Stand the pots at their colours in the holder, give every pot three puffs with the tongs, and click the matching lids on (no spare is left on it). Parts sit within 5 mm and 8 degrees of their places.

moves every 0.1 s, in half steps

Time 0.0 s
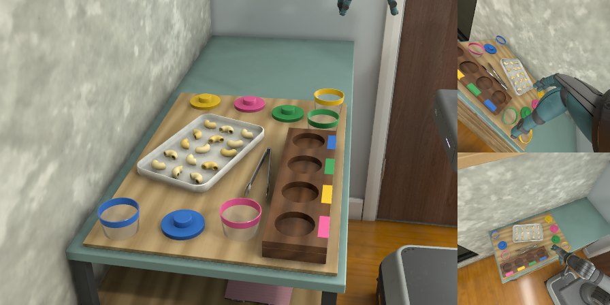C531 R569580522500600500401500514081t513490603i520589604m505590605e668545549

R500500502
hold
Ri501500500
Rm501500500
Ri502500500m502500500
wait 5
R498494502
R498482502e498482500
R498464502e500464500
R498444502e500448500
R500432502e498442500
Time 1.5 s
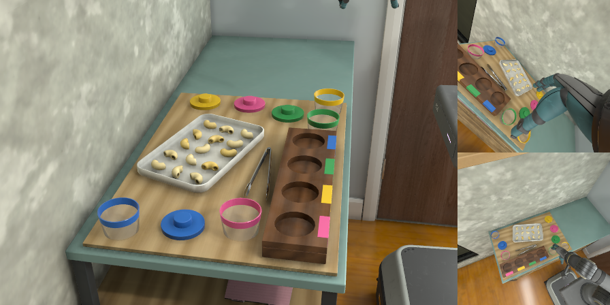C531 R569575522500600500401500514081t513490603i520589604m505590605e667540549

R500432502e498442500
R500438502e500442500
R500442502e500442500
R498446502e500442500
R498456502e502442500
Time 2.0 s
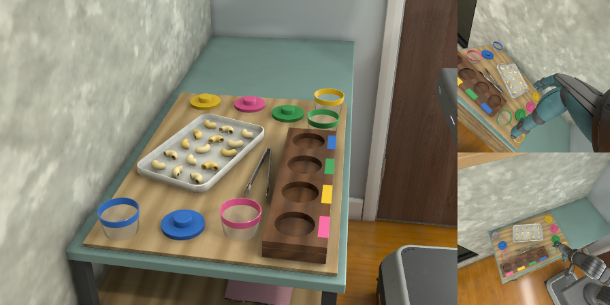C531 R569563522500600500401500514081t513490603i520589604m505590605e667529549

R498472502
hold
hold
hold
hold
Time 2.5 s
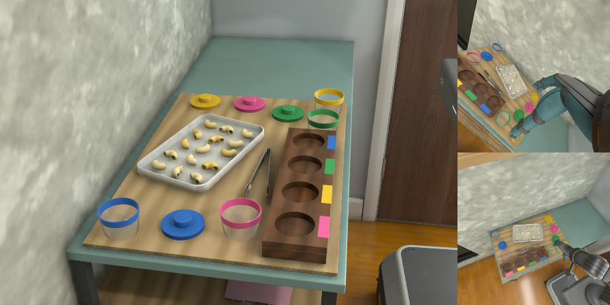C531 R569560522500600500401500514081t513490603i520589604m505590605e668524549

R497512512
R497528522500502500500
R495558542
R491584557500504500500
R490604572500504500500
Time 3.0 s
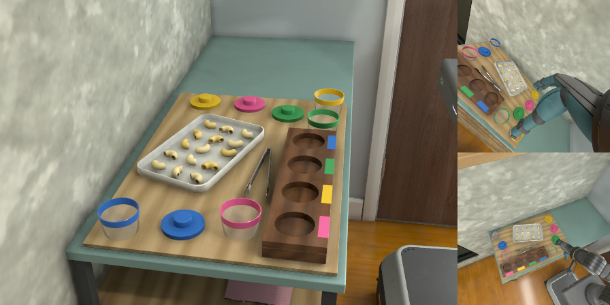C531 R568567527500600500401500515081t513490603i520589604m505590605e669524550

R488616579500506500500
R489622584500506500500
R489624584500506500500
R489624584500506500500
R489624584500506500500
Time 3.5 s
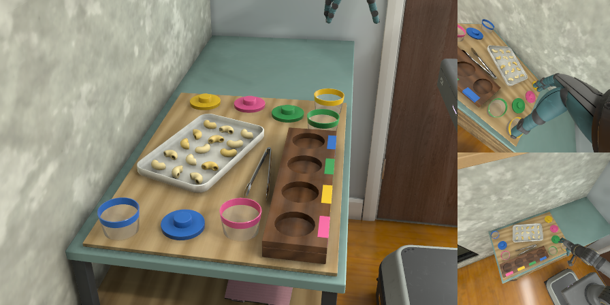C531 R565593545500600500402500519081t513490603i520589604m505590605e667524549

R489626586500506500500
R489626584500506500500
R489626584500506500500
R489624584500506500500
R490620582500506500500
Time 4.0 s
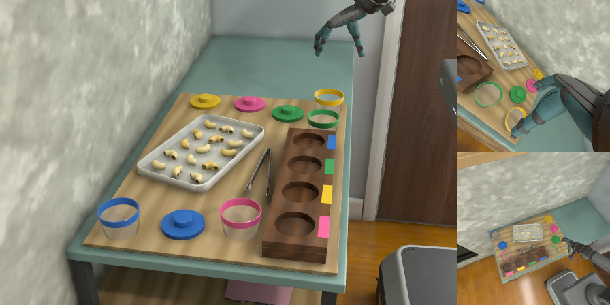C531 R563618561500600500403500523081t513490603i520589604m505590605e652523549

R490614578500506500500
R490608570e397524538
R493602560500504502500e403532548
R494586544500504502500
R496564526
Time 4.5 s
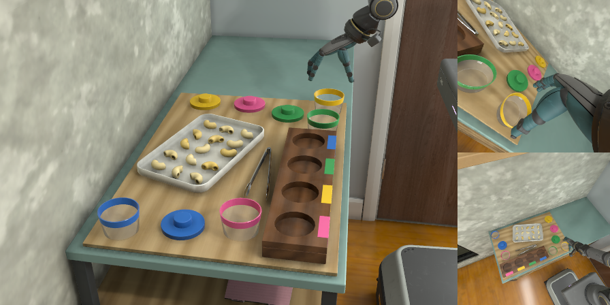C531 R562637572500600500403500526081t513490603i520589604m505590605e632527555

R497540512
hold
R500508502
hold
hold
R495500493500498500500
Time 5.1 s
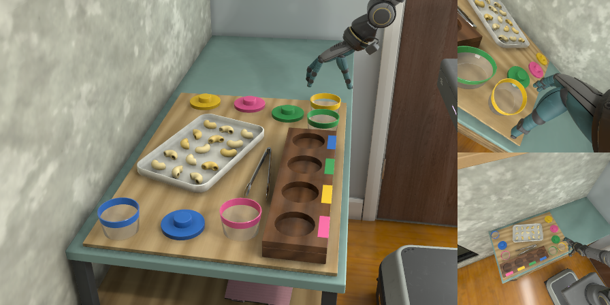C531 R561642574500600500404500527081t513490603i520589604m505590605e627529557

R489500483500494500500
R482498471500490500500
R479500465500488500500
R481500467500490500500
R485502474500492500500
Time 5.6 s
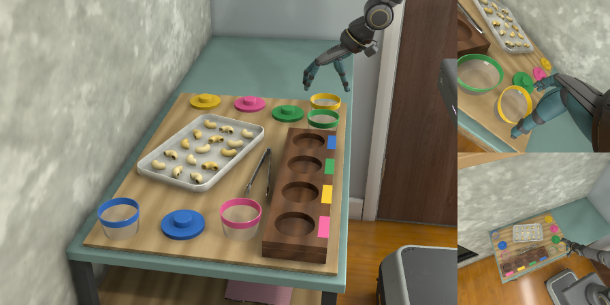C531 R559642569500600500402500521081t513490603i520589604m505590605e626530556

hold
hold
hold
hold
hold
R500506498t500502500i500497501m500499500
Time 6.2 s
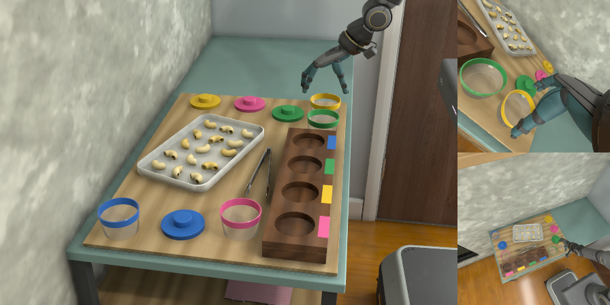C531 R558643567500600500402500519081t513490603i520589604m505590605e625530555

R501514496t500506502i500495502m500497501
R501528494t500503501i500498501m500497500
R501538494t500500501m500499500
R500538498
R502532500i500501500
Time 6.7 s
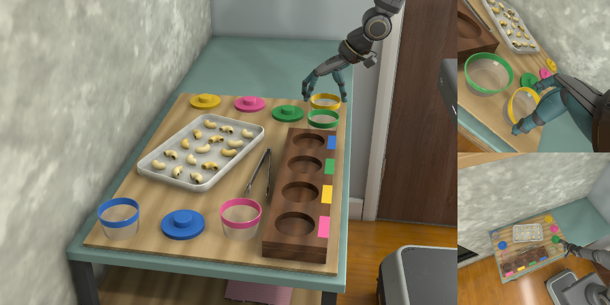C531 R558649566500600500402500519081t513493604i520586605m505587606e621532555

Rt500499500
R500508500t500499500
hold
Rt500505501i500499500m500498500
Rt500507501i500493500m500492500
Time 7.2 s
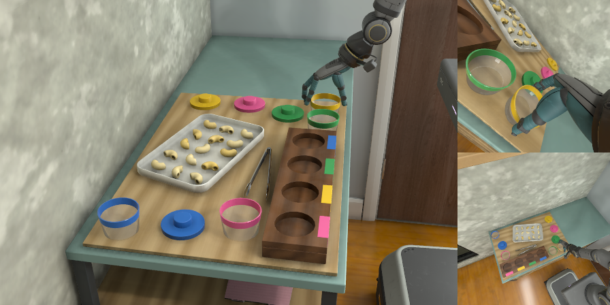C531 R558650566500600500402500519079t513494604i520584606m505586605e619534555

Ri500491500m500490500
Rt500501500i500498500m500501500
Rt500506501i500505500m500502500
Rt500512502i500503500m500500501
Rt500512502i500498501m500496500
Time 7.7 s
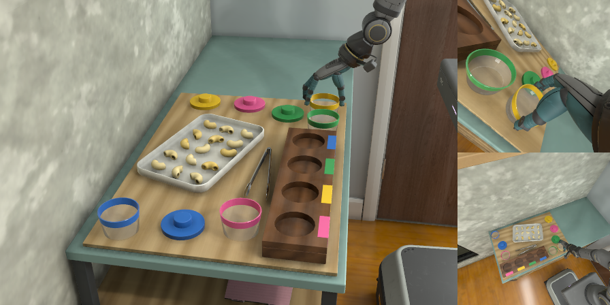C531 R558650566500600500402500519072t513499605i520585606m505584606e619534555

Ri499493502m500494500
Ri499491502m500493500
Rt500508500
Rt501510500i500493501m500495500
Ri500495501
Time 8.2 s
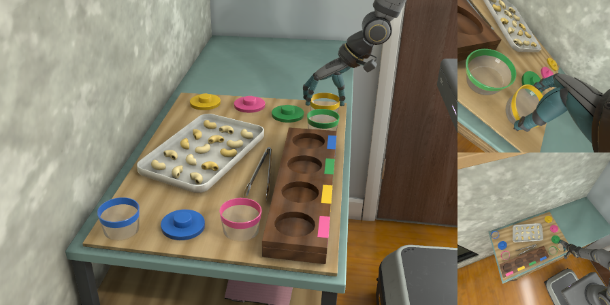C531 R558650566500600500402500519070t513499605i520582606m505582606e619534555

hold
hold
R500488502500498500500
R500472502
R500446500500494500500
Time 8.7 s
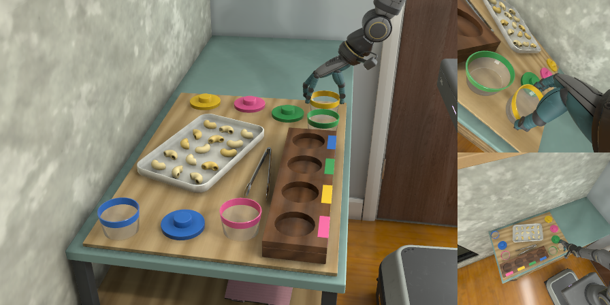C531 R558648566500600500402500518070t513500605i520583606m505582606e620533555

R497424495500490500500
R494418480500486500500
R488424460500484500500
R480446428500480498500
R471468401500476500500
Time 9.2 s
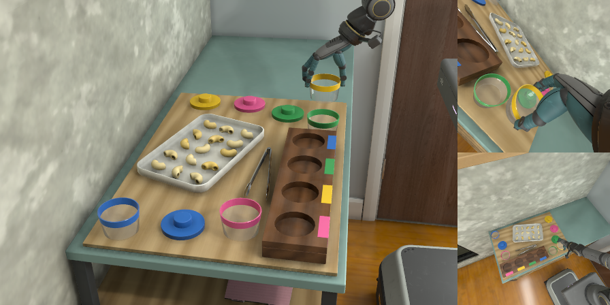C531 R556634558500600500400500508070t513500605i520583606m505582606e632527554

R466486379500474500500
R464494369500472500500
R464496362498472500500
R462498360498472500500
R462498362498472500500
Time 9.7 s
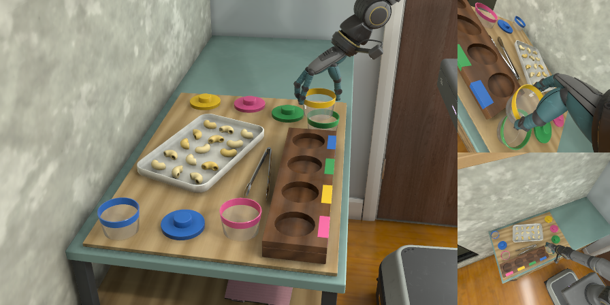C531 R548633532500600500401500489070t513500605i520583606m505582606e628528545

R464498362500472500500
R464498362500472502500
R464498362500472502500
R464498361500472502500
R464498361498472500500
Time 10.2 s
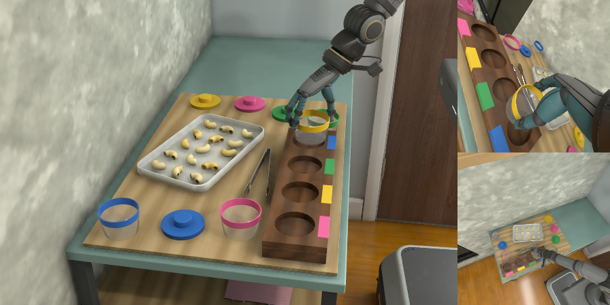C531 R541633505500600501405500470070t513500605i520583606m505582606e621533535

R464498362498472500500
R463498364498474500500
R465500367500474502500t499509501i499494501
R465504373500474502500
R473512395500476502500
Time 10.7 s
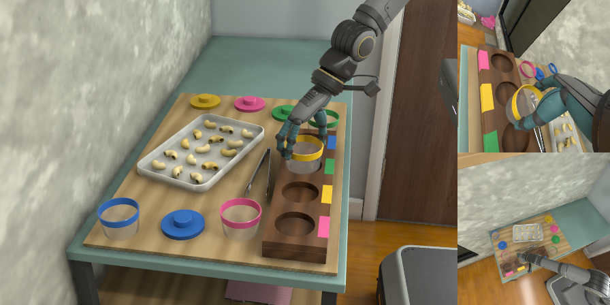C531 R534633478500600501412501453070t512499605i520582606m505582606e613542526

R478522423498480502500
R488526454
R493524478498492502500
R498516491
R498508500
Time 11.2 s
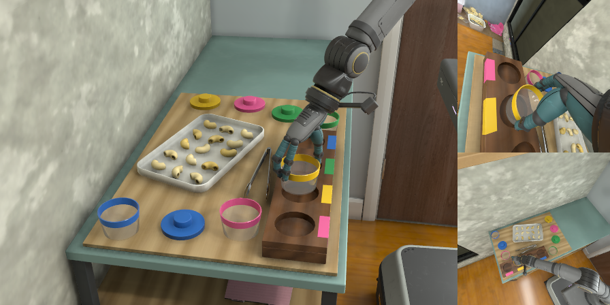C531 R532637470500600500415500447070t512499605i519582606m505582606e608549523

R500504502
hold
Rt501510501
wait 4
R499496504
hold
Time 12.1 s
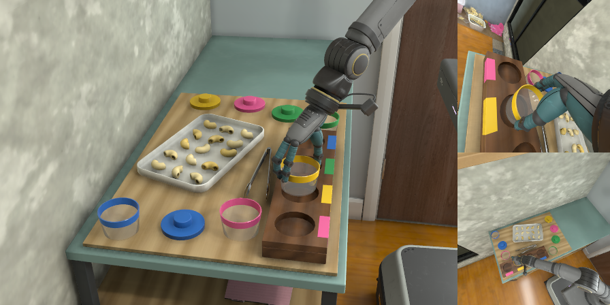C531 R532638470500600500415500447070t512499605i519582606m505582606e608550523

hold
hold
R502504502
R504510501
R504520499
R504528499
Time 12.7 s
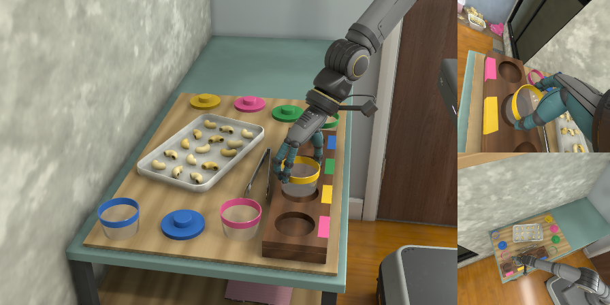C531 R532639470500600500415500447070t512499605i519582606m505582606e608550523

R502530498
R502526500
hold
R502508502
hold
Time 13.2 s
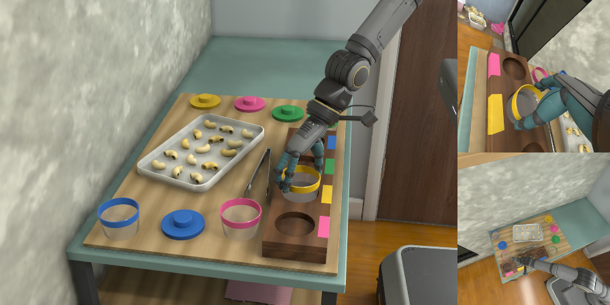C531 R532644469500600500415500447070t512499605i519582606m505582606e607552521

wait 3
R500498502t501507501i500496501m500497500
R500496502t500502500i500499500m500499500
Rt500499500i500501500m500501500
Rt500499500i500501500m500501500
Rt500498500i500502500m500502500
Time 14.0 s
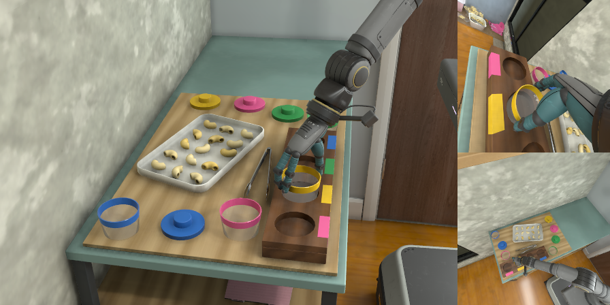C531 R532644469500600500415500447073t512497605i520584606m505583606e607552521

Rt500498500m500503500
Rt500494499i500502499m500506500
Rt500494499i500503499
hold
R500496502i500504499
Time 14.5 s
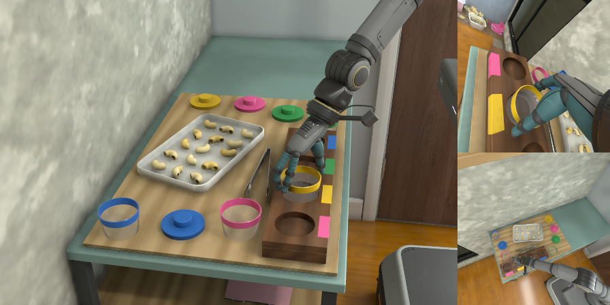C531 R532644469500600500415500447081t512491604i520586605m505589606e607552521

R500486502500502500500t500499500
R501472506500504500500
R506458520500508500500
R511450541500512498500
R520460574500516498500
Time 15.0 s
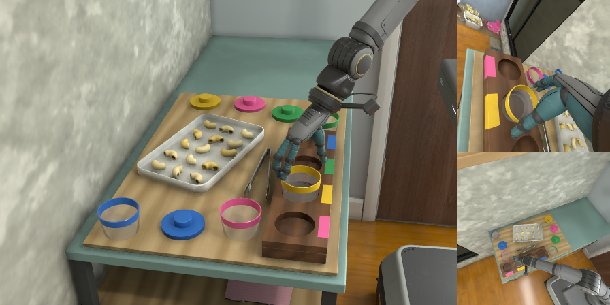C531 R533637473500600500413500450081t512490603i520589604m505589606e610548522

R528472601500520500500
R534486623500524500500
R537492634500526500500
R540498638500526498500
R540500640500526498500
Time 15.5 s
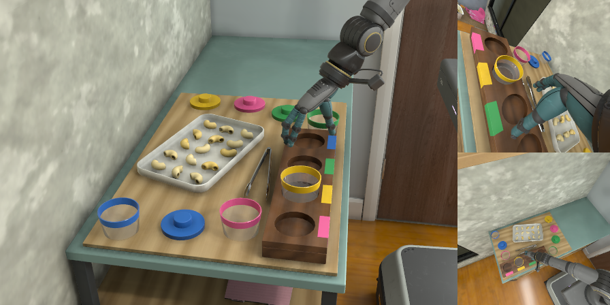C531 R540635497500600499406499465081t512490603i520589604m505589606e617537530

R542502641500526498500
R540502640500526498500
R540504640500526498500
R540506640502524498500
R540508638502524500500
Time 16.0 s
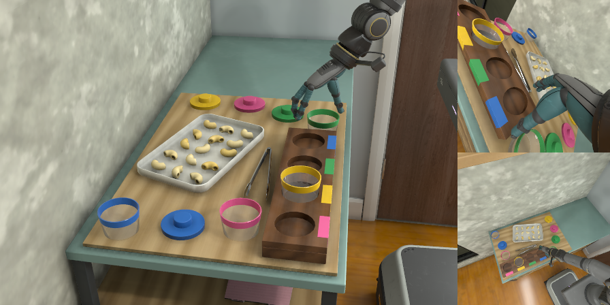C531 R548636525500600500402500482081t512490603i520589604m505589606e624531541

R538510630500524500500
R532520610500522500500
R524526585500518498500
R514530555500512498500
R508528528500508498500
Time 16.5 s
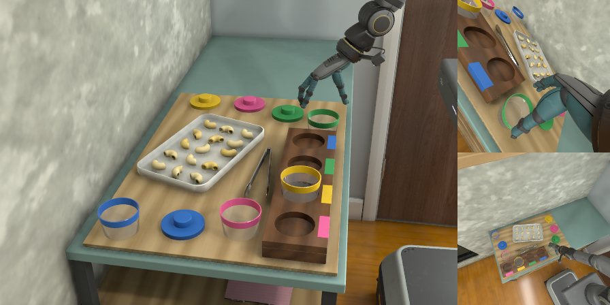C531 R553639542500600500400500494081t512490603i520589604m505589606e625530549

hold
R501510504
R500504502
hold
hold
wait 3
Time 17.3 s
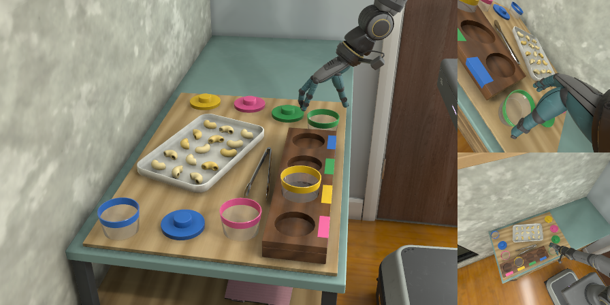C531 R554642544501600500400501496081t512490603i520589604m505589606e624530548

R498500500
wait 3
R500508502t500502501i500498501m500498500
R500516502
R500530502
R498538502
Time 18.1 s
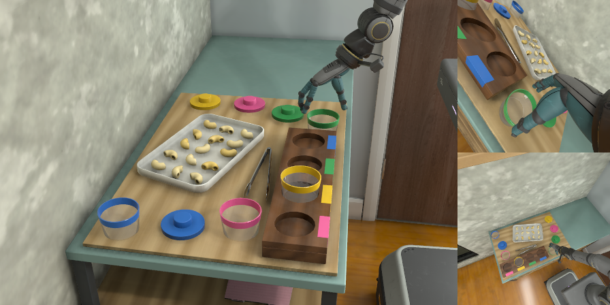C531 R553644544501600500400501496081t512492604i520587605m505587606e622532548

R498538502
R500532502
R500520502
hold
hold
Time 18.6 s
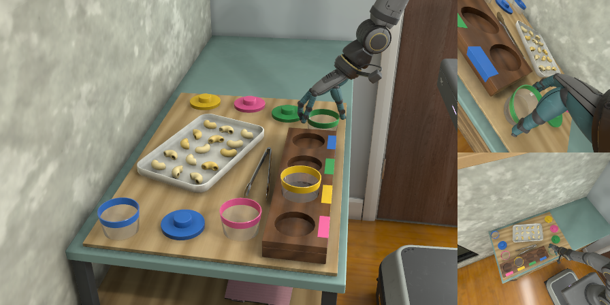C531 R553650544501600500400501496081t512492604i520586605m505587606e617535548

Rt500504501i500499500m500498500
Rt500507501i500493500m500493500
Ri500491500m500490500
Rt500501500i501495500m500496500
Rt500498500i500507499m500496500
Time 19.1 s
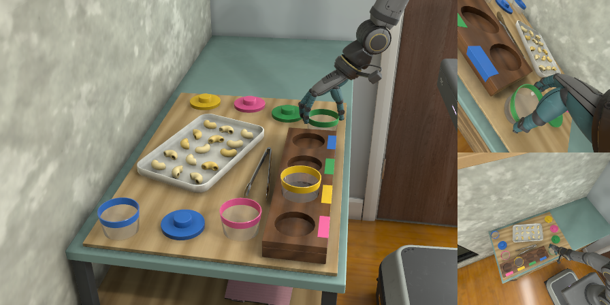C531 R553650544501600500400501496071t512496605i520579606m505580606e617535548

Rt500505501i500501500m500500499
Rt500511501i500496500m500497499
Rt501515502i500491501m500495500
Rt500512501m500493500
Rm500492500
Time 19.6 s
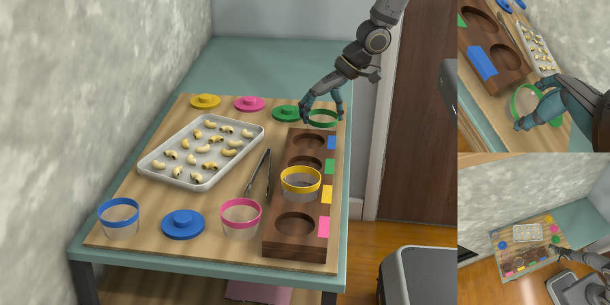C531 R553650544501600500400501496069t513499605i520580606m505580605e617535548

hold
hold
R500488500
R500474500500498500500
R500450500500494500500
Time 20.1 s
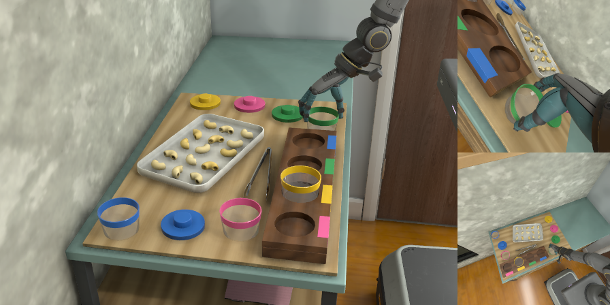C531 R553649544501600500400501496069t513499605i520580606m505580605e618534548

R497430495500492500500
R491426477500488500500
R484432453500484500500
R474450424500480500500
R467468400500478500500
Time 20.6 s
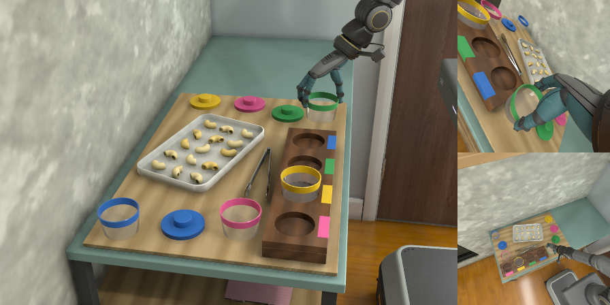C531 R551635536500600500401500486069t513499605i520580606m505580605e626529549

R461480382500478500500
R457488373500478500500
R458490369500476502500
R458492369500476502500
R459496374498476502500
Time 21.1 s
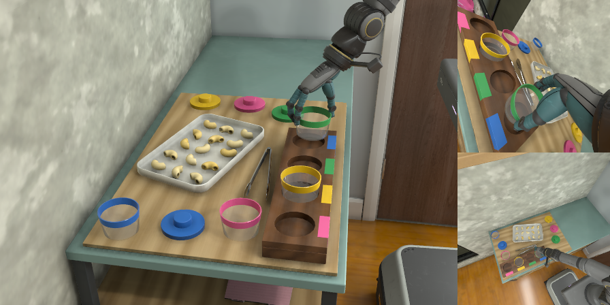C531 R543633513500600500404500472069t513499605i520580606m505580605e621532540

R461500382498478500500
R468510407498480500500
R479520432500484502500
R488524460500490502500
R494522482
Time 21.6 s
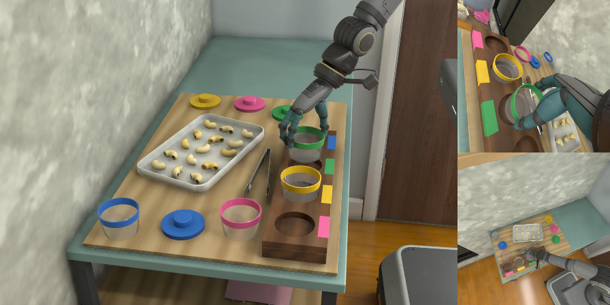C531 R537636495500600500409500460069t513499605i520580606m505580605e615538534

R497514495
R500508500
hold
hold
R500500502
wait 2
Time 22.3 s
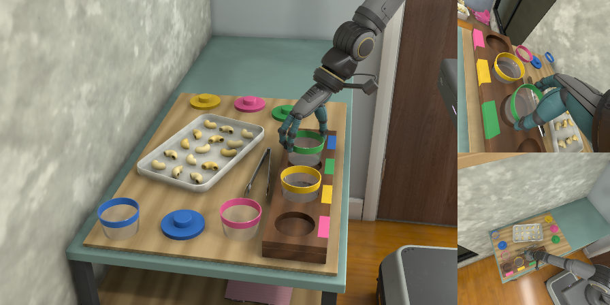C531 R537638494500600500409500459069t513499605i520580606m505580605e613540533

R502504502
R502510500
R504520501
R504530501
R502530502
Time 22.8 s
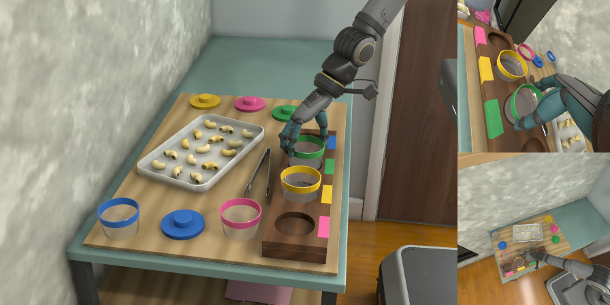C531 R537641494500600500409500459069t513499605i520580606m505580605e612541532

R500526502
R500516502
hold
hold
hold
Rt501505500i499497500m500496500
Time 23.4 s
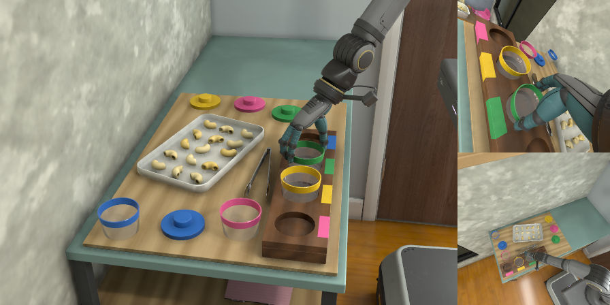C531 R537644494500600500409500459069t513499605i520580606m505580605e611542531

R500498502t501500500i500499500m500499500
Rt500499500i500501500m500501500
Rt500499500i500502500m500502500
Rt499499500i500503500m500503500
Rt500498500i500503500m500503500
Rt500495499i500505499m500508500
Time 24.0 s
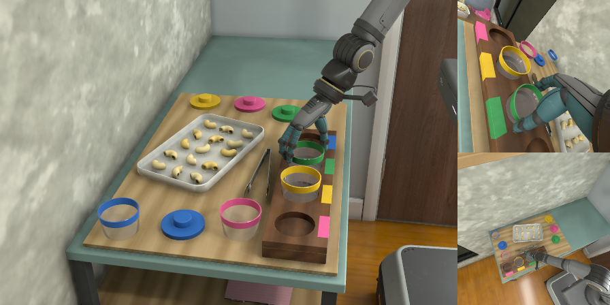C531 R537644494500600500409500459074t513496605i520583606m505582605e611542531

Rt500495499i500505499
R502498502t500496499
R502488502
R500474502t500499500
R500452502
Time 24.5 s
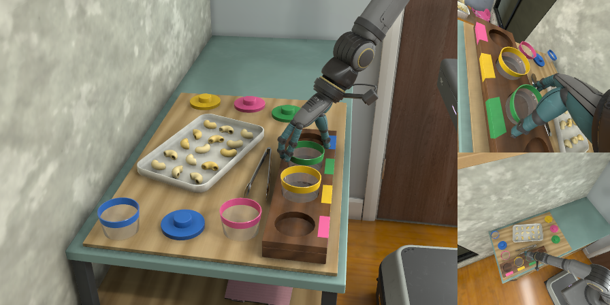C531 R537642494500600500409500459081t513490603i520589604m505590605e612541531

R500434502
R500432502
R500442502
R500462502
R500480502
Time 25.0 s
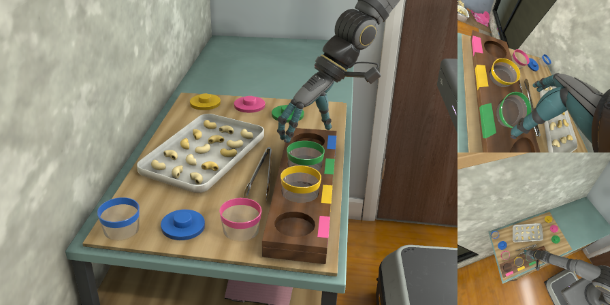C531 R537632494500600500409500459081t513490603i520589604m505590605e616537534

hold
hold
hold
hold
B501504500
B503511499
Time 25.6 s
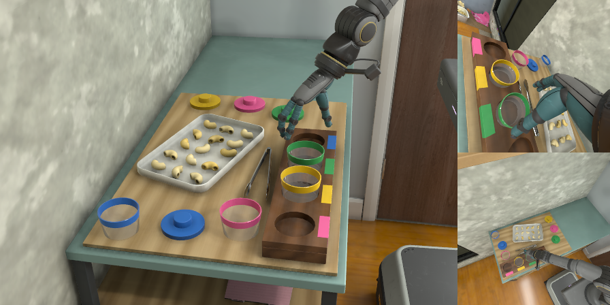C531 R537630494500600500409500459081t513490603i520589604m505590605e616536534

B506520498
B509529497
B511538496
B513545496
B515551496
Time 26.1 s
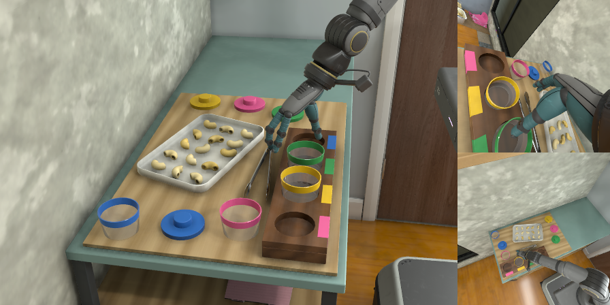C531 R529630479500600500408500460081t513490603i520589604m505590605e609536519

B517556495
B519561494
B520565494
B520567494
B520567493
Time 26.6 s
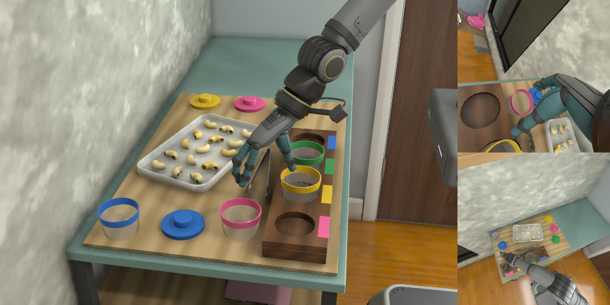C531 R513630451500600500407500462081t513490603i520589604m505590605e594536489

B520567493
B519566494
B518563494
B518559495
B517554495
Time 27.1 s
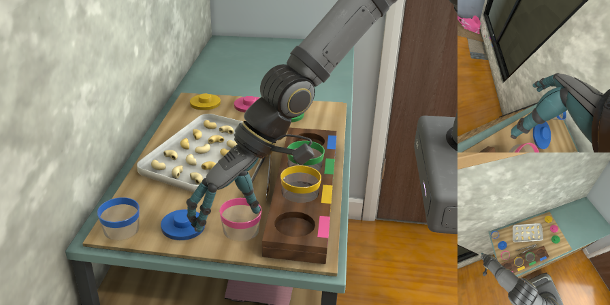C531 R497630425500600500407500464081t513490603i520589604m505590605e577536458

B514549495
B512542496
B510534497
B508525498
B505516498
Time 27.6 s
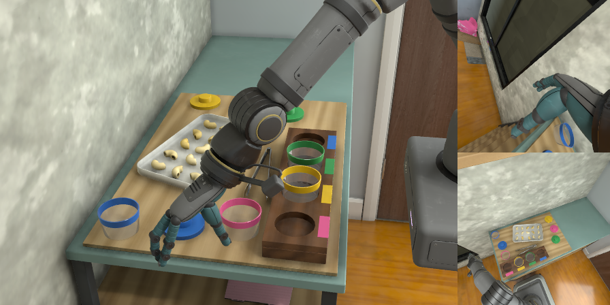C531 R485630405500600500406500466081t513490603i520589604m505590605e567536440

B502508499
hold
hold
hold
hold
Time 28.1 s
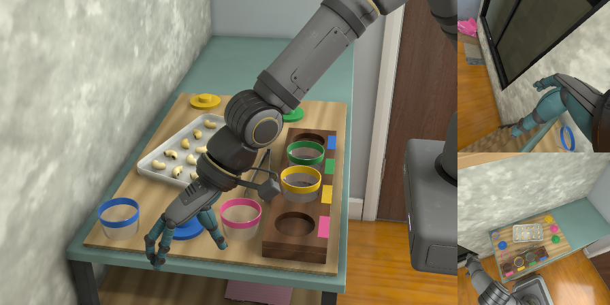C531 R484630403500600500406500466081t513490603i520589604m505590605e566536438

R491500512500502500500
R481502530500506500500
R460506557500512500500
R445508580500516500500
R430512599500520500500
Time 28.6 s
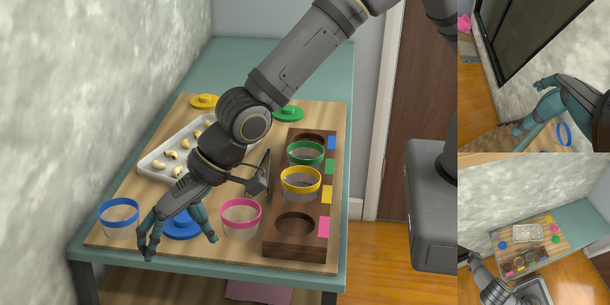C531 R480631408500600500405500469081t513490603i520589604m505590605e564538440

R421512611500522500500
R418512617500524500500
R418512619500524500500
R417514621500524502500
R417514621500524502500
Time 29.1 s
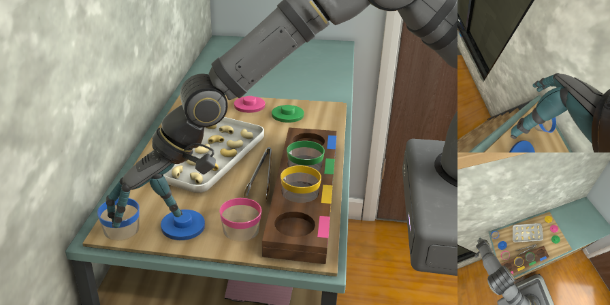C531 R463634432501600500401501486081t513490603i520589604m505590605e555546448

R418516619500524502500
R421516613500524500500
R433524597500522500500
R448532576500518502500
R469534548502514502500
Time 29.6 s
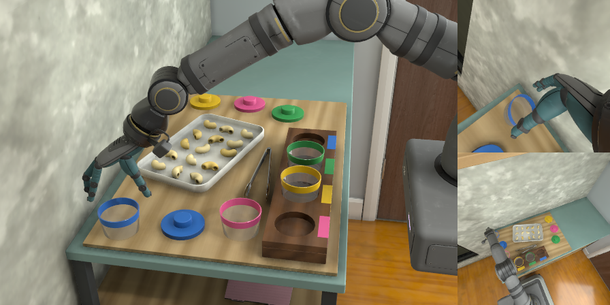C531 R449637452501600500400501500081t513490603i520589604m505590605e546560455

R484530525
R493520511
hold
hold
hold
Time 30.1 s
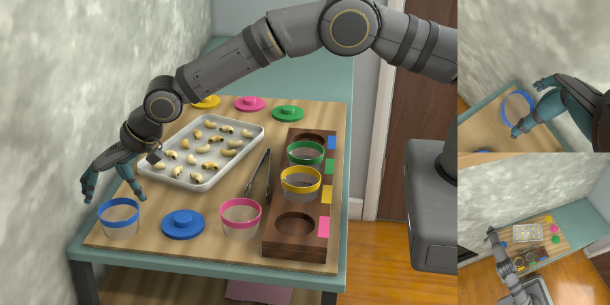C531 R446642456500600500400500505081t513490603i520589604m505590605e545564455

hold
R502506500t500503501i500499500m500499500
R502516500t500508502i500497501m500496501
R502530500t500503501i500499500m500498500
R502538500t500499500
R502538500
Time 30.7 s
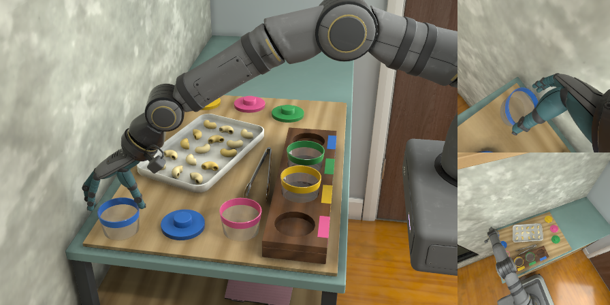C531 R447646456500600500400500505080t513494605i520587605m505587605e544566455

R502532500
hold
R500510502
hold
Rt500504501i500495501m500497500
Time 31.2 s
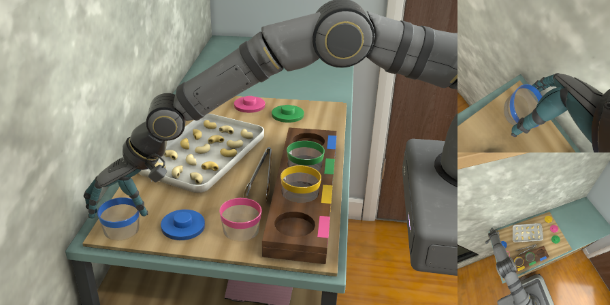C531 R447650456500600500400500505081t513492604i520587605m505587605e543568455

Rt500507501i500493501m500492500
Ri500493500m500490500
Rt500504500m500495500
Rt500499500i499500500m501500500
Rt500505501i500499501m500499500
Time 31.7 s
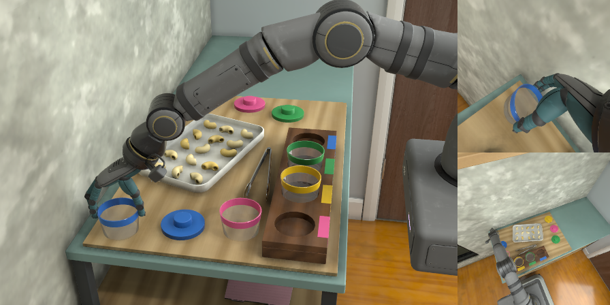C531 R447650456500600500400500505072t513496605i520581605m505580605e543568455

Rt500511502i500496501m500496500
Rt500513502i500494501m500494500
hold
Ri499493501m500493500
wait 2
R502486500498502500500
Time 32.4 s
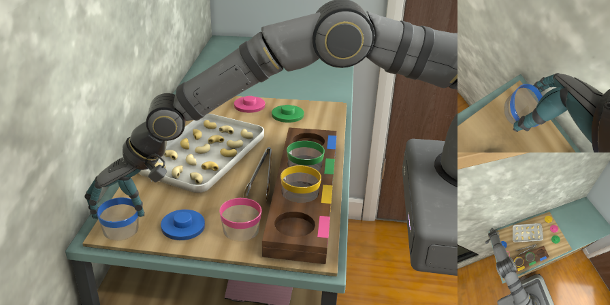C531 R447650456500600500400500505070t513498605i520580606m506580605e543568455

R503470503498504500500
R511448507500510500500
R523432516500516500500
R548430531500522500500
R574438552500526500500
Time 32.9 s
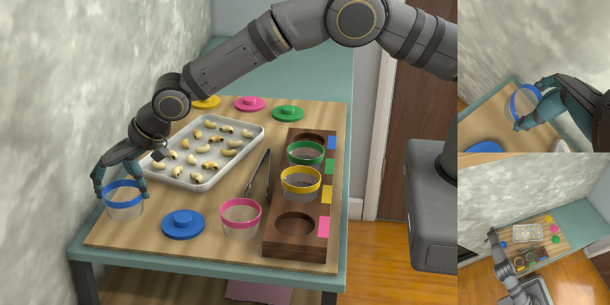C531 R450641458500600500401500512070t513498605i520580606m506580605e546560453

R600450566500530500500
R614460575500534498500
R621464581500536498500
R623466581500536498500
R625468582500536498500
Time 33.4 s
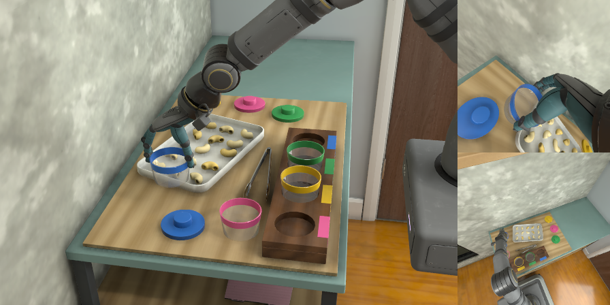C531 R473632473499600500407499536070t513498605i520580606m506580605e559541451

R625470582500536498500
R625472582500536498500
R625476582498536498500
R625482582498534498500
R625488584498534498500
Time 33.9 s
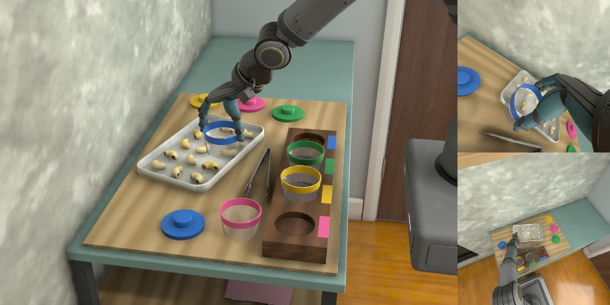C531 R495627488499600500417500555070t513498605i520580606m506580605e573531449

R626494584500534498500
R626498584500536498500
R627500582500536498500
R625500582500536498500
R625502582500536498500t501512501i500494501m499494500
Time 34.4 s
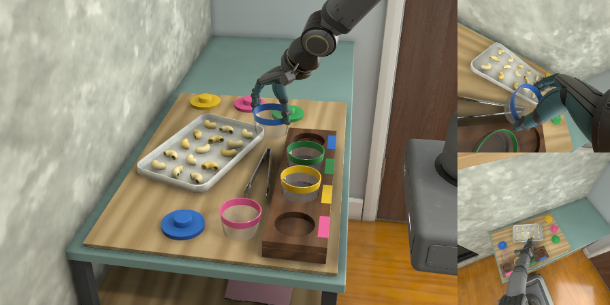C531 R523626506500600500434500575070t513498605i520580606m506580605e584526449

R621504581500534498500
R607514571500532500500
R587526559500528498500
R559542540500524498500
R534554524500518498500
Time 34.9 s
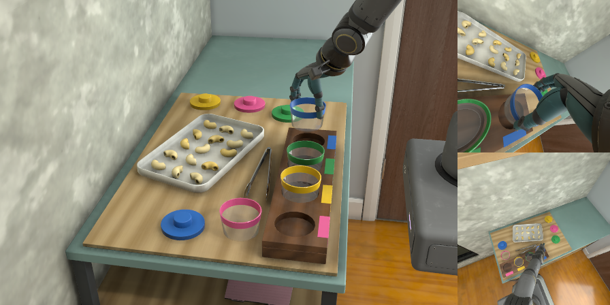C531 R541631517500600500450500587069t513499605i520581606m505580605e586526452

R516552512500514498500
R505542505
R502526502
hold
R500506502
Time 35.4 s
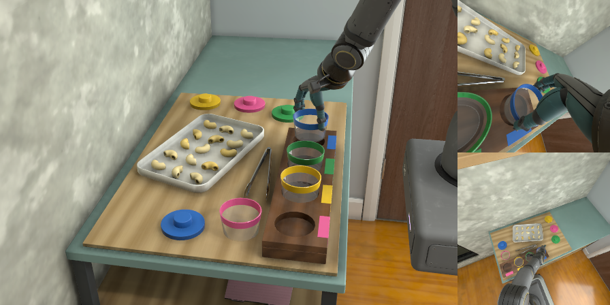C531 R542637518501600500455501589069t513499605i520581606m505580605e578529453

hold
hold
hold
R498504500
R498510502
R498522502
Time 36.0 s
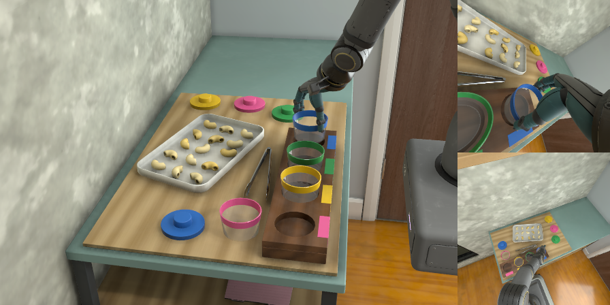C531 R542638518500600500455501589069t513499605i520581606m505580605e577529453

R498530502t499510501m500494500
R498530502
R500526500
R500516500500500502500
hold
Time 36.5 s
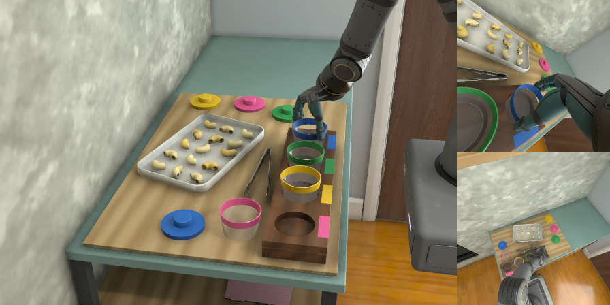C531 R542643518500600500455500589069t512498605i520580606m505580605e572532455

hold
hold
hold
Rt500505501i500497500m500497500
R500498502t501500500i500499500m500499500
Rt500499500i500501500m500501500
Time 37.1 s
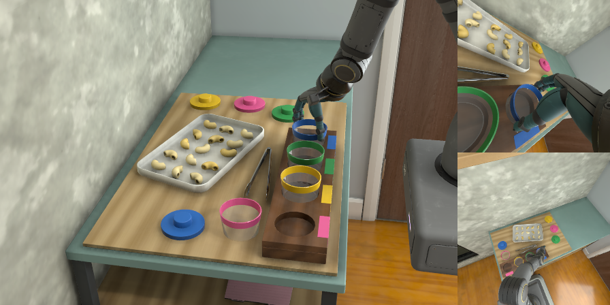C531 R542644518500600500455500589071t512497605i520581605m505580605e572532455

Rt500499500i500502500m500502500
Rt500499500i500503500m500503500
Rt500498500i500503500m500503500
Rt500495499i500505499m500507500
Rt500495499i500505499
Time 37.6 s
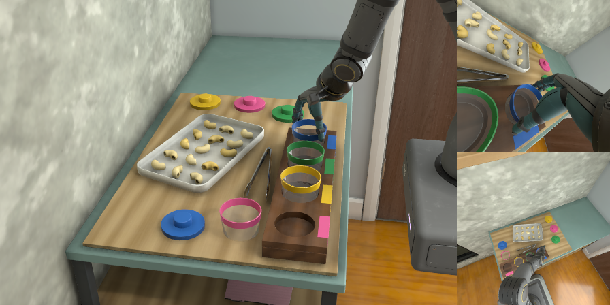C531 R542643518500600500455500589081t513493604i520586605m505587605e572532455

R498498500m500505500
R498488500t500498499
R500474500
R500454502t500499500
R500436502
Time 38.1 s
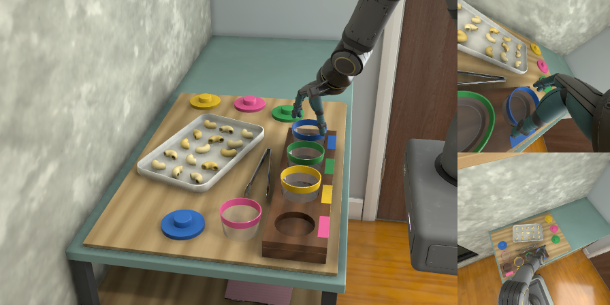C531 R542640518500600500455500589081t513490603i520589604m505590605e575530454

R500436500
R500446500
R500466500
hold
hold
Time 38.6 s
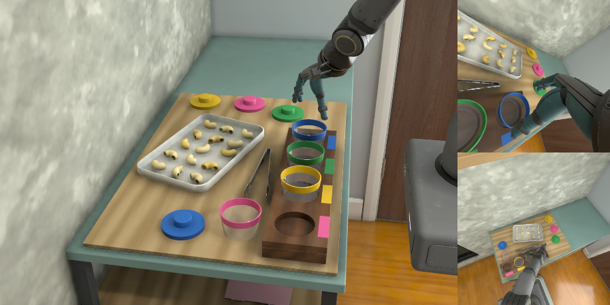C531 R542630518500600499455500589081t512490603i520589604m505590605e584526451

hold
R498498500
hold
hold
hold
hold
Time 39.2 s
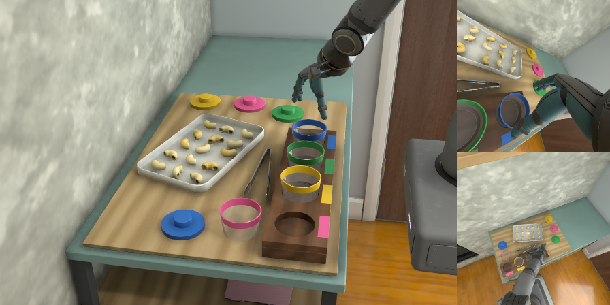C531 R542630518500600499455500589081t512490603i520589604m505590605e584526451

B500495500
B499485500
B498472501
B498461501
B498452501
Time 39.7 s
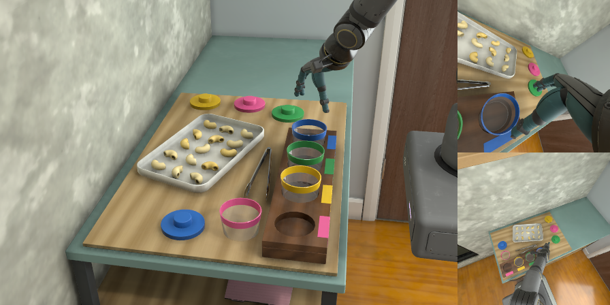C531 R544630526500600500454500589081t512490603i520589604m505590605e587526461

B497444501
B496438501
B496435501
B497434501
B497435501
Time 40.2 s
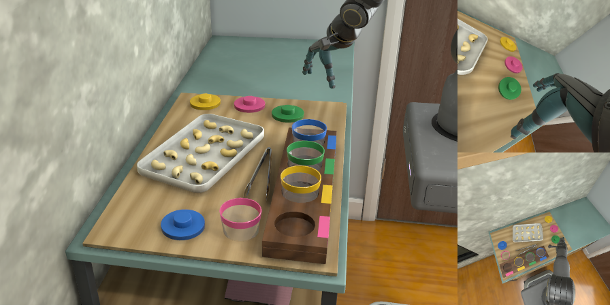C531 R553630560500600500454500589081t512490603i520589604m505590605e595526493

B496438502
B497444502
B497452501
B498462500
B499473500
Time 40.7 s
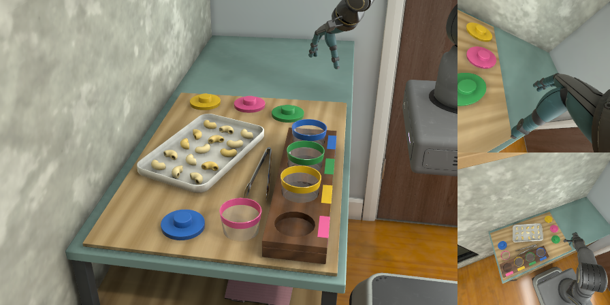C531 R560630587500600499454501589081t512490603i520589604m505590605e603526520

B499485501
hold
hold
hold
hold
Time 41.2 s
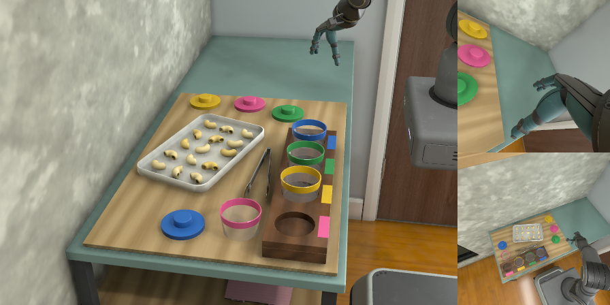C531 R561630590500600500454500589081t512490603i520589604m505590605e604526523

hold
hold
R493500486500494500500
R485500468500488500500
R471502436500476500500
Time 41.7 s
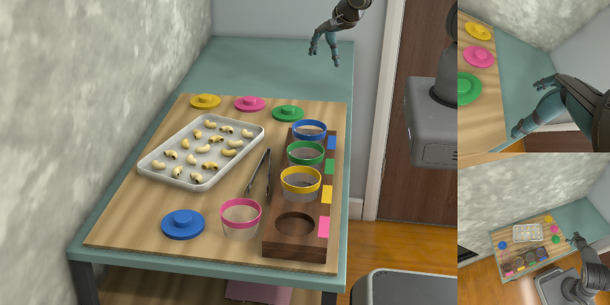C531 R559630587500600500450500587081t512490603i520589604m505590605e604526522

R461502409500466500500
R452504385500456500500
R447504373500452500500
R442504366500448500500
R443504364498448500500
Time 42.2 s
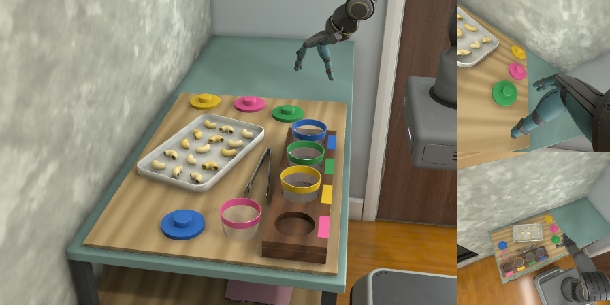C531 R549631564500600500427500568081t512490603i520589604m505590605e608525515

R443504362498448500500
R443504362498448500500
R443504364498448500500
R441504363498448502500
R441504363498448502500
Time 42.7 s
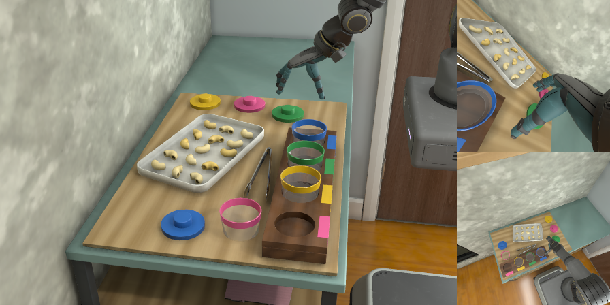C531 R538632537500600500408500538081t512490603i520589604m505590605e610525511

R443504362498446502500
R443504362500446500500
R443504362498446500500
R441504362498448500500
R441502362498448502500
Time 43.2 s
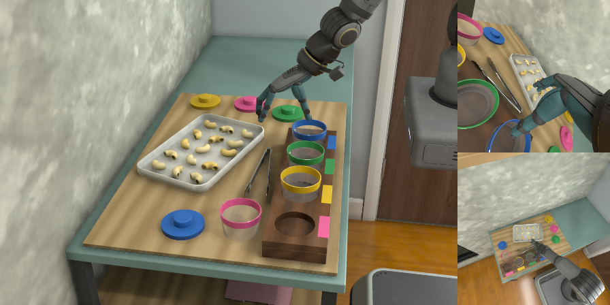C531 R526633510501600501400501503081t512490603i520589604m505590605e605527511

R441502362498448502500
R443504362498448502500
R441504362498448502500
R441502362496448501500
R441502362496448501500
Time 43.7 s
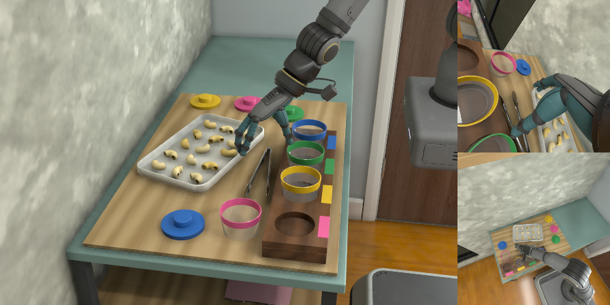C531 R516634485500600501404501471081t512490603i520589604m505590605e593532512

R440502365496448501500
R442502368498448502500
R442506376498450502500
R452518397498456502500e417584520
R462530424496464501500
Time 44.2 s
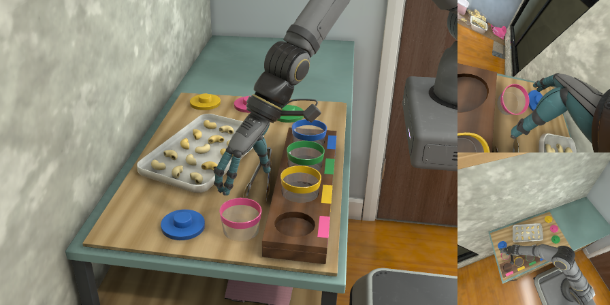C531 R505637457500600501422501437081t512490603i520589604m505590605e576544516

R475534455496476501500
R486532480498486502500
R495522495498492500500
hold
hold
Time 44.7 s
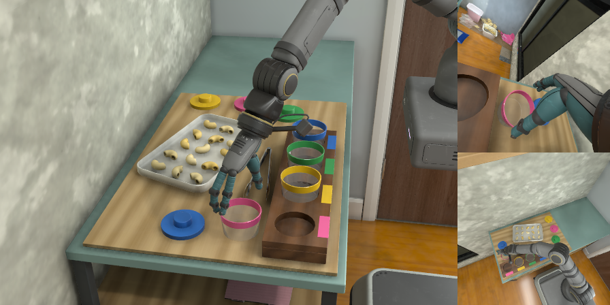C531 R503642453500600500428500431081t512490603i520589604m505590605e569553518

hold
R500500502
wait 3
R500506500t500502501i500498501m500497500
R502514500
R502528500m500498500
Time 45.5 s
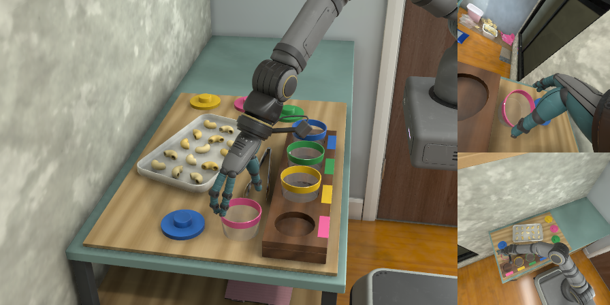C531 R503643453500600500428500431081t513491604i520588605m505588605e569554518

R502538502
R502538502
R502532502
R502520502
hold
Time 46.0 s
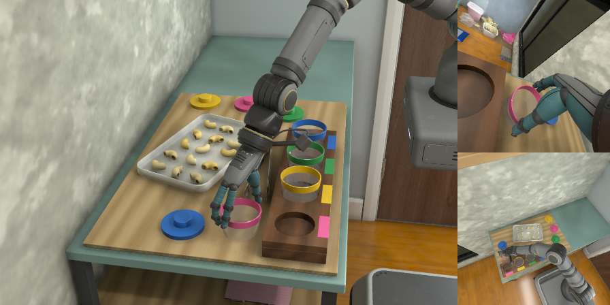C531 R503649453500600500428500431081t513492604i520587605m505587605e567557516

hold
Rt500505501i500497501m500497500
Rt500507501i500492501m500492500
Rt500506500i500490500m500490500
Rt500502500i500494500m500495500
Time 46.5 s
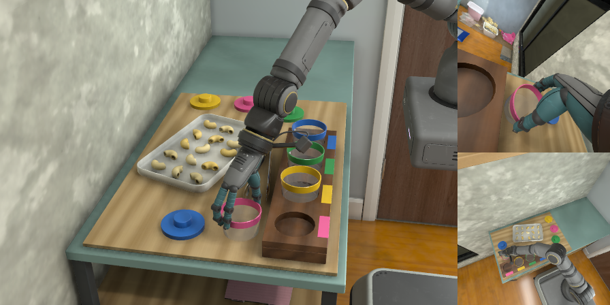C531 R503650453500600500428500431073t513496605i520582606m505582605e567557516

Ri500503500m501500500
Rt500507501i500502500m500499500
Rt500512502i500498501m500496500
Rt500513502i499494501m500494500
Rm500493500
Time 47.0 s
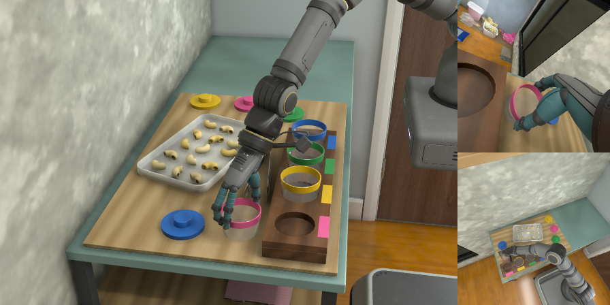C531 R503650453500600500428500431070t513499605i520582606m505581605e567557516

Rt500511501i500494501m500492500
hold
hold
R500486502
R500470500500502500500
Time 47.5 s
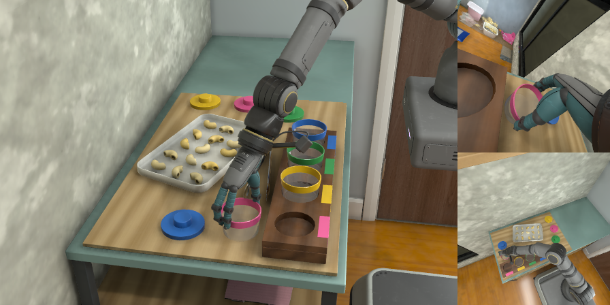C531 R503650453500600500428500431069t513499605i520581606m505580605e567557516

R504442501500504500500
R513424497500506500500
R535418490500506500500
R562430481500508500500
R591450469502510500500
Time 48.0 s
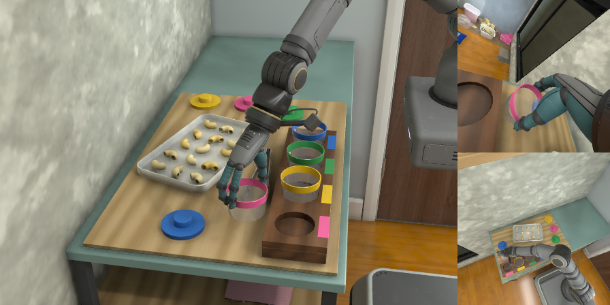C531 R506638452500600500426500433069t513499605i520581606m505580605e574547515

R608470465502512500500
R604492466500510500500
R586508474500510500500
R555518486
R528520494
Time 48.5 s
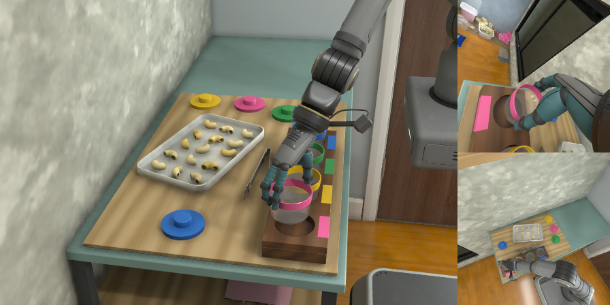C531 R524635446500600500422500438069t513499605i520581606m505580605e588537503

hold
R504510501
hold
hold
hold
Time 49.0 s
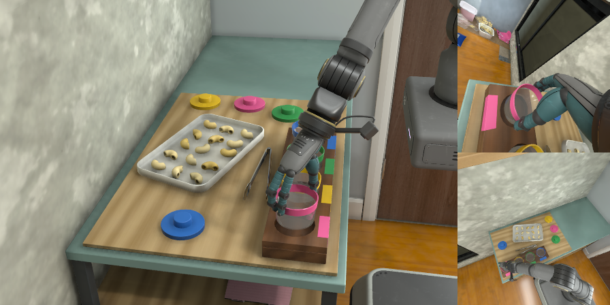C531 R527638445500600500421500439069t513499605i520581606m505580605e589537500

hold
R497504503
R497510503
R497520503
R500528502
R500530502
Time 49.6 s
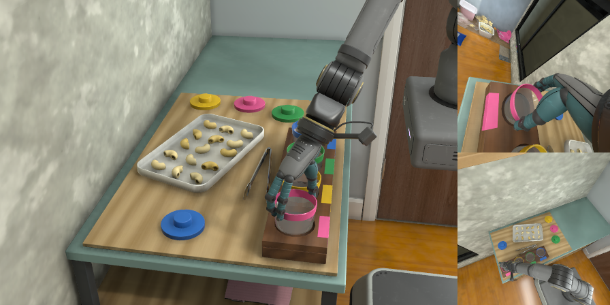C531 R527641445500600500421500439069t513499605i520581606m505580605e589538499

R500526502
hold
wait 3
Rt501508501i500496501m499495500
Rt500503500i500499500m500498500
Rt500499500i500501500m500501500
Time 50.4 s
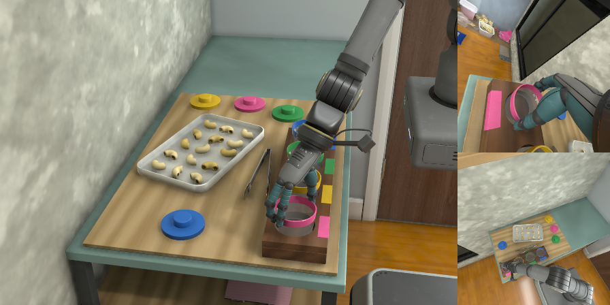C531 R526644445500600500421500439071t513498605i520582606m505580605e588540496

Rt500499500i500501500
Rt500499500i500502500m500502500
Rt500498500i500502500m500503500
R500498502t500495499i500504499m500507500
Rt500494499i500504499m500507500
hold
R500496502t500505501i500499500m500497500
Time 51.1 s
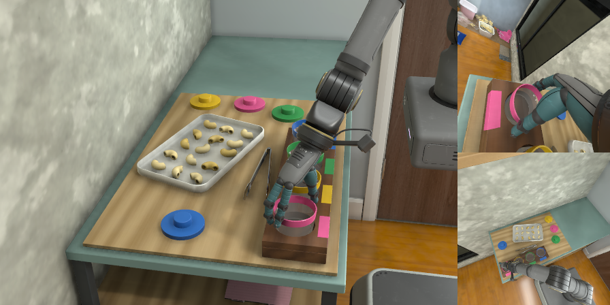C531 R526644445500600500421500439081t513491604i520587605m505589605e588540496

R500486502498504500500t500511501i500492501m500490500
R501474504498506500500t500513501i500488501m500489500
R498460516496514499500t500511500i500489500m500489500
R494450534494520499500t500505501i499500500m500498500
R487456565490530498500t501521501i499494501m500493500
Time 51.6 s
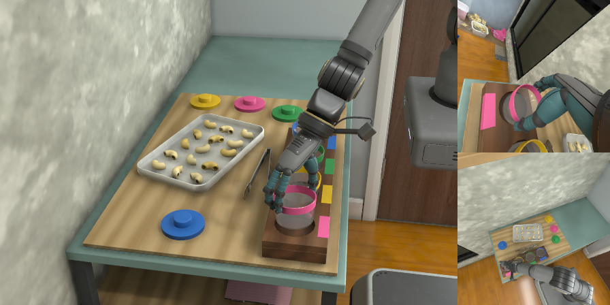C531 R526639447500600499417499444070t513498604i520580605m505580605e591537498

R481468592488536497500t502536498i499487502m500486499
R476482616488542497500t502539496i499482501m500482498
R475492628488546497500t502538495i499480501m499480498
R473496635488546497500
R476502642488548497500t499536494i499479500m499479497
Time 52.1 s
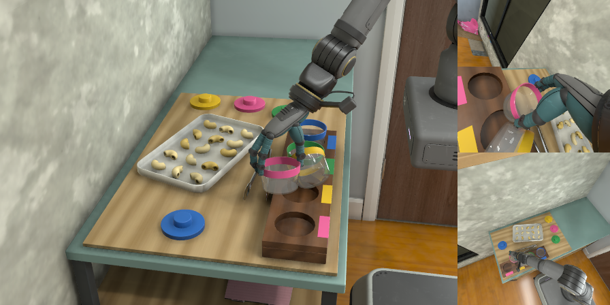C531 R521635470500599489404497472067t514502605i520581605m505581605e595532505

R474498640486546497500
R475500638486546497500
R474504632488546497500
R477510620488544497500
R483528594490538498500
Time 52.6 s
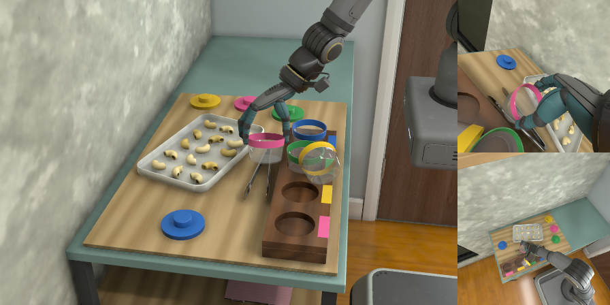C531 R517635496497598481400498503067t512501605i520580605m506580605e594531513

R486546569490532498500e466522486
R493562541492526498500e459532466
R495566521494520499500
R498558510498514500500
R499544506500510502500
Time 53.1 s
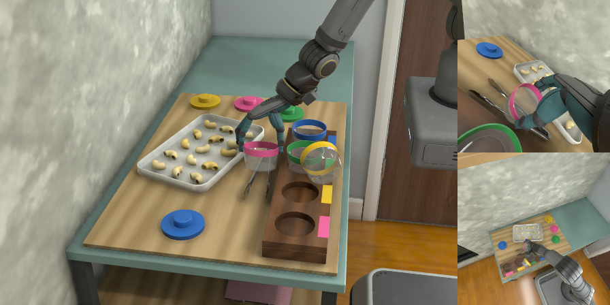C531 R515646502495597477402499518066t514501605i521580605m505579605e587536509

R503534507500506500500
Ri497481501m500483499
R502516502
hold
hold
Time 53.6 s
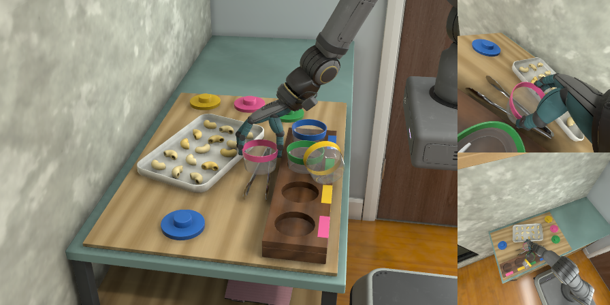C531 R515648503493597477402498521064t512503605i522580605m504579605e585538506

Rt503536495i496480501
Ri497481501
hold
hold
hold
hold
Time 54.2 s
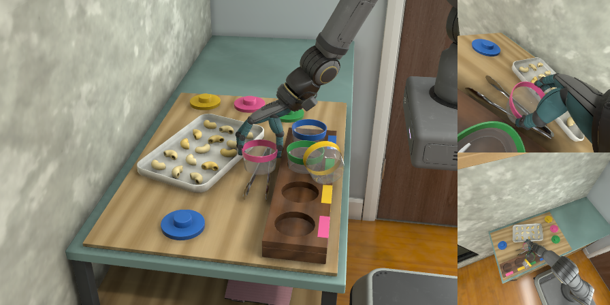C531 R515648503493597477402498521063t513504605i522581605m504578605e585538506

hold
hold
R502504500t501523499i498490501m500490499
R502494500t500506500i499497500m500497500
R502476500t500501500i500499500m500499500
R502456498t500504500i498497501m501497501
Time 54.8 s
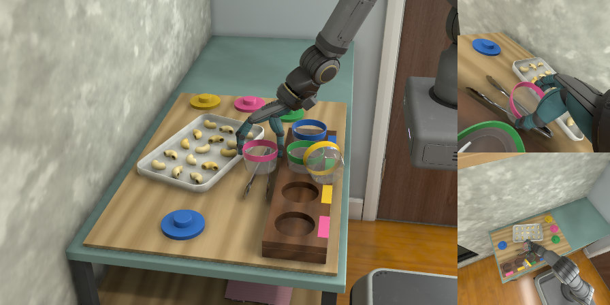C531 R515647503494597477402499520067t513501604i522582605m504580605e586537507

R499442487500498500500t500510500i498494501m501495500
R496440472500494500500t500516500i498492501m501492500
R491450442500488500500
R485460412500482500500
R483472385502478500500t501515500
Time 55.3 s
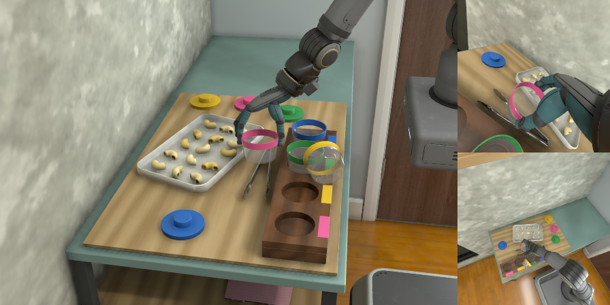C531 R514638497495597477401499517066t513501604i521581605m505579605e592533509

R482478371502474500500
R496484364502472500500
R512490365500472500500
R536496369500472502500
R556500373500472502500
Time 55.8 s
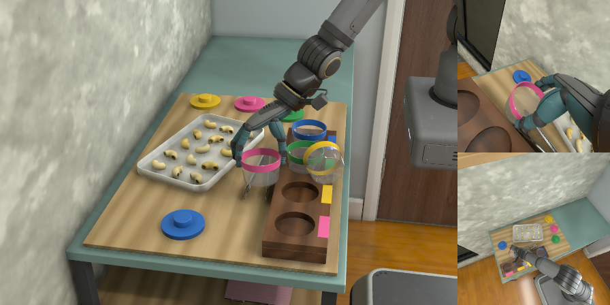C531 R514634469499597477400499497066t513501604i521581605m505579605e593534501

R566506380500472502500
R566512390500474500500
R554522414500478500500
R541530438500482500500
R524532465500488500500
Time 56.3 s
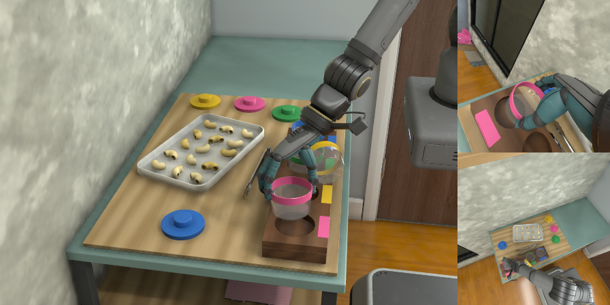C531 R525637449502597478402498482066t513501604i521581605m505579605e598536492

R512528484500492500500
hold
R500510500
hold
hold
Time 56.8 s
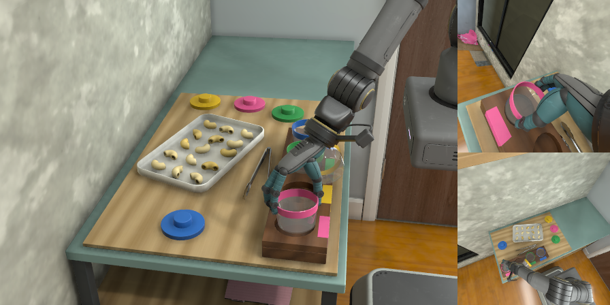C531 R527641446503598478403498477066t513501604i521581605m505579605e596538489

hold
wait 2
R499498504502500502500i500494501m500493500
R499498504505500503500
R499498504509500504500
R500502502511500505500
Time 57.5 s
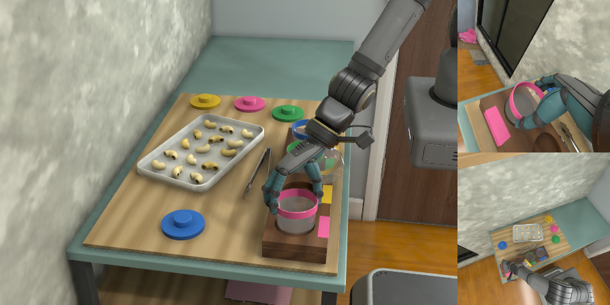C531 R527641446502598480403497477066t513502604i522581605m504579605e598538488

R498510502509500506500
R498516502
R499520504503500503500
R499518504
hold
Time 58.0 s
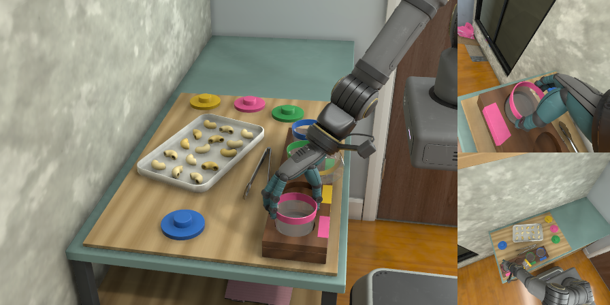C531 R527644447499599485403496477066t513502604i522581605m504579605e600541483

R500506502
hold
hold
hold
Rt500508501i500497501m500497500
Rt500499500i500500501m500499500
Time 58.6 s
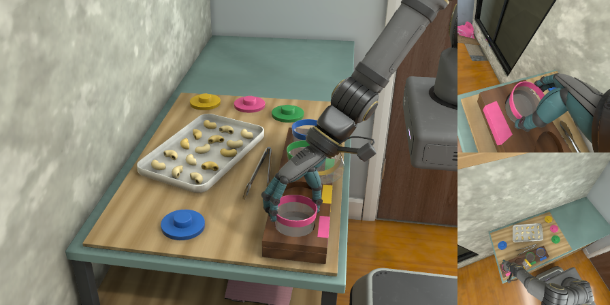C531 R527645447499599485403496477067t513501604i522582605m504579605e599541482

Ri500501500m500501500
Rt500499500i500501500m500502500
Rt500499500i500502500m500503500
Rt500498500i500503500m500503500
Rt500491499i499507499m500508500
Rt500491499i498505499m501508500
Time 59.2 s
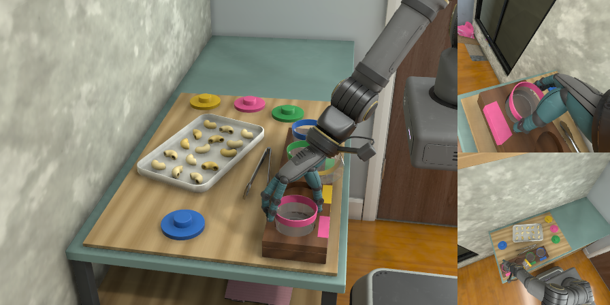C531 R527645447499599485403496477081t513494604i522589604m504586606e599541483

Ri498502499
hold
hold
hold
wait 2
R500490502
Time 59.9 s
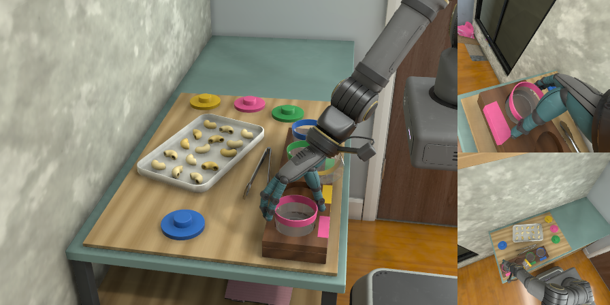C531 R527645447499599485403496477081t513489603i520589604m505590605e599541483

R500478502
R499456504
R500440508498500500500
R505428524489500502500
R509428543481498502500
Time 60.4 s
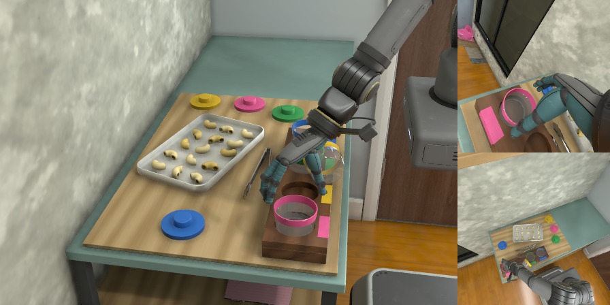C531 R527636448499598482403495477081t513489603i520589604m505590605e601536488

R515434571470498504500
R518440594462498504500e505450622
R523448608456496504500e515460614
R530456613454496506500e521470595
R539472616452494505500
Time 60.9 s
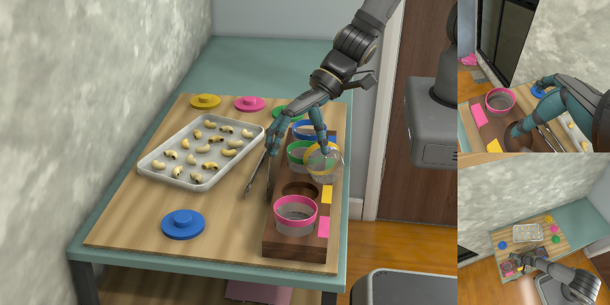C531 R531624466495590457404484478081t513489603i520589604m505590605e603527509

R547484617450494503500
R550494614450494503500
R551504610452496503500
R550518595454496504500
R545534580458498503500
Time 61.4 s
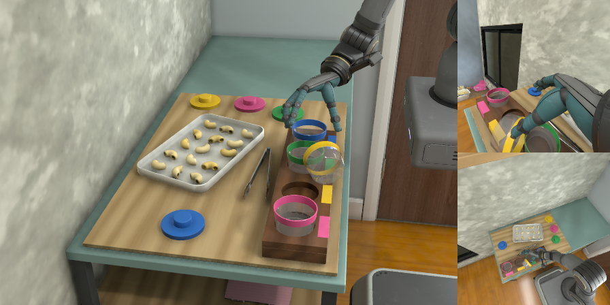C531 R540624487494572431405474481081t513489603i520589604m505590605e600527519

R536550557467498503500
R528560537473500502500
R521562517
R514556503489500502500e428560502
R509544496
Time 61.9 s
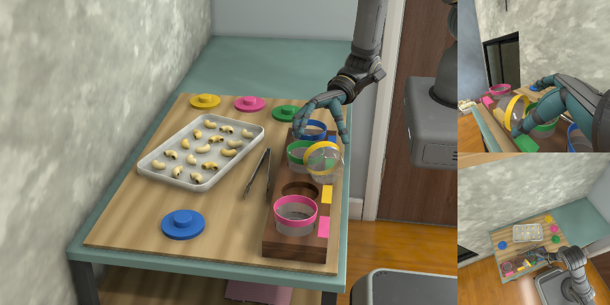C531 R545635492493561421406470485081t513489603i520589604m505590605e582539522

R505530495
R503516497
R500508498
hold
hold
R500500500
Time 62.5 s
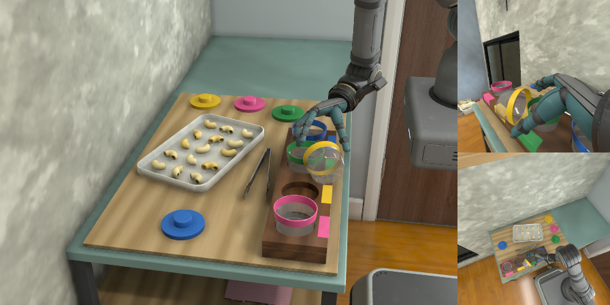C531 R545638491493561421406470485081t513489603i520589604m505590605e578543522

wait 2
R498502498
R499506494
R499510485500502502500
R500514482501502504500
R499514479501502504500
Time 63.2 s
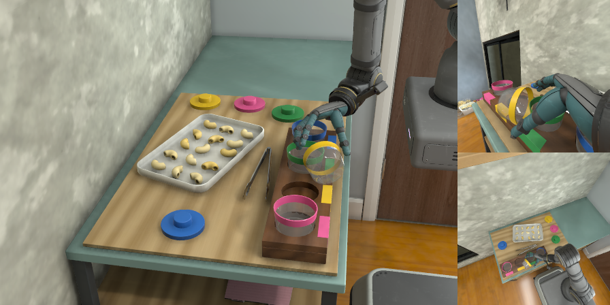C531 R545639489492561421406469486081t513489603i520589604m505590605e576544521

R499514479
R498514481500502502500
R500512484
R499512487
R498508491
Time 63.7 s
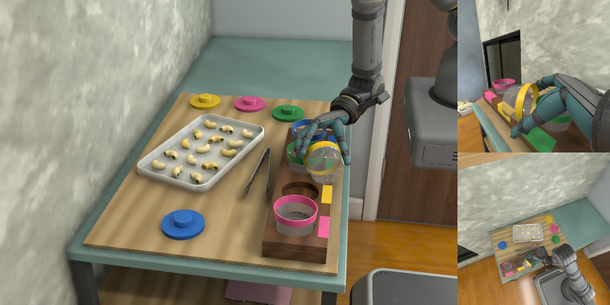C531 R545642485491561421406468486081t513489603i520589604m505590605e574547520

hold
hold
R500500500
R500500500t500503501i500493502m500497500
Rt500508502i500490502m500492500
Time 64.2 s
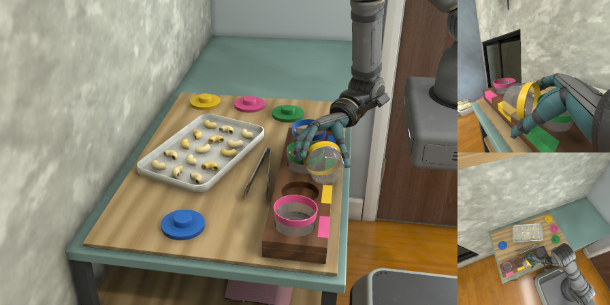C531 R545643484491561421406468487081t513491604i520586605m505588605e574547519

Rt500511501m500488500
Rt500506500i500497500m500490500
Rt500498500i500502500m500495500
Rt500502501i500499500m500500499
Rt500509502i500496501m500499500
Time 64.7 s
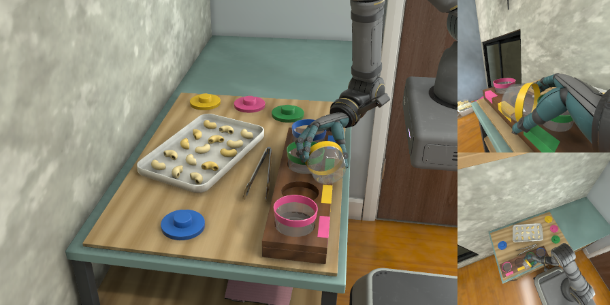C531 R545643484491561421406468486074t513494605i520582606m505579605e573547519

Rt500516502i500493501m500496500
Rm500494500
Rt500511501
Ri499493501
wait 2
R500496500
R499490496
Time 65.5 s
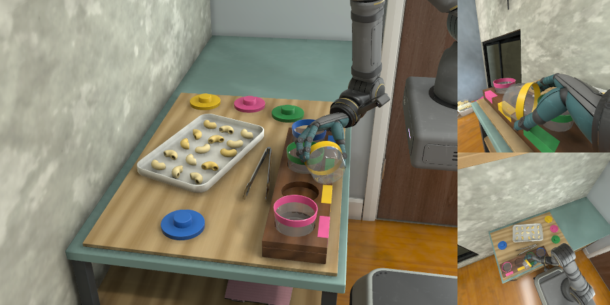C531 R545643484491561421406468487069t513499605i520581606m505580605e574547519

R498482491
R497476487502498500500
R495472485507498504500
R491472484515496506500
R488472483524492510500
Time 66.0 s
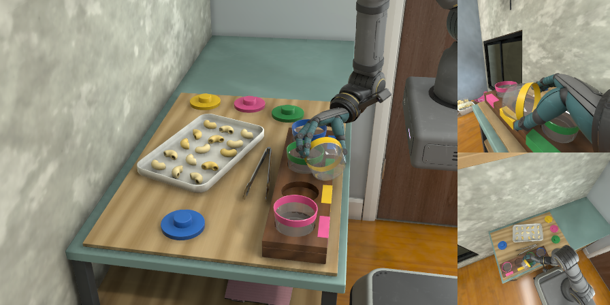C531 R544639482491563423407467484069t513499605i520581606m505580605e578542518

R485476484532490511500
R485478484540488513500
R483480484544488514500
R483480484545488517500
R483480484545488517500
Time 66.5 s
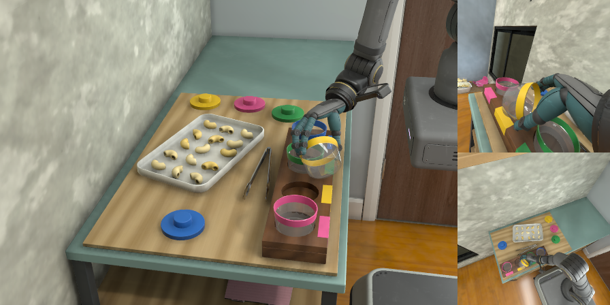C531 R541635479490580441412465468069t513499605i520581606m505580605e590533514

R483480484544488516500
R483480484544486516500
R483480484546486515500
R483482484546486515500
R483482484545488517500
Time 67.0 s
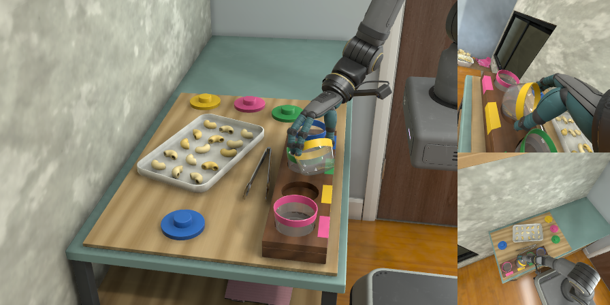C531 R538632476484593467419469450069t513499605i520581606m505580605e600528513

R485484484545488517500
R488488483545488517500
R489494483546486515500
R491498484544486514500
R493502484544486514500
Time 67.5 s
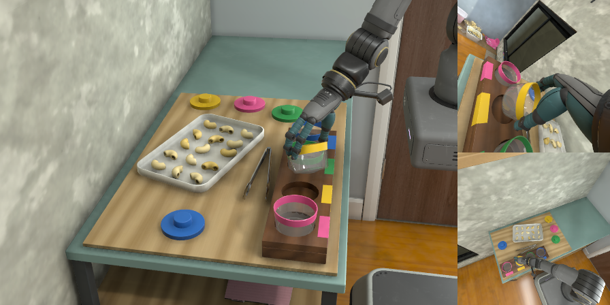C531 R535630474475597496427479435069t513499605i520581606m505580605e606526511

R493504484544488516500
R495506485545488517500
R495506485545486517500
R495506487546486515500
R494512488540488513500t501510501
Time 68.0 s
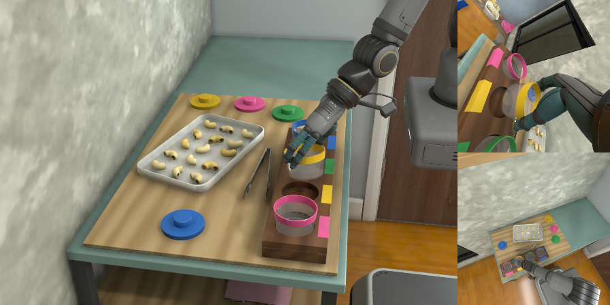C531 R533631471465591522435493425069t513499605i520581606m505580605e608527503

R494518488534490512500
R495528493523494509500
R498534498515496506500
R500532500
R500526500
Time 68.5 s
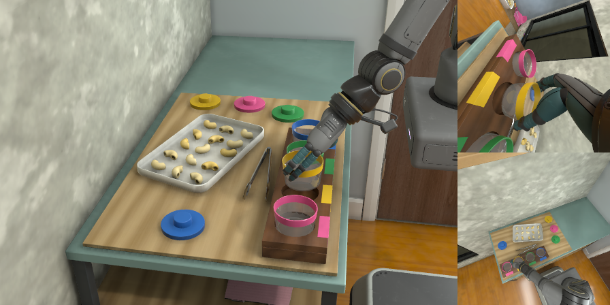C531 R532636470459584534438502421069t513499605i520581606m505580605e609531492

R500516502
hold
hold
R500500502
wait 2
R498502502500500502500e503504488
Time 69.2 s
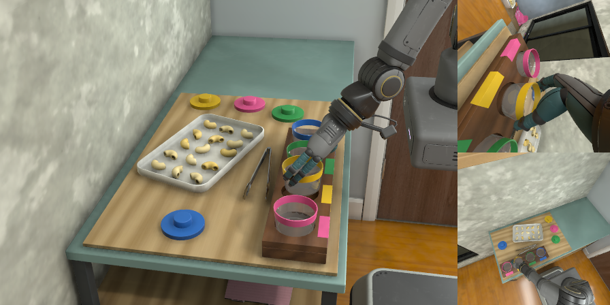C531 R532639470459584535439502421069t513499605i520581606m505580605e608532491

R498506502502500502500e504508484
R498512502503500503500
R500518502
R500522502
R500526502502500500500
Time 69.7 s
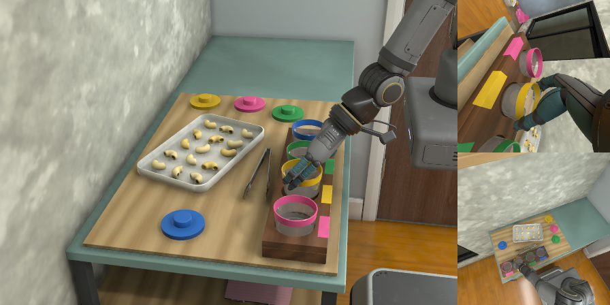C531 R532641470457583536438503421069t513499605i520581606m505580605e608535487

R499522504
R500516502
R500510502
R500504502
hold
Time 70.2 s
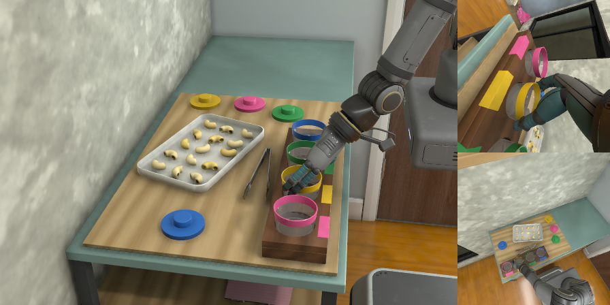C531 R532645470457583537438503421069t513499605i520581606m505580605e606536485

hold
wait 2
R500498502t500505500i500497500m500497500
R500496502t499500500i500499500m500499500
Rt500499500i500501500m500501500
Rt500499500i500502500m500502500
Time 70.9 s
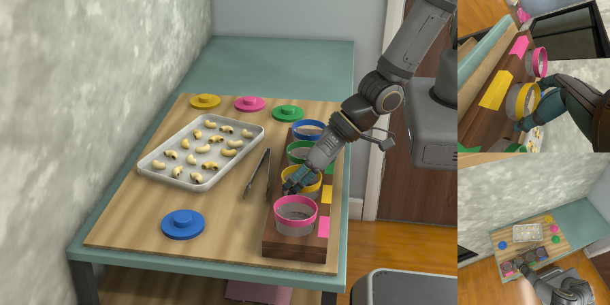C531 R532644470457583537438503421072t513497605i520582605m505581605e606536485

Rt500499500i500503500m500503500
Rt500498500i500503500m500503500
Rt500494499i500505499m500508500
Ri500504499
Rt500496499i500503499
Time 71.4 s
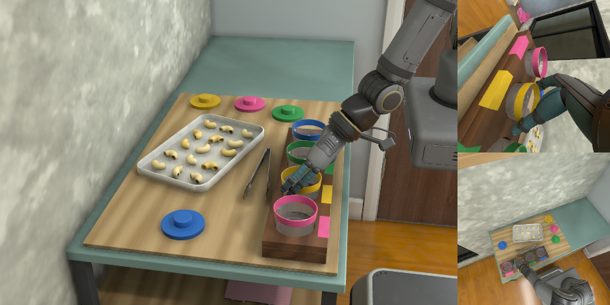C531 R532644470457583537438503421081t513492604i520587605m505588605e606536485

hold
R498490502498502500500i500501500
R497480503494508499500t500499500
R496462507488516497500
R493448511481524494500
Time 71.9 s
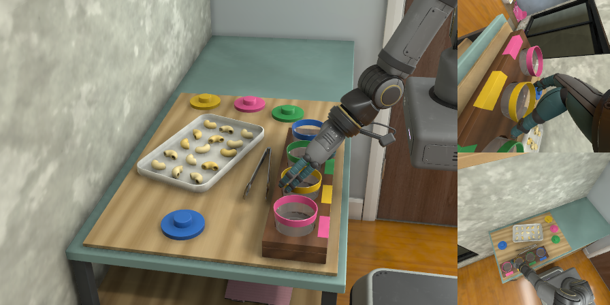C531 R532641470460584536435501424081t513490603i520589604m505590605e607535487

R489450522476530490500
R482460535472534489500t500503501i500499500m500498500
R475476546472538489500t500509501i500493501m500492500
R470486553472538489500t500513501i500488501m500488500
R469494556472538489500t500512500i500487500m500488500
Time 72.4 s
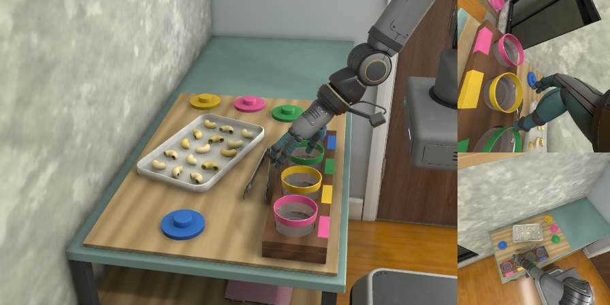C531 R528635477474593527418494443067t513500605i520579606m505580605e608531495

R468496560470538489500t500510500i500488500m500488500
R468498560470540489500t500511500i500489500m500488500
R468498560470540489500t500506500i500493500m500488500
R468498560472538489500t500505500i500495500m500495500
R468498560472538489500t500504500i500496500m500496500
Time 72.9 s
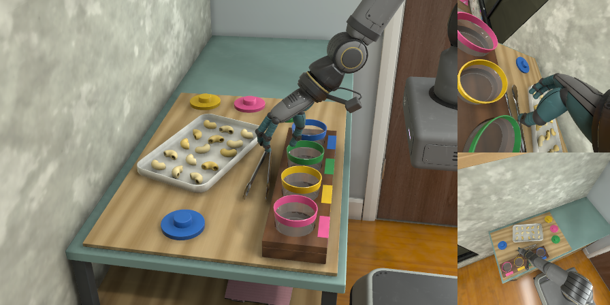C531 R523635487485598514407491466043t513511605i520567605m505566605e601530503

R470498561470538489500
R470498561470538489500t500500499i500499500m500499500
R470500561470538489500t500511498i499494499m500494499
R471506557470538489500t500501500i500499500m500499500
R476520550472538489500t500510499i499495499m500495499
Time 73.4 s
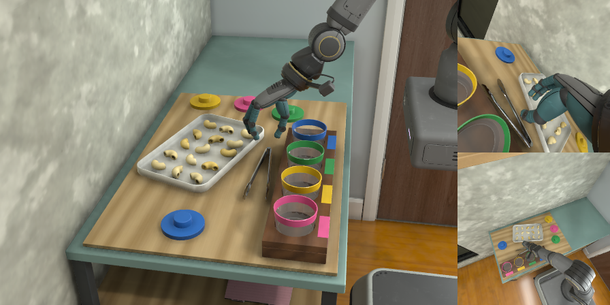C531 R517635499495600495400495495031t513518604i520562605m505561605e596530513

R481536539472538489500t500497501i500502501m500502501
R488556526474536490500i500502500
R493568515475534492500
R498564508479526493500
R501550504485520494500
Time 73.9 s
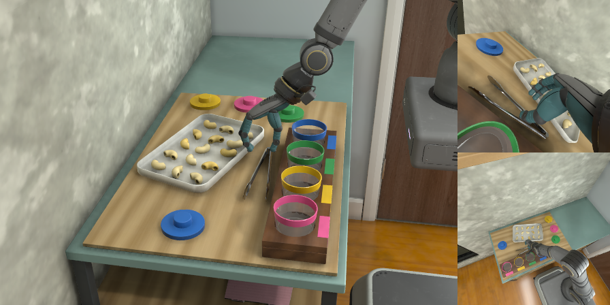C531 R515646503498598479402502518035t513516605i520563605m505563606e586535518

R501532504
R500520502
hold
hold
hold
hold
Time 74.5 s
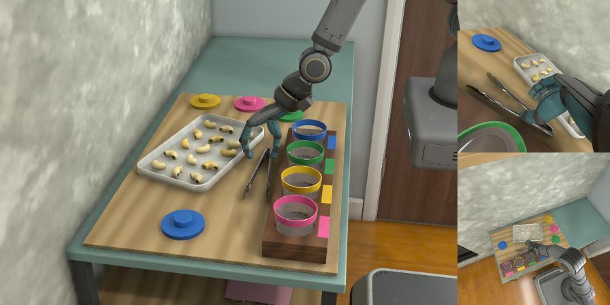C531 R515650503499597477402504522035t513516605i520563605m505563606e583538519

R502506500500500502500
R502512500499500504500
R502522498501498506500
R502530498501498506500
R502534500
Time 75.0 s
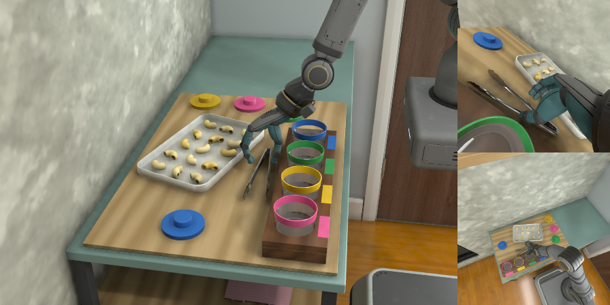C531 R515653502496597477402501521035t513516605i520563605m505563606e581539520

R502534502
R500528502500500502500
R500522500
hold
hold
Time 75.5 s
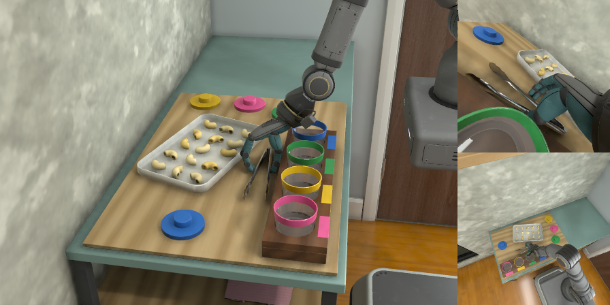C531 R515658503495597477402500521035t513515605i520563605m505563605e577543520

hold
Rm500501500
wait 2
Rt500506500i500496500m500495500
hold
Ri500496500
Rt500500499i500501500m500495500
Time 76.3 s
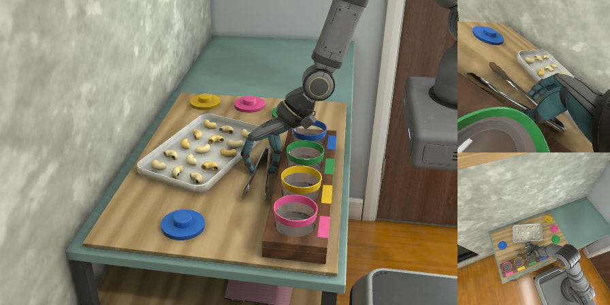C531 R515658503495597477402500521030t513519605i520561605m506560605e577543520

Rm500495500
Rt500504499i500499500m500499499
Rt500509499i500496500m500497499
hold
hold
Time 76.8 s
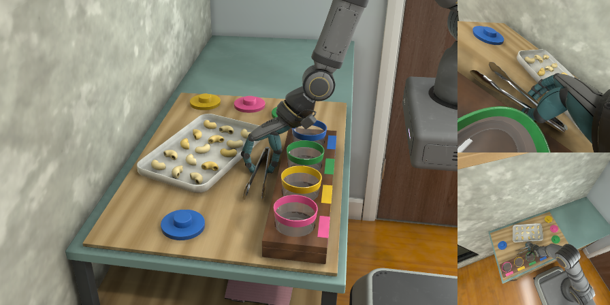C531 R515658503495597477402500521026t513522604i520560605m506560605e577543520

Ri500496499m499496499
Rm499495499
hold
Rt501505499
hold
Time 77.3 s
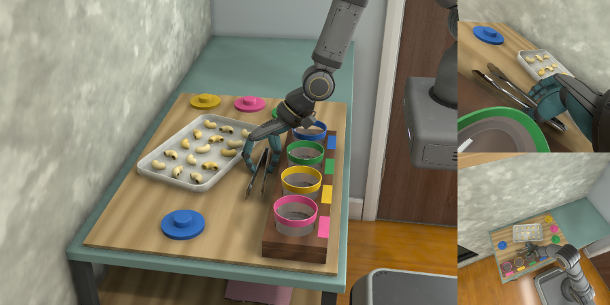C531 R515658502495597477402500521023t513523604i520558605m505558605e577543520

hold
R500490502
R500478502
R500456502
R498438502502498500500t500504500
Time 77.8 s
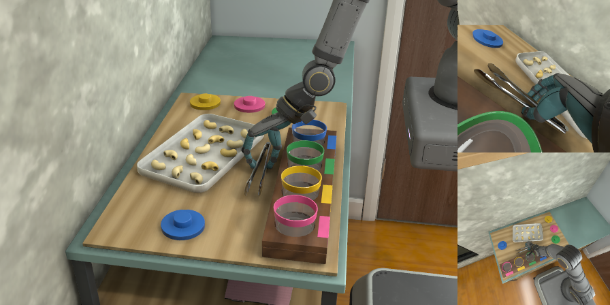C531 R515655503495597477402500521022t513523604i520558605m505557605e579541520

R496428501508492502500t499502500m500498500
R490430500514486503500
R485440501521480505500t500503499
R480448499527474506500
R478456499534468506500
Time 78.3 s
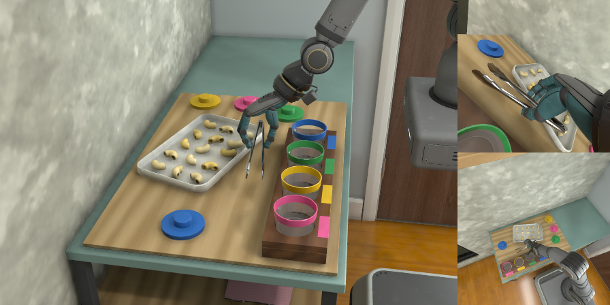C531 R513642503494599488400495509023t513522604i520558605m505557605e587535516

R476458499536466506500
R476460499536466506500
R476460499535466508500
R476462499535466508500t500505499i499498500
R476462499535466508500
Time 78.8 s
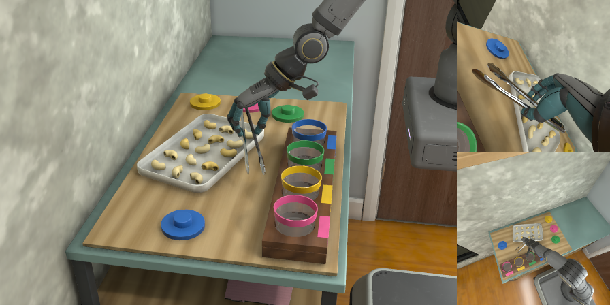C531 R508634503490599511402492484023t513522604i520558605m505557605e591533509

R478462499535466508500
R477462501537466508500t500504499
R477462501537466508500
R477464501537466506500
R477464501536466506500
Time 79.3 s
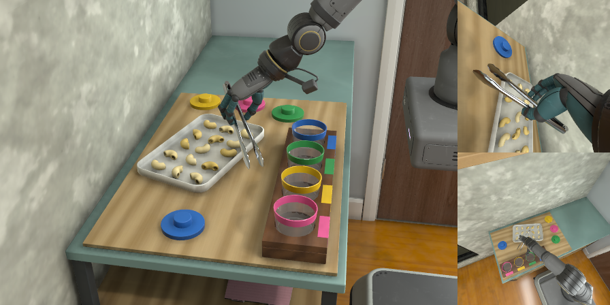C531 R503627503480593532409494459022t513523604i519558605m505557605e594533504

R477466501535466508500
R477468501532464511500
R477472501529464515500
R477480503525464518500
R479486503521462523500
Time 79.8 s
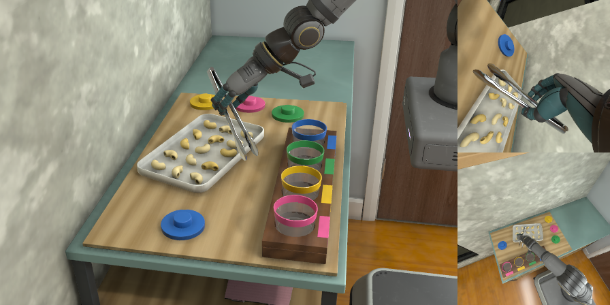C531 R499621504465583543420498439022t513523604i519558605m505557605e595532504

R478490505519462525500
R478492505517462526500
R478492505517462526500
R479494503514460528500
R478492505514460528500
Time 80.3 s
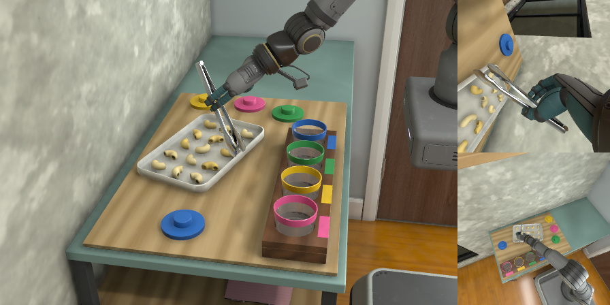C531 R493619504440569540440494420022t513523604i519558605m505557605e592532509

R478494505514460528500
R478492505517460526500
R478494505517460526500
R476494507517462526500
R476494507515462526500t499503500
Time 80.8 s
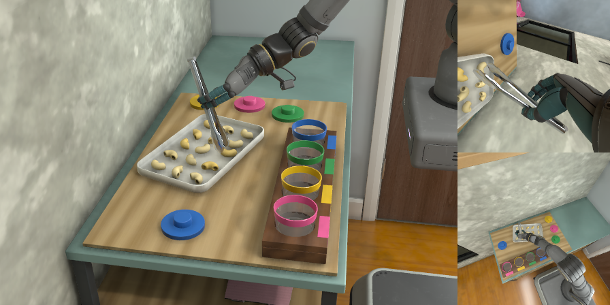C531 R487617505418550526467496406022t513523604i519558605m505557605e587535512

R478500507515464526500t500501500i500499500m500499500
R482508508514468522500t500499500i500501500m500501500
R487522505509476516500
R491534504506486512500
R495536503
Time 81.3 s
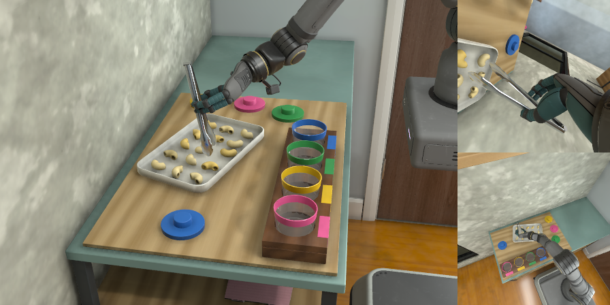C531 R484620505409538514485500401028t513519605i519560605m505559606e581540514

R500530502
R500518502500498500500t500504499m500498499
Rt500505499i500498499
R500504502
Rt500505499i500497500m500498500
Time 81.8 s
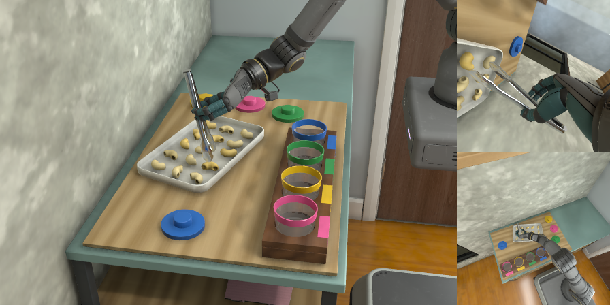C531 R484624505408538513486500401027t513520604i520560605m505559605e578543514

Rt500504499i500499500m500498499
Rt500507499i500497500m500496499
hold
hold
hold
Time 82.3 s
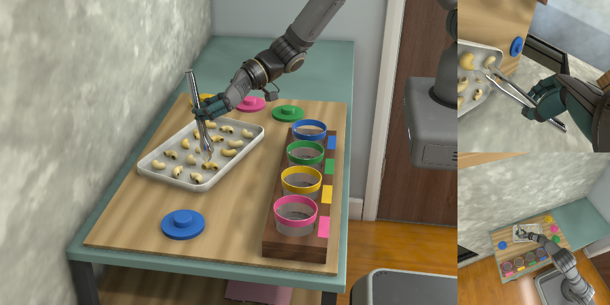C531 R484624505408538513486500401022t513523604i520558605m505557605e578543514

Rt500503500
Rt500502500
Rt500501500m500498500
Ri500499500m500499500
hold
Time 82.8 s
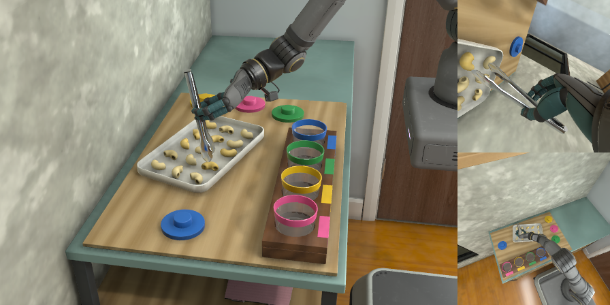C531 R484624505408538513486500401024t513521605i520559605m505557605e578543514

hold
R503502505
R506504508
R510512510
R510520510
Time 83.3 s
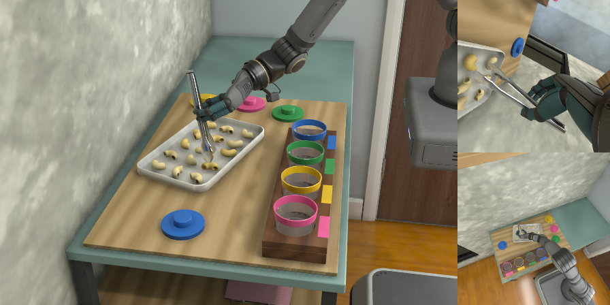C531 R485624506408538513486500401025t513521605i520559605m505558605e578543514

R506528508
R503532505
R502528502
R500522502
hold
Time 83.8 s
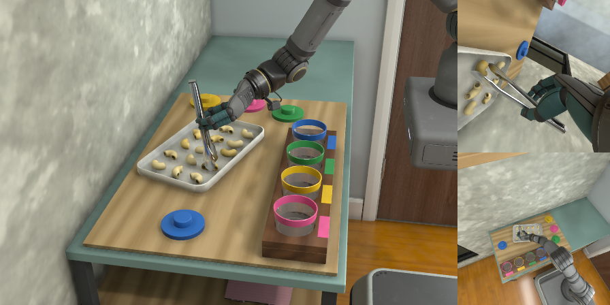C531 R485630507408538513486500401025t513521605i520559605m505558605e575546514

hold
hold
hold
Rt500504499m500498499
Rt500508498i500497499m500496499
Rt500510497i499496499m500495498
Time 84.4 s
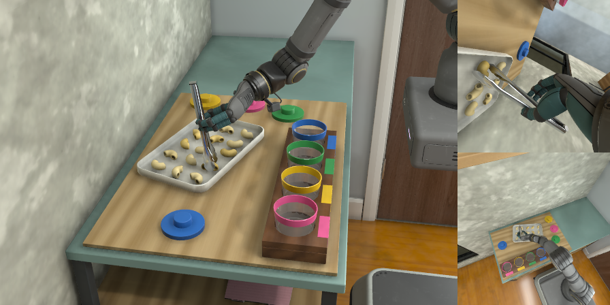C531 R485631507408538513486500401022t513523604i520558605m505557605e574547514

Ri499495499
Rt500507498m500495498
Rm500496499
Rt500505499
hold
Rt500506499i500497499
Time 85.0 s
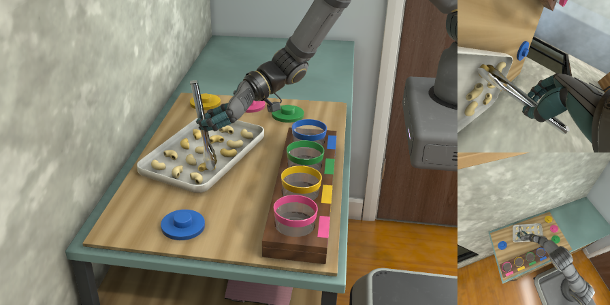C531 R485631507408538513486500401017t513526603i519556605m505555605e574547514

Rm500496499
R502494502
R502484502
R506468493500496500500
R515450481500494500500
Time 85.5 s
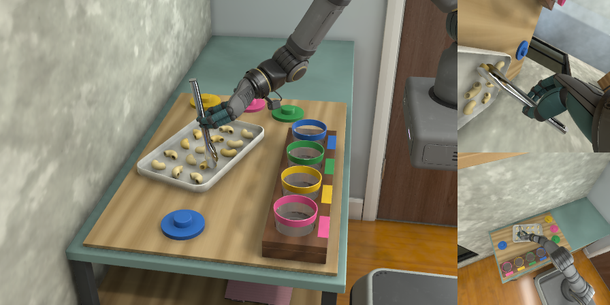C531 R485630507408538513486500401017t513526604i519555604m505554605e576545514

R529444455500488500500
R547444431500484500500
R560450407500480500500
R569454395500478500500
R575456388500478500500
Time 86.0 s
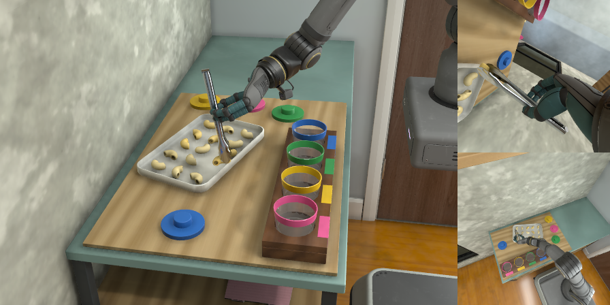C531 R494619492407538503497500400017t513526604i519555604m505554605e585537512

R575458386500478500500
R578460384500476500500
R575460386500476500500
R578462384500476500500
R578466384500478500500
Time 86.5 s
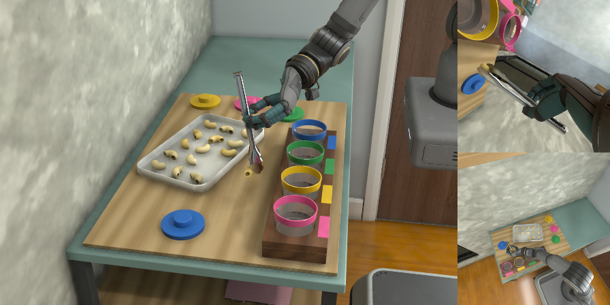C531 R508611471408538491510500401017t513526604i519555604m505554605e597530510

R575476386498478500500
R574488390498478500500
R563506406500480500500
R549526427500484500500
R533548452
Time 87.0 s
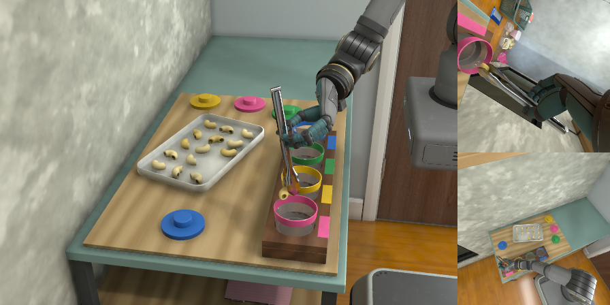C531 R522609449410537477525500403017t513526604i519555604m505554605e601529507

R518564475
R506566491
R502562500
R500548502
R500534502
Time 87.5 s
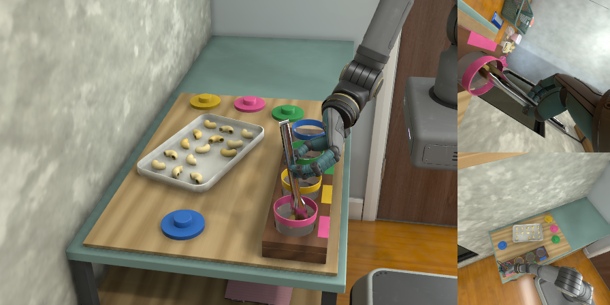C531 R525621444411537474528500404017t513526604i519555604m505554605e594534501

R500520502
hold
hold
hold
Rt499507498
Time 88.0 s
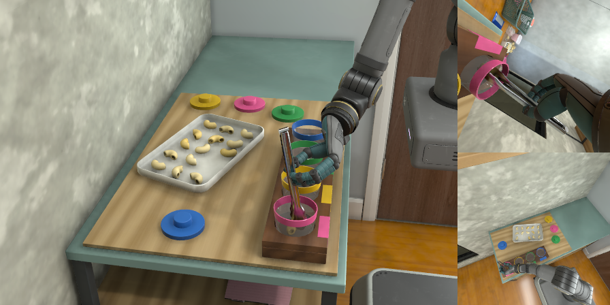C531 R525624444411537474528500404017t513526604i519555604m505554605e592535500

Rt500503499i500499500m500498500
Rt500499500i500501500m500501500
hold
Rt500499500i500501500m500501500
hold
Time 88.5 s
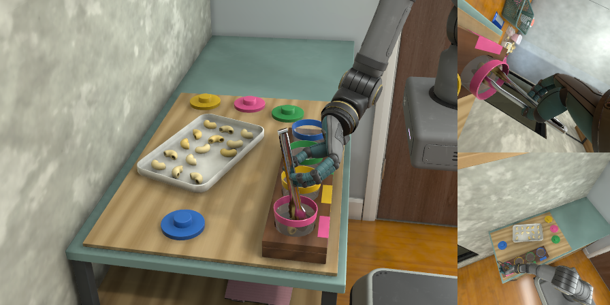C531 R525624444411538475528500404024t513521604i520558605m506557605e592535500

hold
Rt500503499m500499499
R500496502t500504499
R500494502
R500490502t500505499m500498499
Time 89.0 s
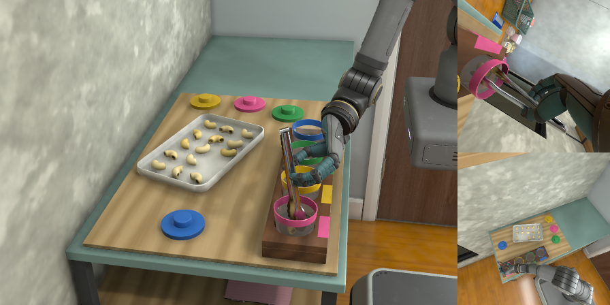C531 R525624444411538475528500404025t513521604i520558605m506558605e592535500

R500478502i499498499
R500460502500502500500t500506499
R499442506500510500500m500498499
R496428509500518500500t500502500i500502501m499500500
R483432521498528500500
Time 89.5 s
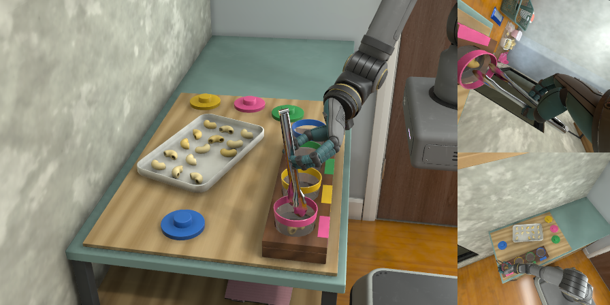C531 R525614445410538480522500402025t513522604i519560605m505558605e598531503

R466444540500534500500t500501500
R445464561500540500500t500501500i501499500m500499500
R426484580500542500500
R416502592500544500500
R410516598500544500500
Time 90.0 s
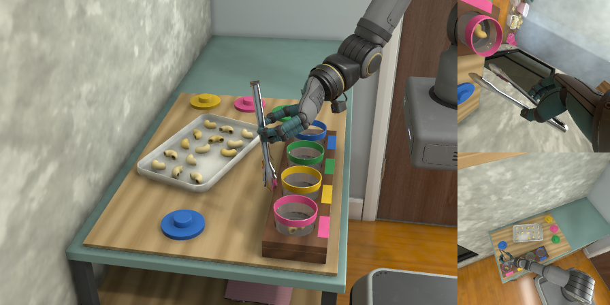C531 R512610459408538505495500400028t513520605i520561606m505559605e601529506

R407524602500544500500
R409528602500544500500e456526478
R409528600500544500500
R408528600500544502500
R408528598500542502500
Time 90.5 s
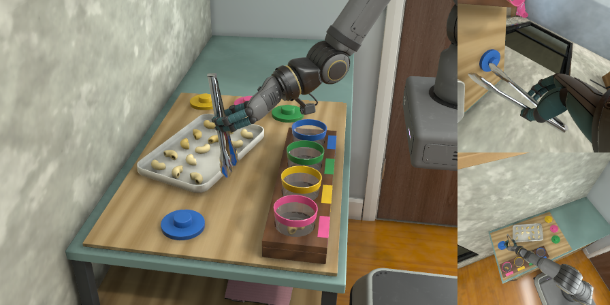C531 R496614477412538529468500405028t513520605i520561606m505559605e593534502

R410530598500542500500
R420532590500538500500
R434534575500532500500
R453532553500522500500
R473526531500514500500
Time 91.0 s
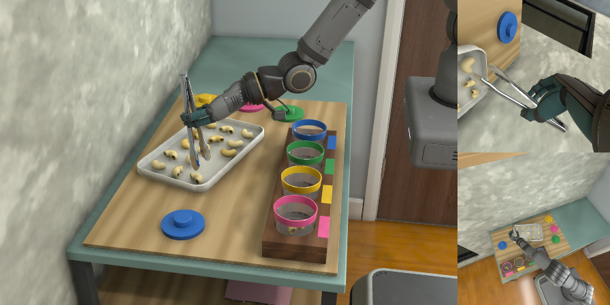C531 R481622495422538550446500416028t513520605i520561606m505559605e583542499

R486518515
hold
hold
hold
hold
R500506500
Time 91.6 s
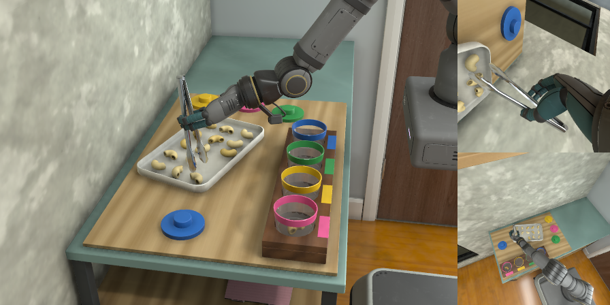C531 R480623496423538552444500417028t513520605i520561606m505559605e581544498

R500514500
R500526500
R498534500
R500536500
R500530500
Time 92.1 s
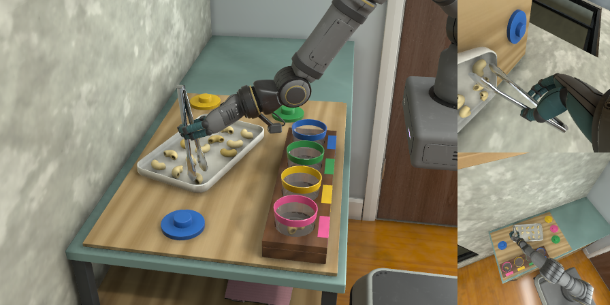C531 R479628496423538552444500417028t513520605i520561606m505559605e579548497

hold
R500508502
hold
hold
hold
Rt500504499i499498499m500497499
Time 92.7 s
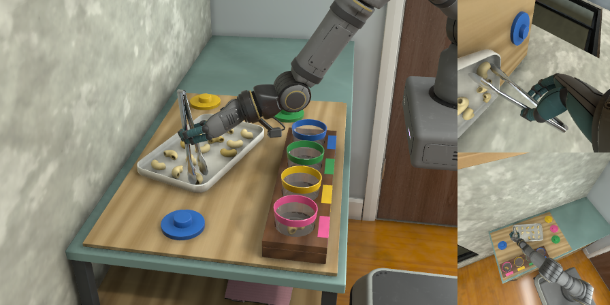C531 R479631496423538552444500417028t513520605i520561605m505559605e578549497

Rt500508498i499496499m500495499
Rt501510498i499495499
Rm500495499
Rt500508498i500496499
Ri500496499m500495498
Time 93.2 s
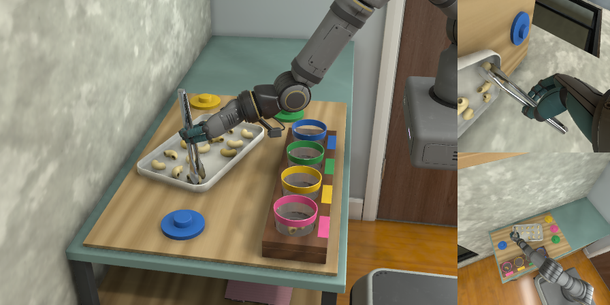C531 R479631496423538552444500417019t514525604i520557605m505556605e578549497

Rm500496499
Rm500496499
hold
R502498502t499505499
R502490502500498500500i499497500
R502478500500496500500
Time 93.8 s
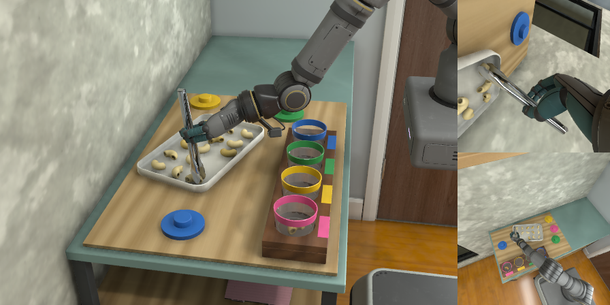C531 R479630496423538552444500417017t513526604i519556604m505555605e578549497

R510460492500490500500
R521448478500482500500
R543442456500470502500
R561444438500462500500
R577448421500456500500
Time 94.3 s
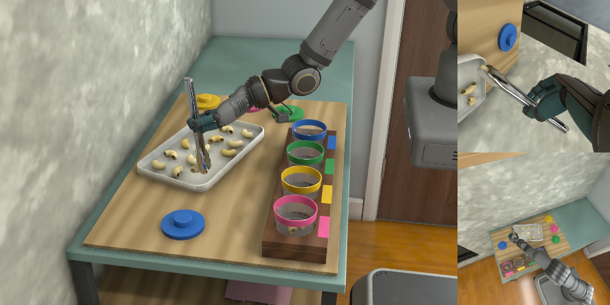C531 R485621489417538541456500410017t513526604i519556605m505555605e584541501

R585450413500452500500
R591454408500450500500
R591454408500448500500
R591456406498448500500
R591458406498448500500
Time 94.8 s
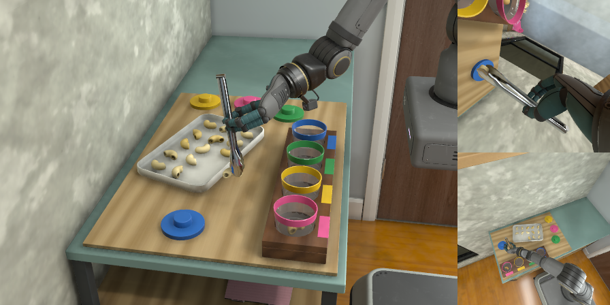C531 R502612470408537511488500401017t513526604i519556605m505555605e595532506

R591468406500448500500
R591478406500450500500
R584496412500454500500
R573512424500462500500
R551534448498472500500
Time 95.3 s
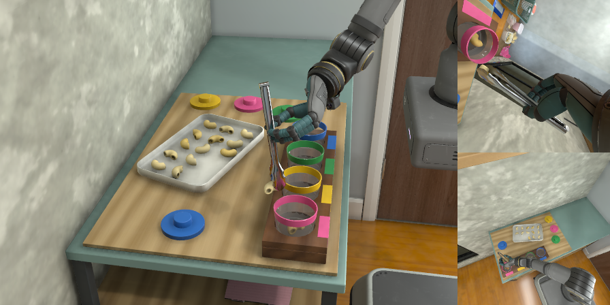C531 R519609451409537482520500402017t513526604i519556605m505555605e600529508

R532550468498482500500
R516556485
R505552495500496500500
R502540500
R500528502
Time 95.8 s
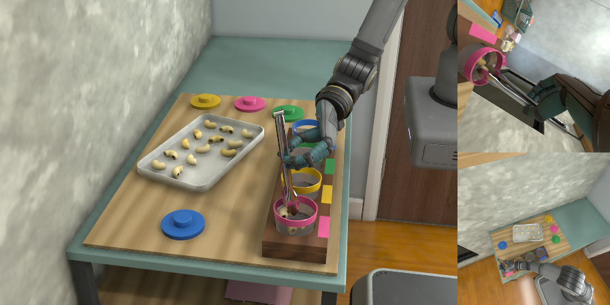C531 R523619447411537474528500404017t513526604i519556605m505555605e594533503

hold
Rt499506499i500497499m500496499
hold
hold
hold
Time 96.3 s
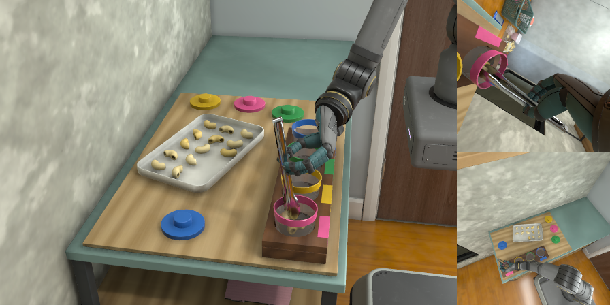C531 R523621447411537474528500404016t512526604i519555604m505554605e593534503

Rt500507498i500497499
Rt500503499i500498499m500498499
Rt500499500i500501500m500501500
hold
Rt500499500i500502500m500502500
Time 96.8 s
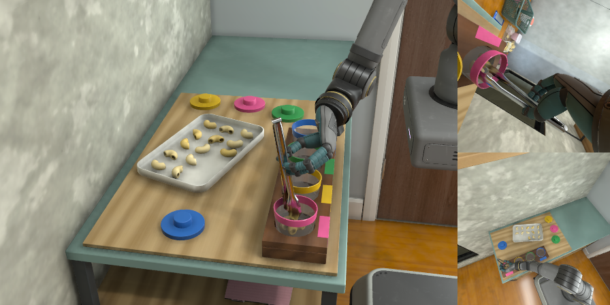C531 R523621447411537474528500404022t512522605i519557605m506556605e593534503

Ri500501500
hold
hold
R500496502t500503499i499499500
R500492502i499498500
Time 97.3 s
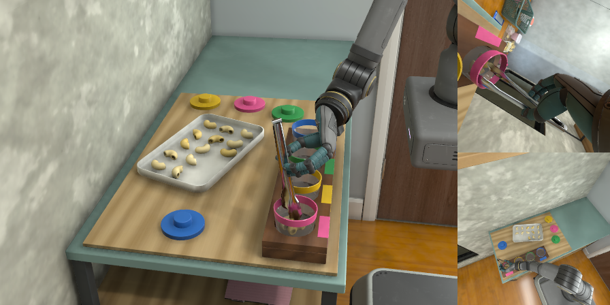C531 R523620447411537474528500404026t512520605i519559605m506558605e593534503

R500488502t500504499
R502474502500502500500m500498499
R499458504500504500500t501502499i501500500m500499499
R491444510500510500500t501503500
R476442523500516500500t500502500m500499500
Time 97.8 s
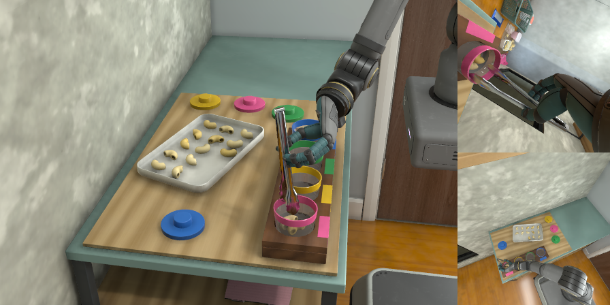C531 R522615447410537476526500403027t513520604i520560605m506559605e597531505

R453452543500520500500
R430470564500524500500
R412488580498526500500
R403502591500528500500
R398512596500528500500
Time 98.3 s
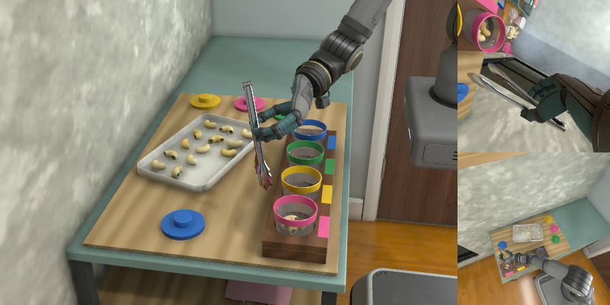C531 R509609459408537491510500401028t513519605i520560605m506559605e597530508

R396516597500528500500
R396520597500528500500
R396520597500528500500
R396520597500528500500
R396520597500528500500e445544500
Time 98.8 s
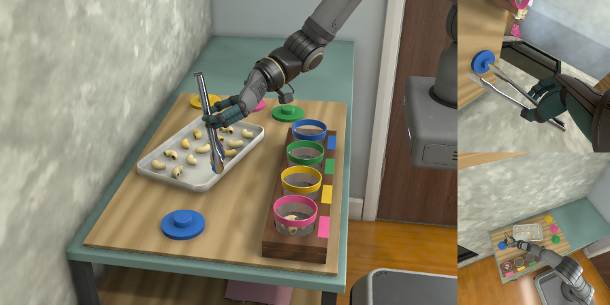C531 R488613479408538508491500400028t513519605i520560605m506559605e586536509

R396522597500528500500
R398522598500528500500
R398522596500528502500
R398522596500528502500
R407524585500526502500
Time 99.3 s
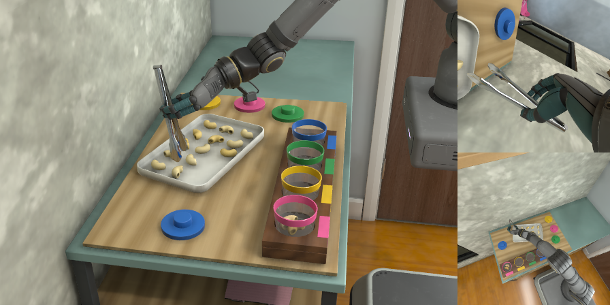C531 R468618498411538526472500404028t513519605i520560605m506559605e575547510

R422526574500522500500
R445526553500516500500
R466524531
R484518515
hold
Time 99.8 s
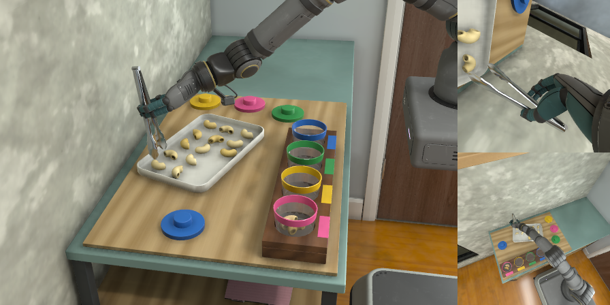C531 R457623509414538535463500407028t513519605i520560605m506559605e568556512

hold
hold
hold
R502506500
R502514498
R502526498
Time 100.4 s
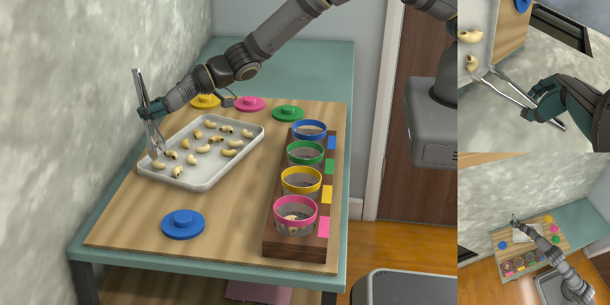C531 R457624509414538535462500407028t513519605i520560605m506559605e568557512

R502532498
R502534500
R502528500
hold
hold
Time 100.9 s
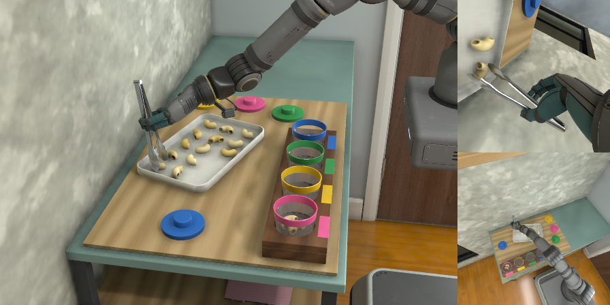C531 R457630509414537535462500407028t513519605i520560605m506559605e566560511

hold
hold
Rt500505499i500498500
Rt501509498i499496499m500496499
Rt501511498i499495499m500495499
Ri499495499
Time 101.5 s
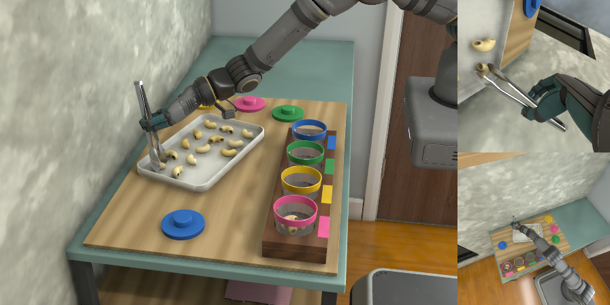C531 R457631509414537535462500407022t513523604i519558605m506558605e566560511

Ri500495499m499495498
hold
Rt499506498i500496499m500495498
Rm500496499
Rm500497500
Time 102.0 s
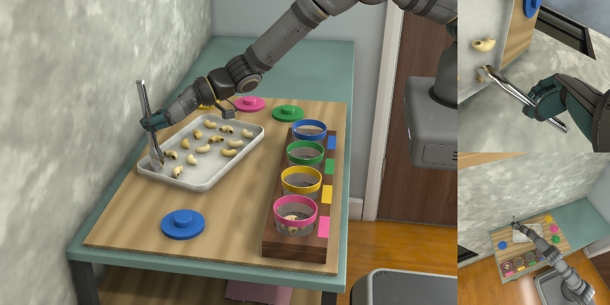C531 R457631509414537535462500407017t513526604i520556604m505555604e566560511

hold
R500494502
R500486502500498500500t500506499i500497500m500496499
R507470495500496500500
R517456488500492500500
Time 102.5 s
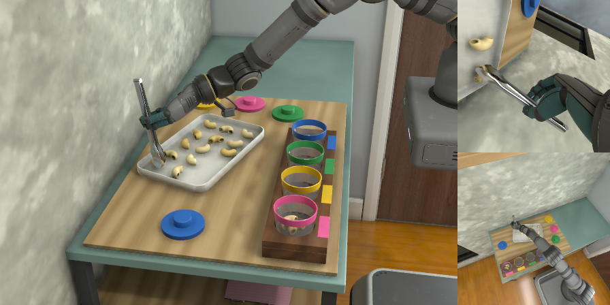C531 R457629508414537534463500407017t513526604i520555605m506555605e567559512

R536450469500486500500t500507498i499496499m500496499
R559452450500482500500
R579456432500476500500
R592462418500474500500
R600466412498472500500
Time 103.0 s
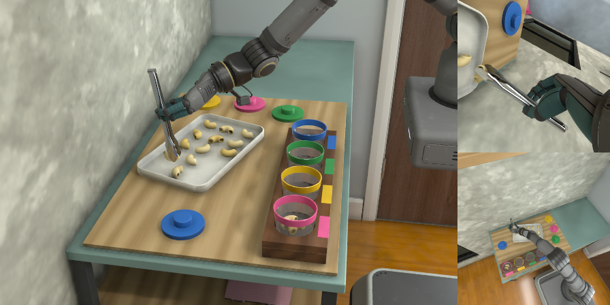C531 R468620498410537524475500403016t513526604i519555605m506555605e574548511

R603468409498470500500
R603470407500470500500
R603468407500470500500
R603470407500470500500
R603468407500470500500
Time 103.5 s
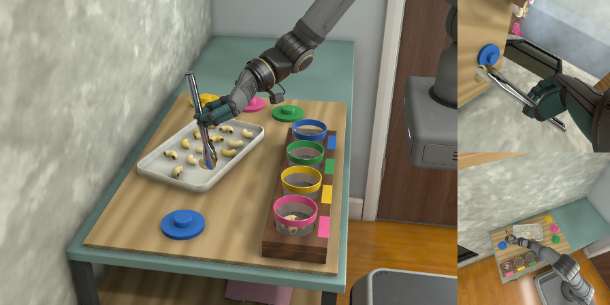C531 R488614479407537505494500400016t513526604i519555605m506555605e586537509

R603470409500470500500
R603470407500470500500
R603474407500472500500
R605478407500472498500
R600488412500472498500
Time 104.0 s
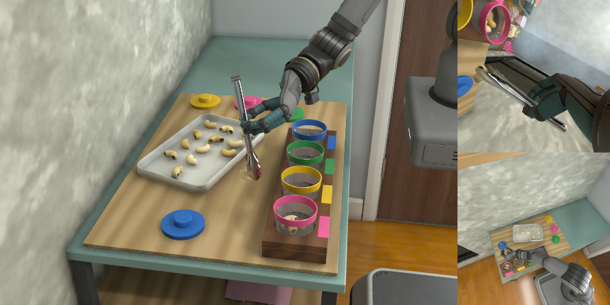C531 R509608460408537487514500401016t513526604i519555605m506555605e597530509

R592500418500474500500
R574518435498478500500
R551536454
R531548474500490500500
R515552489
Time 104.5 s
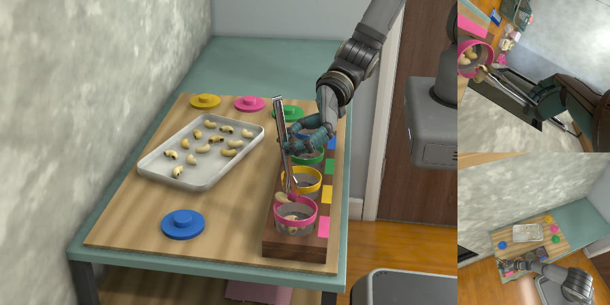C531 R523612447411537475527500404016t513526604i519555605m506555605e598530506

R505544497500498500500
R502532500
R500520502
hold
hold
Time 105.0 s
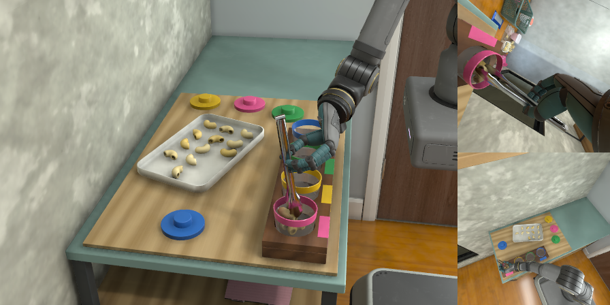C531 R524619446411537474528500404016t513526604i519555605m506555605e594533504

Rt499507498m500495498
hold
hold
Rt499505499m500497499
Rt500502500i500499500m500499500
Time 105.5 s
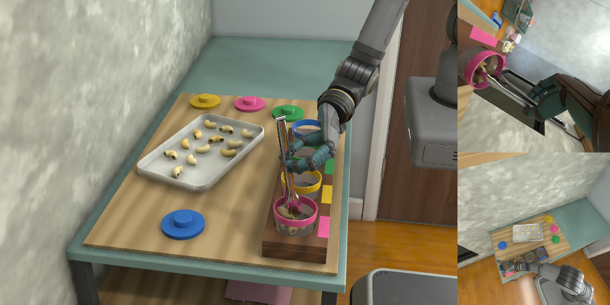C531 R523619446411537474528500404016t512526604i519555605m506554605e594533503

Rt501500500i500501500m500501500
Rt500499500i500502500m500502500
Rt500499500i500502500m500502500
hold
R500498502t500502499
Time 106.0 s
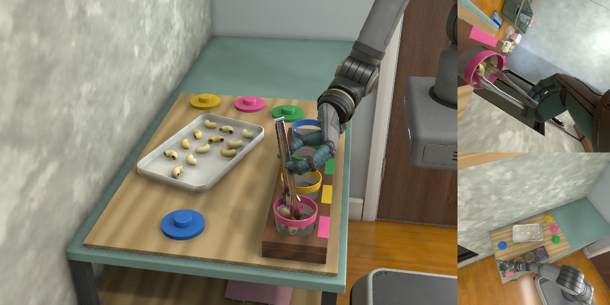C531 R523619446411537474528500404026t512521605i519559605m506558606e594533503

R500496502t500503499
R500494502t500504499m500498499
R500490502t500505499
R500484502
R499468504500502500500t501505498i499498499m499498499
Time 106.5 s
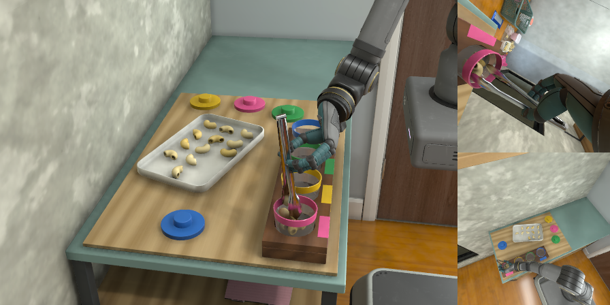C531 R523618446411537474528500404025t512521604i519559605m506558605e595532504

R498454510500506500500t501503499i500499499
R493448529500512500500t500502500i501499500
R486452554500518500500t500501500
R476468587500522500500m500499500
R468484612500524500500
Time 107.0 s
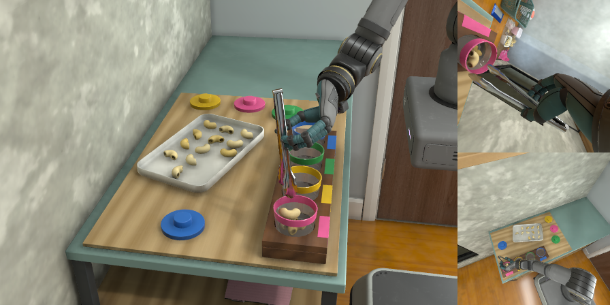C531 R522609453409537482520500402026t513520604i520559605m505558605e602528509

R465500627500524500500
R461508635500526500500
R461514637500526500500
R461516637500526500500
R462518639500526500500
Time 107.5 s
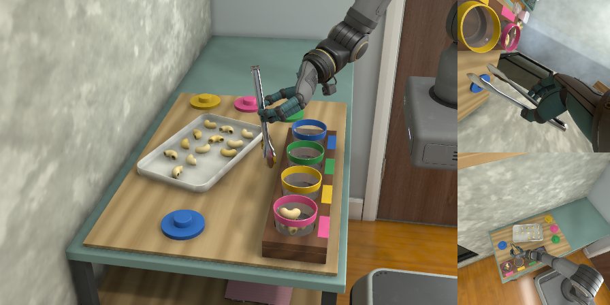C531 R515610476407537496504500400027t513520604i520559605m506559605e601527514

R462518639500526500500
R462518639500526500500e470512514
R461518637500526500500e466516513
R461518637500526500500e464518514
R461516637500526500500e461520518
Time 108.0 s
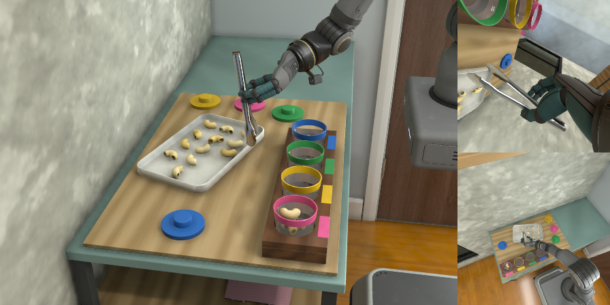C531 R507614507408537513485500401027t513520604i520559605m506559605e595530517

R462518639500526500500
R460518639500524500500
R461520637500524500500
R462520633500524500500
R468522616500522500500
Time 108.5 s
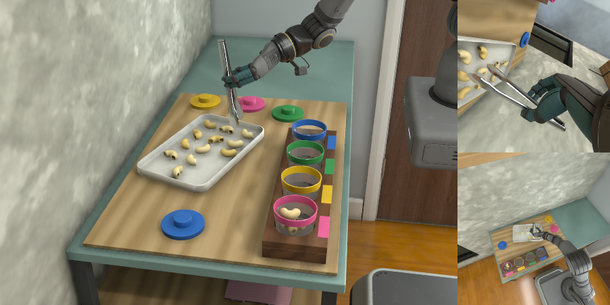C531 R499618532411537527471500404027t513520604i520559605m506559605e586535522

R474526595500518500500
R483526564500512500500
R492522537500508500500
R496514516
R499508506
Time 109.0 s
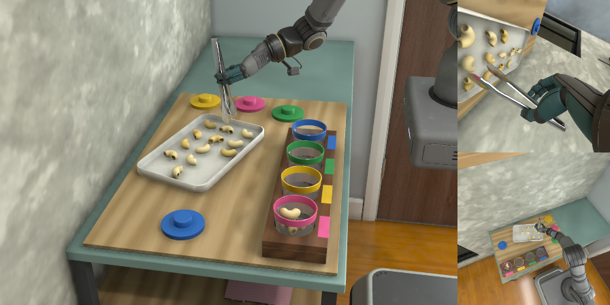C531 R495623547414538536461500408027t513520604i520559605m506559605e581540526

hold
hold
hold
R500506502
R500514502
R499526504
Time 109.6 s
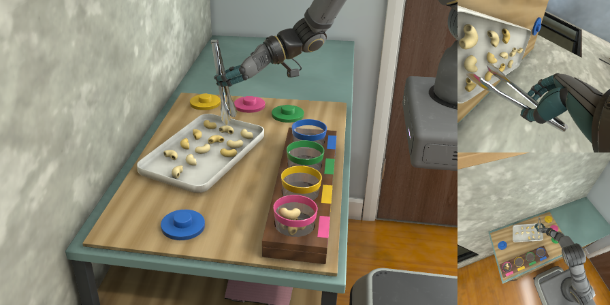C531 R495624547415537536461500408027t513520604i520559605m506559605e580541526

R499534504
R502534502
R502530500
R500518500
hold
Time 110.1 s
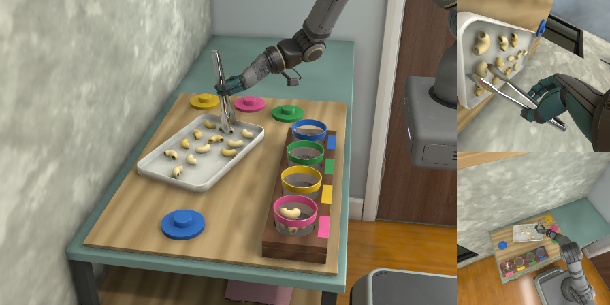C531 R495630548415537536461500408027t513520604i520559605m506559605e576545526

hold
hold
hold
Rt499507499i499497499m500497499
Rt500511498i499495499m500495499
hold
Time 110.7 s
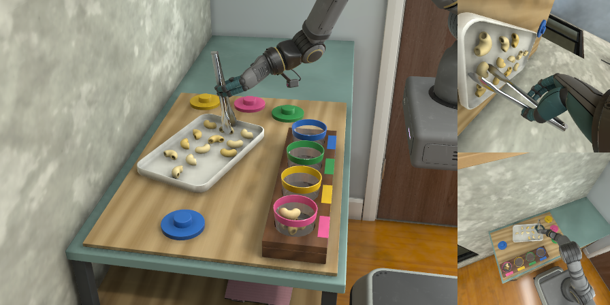C531 R495631548415538536461500408023t512522604i520558605m506558605e576545527

hold
Ri499496500m500495499
hold
Rt499506499i500496499
Ri500496499m499495499
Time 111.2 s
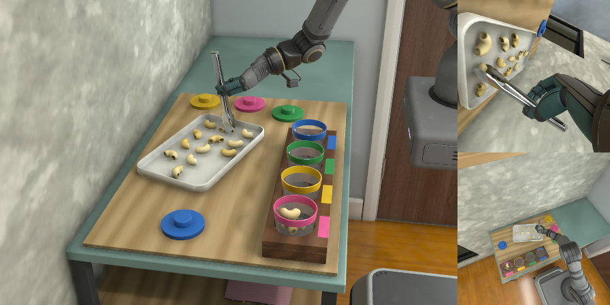C531 R495631548415538536461500408018t513525604i519556605m506555605e576545527

Rt499507498
R500494500t500508498
R502486502500498500500
R507470497500494500500
R516454491500486500500
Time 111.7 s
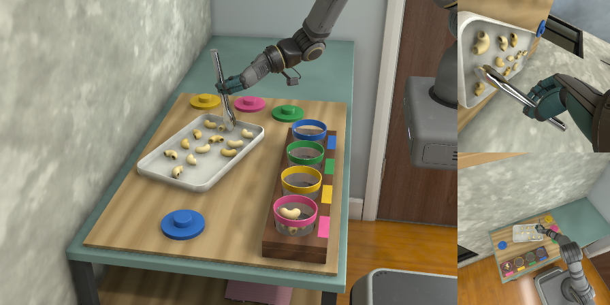C531 R495629548414537535462500408016t512526604i520555605m505554605e577544527

R534442479500478500500i500496499m500495498
R557438464500468500500
R577438450500460500500
R591440441500454500500
R599444436500452500500
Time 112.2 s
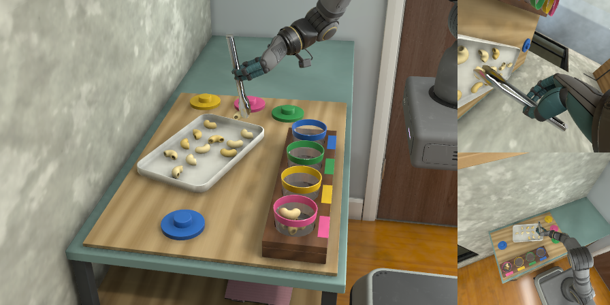C531 R506617540409537517482500402016t512526604i520554605m505554605e587534526

R603446435500450500500
R606452432498450500500
R608460430498450500500
R606474432498452500500
R601490435500454500500
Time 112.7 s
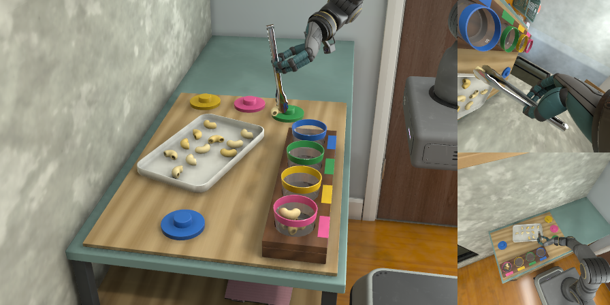C531 R525609527408537489511500401016t512526604i520554605m505554605e602527526

R587510444500460500500
R565532459500470500500
R541550474498480498500
R520564486
R508564494e428534502
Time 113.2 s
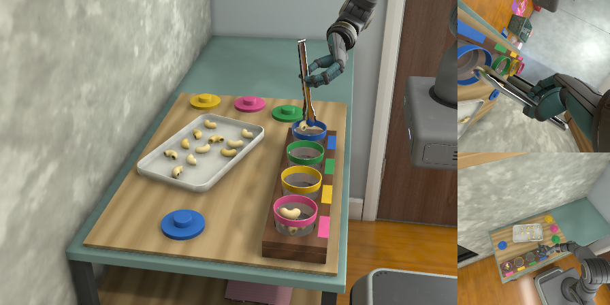C531 R539614517413537469533500406016t512526604i520554605m505554605e600528527

R502560498500498500500
R500546500
R500534502
R500520502
hold
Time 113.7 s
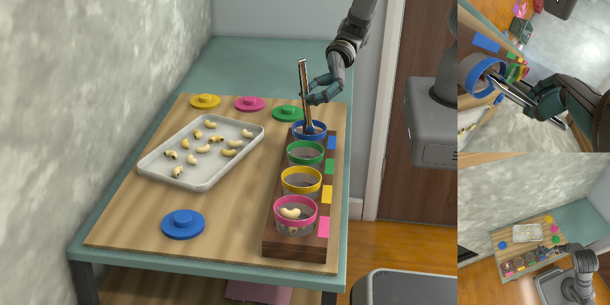C531 R540624516413537468534500406016t512526604i520554605m505554605e590533527

hold
hold
hold
Rt500504499i499498499m500498499
Rt501500500i500499500m500499500
Rt500499500i500501500m500501500
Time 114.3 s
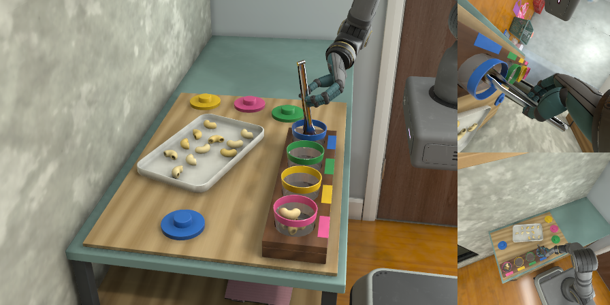C531 R540624516413537468534500406017t512525604i520554605m505554605e589533527

Rt500499500i500502500m500502500
Rt500499500i500502500m500502500
hold
Rt500502499m500500499
hold
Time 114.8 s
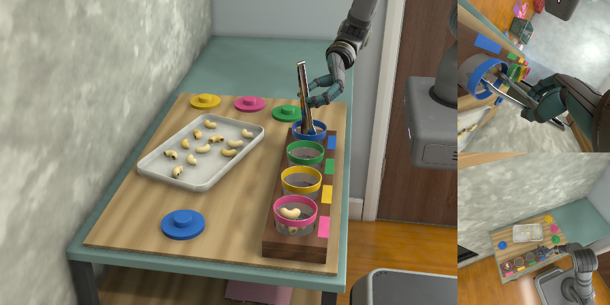C531 R540624516413537468534500406027t512519605i520559605m506558606e589533527

R500498500t500504499
R500496500t500505499
R500494500i500498499m500498500
R500490502t500505499
R500480502t500505499
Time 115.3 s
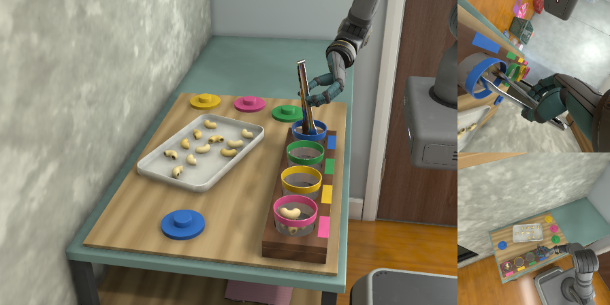C531 R540623516413537468534500406025t512521604i520559605m506558605e590533527

R500464502500502500500t500505499i500498499m499498499
R500446502500510500500t500505499
R497432503500520500500t500505499i500497500m499498499
R485432511500530500500t501502500i500501501m500498500
R466442523500538500500t501501500m501499500
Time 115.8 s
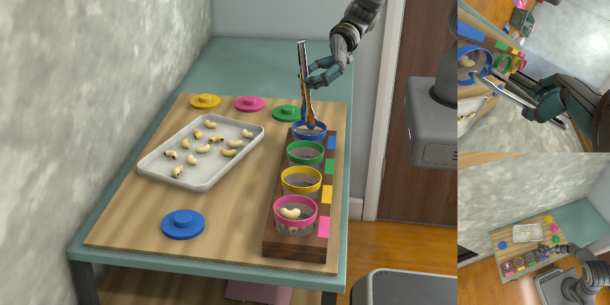C531 R538612517410538478523500403025t512521604i520559605m505558605e603526526

R442462540500544500500
R420484554500546500500t500501500
R408506563500548500500
R402526568500548500500
R402540568500548500500
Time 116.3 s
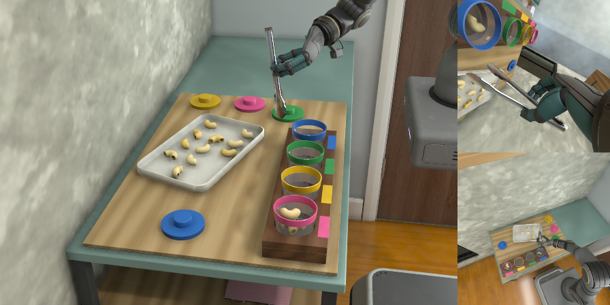C531 R522611529408538507492500400028t513519605i520560605m506559606e604526525

R402548568500548502500
R412552562500546502500
R427554551500538500500
R448548537500528500500
R470538524
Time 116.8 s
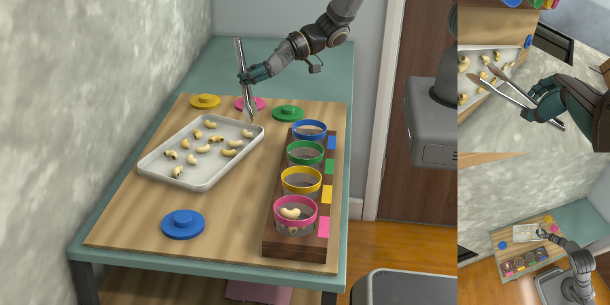C531 R508620540412538530468500405028t513519605i520560605m506559606e589533525

R485526513
R495514505500504500500
R498506502
hold
hold
hold
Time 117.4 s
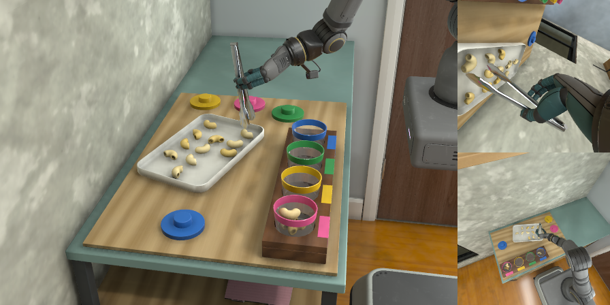C531 R506623541413538533464500407028t513519605i520560605m506559606e585536525

R498508502
R498516502e485512493
R496528499
R498534500
R498534500
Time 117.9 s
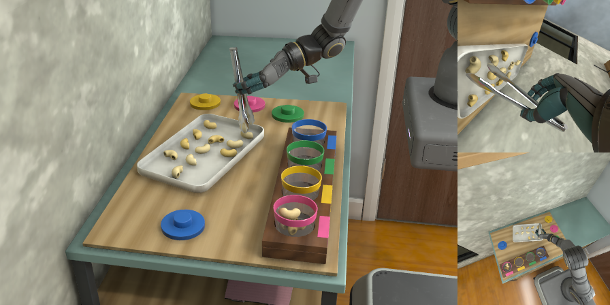C531 R506627541413538533464500407028t513519605i520560605m506559606e582538524

R500530500
hold
R500510502
hold
hold
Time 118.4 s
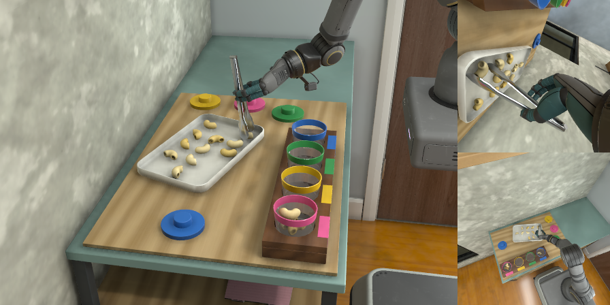C531 R506631541413538533464500407028t513519605i520560605m506559606e579541524

hold
Rt499505499
Rt499509498i499497499m499496499
Rt499511498i499496499m499495499
Ri499495499
Rm500495498
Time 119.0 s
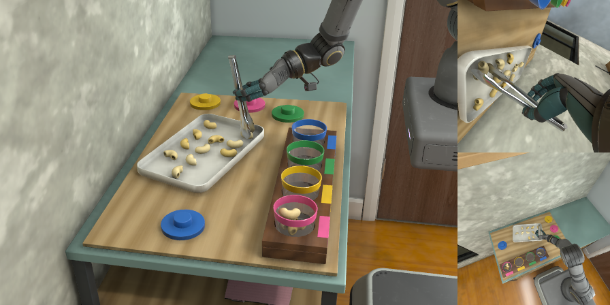C531 R505631541413538533464500407020t512525604i520558605m505557605e579541524

Ri500496499m500495498
Rt500506499m500495499
hold
Rt500506498i500497500
Rt500506498m500495499
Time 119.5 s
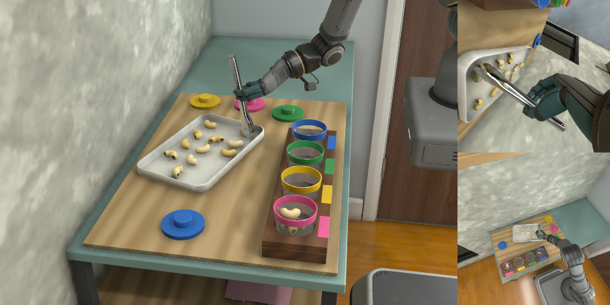C531 R505631541413538533464500407017t512526604i520556604m505555605e579541524

R500494500t500507498i500496500
R500484500500498500500
R505468497500492500500
R513450495500484500500
R528436486500474500500
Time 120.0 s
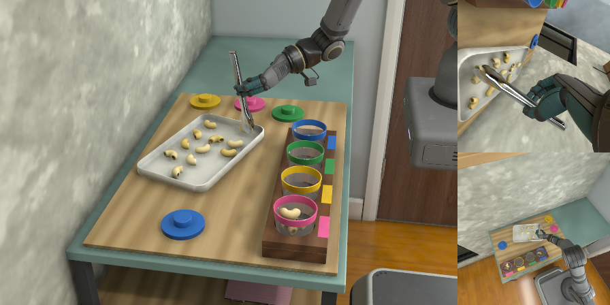C531 R506628541413537531466500406016t512526604i520555605m505555605e582539524

R545430475500464500500
R557430468500458500500
R566432462500452500500
R573436457500450500500
R578444454500448500500
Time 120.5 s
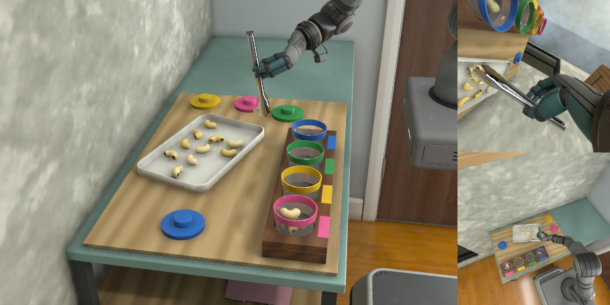C531 R517613533407537505495500400016t512526604i520555605m505554605e595530526

R583456451500448500500
R585472450500448500500
R583490451500452498500
R576508456498456498500
R559526464498466500500
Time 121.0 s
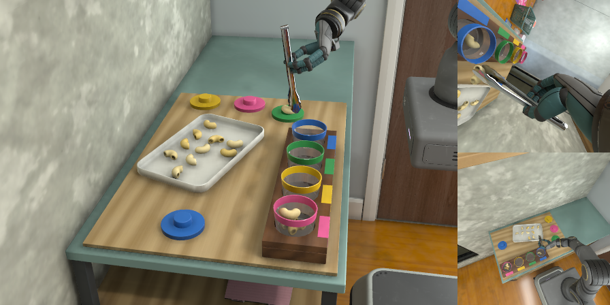C531 R533608523411537475527501404016t512526604i520555605m505554605e603527526

R540546476498476500500
R522556486
R510558494
R504548499
R502534500
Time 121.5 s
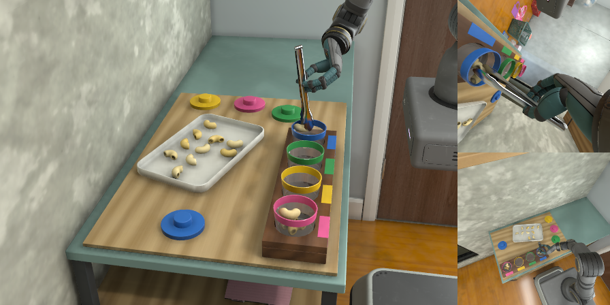C531 R538618519414537466537500407016t512526604i520555605m505554605e594531528

R500520500
hold
hold
hold
hold
Rt500504499i500498499m500498499
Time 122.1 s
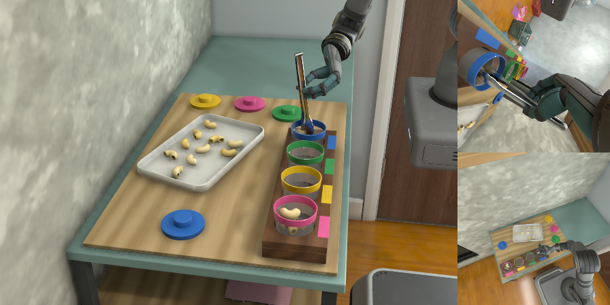C531 R538621519414537466537500407016t512526604i520555605m505554605e591532528

Rt501500500i500499500m500499500
Rt500499500i500501500m500501500
Rt500499500i500502500m500502500
Rt500499500i500502500m500502500
hold
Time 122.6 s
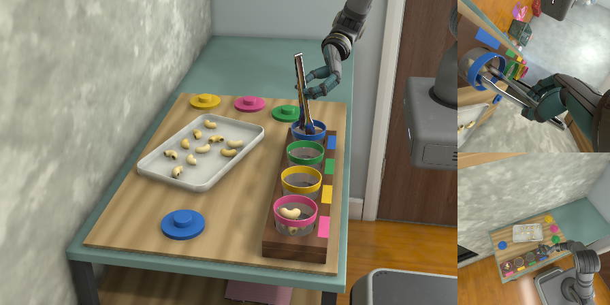C531 R538620519414537466537500407025t512521605i521558605m505558606e591532528

Rt500502499m500500499
hold
Rt500504499
R500498500t500504499i499498499
R500494500t500505499m500498499
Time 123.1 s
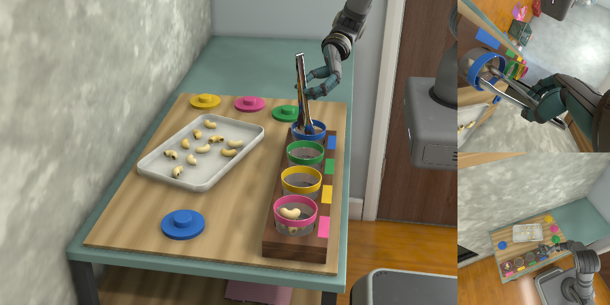C531 R538620519414537466537500407027t512520604i521559605m505559605e591532528

R500490500
R500478502500502500500t500502500i499499500
R500460502500506500500t500501500m500499500
R490446506500514500500i500499500
R477442513500526500500
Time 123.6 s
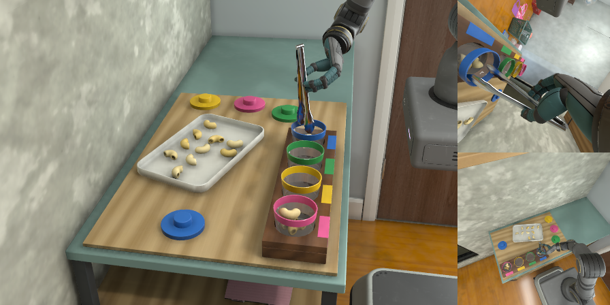C531 R538615519413538468534500406027t512519604i520560605m506559605e597529527

R453450528500536500500i500499500m500499500
R426468545500544500500
R405488558500548500500
R391506565500548500500e452516493
R386518570500550500500e436526492
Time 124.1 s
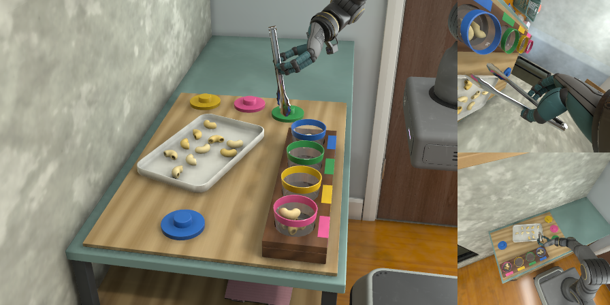C531 R524609528408538493507500400028t512519604i520560605m506559606e600528526

R383526572500550500500
R383530572500552500500
R382532569500552502500
R384534570500552502500
R384534570500550500500
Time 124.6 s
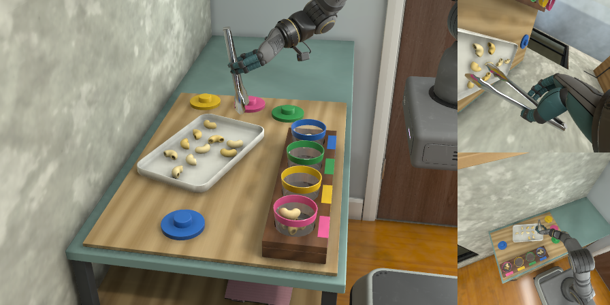C531 R501615543411538525473500404028t512519604i520560605m506559606e587535525

R393536564500546500500
R409536555502540500500
R434536538502530500500
R460530524
R481524512500510500500
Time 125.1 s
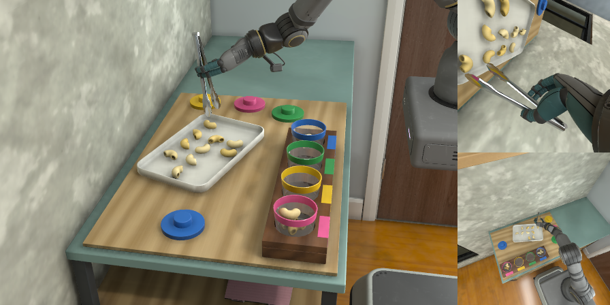C531 R484622554419537546451500413028t512519604i520560605m506559606e577544524

hold
hold
hold
hold
R498508500
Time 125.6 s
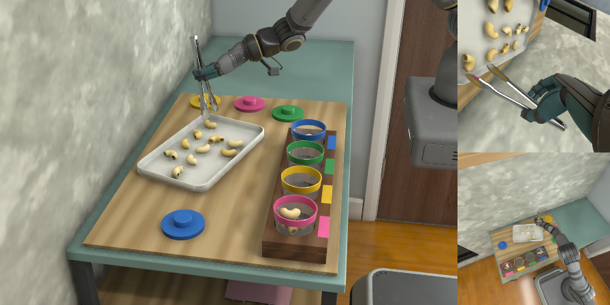C531 R483623555420538547449500414028t512519604i520560605m506559606e575545524

R496514499
R497526497
R497534497
R498534498
R500528500
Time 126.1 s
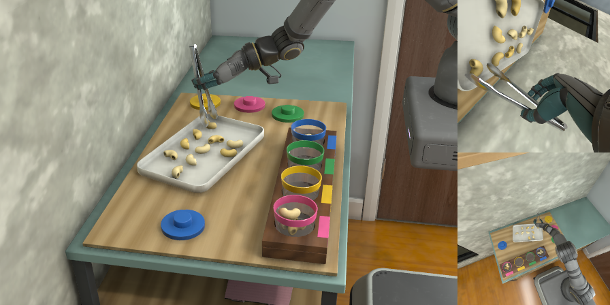C531 R482629554420538547449500414028t512519604i520560605m506559606e573548525

R500518500
hold
hold
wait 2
Rt500504499i500498499m500498499
Rt501508498i500496499m500496498
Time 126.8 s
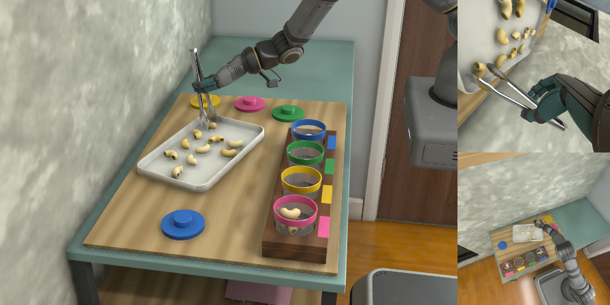C531 R482631554420537547449500414028t512519604i520560605m506559606e572550525

Rt501510498i500495499m499495498
hold
hold
Ri499496499m500496499
Rt499505499
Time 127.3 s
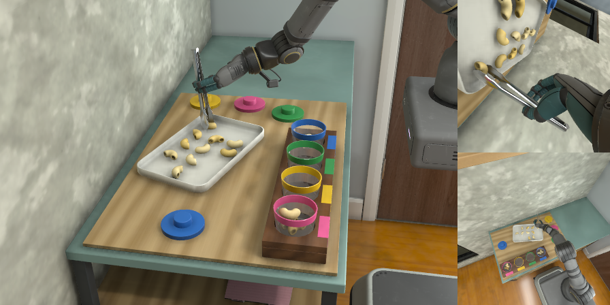C531 R482631554420537547449500414019t513524603i520557605m505556604e572550525

hold
Rt499506499i500497500m500497500
R500498502
R500490502500498500500i500497500
R502478500500496500500t500507498i500496499m500495499
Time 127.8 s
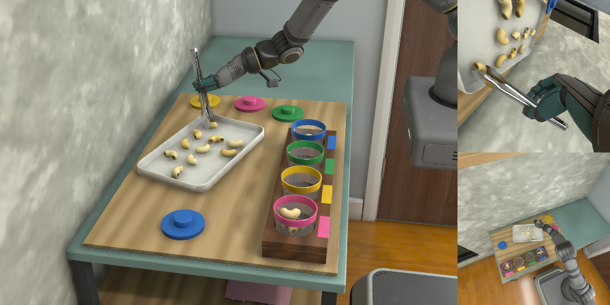C531 R482631554420538547449500414018t512525604i520556605m505556605e572550525

R514460493500488500500
R530446484500480500500
R556442470500470500500
R580446457500462500500
R598450446500454500500
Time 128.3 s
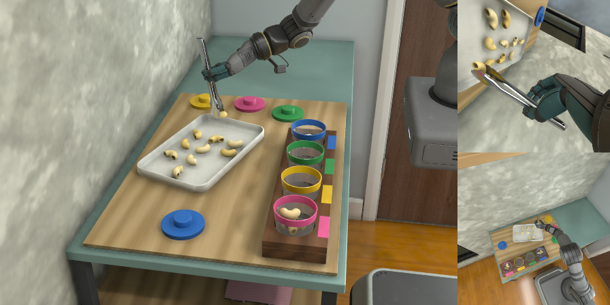C531 R489621550414537536462501408018t512525604i520555605m505555605e578542525

R608454439500450500500
R613454435498448500500
R616456434498448500500
R616456434498448500500
R616460434498448500500
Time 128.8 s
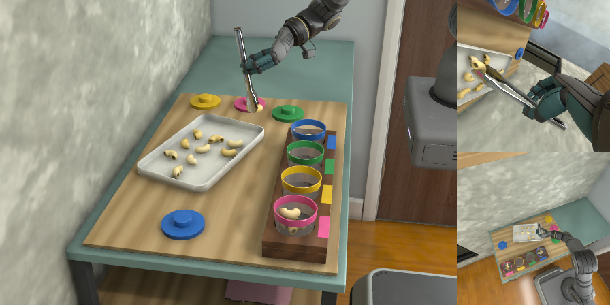C531 R511612536407537506494501400018t512525604i520555605m505555605e592532526

R616466434500448500500
R616474434500448500500
R609488437500450500500
R599504443498454498500
R576524456498466498500
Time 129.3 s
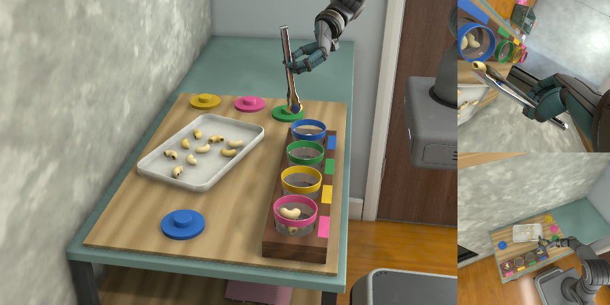C531 R533608522411537475527501404018t512525604i520555605m505555605e603527526

R552542471498476500500e468512497
R528552484
R512550492
R504540499
R502528500500498498500
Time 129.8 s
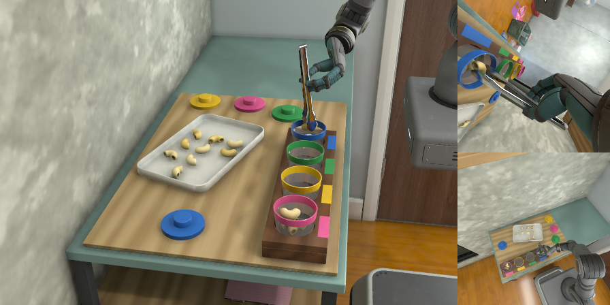C531 R540617518414537466537500407018t512525604i520555605m505555605e595530527

hold
hold
hold
hold
R500500502t500506499m500497499
Rt500502500i500499500m500499500
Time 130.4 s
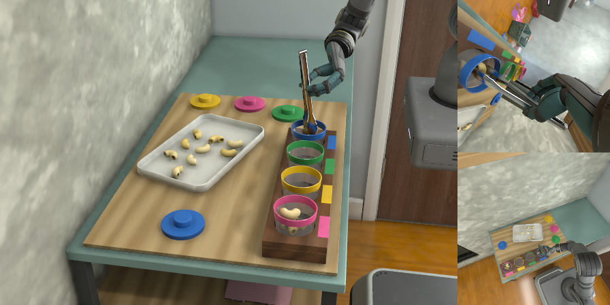C531 R540619518414538465538500407018t512525604i520555605m505555605e593531527

Rt500499500i500501500m500501500
Rt500499500i500502500
Rm500501500
hold
hold
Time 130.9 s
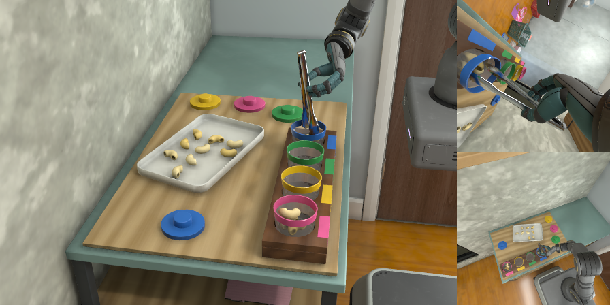C531 R540619518414538465538500407026t512520604i520558605m505558606e593531527

R500498500t500503499m500499499
R500496500
R500490500t500504499m500498499
R498484502i500498499
R496468501t500505498i500497499
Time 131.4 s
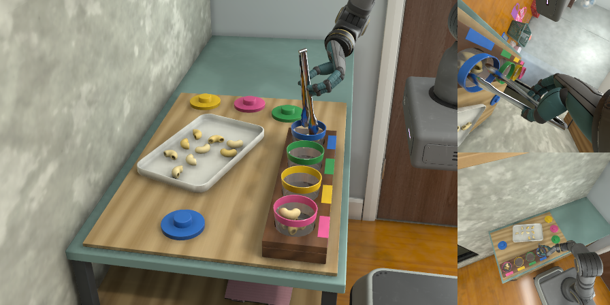C531 R540618518414538465538500407026t512520604i521558605m505558605e594530527

R489454502t501502500i499499500
R466450505500502500500
R439454507i499500500
R406472509m500499500
R381492510500502502500
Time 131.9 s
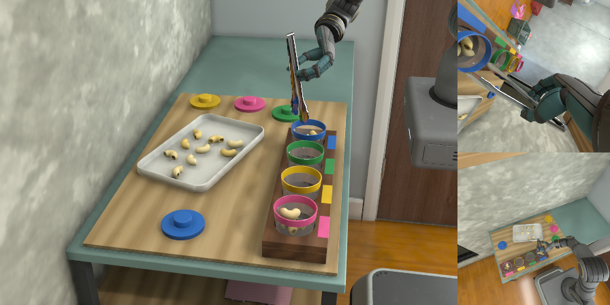C531 R532609519414538466537500407027t513519605i520559605m505558605e598529526

R366512511
R360524511
R360532511500504500500
R360536511
R360538511
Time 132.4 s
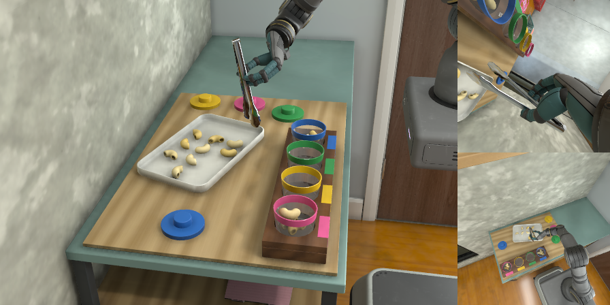C531 R508613521414538466536500407028t513519605i520560605m505558606e581540526

R364538512500504502500
R379540509
R404540509
R435536506
R464528504
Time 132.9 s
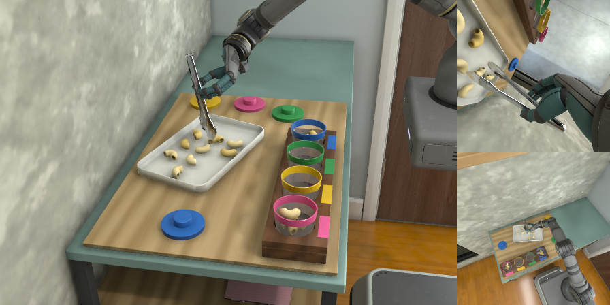C531 R482621522413538467536500407028t513519605i520560605m505558606e568556529

R485518505
R495510503
hold
hold
hold
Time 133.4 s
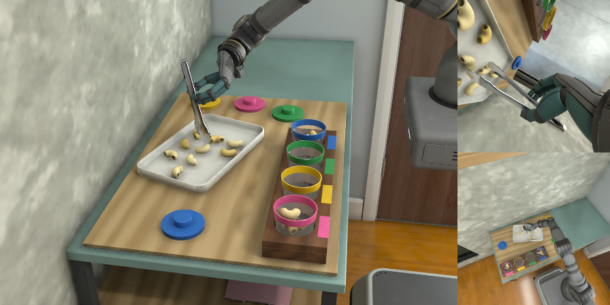C531 R480623523413537468535500406028t513519605i520560605m505558606e567559530

hold
R500506502
R498514502
R498526502
R498534502
R498532502
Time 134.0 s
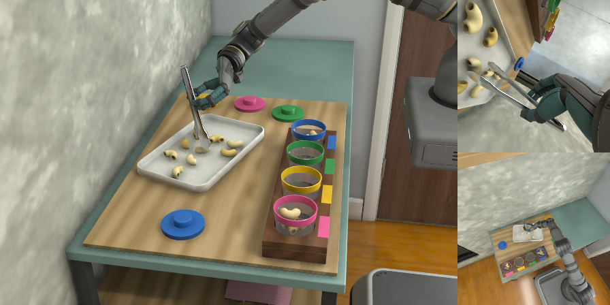C531 R480628523413537468535500406028t513519605i520560605m505558606e566561531

R498528502
R500516502
hold
hold
hold
Rt499505499i500498500m500498499
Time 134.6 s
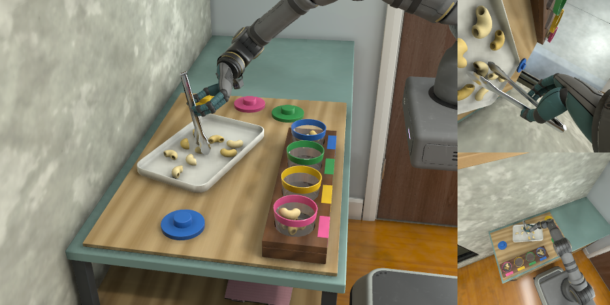C531 R480631523413537468535500406027t513519605i520560605m505558606e565564531

Rt499509498i500496499m500496498
Rt499511498i500495499m500495498
Rt500509498
Rm500495499
Ri500497500
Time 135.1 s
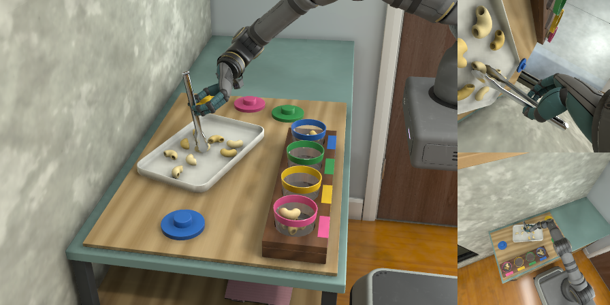C531 R480631523413537468535500406019t512525603i520556604m506556605e565564531

Ri500497500
R500500500t500505499i500497500m499496499
Rt500506499m499495499
R500498500i499497500
R500488500t500507498i499496499
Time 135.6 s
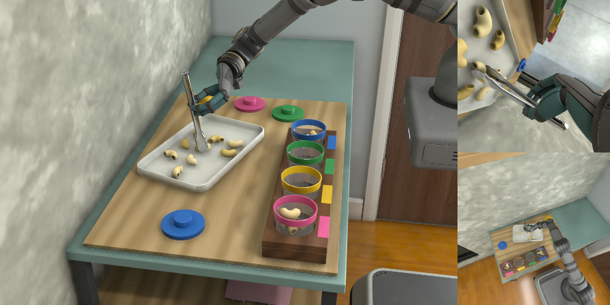C531 R480631523413537468535500406018t512524604i520555605m505555605e565564531

R502476498e505486489
R513460489
R526448475
R546444451
R565446429
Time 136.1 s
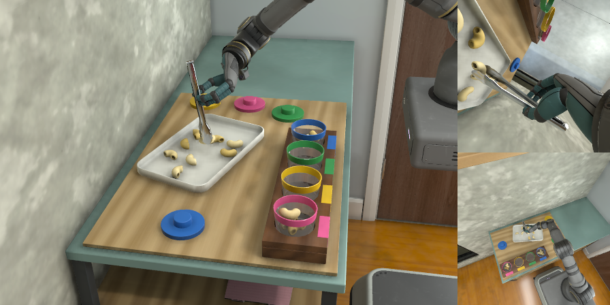C531 R484622518413537468534500406018t512524604i520555605m505554605e568556527

R582452410
R592456402
R597458397
R600460396500496498500
R600460396t499508498m500495498
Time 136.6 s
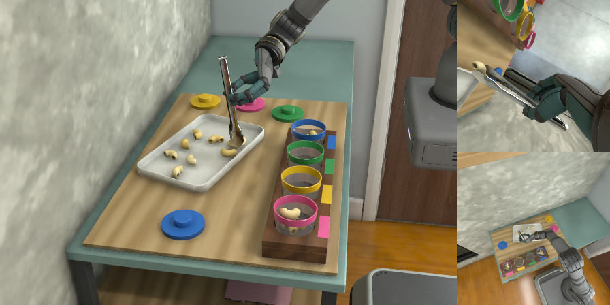C531 R500614501413537469534500406018t512524604i520555605m505554605e582539519

R600460394
R600464396
R598470395
R597482399500498500500
R592494404
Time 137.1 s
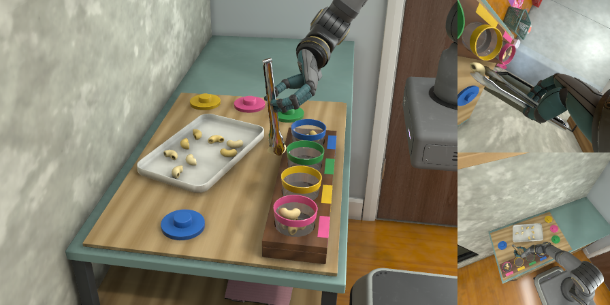C531 R519608479413538468535500406018t511524604i520555605m505554605e600528516

R575516423
R556536443
R534556467
R516566483498498500500
R505566495
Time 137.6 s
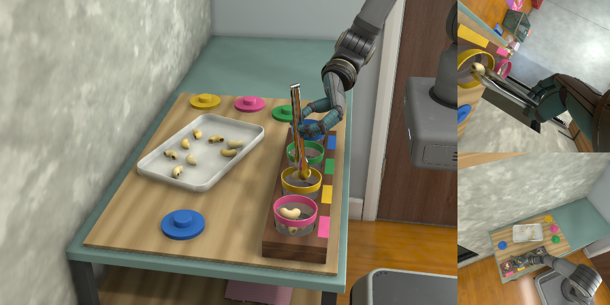C531 R530616468413537467536500407018t511524604i520555605m505554605e601528513

R500558500
R500544502
R500528502
R502516502
hold
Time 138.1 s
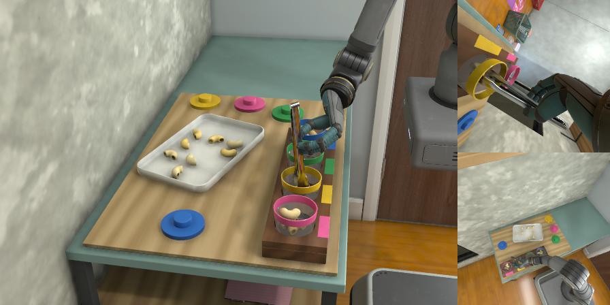C531 R530624468414537466536500407018t511524604i520555605m505554605e593532510

hold
hold
hold
Rt500504499i500498499m500498499
R500498502t501500500i500499500m500499500
Rt500499500i500501500m500501500
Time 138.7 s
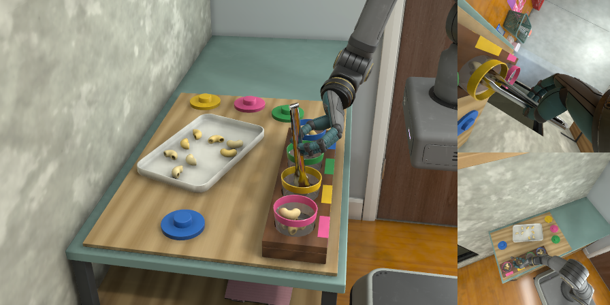C531 R531624468414537466536500407020t511523604i520555605m505555605e592532510

Rt500499500i500502500m500502500
hold
R500496502
R500492502
R500488502t500503499m500498499
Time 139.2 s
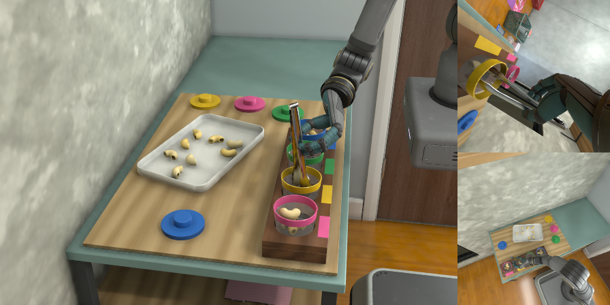C531 R531623468414537466536500407026t511520604i520558605m505558605e593532510

R500476502500502500500t500504499
R500458502500504500500i499498500
R497440503500508500500m500498499
R490428508500516500500t502502500i500499500m500499500
R473434520500524500500i501500500
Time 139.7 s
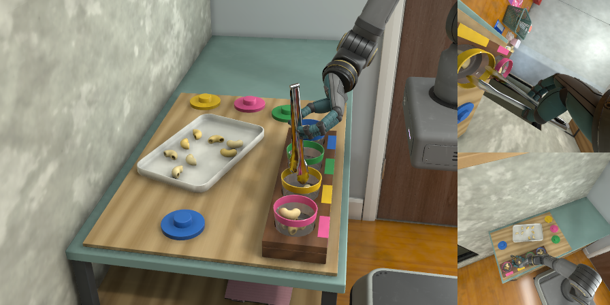C531 R530614468412537471531500405026t512519604i520558605m505558605e601528513

R448448539500530500500
R423470558500534500500t500502500m500499500
R404488572500536500500
R392504580500538500500
R387512583500538500500e442524483
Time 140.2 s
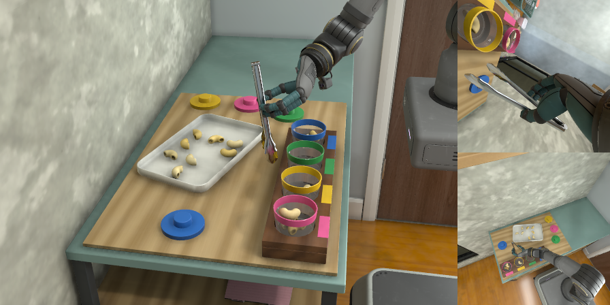C531 R515609479408538490511500401028t512518605i521559605m505558606e602527515

R386518585500538500500
R386522585500538500500
R386524587500538500500
R386524587500538500500
R386524587502538500500
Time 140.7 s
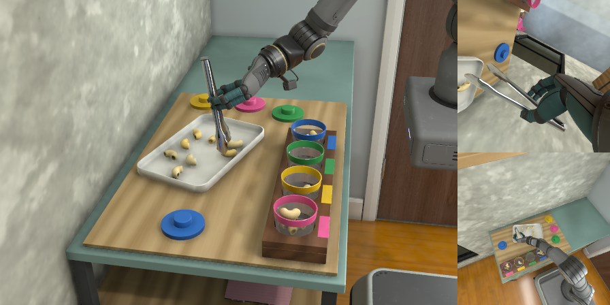C531 R493613497409538514485500401028t512518605i521559605m505558606e589534512

R386524585502538502500
R386524585500538502500
R389524583500538502500
R396526579500536500500
R411528566500530500500
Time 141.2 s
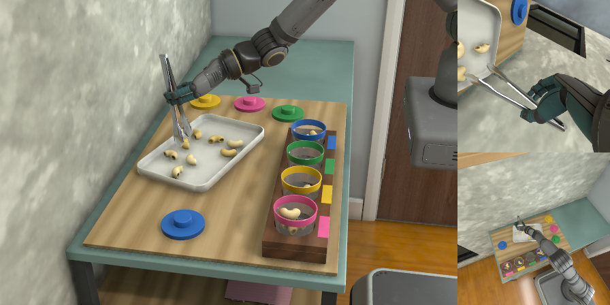C531 R469619515416538538459500409028t512518605i521559605m505558606e576545511

R436530549500522500500
R460526530
R482520516
hold
R499506504
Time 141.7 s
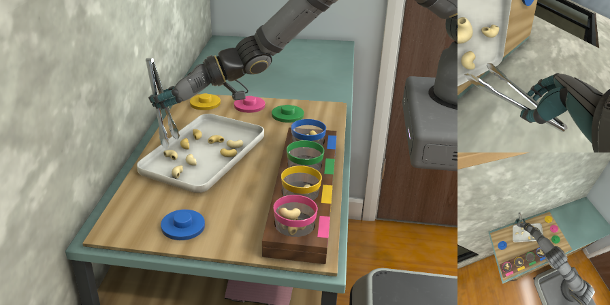C531 R462623520419538544452500412028t512518605i521559605m505558606e571552511

R500502502
hold
hold
R500504500
R502512498
R503524497
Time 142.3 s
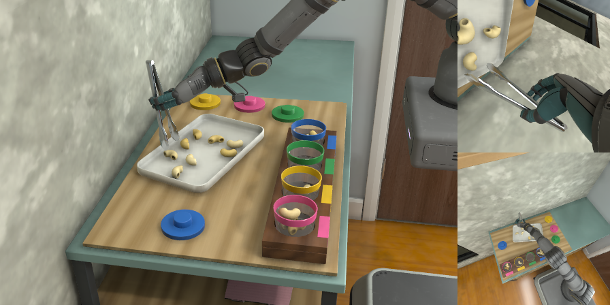C531 R462624520419537545452500412028t512518605i521559605m505558606e570553511

R505534497
R503534497
R502528498
R502518500
hold
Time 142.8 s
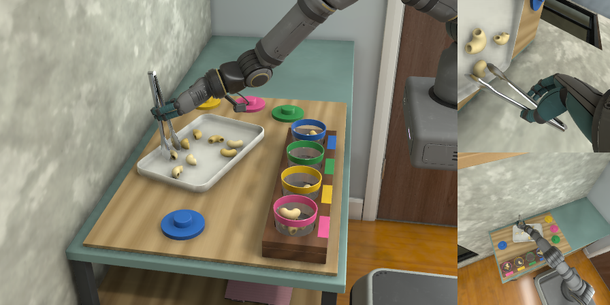C531 R462630520419537545452500412028t512518605i521559605m505558606e568556510

hold
hold
hold
Rt499507499i499497500m500497499
Rt499511498i499496499m500495498
Ri499495499
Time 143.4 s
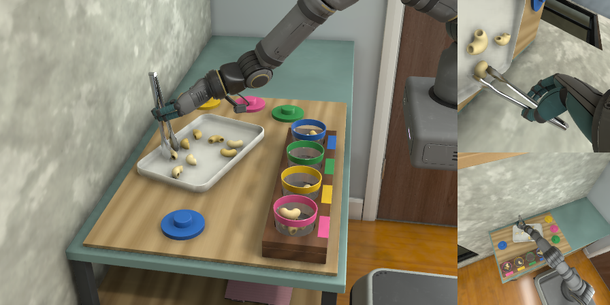C531 R462631520419537545452500412025t512521604i520558605m505557605e568557510

Rt500509498i500495499m500495499
Rm500495499
Ri500496499
Rt500506499m500495499
hold
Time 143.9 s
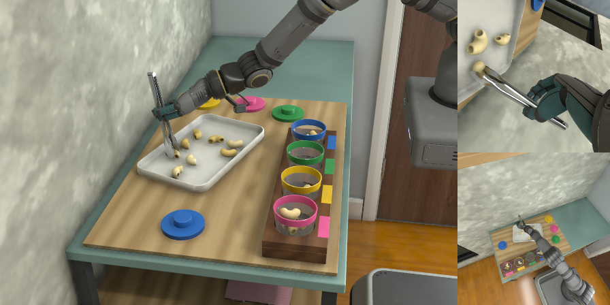C531 R462630520419537545452500412018t512524604i520555605m506555605e568557510

Rt500507499
R500492500t500508498
R500482500
R509468496500494500500
R522452486500486500500
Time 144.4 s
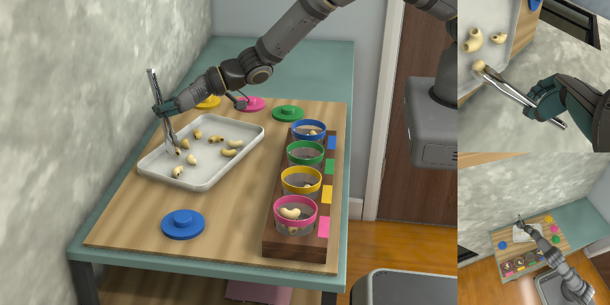C531 R463628519418537543453500412018t512524604i520555605m506555605e569555511

R545446471500478500500
R572446453500470500500
R595454435500464500500
R610458424500458500500
R615462419498456500500
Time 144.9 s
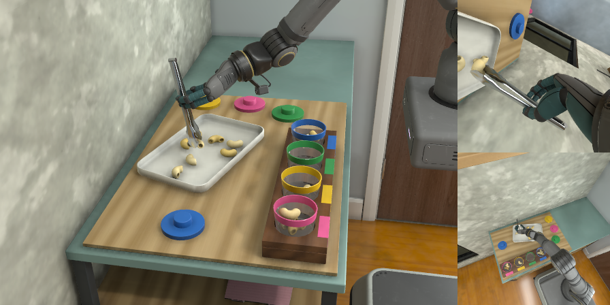C531 R476619510411537528471501404018t512525604i520555605m506555605e578543512

R619464418498454500500
R619464418498454500500
R619464418500454500500
R618464416500454498500
R618466416500454498500
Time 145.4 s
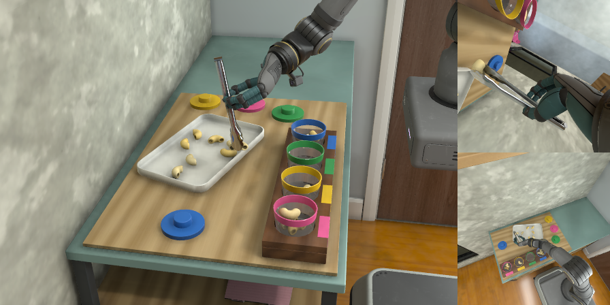C531 R502611490407537497504501400018t512525604i520555605m506555605e592532514

R620468416498454498500
R619474418498454500500
R614486421500456500500i499496500m499494498
R605502427500460500500
R583522443500468500500
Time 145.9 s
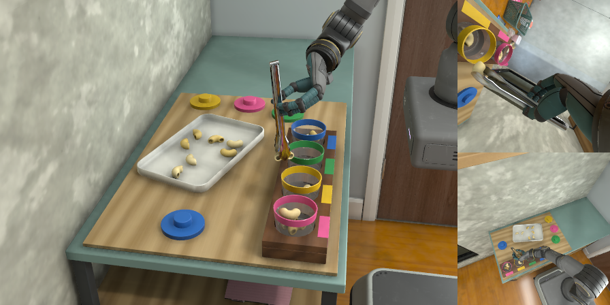C531 R524608474412537471532501405018t511524604i520555605m505554605e604526516

R556542461500478500500
R532556478
R515558489e452522475
R507550497498496498500e456522476
R502536500
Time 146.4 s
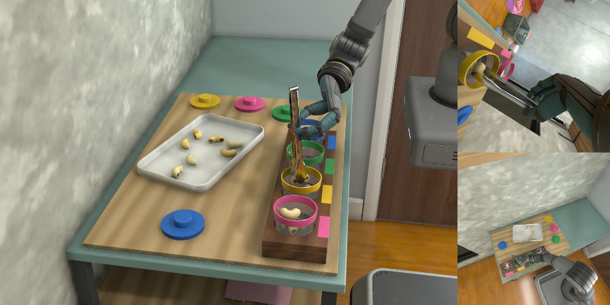C531 R530617469415537464539500408018t511524604i520554605m505554605e598529512

R500522502
R500510502500500500500
hold
hold
hold
Rt499504499i500498499m500498499
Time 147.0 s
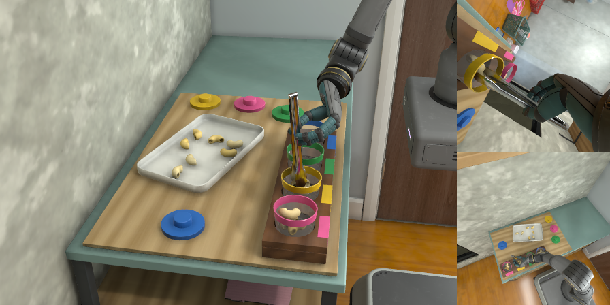C531 R530620469415538463539500408018t511524604i520554605m505554605e595531511

Rt500499500i500499500m500499500
Ri500501500m500501500
Rt500499500i500502500m500502500
Rt500500499i500502500m500502500
Rt500501500
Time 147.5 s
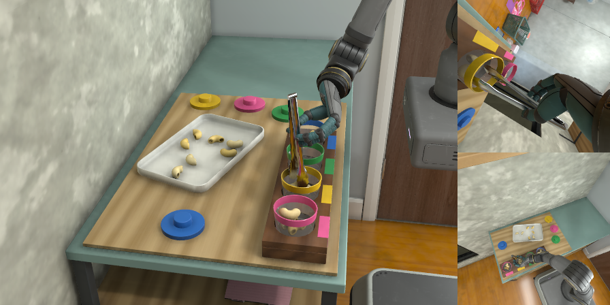C531 R530620469415538463539500408026t511519604i520558606m505558606e595530511

R500498502m500500499
R500496502m500499499
R500492502t501504499
R500488502t501505499
R500474502500504500500i499498499m500498499
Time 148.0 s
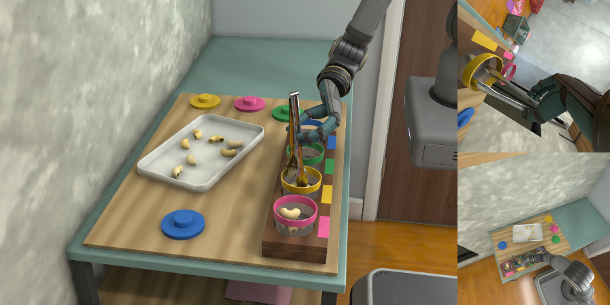C531 R530619469415538463539500408027t511519604i520559606m505558605e596530511

R500456502500510500500t501505499
R490444508500520500500t501503500i500497500m500499500
R478444517500530500500i500497500
R458456533500540500500t501502500
R436472549500546500500
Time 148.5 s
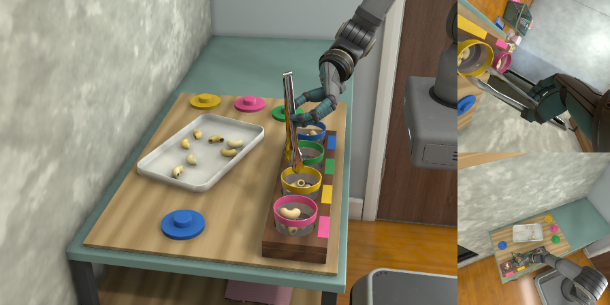C531 R527610472411538476526500403027t512519605i520558606m505558605e605526515

R418488561500550500500
R406502571500552500500
R403514574500552500500
R401520576500552502500
R401524576500552502500
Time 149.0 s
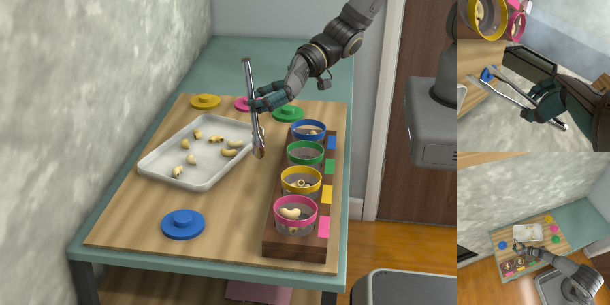C531 R511610484408538504495500400027t512519605i520558606m505558605e601528513

R401526576500552500500
R401526574500552500500
R401526574502554500500
R401526574502554500500
R401528574502552500500
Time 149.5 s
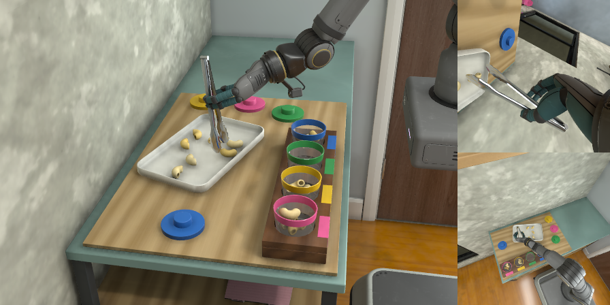C531 R491615500415538536461500408027t513519605i520558606m505558605e589535508

R406530569500548500500
R419532559500542502500
R441532544500532502500
R463528528
R482522516500510500500
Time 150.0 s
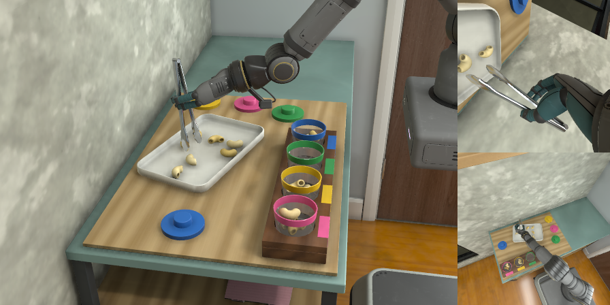C531 R475621513429538560435500424027t513519605i520558606m505558605e579545502

R492512508
hold
hold
R500500502
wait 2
R500506498
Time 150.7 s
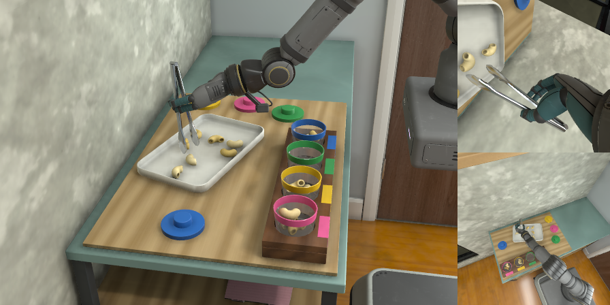C531 R474623514431538561434500425027t513519605i520558606m505558605e578547502

R503514497
R503526497
R503534497
R502534498
R502530500
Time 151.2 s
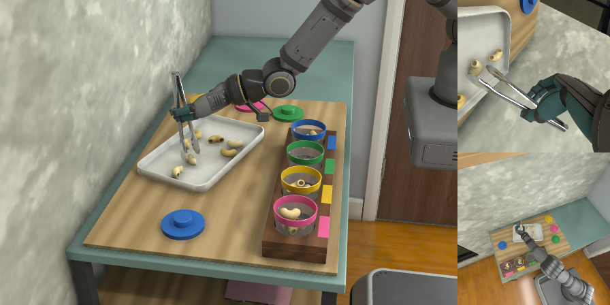C531 R474629513431538561434500425027t513519605i520558606m505558605e576550500

hold
R502510502
hold
hold
hold
Rt499505499i500497499
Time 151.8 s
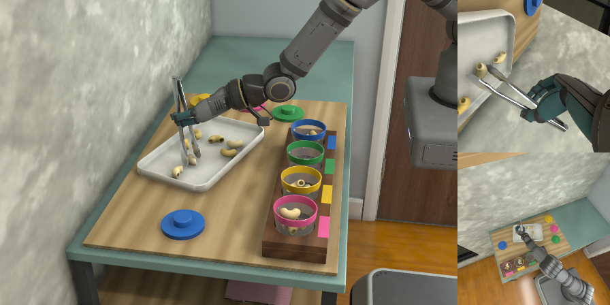C531 R475630513431538561434500425027t513519605i520558606m505558605e575551500

Rt499509498i500495499m500497499
Rt499511498i500495499m500496499
Rt500510498i499494499m500495499
Ri499494499m500495499
Rm500495499
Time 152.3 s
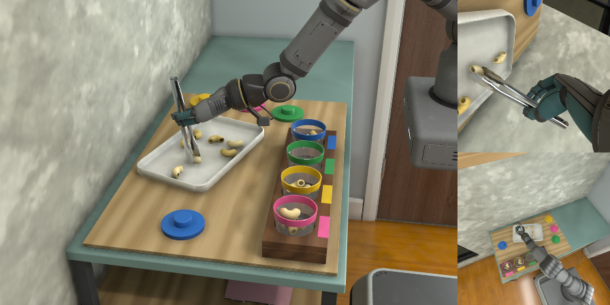C531 R475630513431538561434500425018t511524604i520555605m505555605e575551500

Rt501507499
Ri500495499
Rt501508498m500496499
R500498502t501509498m500495499
R500490502500498500500
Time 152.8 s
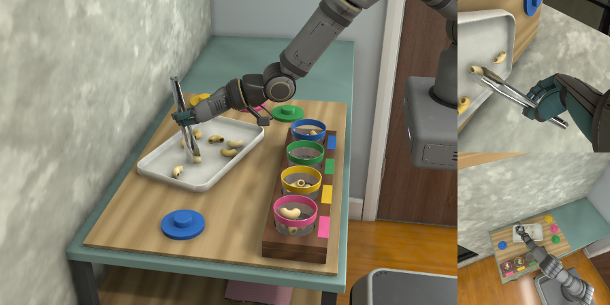C531 R475630513431538561434500425018t511524604i521554605m505554605e575551500

R502478500500496500500
R510462494500490500500
R522452486500482500500
R539448472500472500500
R558452460500464500500
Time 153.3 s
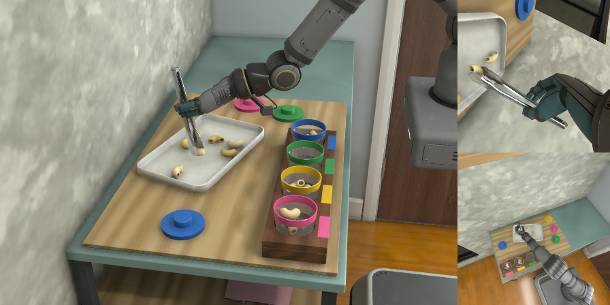C531 R477624511426537555440500420018t511524604i521554605m506554606e579545503

R574458447500456500500
R583462441500452500500
R588466438500452500500
R588466436500450500500
R589466434498450500500
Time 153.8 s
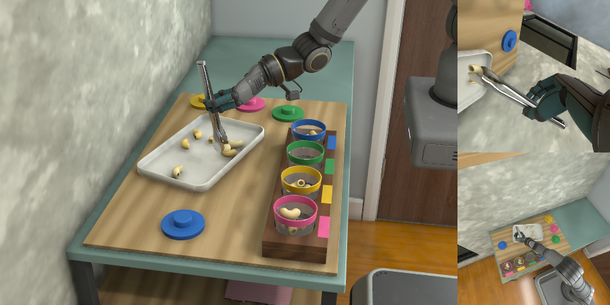C531 R491617500413537533464500407018t511524604i521554605m506554606e589534509

R588466436498450500500
R589468434498450500500
R588468436500450500500
R588470436500450498500
R588472436500450498500
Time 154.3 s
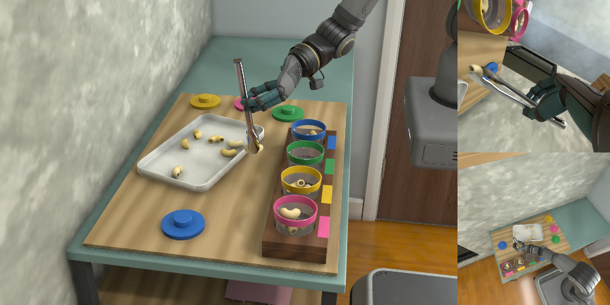C531 R510610485407537500500500400018t511524604i521554605m506554606e600528514

R588480436500450498500
R588488436500450500500
R581502441500454500500
R572514447498460500500
R552530461498470500500
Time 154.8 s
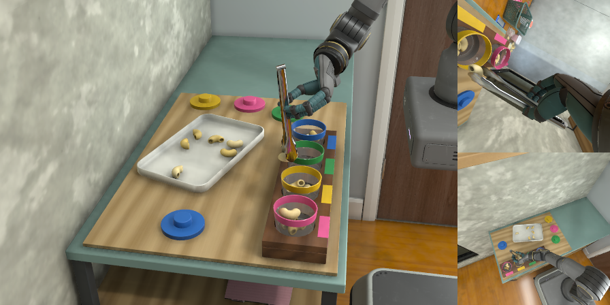C531 R526608471412537471531501405018t511524604i521554605m506554606e606526516

R534544477
R517550489500490500500t502509498m500495498
R507548495
R502538498
R502526500
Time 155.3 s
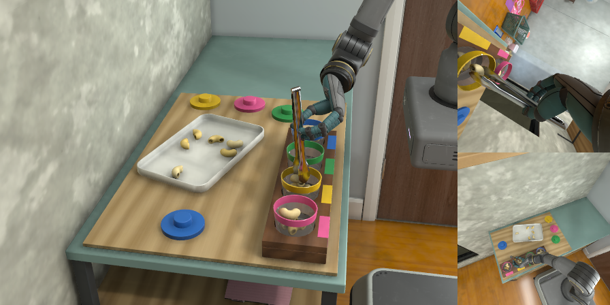C531 R531616468415537464539500408018t512524604i521554605m506554605e598529513

hold
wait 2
R500500502
hold
hold
Rt500505499i499498499m500498499
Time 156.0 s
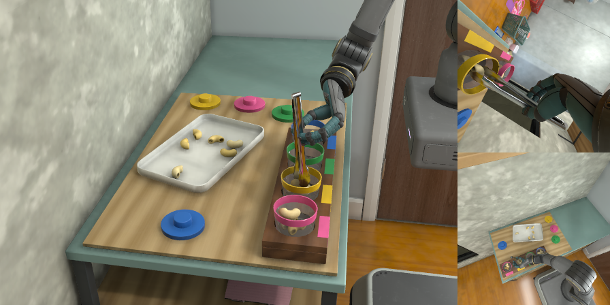C531 R531619468415537464539500408018t512524604i521554605m506554605e597529513

Rt500501500i500499500m500499500
R500498502t500499500i500501500m500501500
Rt500498500i500502500m500502500
Rt500499500i500502500m500502500
Rt500500499i500501500m500502500
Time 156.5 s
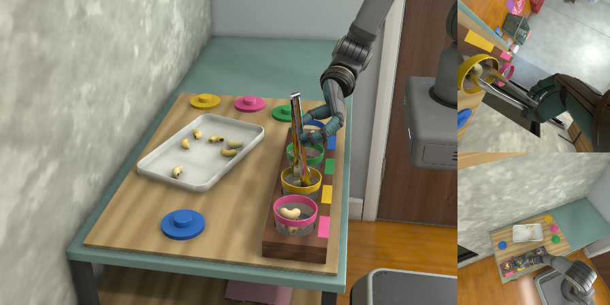C531 R531618468415537464539500408026t512519605i521558606m506557606e597529513

Rm500501499
Ri500500499
Rt501503499
R500498502i499498499
R500494502t501503500i499496500m499499500
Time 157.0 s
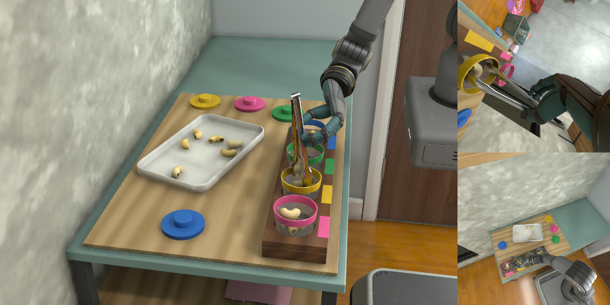C531 R531618468415537464539500408029t512518604i521559605m506559605e597529513

R500486502
R497474503500502500500i499497500
R496458507500506500500t500503500
R485448519500514500500
R470450540500520500500
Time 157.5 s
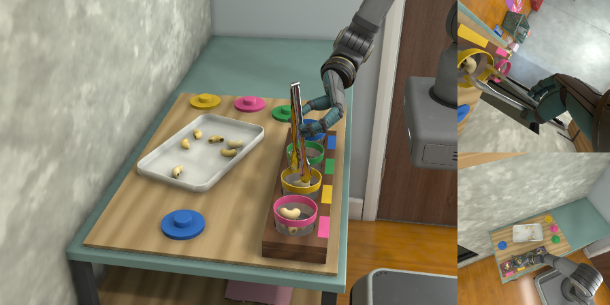C531 R530613469414537466537500407029t512517605i520558606m505559605e602527514

R452464567500526500500
R434484590500530500500
R425502606500532500500
R419518613500532500500
R418528617500534500500e443524499
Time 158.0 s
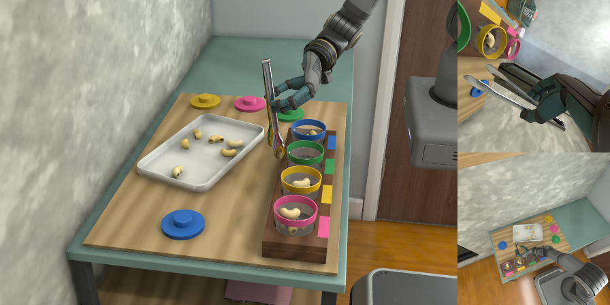C531 R518610486409537483518500402029t512517605i520558606m505559605e602527517

R418532617500534500500e437530498
R418534617500534500500
R418536617500534500500
R424538608500530500500
R436540594500526500500
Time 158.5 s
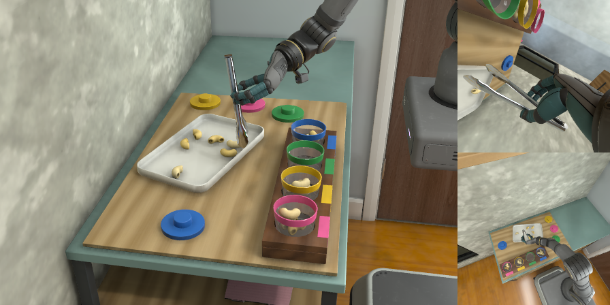C531 R502617509407538504496500400029t512517605i520558606m505559605e589534518

R451536569500520500500
R469530544
R484522523500508502500
hold
hold
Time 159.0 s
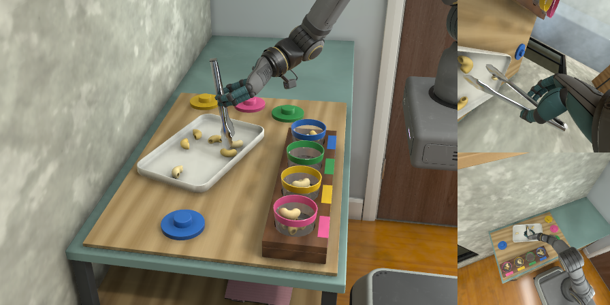C531 R495623518408537512487500401029t512517605i520558606m505559605e581539519

R500502502
hold
hold
hold
R500506500
R500514498
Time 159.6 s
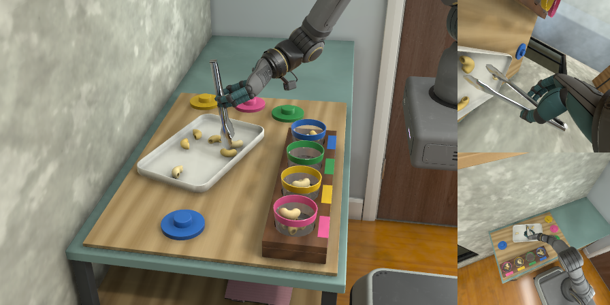C531 R495624518408537513486500401029t512517605i520558606m505559605e581539519

R498526498
R498534498
R500534498
R500528500
hold
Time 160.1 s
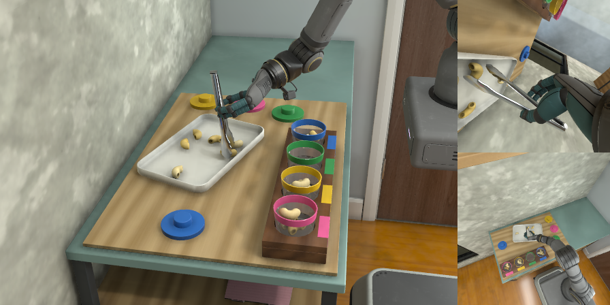C531 R495630518408537513486500401029t512517605i520558606m505559605e577543519

R500508502
hold
hold
hold
Rt499507499i500496499m500498499
Rt500511498i500494499m500496499
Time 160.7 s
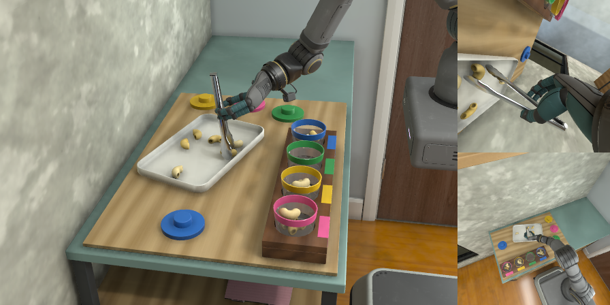C531 R495630518408537513486500401028t512518605i520558606m505558605e577544519

hold
Rt500509498i499494499m500495499
Ri499494499m500495499
Rt500506499m500495499
Rt500507499
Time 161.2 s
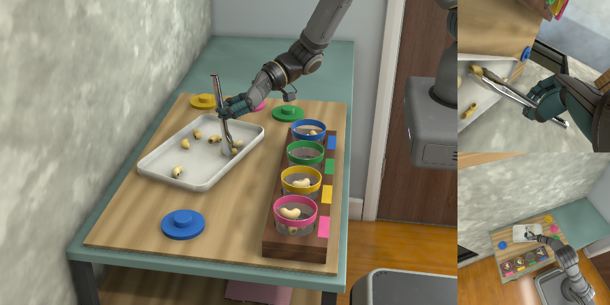C531 R495630518408537513486500401018t511523604i520554605m505554605e577544519

Ri500495499m500496499
Rt501509498m500496499
R502494500
R502484500500498500500
R509468498500492500500
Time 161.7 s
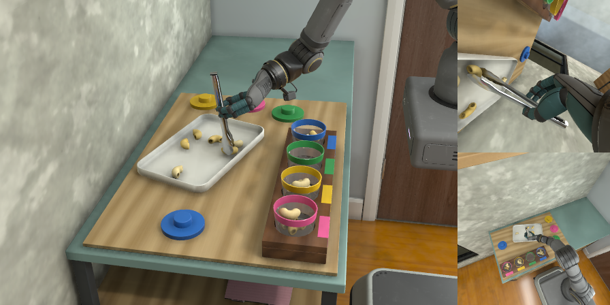C531 R495629518408537512487500401018t511524604i521553606m506554605e577543519

R519448490500484500500
R540436478500476498500
R564430463500466500500
R585430450500460500500
R600430441500454500500
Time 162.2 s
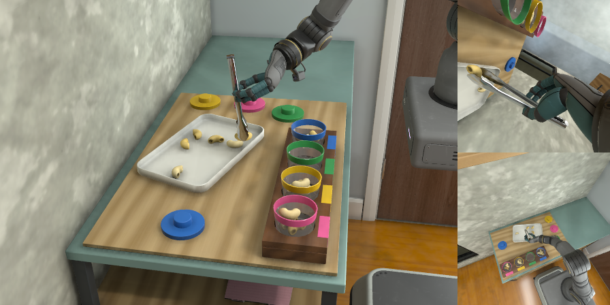C531 R504618512407537497503500400017t511524604i521553606m506554605e587535520

R609436437500452500500
R614444434500450500500
R614458434498452498500
R612474433498452498500
R600498441498458498500
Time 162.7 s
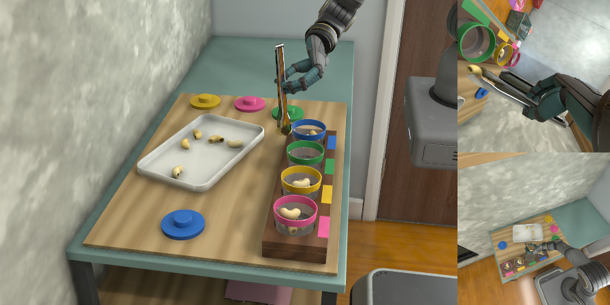C531 R526608498413537468534500406017t511524604i521553606m506554605e602526521

R581522453500466500500
R555546467500476500500
R529562482
R512568492
R504564499
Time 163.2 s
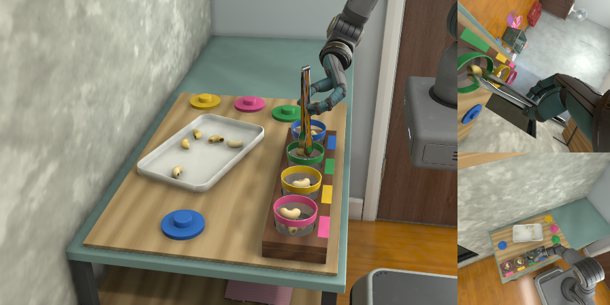C531 R537617491419537455549500413017t511524604i521553606m506554605e598528520

R502552500e445528488
R502536502
R500522502
hold
hold
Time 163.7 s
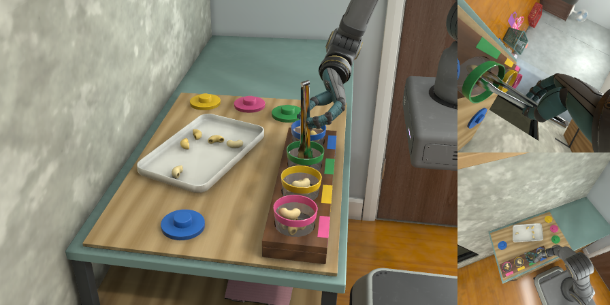C531 R537624491419538455549500413017t511524604i521553606m506554605e590532519

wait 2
Rt501505499i499498499m500498499
Rt501500500i500499500m500499500
Rt500499500i500501500m500501500
Rt500498500i500502500m500502500
Rt499499500i500502500m500502500
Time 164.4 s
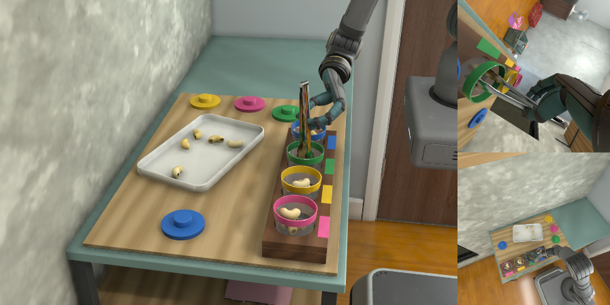C531 R537624491419538455549500413023t512520605i521555606m506556605e590532519

Rm500501500
Rt500502499
Ri500499499m500500499
R500498500t500504499
hold
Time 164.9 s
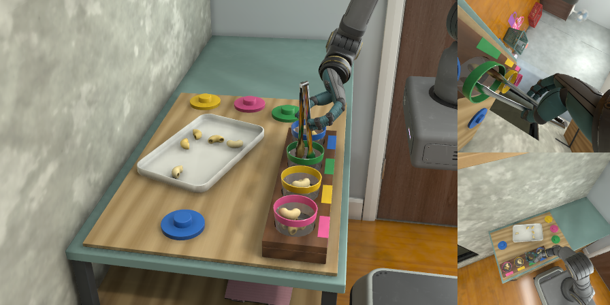C531 R537624491419538455549500413028t511518604i521558606m506559605e590532519

R500494500t500504499i499498499
R500488502t502503500
R500474502
R500454502500504500500i499498500
R497438505500510500500t500503500
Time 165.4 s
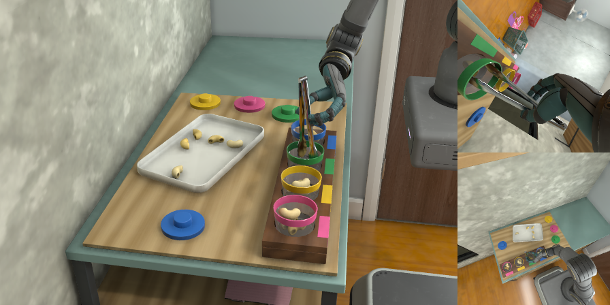C531 R537620491419538455548500413028t513518605i521559605m506559605e594530519

R490428510500518500500
R473434527498524500500
R451450546498530500500
R427474568500534500500
R412496582500536500500
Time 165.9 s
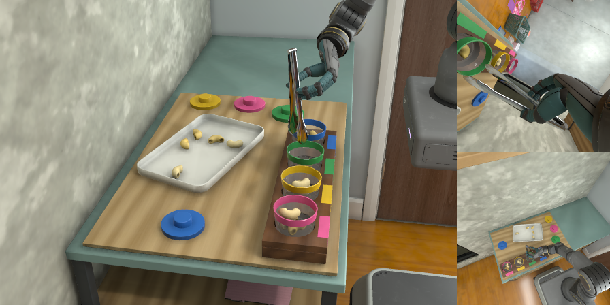C531 R530609497413538469534500406028t512518605i520559605m506559605e605526521

R403516591500536500500
R401530594500538500500
R398540596500538502500
R400544596500538502500
R408546588500534502500
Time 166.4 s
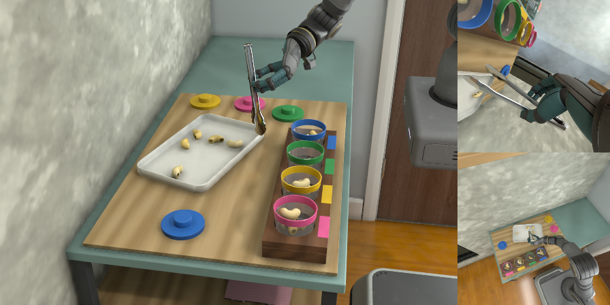C531 R510614516408538491510500400028t512518605i520559605m506559605e591532522

R421546576500530500500
R442542557500522500500
R463536537502514500500
R481526518502508500500
hold
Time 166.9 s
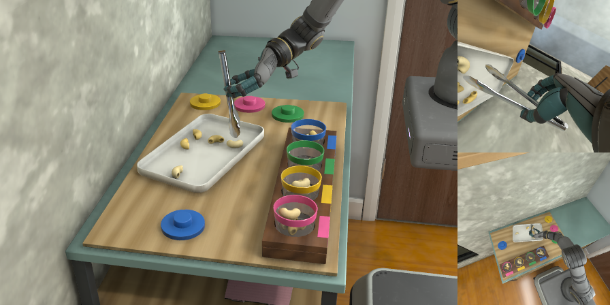C531 R499622527407538504495500400028t512518605i520559605m506559605e581539524

R499508504500502500500
hold
hold
hold
R500506500
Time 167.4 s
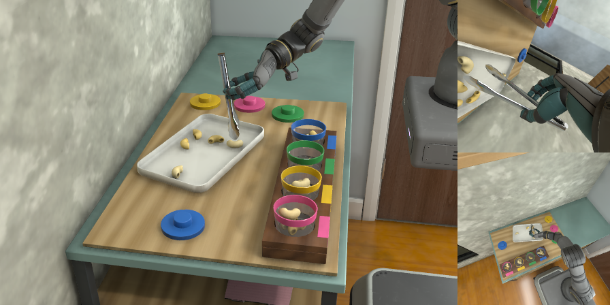C531 R499623528407538505495500400028t512518605i520559605m506559605e580540524

R500514500
R500526498
R502534498e479522495
R502534500
R502528500
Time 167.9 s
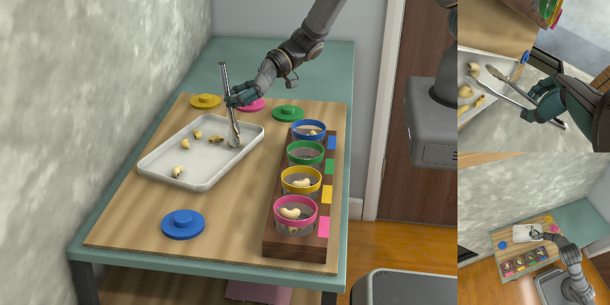C531 R499628527407538505495500400028t512518605i520559605m506559605e577543524

hold
hold
hold
hold
R500500502t499504499
Rt499509498i500495499m499497500
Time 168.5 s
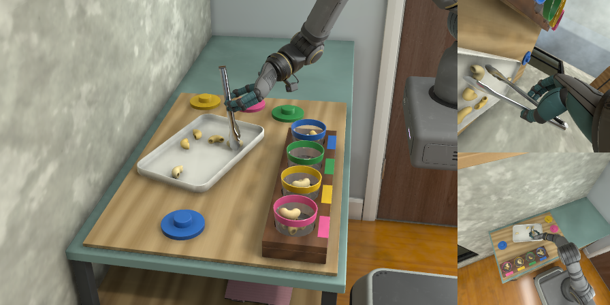C531 R499630527407538505495500400028t512518605i520559605m506559605e576544524

Rt500510498i499494499
Rm500496499
Rt501508499i499495499m500495499
Ri500495499
Rt500506499i500495499
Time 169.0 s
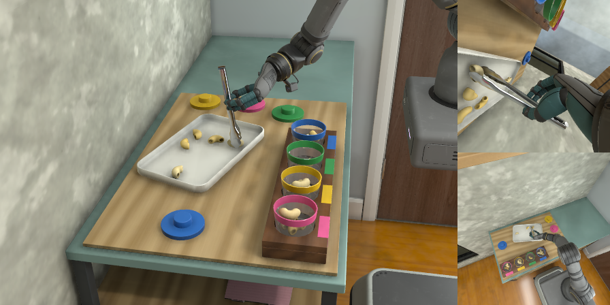C531 R499630527407538505495500400018t512524604i520555605m505555605e576545524

Rt500507498i500495499m500496499
hold
R500498500i499495499m500496499
R500490500
R502478498500498500500
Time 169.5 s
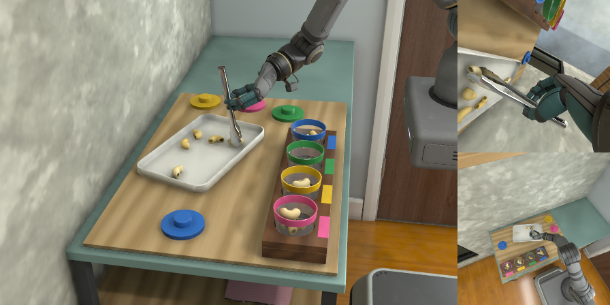C531 R499630527407538505495500400018t511524604i520554605m506555605e576544524

R510460494500492500500
R520446484500486500500
R539436466500476500500
R557432449500470500500
R574432435500464500500
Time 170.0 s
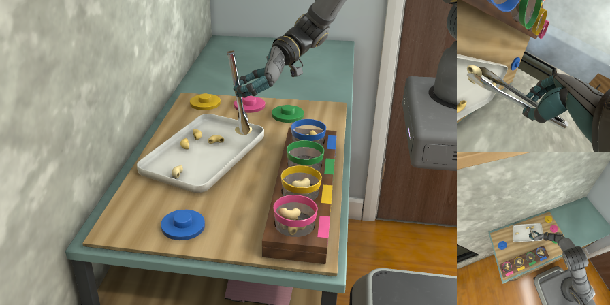C531 R504620523407537495505500400018t511524604i520553605m506554605e583537523

R584436427500462500500
R590440420498460500500
R590446418498458500500
R593458417498458500500
R593474417500460500500
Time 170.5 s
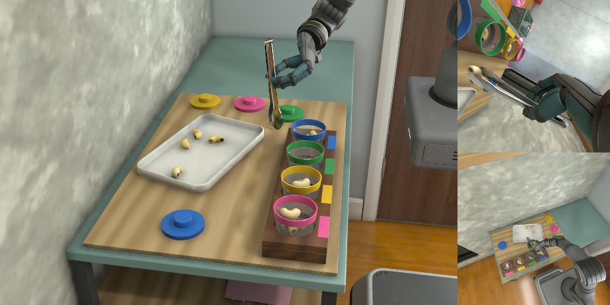C531 R523608505413537469533500406018t511524604i520553605m506554605e598528522

R585496425500464500500
R570518438500470500500
R549538458500478498500
R528552476t499508498i500496499
R513554489
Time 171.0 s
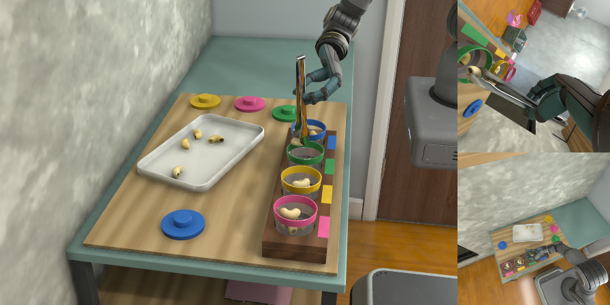C531 R535613494419538455548500412018t510524604i520553605m506555605e600527521

R505550497
R500538500
R500526502
hold
hold
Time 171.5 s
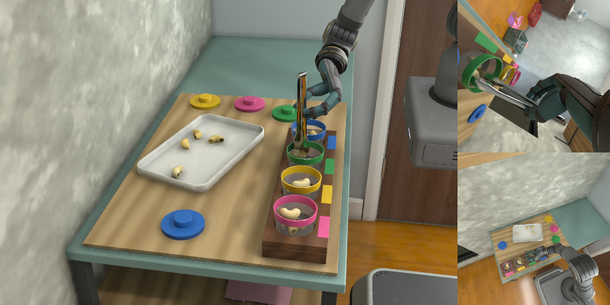C531 R535620494419538455549500413018t510524604i521553605m506555605e593531520

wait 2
Rt501504499i500499499m500498499
Rt501500500i500499500m500499500
Rt500499500i500501500m500501500
Rt499499500i500502500m500502500
Rt499500500m500502500
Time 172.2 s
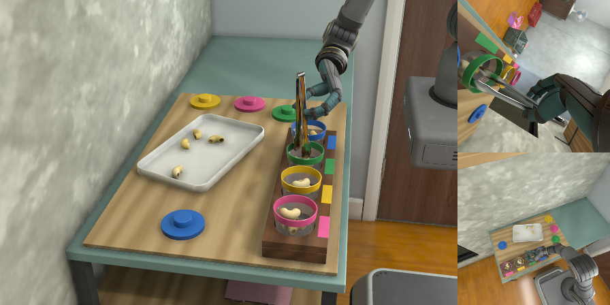C531 R535620494419538455549500413024t510520604i521556605m506557605e593531520

hold
hold
R500498500t500503499
R500494500
R500490500m500499499
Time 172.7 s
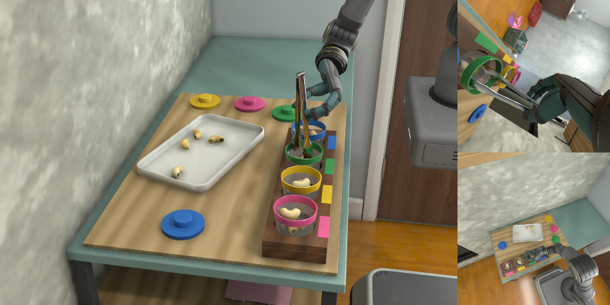C531 R535619493419538455549500413026t510519604i521558605m506558605e593531520

R500480502t500504499i499497499
R500464502498502502500
R492450506498508502500t503503500i499498500
R482442516500514500500t503502500i499499500
R462450532500520500500
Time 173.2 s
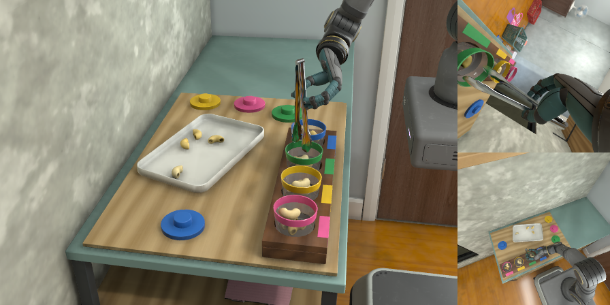C531 R534613494418537458546500411026t511519604i521558605m506558605e600527521

R439466552500524500500
R419486568500526500500
R406502579500528500500
R401516584500528500500e433532499
R398524588500528500500
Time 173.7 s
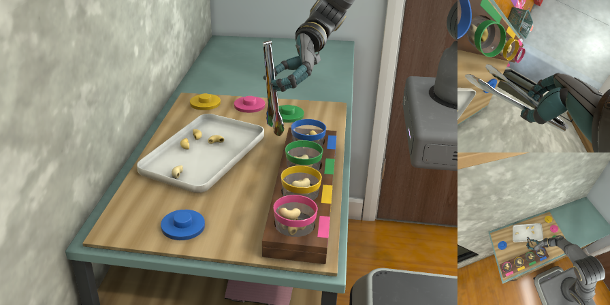C531 R519609507412538472530500405027t512519604i520558605m506558605e596529522

R398530588500528500500
R398532588500530500500
R400534586500530502500
R401536584500530502500
R410536578500526502500
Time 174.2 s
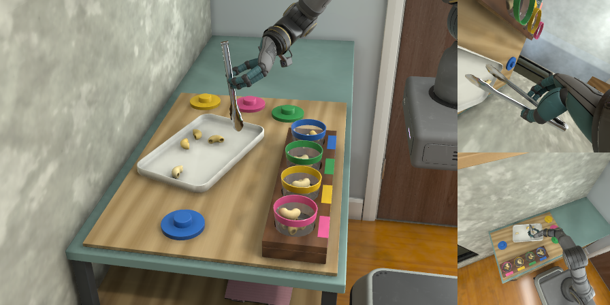C531 R499616525408538489511500401027t512519604i520558605m506558605e581539524

R424538565500522500500
R446534547500516500500
R467530527
R485520513
R495512505
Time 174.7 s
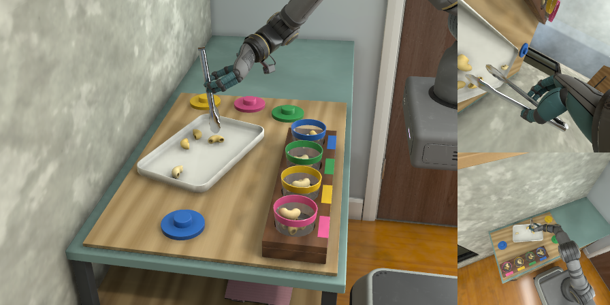C531 R488622534407538498501499400027t512519604i520558605m506558605e574547527

R500506502502502500500
hold
hold
hold
R500504502
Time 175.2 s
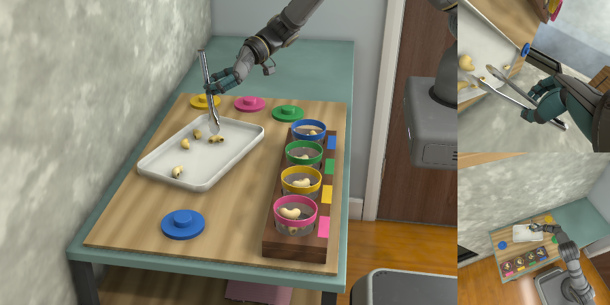C531 R488623534407538500500500400027t512519604i520558605m506558605e574547527

R499512504
R499524504
R501534504
R501536504
R502528502
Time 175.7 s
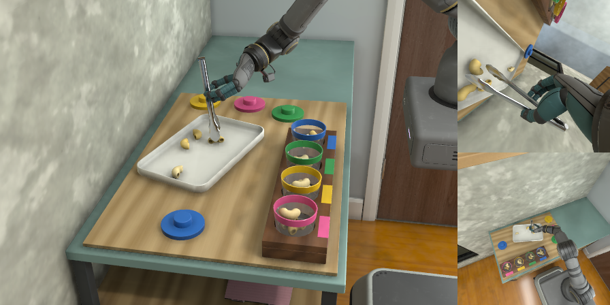C531 R488628535407538500500500400027t512519604i520558605m506558605e572550528

R502518502
hold
hold
hold
hold
Rt499506499i500496499m500498500
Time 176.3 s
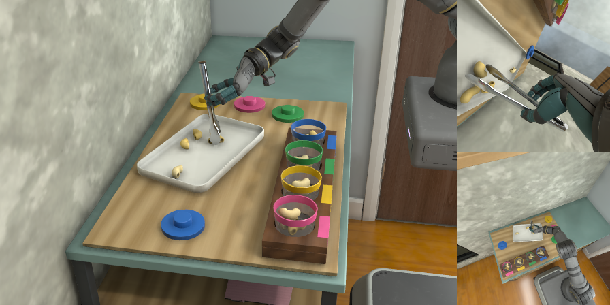C531 R488630535407538500500500400027t512519604i520558605m506558605e571552528

Rt499510498i500494499m499496500
hold
Rm500496499
Rt500507499i499495499m500496499
hold
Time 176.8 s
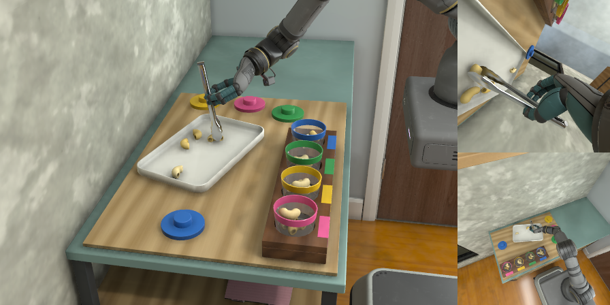C531 R488630535407538500500500400018t511524604i520554605m505555605e571552528

Rm500496499
Rt500506499i499496499m500496499
Rt500507498
R500494500i500496499
R500486500t500507498
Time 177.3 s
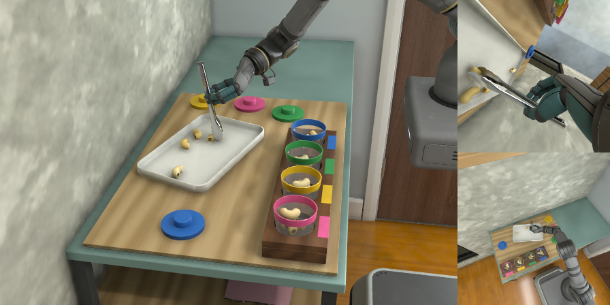C531 R488630535407538500500500400016t510525604i520553605m506554605e571552528

R505470495500496500500
R515454489500492500500
R533444473500486500500
R555444455498480500500
R573446439498476500500
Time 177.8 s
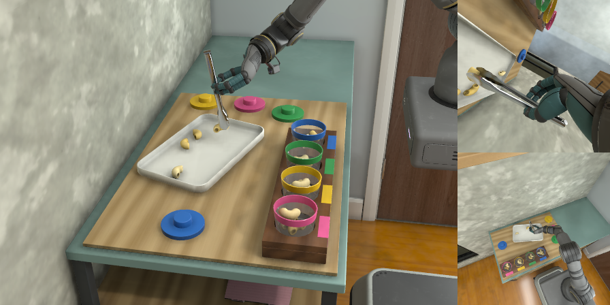C531 R493621530408538493508500400016t510525604i521553605m506554605e575545527

R587448425500474500500
R594452419500472500500
R598454414500470500500
R598456414498470500500
R600456414498468500500
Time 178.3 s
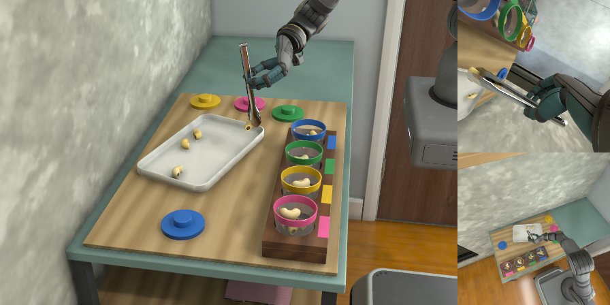C531 R512612513410537476526500403016t510525604i521553605m506554605e589533523

R600462412500468500500
R602470412500468500500
R597484415500470500500
R589498424500474500500
R571518438500478500500t499507499m500496499
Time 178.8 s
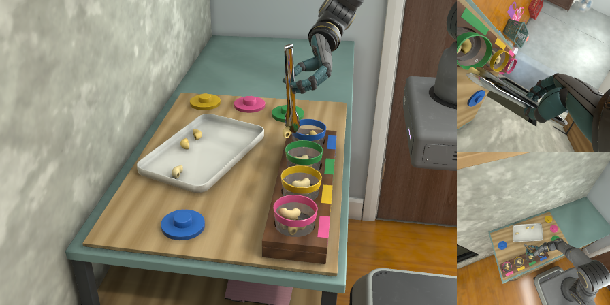C531 R531608496417537459544501410016t510525604i521553605m506554605e603526521

R549538458
R529548474498490498500
R513552489t501508498m499495498
R507544495e456520486
R502532500
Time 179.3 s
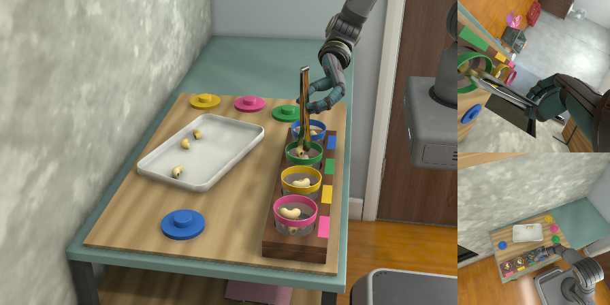C531 R536616491419538454549500413016t509525604i521552605m505554605e598528520

hold
R500508502
hold
hold
hold
Rt500504499i500498500m500497499
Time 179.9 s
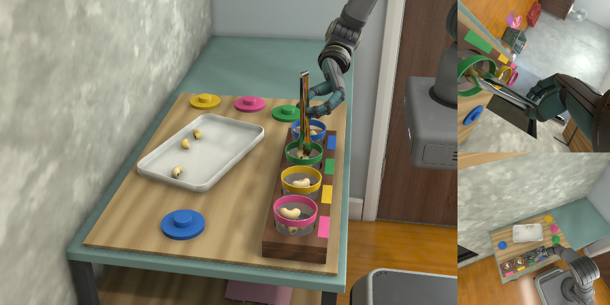C531 R536618491419538454549500413016t509525604i521552605m505554605e595530519

Rt500500501i500499500m500499500
Rt500499500i500501500m500501500
Rt500499500i500502500m500502500
Rt500500499i500502500m500502500
Ri500501499m500502499
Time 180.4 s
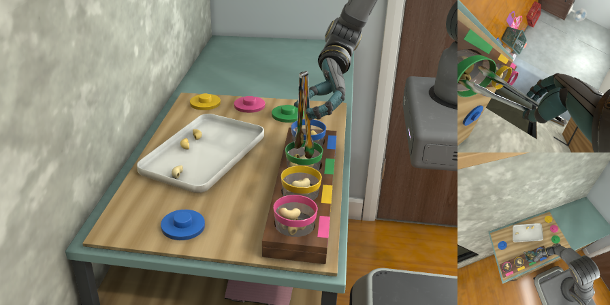C531 R536618491419538455549500413025t508519605i521556605m505557606e595530519

Rt501502499
hold
Rt501504499
R500498502i499498500m499499500
R500496502t505504500i499500500m500499500
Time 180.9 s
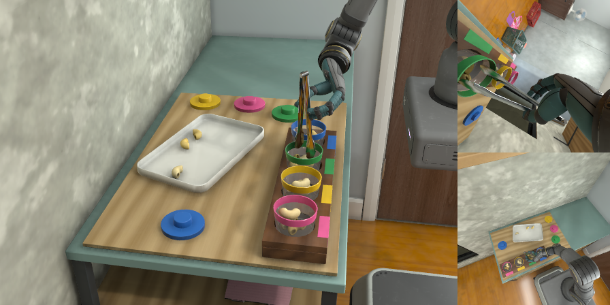C531 R536618491419538455549500413027t509519604i521558605m505559605e595530519

R500494502t504503500
R500486500
R500474500t500503500
R500458500
R500444502
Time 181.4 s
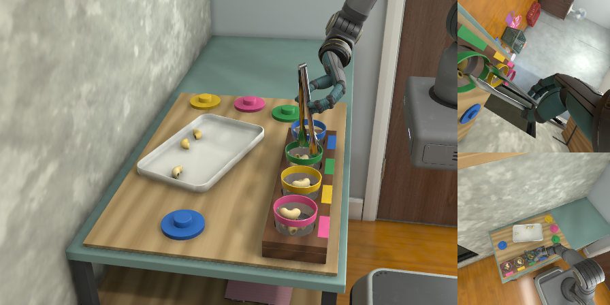C531 R536613491419538455549500413028t512519605i521559605m505559605e599528519

R500442502
R500452502
R500466502
hold
hold
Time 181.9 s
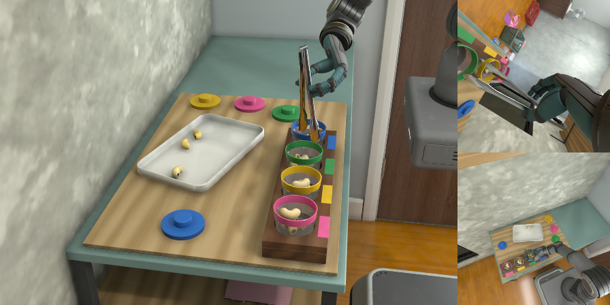C531 R536606491419538455549500413028t511519605i521559605m505559605e607525521

hold
hold
R495496503498504500500t500504499i499497500
R489494504497508495500t499507498i499496499m500498499
R478494507494516488500
R467496509493524484500i500496499m500497499
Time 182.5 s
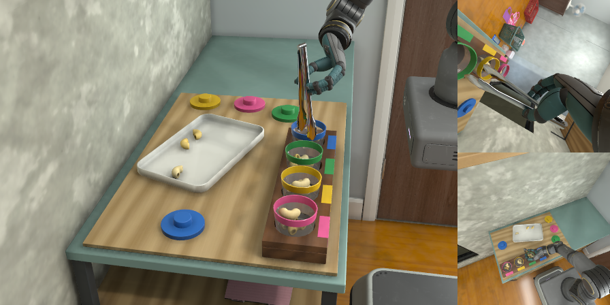C531 R535605492419538456547498412025t511521604i520558605m505559605e608525521

R459500511491532477500
R454504514489538475500
R451504516488540473500
R451506516486542472500t499504500
R455506516485540474500
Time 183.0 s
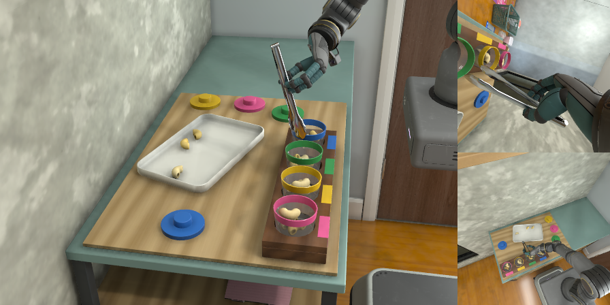C531 R527606494418549472525486404023t510522604i520557605m506558604e607525520

R460508515483540474500
R462508516483540474500
R463510516481540473500t500506499i500497500m500497500
R465510517481540473500
R467512517481540473500
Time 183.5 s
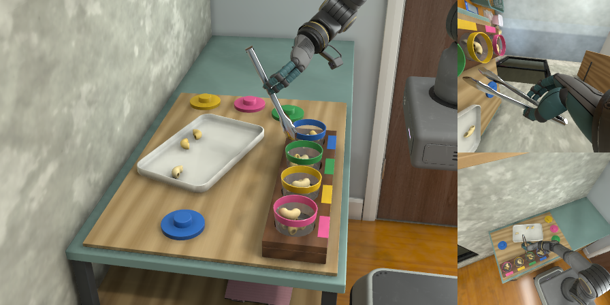C531 R518608498423563489491472404021t509523604i521556605m506557605e605526519

R470512516481538473500i499497500m500496499
R472514516479538475500
R476516515479538475500
R478518516477538474500t501506499i500497499m500496499
R482520514477538474500
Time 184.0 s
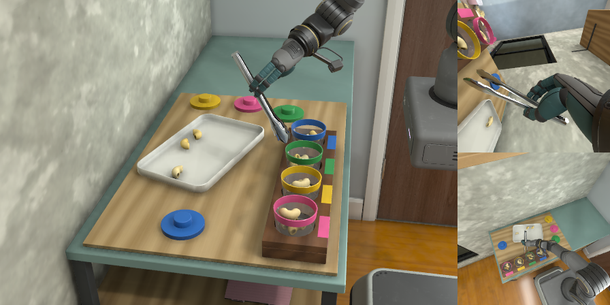C531 R514612501433574497464464414020t509523604i520555605m506556605e604526518

R482520514477538476500
R483520512477538476500
R485522513477538476500
R487524511477538476500
R489524512477536476500
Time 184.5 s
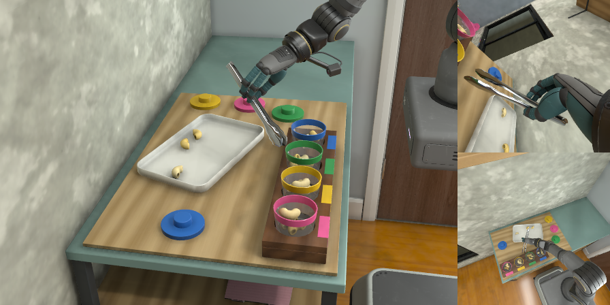C531 R511616504446584500437460433018t509524604i520554605m506555605e601527517

R492524508475536476500
R496526507475536476500
R496528507475538476500
R496528507475538476500
R497528505474536478500
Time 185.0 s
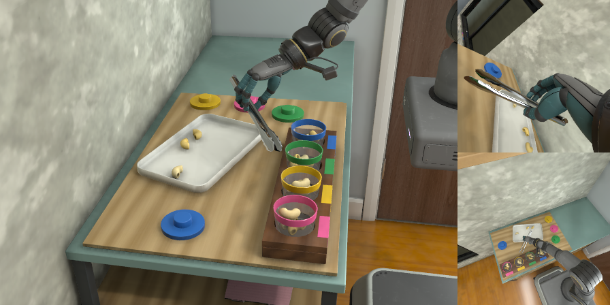C531 R510622505461592497417463458018t509524604i520554605m506555605e598528516

R499530506474536478500
R501536504474536478500
R503542503474538478500
R506550499474538478500
R509554498472538477500
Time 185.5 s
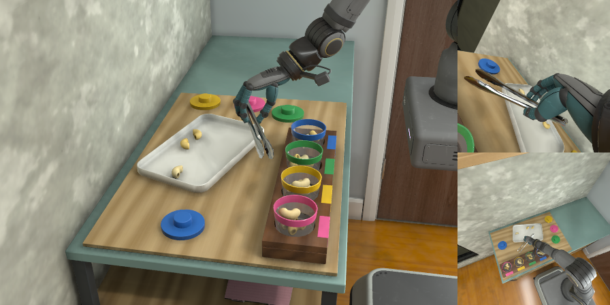C531 R510629505474596488405472487018t509524604i520554605m506555605e594530514

R509558496472536477500
R509558498474536478500e467522484
R509560496474534478500e465524484
R509560498478532481500
R506562499481526483500
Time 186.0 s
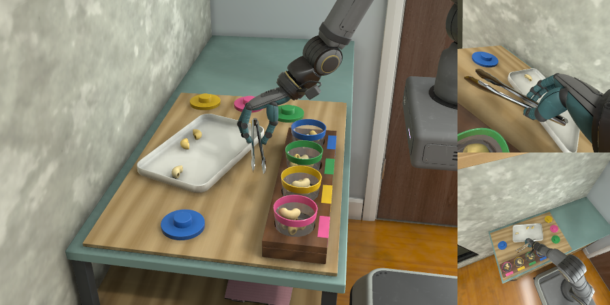C531 R513642504485596474402489517018t509524604i520554605m506555605e587535512

R504560499486520489500
R504552501
R502538500
R502524502
hold
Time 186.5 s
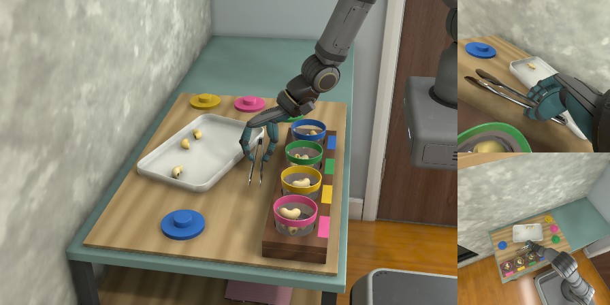C531 R513651503487595470404496526018t509524604i520554605m506555605e581540510

hold
hold
hold
R500506500500502498500
R500512500500504498500
R502520500502508498500
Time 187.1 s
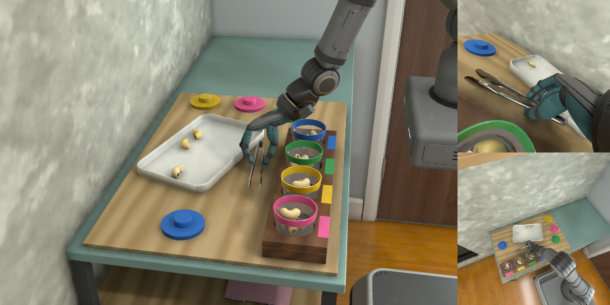C531 R513653503488595470404496527018t509524604i520554605m506555605e580541509

R502526500502512498500
R502526500502512500500
R502522500502510500500
hold
hold
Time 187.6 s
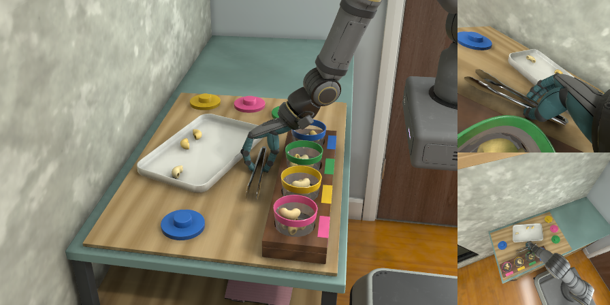C531 R514658503486595472406496533018t509524604i520554605m506555605e579544505

R500502502
hold
hold
hold
Rt500502500i500499500m500499500
Rt500499500i500501500m500501500
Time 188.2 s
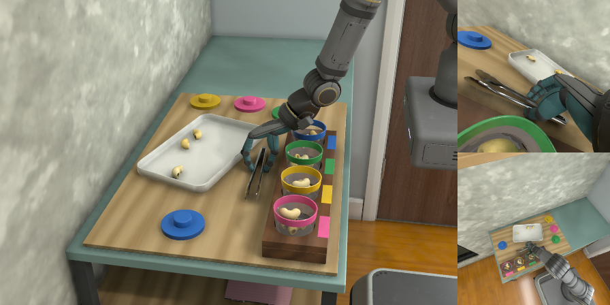C531 R514658503486595473406496534018t509524604i521554605m506556605e578545504

Rt500499500i500502500
Rt500498500i500502500m500502500
Rt500498500i500501500m500502500
Rt501494500i500504500m500505500
Rt502492500i499508500m500508500
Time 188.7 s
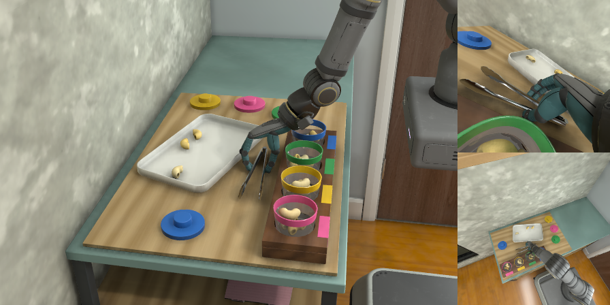C531 R513658503486595473406496534027t509520605i521559605m506560605e578545504

Rt504492499i499508499m499508499
Ri499504500m499503500
Rt503496500i499500500m499499500
Rt501501500i500498500
Rt500502500m500498500
Rt499503500
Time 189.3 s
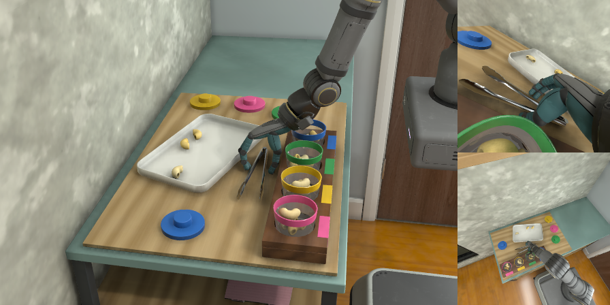C531 R514658503486595473406496534039t513513604i520564605m505565605e578545504

hold
hold
R500488502t500497500i500503500m500503500
R500472502500500498500
R500444500502502498500
R500422502503502497500
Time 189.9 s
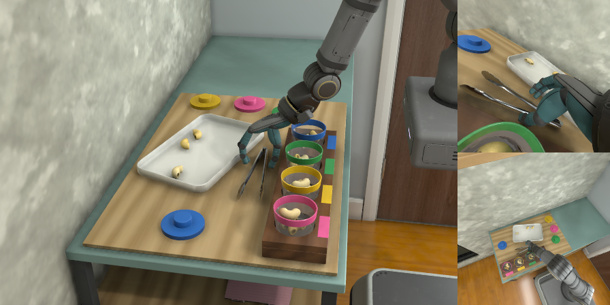C531 R513653503486595473406496534043t513511604i520567605m505567605e581542505

R499404504505502497500
R494400515505502497500
R486416536507502495500
R475436564507502495500
R465462592508504494500
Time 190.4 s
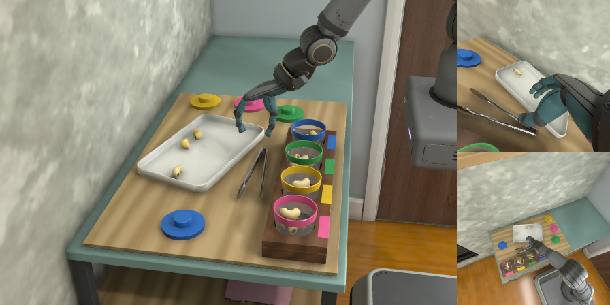C531 R511637509488597477406497535044t513511604i520567605m505568605e592533509

R457480615510504494500
R453492627510504494500
R451498633510504494500
R451498634509504496500
R450500636509504496500
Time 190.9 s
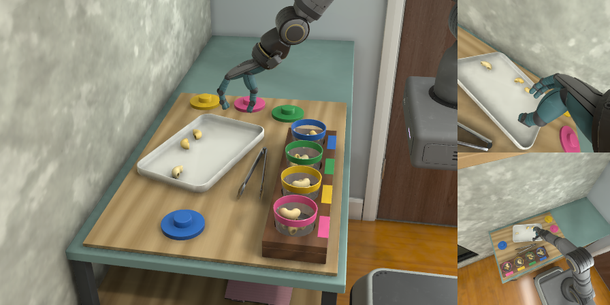C531 R502635534492598484407499538044t513511604i520567605m505568605e587535524

R450504636509504496500
R449510636512506494500
R451514634512506494500
R451518633512506494500
R451522633509504496500
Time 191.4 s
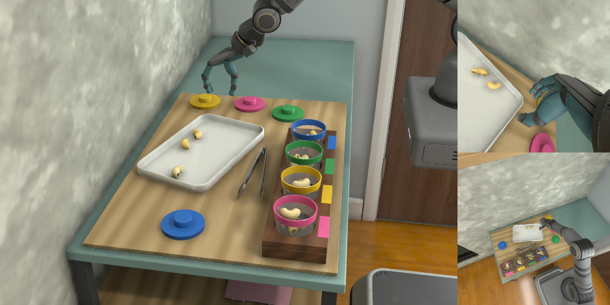C531 R493637558496600491408500540044t513511604i520567605m505568605e581543540

R451524633509504496500
R452524631509504496500
R455526625511504496500
R461534606509504496500
R471538582509504498500
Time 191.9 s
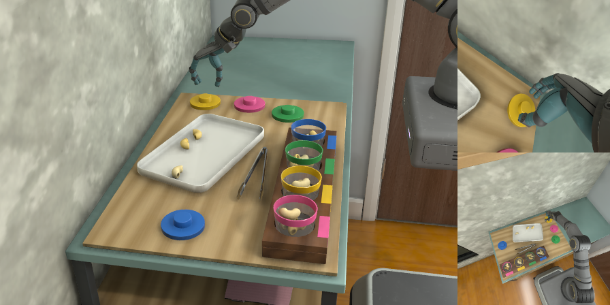C531 R483643585500600498410501543044t513511604i520567605m505568605e575560552

R482538551
R490532526504502499500
R496520509
R498512502
hold
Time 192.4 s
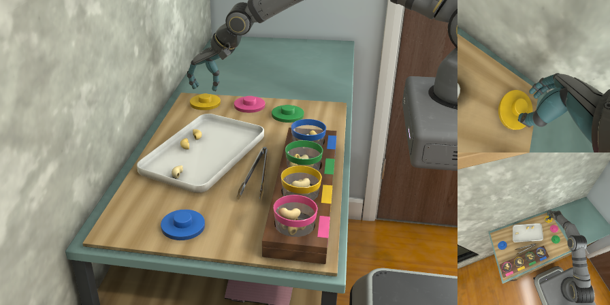C531 R482648590501600500410501544044t513511604i520567605m505568605e572568554

hold
hold
R500506500t500502500i500498500m500498500
R498514502t500507500m500497500
R498528502t500502500m500498500
R498538502t500507499i500497500m500497499
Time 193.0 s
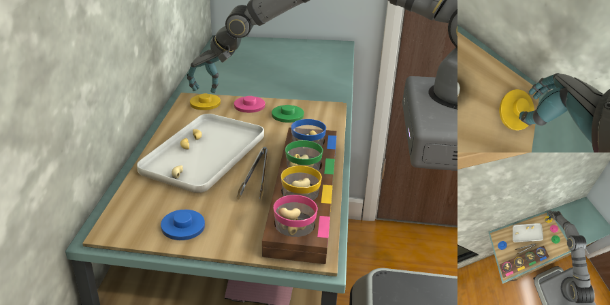C531 R481651590500600500410500544038t513515604i520566605m505565605e571570554

R498538502t500499500i500499500m501500500
R500532500m500501500
R500518500m500501501
R500510500
hold
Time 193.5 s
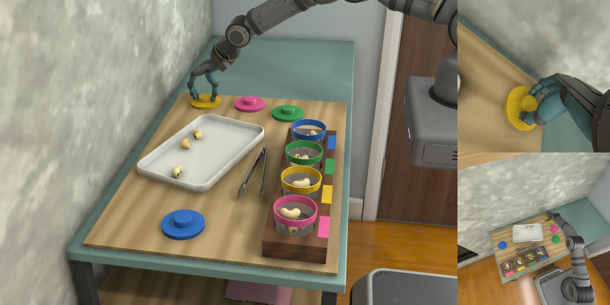C531 R481656590500600500410501544038t513514604i520564605m505565605e570574554

Rt500502500i500498500m500497500
Rt500508500i500492500m500492500
Rt500505500i500490500m500495500
Rt500499500i500496500m500495500
Ri500501500m500497500
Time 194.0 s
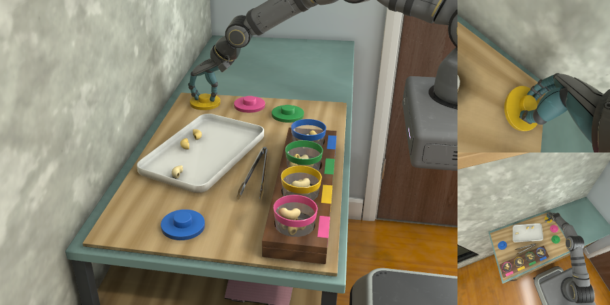C531 R481656590500600500410500544031t513515604i520558605m505559605e570574554

Rt501510498i499497499m500496498
Rt502521495i499492498m500493497
Rt502523494i499490498m500492497
Rt501517496i499492498m500493498
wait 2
R500488500500498500500
R500472498500496500500
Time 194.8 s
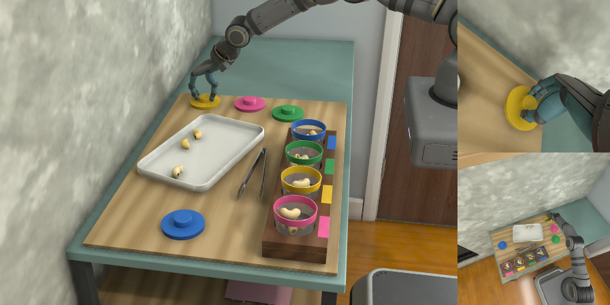C531 R481656590500600500410500544028t513518604i520558605m506559605e570574554

R504448493500490500500
R506432481500486498500
R516430456500480498500
R525436428501474496500
R535450399501470496500
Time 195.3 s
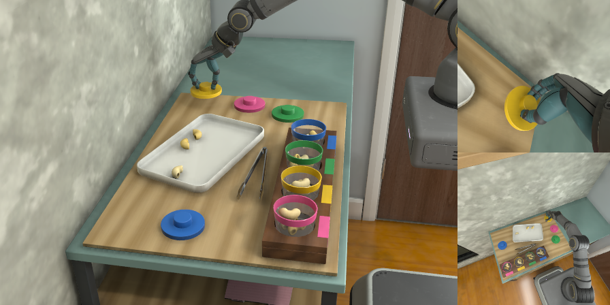C531 R482646586501600500407501536028t513518604i520558605m506559605e574563554

R542460380499466496500t502519495i499491497m499492497
R546468369499466496500t502521494i499490497m499490497
R549472366499464496500t502523493i498488497m499489496
R550474364499464496500
R550474364499464496500e535446473
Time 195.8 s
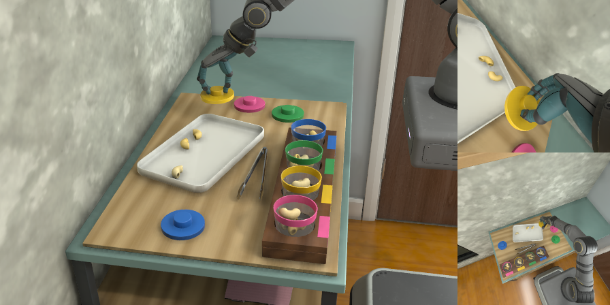C531 R490638563503600501401503514027t513519604i520558605m505559605e581548549

R550472364499464494500e533452473
R548472363501464494500e531456470
R548474363501464494500
R548476363499464496500
R548480363499464496500
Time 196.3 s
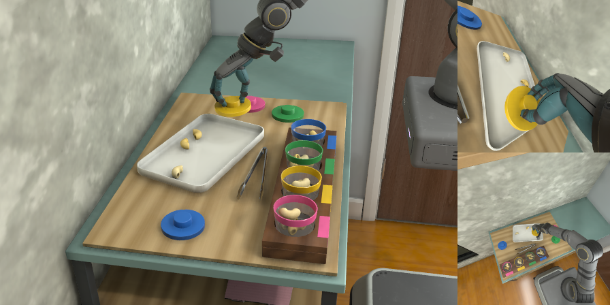C531 R501633533505600503401506487027t513519604i520558605m505559605e587539542

R550484364499464496500
R550488364499464496500
R549492366499466496500
R548492363499466496500
R548492363501466496500
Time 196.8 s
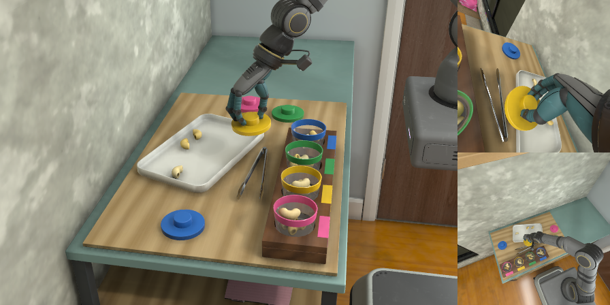C531 R510630506507600505407508464027t513519604i520558605m505559605e590534535

R548492363501464496500
R550492364501464496500
R550492364499464494500
R549494367499466494500
R542500378499468496500
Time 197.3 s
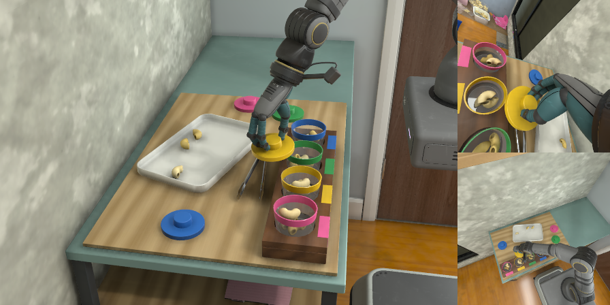C531 R520629478509599507419511443027t513519604i520558605m505559605e589534527

R538506398498472498500
R527512428498478498500
R516516456
R507514479500492500500
R504510493
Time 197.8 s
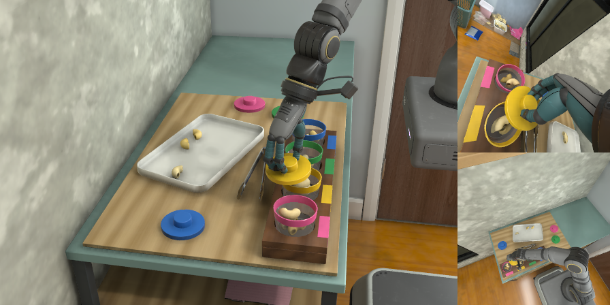C531 R525631464509599509428512432027t513519604i520558605m505559605e585536522

R500506498
hold
hold
Rt501522494m500490497
hold
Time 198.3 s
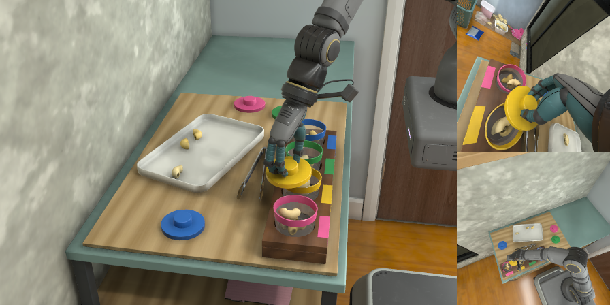C531 R525632463509599509428512431027t513519604i520558605m505559605e585536522

hold
R506502508
R513506513
R523512524
R529516527
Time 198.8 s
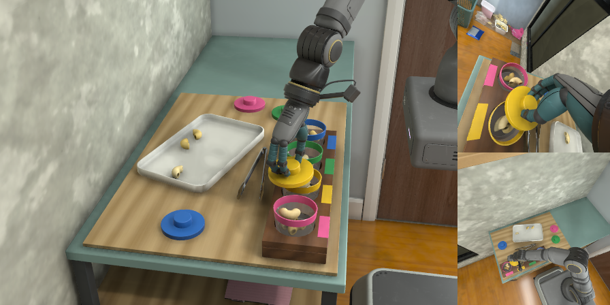C531 R526633464509599509428512431027t512519604i520558605m505559605e586535522

R529518527
R522520521
R515518516500500498500
R508516510
R506512508500500500500
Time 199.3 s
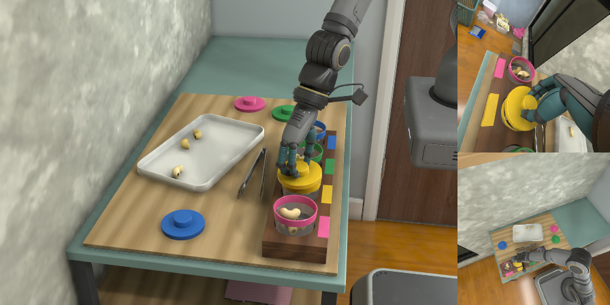C531 R531636468509599509428512431027t512519604i520558605m505559605e587534523

R506506508498500502500
R506504508497500503500
R508502510495500505500
R506504508492500506500
R505506505490500508500
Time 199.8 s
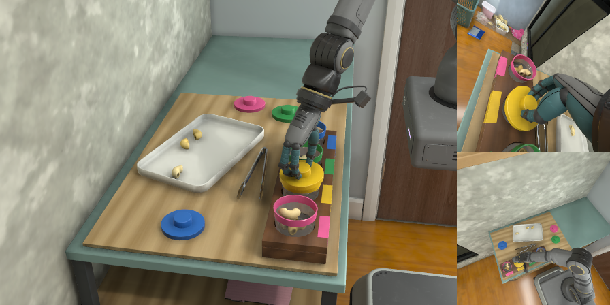C531 R532638470507600506428509431027t512519604i520558605m505559605e588534524

R503508505490500510500
R501508504490500510500
R502510502
R500512502495500505500
R500514502
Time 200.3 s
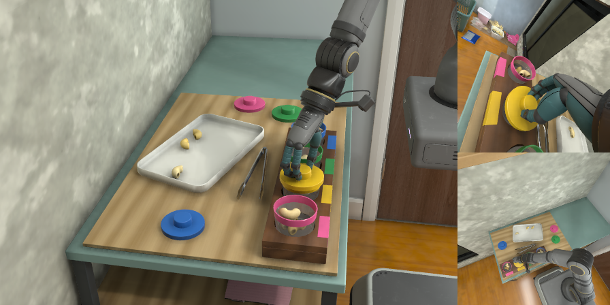C531 R532639470501600500428501431027t512519604i520558605m505559605e588533523

R500514502
R500514502
Rt503523493i499489497m500489496
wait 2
R500508502t501512497i499494498m500495498
R500504502t499500500i499500500m500500501
R500500502t500499500i500501500m500501500
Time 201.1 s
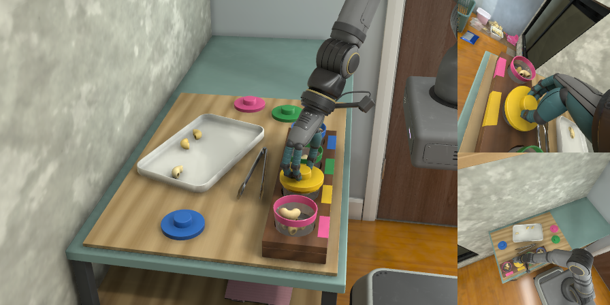C531 R532640470500600500428500431028t512518604i520558605m505559605e588534523

Rt500499500i500502500m500502500
R500498502t500499500i500502500m500503500
Rt500498500i500503500m500503500
R500498502t500493500i500508500m500508500
hold
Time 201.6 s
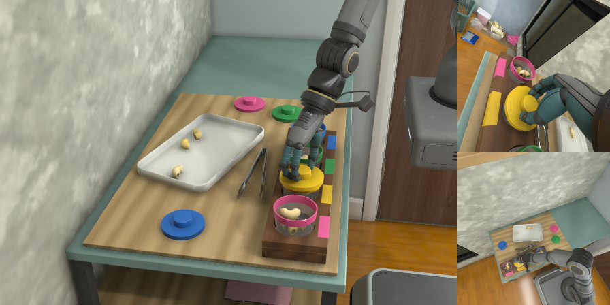C531 R532639470500600500428500431040t512513604i520564605m505565605e589534523

Rt501496500m500504500
Rt501499500
R500498502
R500488502500502500500
R498476502m501500500
R486462499500506500500
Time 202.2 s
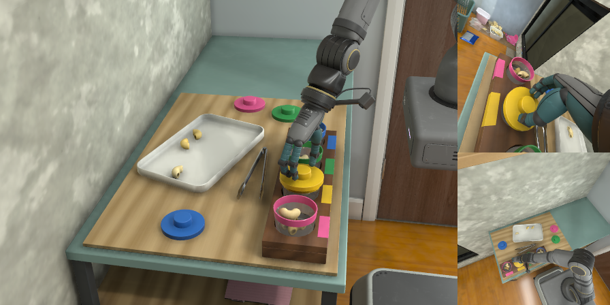C531 R532637470500600500427500431045t513510604i520568605m505567605e589533524

R468454495500510500500
R439460488500514500500
R412472482500516500500
R388486479500518500500
R374498475500520500500
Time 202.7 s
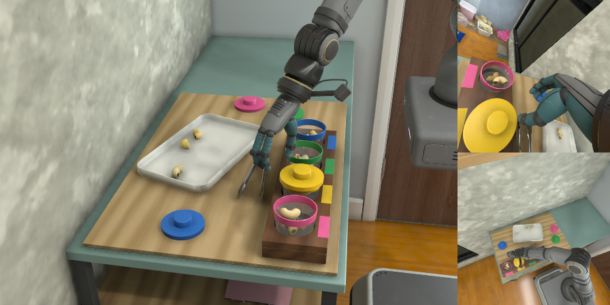C531 R517631467501600500421500439045t513510604i520568605m506567605e587535523

R370510475500522500500
R370520475500522502500e427574459
R372532477502522502500
R372542477502522502500
R378550478502522502500
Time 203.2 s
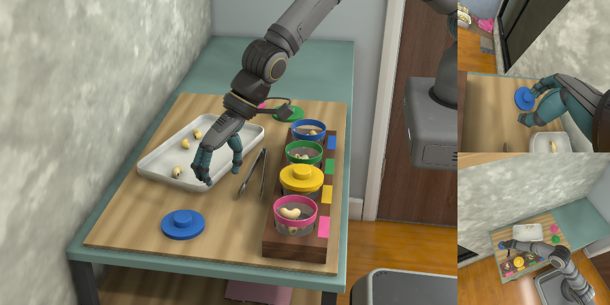C531 R492636461501600500413501451045t513510604i520568605m506567605e572549515

R384554478500520502500
R406556483500518502500
R429556488500514502500
R459548493500510502500
R478536497
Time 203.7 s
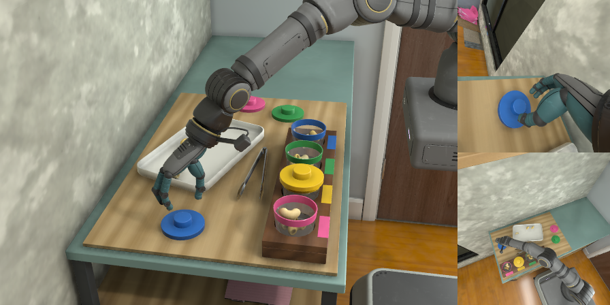C531 R477646458502600500408502460045t513510604i520568605m506567605e563571506

R492520500
hold
R500504502
hold
hold
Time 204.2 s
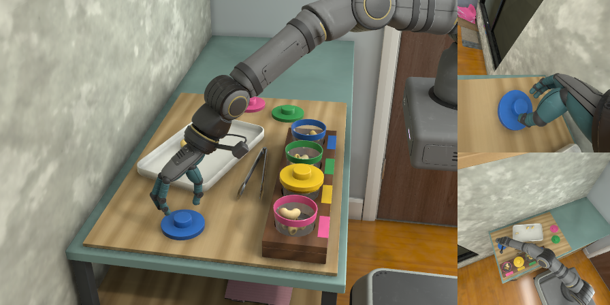C531 R475649458501600500408501461045t513510604i520568605m506567605e563573505

hold
R500506502t500503500i500497500m500498500
R500514500t500507500
R500528500t500502500i500498500
R502536500t500507500i500497500m500497500
R502536500t500499500i500500501m500499500
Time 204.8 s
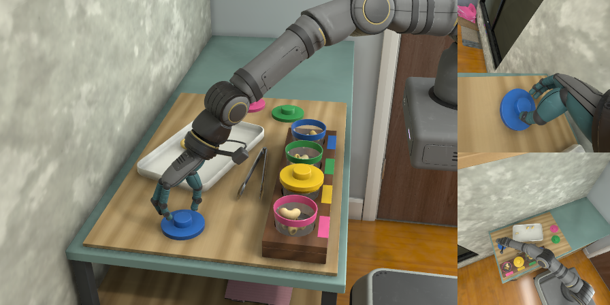C531 R475652458501600500408501461038t513515604i520565605m506565605e562576505

R500530500
Ri500501500
hold
hold
Rt500503500i500497500m500498500
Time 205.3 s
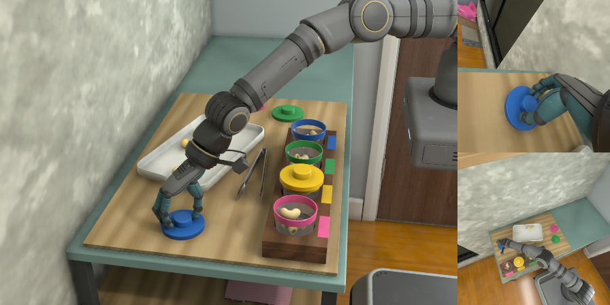C531 R475656458501600500408501461038t513514604i520565605m506565605e562578504

R502500502t500508500i500491500m500492500
Rt500502500i500499500m500499500
Rt501510498i500496499m499497499
Rt501518495i499494498m499494497
R500500502t502523494i499490498m499491497
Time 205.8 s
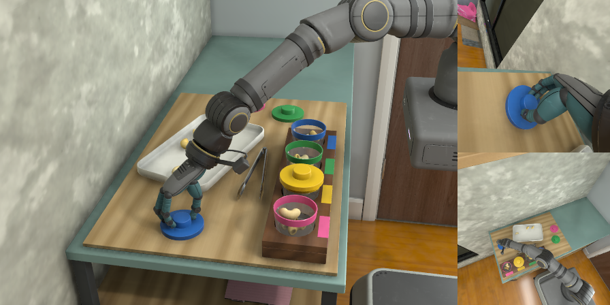C531 R476656458501600500408501461028t513520604i520561605m505561604e562578504

Rt502520494m500491497
Rt502521494i499488498m500488497
Ri499488497
Ri499488497m500488497
Rt502521493
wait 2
R502488502500504500500
R502472502500508500500
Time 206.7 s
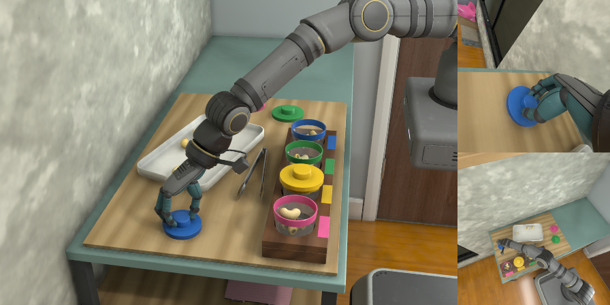C531 R476656458501600500408501462023t513522604i520558605m506558605e562578504

R505448507500514500500
R509432512500520498500
R524426528500528498500
R541432544498536498500
R559444567499542496500
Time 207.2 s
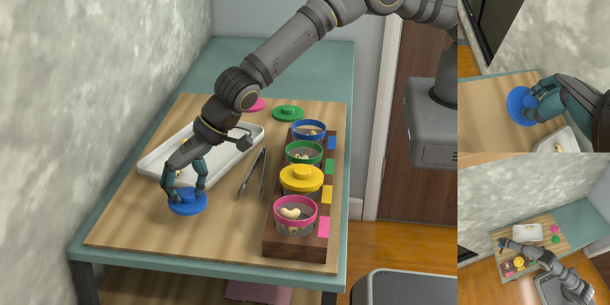C531 R480644462501600499402501478023t513522604i520558605m506558605e566565503

R570454581499548496500
R576462591499550496500
R580464592499550496500
R581466594499550494500
R582466592499550494500
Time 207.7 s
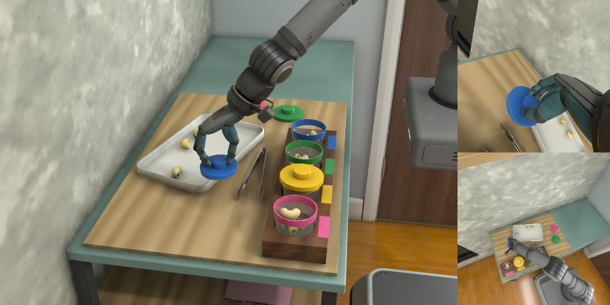C531 R493637477503600498400503507023t513522604i520558605m506558605e579545501

R582468592499550494500
R582470590499550494500
R582474592499550494500e560450516
R582480592499548494500e555456521
R582486592499548496500e552460522
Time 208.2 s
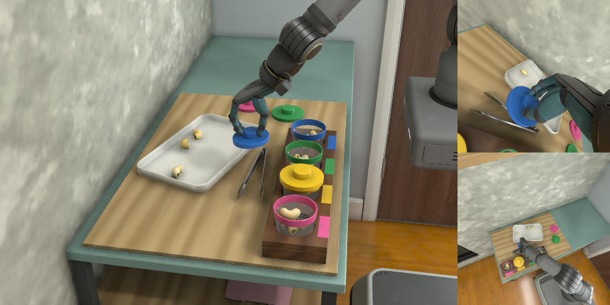C531 R509631495505600495409507540023t513522604i520558605m506558605e592534503

R583490593501548494500
R583490593501550494500
R583490595499550494500
R583490595499550494500
R582492590499548494500
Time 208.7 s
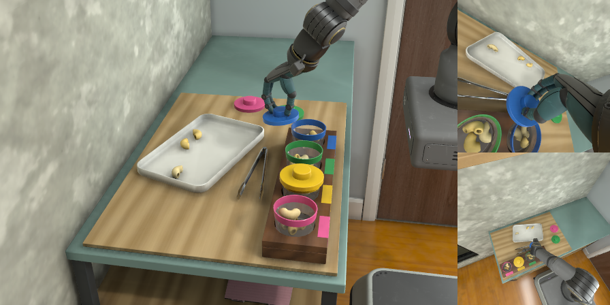C531 R527629515506599491430511571023t513522604i520558605m506558605e602528508

R574500580501544494500
R561508567501538496500
R540514548501528496500
R524516530500518498500
R511514515500510498500
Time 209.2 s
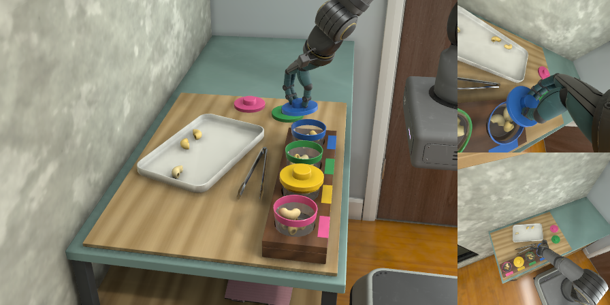C531 R537631526506599490447512584023t513522604i520558605m506558605e606526512

R505510507
R502506502
R500504502
hold
hold
hold
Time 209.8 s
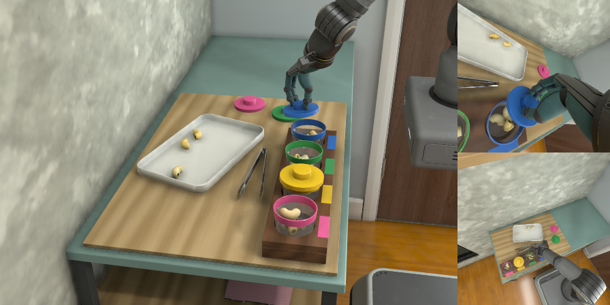C531 R538632526507599490448512585023t513522604i520558605m506558605e605526511

R503502495
R507506487
R514514474
R517518469
R515520471
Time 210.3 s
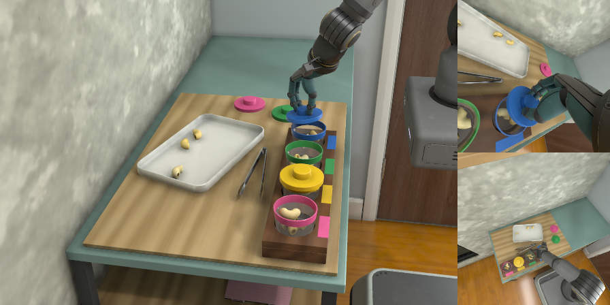C531 R540634522506599490448512585023t513522604i520558605m506558605e605526510

R511520478
R507518487
R504516491
R504510493
R506506493502500502500
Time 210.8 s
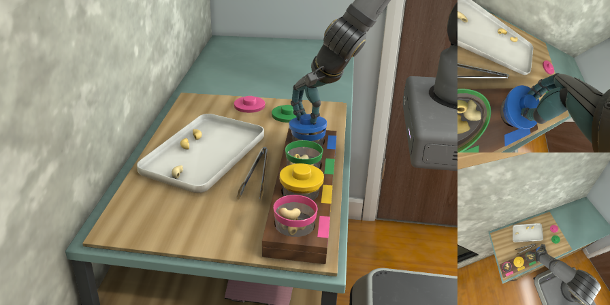C531 R541637519507599490448512585025t513521604i520559605m506559605e604527508

R506504493503500503500
R505504495505500503500
R503504497509500506500
R501506496511500507500
R500506498513500507500
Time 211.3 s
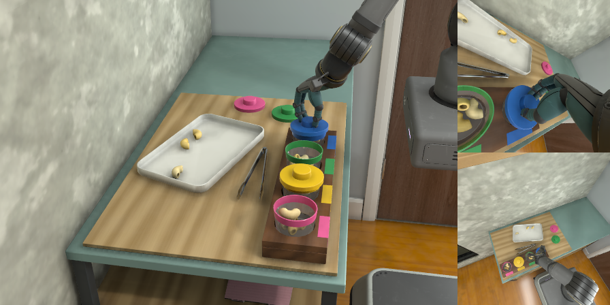C531 R542638518503600494448507585026t513520604i520559605m505559605e604528505

R500508500511500507500
R500510502509500506500
R500512502
R500512502
R500514502
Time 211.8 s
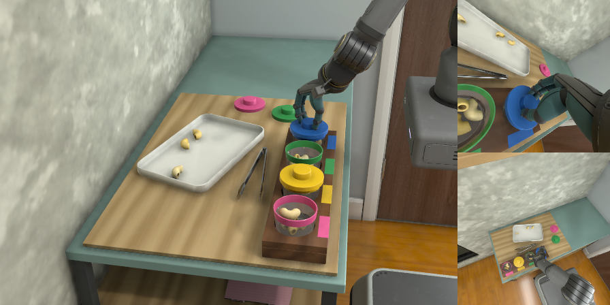C531 R542639518500600500448500585027t513520604i520559605m505559605e603529502

hold
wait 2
R500506502t501518495i499492498m500492497
R500502502t500506499i500497499m500497499
R500500502t500499500i500501500m500501500
R500498502t500499500i500501500m500501500
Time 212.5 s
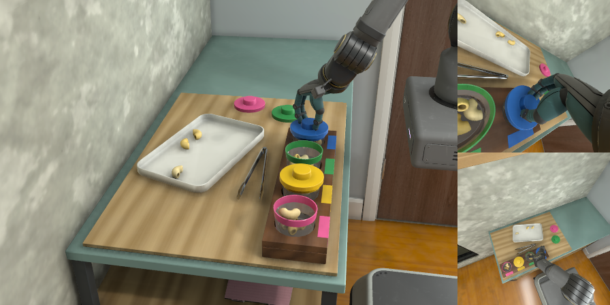C531 R542639518500600500448500585030t513518604i521560605m505561605e603529502

Rt500498500i500502500m500502500
R500498502t500498500i500502500m500502500
Rt500494500i500506500m500506500
Rt500493500i499506500m500506500
Rt500495500
hold
R500498502
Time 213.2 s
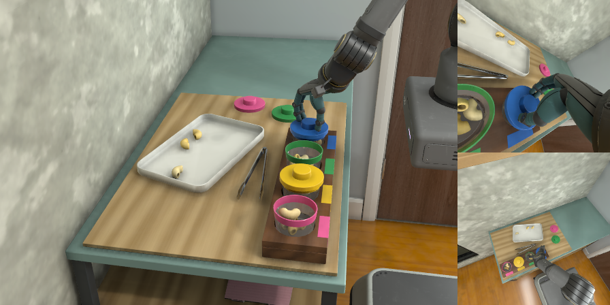C531 R542639518500600500448500585044t513511604i520567605m505568605e603529502

R500488502
R499476504500498500500
R492460517500496500500
R484452533500494500500
R469460563500492500500
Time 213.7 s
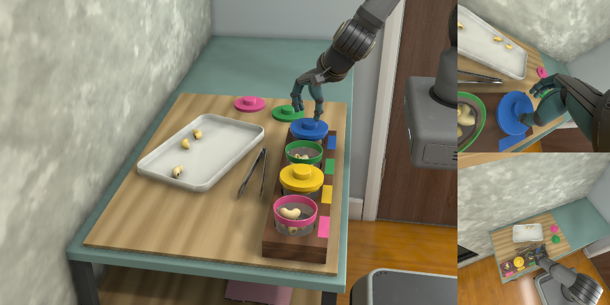C531 R540633521500600500446500584044t513511604i520567605m505568605e606527507

R459472589500490500500
R448486609500490500500
R444496621500488500500
R442502628500488500500
R442508630500488500500
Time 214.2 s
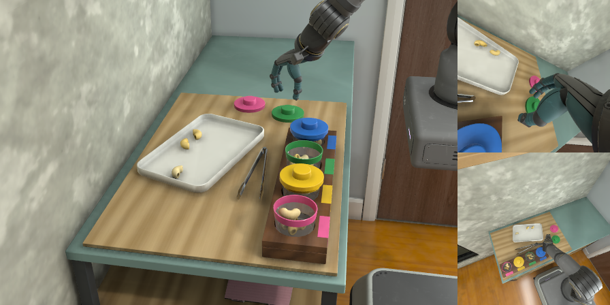C531 R530631542501600500440501580044t513511604i520567605m505568605e602527511

R442518630500488500500
R442526628500488502500
R443534626500488502500
R443540626500488502500
R443544622500488502500
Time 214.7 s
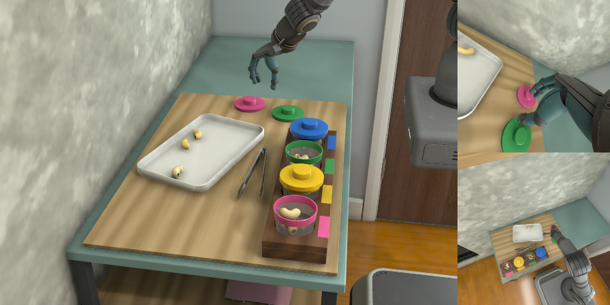C531 R520636565501600500434501575044t513511604i520567605m505568605e588534520

R447546617500488502500
R455550598500490502500
R464550576500492502500
R477546546500494502500
R488536524
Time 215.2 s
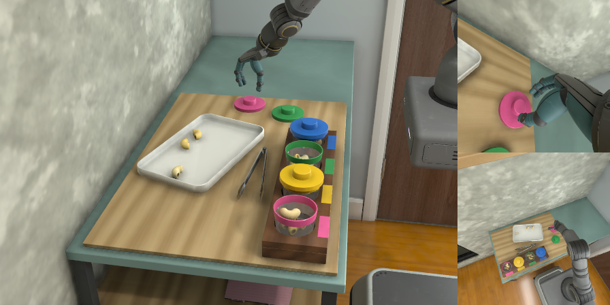C531 R511646584501600500429501570044t513511604i520567605m505568605e579544536

R496522509
R499512504
hold
hold
hold
R498506500t500503500i500498500m500497500
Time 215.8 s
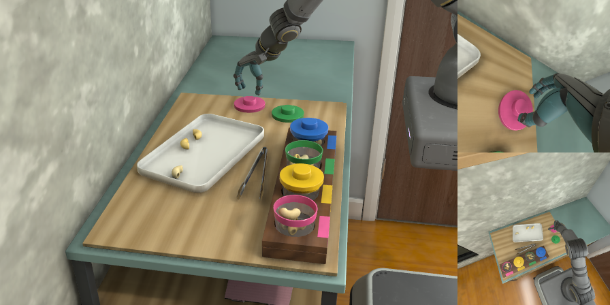C531 R511648584500600500429500570044t513511604i520567605m505568605e577546536

R500514502t500505500m500498500
R500528502t500512499i500495500m500495499
R499538504t500503500i500499500m500499500
R500540502t500498500
R500532502
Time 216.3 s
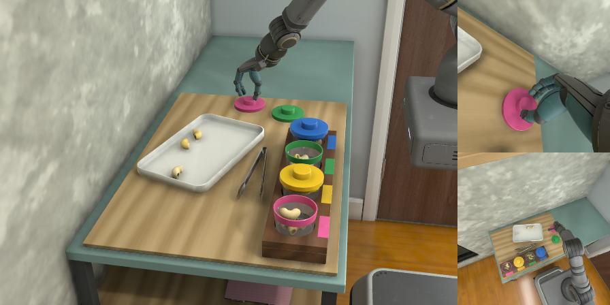C531 R511654585500600500428500570035t513517604i520564605m505565605e573550535

R500520500
R500510500
hold
Rt500502500i500498500m500498500
Rt500508500i500492500m500492500
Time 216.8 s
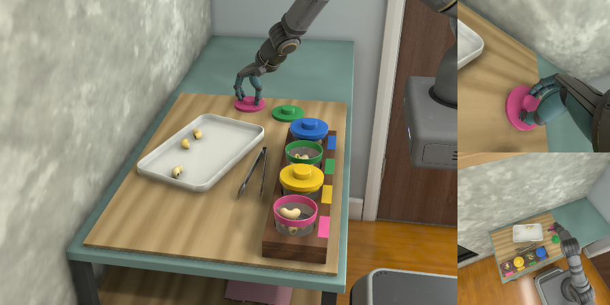C531 R511656585500600500429500570038t513514604i520565605m505565605e572552534

Rt500502500i500499500m500499500
Rt500509499i500497500m500496499
Rt501517496i499494499m500494498
Rt502523494i499490498m499490497
Rt502520494i499490498
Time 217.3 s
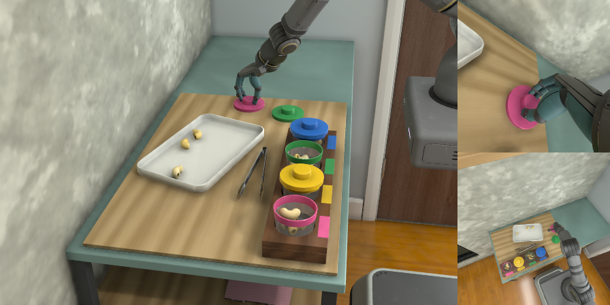C531 R511656585500600500429500570027t513521604i520561605m505561605e572552534

Rt502522493i499488497m499487496
Ri499487497m500487496
hold
hold
hold
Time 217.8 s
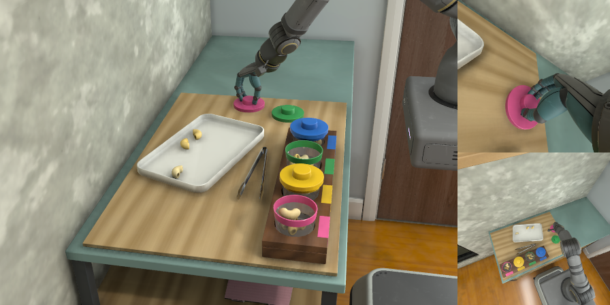C531 R511656585500600500429500570027t513521604i520560605m505560605e572552534

R500488500
R500474500500498500500
R500446500
R499424496500496500500
R501416478498494498500
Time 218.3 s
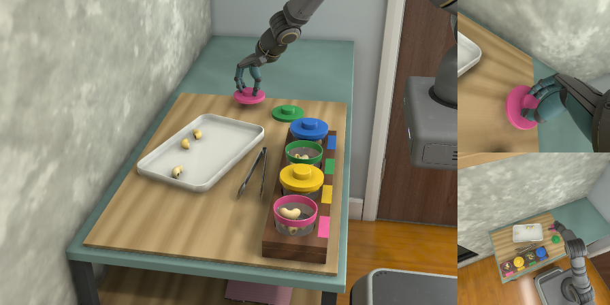C531 R511650585500600500428500569027t513520604i520559605m505560605e576547536

R502420453498492498500
R506436421498490498500
R506452395498490498500e539454456
R506464374497490497500
R508470366497490495500
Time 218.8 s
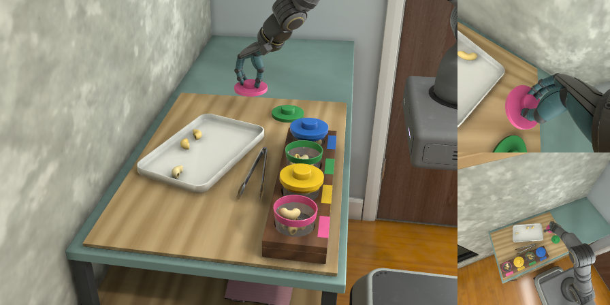C531 R512637569501600499424502565027t513520604i520559605m505560605e585537531

R509474363497490495500
R509474361499490496500
R509476361498490498500
R509474361498490498500
R509474361497490497500
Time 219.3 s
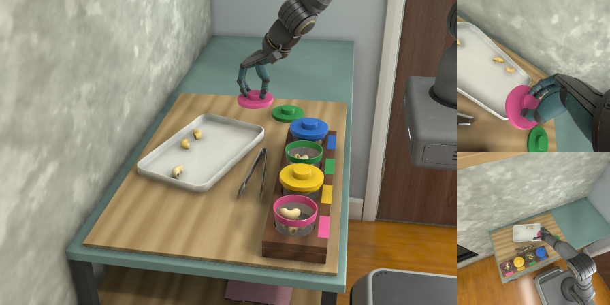C531 R513632539504600498419504559027t513520604i520559605m505560605e591531520

R509476361497490495500
R509478361497490495500
R509482361497488495500
R507488360497488497500
R507492360498488498500
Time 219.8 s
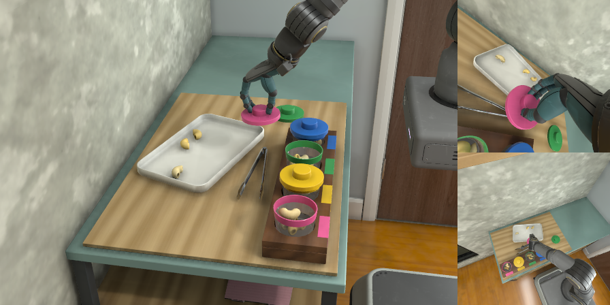C531 R515628511506600497415507552027t513520604i520559605m505560605e595530514

R508496358498490498500
R510498359498490498500
R510500359497490497500
R508500358497490497500
R507500360497490497500
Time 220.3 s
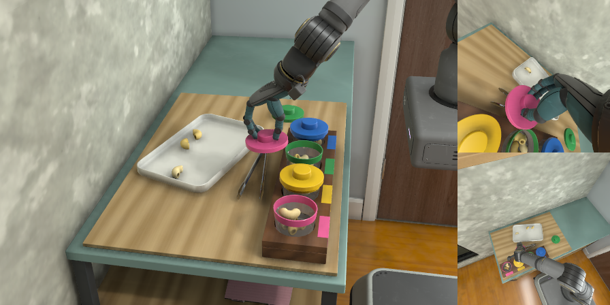C531 R516628485508600497412509547027t513520604i520559605m505560605e594532506

R508500358497488497500
R509500361497488497500
R508502364497490497500
R509508379497490497500
R506514401498492498500
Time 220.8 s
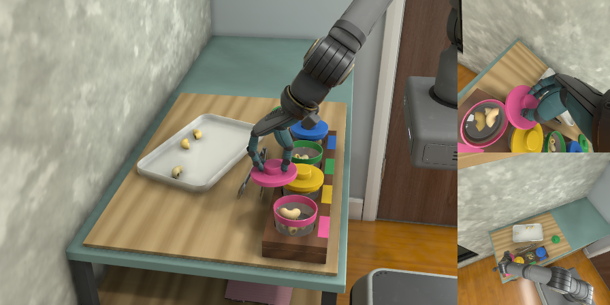C531 R518629455511599496409512540027t513520604i520559605m505560605e589539496

R505520433
R503520462498496500500
R502516484
R499510494
R500506500
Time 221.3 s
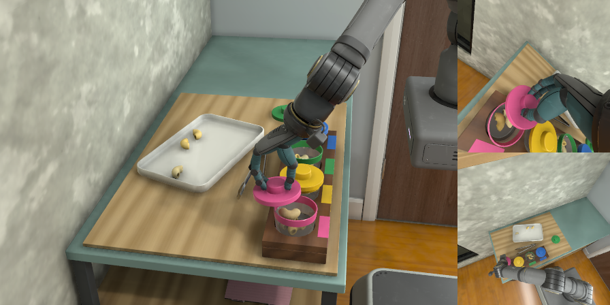C531 R519632448511599495408512538027t513520604i520559605m505560605e587543491

hold
hold
R500500502
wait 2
R506502499
R515506497
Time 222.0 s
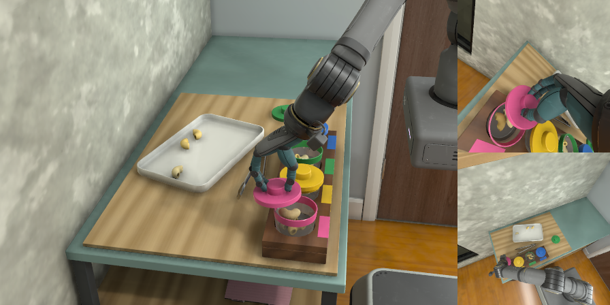C531 R519633448511599495408512538027t513520604i520559605m505560605e587543491

R528512492
R535516490
R533518491
R526518494e501502496
R517516496
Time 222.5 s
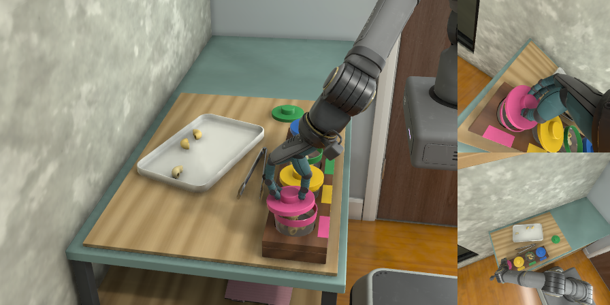C531 R525636446511599495408512538027t513520604i520559605m505560605e589543490

R511514498
R509510498502500500500
R509506498502500502500
R509504498503500505500i498488497m500489497
R509502498503500507500
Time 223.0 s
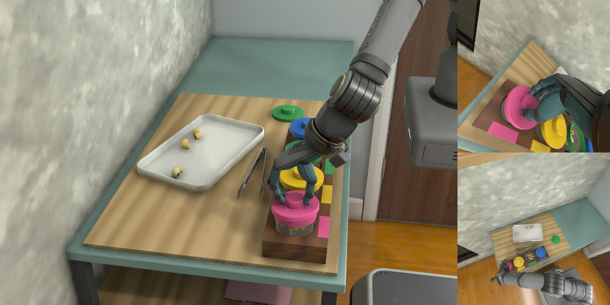C531 R527638445510599496408510538027t513520604i520559605m505560605e589543489

R506504499504500509500
R504504499504500511500
R502506500505500513500
R502508500505500513500
R502510502
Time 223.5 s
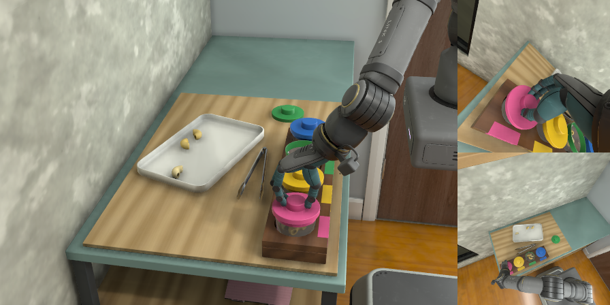C531 R527639445503600499408503538027t513520604i520560605m505560605e591544486

R502512502
R500514502502500502500
R499514504
R499514504
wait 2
R499508504t500512497i499494499m500494498
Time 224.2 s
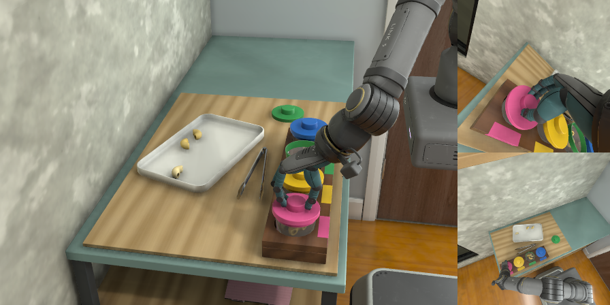C531 R527639445500600500407500538027t513520604i520559605m505560605e592544485

R499504504t500501500i500499500m500499500
R499500504t500499500i500501500m500501500
Rt500499500i500502500m500502500
R500498502t500498500i500503500m500503500
Rt500498500i500503500m500503500
Rt500492500i500508500m500506500
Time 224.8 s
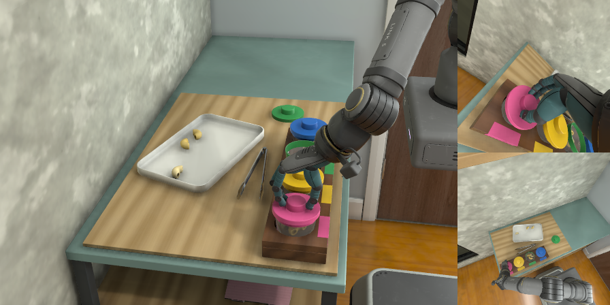C531 R527639445500600500408500538033t513517604i520563605m505563605e592544485

Rt500491500i500505500m500504500
Rt500494500
Rt500498500
R500498502t500501500
R499486504500502500500
R501472506500504500500
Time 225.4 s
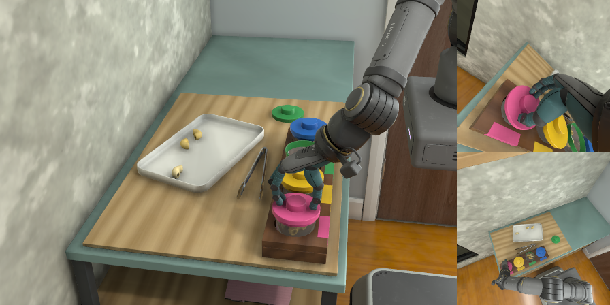C531 R527639445500600500408500538044t513511604i520568605m505567605e592544486

R501458523500510500500
R502450544500518500500
R505460579500524500500
R506474610500530500500
R509488633500534500500
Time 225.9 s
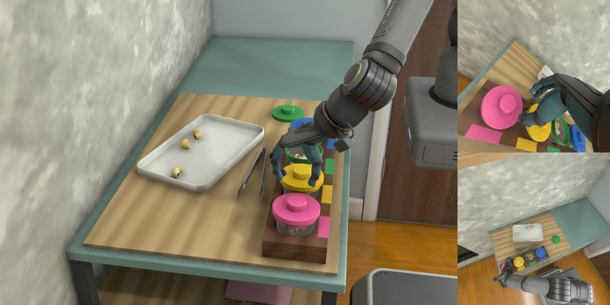C531 R528631455500600500413500549044t513511604i520568605m505567605e595538491

R508494645500536500500
R509498650500536500500
R509498652500536498500
R511500652500536498500
R511500652500536498500
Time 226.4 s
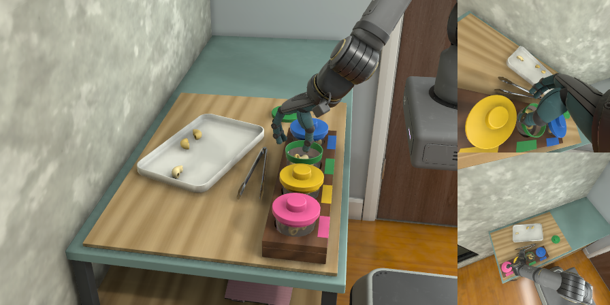C531 R529631481500600500425500567044t513511604i520568605m505567605e599531501

R511500652500536500500
R511500652500536500500
R511500652500536500500
R511500652502536500500
R511500652502536500500
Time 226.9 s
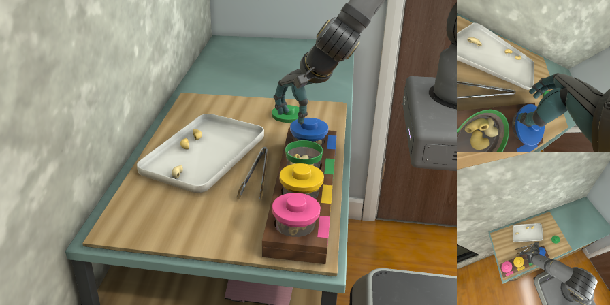C531 R531631511500600499444500583044t513511604i520568605m505567605e601528509

R509500650502536500500
R511500650500536498500
R509500650500536500500
R511500652500536500500
R509500650500536500500
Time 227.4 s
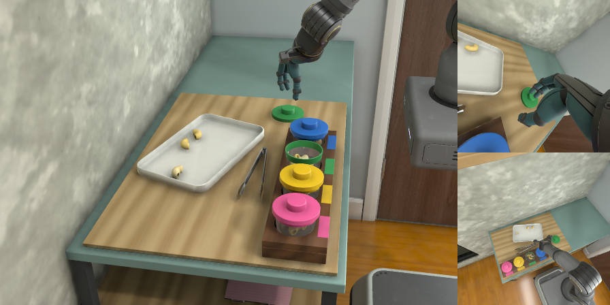C531 R533631544500600500468500595044t513511604i520568605m505567605e599528515

R510506644500534500500
R509514631502532500500
R508534602502528500500
R504554571502524500500
R502570537500520500500
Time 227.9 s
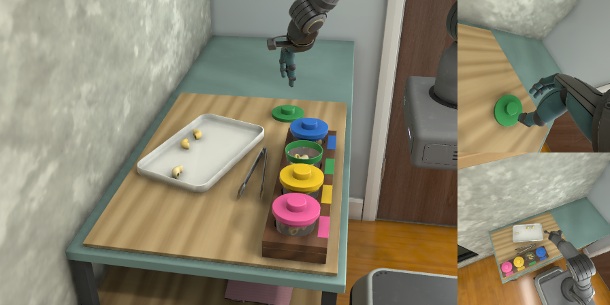C531 R535635567500600500489500599044t513511604i520568605m505567605e590532519

R502578517500516500500
R501568506500512500500
R500552502
R500530502
hold
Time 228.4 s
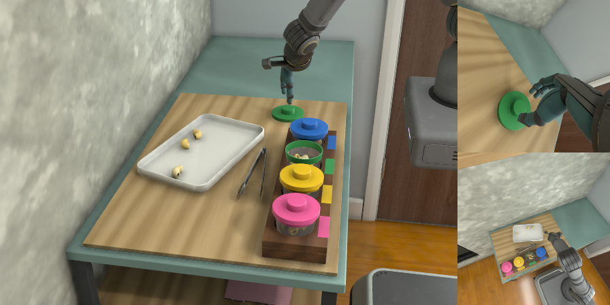C531 R535648570500600500497500600044t513511604i520568605m505567605e580540518

hold
hold
R500500500
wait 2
R500508502t500502500i500499500m500499500
R500516502t500510499i500495500m500495499
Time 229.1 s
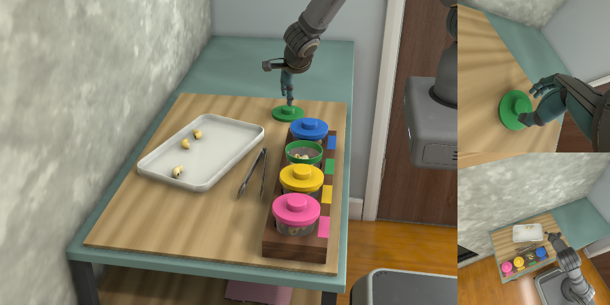C531 R535649570500600500497500600044t513511604i520567605m505567605e580540518

R500530502t500503500i500499500m500499500
R500540500t500511499i499494500m500494499
R500540500t500497500i500501500m500501500
R500532500i500501500
R500520502t500494501
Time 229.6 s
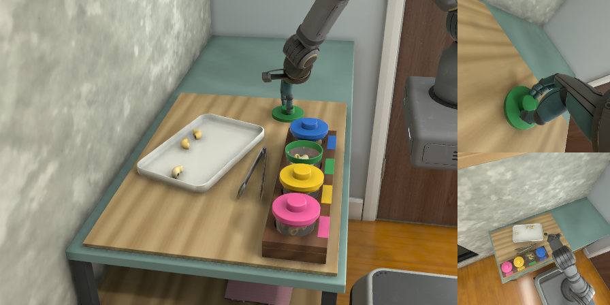C531 R535656570500600500497500600037t513515604i520565605m505565605e576545516

Rm500501501
hold
Rt500503500i500497500m500498500
Rt500506500i500492500m500492500
Ri500490500m500490500
Rt500505500i500495500m500495500
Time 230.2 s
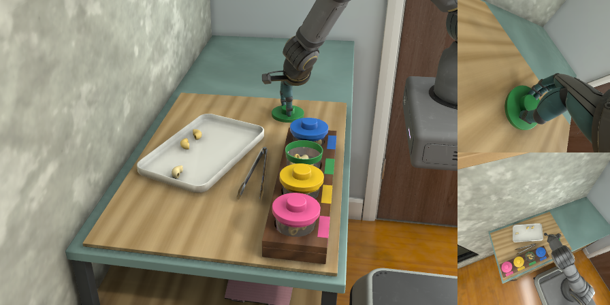C531 R535656570500600500497500600032t513516605i520561605m506561605e575546516

Rt500501500i500499500m500499500
Rt501511498i499497499m500497499
Rt501520495i499492498m499492497
Rt502526492i499488497m499489496
hold
Rt502524492i498487496m500487495
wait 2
R500488500
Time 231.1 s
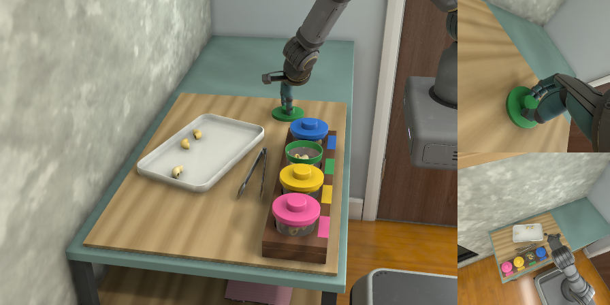C531 R535656570500600500497500600024t513521604i519557605m505557605e575546516

R500472500500496500500
R500444500500492500500
R500418502498488500500
R500398502498484500500
R500388500497482497500
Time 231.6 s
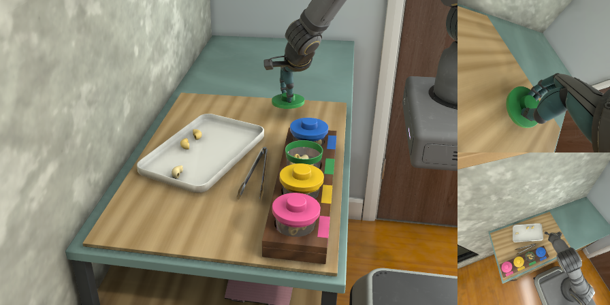C531 R535645570500600499492501600023t513521604i519557605m505557605e583538518

R499394485497480497500
R498408465497478497500
R495436433497472497500
R494462402495468497500
R491482379495466497500
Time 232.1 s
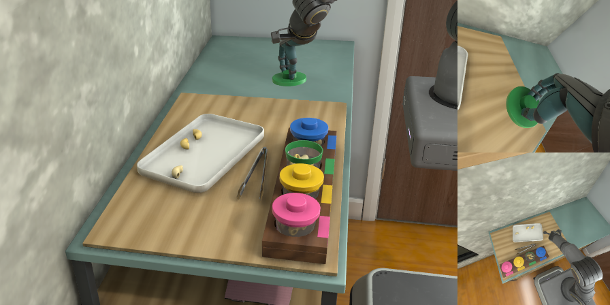C531 R534629561502600497475503597023t513521604i519557605m505557605e598528519

R490492364494464499500
R489496358494464499500
R490500356495462497500
R490500356493462496500
R490500356493462496500
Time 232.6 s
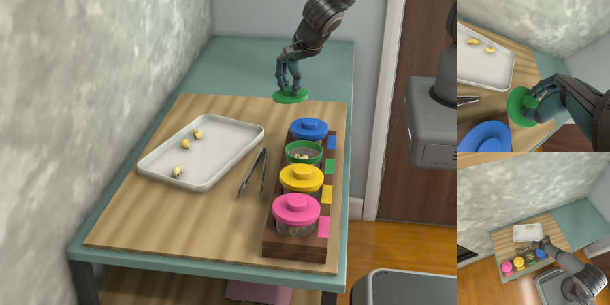C531 R533628536504600495454506589023t513521604i519557605m505557605e603526515

R490500356493464496500
R489502360494464499500
R490508373494466499500
R491516393494470499500
R494522427495478497500
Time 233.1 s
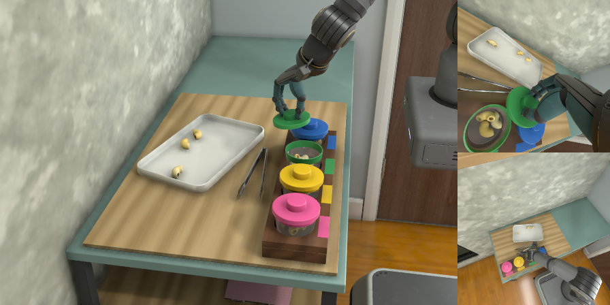C531 R530629506508599493432510573023t513521604i519557605m505557605e602527510

R496522456496486499500
R498518481498492500500
R499512494
hold
R500504502
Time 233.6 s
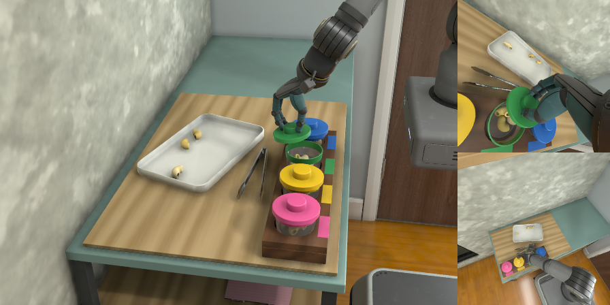C531 R530632500509599492428512568023t513521604i519557605m505557605e600529508

hold
hold
hold
R505502497
R512506491
R520512482
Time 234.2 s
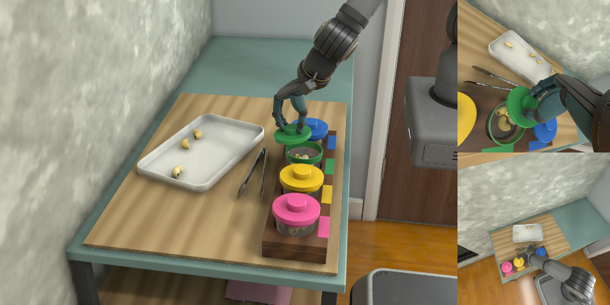C531 R530633500509599492428512568023t513521604i519557605m505557605e600529508

R528516476
R526518477
R518518484
R512516491
R507514495
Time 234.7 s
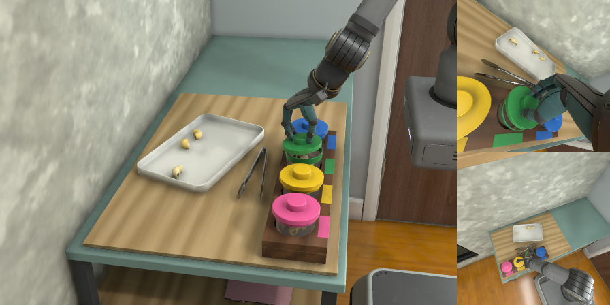C531 R535636496509599492428512568024t513520604i519557605m505557605e600529506

R505510495
R505506495502500502500
R507504495
R507502495505500505500
R505504497506500508500
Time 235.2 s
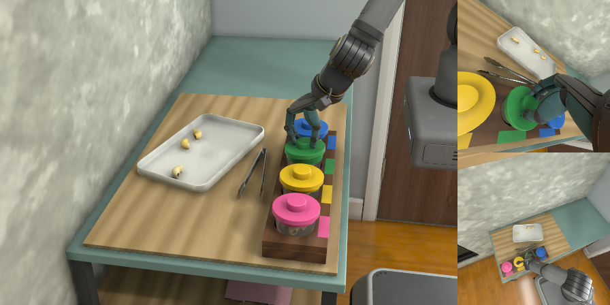C531 R536638495507599493428510568026t512519604i519557605m505558605e600530505

R505506497510500510500
R502508498510500510500
R500508500508500510500
R500510502506500508500
R500512502
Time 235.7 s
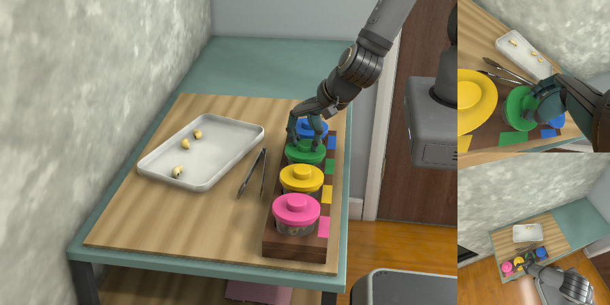C531 R536639494501600499427501569027t512518604i519557605m505558605e600531502

R500512502
R499514504
hold
Ri499489497m499489496
hold
hold
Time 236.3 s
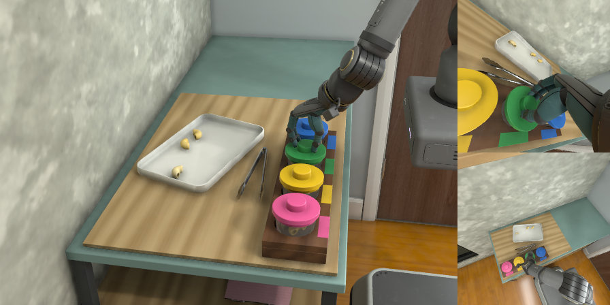C531 R536639494500600499427500569027t512518604i520557605m505558605e600531501

R500508502t501513497i499494499m500494498
R500504502t501500500i499500500m501500500
R500500502t500499500i500501500m501501500
R500498502t500499500i500502500m500502500
Rt500498500i500502500m500502500
Rt500498500i500503500m500503500
Rt500493500i500508500m500507500
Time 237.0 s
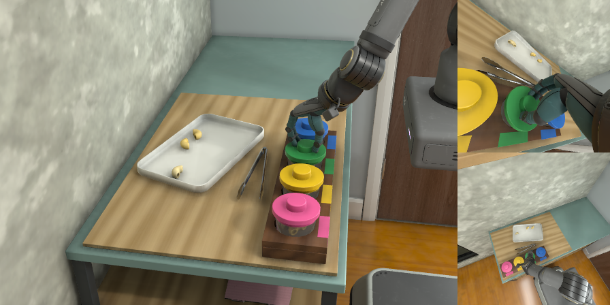C531 R536639494500600500427500569033t512515604i520560605m505560605e600531501

Rt500494500m500507500
Rt501497500
hold
R500498502
R500486502t500501500
R500470502
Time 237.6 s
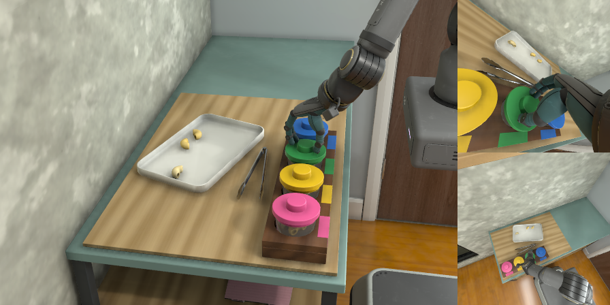C531 R536639494500600500427500569044t513510604i520567605m505567605e600530501

R500440502
R500416502
R500396502
R499392504
R500408502
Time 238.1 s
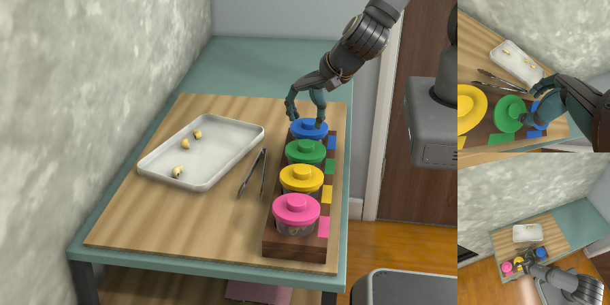C531 R536625494500600500427500569044t513511604i520567605m505567605e609526509

R500432502
R500460502
hold
hold
hold
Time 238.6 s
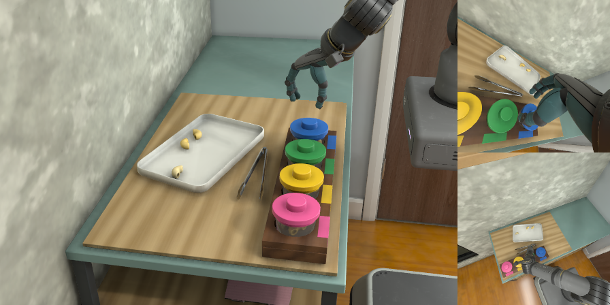C531 R536614494500600500427500569044t513511604i520567605m505567605e613524513

hold
hold
hold
hold
hold
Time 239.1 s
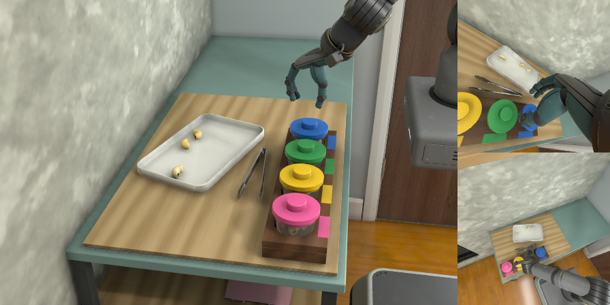C531 R536614494500600500427500569044t513511604i520567605m505567605e613524513

hold
hold
hold
hold
hold
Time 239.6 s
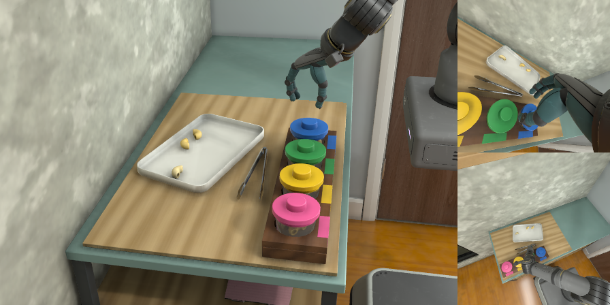C531 R536614494500600500427500569044t513511604i520567605m505567605e613524513

done
